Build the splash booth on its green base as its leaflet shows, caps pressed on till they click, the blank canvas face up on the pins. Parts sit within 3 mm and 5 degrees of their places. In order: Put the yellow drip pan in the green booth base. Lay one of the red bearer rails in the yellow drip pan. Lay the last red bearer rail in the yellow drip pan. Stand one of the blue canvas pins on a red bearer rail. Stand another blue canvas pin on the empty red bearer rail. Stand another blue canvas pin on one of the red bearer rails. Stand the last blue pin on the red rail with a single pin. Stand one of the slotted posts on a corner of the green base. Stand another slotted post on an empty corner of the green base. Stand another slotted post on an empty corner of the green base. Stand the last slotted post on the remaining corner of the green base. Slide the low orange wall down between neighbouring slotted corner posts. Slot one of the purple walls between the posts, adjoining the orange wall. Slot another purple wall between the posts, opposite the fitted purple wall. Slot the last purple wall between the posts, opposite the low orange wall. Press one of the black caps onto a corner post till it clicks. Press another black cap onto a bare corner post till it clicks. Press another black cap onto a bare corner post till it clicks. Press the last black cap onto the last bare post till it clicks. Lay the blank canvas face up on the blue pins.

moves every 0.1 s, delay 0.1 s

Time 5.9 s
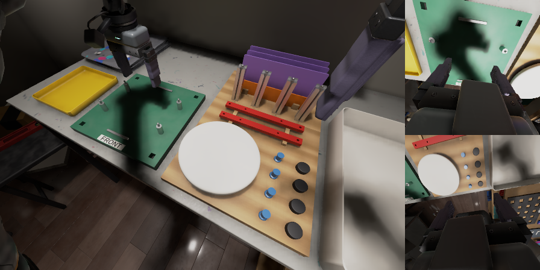C554 R543531271500600500589500453094e566495199 L458570346500600500589500454094e462502269 E528554

hold
E490502
E465506
E432511
E403515
E387518
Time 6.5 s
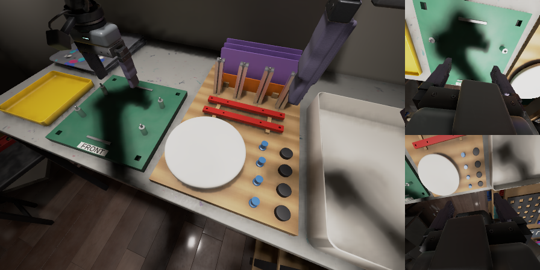C556 R535530278500600500595500470094e571494212 L438569337500600500595500470094e456501262 E518556

E390518
E411515
E445509
hold
hold
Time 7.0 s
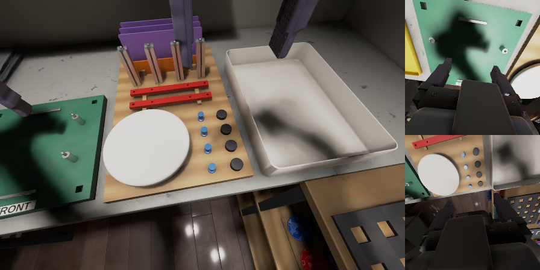C560 R508529290500600500598500519094e571493248 L394568295500600500598500519094e446500238 E489560

hold
hold
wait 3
R500498500 L500498500
R500495500e500495500 L500495500e500495500
R500491500e499490500 L500491500e501490501
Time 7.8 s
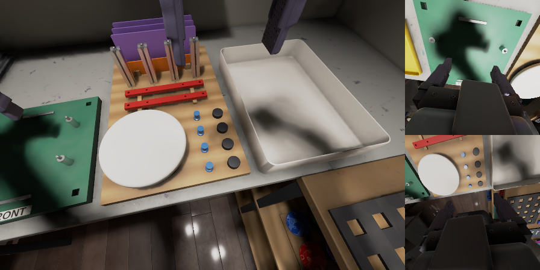C561 R507528290500600500598500520094e571493249 L393567294500600500598500520094e446500237 E489560

R500488500e499486500 L500488500e501487501
R500485500e500484500 L500485500e500484500
R500481500e500481500 L500481500e500481500
R500478500e501480500 L500478500e499479500
R500475500e502480501 L500475500e498478498
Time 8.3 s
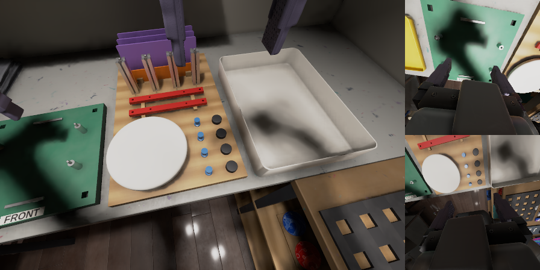C561 R508528290500600500598500520094e571494249 L393567294500600500598500520094e446501237 E489560

R500475500e502480501 L500475500e497478498
R500477500e500479500 L500477500e498479499
R500480500e499479500 L500480500e500480500
R500481500e499479500 L500481500e500480500
R500480500e500480500 L500480500e500480500
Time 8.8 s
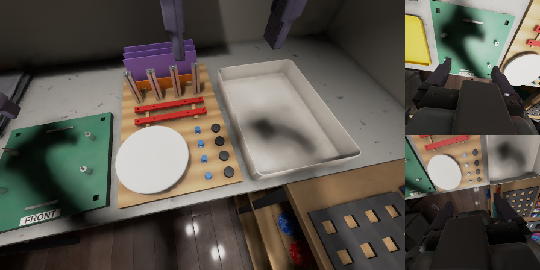C561 R508527290500600500598500520094e571494249 L393566294500600500598500520094e445500236 E489560

R500479500e500480500 L500479500e500480500
R500480500e500480500 L500480500e500480500
R500480500e500480500 L500480500e500480500
R500481500e500480500 L500481500e500480500
R500481500e499480500 L500481500e501480501
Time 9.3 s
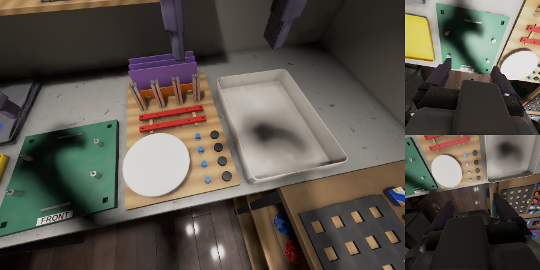C561 R508527290500600500598500520094e571494249 L393566294500600500598500520094e445500236 E489560

R500480500e500480500 L500480500e500480500
R500479500e500480500 L500479500e500480500
R500480500e500480500 L500480500e500480500
R500481500e499480500 L500481500e501480501
R500480500e500480500 L500480500e500480500
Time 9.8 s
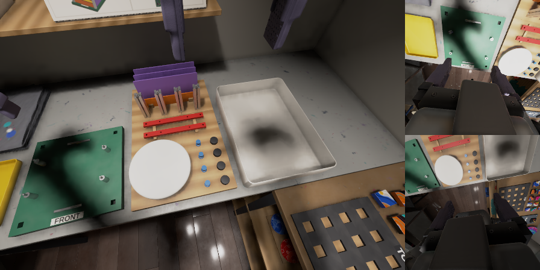C561 R508527290500600500598500520094e571494249 L393566294500600500598500520094e445500236 E489560

R500480500e500480500 L500480500e500480500
R500481500e500480500 L500481500e500480500
R500480500e500480500 L500480500e500480500
R500480500e500480500 L500480500e500480500
R500479500e500480500 L500479500e500480500
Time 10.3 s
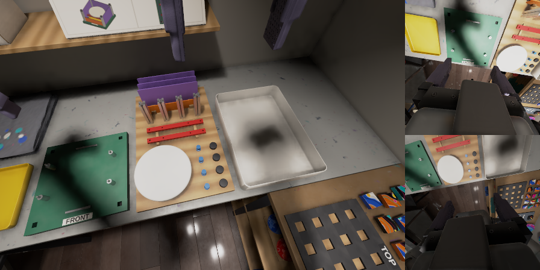C561 R508527290500600500598500520094e571494249 L393566294500600500598500520094e445500236 E489560

R500480500e500480500 L500480500e500480500
R500480500e500480500 L500480500e500480500
R500481500e500480500 L500481500e500480500
R500481500e499480500 L500481500e500480500
R500480500e500480500 L500480500e500480500
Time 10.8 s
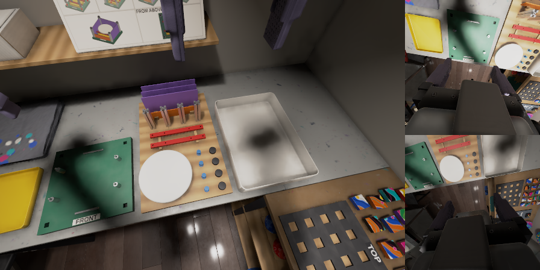C561 R508527290500600500598500520094e571494249 L393566294500600500598500520094e445500236 E489560

R500480500e500480500 L500480500e500480500
R500479500e500480500 L500479500e500480500
R500481500e499480500 L500480500e500480501
R500481500e500480500 L500481500e500480500
R500480500e500480500 L500481500e500480500
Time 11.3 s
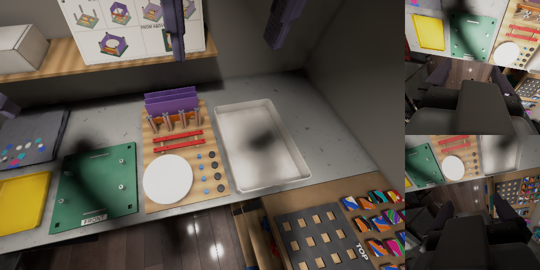C560 R508527290500600500598500520094e571494249 L393566294500600500598500520094e445500236 E489560

R500481500e499480500 L500481500e501480501
R500484500e498479499 L500484500e502481502
R500488500e498482499 L500488500e503484503
R500491500e499488500 L500491500e502490502
R500495500e500495500 L500495500e500495500
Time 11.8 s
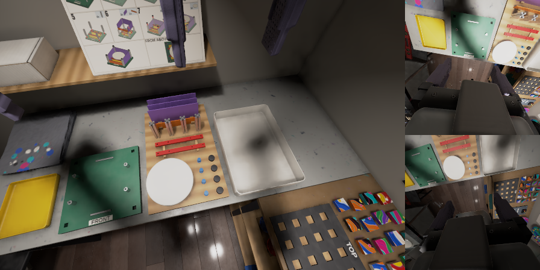C560 R508529290500600500598500520094e571493249 L393568294500600500598500520094e446500237 E489560

hold
L500499500
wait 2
B500501500
B500505500
B500512500
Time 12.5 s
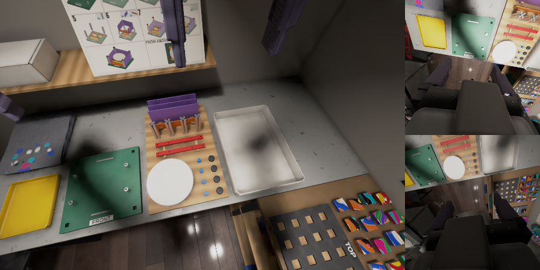C560 R508529290500600500598500520094e570493249 L393568294500600500598500520094e446500237 E489560

B501519500
B501526500
B501533500
B501539500
B501545500
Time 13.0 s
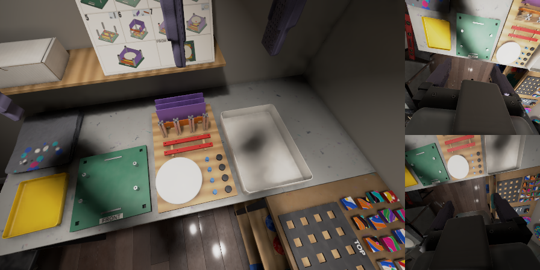C561 R508529290500600500598500520094e570493249 L393568294500600500598500520094e446500237 E489560

B501550499
B502554499
B502558500
B502562500
B502566500
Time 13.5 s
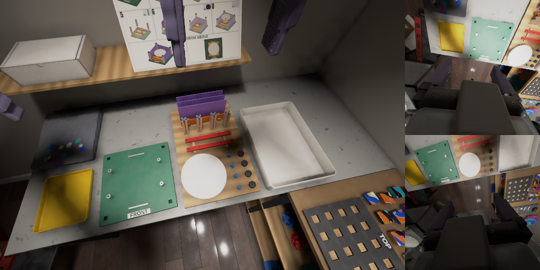C560 R508529290500600500598500520094e570493249 L393568294500600500598500520094e446500237 E489560

B502568500
B502569500
B502571499
B502571499
B502570500
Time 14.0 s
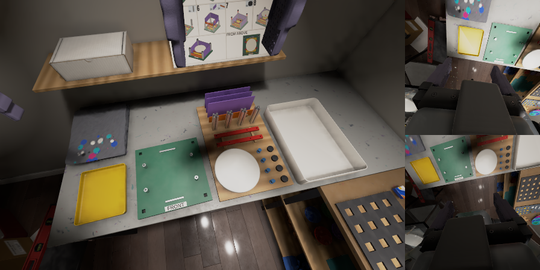C560 R508529290500600500598500520094e570493249 L393568294500600500598500520094e446500237 E489560

B502569500
B502568500
B502565499
B502562499
B502559500
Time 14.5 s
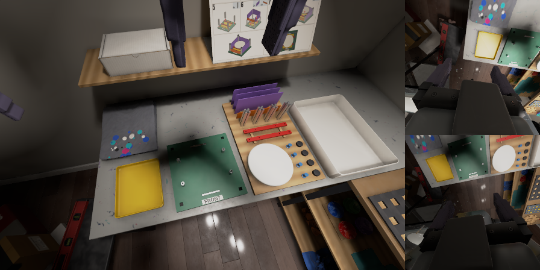C561 R508529290500600500598500520094e571493249 L393568294500600500598500520094e446500237 E489560

B502554500
B501549500
B501544500
B501538500
B501532500
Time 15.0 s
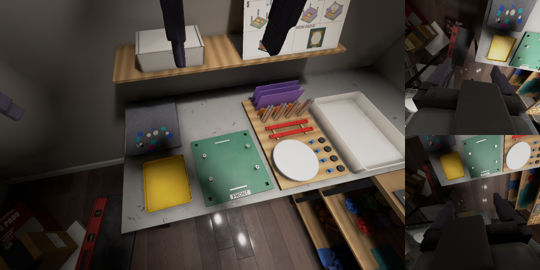C561 R508529290500600500598500520094e571493249 L393568294500600500598500520094e446500237 E489560

B501525500
B501518500
B500512500
hold
hold
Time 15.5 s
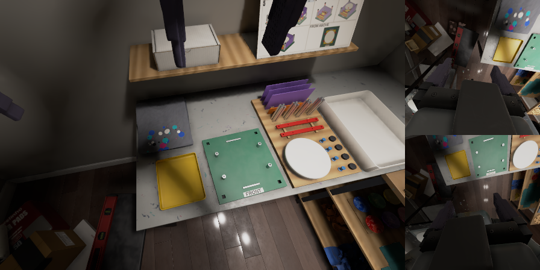C560 R508529290500600500598500520094e571493249 L393568294500600500598500520094e446500237 E489560

hold
hold
hold
hold
R499501499499502500500
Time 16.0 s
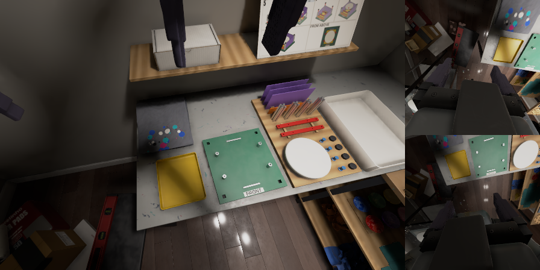C561 R508529290500600500598500520094e571493249 L393568294500600500598500520094e446500237 E489560

R496504497496506501500
R493507496493511502500
R490509495490515503500
R487511493487520503500
R483512493484524503500
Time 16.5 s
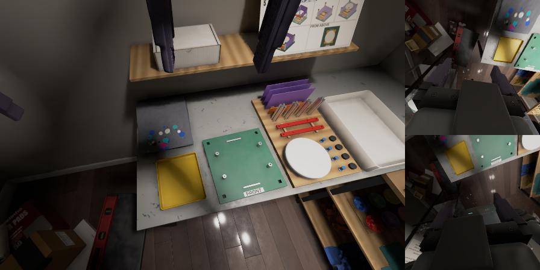C561 R503533287495599485600505495094e571494252 L393568294500600500598500520094e446500237 E489560

R480513494481529502500
R477514495479533501500
R474516497477537499500
R471516501475540497500
R470518507473543495500
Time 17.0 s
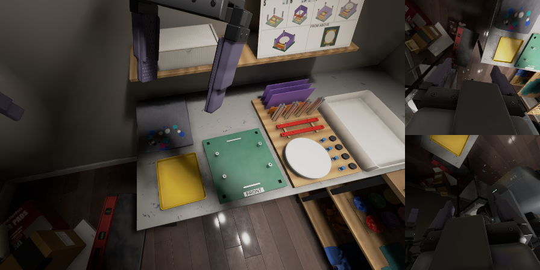C561 R491540285477588458581493441094e574499260 L393568294500600500598500520094e446500237 E489560

R469521512472546492500
R470525517471547489500
R472531523470549487500
R476537528469550485500e511522520
R481544532469550483500e512524520
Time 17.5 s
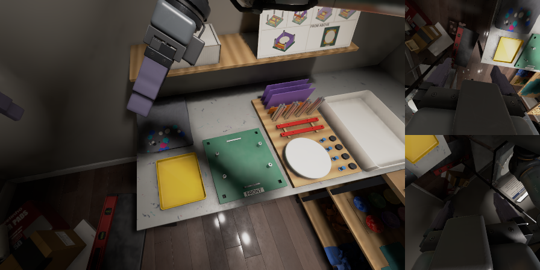C560 R475554294448568448503441420094e577509272 L393568294500600500598500520094e446500237 E489560

R489551534470550480500e511524519
R497558534472549478500e511524517
R506563531474548478500e511525516
R514566528475546477500e511525514
R523567524477544477500e510525513
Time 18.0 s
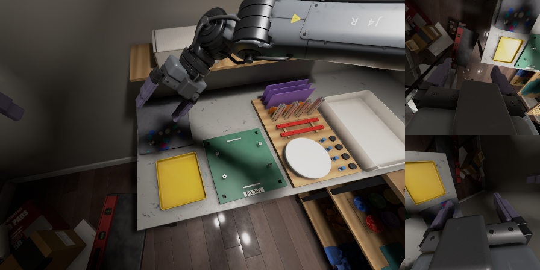C561 R473586312434568468429430495094e583523283 L393568294500600500598500520094e446500237 E489560

R530566519481542476500e510524511
R536563514484540476500e509523509
R540558508487536477500e509522508
R543552505489533479500e508520507
R543545502492529480500e507517505
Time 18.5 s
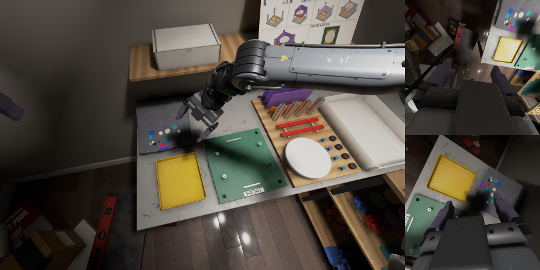C561 R492620320452587488433473569094e589537289 L393567294500600500598500520094e446500237 E489560

R542539499494525481500e506516504
R539532497496522483500e505516504
R535526497498519485500e505514503
R530520497499515488500e503511502
R525515497499511490500e501509502
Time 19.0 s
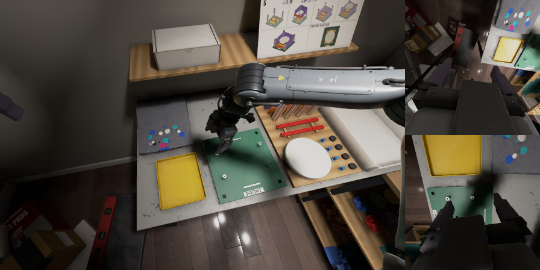C561 R513638319478597496466497594094e592546291 L393567294500600500598500520094e446500237 E489560

R518510498499507493500e501505501
R510506499500504496500e500503501
R505502500500502498500
R501500500
hold
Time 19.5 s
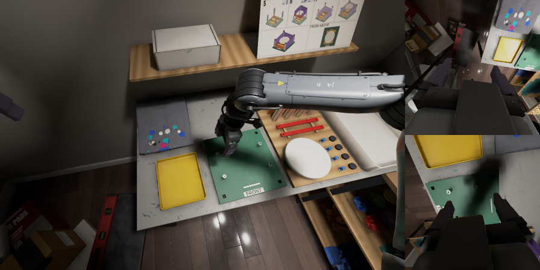C560 R520643318486599497476500597094e594549292 L393568294500600500598500520094e446500237 E489560

hold
R492505499500500500460
R483510498500500500460
R472517497500500500460
R463523497
R455527496500500500460
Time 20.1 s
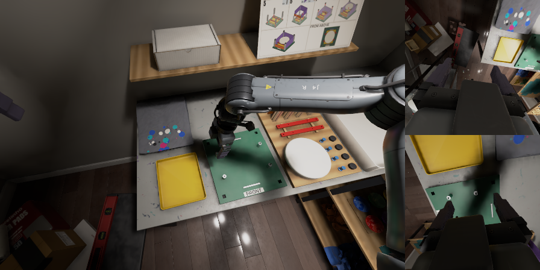C560 R511648317487599496476500597081e583554296 L393568294500600500598500520094e446500237 E489560

R453528496501500500460e453516508
R453529496501500500464
R454529495
R455527495
R459524496
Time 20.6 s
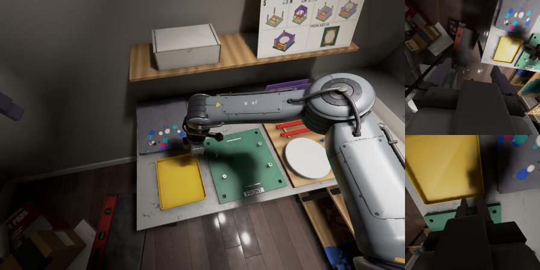C561 R488662315487599497476500597024e562563298 L393568294500600500598500520094e446500237 E489560

R469518498
R480512499
R491506499
R497502499
hold
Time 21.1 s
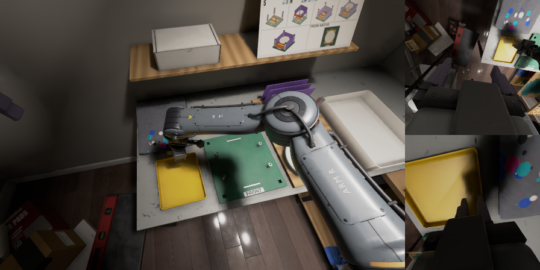C561 R473671314487599497476500597024e546570296 L393567294500600500598500520094e446500237 E489560

hold
hold
R500500507
R499500513
R498500515
R498500513
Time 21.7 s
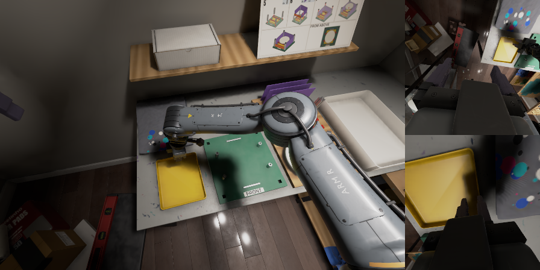C560 R473671317487599497476500597024e545571296 L393568294500600500598500520094e446500237 E489560

R499500508
hold
hold
hold
hold
R500506501e498500498
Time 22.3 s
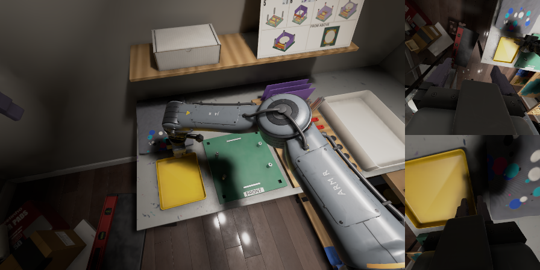C561 R472671320487599497476500597024e543571295 L393568294500600500598500520094e446500237 E489560

R500513501
R500519500
R500521500
R500518500
R500513500
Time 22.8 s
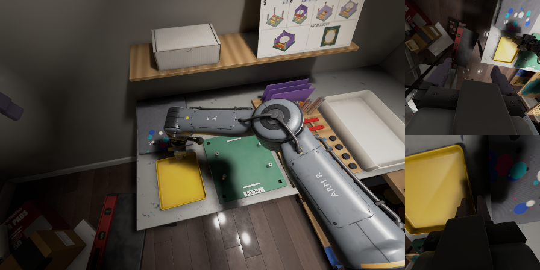C561 R472679320487599497476500597024e541575295 L393567294500600500598500520094e446500237 E489560

R500507500
hold
hold
R500500500500500500476
hold
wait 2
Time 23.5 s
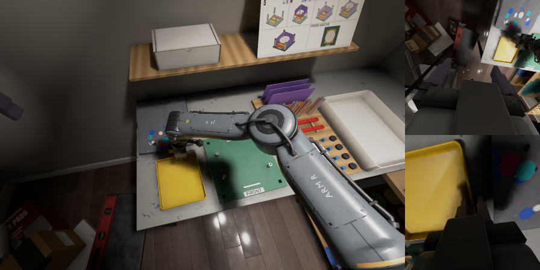C561 R472682320487599497476500597024e540577294 L393567294500600500598500520094e446500237 E489560

hold
hold
hold
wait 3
R500496500
R500490500
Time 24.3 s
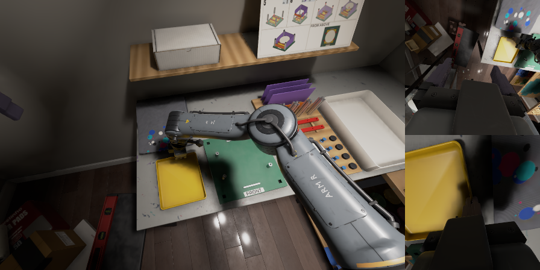C561 R472682320487599497476500597003e540577294 L393567294500600500598500520094e446500237 E489560

R500478500
R501467500499501500500
R504462501499502500500
R509465500499504500500e515477503
R517474499498508500500e521482504
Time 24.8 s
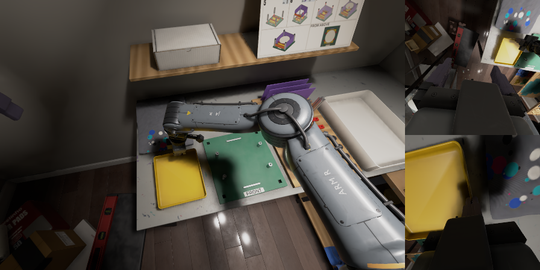C561 R473669321487599498477499597003e545569296 L393567294500600500598500520094e446500237 E489560

R526484500498511500500e531488506
R533492500499515500500
R538497499499517500500
R540500499499518500500
R540500500499518500500
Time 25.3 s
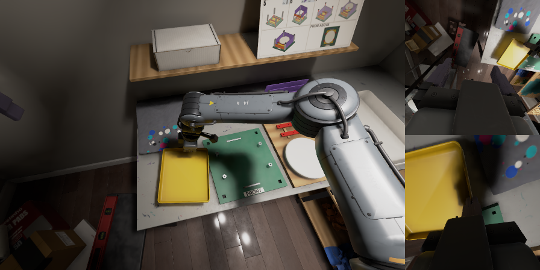C561 R488661320486599501501499600003e562564298 L393568294500600500598500520094e446500237 E489560

R539500499498517500500
R539500499498517500500e537501496
R539500500499518500500e536500494
R540500500499518500500e536499492
R540500499499518501500e536500491 Le501499501
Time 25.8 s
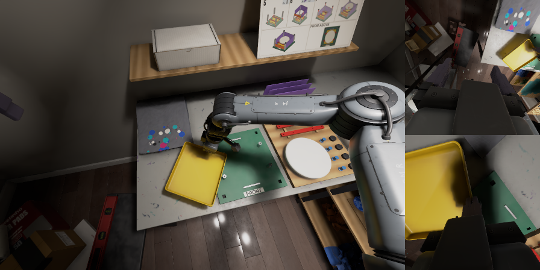C560 R510661320487599505535500594003e584565297 L393567294500600500598500520094e446500237 E489560

R539500500499518501500e536501489
R539500500499517500500e534501488
R540501498498517500500e534501486
R540500499498518501500
R540500500499518501500
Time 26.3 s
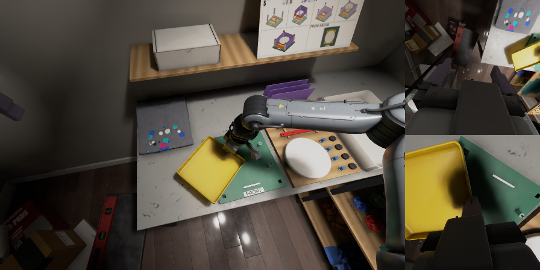C561 R532662320489599509565500576003e603566291 L393568294500600500598500520094e446500237 E489560

R540500500499518500500
R540500499499518500500
R539500499499517501500
R539500499500517501500e527499478
R537500500500517500500
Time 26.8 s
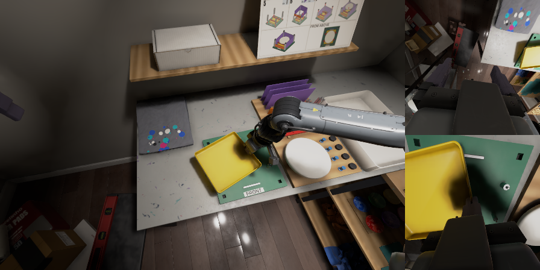C561 R554663320492599511587501549003e620568280 L393568294500600500598500520094e446500237 E489560

R534500500499515500500
R526500500499512501500
R517500499500508501500
R508499500
hold
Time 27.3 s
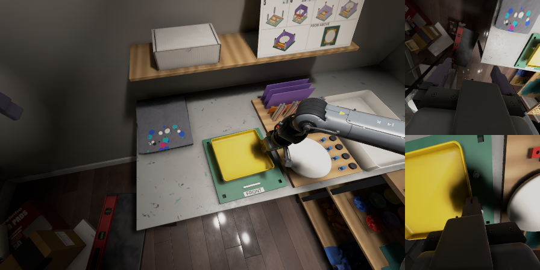C561 R571662319496599513597501525003e630568271 L393567294500600500598500520094e446499237 E489560

R499499500500500501500
R499499500
hold
hold
R500503501
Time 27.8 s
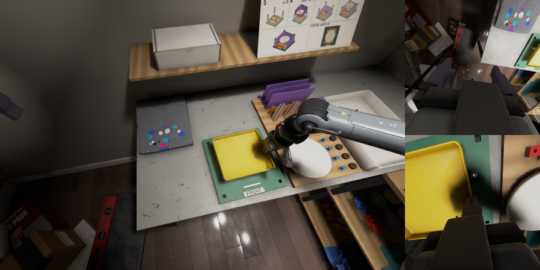C561 R571662320496599513597501525003e630568271 L393567294500600500598500520094e446500237 E489560

R499508502
R499513502
R499517502
R500521500
R501523499e493506506
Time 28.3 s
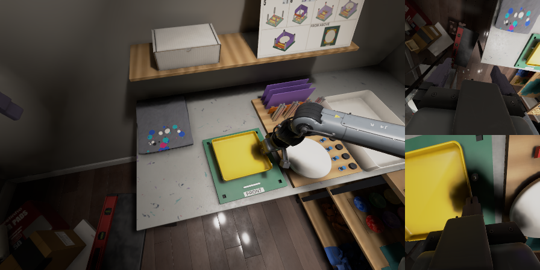C560 R570669321494599512597503525003e629570272 L393567294500600500598500520094e446500237 E489560

R501520499
R501513499
R501507499
hold
R501501500
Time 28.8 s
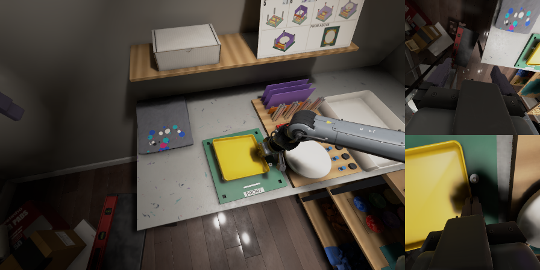C560 R570677320493599512597504524005e628573273 L393568294500600500598500520094e446500237 E489560

hold
R501500500
R501495500
R501489500
R501485500
R500483500
R500482500
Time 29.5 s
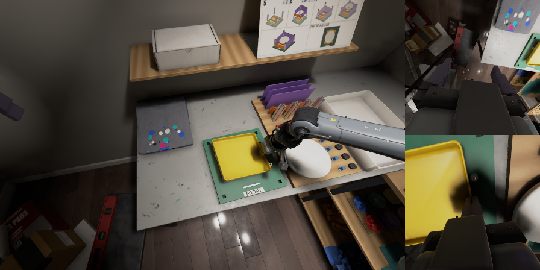C560 R571671320494599512597503525003e629571273 L393568294500600500598500520094e446500237 E489560

R500482500
R499484500
R499486501
R500492501
hold
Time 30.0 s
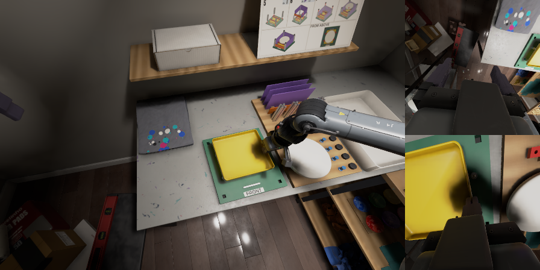C561 R571663320496599513597501525003e629568272 L393568294500600500598500520094e446500237 E489560

R500499500
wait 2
R499503500
R499508500
R499514500
R500518500
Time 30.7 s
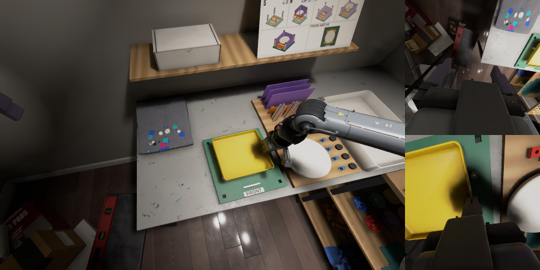C561 R571665320496599513597501525003e629569272 L393568294500600500598500520094e446500237 E489560

R500521500e496504504
R501523500e493506506
R500518500e494506506
R501513499
R501507499
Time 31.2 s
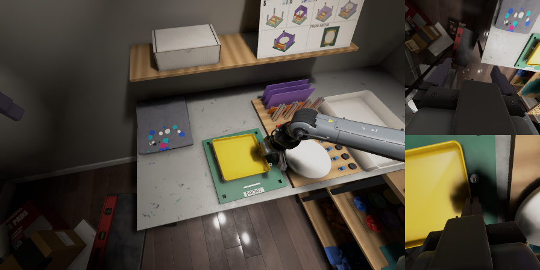C560 R570675320493599512597504524004e628572273 L393568294500600500598500520094e446500237 E489560

hold
hold
R502495500
R502489500
R501485500
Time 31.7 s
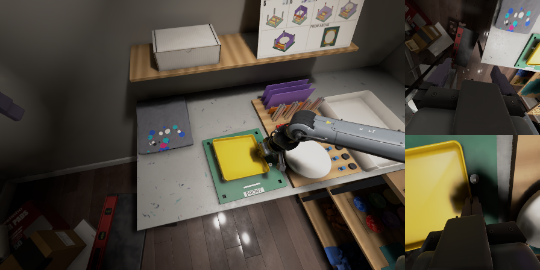C561 R570676320493599512597504524005e628573273 L393568294500600500598500520094e446500237 E489560

R500483500
R500482500
R500482500
R499484501
R499486501
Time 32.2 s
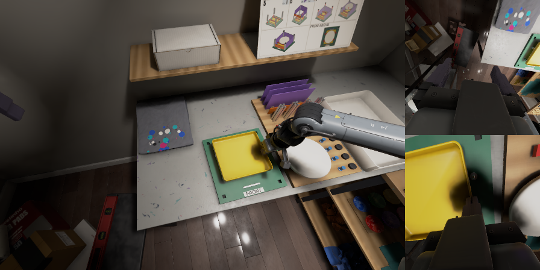C561 R571667320495599513597501525003e629570272 L393568294500600500598500520094e446500237 E489560

R499491500
hold
hold
hold
hold
R499499502500498501500
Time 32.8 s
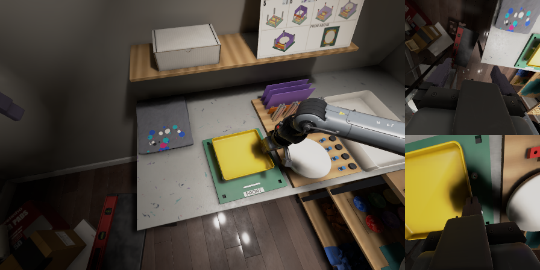C561 R571663320496599513597501525003e629568272 L393568294500600500598500520094e446500237 E489560

R496499503500494501500
R493499505500490501500
R491500506500487501500
R490499508500484501500e492497507
R489499509500483501500e490494509
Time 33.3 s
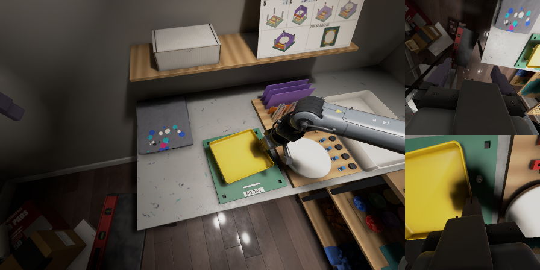C561 R568663322494599512592501539003e628568274 L393568294500600500598500520094e446500237 E489560

R488498509500483501500e491497508
R489499508501483501500e491499507
R489500507500483501500
R489498509500483501500
R489499508500483501500
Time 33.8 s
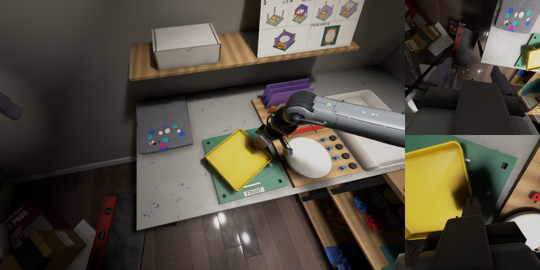C561 R562663327490599509574501567003e622566278 L393567294500600500598500520094e446499237 E489560

R489500508500482501500
R489499508500482500500
R489499508500483500500
R490499508499483501500
R490499508499483501500
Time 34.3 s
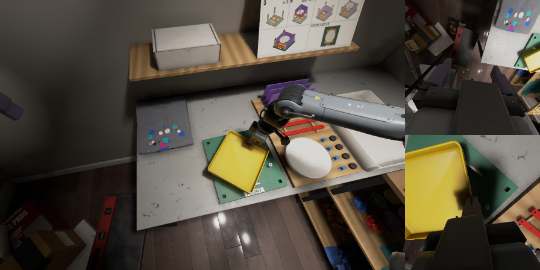C561 R556662331488599506547500588003e616565283 L393567294500600500598500520094e446500237 E489560

R489499508500483500500e483493510
R489499507500483500500e485494509
R489499508500483500500e483498509
R490500507499483500500e483497509
R489499508499483501500e484497508
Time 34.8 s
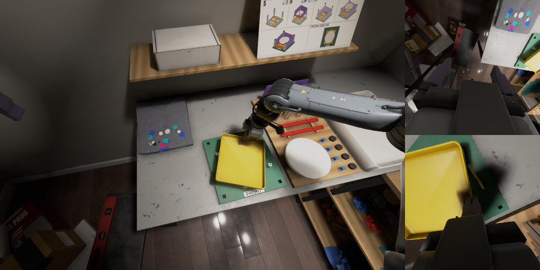C560 R550663336487599502515500599003e608564288 L393568294500600500598500520094e446500237 E489560

R490498509499483501500
R491500507499484500500
R491499507500485500500
R493499505500489500500
R496499503499493500500
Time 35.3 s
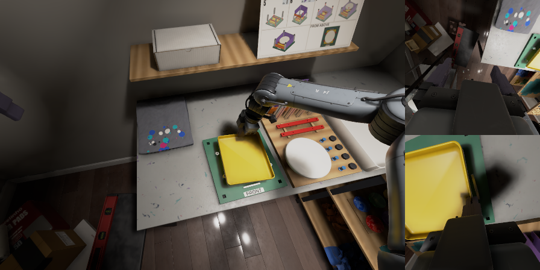C561 R544663340487599497482501598003e599563292 L393567294500600500598500520094e446500237 E489560

hold
hold
R501500500499500499500
hold
hold
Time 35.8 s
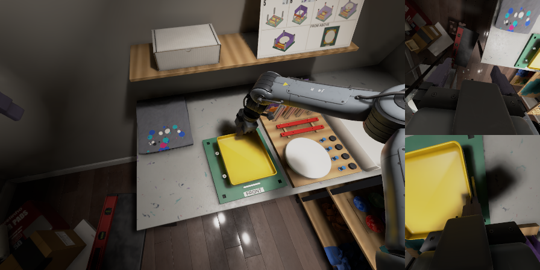C561 R543663341487599496476501597003e597562293 L393568294500600500598500520094e446500237 E489560

R500499499
hold
hold
R501503500
R502507500
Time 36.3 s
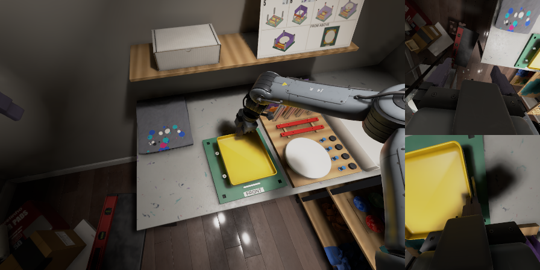C561 R543663341487599496476501597003e597562293 L393568294500600500598500520094e446500237 E489560

R502513500
R501518500
R500521499
R500521499
R500517500
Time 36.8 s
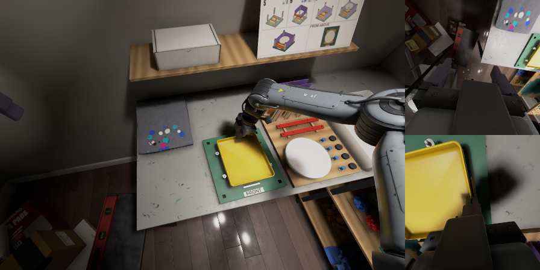C561 R544671341487599496476501597003e596567294 L393568294500600500598500520094e446500237 E489560

R500511501
R500505500
hold
hold
R500499500500500500513
hold
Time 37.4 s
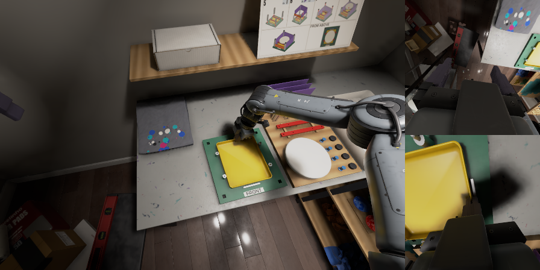C561 R544677341487599496476501597003e594571294 L393568294500600500598500520094e446500237 E489560

R501499500500500500500
hold
hold
hold
hold
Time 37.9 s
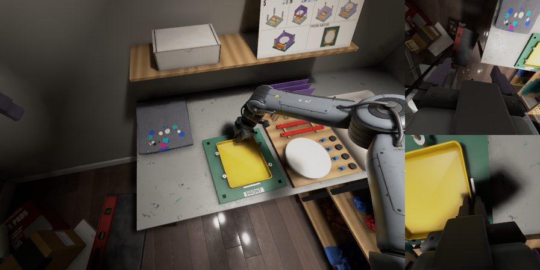C561 R544677341487599496476501597016e595570294 L393568294500600500598500520094e446500237 E489560

hold
R500491500
R500481500e503485499
R501476500e505482498
R502476501500500501518e507486497
R506481503499499503500e509491496
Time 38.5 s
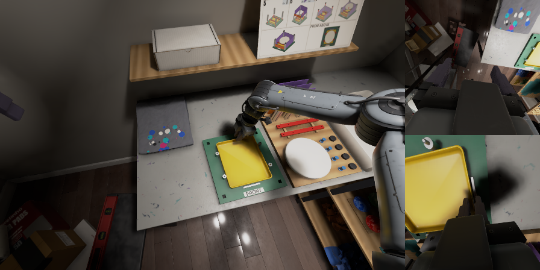C560 R544670341487599496476500597016e596566294 L393568294500600500598500520094e446500237 E489560

R512488506498498505500e512497495
R519495508498498508500e516503493
R521497510498498510500
R518499509498498509500
R513500506498499506500
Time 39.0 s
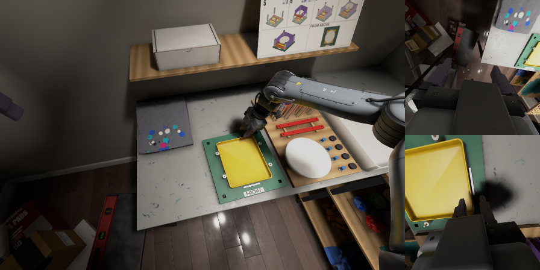C560 R552664344476597493473500596034e603564290 L393567294500600500598500520094e446500237 E489560

R506500503
R502501501500500501500
hold
hold
B500499500
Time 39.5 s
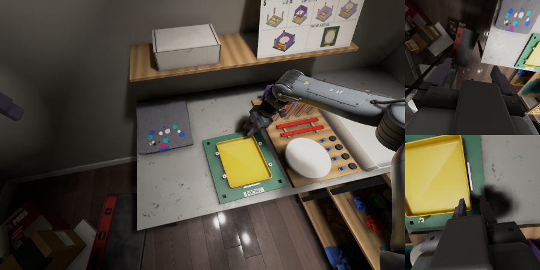C561 R555664346470595491472500596034e605565290 L393568294500600500598500520094e446500237 E489560

B500493499
B501482496
B501469493
B502458491
B502449489
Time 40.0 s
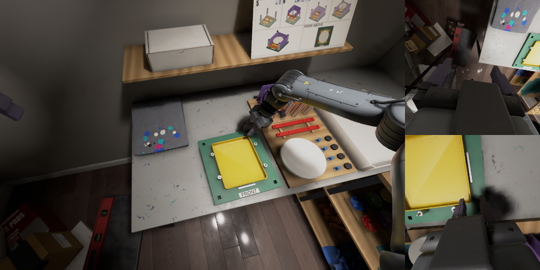C561 R555664346470595491472500596034e605565290 L393567294500600500598500520094e446500237 E489560

B502442487
B502438487
B502438487
B502440487
B501445488
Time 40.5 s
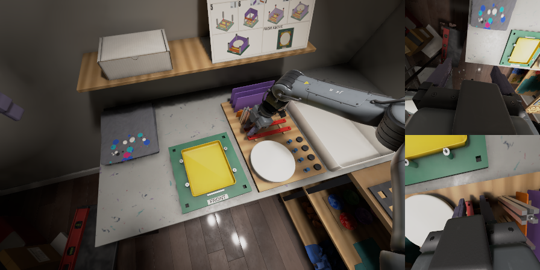C560 R555664346470595491472500596034e605565290 L393568294500600500598500520094e446500237 E489560

B501453490
B501462492
B501473494
B501486497
hold
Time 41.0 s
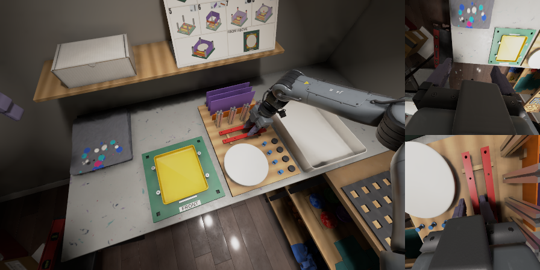C560 R555664346470595491472500596034e605566290 L393568294500600500598500520094e446500237 E489560

hold
hold
hold
hold
hold
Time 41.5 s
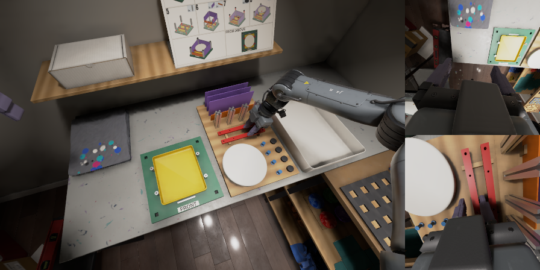C561 R555664346470595491472500596034e605565290 L393568294500600500598500520094e446500237 E489560

R503502502500500502500
R506505503499499503500
R511508505498498505500
R512509506498498507500
R511508505498499506500
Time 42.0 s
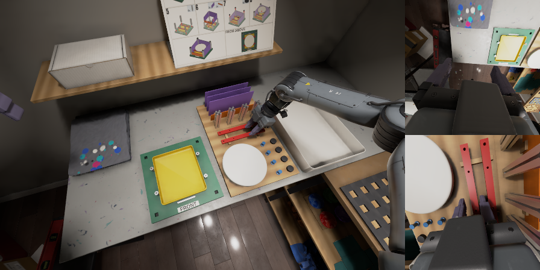C560 R558666348465593489470500595034e605568290 L393568294500600500598500520094e446500237 E489560

R508506504499499504500
hold
hold
hold
hold
hold
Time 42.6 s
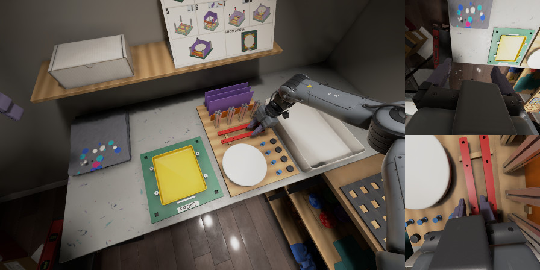C561 R561668349460591487469500595034e604570290 L393568294500600500598500520094e446500237 E489560

R500505500
R500511500
R500515500
R500516500
R500514499
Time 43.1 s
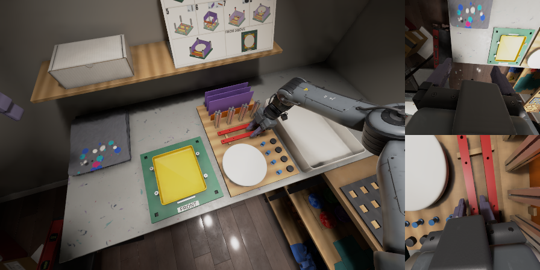C561 R561673349460591487469500595034e603573291 L393568294500600500598500520094e446500237 E489560

R500511500
R500506501
hold
hold
R500500499500500500466
hold
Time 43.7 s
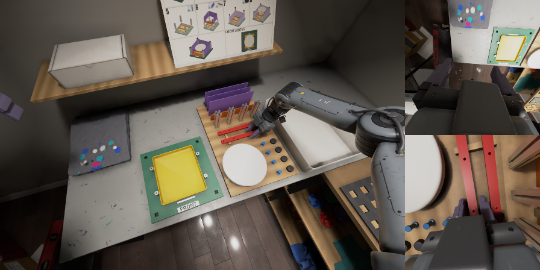C561 R561677349460591487469500595034e602576291 L393568294500600500598500520094e446500237 E489560

hold
hold
hold
hold
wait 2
R501499501
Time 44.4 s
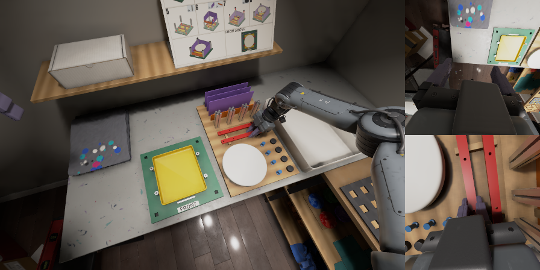C561 R561677349460591487469500595019e602576291 L393568294500600500598500520094e446500237 E489560

R500497501
R500489500
R498481499
R492480497
R483484493
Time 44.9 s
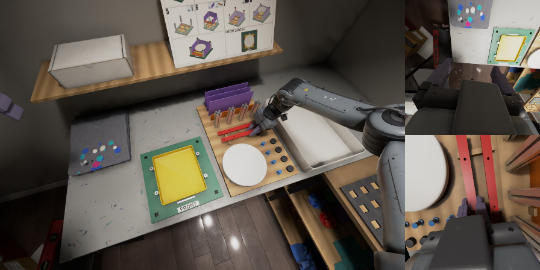C560 R560672349460591487469500595019e604573291 L393568294500600500598500520094e446500237 E489560

R469489487
R459492483
R453494480e496495502
R452494480499499501500
R452494480
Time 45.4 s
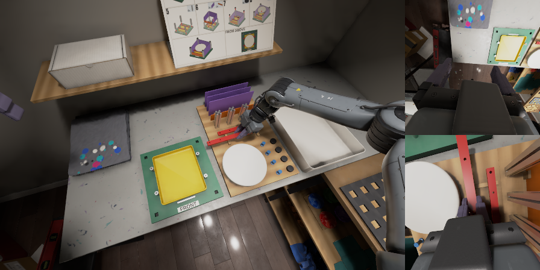C561 R540667340460591487469500595019e604570290 L393568294500600500598500520094e446500237 E489560

R451495479
R452494480
R452494480500499500500
R452495479e478501509
R451495479e475500508
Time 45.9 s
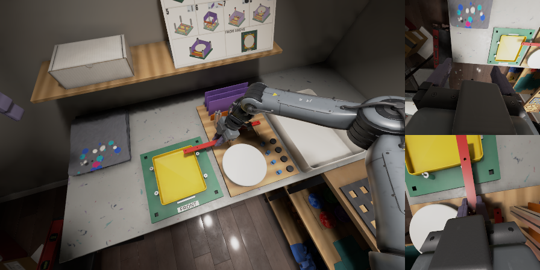C560 R514664329460591486468501595019e596571294 L393568294500600500598500520094e446500237 E489560

R451493480e473500507
R452494481500499501500e471500508
R454495481
R458496482
R467503486
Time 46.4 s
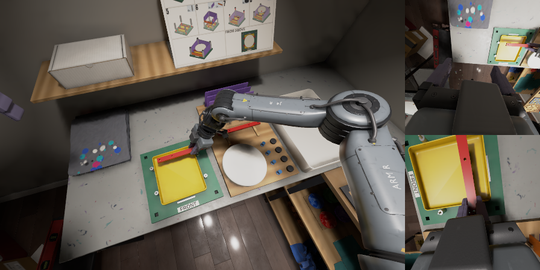C561 R487660318460590486467500594019e580571298 L393568294500600500598500520094e446500237 E489560

R477510490
R487514494
R494515498
R498510500
R500503500
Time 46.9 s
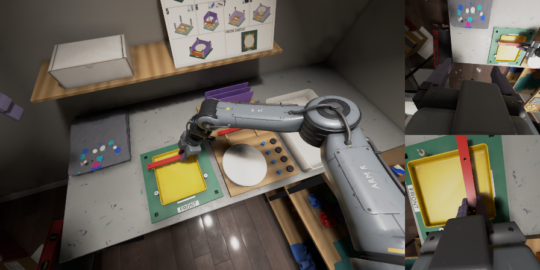C561 R478667314460590485467500594019e571576298 L393568294500600500598500520094e446500237 E489560

hold
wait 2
R500500500
R499502500
R499503500500499499500
R500504501
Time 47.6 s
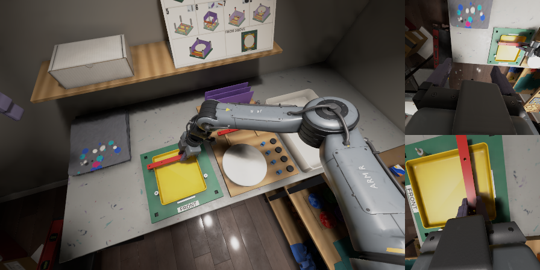C561 R478668314460590485467500594019e571577298 L393568294500600500598500520094e446500237 E489560

R500504501501500500500
R500505500
R500505499
R500505500
R500505500
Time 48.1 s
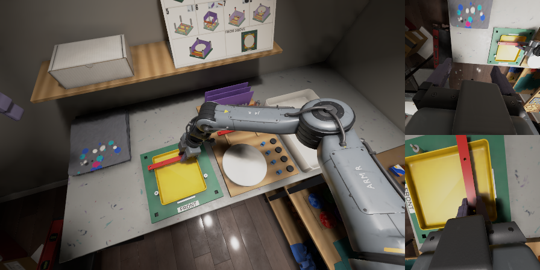C561 R478670314460591486466500594019e570578298 L393568294500600500598500520094e446500237 E489560

R500504500
R500504500
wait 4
R500501500500500500515
hold
hold
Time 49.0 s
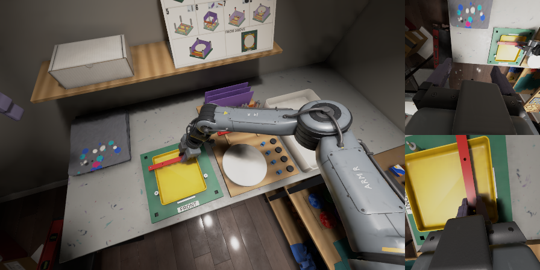C560 R478672314460591486466500594019e569579298 L393568294500600500598500520094e446500237 E489560

hold
hold
hold
R500499500
hold
hold
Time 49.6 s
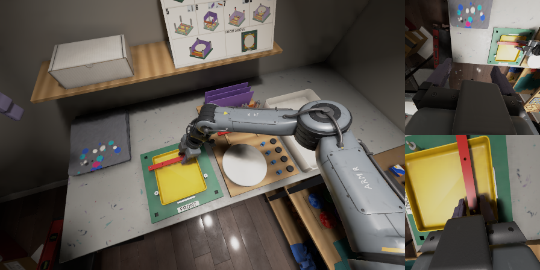C561 R478672314460591486466500594034e569579298 L393568294500600500598500520094e446500237 E489560

hold
R500491500
R500483500500500500526
R502481502e504486501
R505484503
R515490508
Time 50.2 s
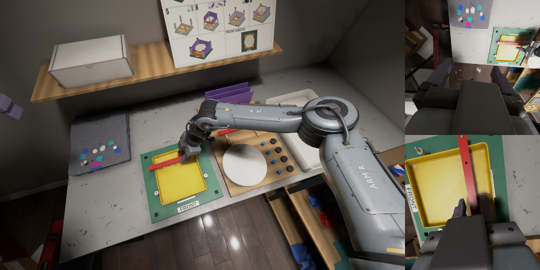C561 R478666314460591486466500594034e571575299 L393568294500600500598500520094e446500237 E489560

R526497513
R536501519
R542503523499501500500
R545504525
R546503525e523494495
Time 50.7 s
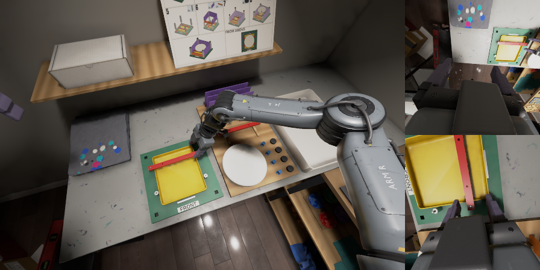C561 R494664323460591486467500594060e582573297 L393568294500600500598500520094e446500237 E489560

R546503525
R545503525
R545504524500501500500
R545503525
R546503525
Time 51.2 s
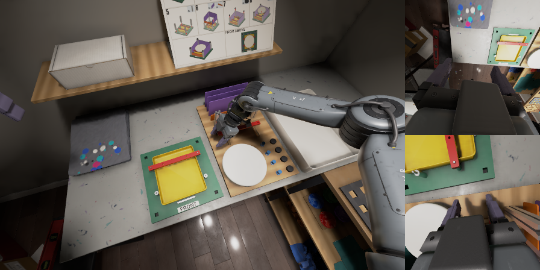C561 R521667338460591486468500595060e594572294 L393568294500600500598500520094e446500237 E489560

R545503525
R545503525500501500500
R545503525e499498501
R543503523e495499503
R538502521e492503503
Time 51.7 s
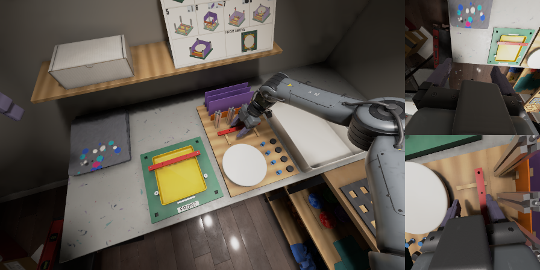C560 R544667351460590486469501595060e596571294 L393567294500600500598500520094e446500237 E489560

R529502516e492504502 Le501498501
R519502510
R509501505
hold
hold
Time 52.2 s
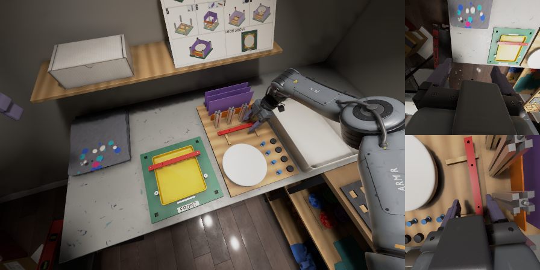C560 R558668358460590486469500595060e592573295 L393567294500600500598500520094e446500237 E489560

R500500501501501500500
hold
R500500500500500500500
hold
hold
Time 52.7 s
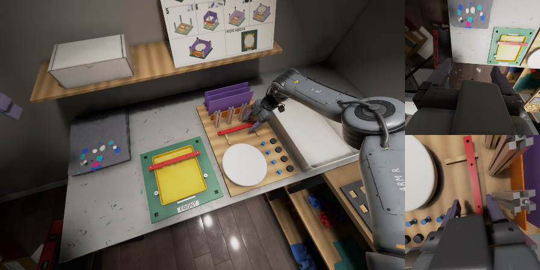C561 R558668358460591487469500595060e593573295 L393567294500600500598500520094e446500237 E489560

R500505499
R500511499
R500515500
R500516500
R500514500
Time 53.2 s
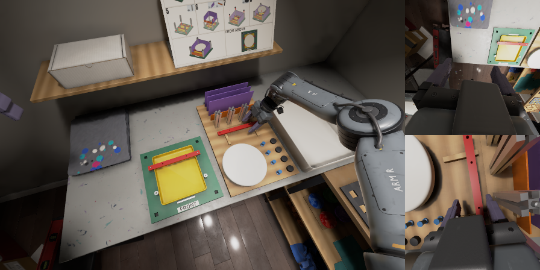C561 R558672358460591487469500595060e591576295 L393567294500600500598500520094e446500237 E489560

R500511500
hold
hold
R500500500500500500460
R500501500500500500460
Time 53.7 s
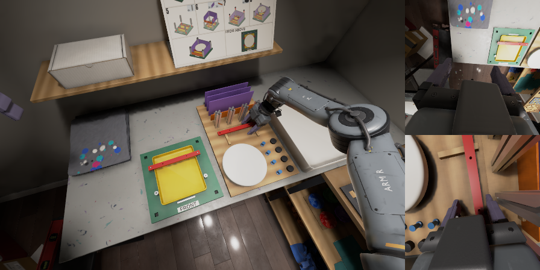C560 R558677358460591487469500595060e590579295 L393567294500600500598500520094e446500237 E489560

R500501500500500500460
hold
R500500500500500500460
R500500500500500500470
hold
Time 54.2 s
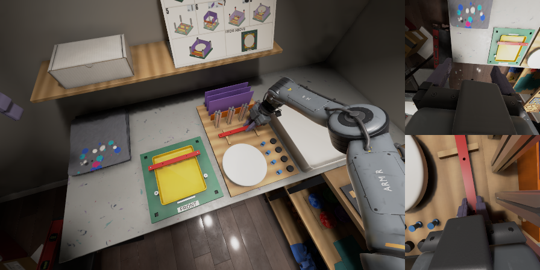C561 R558677358460591487469500595020e589579295 L393567294500600500598500520094e446500237 E489560

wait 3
R500499500
R500497500
R500489500
R499481499
R494480495
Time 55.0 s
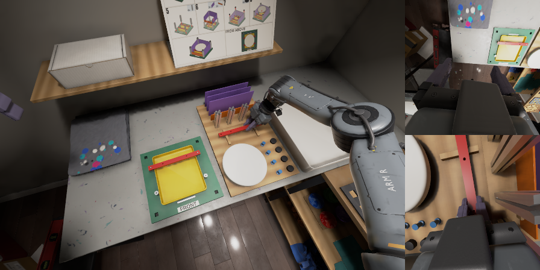C561 R558674358460591487469500595019e590578295 L393567294500600500598500520094e446500237 E489560

R487484487
R477489477
R470492470
R465494466499499500500
R463495465e512495495
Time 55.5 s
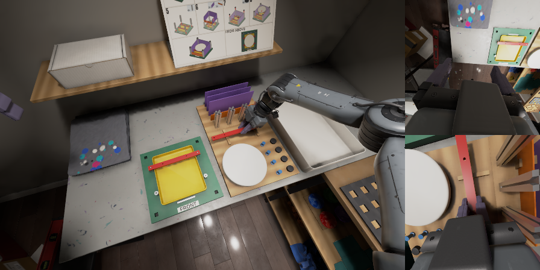C561 R547667347460591487469500595019e601571292 L393567294500600500598500520094e446500237 E489560

R463495464e510496495 Le501500501
R464495463e507500497
R463494465500499501500e503501499
R463497463e499502501
R463495464e496501503
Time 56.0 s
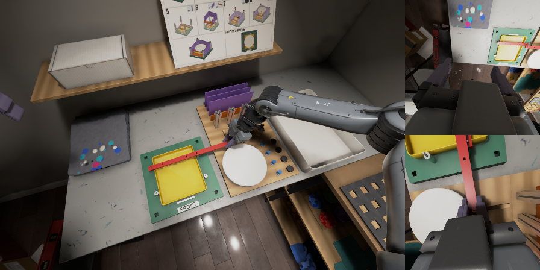C561 R526665327460591486468500595019e605570290 L393568294500600500598500520094e446500237 E489560

R463494464e493502504
R463495464e489501506
R463495464
R463494465500499501500
R464495464
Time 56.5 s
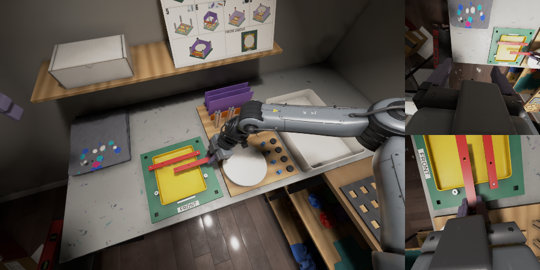C560 R504662305460590486467500595019e598571293 L393568294500600500598500520094e446500237 E489560

R465496465
R468497468
R475503475e479503506
R483510483
R490515491
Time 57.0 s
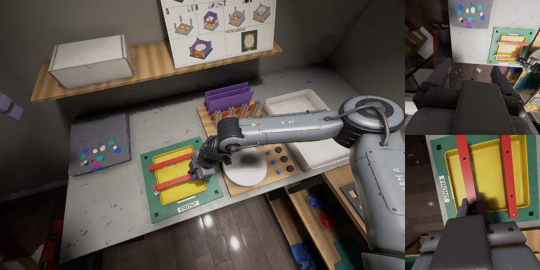C561 R489662290460590486467500594019e588573296 L393568294500600500598500520094e446500237 E489560

R496516496500499500500
R499510498
hold
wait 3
R500500501
R500502501500501500500
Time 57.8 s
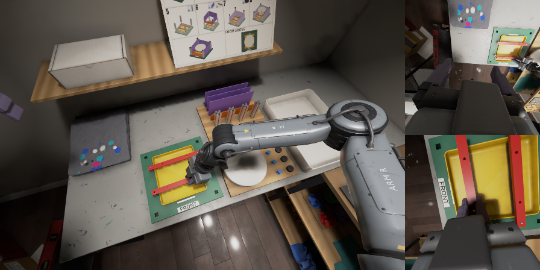C561 R487667288460590486466500594019e585577297 L393568294500600500598500520094e446500237 E489560

R500504500
R500505499
R500505500
R500504500
R500504500
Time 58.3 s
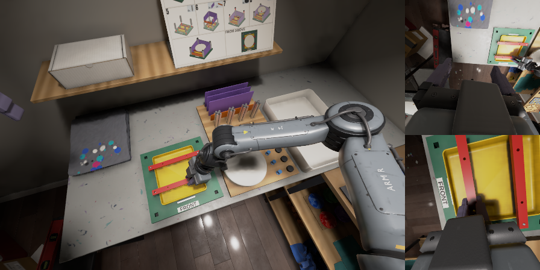C561 R487669288460590486467500594019e584578297 L393568294500600500598500520094e446500237 E489560

R500505500
R500505500
R500504500
R500503500
hold
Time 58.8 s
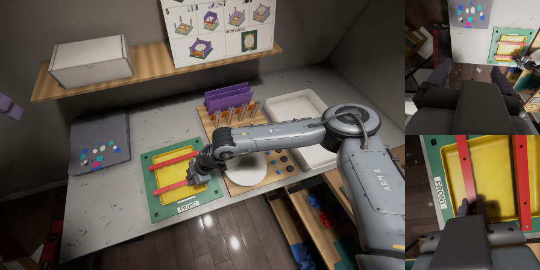C561 R487672288460590486467500594019e584580297 L393568294500600500598500520094e446500237 E489560

hold
R500500500500500500515
hold
hold
hold
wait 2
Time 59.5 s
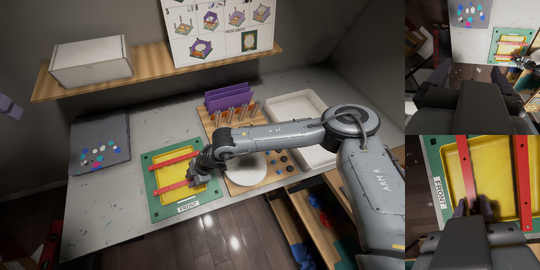C561 R487672288460590486467500594034e584580297 L393568294500600500598500520094e446500237 E489560

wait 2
R500491500
R500481500
R501476501
R504476502e506483500
R512482507
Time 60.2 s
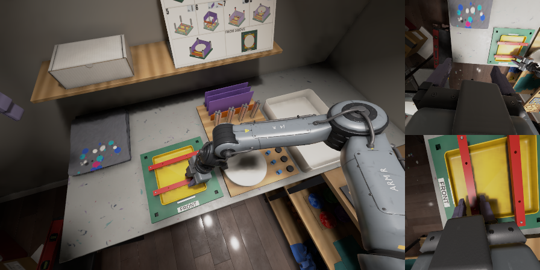C561 R487665288460590486467500594034e585577297 L393568294500600500598500520094e446500237 E489560

R523490512
R535497518
R543501523
R547504525500501500500e537495487
R547504525e534494486
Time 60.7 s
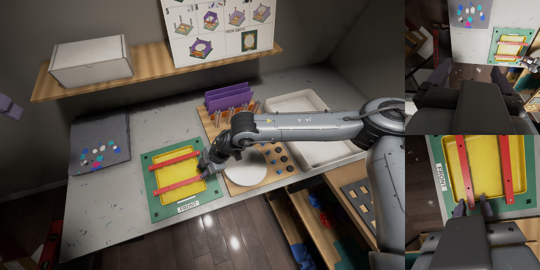C561 R502660296460590486467500594034e599572293 L393567294500600500598500520094e446500237 E489560

R547503525e531497484
R548504526e528497485
R548504525e524496485
R548503525
R548503526500501499500
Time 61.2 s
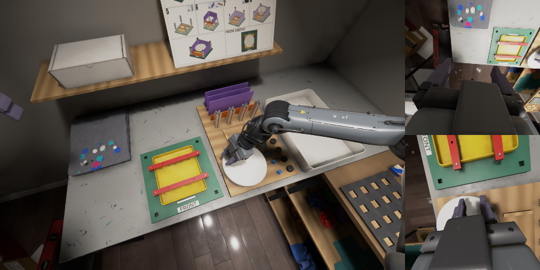C561 R528662310459590486468500595034e615569284 L393568294500600500598500520094e446500237 E489560

R548504526
R547503525
R547503525e507496494
R547503526e504497497
R546503525e501498499
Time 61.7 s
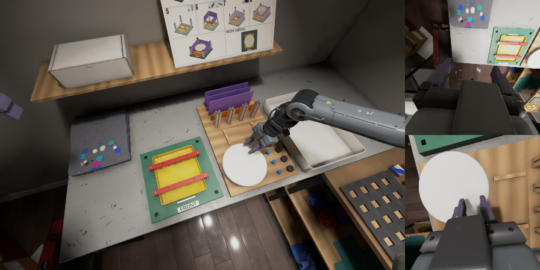C561 R555664325460591487468500595034e623569278 L393568294500600500598500520094e446500237 E489560

R539505520500501500500e500499501
R529505516
R518509510
R509512505
R503509501
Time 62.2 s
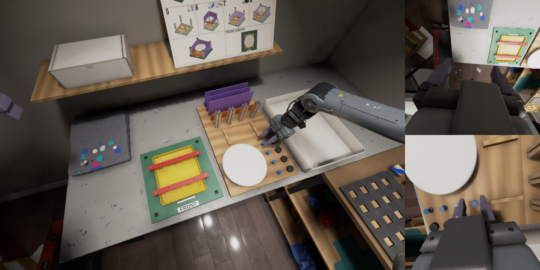C560 R574667335459590487469500595034e622569279 L393568294500600500598500520094e446500237 E489560

hold
hold
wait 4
R499500500
hold
hold
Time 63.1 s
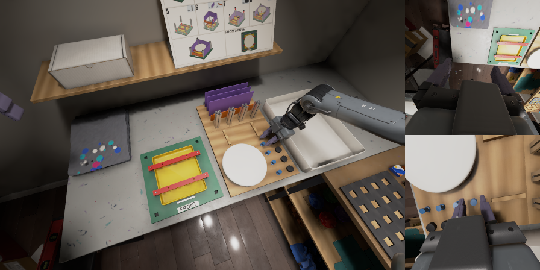C561 R575669335460591487469500595034e622570279 L393568294500600500598500520094e446500237 E489560

hold
R500505500
R500510500
R500514499
R500516500
R500514500
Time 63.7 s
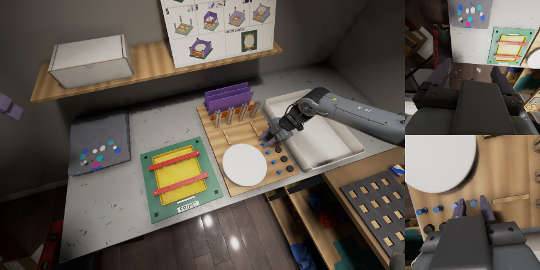C561 R574674335460591487469500595034e620573280 L393568294500600500598500520094e446500237 E489560

R500511500
R500506500
R500502500
hold
R500500500500500500466
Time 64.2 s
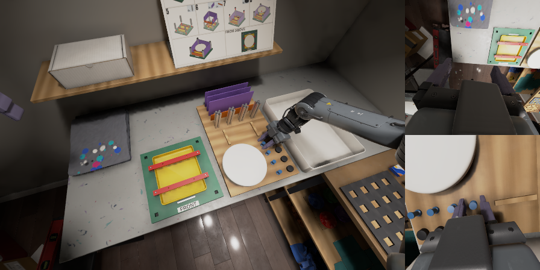C561 R574678335460591487469500595034e620574281 L393568294500600500598500520094e446500237 E489560

R500500500
hold
hold
hold
hold
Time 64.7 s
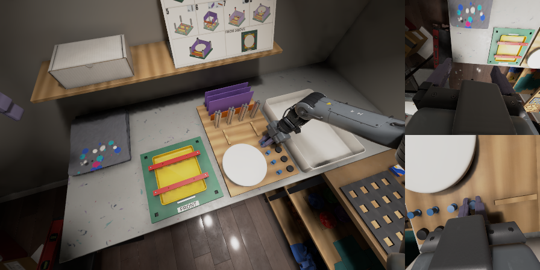C561 R575678335459590487469500595015e620574281 L393568294500600500598500520094e446500237 E489560

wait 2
R500495500
R500489500
R500479500
R499471500
R492471498
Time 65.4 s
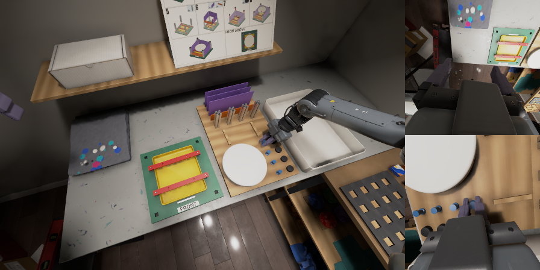C561 R574673335459591487469500595015e621572280 L393568294500600500598500520094e446500237 E489560

R481478496
R467487492e496493502
R455492489e492494506
R448496488500499500500e488499510
R446498487
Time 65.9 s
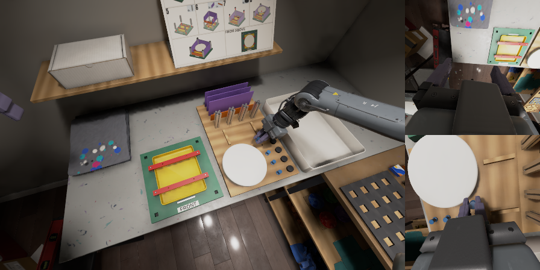C561 R561662332460591487469500595015e621567280 L393568294500600500598500520094e446500237 E489560

R446499487
R447498487
R447499487
R446499487e473501516
R446499487
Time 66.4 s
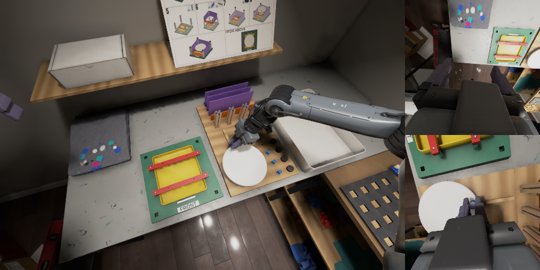C561 R531661324460591487469500595015e610569287 L393567294500600500598500520094e446500237 E489560

R447498488500499500500
R447499487
R447499487
R447498488e461503512
R446498487e458501510
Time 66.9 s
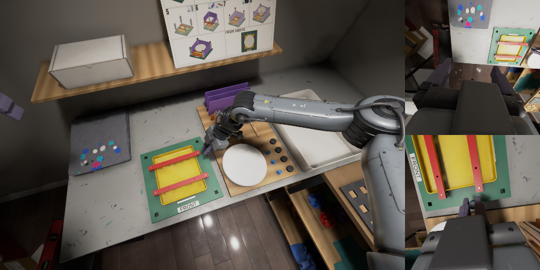C561 R501661317460591486468500595015e592572295 L393568294500600500598500520094e446500238 E489560

R446498487e456501508
R447498487500499501500
R447499488
R449500488
R456500489
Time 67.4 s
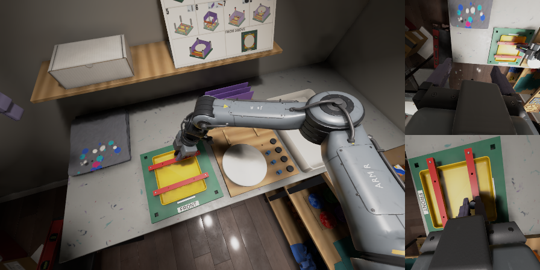C560 R471660310460590485467501594015e567573299 L393568294500600500598500520094e446500237 E489560

R466502492
R479507495
R490510498
R497508500
hold
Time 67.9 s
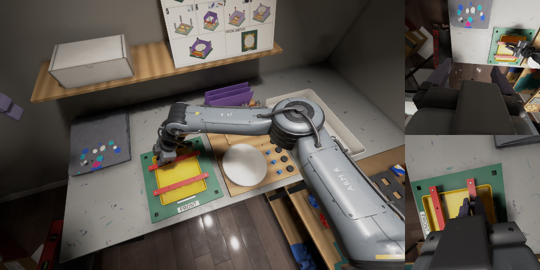C561 R455662306460590485467500594015e552576297 L393568294500600500598500520094e446500237 E489560

hold
hold
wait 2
R500502500
R500504500
R500505500
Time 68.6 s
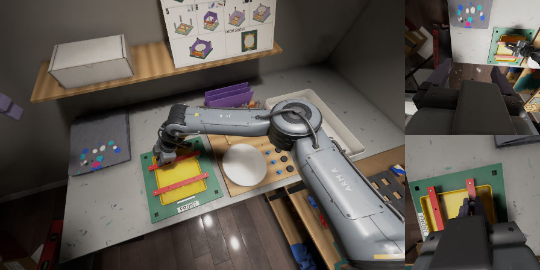C560 R455664306460590486467500594015e552577297 L393568294500600500598500520094e446500237 E489560

R501505500
R501505500
R500505500
R500505500
R500504500e498498500
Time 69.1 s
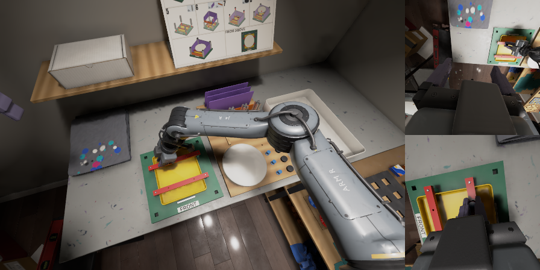C561 R455666306460590486467500594015e551579297 L393568294500600500598500520094e446500237 E489560

hold
hold
hold
R500500499500500500519
hold
R500500500
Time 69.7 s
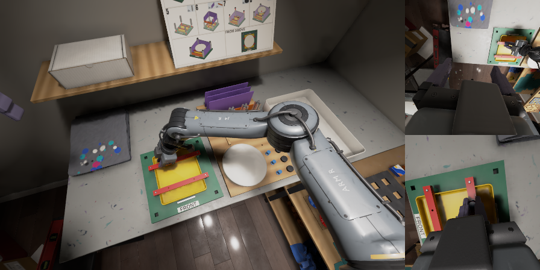C561 R455667306460590486467500594015e551578297 L393568294500600500598500520094e446500237 E489560

hold
hold
hold
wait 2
R500488500
R500477500
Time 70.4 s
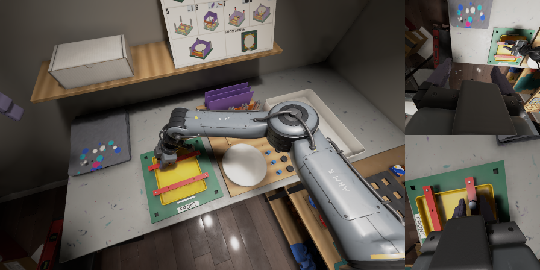C561 R455667306460590486467500594034e551578297 L393568294500600500598500520094e446500237 E489560

R502476501
R507482501
R518491503
R531498504
R543502506
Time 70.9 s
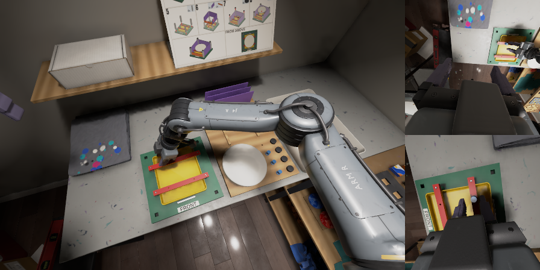C560 R459657307460590486467500594034e557573298 L393568294500600500598500520094e446500237 E489560

R550503507e545496502
R553504507e547494498
R553503507500500500500
R553504507
R553504507
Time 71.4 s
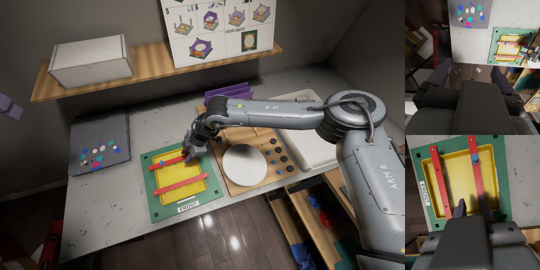C561 R486659311459590486467500594034e581571298 L393567294500600500598500520094e446500237 E489560

R553504507500501499500
R553504507e539495485
R553504507
R552503508
R552504507
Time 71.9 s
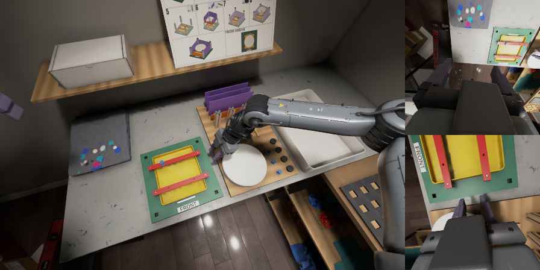C560 R516661315460591487468500595034e605570290 L393568294500600500598500520094e446500237 E489560

R553504507
R554504507e529495481
R553503507500501500500
R553503508
R553504507
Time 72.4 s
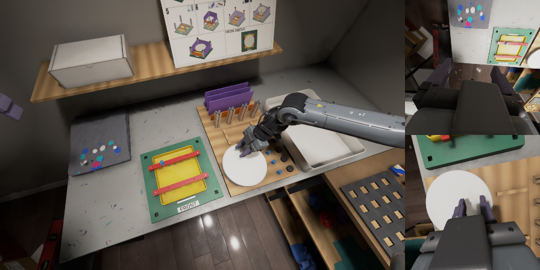C560 R548663319460591487469500595034e624569277 L393568294500600500598500520094e446500237 E489560

R552504507
R551504507
R543504506
R533505505e506499494
R520509503e500499498
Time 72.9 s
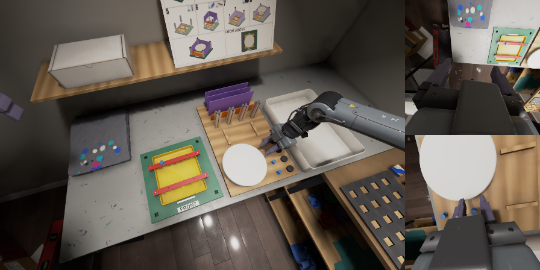C561 R573665322459590487469500595034e631570270 L393568294500600500598500520094e446500237 E489560

R510512502
R503509500
hold
hold
hold
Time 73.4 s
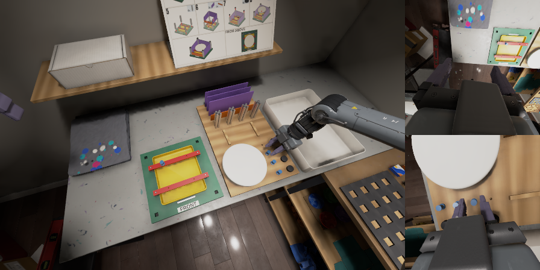C561 R579669323460591487469500595034e631570270 L393568294500600500598500520094e446500237 E489560

hold
R500505501
R500510500
R499514500
R500516500
R500514500
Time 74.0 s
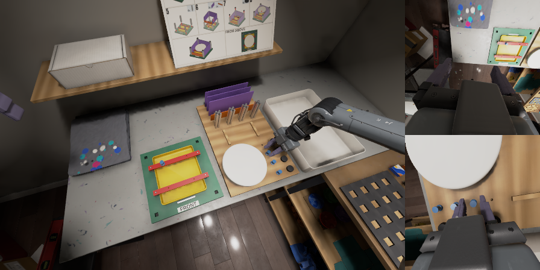C561 R578674323460591487469500595034e630572271 L393568294500600500598500520094e446500237 E489560

R500511500
R500506500
hold
hold
R500500500500501500466
hold
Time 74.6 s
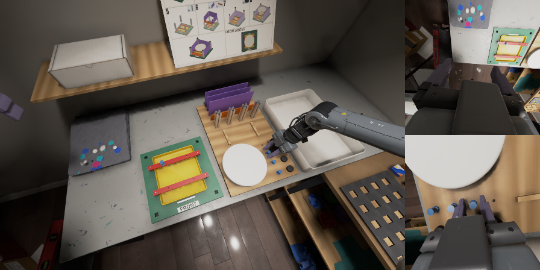C561 R578678323460591487469500595034e629574272 L393568294500600500598500520094e446500237 E489560

hold
R500500501
hold
hold
hold
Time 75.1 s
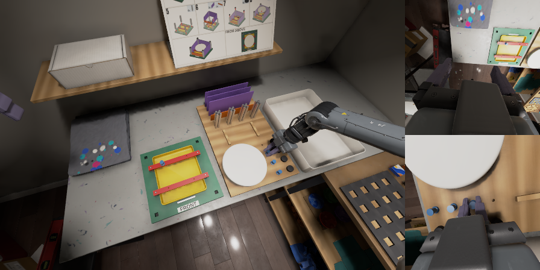C561 R578678323460591487470500595016e629574272 L393568294500600500598500520094e446500237 E489560

hold
R500495500
R500489500
R500479500
R498471499
R492472497
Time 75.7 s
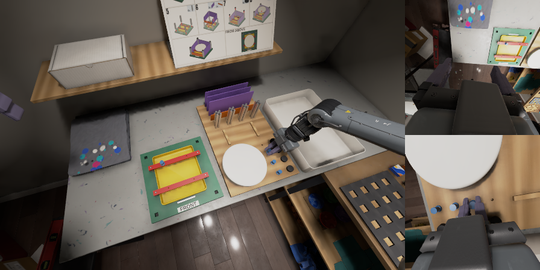C561 R578672323460591487470500595015e631572270 L393568294500600500598500520094e446500237 E489560

R483478493
R469486488499499500500e497494502
R457492484e494496507
R450496482e492498510
R449498480
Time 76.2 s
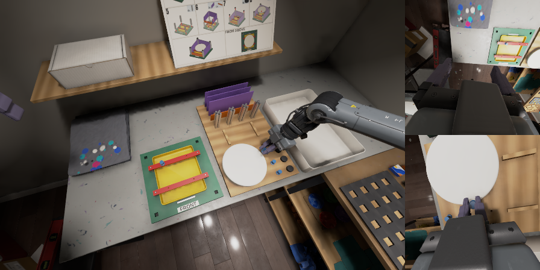C560 R565662318460591487469500595015e631568270 L393568294500600500598500520094e446500237 E489560

R449498481
R449498481500499501500
R449499481
R449499481e476499521
R449499481
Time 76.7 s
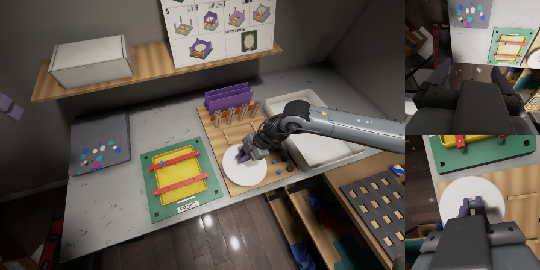C561 R537661308460590486468500595015e622570278 L393568294500600500598500520094e446500237 E489560

R449498482
R449499480500499500500
R449498481
R449498481e460502519
R449499481e456501518
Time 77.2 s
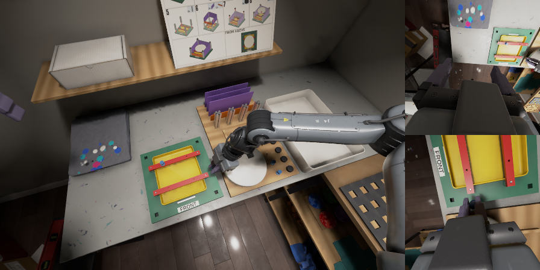C560 R505661296460591486467500595015e599572292 L393568294500600500598500520094e446500237 E489560

R449498481
R449498481
R449499481500499500500
R451499482e452504506
R458499485e458502503
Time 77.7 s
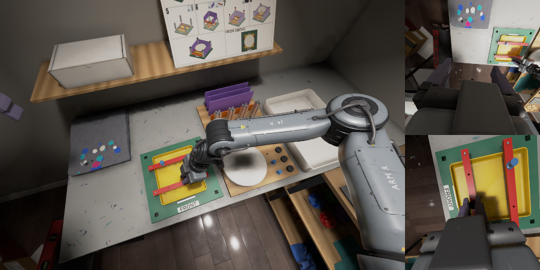C561 R480659286460591485467501594015e578574298 L393567294500600500598500520094e446500237 E489560

R469502488e467502501
R481507492
R491511496
R497508499
hold
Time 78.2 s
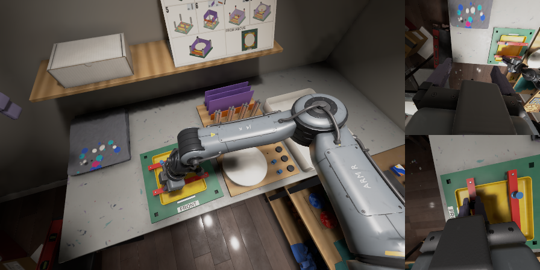C561 R465661280460591485466500594015e563575299 L393566294500600500598500520094e446499237 E489560

hold
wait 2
R500500500
R500502500
R500504500
R500505500
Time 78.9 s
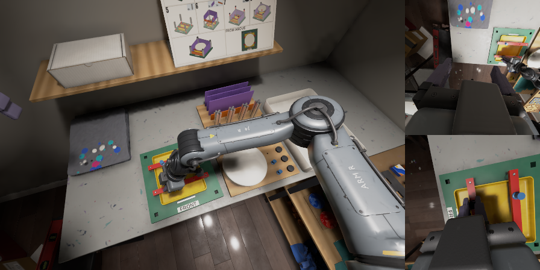C561 R465663281460591486467500594015e563576298 L393567294500600500598500520094e446499237 E489560

R500505500
R500505500
R500505500
R500505500
R500504500
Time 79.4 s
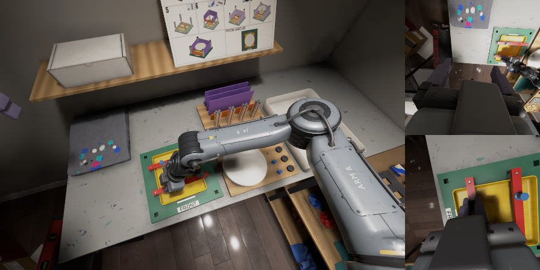C561 R465665281460591486466500594015e562578298 L393567294500600500598500520094e446499237 E489560

hold
hold
hold
R500500500500500500519
hold
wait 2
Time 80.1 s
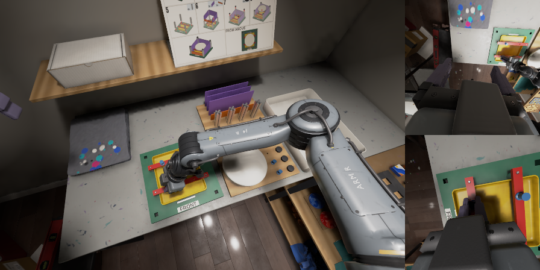C561 R465666281460591486467500594022e562578298 L393567294500600500598500520094e446499237 E489560

hold
hold
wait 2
R500488500
R500477500
R502476501
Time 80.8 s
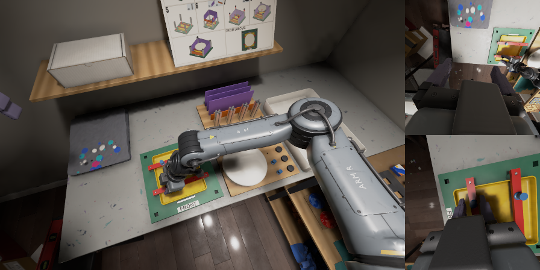C561 R465662281460591486467500594034e562577298 L393567294500600500598500520094e446499237 E489560

R506483501
R517491504
R529498507e528494500
R541502511e539495498
R547503513e546496495
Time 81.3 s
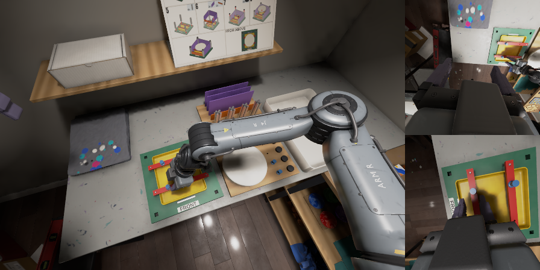C561 R474657283460591486467500594034e571573299 L393567294500600500598500520094e446500237 E489560

R551504513
R551504513500501500500
R551504513
R551504513
R551504513e543495480
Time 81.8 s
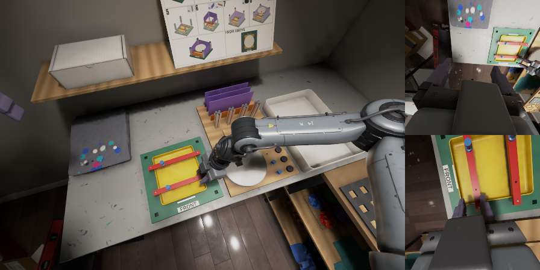C561 R502660290460590486468500595034e598573293 L393568294500600500598500520094e446500238 E489560

R550504513e539494479
R550503513e537496476
R551503514e536497476
R551505514500501500500e533499474
R550504513e529498474
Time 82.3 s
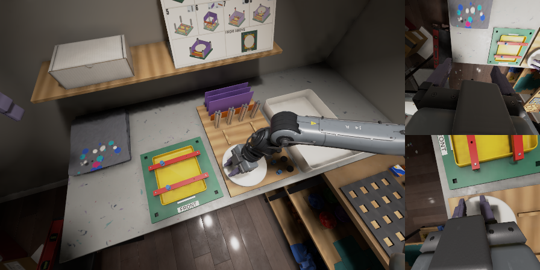C560 R531661298460590486468500595034e620570280 L393568294500600500598500520094e446500238 E489560

R551503513
R551504514
R551504513
R550504514
R550504513500501499500
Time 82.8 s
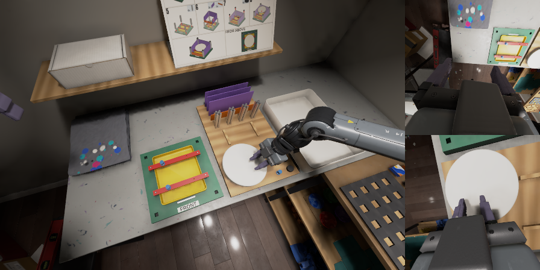C561 R559663305459590486468500595034e634570266 L393567294500600500598500520094e446500237 E489560

R548504513
R541504511
R531506508e504498496
R519510505
R509511503
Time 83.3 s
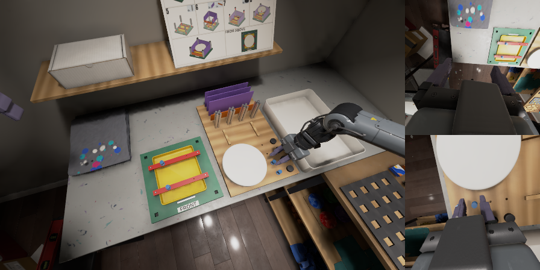C561 R581666311460590487469500595034e639570260 L393568294500600500598500520094e446500237 E489560

R503508501
hold
hold
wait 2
R500505500
R500510500
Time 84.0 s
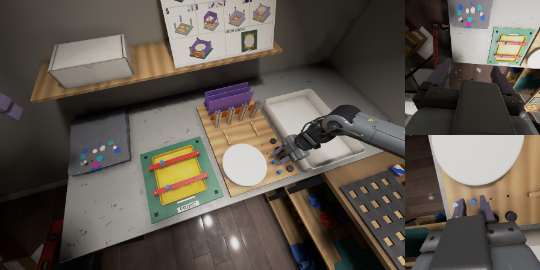C561 R582669311460591487469500595034e638571260 L393568294500600500598500520094e446500237 E489560

R499515499
R500516500
R500514500
R500510500
R500506500
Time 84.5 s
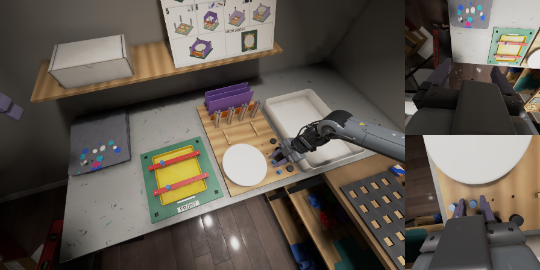C561 R582676311460591487469500595034e637573262 L393568294500600500598500520094e446500237 E489560

R500502500
hold
R500500500500500500466
hold
hold
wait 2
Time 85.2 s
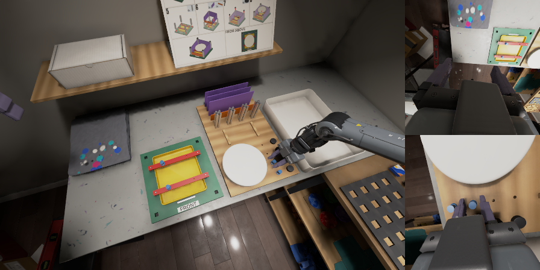C561 R582678311460591487469500595034e637574263 L393568294500600500598500520094e446500237 E489560

hold
hold
hold
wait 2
R500495500
R500489500
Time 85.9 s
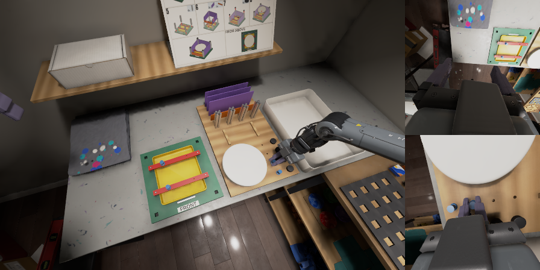C561 R582678311460591487469500595015e637574263 L393568294500600500598500520094e446500237 E489560

R500479500
R499472500
R493473500
R485478500
R471485502e494492511
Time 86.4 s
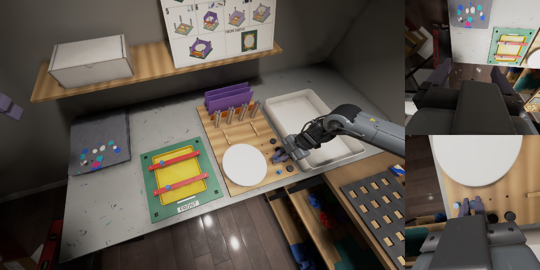C560 R581666311460591487469500595015e639571259 L393568294500600500598500520094e446500237 E489560

R459491502
R451495502
R449498502
R448498503
R448498503501499501500
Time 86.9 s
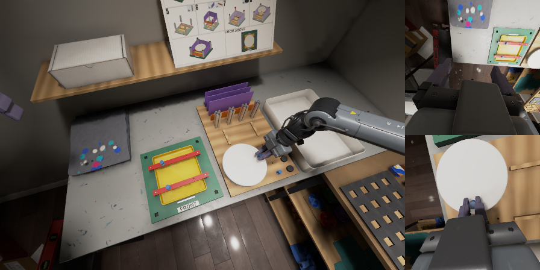C561 R559661312460591486469501595015e632569269 L393568294500600500598500520094e446500237 E489560

R449499502e472498525
R449499502500500500500e470499527
R449498502e468501526
R448498502
R449499502500499500500
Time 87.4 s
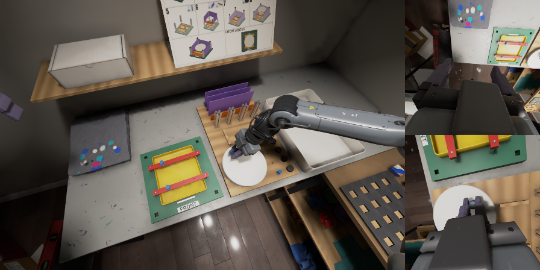C560 R530661313460591486468500595015e615569284 L393567294500600500598500520094e446500237 E489560

R449498503
R449498503
R449499502e458502516
R449499502e456500515
R452498502
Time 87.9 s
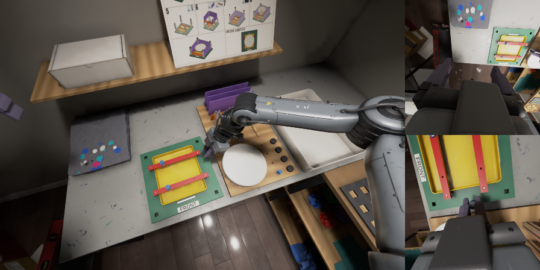C560 R502660315460591486467501594015e593571295 L393567294500600500598500520094e446500237 E489560

R460499502
R470503501500499500500
R482508501
R491510501
R498507500
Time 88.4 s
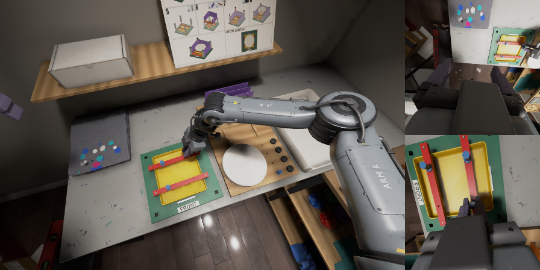C560 R482661315461591485466501594015e575573298 L393568294500600500598500520094e446500237 E489560

hold
hold
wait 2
R500501500
R500503500
R499504500
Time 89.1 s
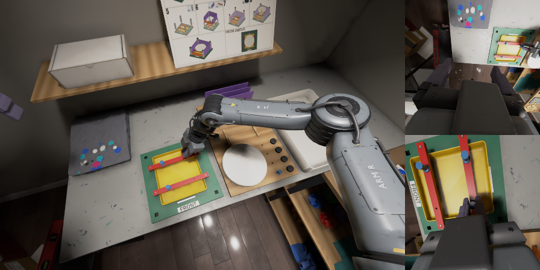C561 R481663316460591485466500594015e574574298 L393568294500600500598500520094e446500237 E489560

R500505500
R500505500
R500505500
R500505500
R500505500
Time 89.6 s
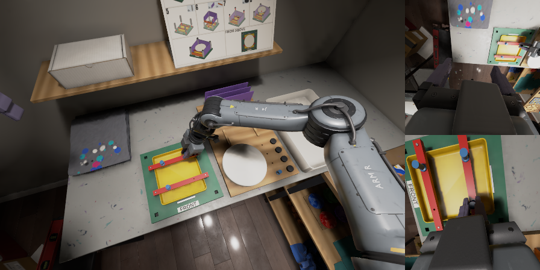C561 R481666315460591485466500594015e573576298 L393568294500600500598500520094e446500237 E489560

R500503500
hold
hold
R500500500500500500519
hold
hold
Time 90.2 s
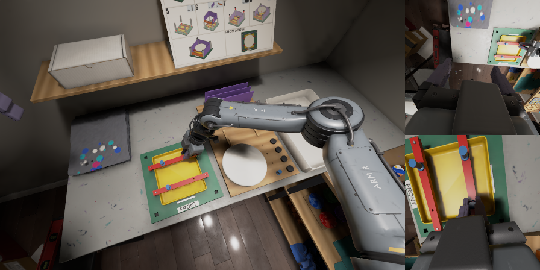C561 R481667316460591486466500594015e573577298 L393568294500600500598500520094e446500237 E489560

hold
hold
hold
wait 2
R500488500
R501477500
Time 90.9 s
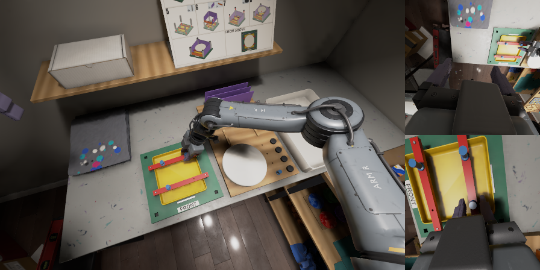C561 R481667315461591485466501594034e573577298 L393568294500600500598500520094e446500237 E489560

R503477501
R505483499e507488500
R515491497e516491499
R528498496e528496496 Le500499500
R540502493500501500500e539500494
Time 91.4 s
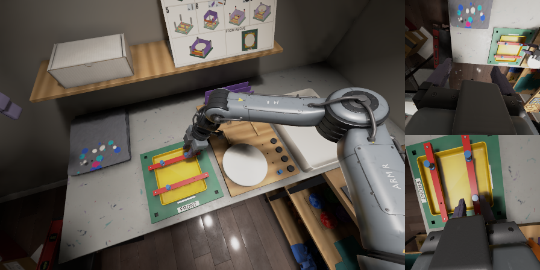C561 R486656315460591486467500594034e578569298 L393566294500600500598500520094e446499237 E489560

R547503493e544497489
R551505492
R550503493
R550505492
R550505491
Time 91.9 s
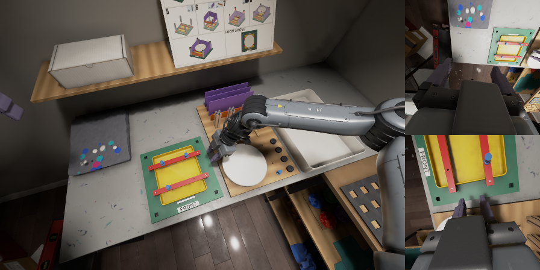C560 R513659311460591486467500595034e602570292 L393568294500600500598500520094e446500237 E489560

R551504492
R551504492500501500500e539497474
R550504492
R550504492
R550505492
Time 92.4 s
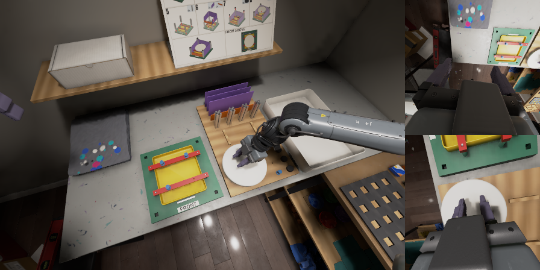C561 R541661306460591487468500595034e624570277 L393568294500600500598500520094e446500237 E489560

R550504492
R551504492
R551504493
R550505493500501500500
R547505493
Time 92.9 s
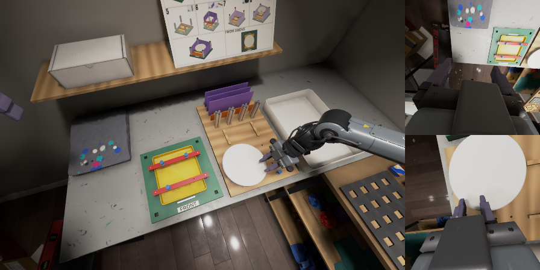C561 R569664302460591487469499595034e639571259 L393568294500600500598500520094e446500237 E489560

R540505493
R530506495
R518509498
R509511499
R503508500
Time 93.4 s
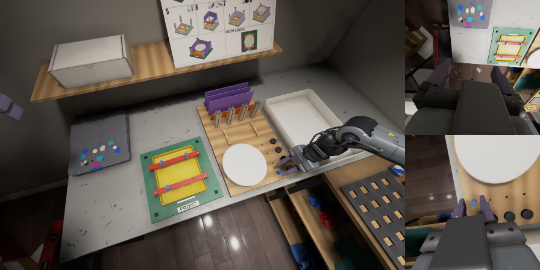C561 R586668299459590487469500595034e645572248 L393568294500600500598500520094e446500237 E489560

hold
hold
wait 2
R500505500
R500510500
R500514500
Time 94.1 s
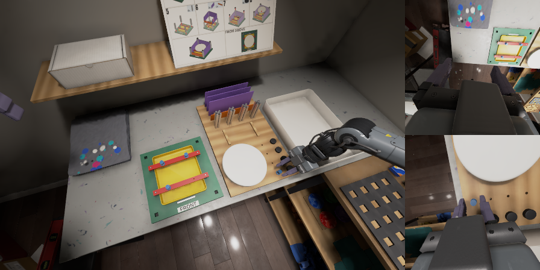C560 R586670299460591487469500595034e645573249 L393568294500600500598500520094e446500237 E489560

R500515500e497499507
R500514499
R500510500
R500506500
hold
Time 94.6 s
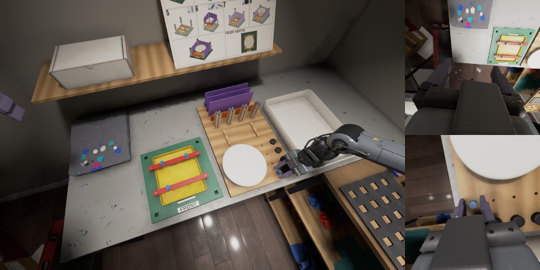C560 R586678299460591487469500595034e643574252 L393568294500600500598500520094e447500238 E489560

R500500500
R500500500500500500466
R500500500
hold
hold
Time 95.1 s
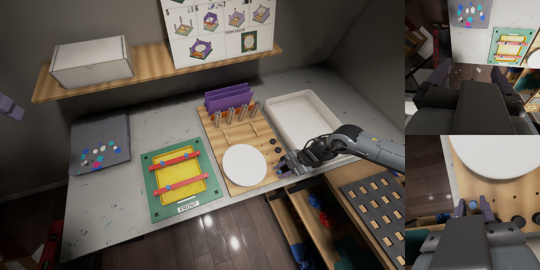C560 R586678299460591487469500595034e643574252 L393568294500600500598500520094e447500238 E489560

hold
hold
hold
hold
R500496500
R500489500
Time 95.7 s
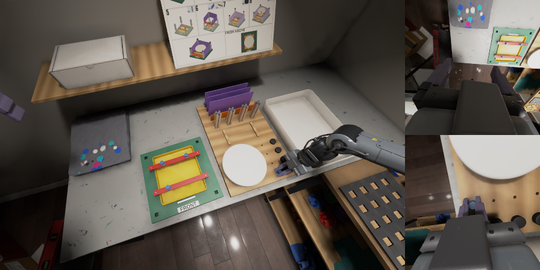C561 R586678299460591487469500595016e643574252 L393568294500600500598500520094e447500238 E489560

R500478500
R499471500
R492473499
R481478498
R467485497
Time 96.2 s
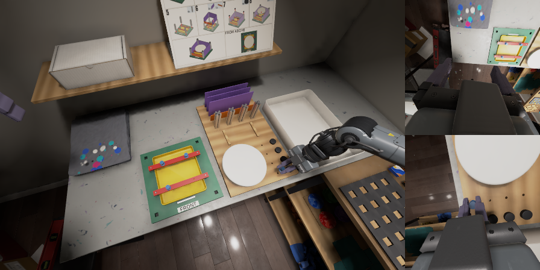C561 R584666299460591488469499595016e645572248 L393568294500600500598500520094e447500238 E489560

R455492496
R448496495e486496526 Le500501500
R446498494500499500500
R446498495
R446498494
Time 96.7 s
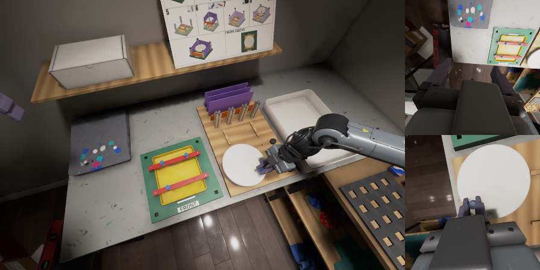C561 R557662296460591487468500595016e639570259 L393568294500600500598500520094e447500238 E489560

R446498494e473499533
R446498495500499501500e469498534
R446498495
R446498495
R446498495
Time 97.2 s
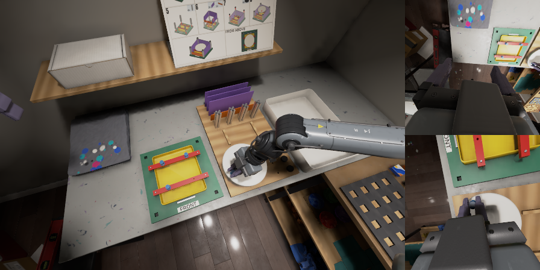C561 R527660293460591486467500595016e623570278 L393567294500600500598500520094e446500237 E489560

R446498495e456500529
R447499494
R449498495500499500500
R457500496
R467502497
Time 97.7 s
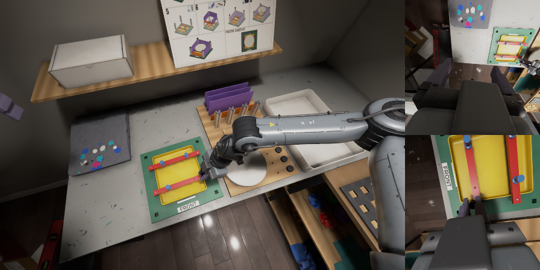C561 R498659290460591486466500594016e598571293 L393568294500600500598500520094e446500237 E489560

R480507498
R490510499
R497507500
hold
hold
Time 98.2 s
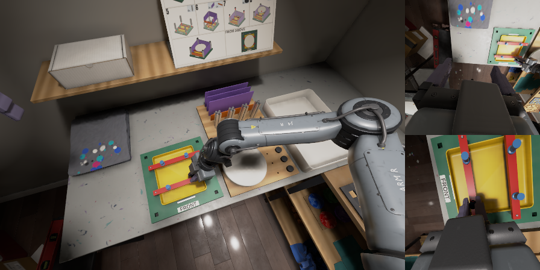C561 R490663290460591486467500594016e588575296 L393568294500600500598500520094e446500237 E489560

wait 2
R500501500
R500503500
R500504500
R500505500
R500505500
R500505500
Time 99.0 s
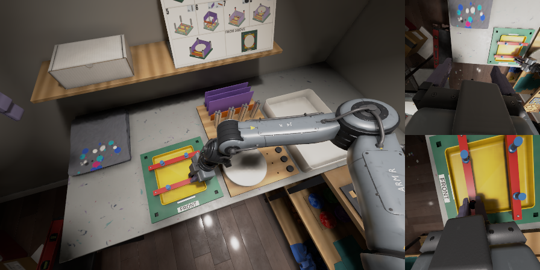C561 R490665290460591486467500594016e588576296 L393568294500600500598500520094e446500237 E489560

R500505500
R500505500
Re500500500
R500501500
hold
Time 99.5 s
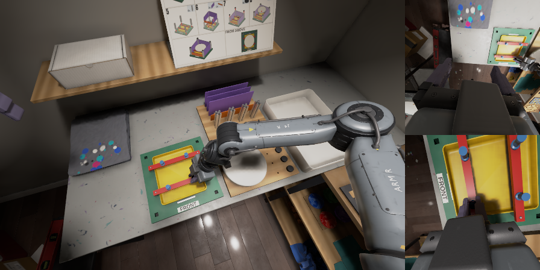C561 R490667290460591486467500594016e588577296 L393568294500600500598500520094e446500237 E489560

hold
R500500500500500500519
hold
hold
hold
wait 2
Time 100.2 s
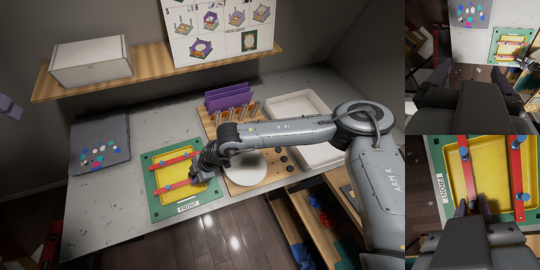C561 R490667290460591486467500594035e588577296 L393568294500600500598500520094e446500237 E489560

hold
hold
R500488499
R500477500
R501473502e503482501
R501474503500500500506
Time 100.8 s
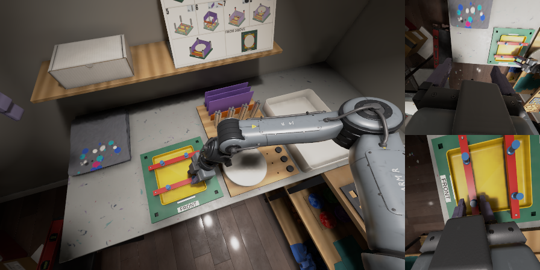C560 R490660290460591486467500594035e588574296 L393568294500600500598500520094e446500237 E489560

R504479511500500501500
R508485522499500502500
R513489534499500502500
R516492542499501502500
R517493545499501503500e509494496
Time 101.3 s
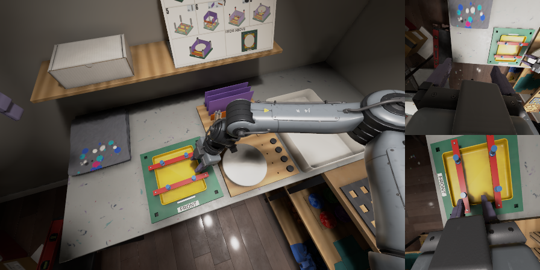C561 R495651302458589485467500594041e593568295 L393567294500600500598500520094e446500237 E489560

R517493546499500503500
R517493547499500503500
R517494546499501503500
R518494546499501503500
R517493546500501503500
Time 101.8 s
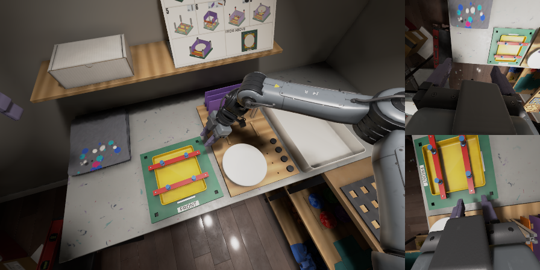C561 R504647327452586483468500595041e596566294 L393567294500600500598500520094e446500237 E489560

R517493546500501503500
R517493546499501503500e480494506
R517493545499500502500
R516494543499500502500
R513497535500501502500
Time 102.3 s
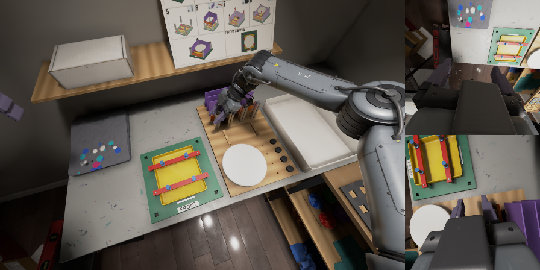C560 R514644352447583482468500595041e586564296 L393568294500600500598500520094e446500237 E489560

R510500526500501502500
R506505516
R502509508
R501508503
hold
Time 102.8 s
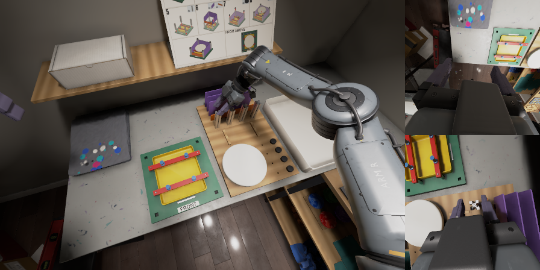C561 R518646362445582482469500595041e573567299 L393568294500600500598500520094e446500238 E489560

hold
hold
hold
R500506500
R500512500
R500517500
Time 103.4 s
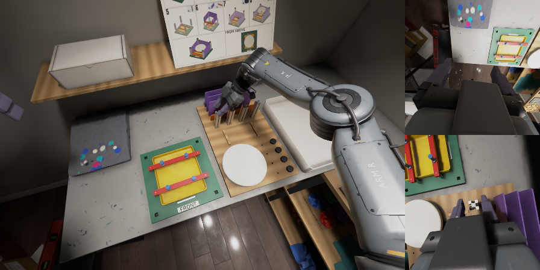C560 R518647363445582482469500595041e572568299 L393568294500600500598500520094e446500237 E489560

R500519500
R500517500
R500512500
R500506500
hold
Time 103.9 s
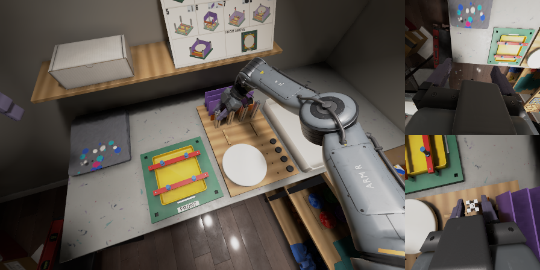C561 R518655363445582482469500595041e570574299 L393568294500600500598500520094e446500238 E489560

hold
R500500500500500500460
hold
hold
hold
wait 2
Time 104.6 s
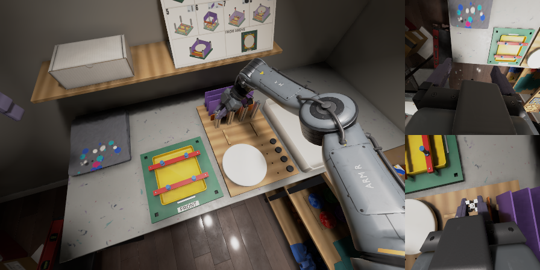C561 R518656363445582482469500595024e570574299 L393568294500600500598500520094e446500238 E489560

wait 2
R500492500
R500483500
R500476501
R497475499
R488481494
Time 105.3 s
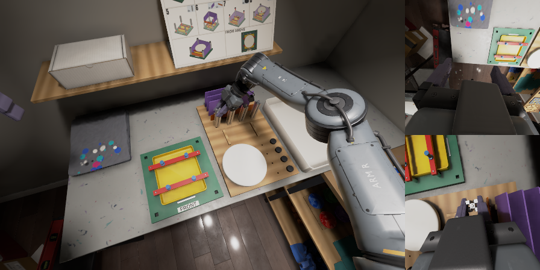C561 R518650363445582482469500595024e571570299 L393568294500600500598500520094e446500238 E489560

R477488488
R465495481
R457499478500499500500
R454501476
R452501476
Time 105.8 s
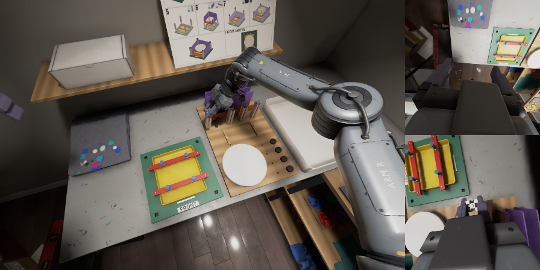C561 R503644355446582482469500595024e573567299 L393568294500600500598500520094e446500238 E489560

R453501475e489503500
R453501475e486502501
R453500476500499501500e481503500
R452501476
R452501476
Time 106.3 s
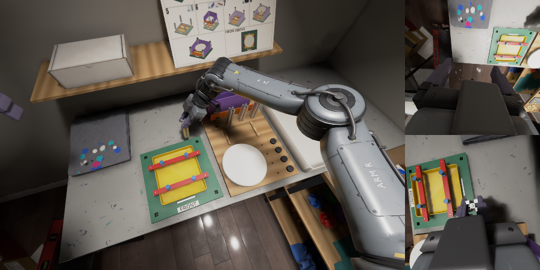C561 R477644341446582481468500595024e565568299 L393567294500600500598500520094e446500237 E489560

R452501475
R453501475
R453500476
R453501476500499500500
R455501477
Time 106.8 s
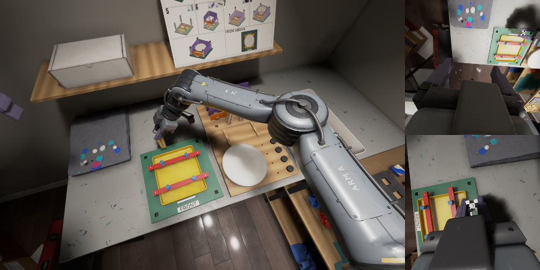C561 R450645328446582481467500595024e548571297 L393567294500600500598500520094e446500237 E489560

R462502480
R471503485
R483508491
R492511496
R497508499
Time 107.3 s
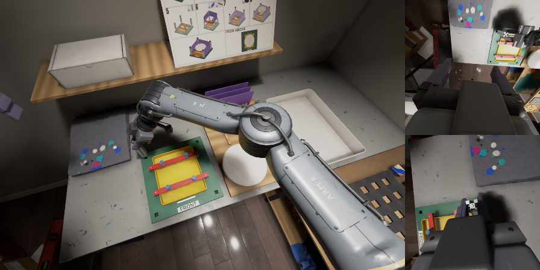C561 R432647318446582481467500594024e532574291 L393567294500600500598500520094e446500237 E489560

hold
hold
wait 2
R500500500
R500502499
R500504499
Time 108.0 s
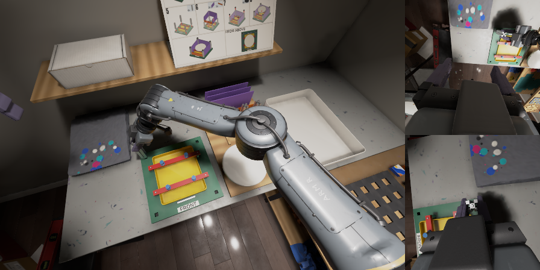C561 R431649318446582481467500594024e531575291 L393567294500600500598500520094e446500237 E489560

R500505500
R500504500
R500504500
R500505500
R500506500
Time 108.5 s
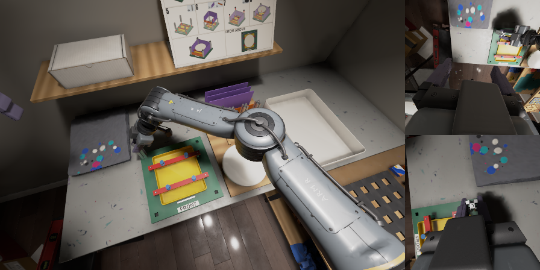C560 R431652317446582481467500594024e531576290 L393567294500600500598500520094e446500237 E489560

R500505500
R500504500
R500504500
R500504500
hold
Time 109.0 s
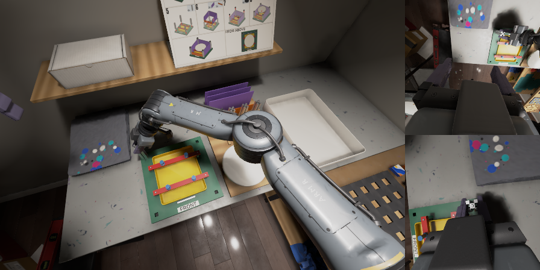C561 R431654317446582481467500594024e530578290 L393567294500600500598500520094e446500237 E489560

R500501500
hold
hold
R500500500500500500516
hold
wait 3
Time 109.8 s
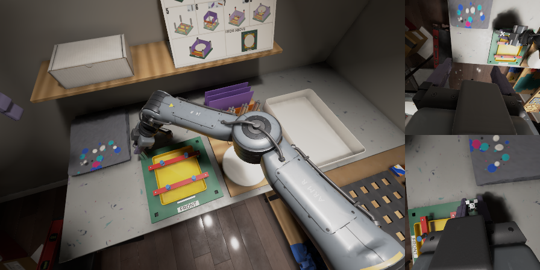C561 R431655317446582481467500594030e530579290 L393567294500600500598500520094e446500237 E489560

hold
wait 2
R500495500
R500490500
R500483500e503487504
R500478500
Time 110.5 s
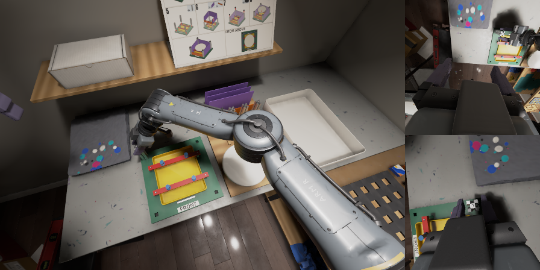C561 R431653317446582481467500594040e531577290 L393567294500600500598500520094e446500237 E489560

R501475501
R504475502
R513481504500502500500
R523490507500503500500
R537497511500504500500
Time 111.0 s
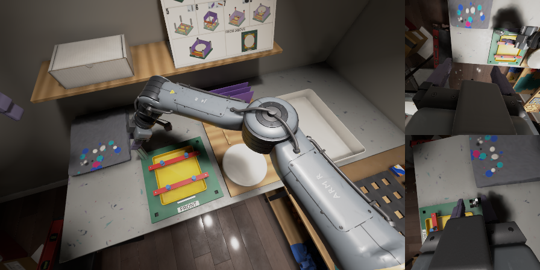C560 R433641318445582482468500595040e536570293 L393568294500600500598500520094e446500237 E489560

R545501514500506500500
R550503515500507500500e553501511
R551504515500506500500
R551503516500506500500
R551503515499507500500
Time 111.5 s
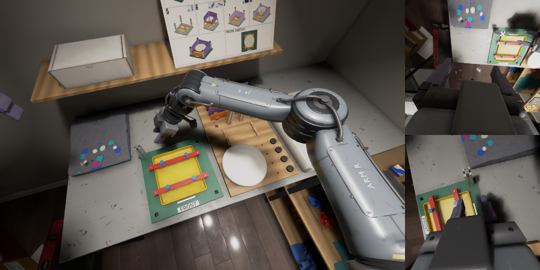C561 R458641326444582488478499598040e562571299 L393568294500600500598500520094e446500237 E489560

R551503515499507500500
R550503515500506500500e543500494
R550503516500506500500e540498493
R551503516500507500500e540499491
R551503516500507500500
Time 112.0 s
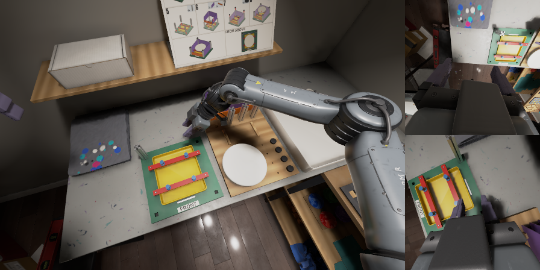C560 R489643335442582496493500600040e592572295 L393568294500600500598500520094e446500238 E489560

R551504514500506500500
R550502516500506500500
R551503516499507499500
R551503516500507500500
R550503515500506500500e525497484
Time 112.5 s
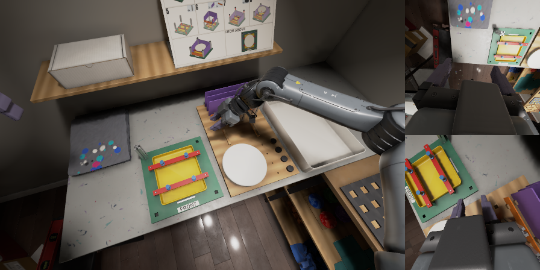C561 R514644343443582502504500600040e607572289 L393567294500600500598500520094e446500237 E489560

R548504514500506500500e522495486
R544503514500506500500e519498489
R533502510500505500500
R521501507
R510501503500501500500
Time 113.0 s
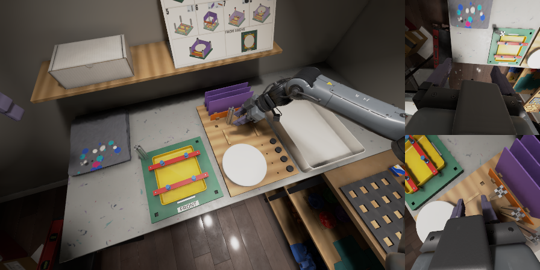C561 R539646350443582509515500599040e618572282 L393568294500600500598500520094e446500238 E489560

hold
R500500500
hold
B500500501
B497495507
B493486519
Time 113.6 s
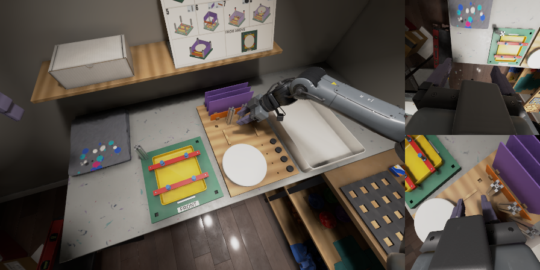C561 R541646351443582510516500599040e619572281 L393568294500600500598500520094e446500237 E489560

B489475532
B485464545
B482456555
B479450563
B478445569
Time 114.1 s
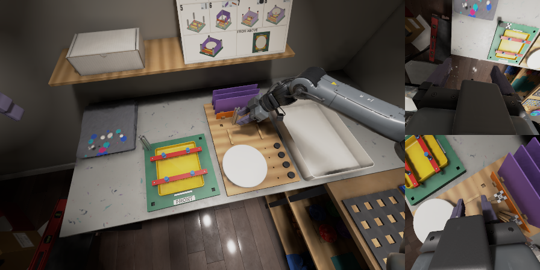C561 R541646351443582509516500599040e619572281 L393568294500600500598500520094e446500238 E489560

B477442572
B477442573
B478444571
B479448567
B481454559
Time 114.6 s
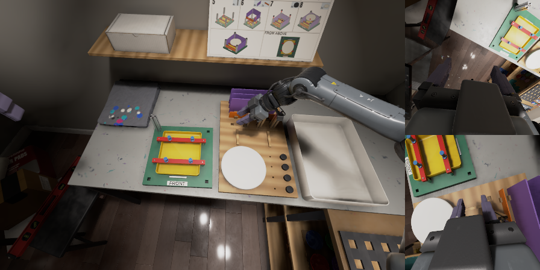C561 R541646351443582509516500599040e619572281 L393568294500600500598500520094e446500238 E489560

B484461550
B487469539
B491479527
B495490513
hold
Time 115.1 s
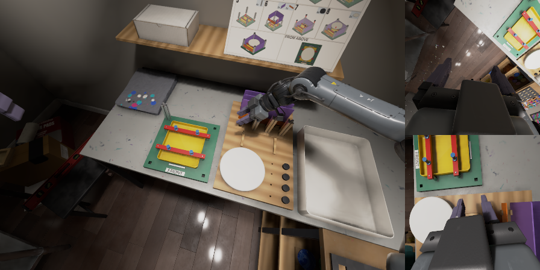C561 R541646351443582509516500599040e619572281 L393568294500600500598500520094e446500238 E489560

hold
hold
hold
hold
R506499502500501500500
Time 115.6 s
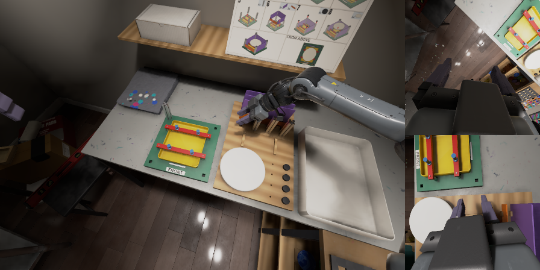C561 R541646351443582510516500599040e619572281 L393568294500600500598500520094e446500238 E489560

R514498505500502500500
R525496509500503500500
R534495512500504500500
R539494514500505500500
R539495514500505500500
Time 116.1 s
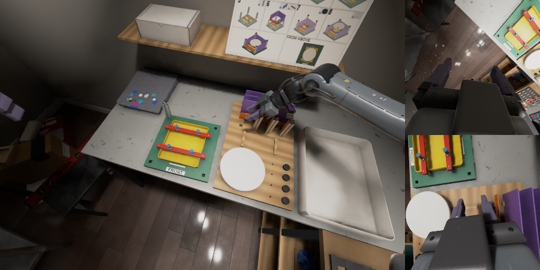C561 R554644356444582513522500598040e622571279 L393568294500600500598500520094e446500238 E489560

R532498511500504500500
R524501508500503499500
R514506504500502499500
R507509502
R502508501
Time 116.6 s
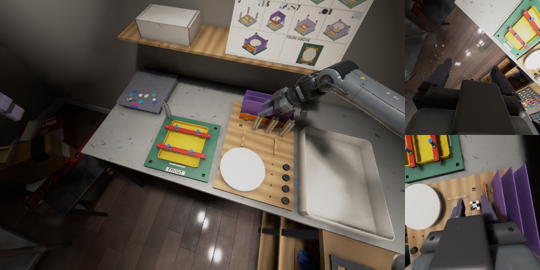C560 R567645360445582516527500596040e624571277 L393568294500600500598500520094e446500237 E489560

hold
hold
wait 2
R500505500
R500511500
R500517500
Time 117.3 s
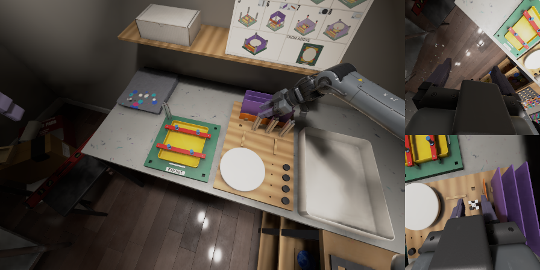C560 R568647360445582516528500596040e624572277 L393568294500600500598500520094e446500237 E489560

R500519500
R500516500e498503503
R500512500
R500506500
hold
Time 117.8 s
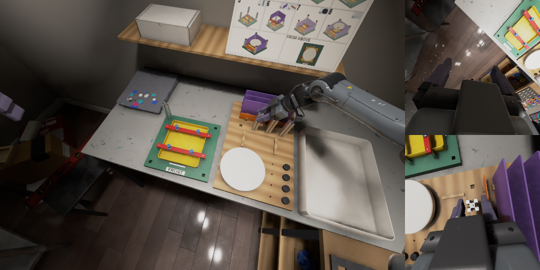C560 R568655361445582516528500596040e622575278 L393568294500600500598500520094e446500237 E489560

hold
R500500500500500500460
hold
hold
hold
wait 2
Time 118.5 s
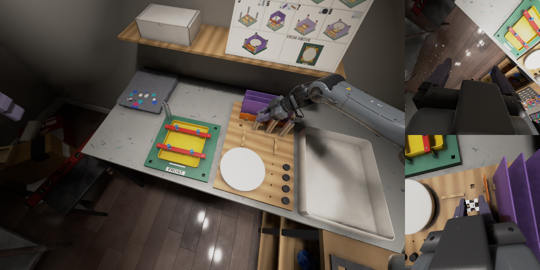C561 R568656360445582516528500596024e623575278 L393568294500600500598500520094e446500237 E489560

hold
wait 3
R500492500
R500483500
R499476500
R496474499
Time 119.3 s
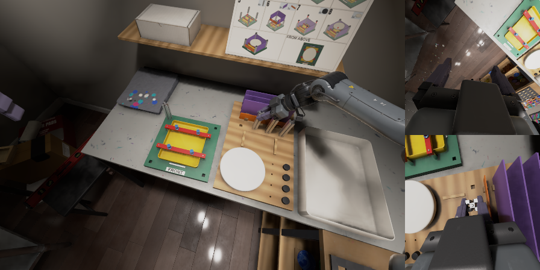C561 R568652360445582516528500596024e623574278 L393568294500600500598500520094e446500237 E489560

R486479495
R474485491
R460491486
R452494483
R449495482e493499506
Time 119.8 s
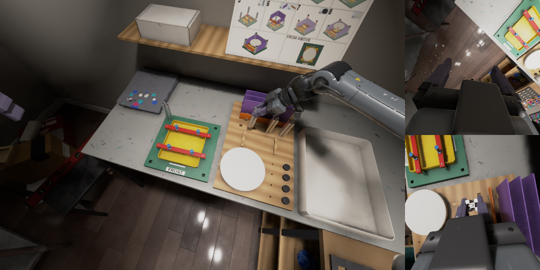C561 R556642356445582516528499596024e624571277 L393568294500600500598500520094e446500237 E489560

R449494482e490497508
R449494482500499501500e488499511
R449495481
R449495481
R449495482
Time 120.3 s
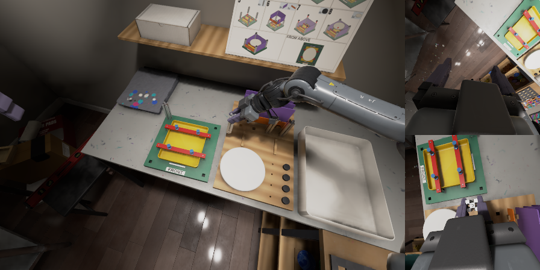C561 R528639346445582516527500596024e618571282 L393568294500600500598500520094e446500237 E489560

R449495482
R449494482500499500500e472497517
R449495482e469496518
R449494482e466499517
R449495481e464500516
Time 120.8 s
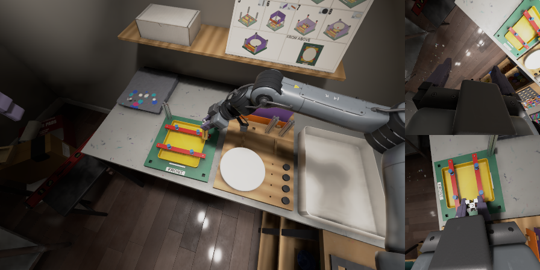C560 R500637336445582515526500597024e603571291 L393568294500600500598500520094e446500237 E489560

R449495482e462498513
R449494482e460496512
R449494482
R449495482500499500500
R449495482
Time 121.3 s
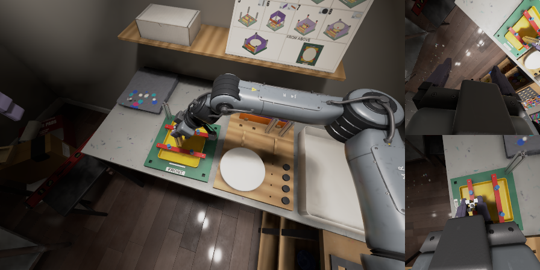C560 R471634326445582515526500597024e581570298 L393568294500600500598500520094e446500237 E489560

R450495482
R451498482e455498499
R458506484e459501497
R467515488e468506496
R478528492
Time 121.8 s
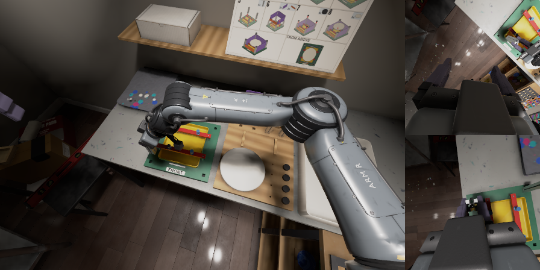C560 R444634316445582515525500597024e556570298 L393568294500600500598500520094e447500238 E489560

R487534495
R494530498
R498522500
R501512501
hold
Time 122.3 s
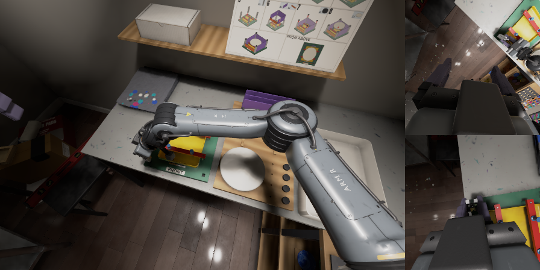C561 R437649314445582515525500597024e549579296 L393567294500600500598500520094e446500237 E489560

hold
hold
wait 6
R500502500
R500504500
R500505500
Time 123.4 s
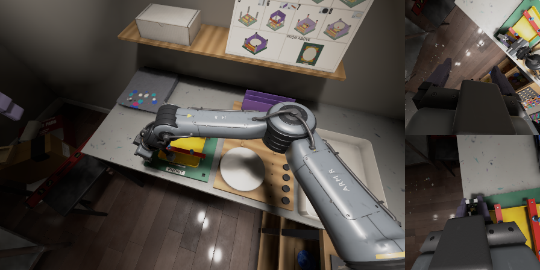C561 R437649314444582515525500597024e549579296 L393567294500600500598500520094e446500237 E489560

R500504500
R500504500
R500504500
R500505500
R500505500
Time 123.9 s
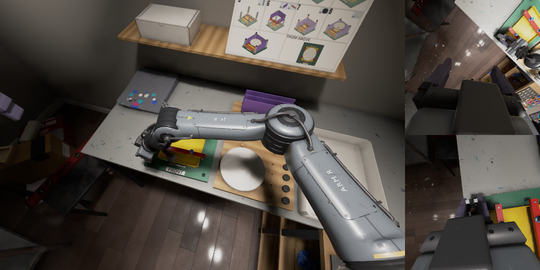C561 R437652314444582514525500597024e549580296 L393567294500600500598500520094e446500237 E489560

R500504500
R500504500
R500504501
R500503501
hold
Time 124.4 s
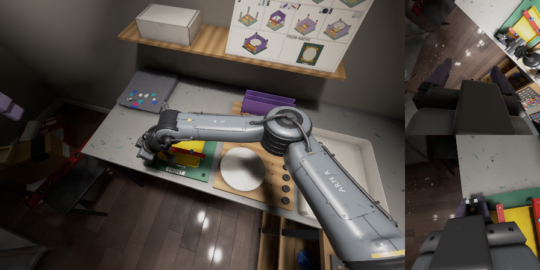C561 R437655314444582514525500597024e549582296 L393567294500600500598500520094e446500237 E489560

hold
R500501500501500500516
hold
hold
R501500501500500500500
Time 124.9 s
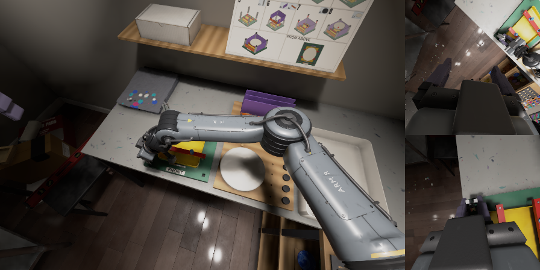C561 R437655314444582515525500597026e549582296 L393567294500600500598500520094e446500237 E489560

hold
hold
hold
hold
hold
R500495500
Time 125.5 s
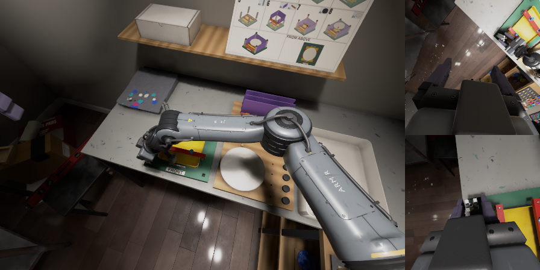C561 R437655314444582515525500597040e549582296 L393567294500600500598500520094e446500237 E489560

R500490500e499491501
R500483500
R500478499
R501475500
R503475501
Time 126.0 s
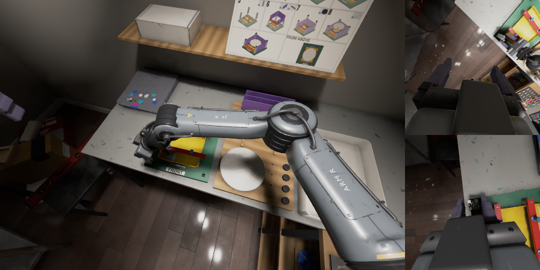C561 R438647314444582515525500597040e549578296 L393568294500600500598500520094e446500238 E489560

R512481504
R523488507
R536495510e534493505
R545499513
R550501514
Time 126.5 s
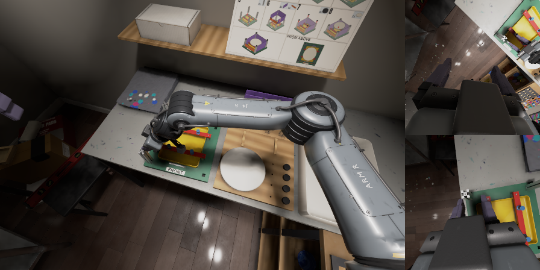C560 R450639318444582515525500597040e559572298 L393567294500600500598500520094e446499237 E489560

R550501514
R550502514e546499495
R550502514e543498493
R550501515500501500500e544497490
R550502514
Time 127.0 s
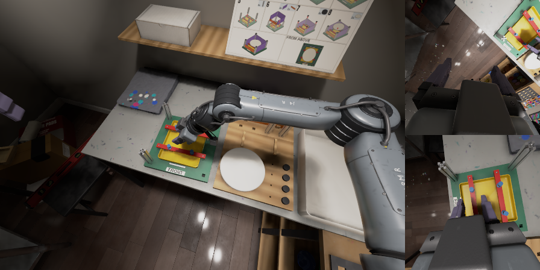C560 R478640325444582515525500597040e586573297 L393568294500600500598500520094e446500238 E489560

R550501514
R550501515
R550501515
R549501514e532496483
R550501514e530495483
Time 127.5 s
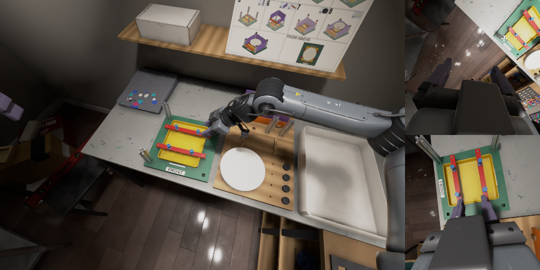C561 R506640334444582515526500597040e608573289 L393567294500600500598500520094e446500237 E489560

R550501514e528497483
R550501514e525498481
R550501515500501500500e523498483
R550500515
R550501514
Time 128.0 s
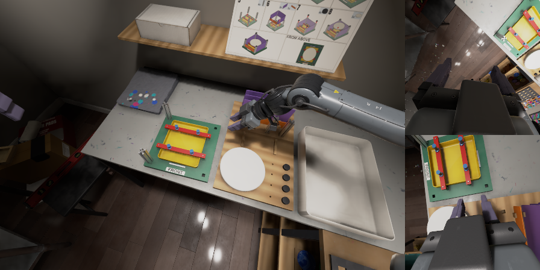C561 R534641342444582516527500596040e623571278 L393568294500600500598500520094e446500237 E489560

R550501514
R550501514
R550501515
R550502515500501499500e507495494
R549502514
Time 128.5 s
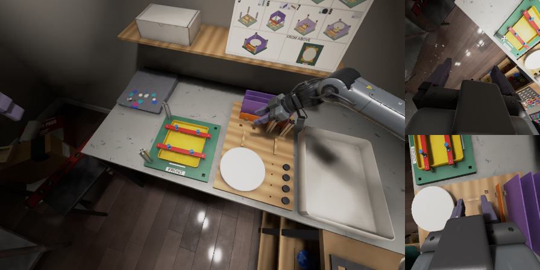C561 R562641349444582516527500596040e630571271 L393568294500600500598500520094e446500237 E489560

R547500514
R540502511
R530504509
R518508505
R508511503
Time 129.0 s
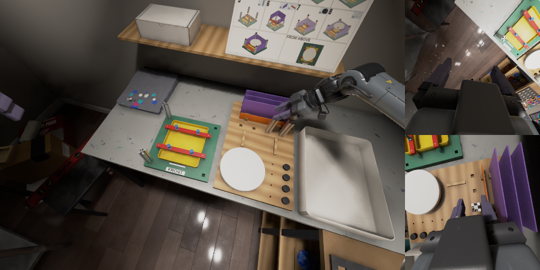C561 R583643355445582516528500596040e631569270 L393568294500600500598500520094e446500237 E489560

R503508501
R500503500
hold
hold
R500500500
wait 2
R500506500
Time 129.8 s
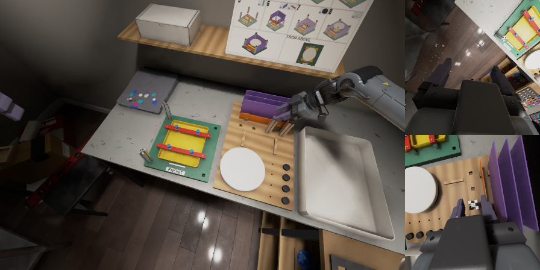C561 R584646356445582516528500596040e630570271 L393568294500600500598500520094e446500237 E489560

R500512500
R500516500
R500518500
R500517500
R500512500
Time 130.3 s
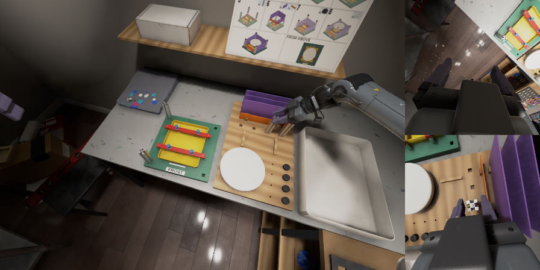C561 R584653356445582516528500596040e630573272 L393568294500600500598500520094e446500237 E489560

R500506500
hold
hold
R500500500500500500460
hold
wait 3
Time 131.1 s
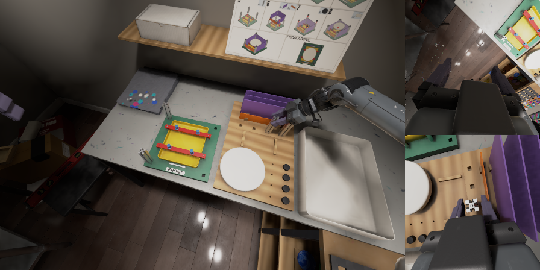C561 R584656356445582516528500596040e629574272 L393568294500600500598500520094e446500237 E489560

hold
hold
hold
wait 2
R500492500
R500483500
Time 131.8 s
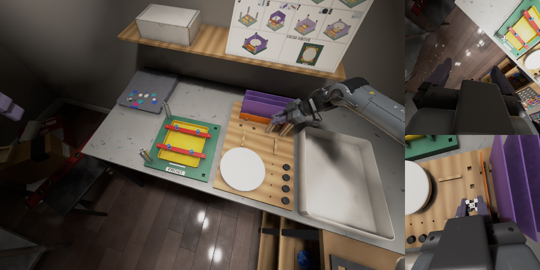C561 R584655356445582516528500596024e629574272 L393568294500600500598500520094e446500237 E489560

R499476501
R496475501e502488499
R487482501e499490501
R476490502
R462498502
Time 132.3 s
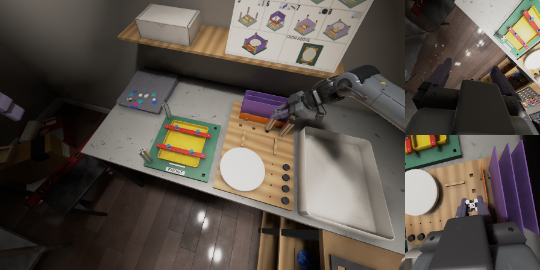C561 R580645356445582516528500596024e630570271 L393568294500600500598500520094e446500237 E489560

R453502503500499500500
R448504504
R447504504
R447505503
R447504504500499501500e476501518
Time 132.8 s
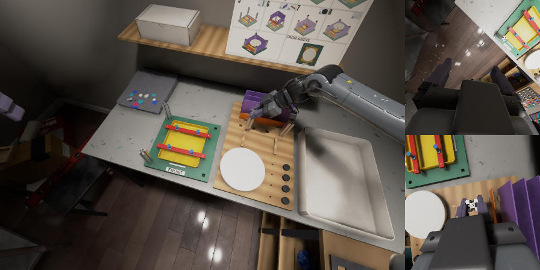C561 R554646358445582515527500596024e622572278 L393568294500600500598500520094e447500238 E489560

R447504504
R448503504500499500500
R450505503
R454504503
R466502503
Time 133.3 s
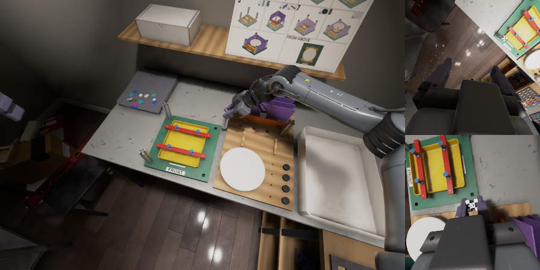C561 R525649360445582514525500597024e607574289 L393568294500600500598500520094e447500238 E489560

R478501502
R490501501
hold
hold
R500499500
hold
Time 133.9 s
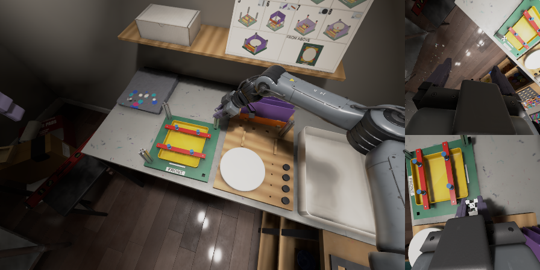C561 R517650361445582514525500597024e600576292 L393568294500600500598500520094e446500238 E489560

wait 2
R500501500
R500503501
R499505501
R499505500
R500505500
R501504500
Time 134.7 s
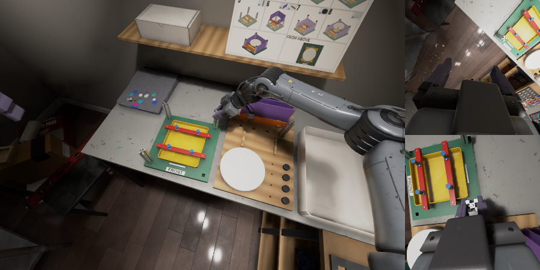C561 R516651361444582514525500597024e599577292 L393568294500600500598500520094e446500238 E489560

R501506500
R501508500
R501510500
R501512499501500499500
R500500499500500500500
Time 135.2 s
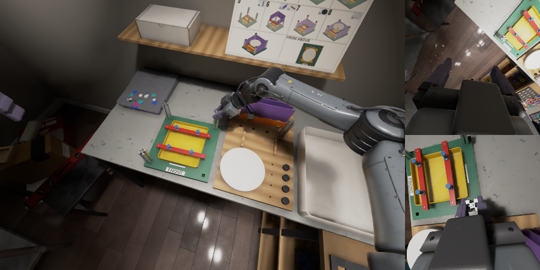C560 R516652361444582514525501597024e599577292 L393568294500600500598500520094e446500238 E489560

hold
hold
hold
R500500500501500500500
hold
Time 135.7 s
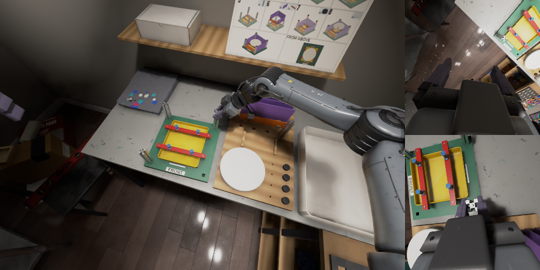C561 R516651361444582513525501597024e599577292 L393568294500600500598500520094e446500238 E489560

hold
R500497501500500499500
R500494501
R500494500
hold
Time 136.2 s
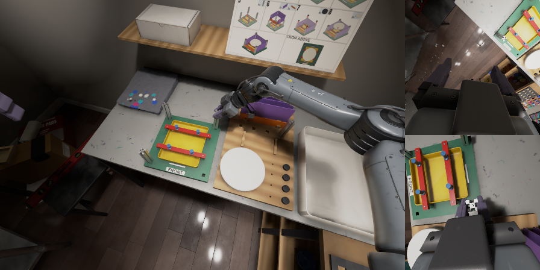C561 R516650361445582514525500597024e599576292 L393568294500600500598500520094e446500238 E489560

hold
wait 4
R500501500
R500502501
R500504501
R500504500
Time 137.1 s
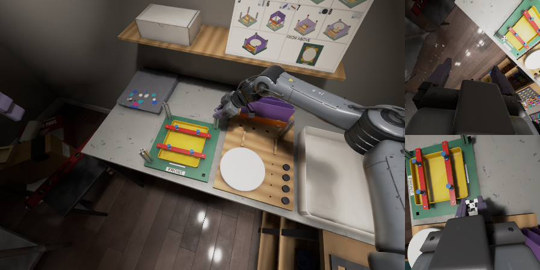C561 R516650361445582514525500597024e599576292 L393568294500600500598500520094e446500238 E489560

R500504499
R500504500
R500505500
R500505500
R500505500
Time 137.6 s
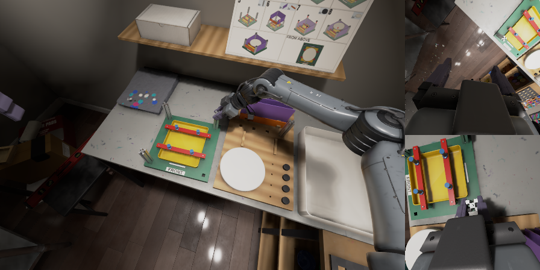C561 R516653361445582514525500597024e599578292 L393568294500600500598500520094e446500238 E489560

R500504500
R500504500
R500504500
hold
hold
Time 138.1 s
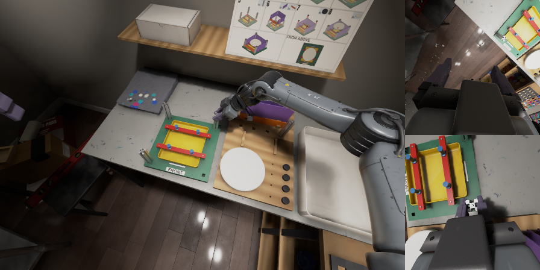C561 R516655361445582514525500597024e598579292 L393568294500600500598500520094e446500238 E489560

hold
hold
R500501500500500500516
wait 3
R499500500
hold
hold
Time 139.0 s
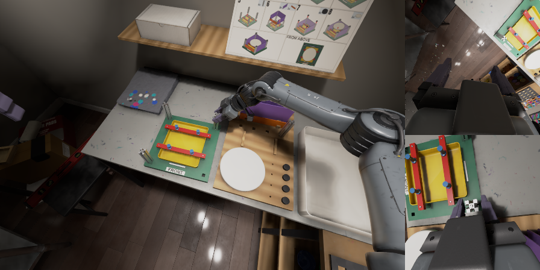C561 R516656361445582514525500597040e598579292 L393568294500600500598500520094e446500238 E489560

hold
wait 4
R501496500
R501490500
R500482500
R500478500
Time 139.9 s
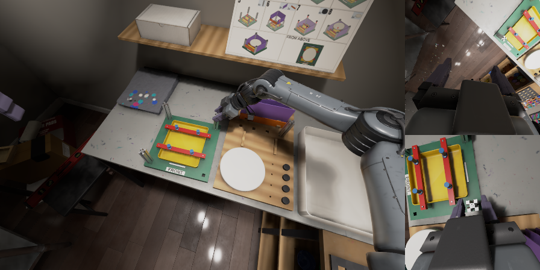C561 R516652361445582514525500597040e599578292 L393568294500600500598500520094e446500238 E489560

R503479500
R507483499
R519490497
R532497496e523495490
R545500495500501500500e530495484
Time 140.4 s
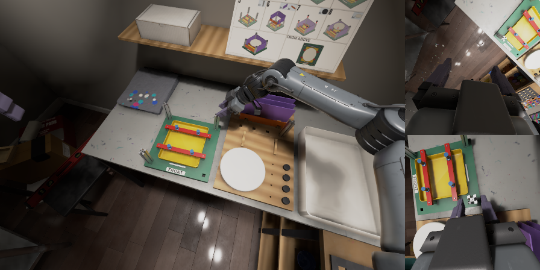C560 R523644360445582514525500597040e603574291 L393568294500600500598500520094e446500238 E489560

R551501494e533497481
R554502494e531498480
R554503493500500500500e529499480
R554501494
R555503493
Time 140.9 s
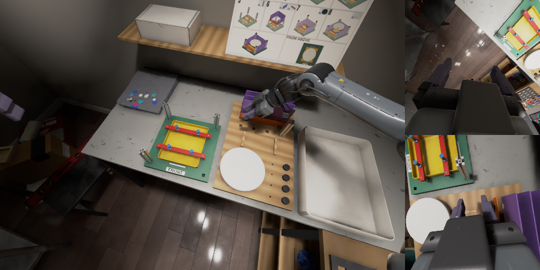C560 R551644357445582515526499597040e620572280 L393568294500600500598500520094e446500237 E489560

R555502494500501500500
R554501495
R554502493
R553501494
R551501494
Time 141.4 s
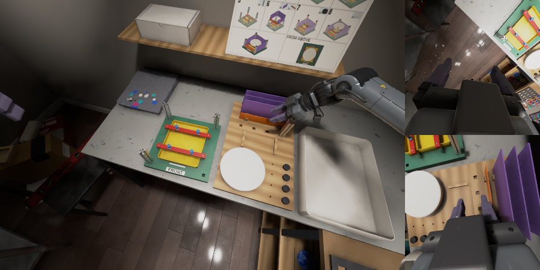C561 R581645353445582516527500596040e631572270 L393568294500600500598500520094e446500237 E489560

R547502495500501500500e507496491
R536502496e504496494
R523501498e502497498
R511501499
hold
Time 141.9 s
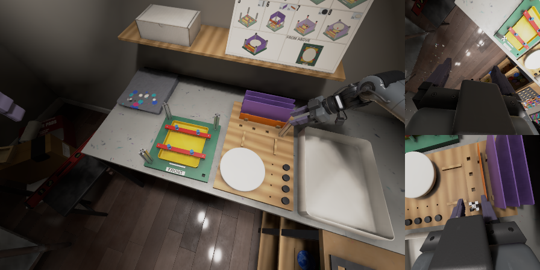C560 R601646351445582516528499596040e635570265 L393568294500600500598500520094e447500238 E489560

hold
R500500500
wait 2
R500505500
R500511500
R499517500
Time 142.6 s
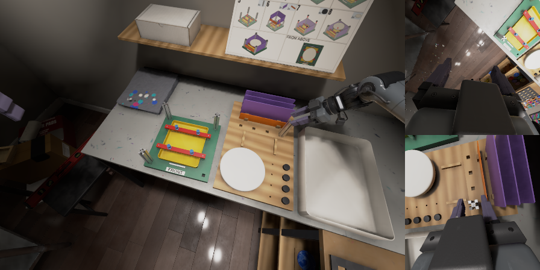C560 R601648351445582516528500596040e635570265 L393568294500600500598500520094e446500238 E489560

R500519500
R500516500
R500512500
R500506500
R500502500
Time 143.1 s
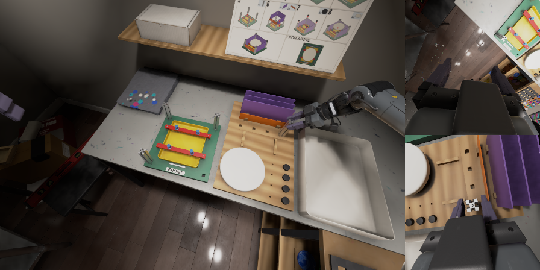C561 R601656351445582516528500596040e634573267 L393568294500600500598500520094e446500238 E489560

hold
R500500500500500500460
hold
hold
hold
hold
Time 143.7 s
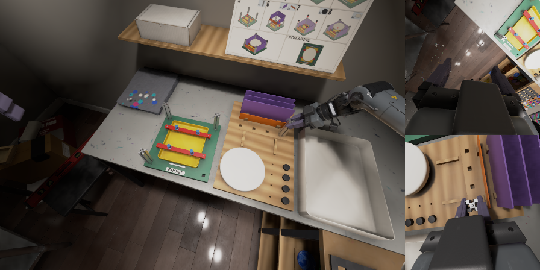C561 R601656351445582516528500596024e634574267 L393568294500600500598500520094e446500238 E489560

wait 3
R500492500
R500482500
R500473500
R498468499
R492471496
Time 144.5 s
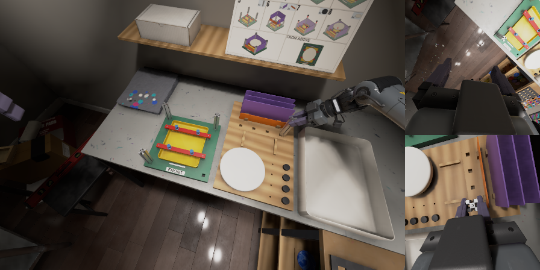C561 R601649351445582516528499596024e635571265 L393568294500600500598500520094e446500238 E489560

R483478491
R470488484
R460493479
R454497476
R453498475
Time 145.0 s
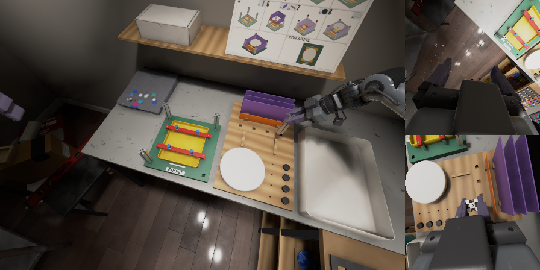C561 R589639344445582516528499596024e639569259 L393568294500600500598500520094e446500238 E489560

R453499475500499500500e503498494
R453499475
R452499475500499501500
R452500475
R453499475
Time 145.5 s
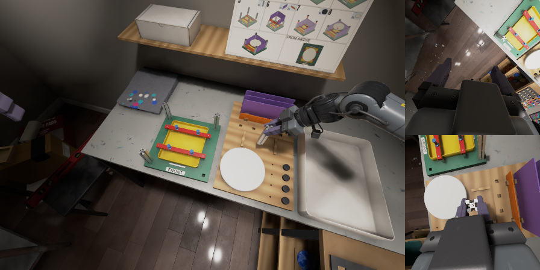C561 R562638330445582516527499596024e641570257 L393568294500600500598500520094e446500238 E489560

R453498475
R453499475499499500500e489498517
R453499475e485497520
R453499476
R453500475
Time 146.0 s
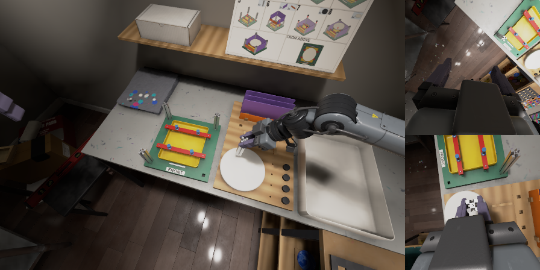C561 R536638316445582515526500597024e635570264 L393568294500600500598500520094e447500238 E489560

R453499475
R453499475500499501500e473499529
R456502477
R461507480
R470516484
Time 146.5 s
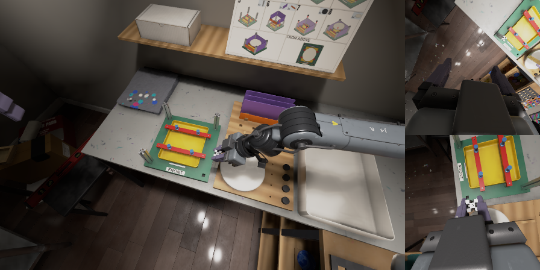C561 R510638303444582515525500597024e621570279 L393568294500600500598500520094e447500238 E489560

R480524489
R490524494
R496520498
R500511500
hold
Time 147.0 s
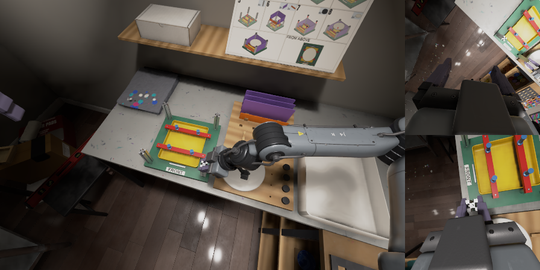C561 R500649297444582514525500597024e612577285 L393568294500600500598500520094e447500238 E489560

hold
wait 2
R500500500
R500502501
R499503501
R499504500
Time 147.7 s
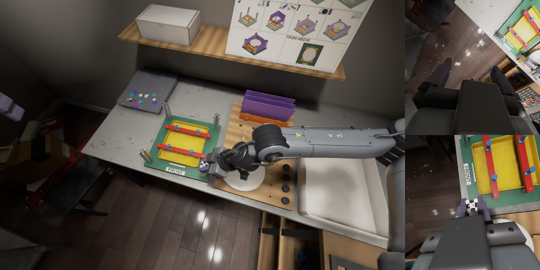C561 R500650298444582514525500597024e612578285 L393568294500600500598500520094e446500238 E489560

R500504500
R500505500
R500505500
R500505500
R500504500e500497501
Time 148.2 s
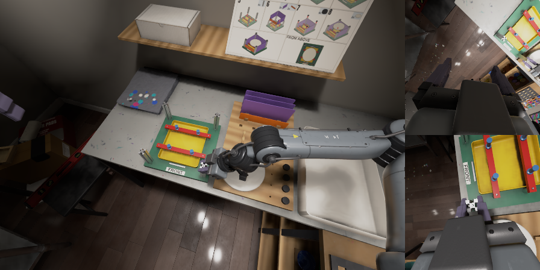C561 R500653298444582515525500597024e612580285 L393568294500600500598500520094e446500238 E489560

R500504500e498498501
R500504500
R500504500
R500503500
hold
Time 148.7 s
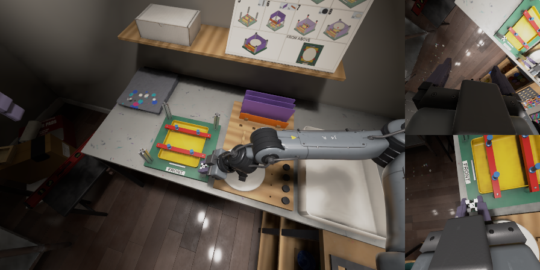C561 R500655298444582514525500597024e612580285 L393568294500600500598500520094e446500238 E489560

hold
R500501500500499500516
hold
R500500500
hold
hold
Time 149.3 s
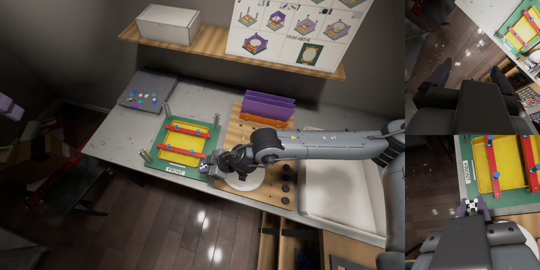C561 R500655298444582514524500597024e612580285 L393568294500600500598500520094e446500238 E489560

hold
hold
hold
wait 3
R500495500
R500490500
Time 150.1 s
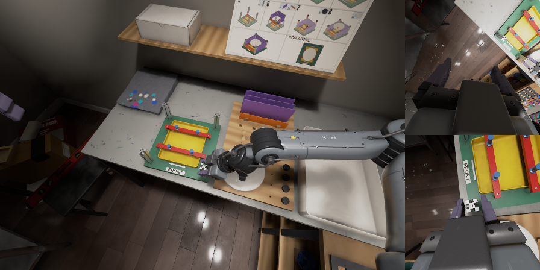C561 R500655298444582514525500597040e612580285 L393568294500600500598500520094e446500238 E489560

R500483500
R500479501500500500478
R502480502500500499500
R505484504
R513492512500501497500
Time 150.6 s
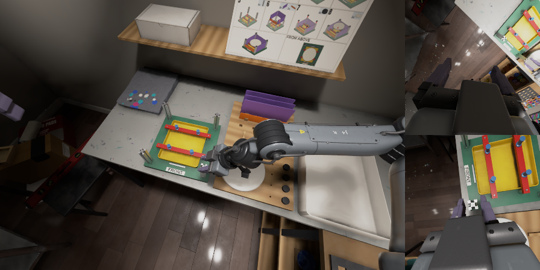C561 R501645298445582514525500597030e612575286 L393568294500600500598500520094e446500238 E489560

R523501520499501495500
R531506528498500493500e509492494
R537509533498500492500e509491494
R540510535498501491500
R541510535499501491500
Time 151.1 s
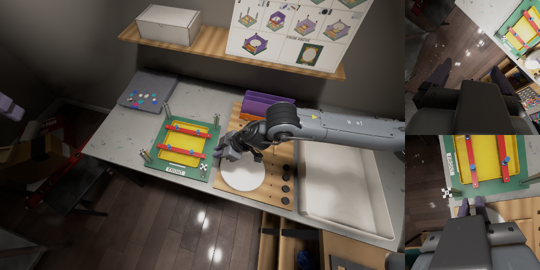C560 R516647312455588513526499597018e617571283 L393568294500600500598500520094e447500238 E489560

R541510535499501491500
R541510535498501491500
R540509536498500491500e496493504
R540509536499500491500e493492505
R540509536499501491500
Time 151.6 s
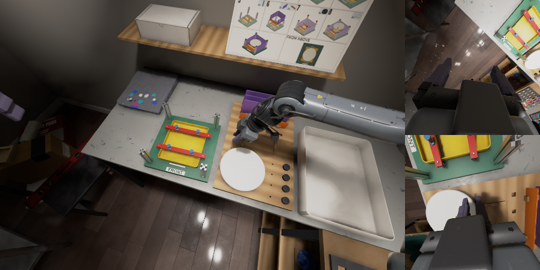C561 R539653332470595510526498597018e618569282 L393568294500600500598500520094e447500238 E489560

R540510535498501491500
R540510535498501491500
R540509535499501491500
R541509535499501491500
R540509535499501491500
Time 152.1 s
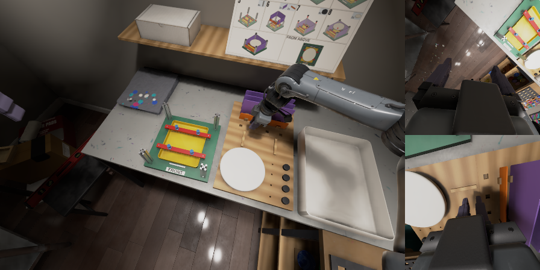C561 R561658351486599507527497596018e611568287 L393568294500600500598500520094e447500238 E489560

R538508533498501491500e468501516
R535508531498500492500e463502516
R527505524500500494500e470504512 Le500499500
R517503516500501495500
R509502508
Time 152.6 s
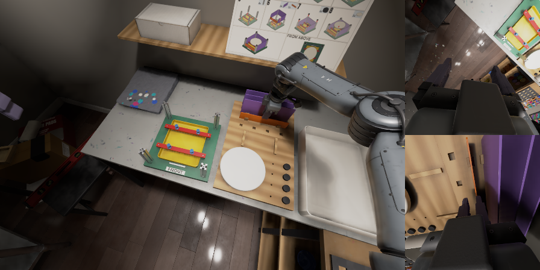C561 R580661367499600504528496596018e594569294 L393567294500600500598500520094e446500237 E489560

hold
R501500500
hold
hold
hold
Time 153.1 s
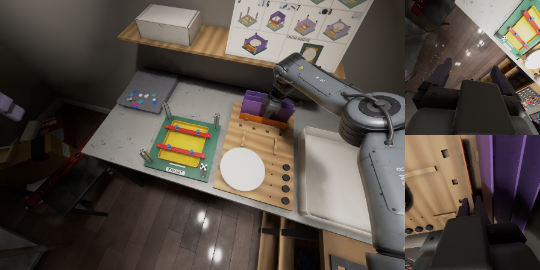C561 R581662368501600504528496596018e590570296 L393568294500600500598500520094e447500238 E489560

R500505500
R500510500
R500515499
R500516500
R500514500
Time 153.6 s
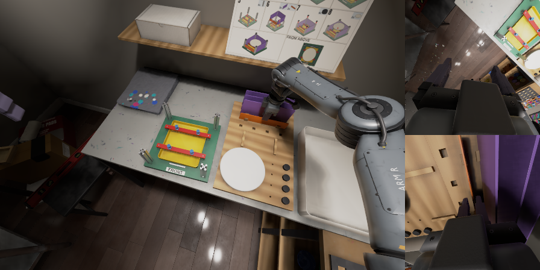C561 R581667368501600504528496596018e590573296 L393568294500600500598500520094e446500238 E489560

R500511500
R500506500
hold
hold
R500500500500500500482
hold
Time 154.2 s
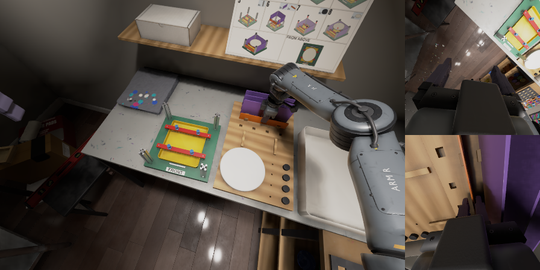C561 R581671368501600504528496596018e588576296 L393568294500600500598500520094e446500238 E489560

hold
hold
hold
hold
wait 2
R500491500
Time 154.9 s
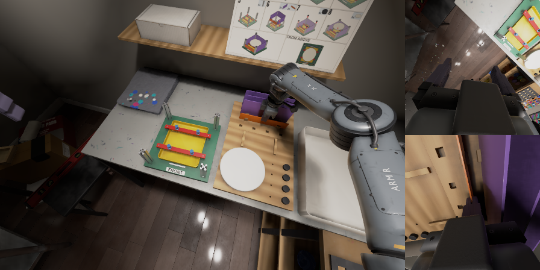C560 R581671368501600504528496596002e588576296 L393568294500600500598500520094e446500238 E489560

R500480500
R500466500
R500455500
R500448500
R498448498
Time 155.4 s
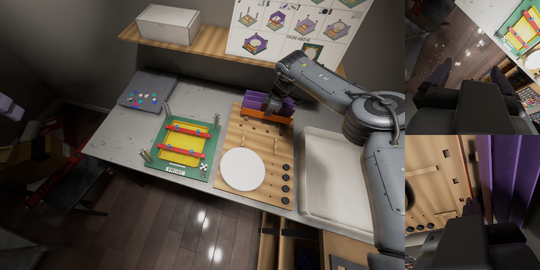C561 R581657368501600504528496596002e592568295 L393568294500600500598500520094e446500238 E489560

R491455495e504469495
R483465491e503470494
R472477484e503474494
R464487479499499500500e503483495
R457495476e501487496
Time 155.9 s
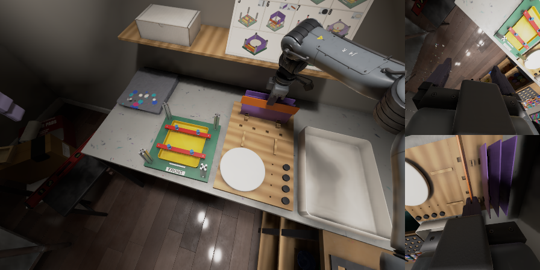C560 R573635364501600504528496596002e595552292 L393568294500600500598500520094e446500238 E489560

R454500473e497489498
R453502472499500501500e494493500
R452502473e490495502
R452501474499499501500e484492503
R453501474e481492503
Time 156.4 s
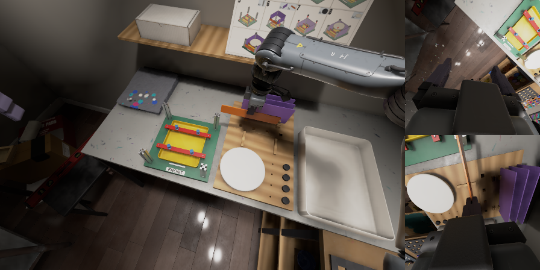C561 R548634349501600503527497596002e592547292 L393568294500600500598500520094e446500237 E489560

R453502473e480496504
R453502472
R452502473499499500500
R452502473e469497504
R453501473e467491501
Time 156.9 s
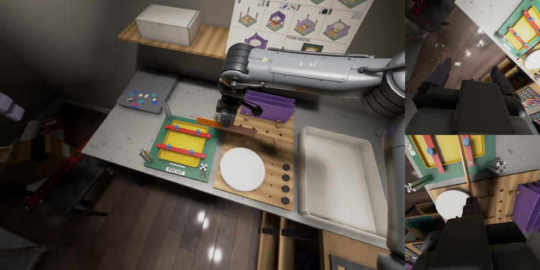C561 R522635334501600502526498596002e580545294 L393568294500600500598500520094e446500238 E489560

R453501474e467494500
R453502474499500501500e466501501
R453502473e465503500
R453501473499499500500e463503498
R453502473e461504496
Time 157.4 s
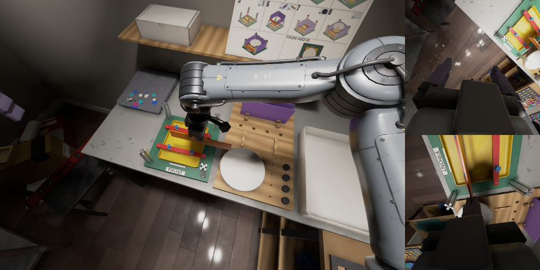C560 R496636319501600501526499597002e561543294 L393568294500600500598500520094e446500238 E489560

R455502475e462504494
R459501477e465504493
R469501483e474502493
R479501489500500501500
R490500494
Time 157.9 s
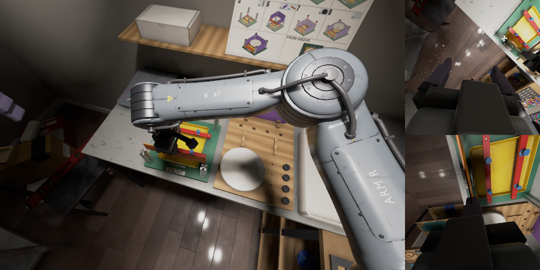C561 R473637306501600500525499597002e541545291 L393568294500600500598500520094e447500238 E489560

hold
hold
hold
hold
R500502501
R500505501
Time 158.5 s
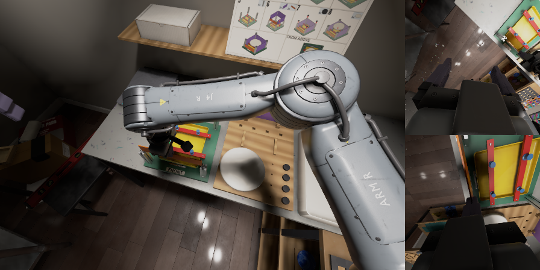C561 R470637305500600500525500597002e540546290 L393568294500600500598500520094e446500238 E489560

R500508501
R501510501
R500511500
R500513500
R500519500
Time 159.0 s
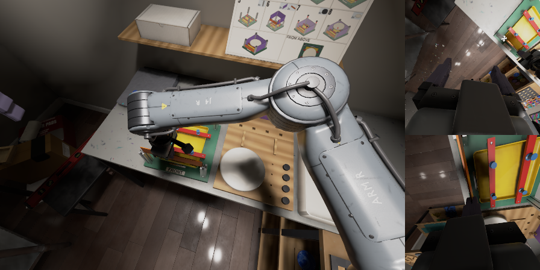C561 R471643305500600500525500597002e539549291 L393568294500600500598500520094e446500238 E489560

R500525500
R500528500
R500530500
R500531500
R500530500e494517500
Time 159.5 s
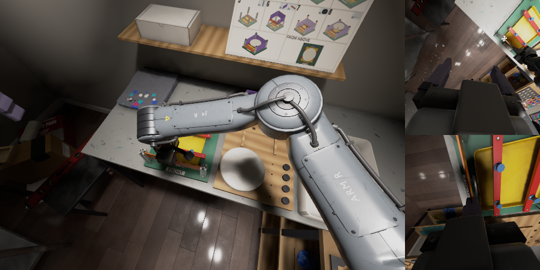C561 R471657305500600500525500597002e537557292 L393568294500600500598500520094e446500238 E489560

R500527500e494513499
R500523500
R500517500
R500510500
R500504500
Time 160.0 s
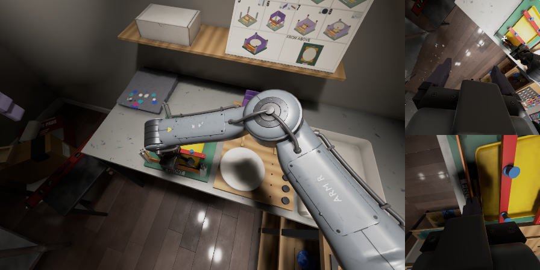C561 R470670305500600500525500597002e535565292 L393568294500600500598500520094e446500237 E489560

hold
R500501500
hold
R500500500
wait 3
R500500500500500500516
hold
hold
R501501500
hold
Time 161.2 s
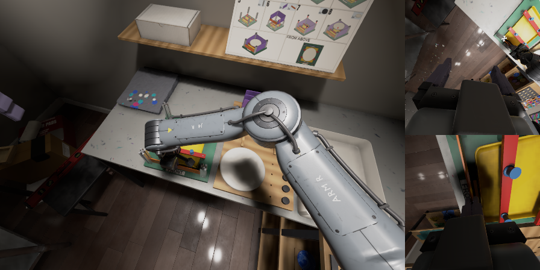C561 R470670305500600500525500597013e535566292 L393568294500600500598500520094e446500237 E489560

R500500500
hold
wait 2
R500491500
R500482500
R501476501
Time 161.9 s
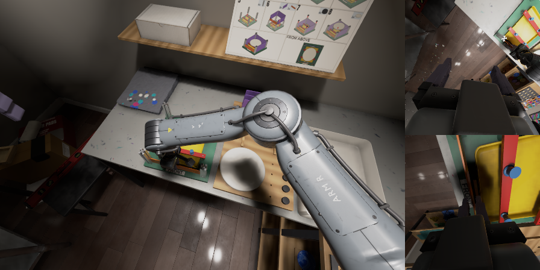C561 R471669305500600500525500597018e535565292 L393568294500600500598500520094e446500238 E489560

R503475501500500501500
R512481505501500503500
R523487511501500506500
R535492516502500510500e557491512
R542495519503500512500
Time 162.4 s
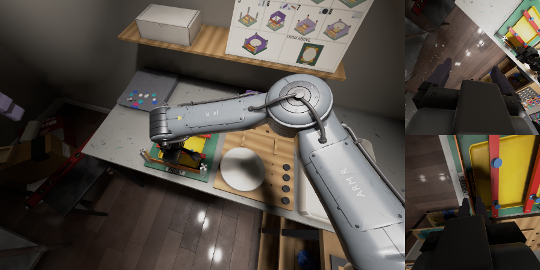C561 R476658308495600502525500597018e546558295 L393568294500600500598500520094e446500237 E489560

R546496520503500513500
R546497521503500513500
R546496521504501513500e573502490
R546496520504501513500e569504484
R546495521503500513500e566508479
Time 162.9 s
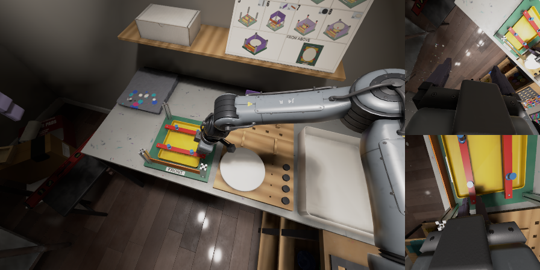C560 R501655319471595508526499597018e586557296 L393568294500600500598500520094e446500237 E489560

R546496521503500513500e562509474
R546496521503500513500
R546495521504500513500
R547495521504501513500
R547495520503501513500
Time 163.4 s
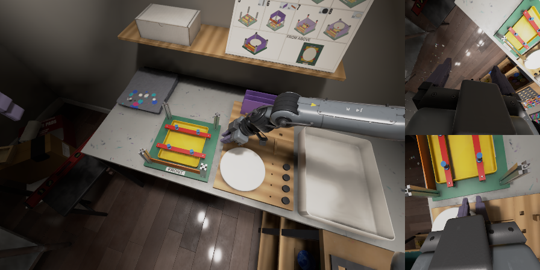C560 R526652331449585515526499597018e618563281 L393568294500600500598500520094e446500237 E489560

R546495521503500513500e530510472
R546494522504500513500e523506476
R546495521504501513500
R547495520503501513500
R547495520503500513500
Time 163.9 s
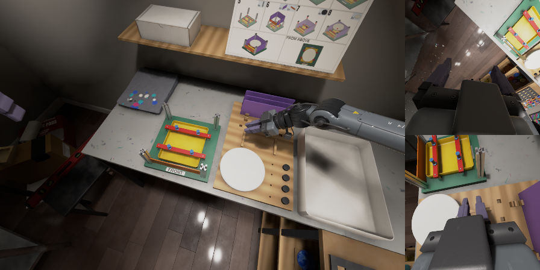C560 R552650342430568520527499596018e634569266 L393568294500600500598500520094e447500238 E489560

R547494521504500513500
R546494521504501513500
R544494522503501512500
R536495527502500509500
R527497532502500506500
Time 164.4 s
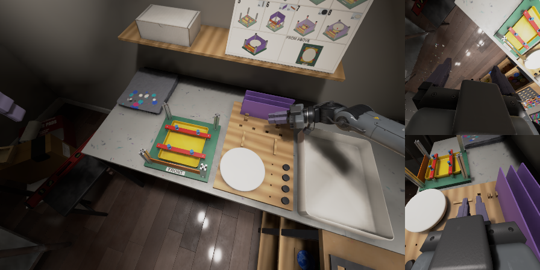C561 R578647354416548525528500596018e636576263 L393568294500600500598500520094e447500238 E489560

R519499537
R514500538
R508499532
R505501521
R503501511
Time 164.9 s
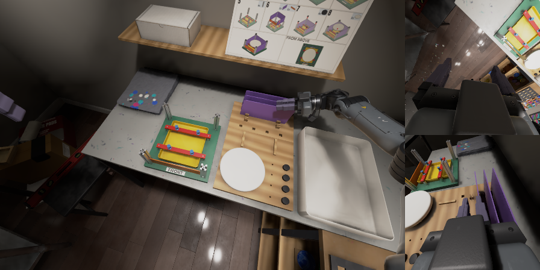C560 R589646372413543525527500596018e622585277 L393568294500600500598500520094e447500238 E489560

hold
hold
hold
hold
R500505500
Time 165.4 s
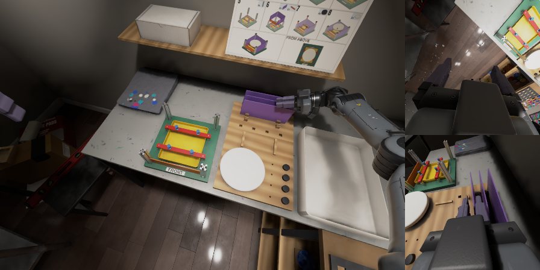C561 R589646375413543525528500596018e618587280 L393568294500600500598500520094e447500238 E489560

R500510500
R499511500
R499510500
R500506500
hold
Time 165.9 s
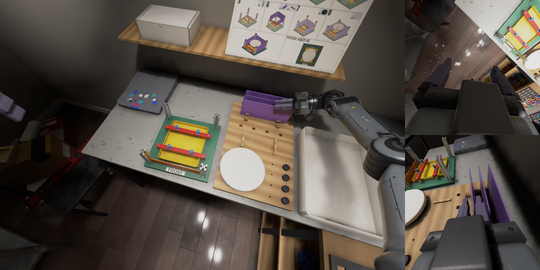C561 R589651375413543525528500596018e615590281 L393568294500600500598500520094e447500238 E489560

hold
R500500500500500501482
hold
R500500500500500500500
hold
hold
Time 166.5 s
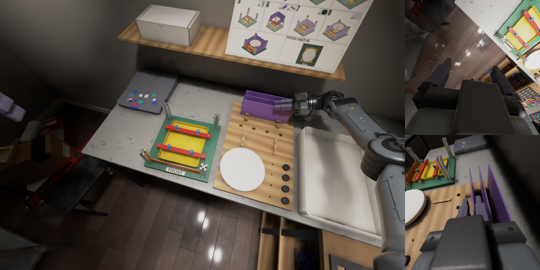C561 R589651375413542525528500596014e615591281 L393568294500600500598500520094e447500238 E489560

hold
hold
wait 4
Re495500504
hold
Re490501506
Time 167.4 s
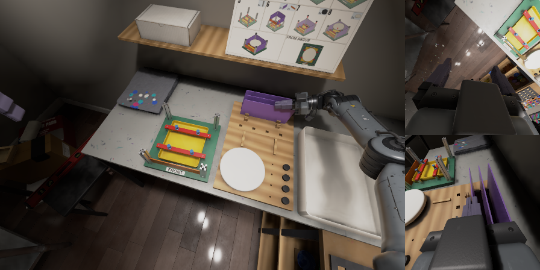C560 R589651375413542525528500596002e614590282 L393568294500600500598500520094e447500238 E489560

Re485502508
Re482503510
Re481504510
R500495500
R500488500
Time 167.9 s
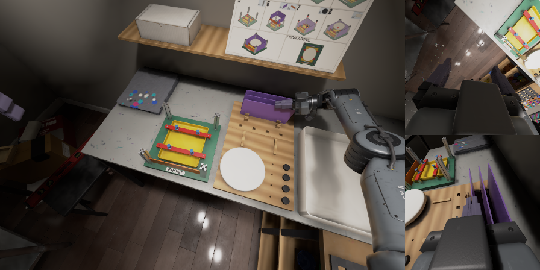C561 R589650375413542525528500596002e606591286 L393568294500600500598500520094e446500237 E489560

R500484500
R500485499
R498491493
R496497485
R492501474e540501470
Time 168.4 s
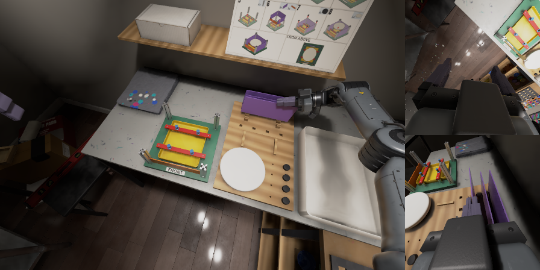C560 R588644373413542526528500596002e612586284 L393568294500600500598500520094e446500237 E489560

R489500465
R491493466
R493486473
R495474483
R497464491
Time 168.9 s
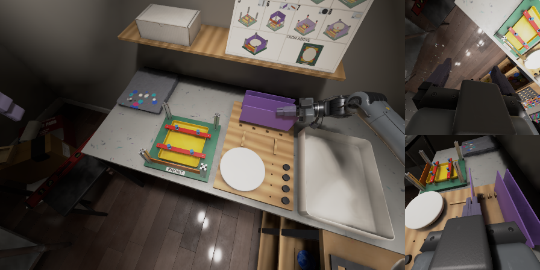C561 R584641357413543525528500596002e633589265 L393568294500600500598500520094e446500238 E489560

R495459497500501501500
R490460499500503501500
R479469498500506500500
R469477498500509500500
R458485497500513501500
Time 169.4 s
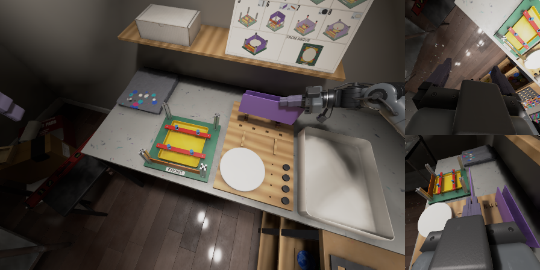C560 R577621355415543531535500594002e639584256 L393568294500600500598500520094e446500238 E489560

R452491496501515501500
R449495495501516501500
R449496496500516501500
R449496495500516501500
R449496495500516500500
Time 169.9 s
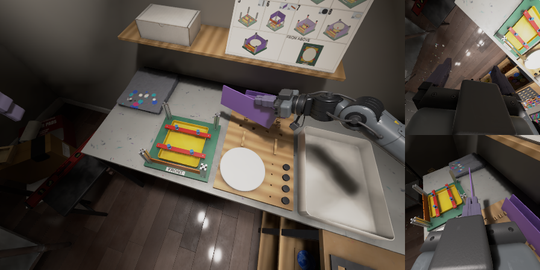C561 R550617353428542555560500580002e642586251 L393568294500600500598500520094e446500238 E489560

R449497495500516500500
R450496496500516500500
R451496495500516500500
R450496495500516500500
R450497495500516500500
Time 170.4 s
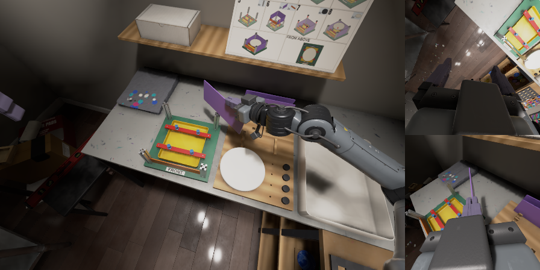C561 R522615350448543574582500558002e629600264 L393568294500600500598500520094e446500238 E489560

R451497495501516500500e443522534
R451497494501516500500e436519531
R451496494500516500500e431517527
R451496493500516500500
R451496493500516500500
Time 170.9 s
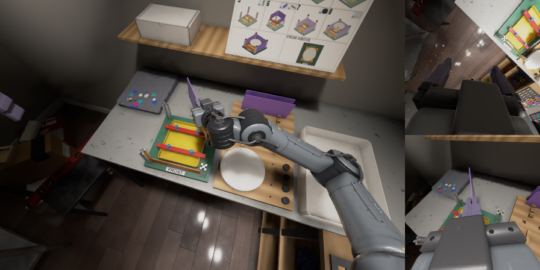C561 R494613347473542586595500530002e596612282 L393568294500600500598500520094e446500237 E489560

R451497493500516500500
R451496493500516500500
R451496492500516500500
R451496491500516500500
R452496491500515500500
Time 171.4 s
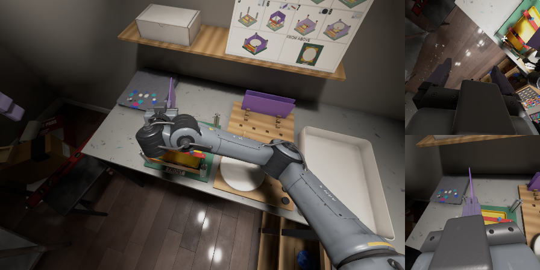C561 R467611343501543590600500499002e557609289 L393568294500600500598500520094e446500238 E489560

R454497492500514501500
R462503493500512501500
R473510495500508500500
R485515498500504500500
R493516499501502500500
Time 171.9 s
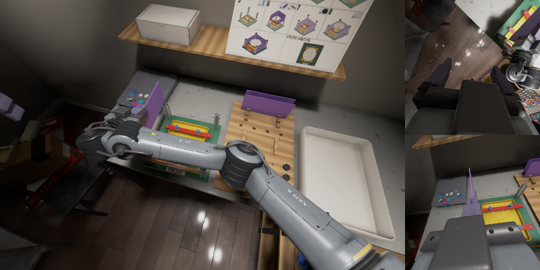C561 R447613339521542588597500477002e525598282 L393568294500600500598500520094e446500238 E489560

R497512500
R499505500
hold
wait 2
R501501500
R501503500
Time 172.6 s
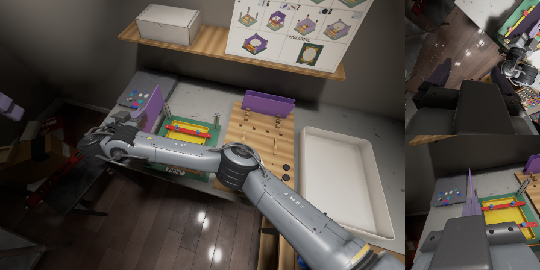C561 R446617339522542588597500476002e523598281 L393568294500600500598500520094e446500238 E489560

R500506500
R500509500
R500511500
R500513500
R500519500
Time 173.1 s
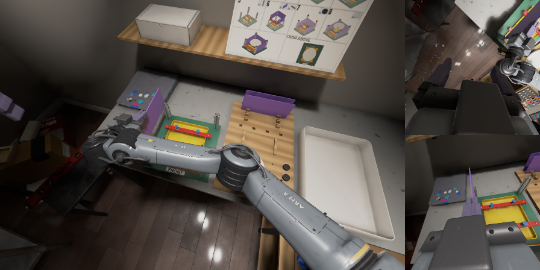C561 R446621339522542588597500475002e523599280 L393568294500600500598500520094e446500238 E489560

R500525500
R500529500
R500530500
R500531500
R500530500
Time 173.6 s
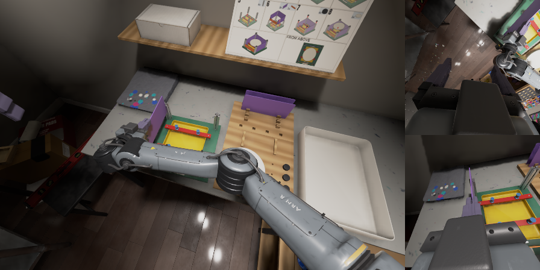C561 R446635339522542588597500475002e522602278 L393568294500600500598500520094e446500238 E489560

R500527500
R500523500
R500517500
R500510499
R500504499
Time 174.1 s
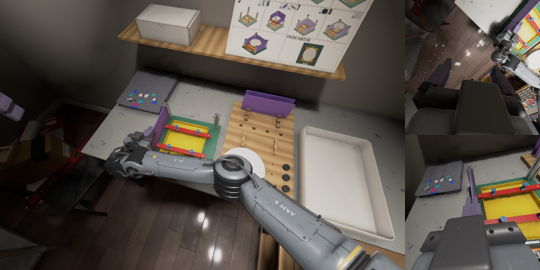C561 R446649339522542588597500475002e520605275 L393568294500600500598500520094e446500238 E489560

R500501500
hold
hold
R500500500500500500516
hold
hold
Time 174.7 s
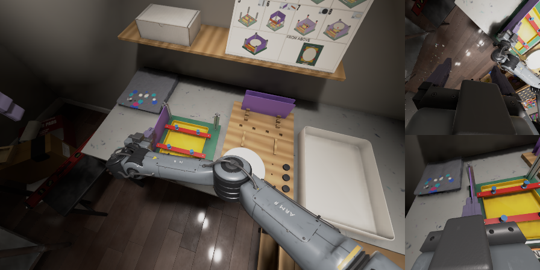C561 R446650339522542588597500476003e520606275 L393568294500600500598500520094e446500237 E489560

hold
hold
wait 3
R500496500
R500491500
R500484501
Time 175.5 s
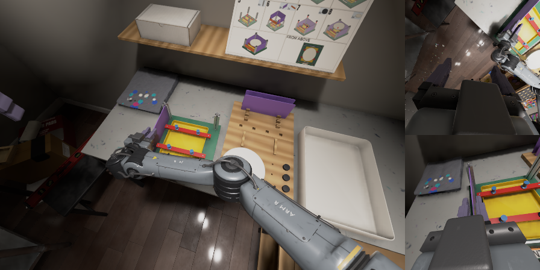C561 R446649339522542588597500476018e520606275 L393568294500600500598500520094e446500238 E489560

R500481500
R502481500
R505484499500498500500
R511492498500493500500
R518500497500490500500
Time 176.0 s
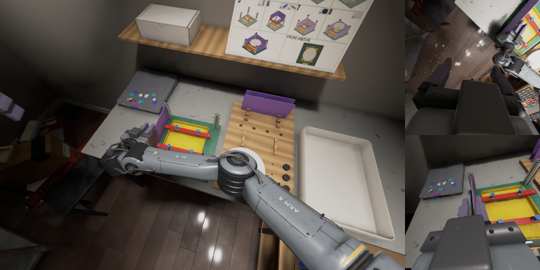C561 R447640339521542588597500477018e524604278 L393568294500600500598500520094e446500237 E489560

R524506496500487500500
R525507494500485500500
R521506495500488500500
R514504497500492500500
R506502499500496500500
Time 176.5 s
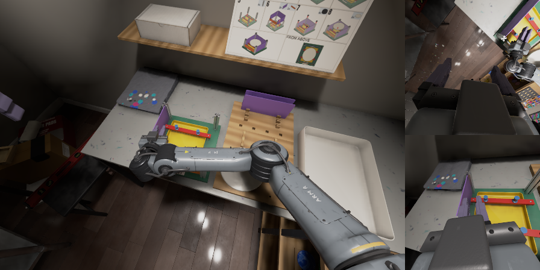C561 R458642336500542591600500500018e548607288 L393568294500600500598500520094e446500237 E489560

hold
R500500500
hold
hold
B497494501
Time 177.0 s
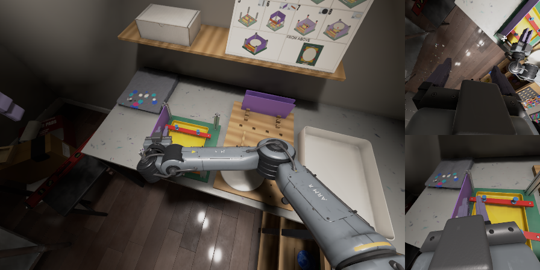C561 R460643336497542591600500504018e551607289 L393568294500600500598500520094e446500237 E489560

B493484504
B488473507
B484463509
B480454511
B478447513
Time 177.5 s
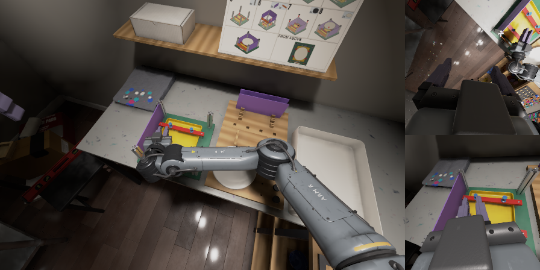C560 R460642336497542591600500503018e549607289 L393568294500600500598500520094e444500238 E489560

B476444514
B475442514
B475443514
B477446514
B479451512
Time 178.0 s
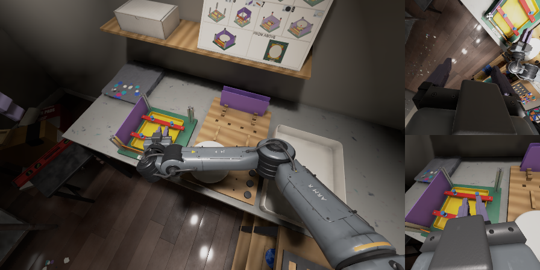C561 R460643336497542591600500504018e548607289 L393568294500600500598500520094e443500239 E489560

B482458510
B485467508
B490477506
B495488503
hold
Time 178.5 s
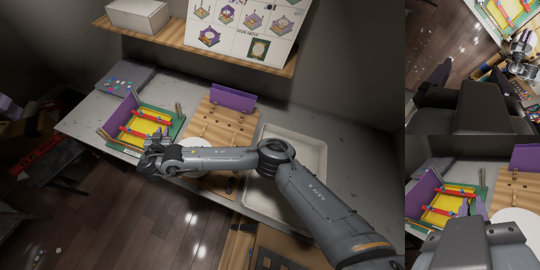C561 R460643336497542591600500504018e550607289 L393568294500600500598500520094e446500238 E489560

hold
hold
hold
hold
R507500503500497500500
R515501507500493500500
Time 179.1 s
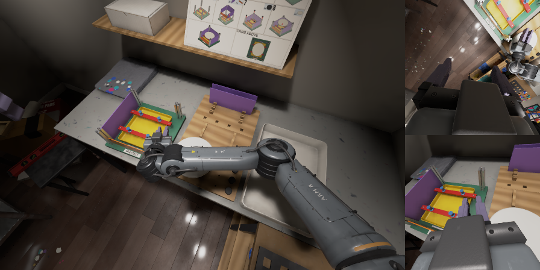C561 R460642336497542591600500504018e551607289 L393568294500600500598500520094e446500237 E489560

R526501512500489500500
R533502515500485500500
R538501518500482500500
R540502518500481500500
R542503518500481500500
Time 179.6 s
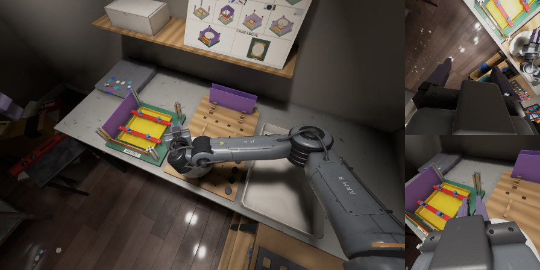C561 R475643342476542588596500527018e574595295 L393568294500600500598500520094e446500237 E489560

R543503518499481500500e551454495
R543502517499481500500e549467488
R542501516500481500500e549485482
R541501516500480500500e549498477
R542502516500480500500
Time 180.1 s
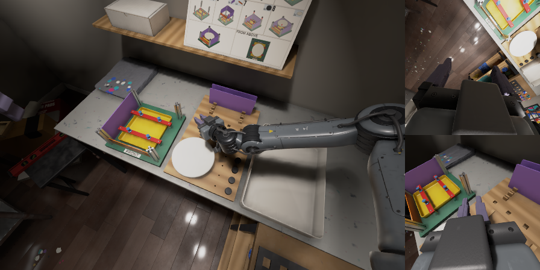C560 R498645352447542573581500559018e602575291 L393568294500600500598500520094e447500238 E489560

R543502517500481500500e535502478
R543502516500481500500
R542503515500481500500
R540501516500481500500
R537501520500484500500
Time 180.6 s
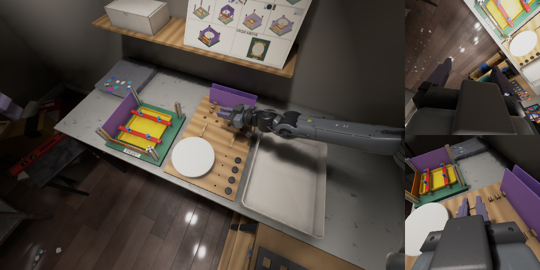C561 R522645361424542550555499584018e620575281 L393568294500600500598500520094e446500237 E489560

R533501525499489500500
R525501532499494501500
R519500538500497501500
R517501540
R516500539
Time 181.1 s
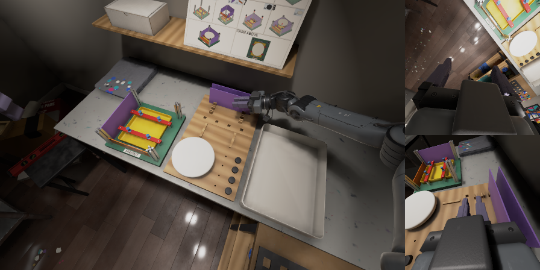C561 R539646377416542534538500593018e614579284 L393568294500600500598500520094e446500237 E489560

R513500531
R509500522
R506500512
R502500504
hold
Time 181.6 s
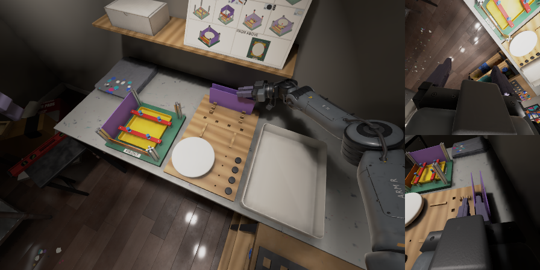C560 R545645391416542534538500593018e601587290 L393568294500600500598500520094e446500237 E489560

hold
hold
R500505500
R500510500
R499511500
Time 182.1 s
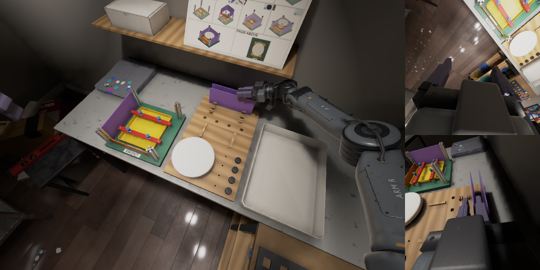C560 R545647391416542534538500593018e601587290 L393568294500600500598500520094e446500237 E489560

R500510500
R500506500
hold
hold
R500500500500500499482
hold
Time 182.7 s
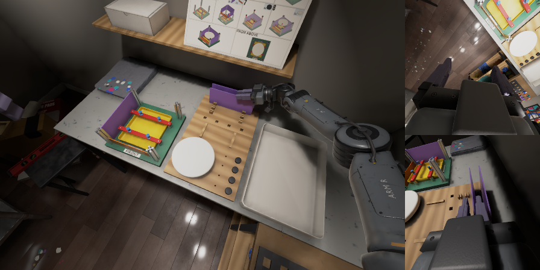C560 R545650391416542535538500592018e598591290 L393568294500600500598500520094e446500237 E489560

hold
hold
hold
hold
hold
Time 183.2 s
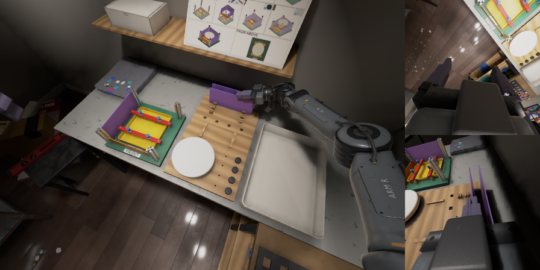C561 R545650391416543535538500592002e599590290 L393568294500600500598500520094e446500237 E489560

hold
R500494500
R500487500
R500483501
R500485499
R497491492
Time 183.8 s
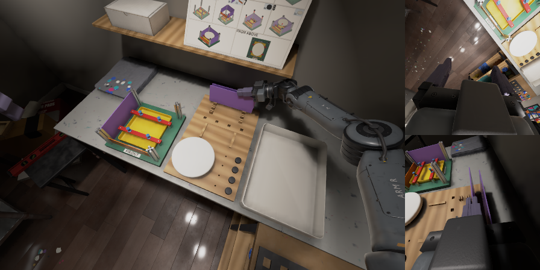C561 R545645391416543535538500592002e601586290 L393568294500600500598500520094e446500237 E489560

R494497484e517486494
R489500473e524483490
R485500464500500501500e527482487
R483500459
R483498461
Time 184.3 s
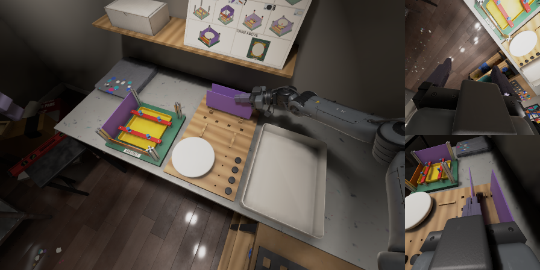C561 R539644378416542535539500592002e612579286 L393568294500600500598500520094e446500238 E489560

R486494468
R490488478
R491482488500501500500e512493491
R489481494500504500500e510494492
R481483495500510500500
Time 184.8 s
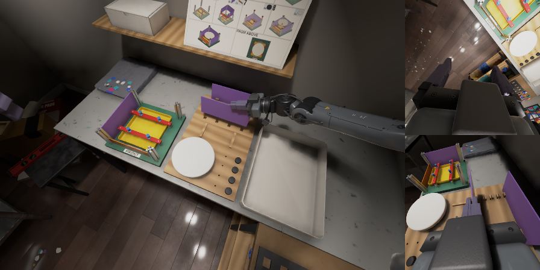C561 R533638365417542537540500592002e622572279 L393567294500600500598500520094e446499237 E489560

R473485495500514501500
R468489493500517501500
R467488492500518500500
R466488491500518500500
R467488492500519500500e479495516
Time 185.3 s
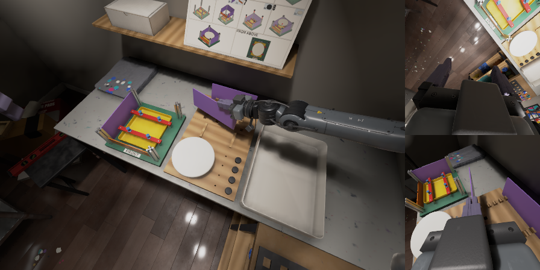C561 R517631361431542559565500576002e622570279 L393568294500600500598500520094e446500237 E489560

R467489491500519500500e472494519
R467488491500519500500e467496521
R467490490500519500500e460498522
R467488491500519500500
R468487491500519500500
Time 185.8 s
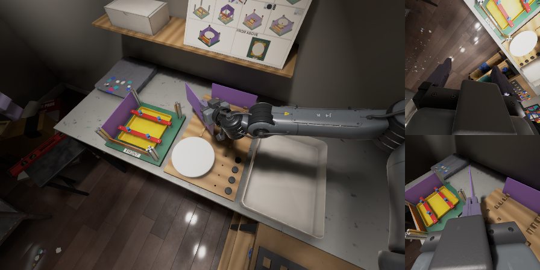C561 R498624356457543579588500548002e606568290 L393567294500600500598500520094e446500237 E489560

R467487490500519500500e441530518
R468488490501519500500e435554510
R469489491501519500500
R471490491500517501500
R473491491500516501500e425568472
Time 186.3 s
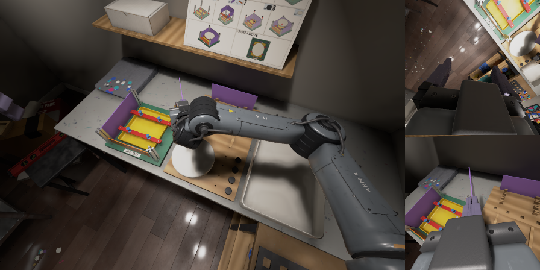C561 R480618350486542590599500515002e572589297 L393568294500600500598500520094e447500238 E489560

R475493491500517500500e434551468
R473494489499518499500e443521475
R470491488499518499500e450497484
R470492487500518499500e455484489
R474495488500516499500e463480492
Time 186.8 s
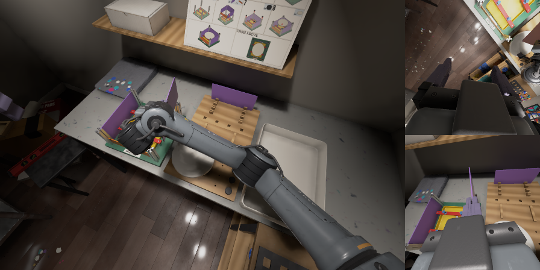C561 R465612344516543589598500482002e537608284 L393568294500600500598500520094e447500238 E489560

R479501491500512500500e473482493
R486509495500507501500e484489495
R493515497500504500500e493497497
R498514499
R499507500
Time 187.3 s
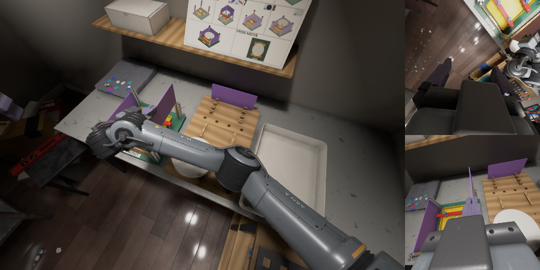C561 R456617341532543585594500465002e523600280 L393568294500600500598500520094e446500238 E489560

hold
R500500500
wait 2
R500502500
R500504500
R500507500
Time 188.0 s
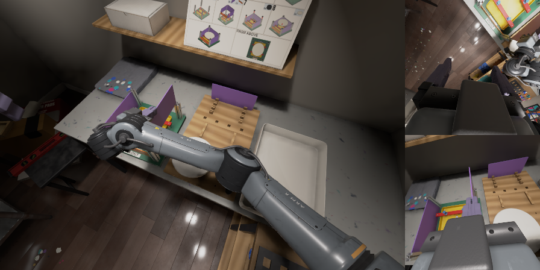C561 R456617341532543585594500465002e523601280 L393568294500600500598500520094e446500238 E489560

R500509500
R500511500
R500513500
R500518500
R500524500
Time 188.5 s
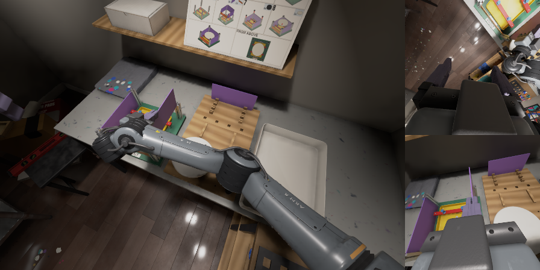C561 R456624341532543585594500465002e524602279 L393568294500600500598500520094e446500238 E489560

R500529500
R501530500
R500531500
R500531500
R500527500
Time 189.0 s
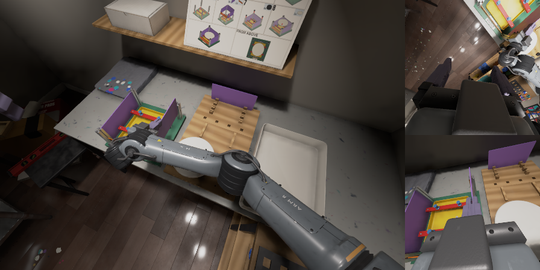C561 R456639341532543585594500465002e524604278 L393568294500600500598500520094e446500238 E489560

R500522500
R499516500
R499511500
R500505500
hold
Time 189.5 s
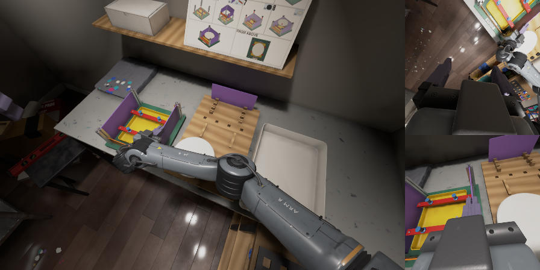C561 R456650341532543585594500465002e522606276 L393568294500600500598500520094e446500238 E489560

hold
R500500500500500500516
hold
hold
hold
hold
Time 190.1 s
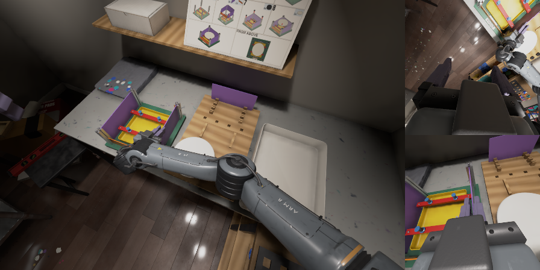C561 R456650341532542585594500465017e522606276 L393568294500600500598500520094e446500238 E489560

hold
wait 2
R500486500
R500473500
R501470501
R504474501500499500500
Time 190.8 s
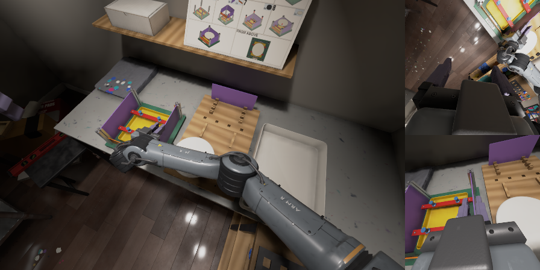C560 R456643341531543585594500465018e524605278 L393568294500600500598500520094e446500238 E489560

R514482501500495500500e521506510
R525490502501491500500
R536497505502487500500
R544502505501483500500
R548504505501481500500
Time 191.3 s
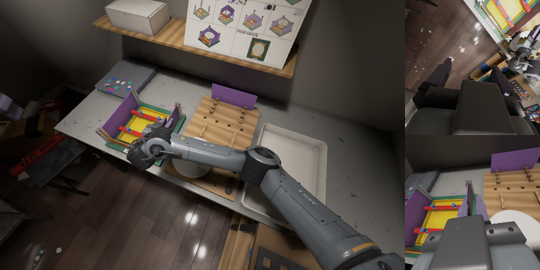C561 R469636342516542589598501482018e540609284 L393568294500600500598500520094e446500238 E489560

R547504504502481500500
R542503503501484500500
R536503503500486500500
R532503502500487501500
R532503503500488500500e535424508
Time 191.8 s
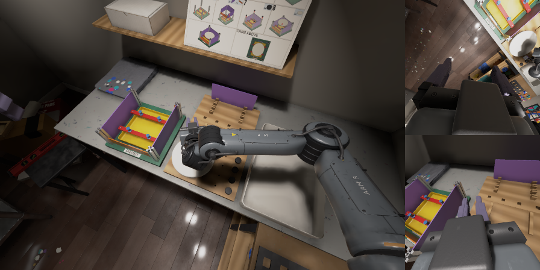C561 R492637343487539591599501513018e578595294 L393568294500600500598500520094e446500238 E489560

R530504502500489500500e526429501
R529503502500489500500e518435495
R530503502500488500500e514444491
R532503502500488500500e521465489
R533502502500488501500e544499484
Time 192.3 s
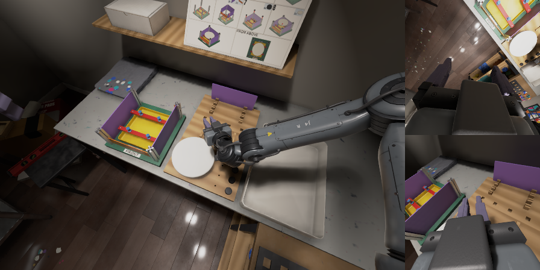C560 R508638344467539586594501535018e591557294 L393568294500600500598500520094e446500237 E489560

R537502502501486501500e564520475
R544503502502483501500e572525463
R548502502502481501500e571524452
R549502501502481501500e561522448
R550504500501481500500e549519449
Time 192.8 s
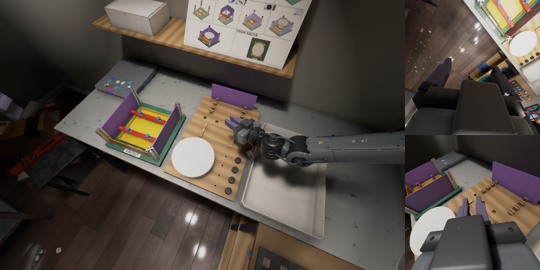C560 R531640345443536573579501561018e623564278 L393568294500600500598500520094e446500238 E489560

R549504500501480500500e537517455
R549504500501481501500e525515463 Le499501498
R546503499501482501500e516513473 Le500499499
R538502499501485501500e509508483
R526502500500489500500e503506493
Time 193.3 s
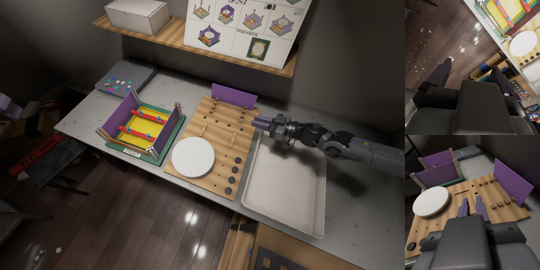C561 R558641345421534550554500584018e642572255 L393568294500600500598500520094e446500237 E489560

R513501500500494500500e502502497
R505500500e500502499
hold
hold
hold
hold
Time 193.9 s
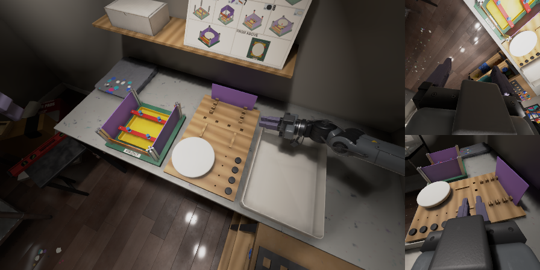C561 R563642345417534544547500588018e643574253 L393568294500600500598500520094e446500237 E489560

R499500500
R498500500
hold
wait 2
B505503503
B516509512
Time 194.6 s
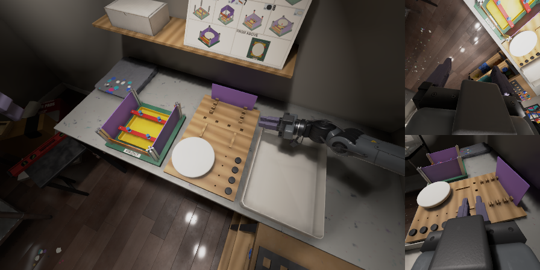C561 R563642345417534544547500588018e643574253 L393568294500600500598500520094e446500237 E489560

B529517521
B538522527
B538522526
B529517521
R502501499 B515509511
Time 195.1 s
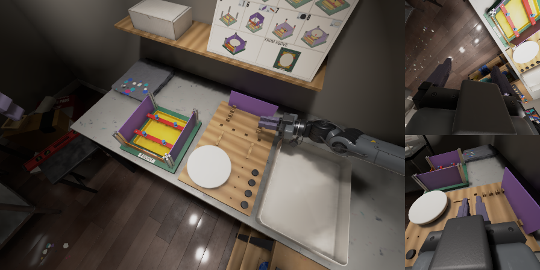C560 R562642345417534544547500588018e643574253 L393568294500600500598500520094e447500237 E489560

hold
hold
hold
hold
hold
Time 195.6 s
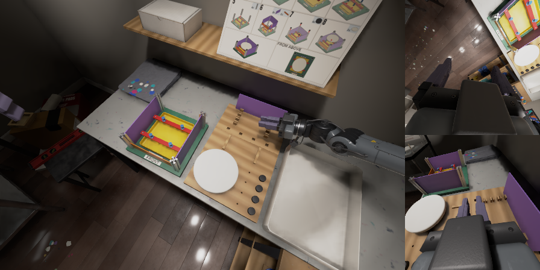C561 R563642345417534544547500588018e643574253 L393568294500600500598500520094e446500237 E489560

R502504503
R504508507
R509508515
R514505524
R517502530
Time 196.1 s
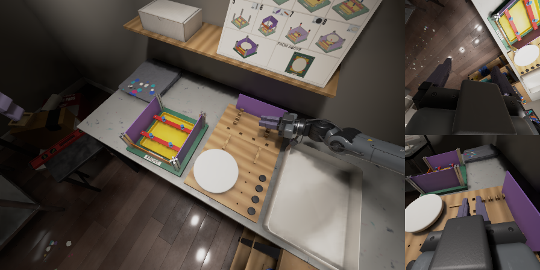C561 R565644349417534544547500588018e641575256 L393568294500600500598500520094e446500238 E489560

R517500533
R518500534
R518500534
R518500532
R516500530
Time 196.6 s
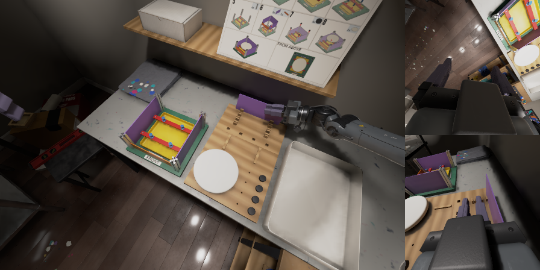C561 R575645367417534544547500588018e633579267 L393568294500600500598500520094e446500237 E489560

R513500524
R508501516
R504501507
R502500502
hold
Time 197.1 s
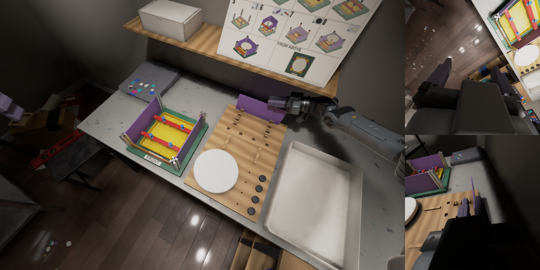C560 R580645377417534544547500588018e626585274 L393568294500600500598500520094e446500237 E489560

hold
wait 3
R501500500
hold
hold
hold
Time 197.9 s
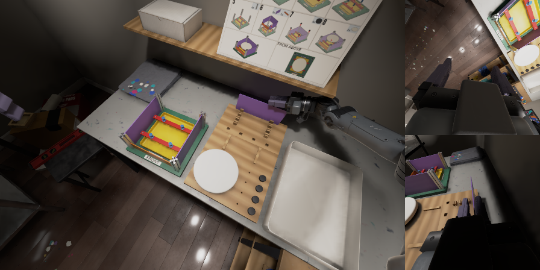C561 R581645378417534544547500588018e626585274 L393568294500600500598500520094e446500237 E489560

R499505501
R499509501500499500500
R498511500
R500510500
R500507500
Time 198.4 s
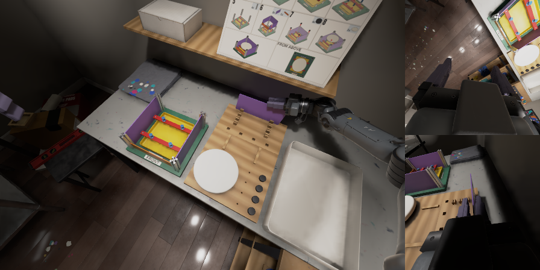C560 R581649378417534543546500589018e624588275 L393568294500600500598500520094e446500237 E489560

hold
hold
R501499500500500500482
hold
R500500500
hold
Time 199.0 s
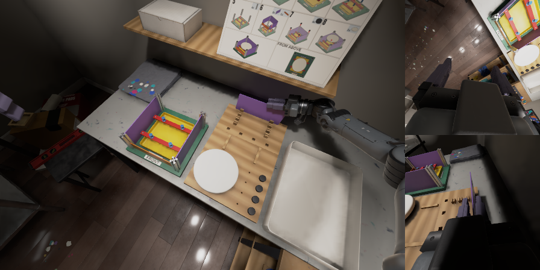C561 R581650378417534543546500589018e623589275 L393568294500600500598500520094e446500237 E489560

hold
hold
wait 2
R500494500
R500488500
R500484501
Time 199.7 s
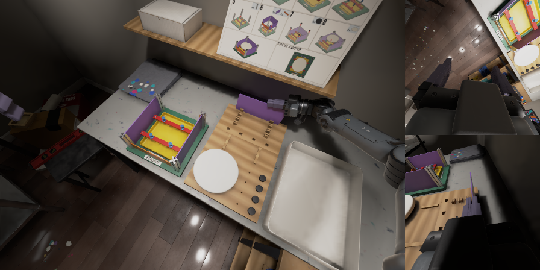C561 R581649378417534544546500589002e624588275 L393568294500600500598500520094e446500237 E489560

R499484499
R496491493
R492497485
R487499475
R483500467
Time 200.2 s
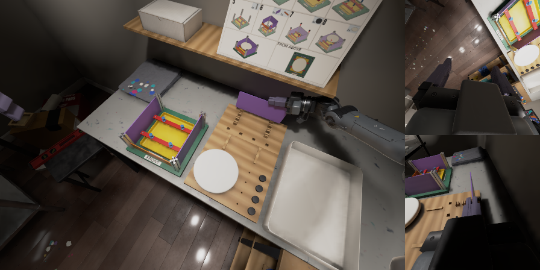C561 R579643375417534544546500589002e629582271 L393568294500600500598500520094e446500237 E489560

R480500463
R479499463
R480499463
R481498464
R484492471
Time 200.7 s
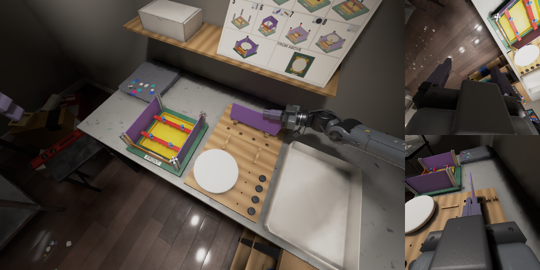C561 R568643355417534544547500589002e639577259 L393568294500600500598500520094e446500237 E489560

R489484480
R493473490
R495466497
R488466503
R479471507e498492507
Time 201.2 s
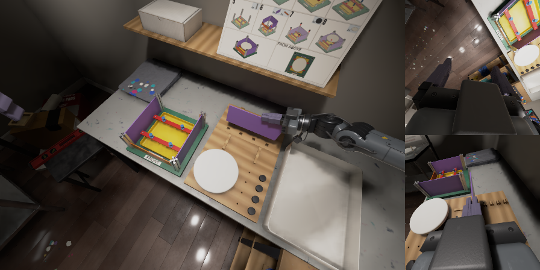C561 R562632346417534544546500589002e645573249 L393568294500600500598500520094e446500237 E489560

R466478512e492491519
R457483515
R452488516
R451490517
R451490517500499500500
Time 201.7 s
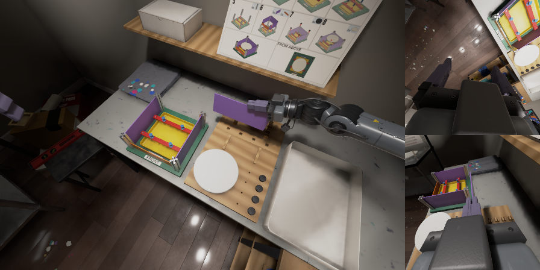C561 R543621352417534543546500589002e639570260 L393568294500600500598500520094e446500238 E489560

R451491516e472493533
R451491517
R451490517
R452490516
R452491516500500501500
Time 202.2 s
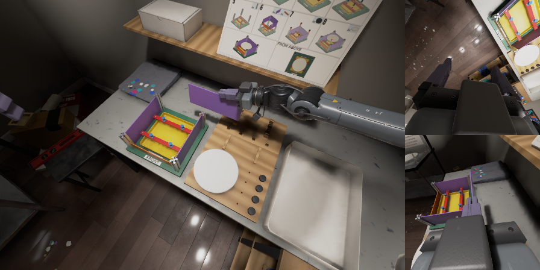C561 R516616361416535542545500589002e623568278 L393568294500600500598500520094e446500237 E489560

R451491516500499501500e461497526
R451491516e459496524
R454490516e460496520
R458493514
R467500512
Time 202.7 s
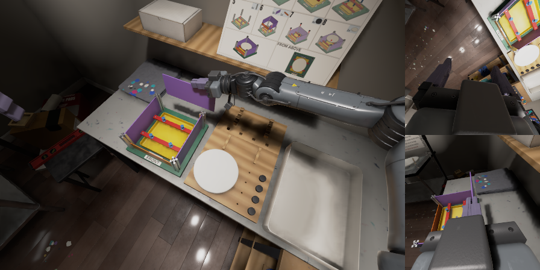C560 R489611370415534541544500590002e601566292 L393568294500600500598500520094e446500237 E489560

R476509508
R487514504
R495515502
R499509501
R500503500
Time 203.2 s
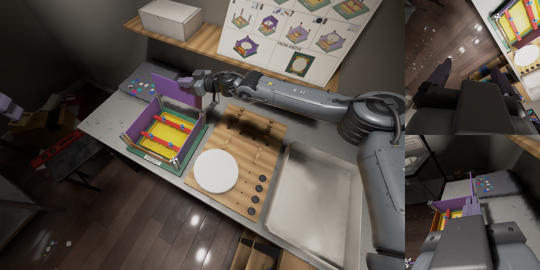C561 R477615374416534542544500590002e590570296 L393567294500600500598500520094e446500237 E489560

hold
hold
hold
R500501500
R499504500
R499507499
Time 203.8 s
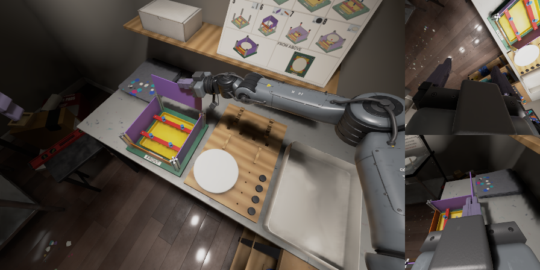C561 R477617374416534542544500590002e590571296 L393568294500600500598500520094e446500237 E489560

R500509499
R500512500
R500514500
R500518500
R500524501e493509501
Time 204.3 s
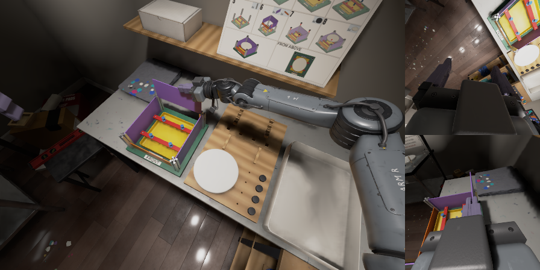C561 R477623374416534542544500590002e589574296 L393567294500600500598500520094e446500237 E489560

R500529500e492513501
R500530500
R501531499
R500530500
R500527500
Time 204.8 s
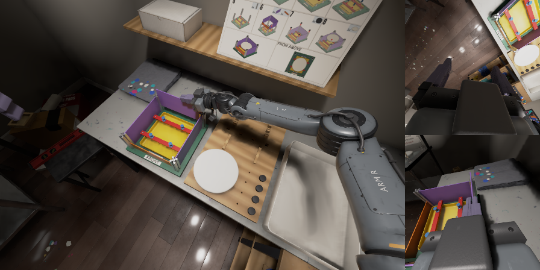C561 R477639374415534541544500590002e585583296 L393568294500600500598500520094e446500237 E489560

R500523500
R500516500
R500511500
hold
R500502500
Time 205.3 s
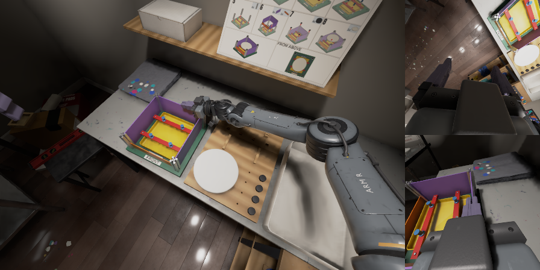C561 R477649374416534542544500590002e582590295 L393568294500600500598500520094e446500237 E489560

hold
hold
R500500500500500500516
hold
hold
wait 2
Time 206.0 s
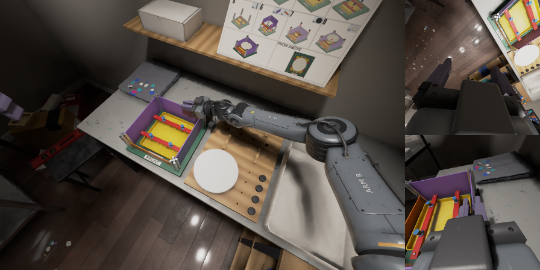C561 R477649374416534542544500590018e582590295 L393568294500600500598500520094e446500237 E489560

hold
hold
hold
R500486500e503488502
R500473500
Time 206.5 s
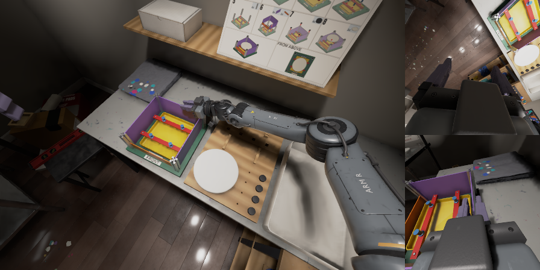C561 R477649374416534541544500590018e582590295 L393568294500600500598500520094e446500237 E489560

R501470501
R503476497499499499523
R509484492498500497500
R517494486498500495500
R526506476496500492500e527481494
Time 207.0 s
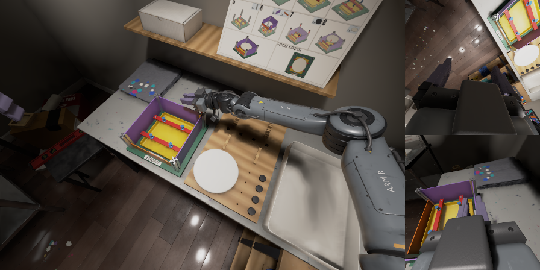C560 R480636372417537541544500590018e588581295 L393568294500600500598500520094e446500238 E489560

R534511470495500490500e532480491
R538514466494500488500e532479489
R539516464493500488500
R539515465493500488500
R540516465494500488500
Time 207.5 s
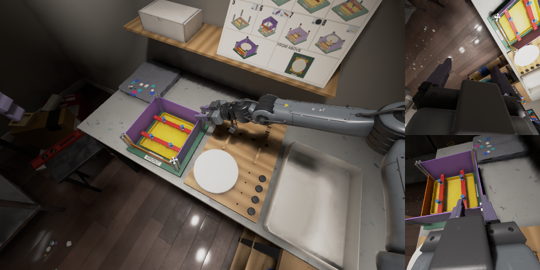C560 R499643354426557537545500589041e605571290 L393568294500600500598500520094e447500238 E489560

R540516465494500488500e526486484
R540516464493500487500e522486485
R540515464493500487500e521490484
R540515464493500488500e523497482
R541516464493500488500e523503481
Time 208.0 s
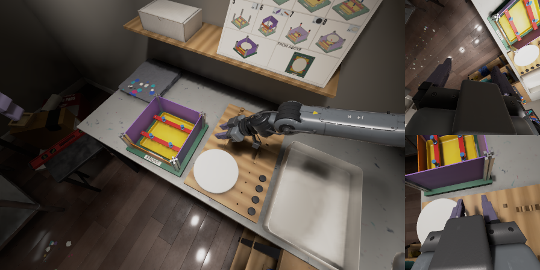C560 R521651335442576529545500589041e619564281 L393567294500600500598500520094e446499237 E489560

R541515465494500488500e520499482
R541515464494500487500
R541514464493500487500e517501483
R541515465493501488500e518507481
R541515465494501488500
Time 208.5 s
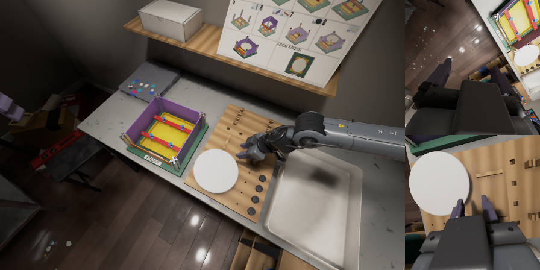C560 R544659315461590520546500589041e630565271 L393568294500600500598500520094e446500238 E489560

R541514464494500487500
R539513465494500488500
R533512471494500490500e510509487
R526512477495500492500e507508489
R516514486497500495500
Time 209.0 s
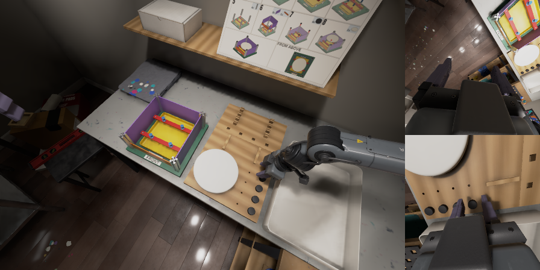C561 R564666297481598510546500589041e638568261 L393568294500600500598500520094e446500238 E489560

R508514493499500497500
R503509498
hold
hold
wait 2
R500505499
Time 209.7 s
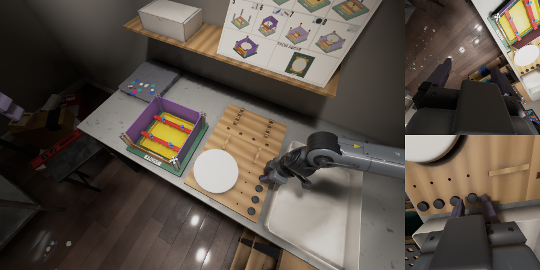C561 R568671294485598508546500589041e639570260 L393568294500600500598500520094e446500237 E489560

R500510499
R500514499
R501516499
R500514499
R500510500
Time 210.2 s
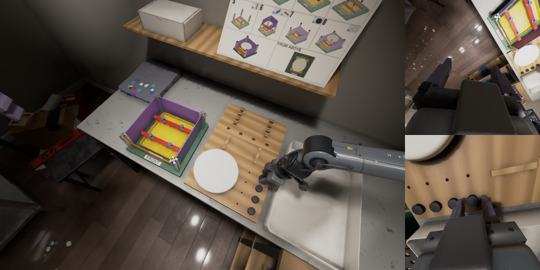C560 R568676293485598508546500589041e638572261 L393568294500600500598500520094e446500237 E489560

R500505500
R500502500
hold
R500500500500500500460
hold
hold
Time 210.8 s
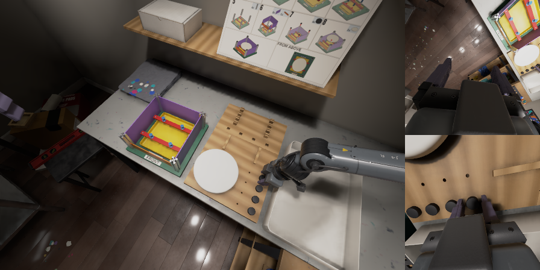C561 R568679293485598508546500589041e637573262 L393568294500600500598500520094e446500238 E489560

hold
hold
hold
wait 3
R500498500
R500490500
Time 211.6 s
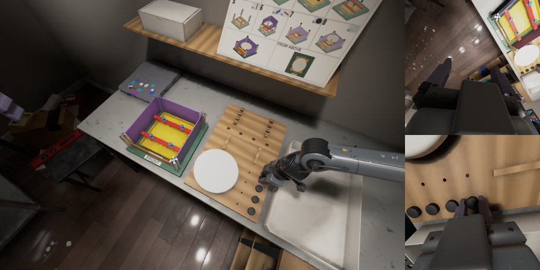C561 R568679293485598508546500589029e637573262 L393568294500600500598500520094e446500237 E489560

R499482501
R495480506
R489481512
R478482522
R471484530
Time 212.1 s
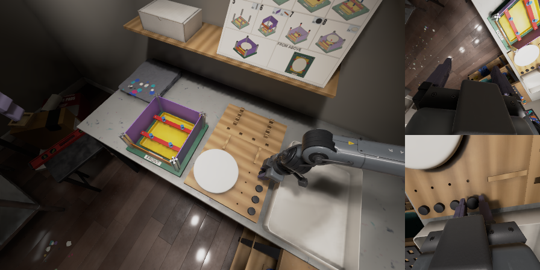C561 R564670297485598508546500589030e637570263 L393568294500600500598500520094e446500238 E489560

R467485534
R466485535
R466485535500499500500e466488530
R466485535
R466485536
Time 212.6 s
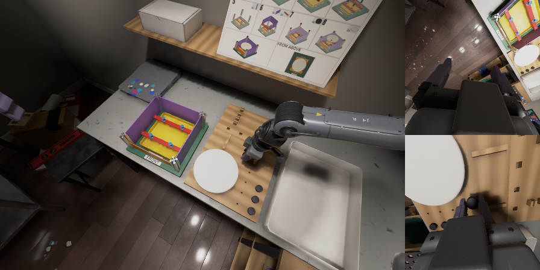C561 R546662316485599508546500589029e620566280 L393568294500600500598500520094e447500238 E489560

R466485535
R466484535
R466485535501499500500e459492518
R466485535e457492516
R466485535e458492513
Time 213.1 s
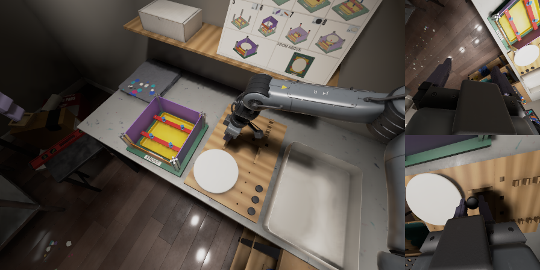C561 R527653336485599508545500589029e599562292 L393568294500600500598500520094e447500238 E489560

R466485535
R467485535500499500500
R467485535
R469486533
R474490527
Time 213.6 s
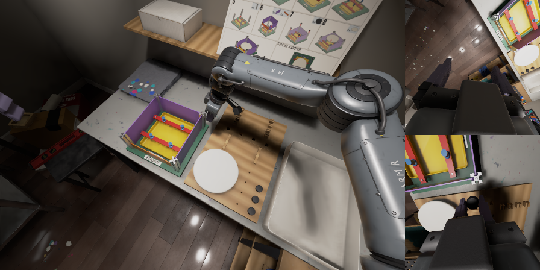C560 R506644356484599507544500590029e566559298 L393568294500600500598500520094e447500238 E489560

R481496520
R489503512
R495508507
R499506503
R500502501
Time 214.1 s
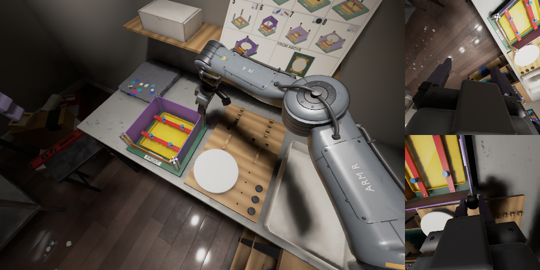C561 R500645363485599507544500590029e553561297 L393568294500600500598500520094e446500238 E489560

hold
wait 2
R500501500
R500503499
R500505499
R500506499
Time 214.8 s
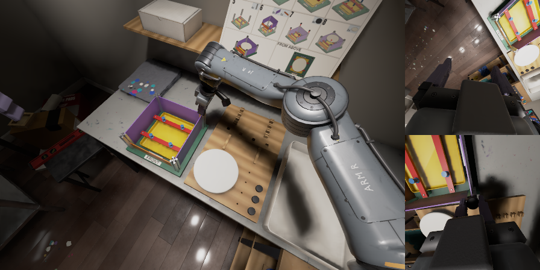C561 R501646362485598508544500590029e553562297 L393568294500600500598500520094e446500238 E489560

R500505500
R500505500
R500505500
R500505500
R500506500
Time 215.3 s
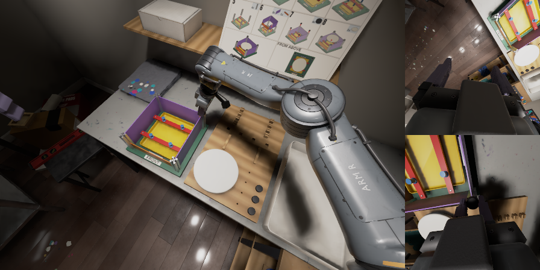C560 R501649363484598508544500590029e554564297 L393568294500600500598500520094e446500237 E489560

R500508499
R500510498
R501511499
R501512498
R500501498
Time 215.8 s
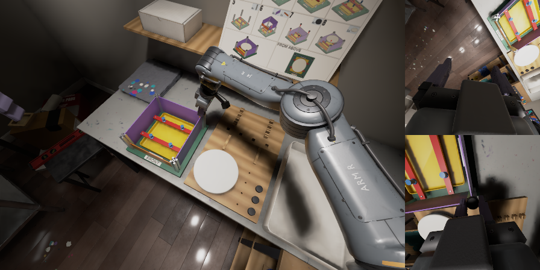C560 R500649363484598508544500590029e553564297 L393568294500600500598500520094e446500237 E489560

hold
hold
hold
hold
hold
R501501499500500501512
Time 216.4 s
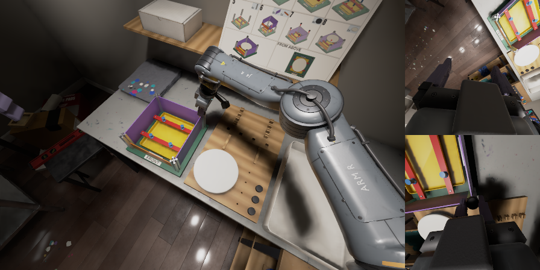C560 R500649363485598508544500590029e553564297 L393568294500600500598500520094e446500237 E489560

R501500499
R500500499499500500500
hold
hold
hold
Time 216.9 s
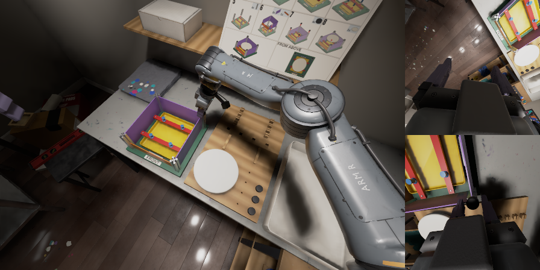C561 R500649362484598508544500590041e554564298 L393568294500600500598500520094e446500238 E489560

hold
R500500500
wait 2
R500490500
R500481500
R501479499
R504486495
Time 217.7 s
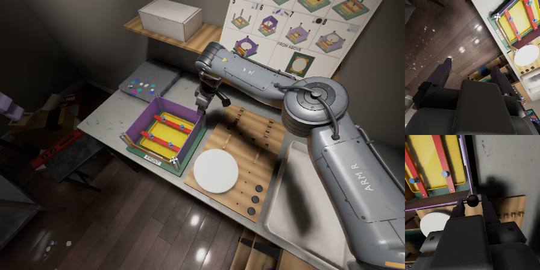C561 R500645362484598508544500590041e554562297 L393568294500600500598500520094e446500238 E489560

R510495487500500499500
R517504479
R524511469499500498500
R529515463498500498500e548499498
R531516460498500498500
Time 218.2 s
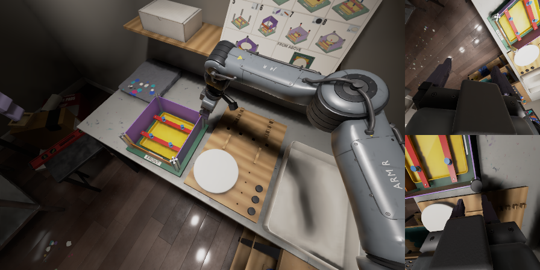C560 R508643353486599507544499590041e569559298 L393568294500600500598500520094e446500237 E489560

R532516459498501498500
R530516459498501498500
R531517459498500497500
R531517459
R531516459499500498500e534505487
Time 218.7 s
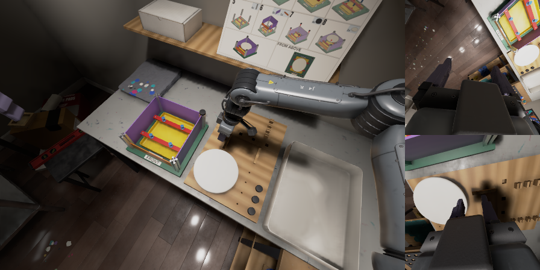C561 R525652331490599505545500589041e593562294 L393568294500600500598500520094e446500238 E489560

R531516459498501497500e531504487
R531516459498500497500e530506486
R531516460498500498500e528506485
R531516459498501498500
R531516460499501497500
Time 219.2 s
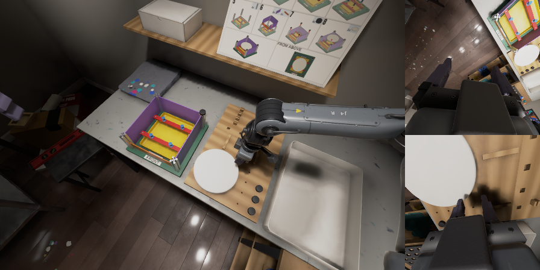C561 R542661308494600503546500589041e611565286 L393568294500600500598500520094e446500238 E489560

R531517460499500497500
R530515462498500498500
R527514465498500498500
R520511473
R513507483
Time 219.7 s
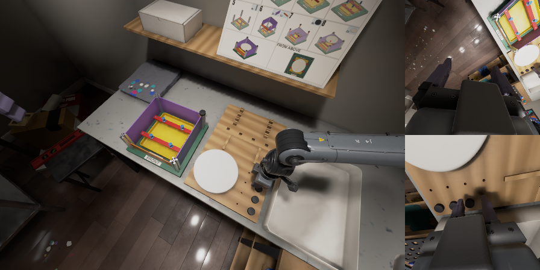C561 R559670287499600500546500589041e625571276 L393569294500600500598500520094e447500238 E489560

R507503492500500499500
hold
hold
hold
hold
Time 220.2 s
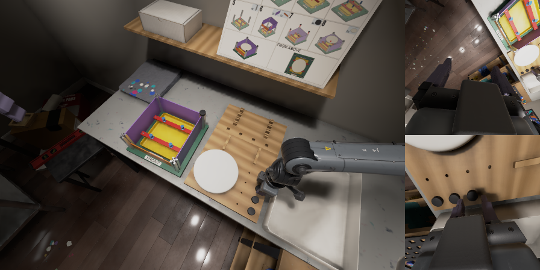C561 R563672282500600500546500589041e628573273 L393569294500600500598500520094e447500238 E489560

R500505500
R500510500e496502503
R499514500e497504504
R499515501e496507503
R500514500e498504503
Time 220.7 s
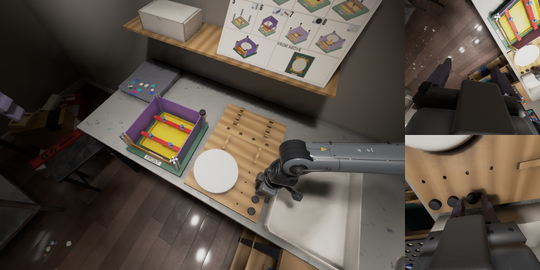C561 R562676282500600500546500589041e627573274 L393568294500600500598500520094e447500238 E489560

R500511500e498504502
R500505500
hold
R500500500
R500500500500501500460
hold
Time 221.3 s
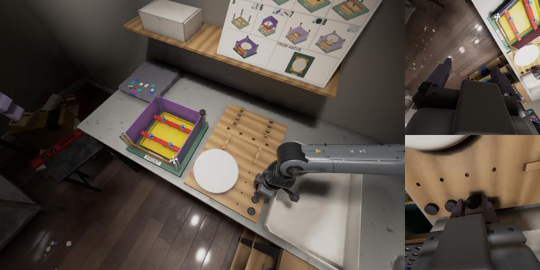C561 R562680282500600500546500589041e626575275 L393568294500600500598500520094e446500238 E489560

hold
R500501500
hold
R500500500
hold
hold
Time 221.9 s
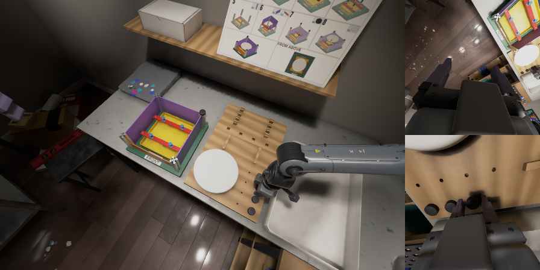C561 R562680282500600500547500588040e626575275 L393568294500600500598500520094e446500238 E489560

hold
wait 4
R500498500
R500489500
R498481500
R491479503
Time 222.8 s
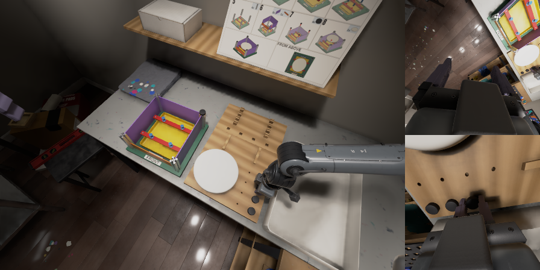C561 R562678282500600500547500588029e627574274 L393568294500600500598500520094e446500238 E489560

R480480505499499500500
R466481509
R456483511e459489531
R450484512e452488532
R449483512e451487528
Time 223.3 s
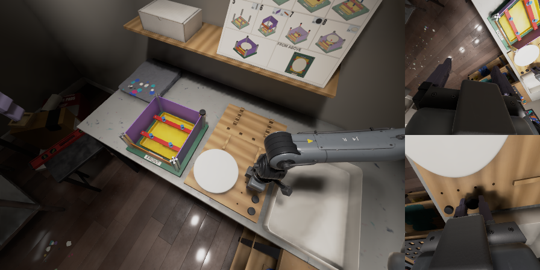C561 R548667285500600500546500589029e615569284 L393568294500600500598500520094e447500238 E489560

R449483512500499501500e449481523 Le499501499
R450484513e449480517
R450484512e450484513
R449483512e449480509
R450483512500499500500e451482506
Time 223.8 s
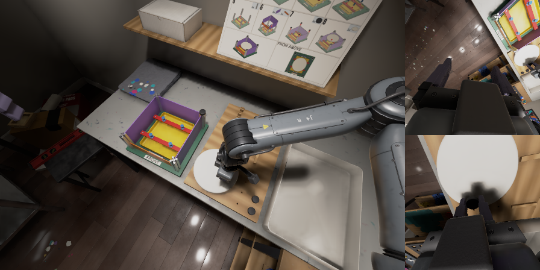C561 R520658292500600500546500589029e587560296 L393568294500600500598500520094e446500237 E489560

R451483512e454488503
R450483512e454491500
R450484512e453486496
R450484512e452483492
R452484512501499500500e454487490
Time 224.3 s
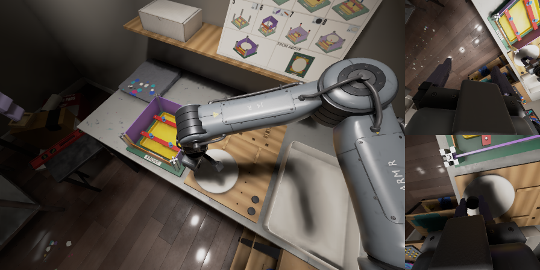C561 R492649299500600499545501589029e560552297 L393568294500600500598500520094e447500238 E489560

R460488510e462493490
R470494508
R482502505
R491508502
R498507501
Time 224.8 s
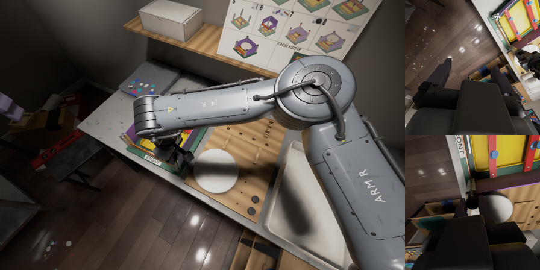C561 R473644304500600500544500590029e541549292 L393568294500600500598500520094e447500238 E489560

hold
hold
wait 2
R499501500
R499503500
R500505499
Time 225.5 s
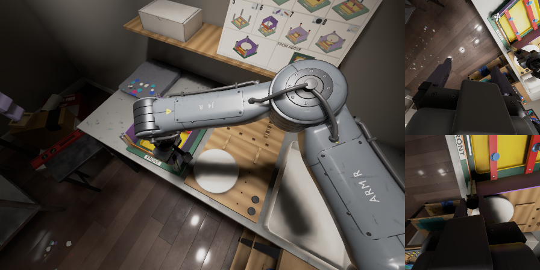C561 R472646304500600500544500590029e540550292 L393568294500600500598500520094e446500238 E489560

R500506500
R500505500
R500505500
R500505500
R500506500
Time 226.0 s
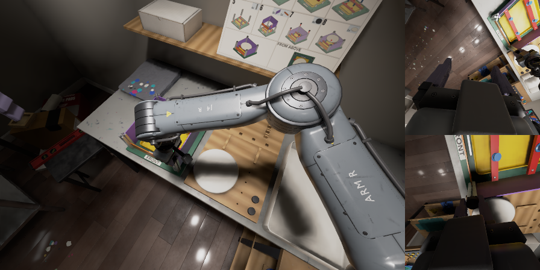C560 R472649304500600500544500590029e540552292 L393568294500600500598500520094e446500238 E489560

R500506500
R501508499
R501510499
R500500499
hold
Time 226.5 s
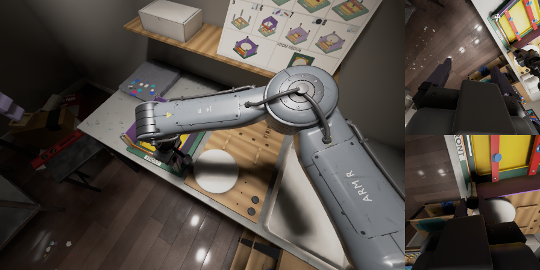C560 R472650304500600500544500590029e540553292 L393568294500600500598500520094e447500238 E489560

hold
hold
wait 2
R501499500500500500512
hold
hold
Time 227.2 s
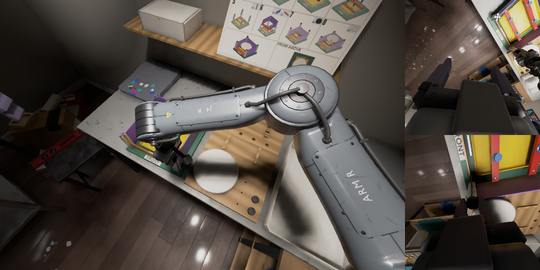C561 R472650304500600500544500590029e540553292 L393568294500600500598500520094e446500237 E489560

hold
R500500500
hold
hold
hold
R500490500
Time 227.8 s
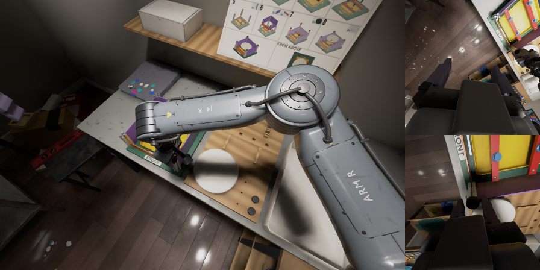C561 R472650304500600500544500590041e540553292 L393568294500600500598500520094e446500237 E489560

R500481500
R502480501
R506484501499499500500
R514491503499497501500
R524498506500496501500
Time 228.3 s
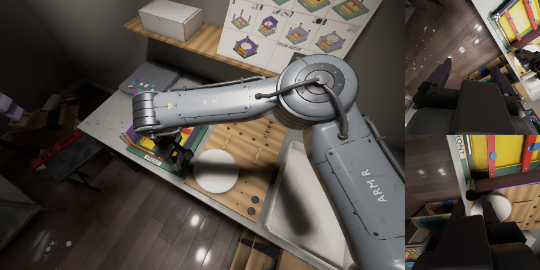C561 R474641304500600500543500590041e542548292 L393568294500600500598500520094e446500238 E489560

R536503509500494501500e535496507
R543505511500493501500e542495506
R544506511500493501500e543497504
R540506509500493501500e539499502
R531504507500495501500e530498500
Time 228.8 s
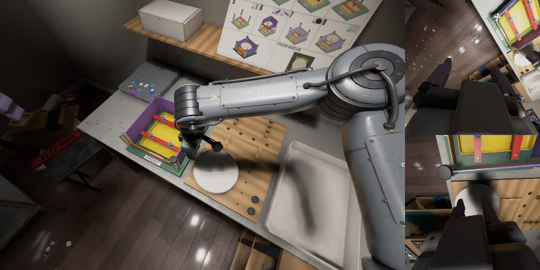C561 R495643309497600500532501595041e562546295 L393568294500600500598500520094e446500238 E489560

R520502505500497501500e519500500
R509501502e509500500
hold
R500500500
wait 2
B501503498
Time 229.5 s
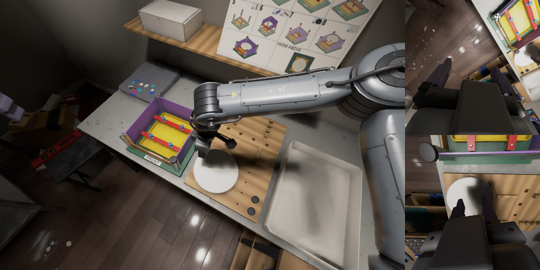C561 R502644311496600500528501596041e571546295 L393568294500600500598500520094e447500238 E489560

B502509493
B504516488
B506522483
B508528479
B509534474
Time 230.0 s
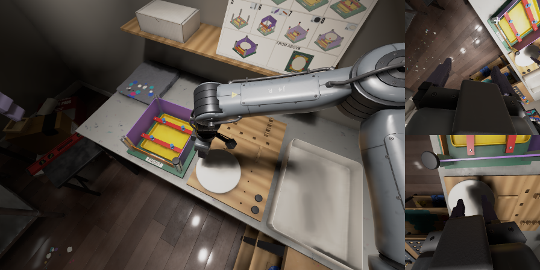C561 R502644311496600500528501596041e572546296 L393568294500600500598500520094e448500237 E489560

B510540470
B512545466
B514549463
B515553459
B516557457
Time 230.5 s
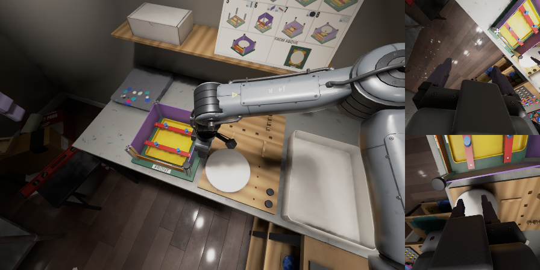C561 R502644311496600500528501596041e573546296 L393568294500600500598500520094e449500237 E489560

B518561454
B519564452
B519565450
B519567449
B520568448
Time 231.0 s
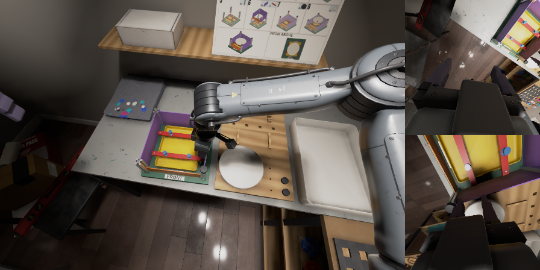C561 R502644311496600500528501596041e573546296 L393568294500600500598500520094e449500236 E489560

B521568448
B520568448
B520567449
B519566450
B519564451
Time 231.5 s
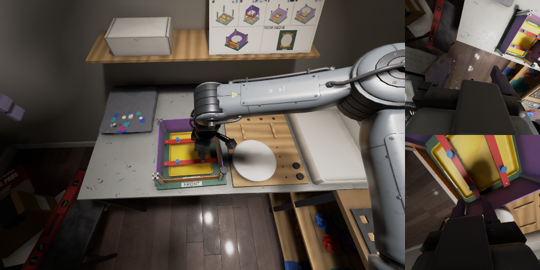C561 R502644311496600500528501596041e573546296 L393568294500600500598500520094e449500236 E489560

B518561453
B517558456
B515554458
B514551461
B513546465
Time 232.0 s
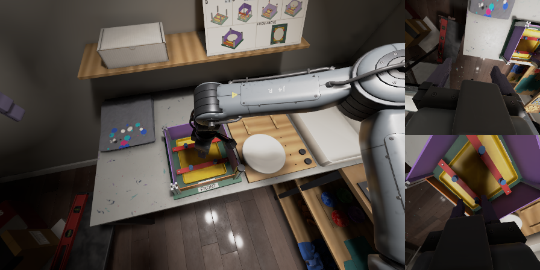C561 R502644311496600500528501596041e573546296 L393568294500600500598500520094e449500237 E489560

B511541469
B510535473
B508530478
B506524482
B504518486
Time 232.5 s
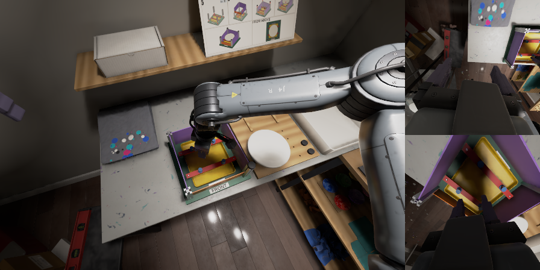C561 R502644311496600500528501596041e571546295 L393568294500600500598500520094e447500238 E489560

B503512491
hold
hold
hold
hold
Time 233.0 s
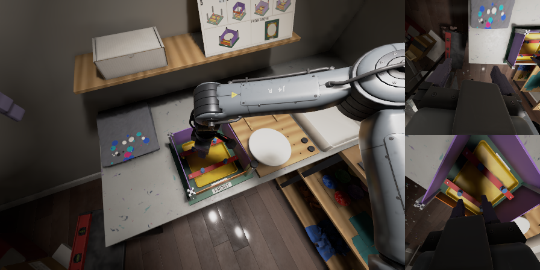C561 R502644311496600500528501596041e571546295 L393568294500600500598500520094e446500238 E489560

hold
R502492500
R505485501500499500500
R512485503500498500500
R521491505500497501500
R533500508500495501500
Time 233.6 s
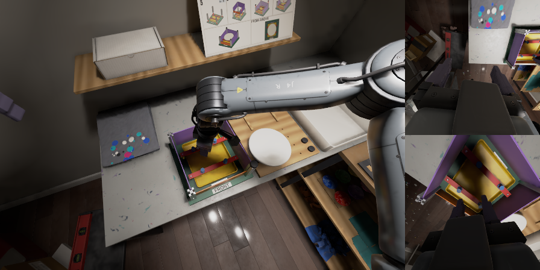C560 R505639312496600500527501596041e574543294 L393568294500600500598500520094e447500238 E489560

R543508510500494501500e538503494
R548512511500493502500e541503491
R551512512500492502500
R551512512500492501500
R551512512500493501500
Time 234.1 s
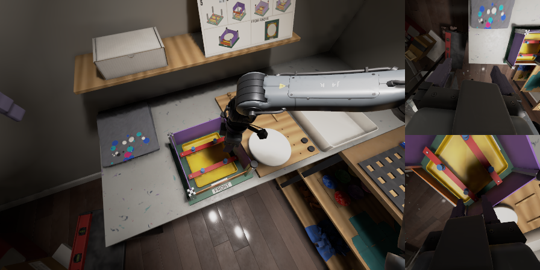C561 R528643317493600499515502599041e595545290 L393568294500600500598500520094e447500238 E489560

R551512513500493502500
R552512513500493502500e535516484
R552513512500492501500e535521483
R551512512501492501500e530519483
R551512512501493501500
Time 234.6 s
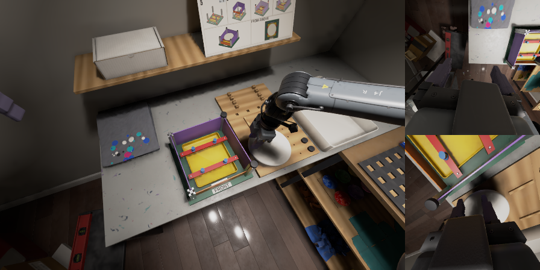C561 R557650324490599498500502600041e616553281 L393568294500600500598500520094e447500238 E489560

R551512512500493501500
R551513512500492502500e517515487
R552512512500492502500
R552512511500493501500
R551512513501492501500e509511493
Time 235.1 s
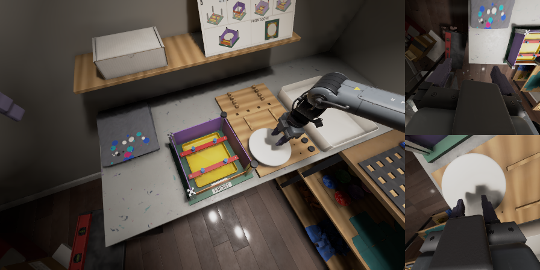C561 R585656331487599496486502599041e627560273 L393568294500600500598500520094e446500238 E489560

R550512513501492501500
R552513512500493501500
R551512512500492501500
R550512511501492501500
R543511510501494501500
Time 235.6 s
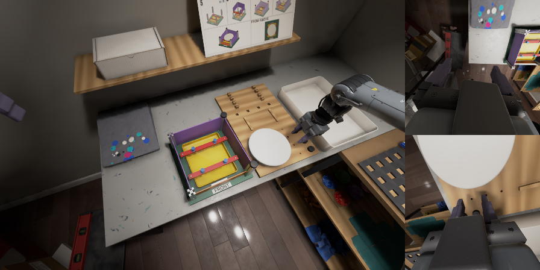C561 R614664337485599494472501596041e628565273 L393568294500600500598500520094e447500238 E489560

R534511509500495501500e486516513
R521513506e489518510 Le499501499
R510514502500499500500e492514507
R504508501
hold
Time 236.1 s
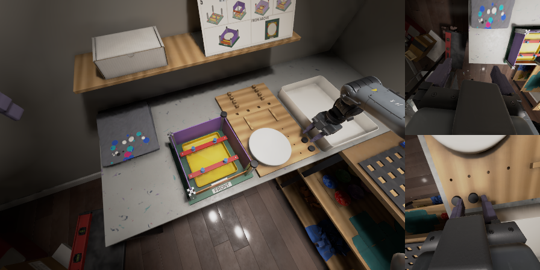C560 R630670341483598493464500593041e622572279 L393568294500600500598500520094e446500237 E489560

hold
R500500501
hold
hold
hold
R500505500
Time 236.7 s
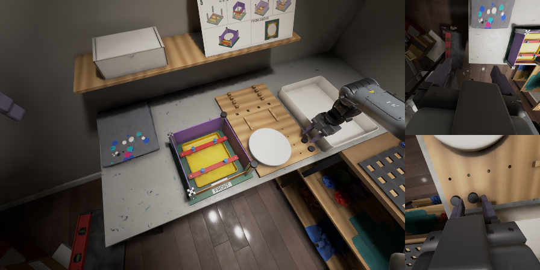C561 R630671341484598493464500593041e622573279 L393568294500600500598500520094e446500238 E489560

R500510500
R499514499
R499516500
R500514500
R500511500
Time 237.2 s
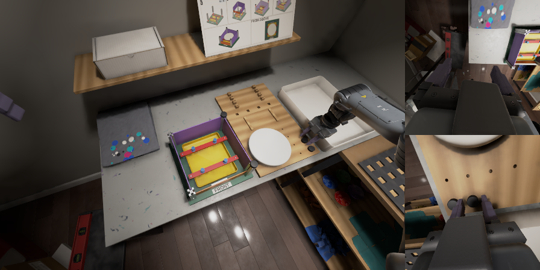C561 R630677341484598493464500593041e620576280 L393568294500600500598500520094e446500238 E489560

R500506500
hold
hold
R501499500500499500460
R500500500
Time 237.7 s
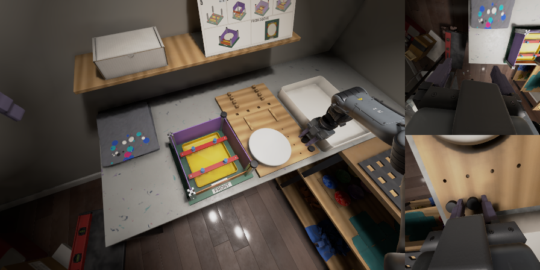C561 R630680341484598493464500593041e619578280 L393568294500600500598500520094e446500238 E489560

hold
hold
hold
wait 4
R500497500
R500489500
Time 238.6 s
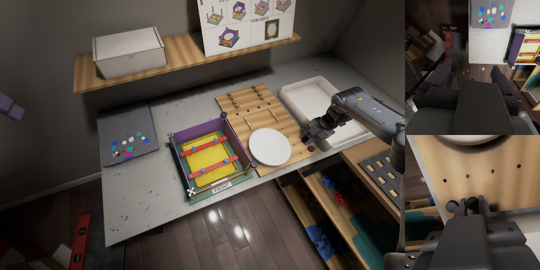C561 R630679341484598493463500593029e619578281 L393568294500600500598500520094e446500238 E489560

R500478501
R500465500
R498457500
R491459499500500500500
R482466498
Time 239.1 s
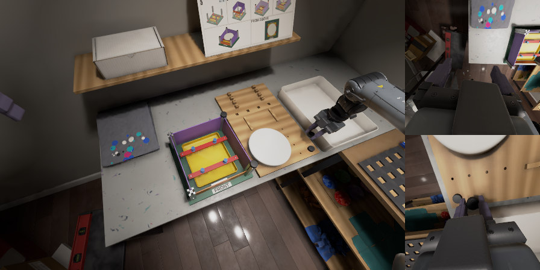C560 R629663341484599494463500593029e623570278 L393568294500600500598500520094e446500238 E489560

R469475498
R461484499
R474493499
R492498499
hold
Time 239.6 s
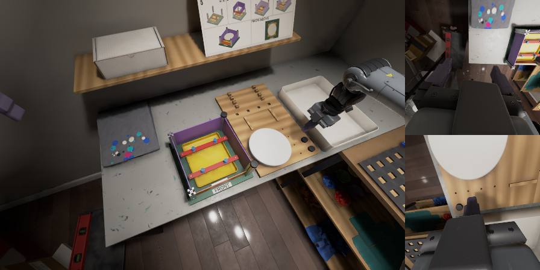C561 R615653340484599494463500593000e627564274 L393568294500600500598500520094e446500238 E489560

hold
R504505500500500500540
R509511501500500500540
R516520502500500500540
R521526503500500500540
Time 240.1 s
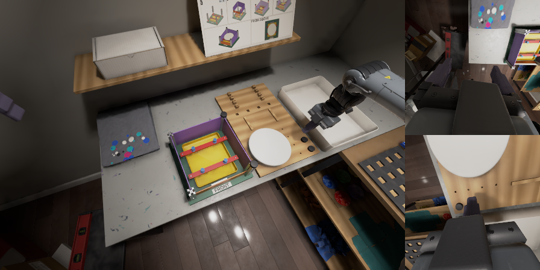C561 R618656341484598494463500593002e627565274 L393568294500600500598500520094e446500238 E489560

R523529503500500500532
R522528503
R517521502
R511513502
R506507501
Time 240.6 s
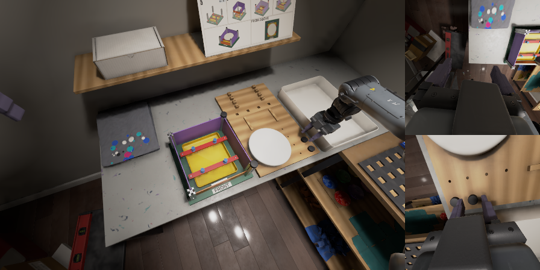C561 R629670342484598493463500593041e622573279 L393568294500600500598500520094e447500238 E489560

hold
hold
hold
hold
R500505500
R500510500
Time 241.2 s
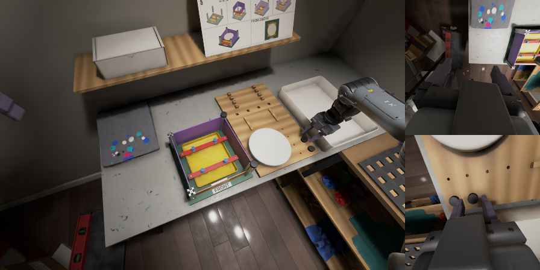C561 R630671342484599494463500593041e621574280 L393568294500600500598500520094e446500238 E489560

R500514500
R501515500
R501514500
R500511500
R500506501
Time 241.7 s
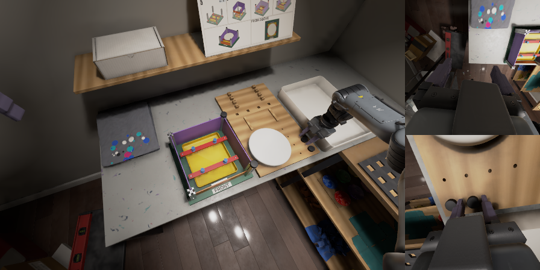C561 R630679342484598493463500593041e618579281 L393568294500600500598500520094e446500238 E489560

hold
hold
R500500500500501500460
hold
hold
hold
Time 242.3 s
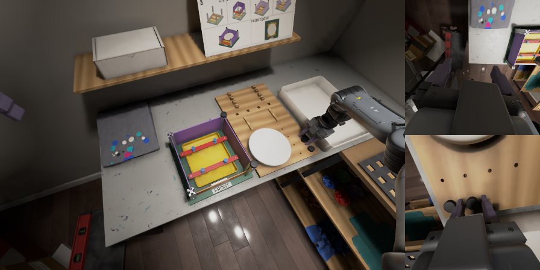C561 R630680342484599494464500593041e618580281 L393568294500600500598500520094e447500238 E489560

hold
hold
hold
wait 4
R500497500
R500488500
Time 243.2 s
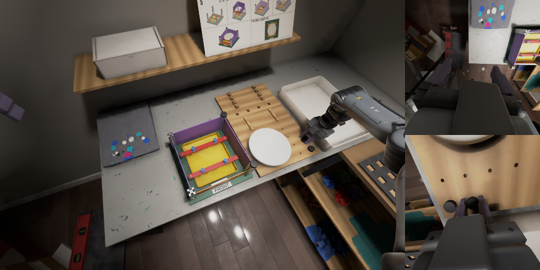C561 R630680342484598494464500593029e618580281 L393568294500600500598500520094e446500238 E489560

R500478500
R500466500
R498457499
R491458499
R482466499
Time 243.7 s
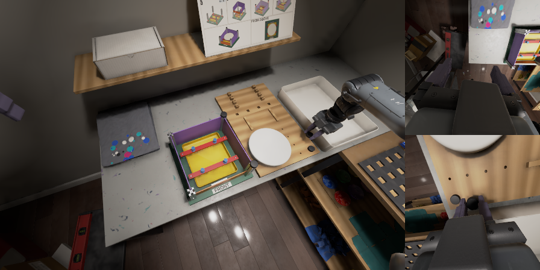C561 R630665342484599494464500593029e623571278 L393568294500600500598500520094e446500238 E489560

R469476498e507483493
R457483498
R450490498500499500500
R448495497
R447496497
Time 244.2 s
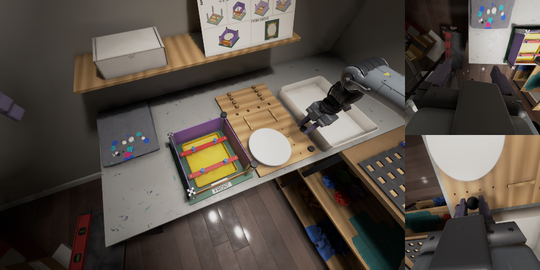C560 R611652341484599494464500593029e626564275 L393568294500600500598500520094e446500238 E489560

R446496497
R446496497
R447497497e487496511
R446496498500499501500e483491513
R447496498e479491515
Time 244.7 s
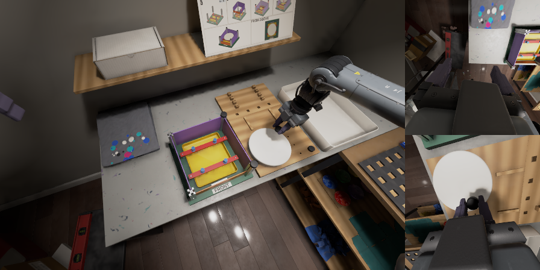C561 R581650340484599494464500593029e621563279 L393568294500600500598500520094e446500238 E489560

R447496498e476493516
R447496497
R447496497
R447496497
R447496498
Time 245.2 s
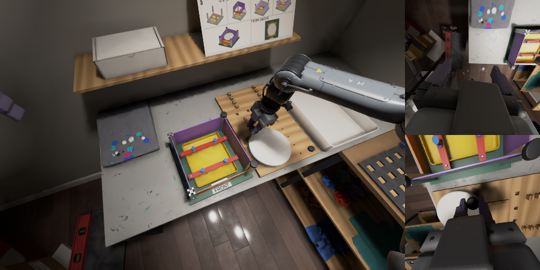C561 R552648338484599494463500593029e608560288 L393568294500600500598500520094e446500238 E489560

R447496498
R447496497500499500500e461498514
R446496497e460496512
R447496498e459498510
R447496497e457500508
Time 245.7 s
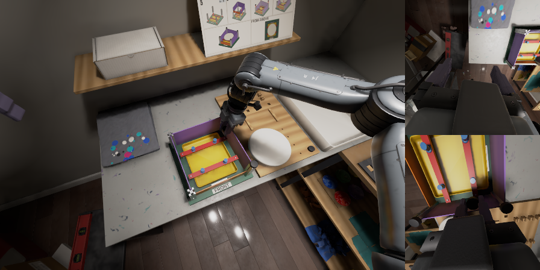C560 R522646337484599494462500592029e588559295 L393568294500600500598500520094e447500238 E489560

R447496497e454501506
R447496497e453500503
R447496497e451501500
R447496498e448499496
R447496498e447501493
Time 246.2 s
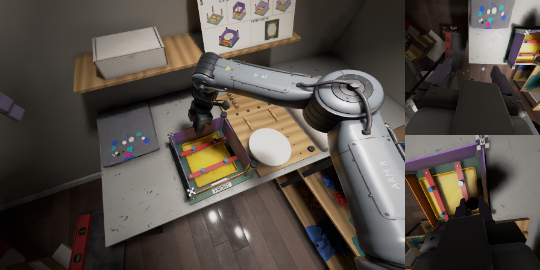C561 R492644335484599493462500592029e562559298 L393568294500600500598500520094e447500238 E489560

R449496497e447501489
R457498498500499500500e452503487
R468501499
R481506499
R490510500
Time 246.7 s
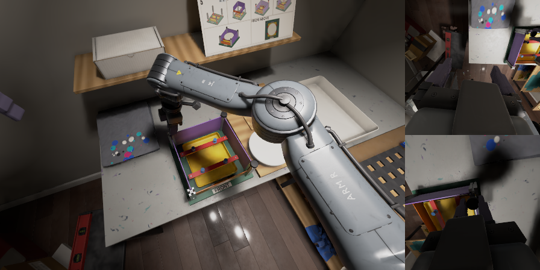C561 R468642334484599493461500592029e535561292 L393568294500600500598500520094e446500237 E489560

R497508500
R499503500
hold
hold
hold
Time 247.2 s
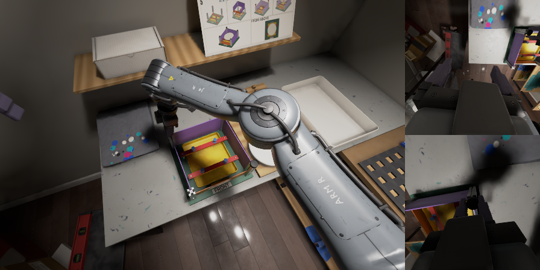C561 R465645334484599493461500592029e531563290 L393568294500600500598500520094e446500237 E489560

hold
R501502499
R501504498
R500505499
R500505500
R500505500
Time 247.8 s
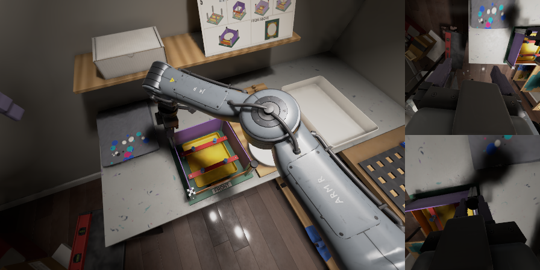C561 R465647333484599493461500592029e532563291 L393568294500600500598500520094e446500237 E489560

R500505500
R500506500
R500506500
R500507499
R500509499
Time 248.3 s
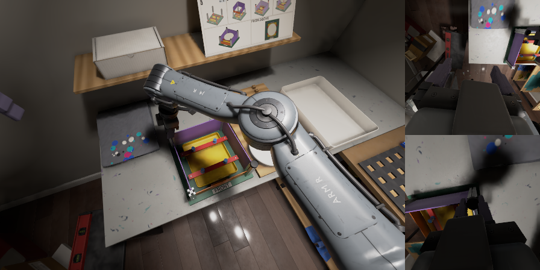C560 R465649334484598493461500592029e531565291 L393568294500600500598500520094e446500237 E489560

R501511499
R501500498
R501500498
hold
hold
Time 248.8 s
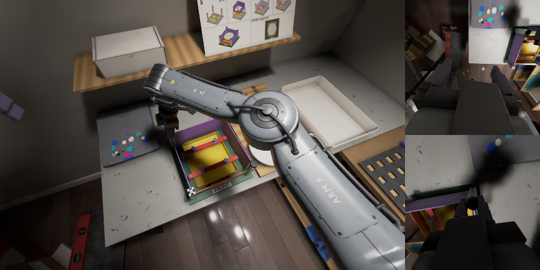C561 R465648334484599493461500592029e532565291 L393568294500600500598500520094e446500237 E489560

hold
hold
R500501500500500500512
hold
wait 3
R500499500
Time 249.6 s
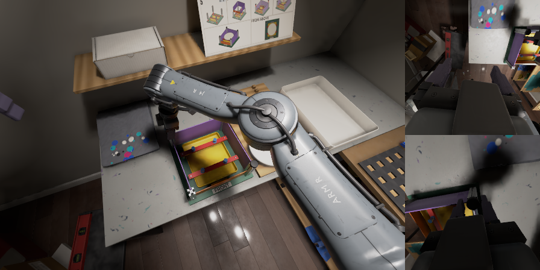C561 R465649333484599493461500592041e531565291 L393568294500600500598500520094e446500237 E489560

R499498499
R498497499
R497496499
R497496499
R497495498
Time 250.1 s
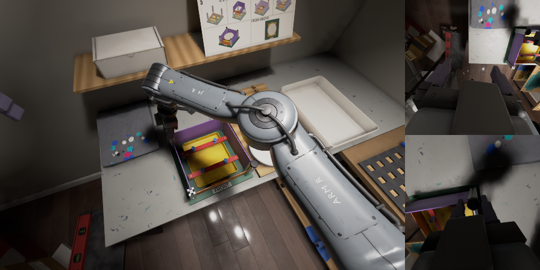C561 R464647333484599493461500592041e531564290 L393568294500600500598500520094e446500237 E489560

R497495498
R497495499
R497496499
hold
hold
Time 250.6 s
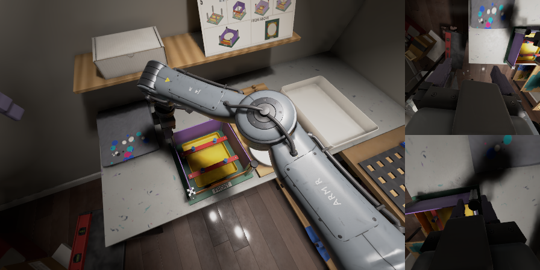C561 R463645332484599493461500592041e530563290 L393568294500600500598500520094e446500237 E489560

R500500500500500500472
hold
hold
hold
hold
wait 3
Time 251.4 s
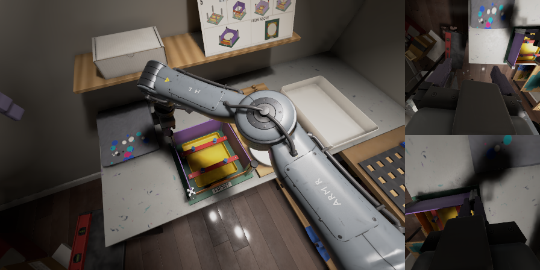C561 R463645332484599493461500592013e529563290 L393568294500600500598500520094e446500237 E489560

hold
R500502501
R500504501
R500505500
R500506499
R501508499
R501511499
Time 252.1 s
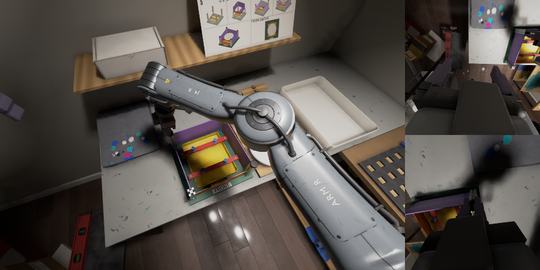C560 R462646333484599493461500592013e529564289 L393568294500600500598500520094e446500237 E489560

R501513498
R501516497500500500500
R501517498
R501519498
R501501498
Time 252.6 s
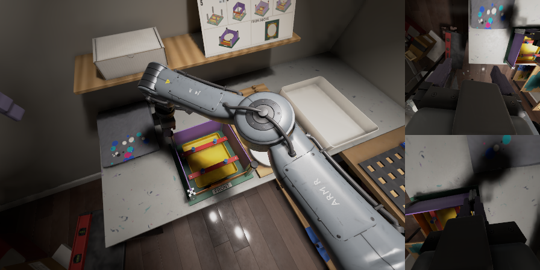C560 R462646333484599494461500592013e529564289 L393568294500600500598500520094e447500237 E489560

hold
hold
hold
hold
hold
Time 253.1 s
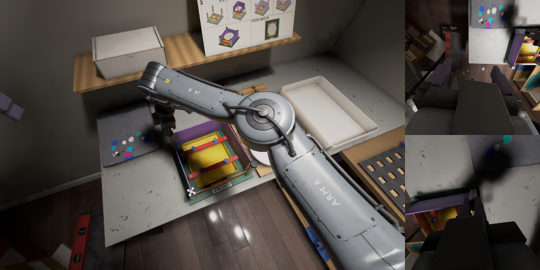C560 R463646333484599493461500592013e529564290 L393568294500600500598500520094e446500237 E489560

R500498499
R500493499
R500481500e503485500
R501473500500500500528e504478499
R506475500e511480502
R514482500e519482505
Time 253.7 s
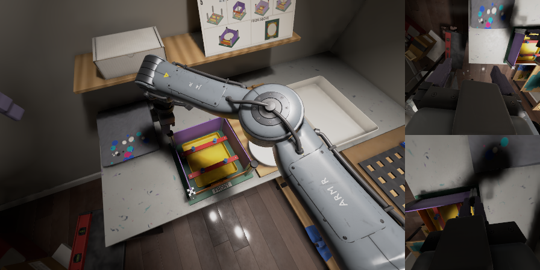C560 R463639332484599494461500592013e531558290 L393568294500600500598500520094e446500237 E489560

R528491500e536485511
R540500499e548490514
R547506499
R551509499
R552511499
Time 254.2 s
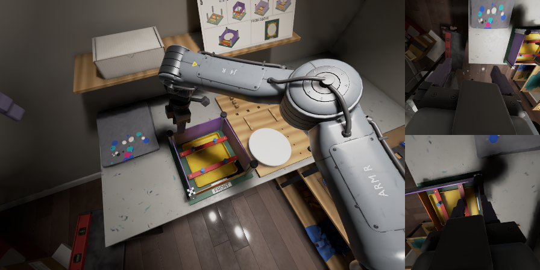C561 R480635332484599494461500592041e551552295 L393568294500600500598500520094e446500237 E489560

R552511499500501500500
R552511499
R553511499e547502496
R552511499e544500493
R552511499
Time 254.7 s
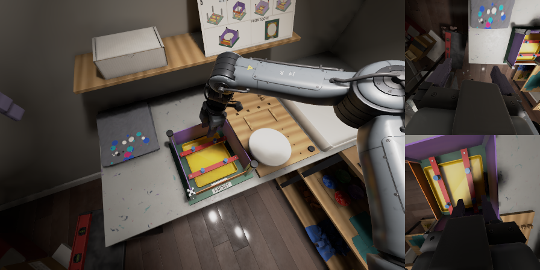C561 R509641332484599494462499593041e580554296 L393568294500600500598500520094e446500237 E489560

R552511499
R552511499
R552511499
R552511499
R552511499500501500500
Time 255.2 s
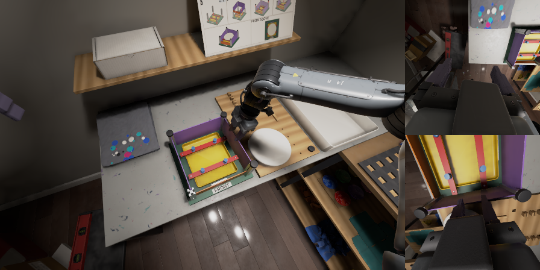C561 R538647331484599494462499592041e603556290 L393568294500600500598500520094e446500237 E489560

R552511499
R552511499
R552510500
R553511499
R552511499e521504482
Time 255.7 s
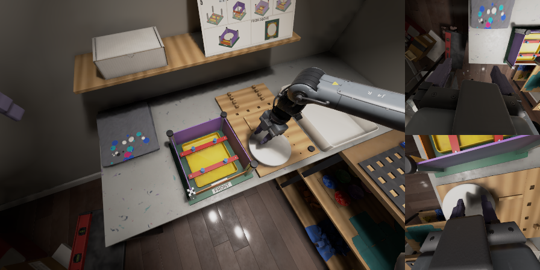C561 R567653331484598494463499593041e621560279 L393568294500600500598500520094e446500238 E489560

R552511499e518502483
R552510500
R552511499
R552511499500501500500
R552511499
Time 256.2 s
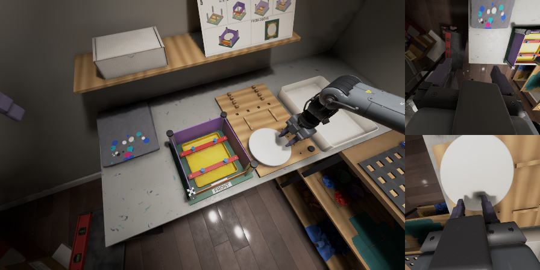C561 R596659330484598494463499593041e631563270 L393568294500600500598500520094e446500238 E489560

R552511499
R552511499500500499500
R550510500
R543510500
R533510500
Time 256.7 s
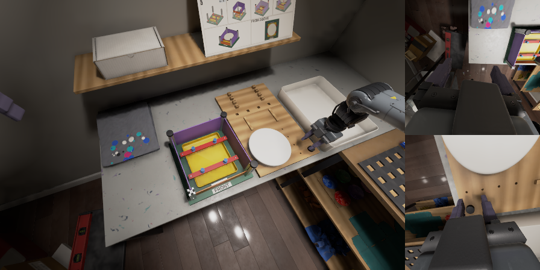C561 R624665330484598494464500593041e634567266 L393568294500600500598500520094e446500238 E489560

R520512500
R510513500
R504509500
hold
hold
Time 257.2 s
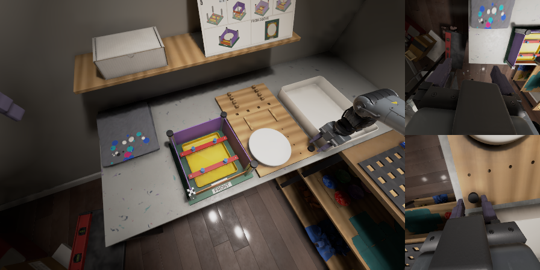C561 R635671329484598494463500593041e633570267 L393568294500600500598500520094e447500238 E489560

hold
hold
R499505500e500506500
R499510500e499510501
R499514499e499511502
R499515500500501500500
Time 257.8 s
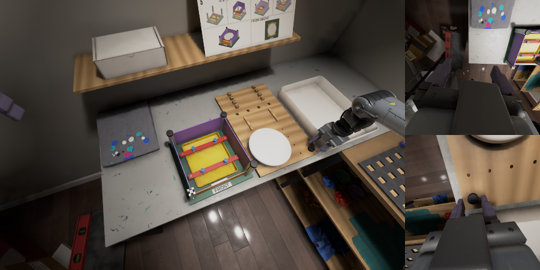C561 R635673329484599494464500593041e633572268 L393568294500600500598500520094e446500238 E489560

R500513500
R500509501500500500500
R500506500
hold
hold
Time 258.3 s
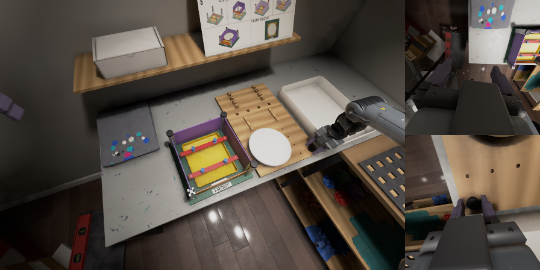C560 R634679329484599494464500593041e632575269 L393568294500600500598500520094e446500237 E489560

R500499500500500500460
hold
R500500500
hold
hold
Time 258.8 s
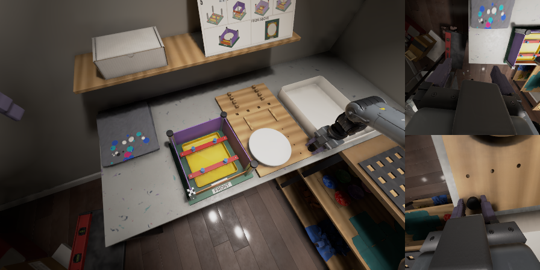C561 R634679329484599494464500593031e632575269 L393568294500600500598500520094e446500237 E489560

hold
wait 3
R500498500
R500489500
R500479500
R500466500
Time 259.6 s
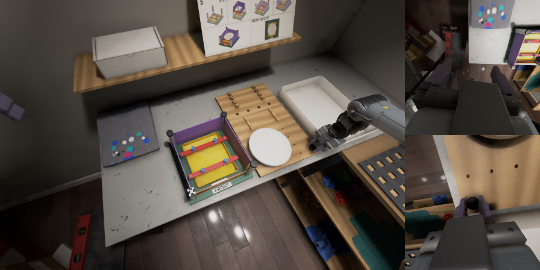C561 R634676329484599494464500593029e632574268 L393568294500600500598500520094e446500237 E489560

R498458499
R492458497
R484464494
R473473489
R463480486
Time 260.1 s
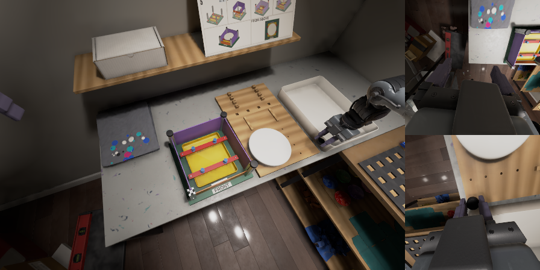C560 R629655328484599494464500593029e637567262 L393568294500600500598500520094e446500237 E489560

R455487483
R452491482e505497491
R452493481e502496495
R452494482500499501500
R451494481
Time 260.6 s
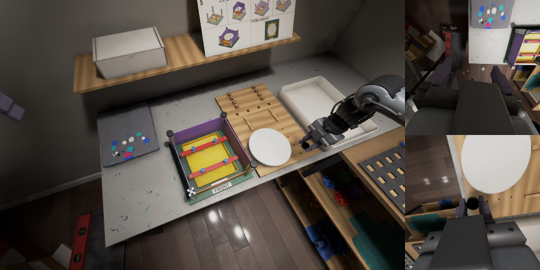C561 R602649317484599494464500593029e641565256 L393568294500600500598500520094e446500238 E489560

R451493481 L500500500
R451493482
R451493482
R451493482e490492515
R452494481499499500500
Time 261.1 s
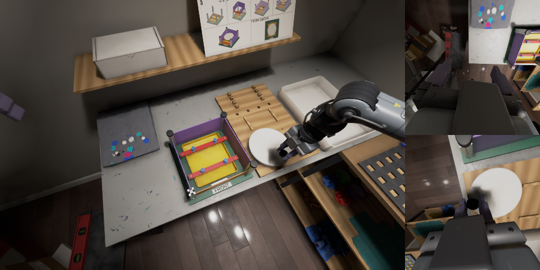C560 R577645308484599494463499593029e639564259 L393568294500600500598500520094e447500238 E489560

R452493481
R451493482
R451493482
R451493481e474490526
R451493481e469489527
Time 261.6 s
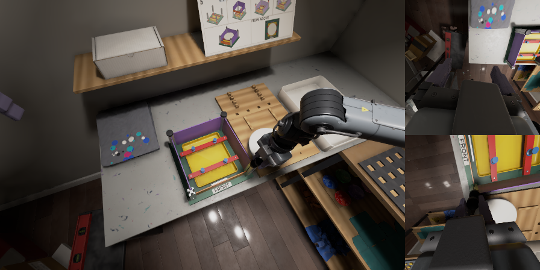C561 R550641297485599493463500593029e628560272 L393568294500600500598500520094e446500237 E489560

R452493482e465490527
R452493482500499501500e463491525
R452492482
R451492482
R451493481
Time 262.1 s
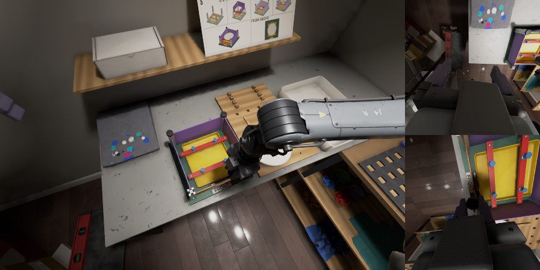C561 R523637287484599494462500592029e608555286 L393568294500600500598500520094e446500238 E489560

R452494481
R453494482e448492513
R456497484
R461503486500499500500
R471513489
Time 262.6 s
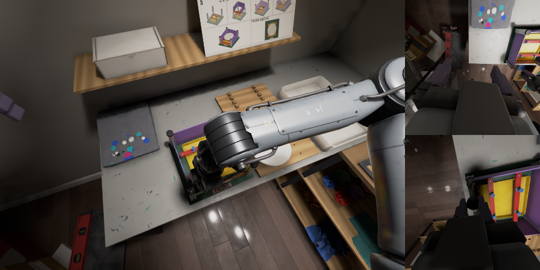C560 R498635277484599494462500592029e581551296 L393568294500600500598500520094e447500238 E489560

R481521492
R490523496
R496519499
R499510500
R500503500
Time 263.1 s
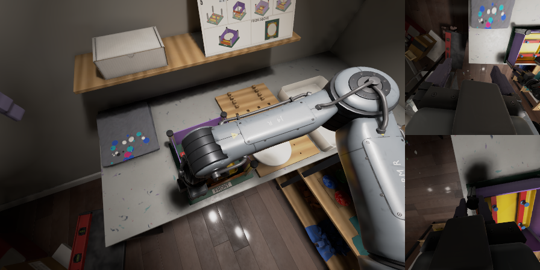C561 R490645274484599493461500592029e569558298 L393568294500600500598500520094e447500238 E489560

hold
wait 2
R500501499
R501503498
R501504498
R500504499
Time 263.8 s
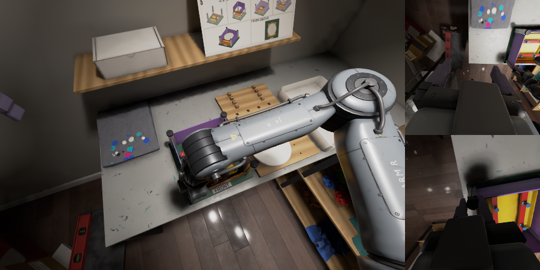C561 R490646274484599493461500592029e569559298 L393568294500600500598500520094e446500238 E489560

R500505500
R500505500
R500505500
R500505500
R500505500
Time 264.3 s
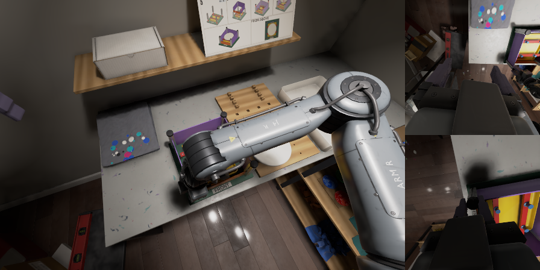C560 R490649273484599493461500592029e569560298 L393568294500600500598500520094e446500238 E489560

R500508500e500501501
R501510500
R500499500
R501499499
hold
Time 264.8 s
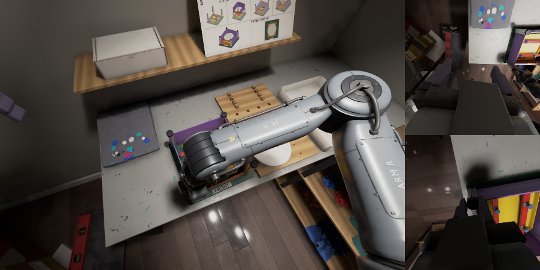C561 R490649274484599493461500592029e569560298 L393568294500600500598500520094e447500238 E489560

R500500500
hold
hold
R500499500500500500512
hold
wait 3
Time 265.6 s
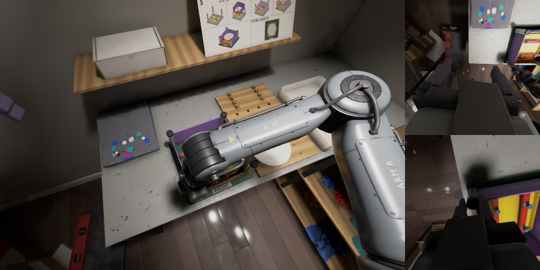C561 R490649273484599494461500592039e568560298 L393568294500600500598500520094e447500238 E489560

R501500500
hold
hold
hold
R500491500
R500481500500500500486
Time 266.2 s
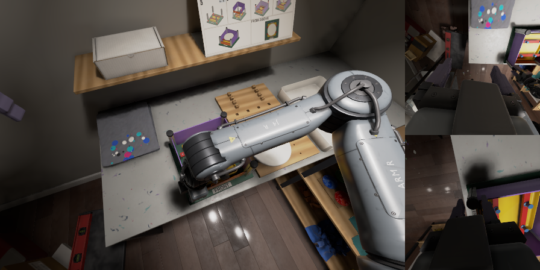C561 R490649274484599494461500592041e569560298 L393568294500600500598500520094e447500238 E489560

R501480501
R502484502501500501500
R505491508504500502500
R510498514506500503500
R516503521509499505500
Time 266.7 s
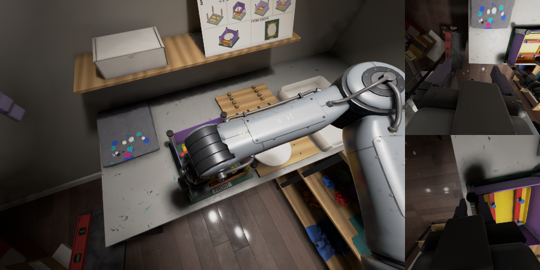C561 R491640275483598496461497592027e572555297 L393568294500600500598500520094e447500238 E489560

R519505526512499506500
R519505526512499506500
R517504523511499505500
R514503517508500504500
R509502511505500503500
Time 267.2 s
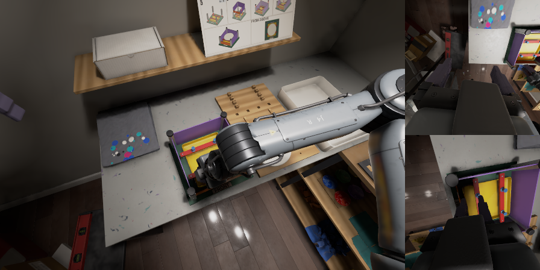C561 R501642288473595515461475588027e588557295 L393568294500600500598500520094e447500238 E489560

R504501506503500501500
hold
R500500500
hold
R500500500 B499500499
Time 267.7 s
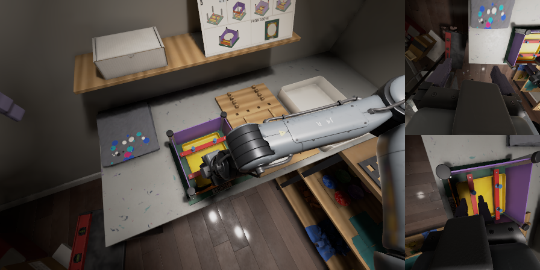C561 R503643291471593520462469587027e592558294 L393568294500600500598500520094e447500238 E489560

B494504490
B485510475
B475517458
B467523445
B463526437
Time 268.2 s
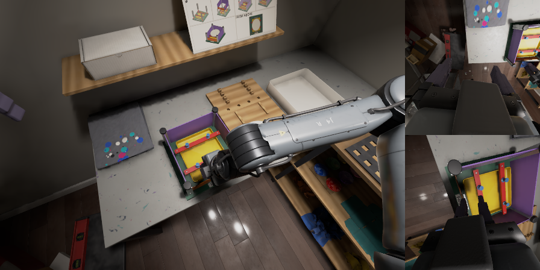C560 R503643291471593520462469587027e591558298 L393568294500600500598500520094e446500238 E489560

B462527436
B465525440
B470521449
B478515463
B489508480
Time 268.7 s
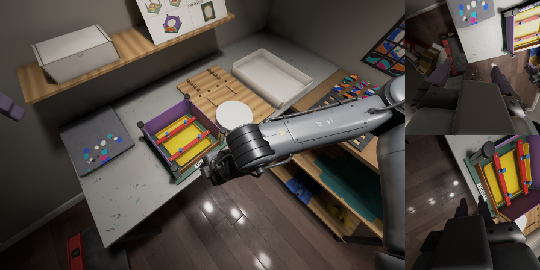C561 R503643291470593520462469587027e591558297 L393568294500600500598500520094e446500238 E489560

hold
hold
hold
hold
hold
R504502505502500501500
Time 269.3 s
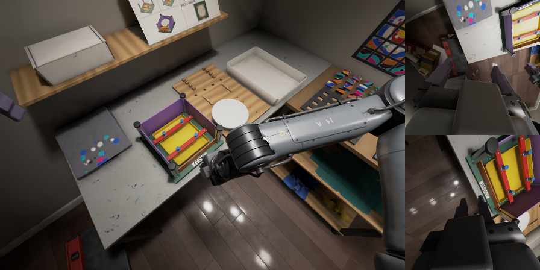C561 R503643291471593520462469587027e592558294 L393568294500600500598500520094e447500238 E489560

R509504512505500503500
R515507520509499505500
R520510527513498506500
R524511530515499507500
R525511532516499508500
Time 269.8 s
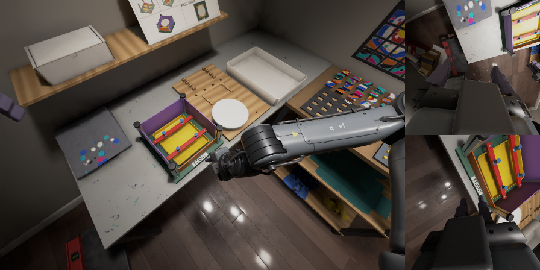C560 R509646300464588532463456582027e604564290 L393568294500600500598500520094e447500238 E489560

R526511534516499509500
R527511534516499509500e548522459
R527511534516499508500
R527510534517499508500
R527510535517498509500
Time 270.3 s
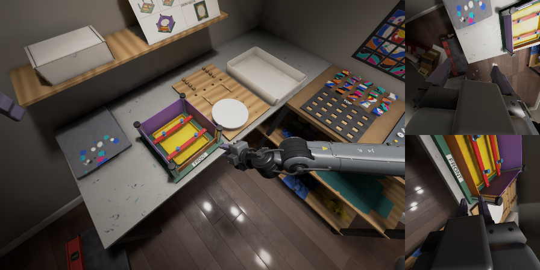C561 R523652318452569554470429564027e630577271 L393568294500600500598500520094e447500238 E489560

R527509534517498509500
R527508534517499509500
R527509533517499509500
R526509533517498509500
R526509533517499509500e490519507
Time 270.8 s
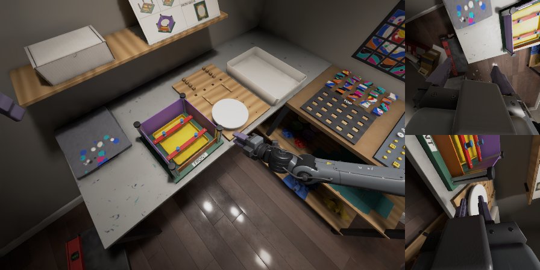C561 R539658336441541570482409538027e636585262 L393568294500600500598500520094e447500238 E489560

R527509532517499508500e486520511
R526509530516499508500
R523507527514499507500
R519508522512499506500
R514514516508500504500
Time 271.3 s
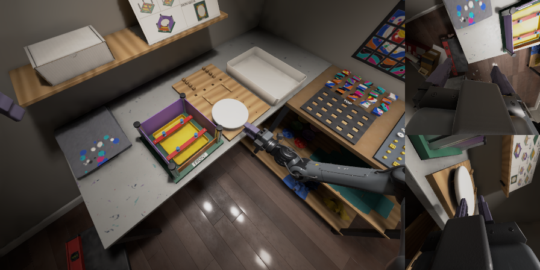C561 R553663353435509576495400509027e628597266 L393568294500600500598500520094e447500238 E489560

R508520508504500503500
R503520503
R501517501501501500500
R500510501
hold
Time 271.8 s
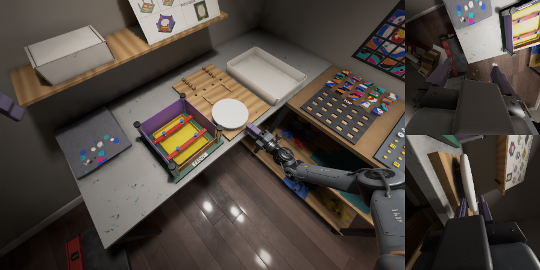C561 R557672358435500576500400500027e620610268 L393568294500600500598500520094e447500238 E489560

hold
R501500500
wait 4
R500500501
hold
hold
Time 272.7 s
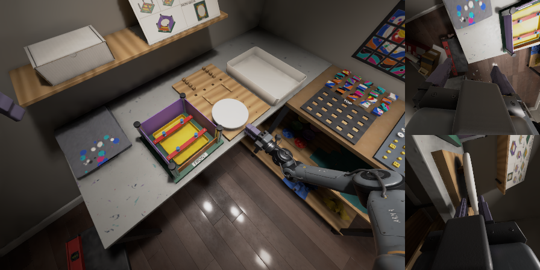C561 R557673358435500576500400500027e619611267 L393568294500600500598500520094e447500238 E489560

hold
R496500504
R493500509
R489500513
R488501514500499500500
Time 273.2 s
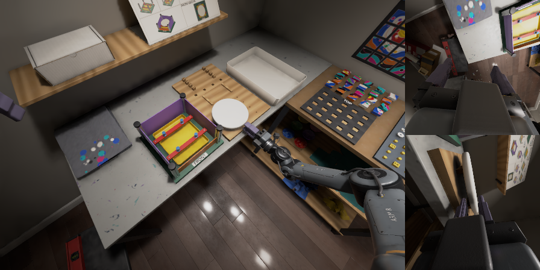C560 R555673361435500576500400500027e618611268 L393568294500600500598500520094e447500238 E489560

R490500512
R492499509
hold
R499500501
R500501500500500500486
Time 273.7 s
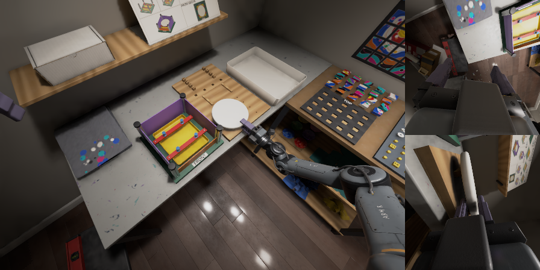C560 R551673365434500576500400500027e613613271 L393568294500600500598500520094e447500238 E489560

hold
hold
hold
hold
hold
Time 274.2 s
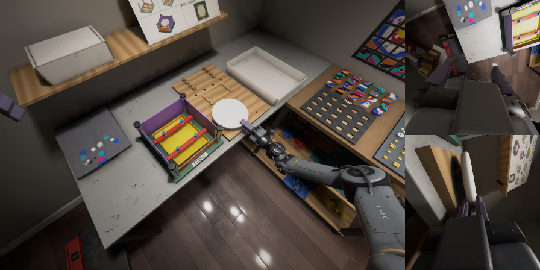C561 R551673365434500576500400500017e613613271 L393568294500600500598500520094e447500238 E489560

R500499500500500500494
hold
hold
hold
R500499500
R500496500
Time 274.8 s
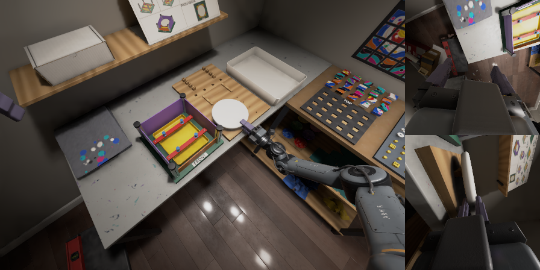C561 R551673365434500576500400500016e613613271 L393568294500600500598500520094e447500238 E489560

R500487500e506489503
R500476501e513480503
R501463501e520471501
R500454500
R497451498
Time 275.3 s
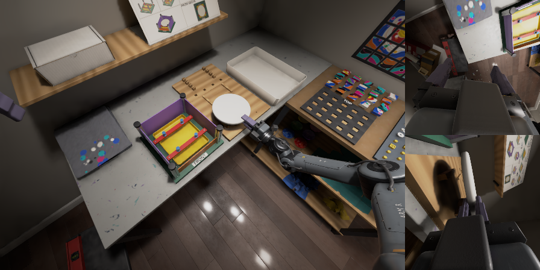C561 R551660365435501576499400500016e619605272 L393568294500600500598500520094e447500238 E489560

R492454495
R483462491
R475471487
R465482481e500493503
R459490477501499501500e493500508
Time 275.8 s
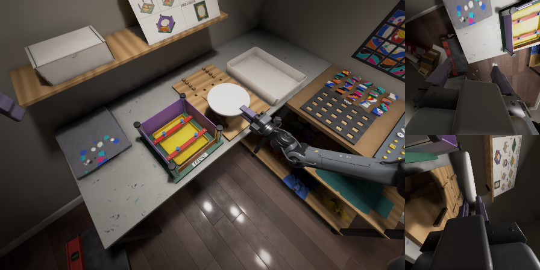C561 R542640361435501576499400500016e629591269 L393568294500600500598500520094e447500238 E489560

R455494475e489505510
R454497474
R454497474500499501500
R455497474
R455496474501499500500e478512514
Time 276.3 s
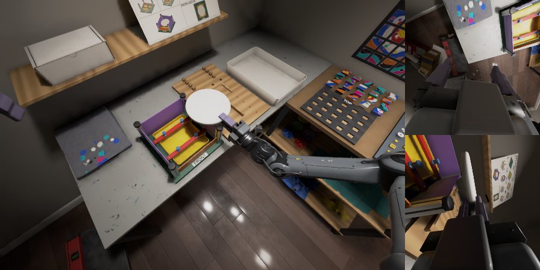C561 R515637345434500575500400500016e620595275 L393568294500600500598500520094e447500238 E489560

R454496475501499500500e475512515
R454496476e472515514
R457497476500499501500e473516511
R464501479e474516508
R473508485
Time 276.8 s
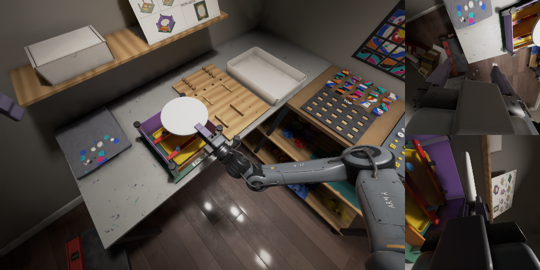C561 R493635333433500574500400500016e609602281 L393568294500600500598500520094e447500238 E489560

R483520490501499500500
R491529495
R497537498500500500500
R499540499e486519495
R500534500
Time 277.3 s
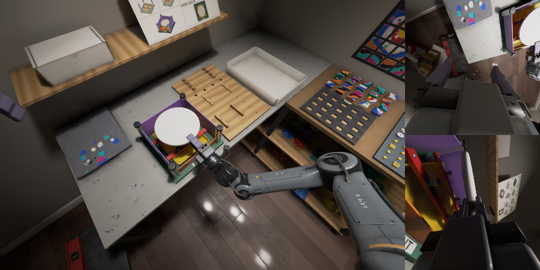C561 R486650329432500574500400500016e598612280 L393568294500600500598500520094e447500238 E489560

R501522501
R501510500
R501503500
hold
hold
hold
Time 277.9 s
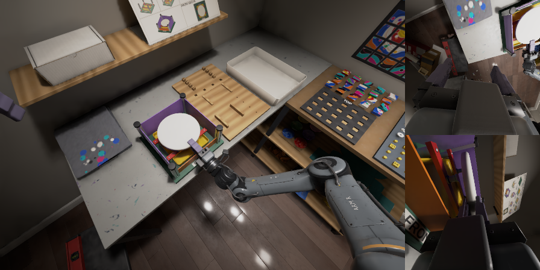C561 R486659329432500574500400500016e595617279 L393568294500600500598500520094e447500238 E489560

R500500500499500499500
R500501500
R500502500498500498500
R501502500498500498500
R501501501498500498500
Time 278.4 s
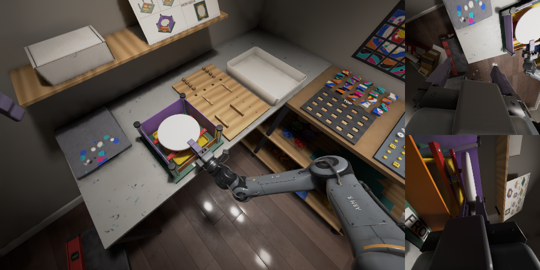C561 R486659329432504574497400503016e595616279 L393568294500600500598500520094e447500238 E489560

R500502500498500498517
hold
hold
hold
hold
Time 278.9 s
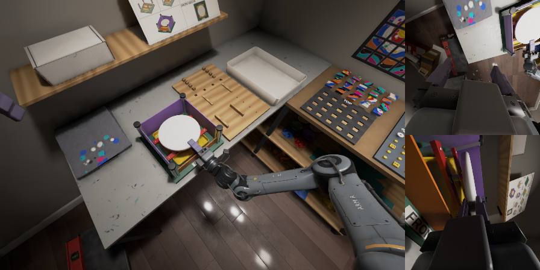C561 R487660329433507574495400505024e596615280 L393568294500600500598500520094e447500238 E489560

hold
hold
R500501500498500498500
R500502500496500497500
R500502501495500496500
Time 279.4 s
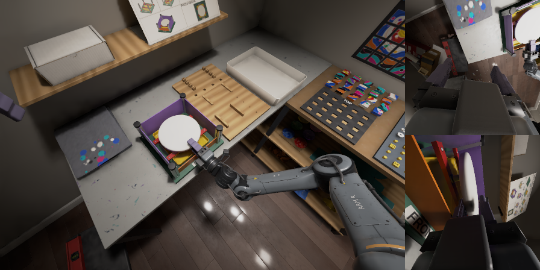C561 R487660329433509573493400507033e597615280 L393568294500600500598500520094e447500238 E489560

R499504501494500495500
R499504502494500494500
R499503501494500494500
R499504500494500495500
R500504500494500495500e502488506
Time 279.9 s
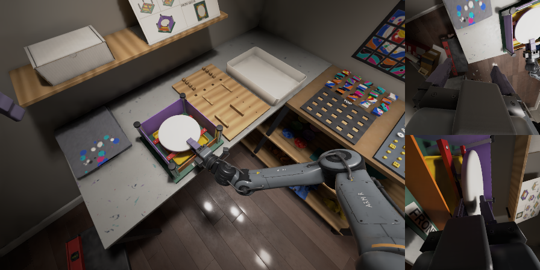C560 R486662329434524572484403518033e599610282 L393568294500600500598500520094e447500238 E489560

R500503501495500495500
R500502501496500496500
hold
R500500500
hold
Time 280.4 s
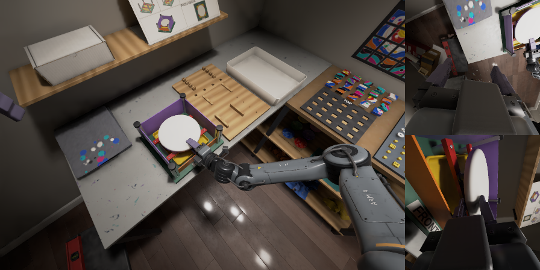C561 R486663330436533570478406524033e600606284 L393568294500600500598500520094e447500238 E489560

hold
R504497495
R510495490
R514494485
R516492483
R518491480
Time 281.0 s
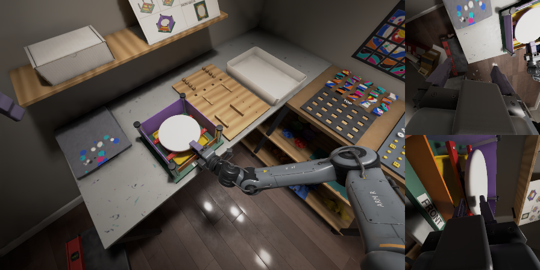C561 R490661325436533570478406524033e604605282 L393568294500600500598500520094e447500238 E489560

R521489477500500500527
R524488473e523493488
R526487471
R526486471500500500500
R526487472
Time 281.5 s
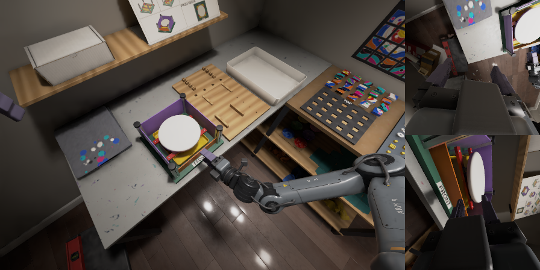C560 R503654310436533570478406524049e616602275 L393568294500600500598500520094e447500238 E489560

R520489479
R513493486
R506496493
hold
hold
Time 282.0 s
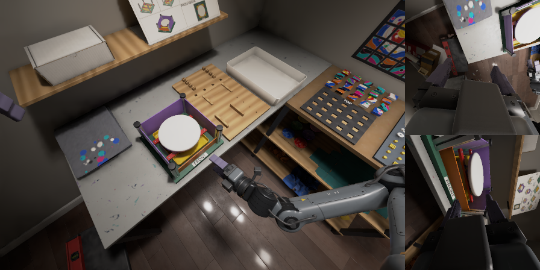C561 R512650302436533570477406525060e626600268 L393568294500600500598500520094e447500238 E489560

hold
hold
hold
hold
hold
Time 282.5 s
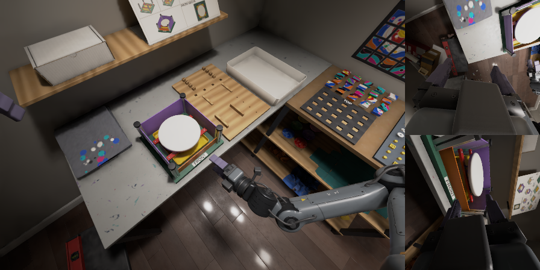C561 R512650302436533570478406524060e625600268 L393568294500600500598500520094e447500238 E489560

hold
hold
hold
hold
hold
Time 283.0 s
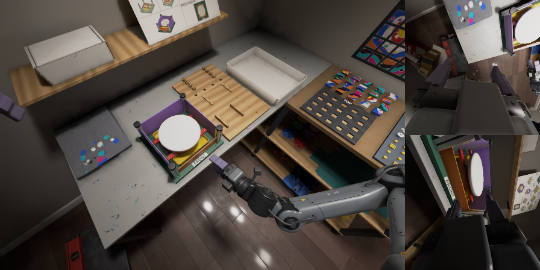C561 R512650302436533570478406525060e625600268 L393568294500600500598500520094e447500238 E489560

done
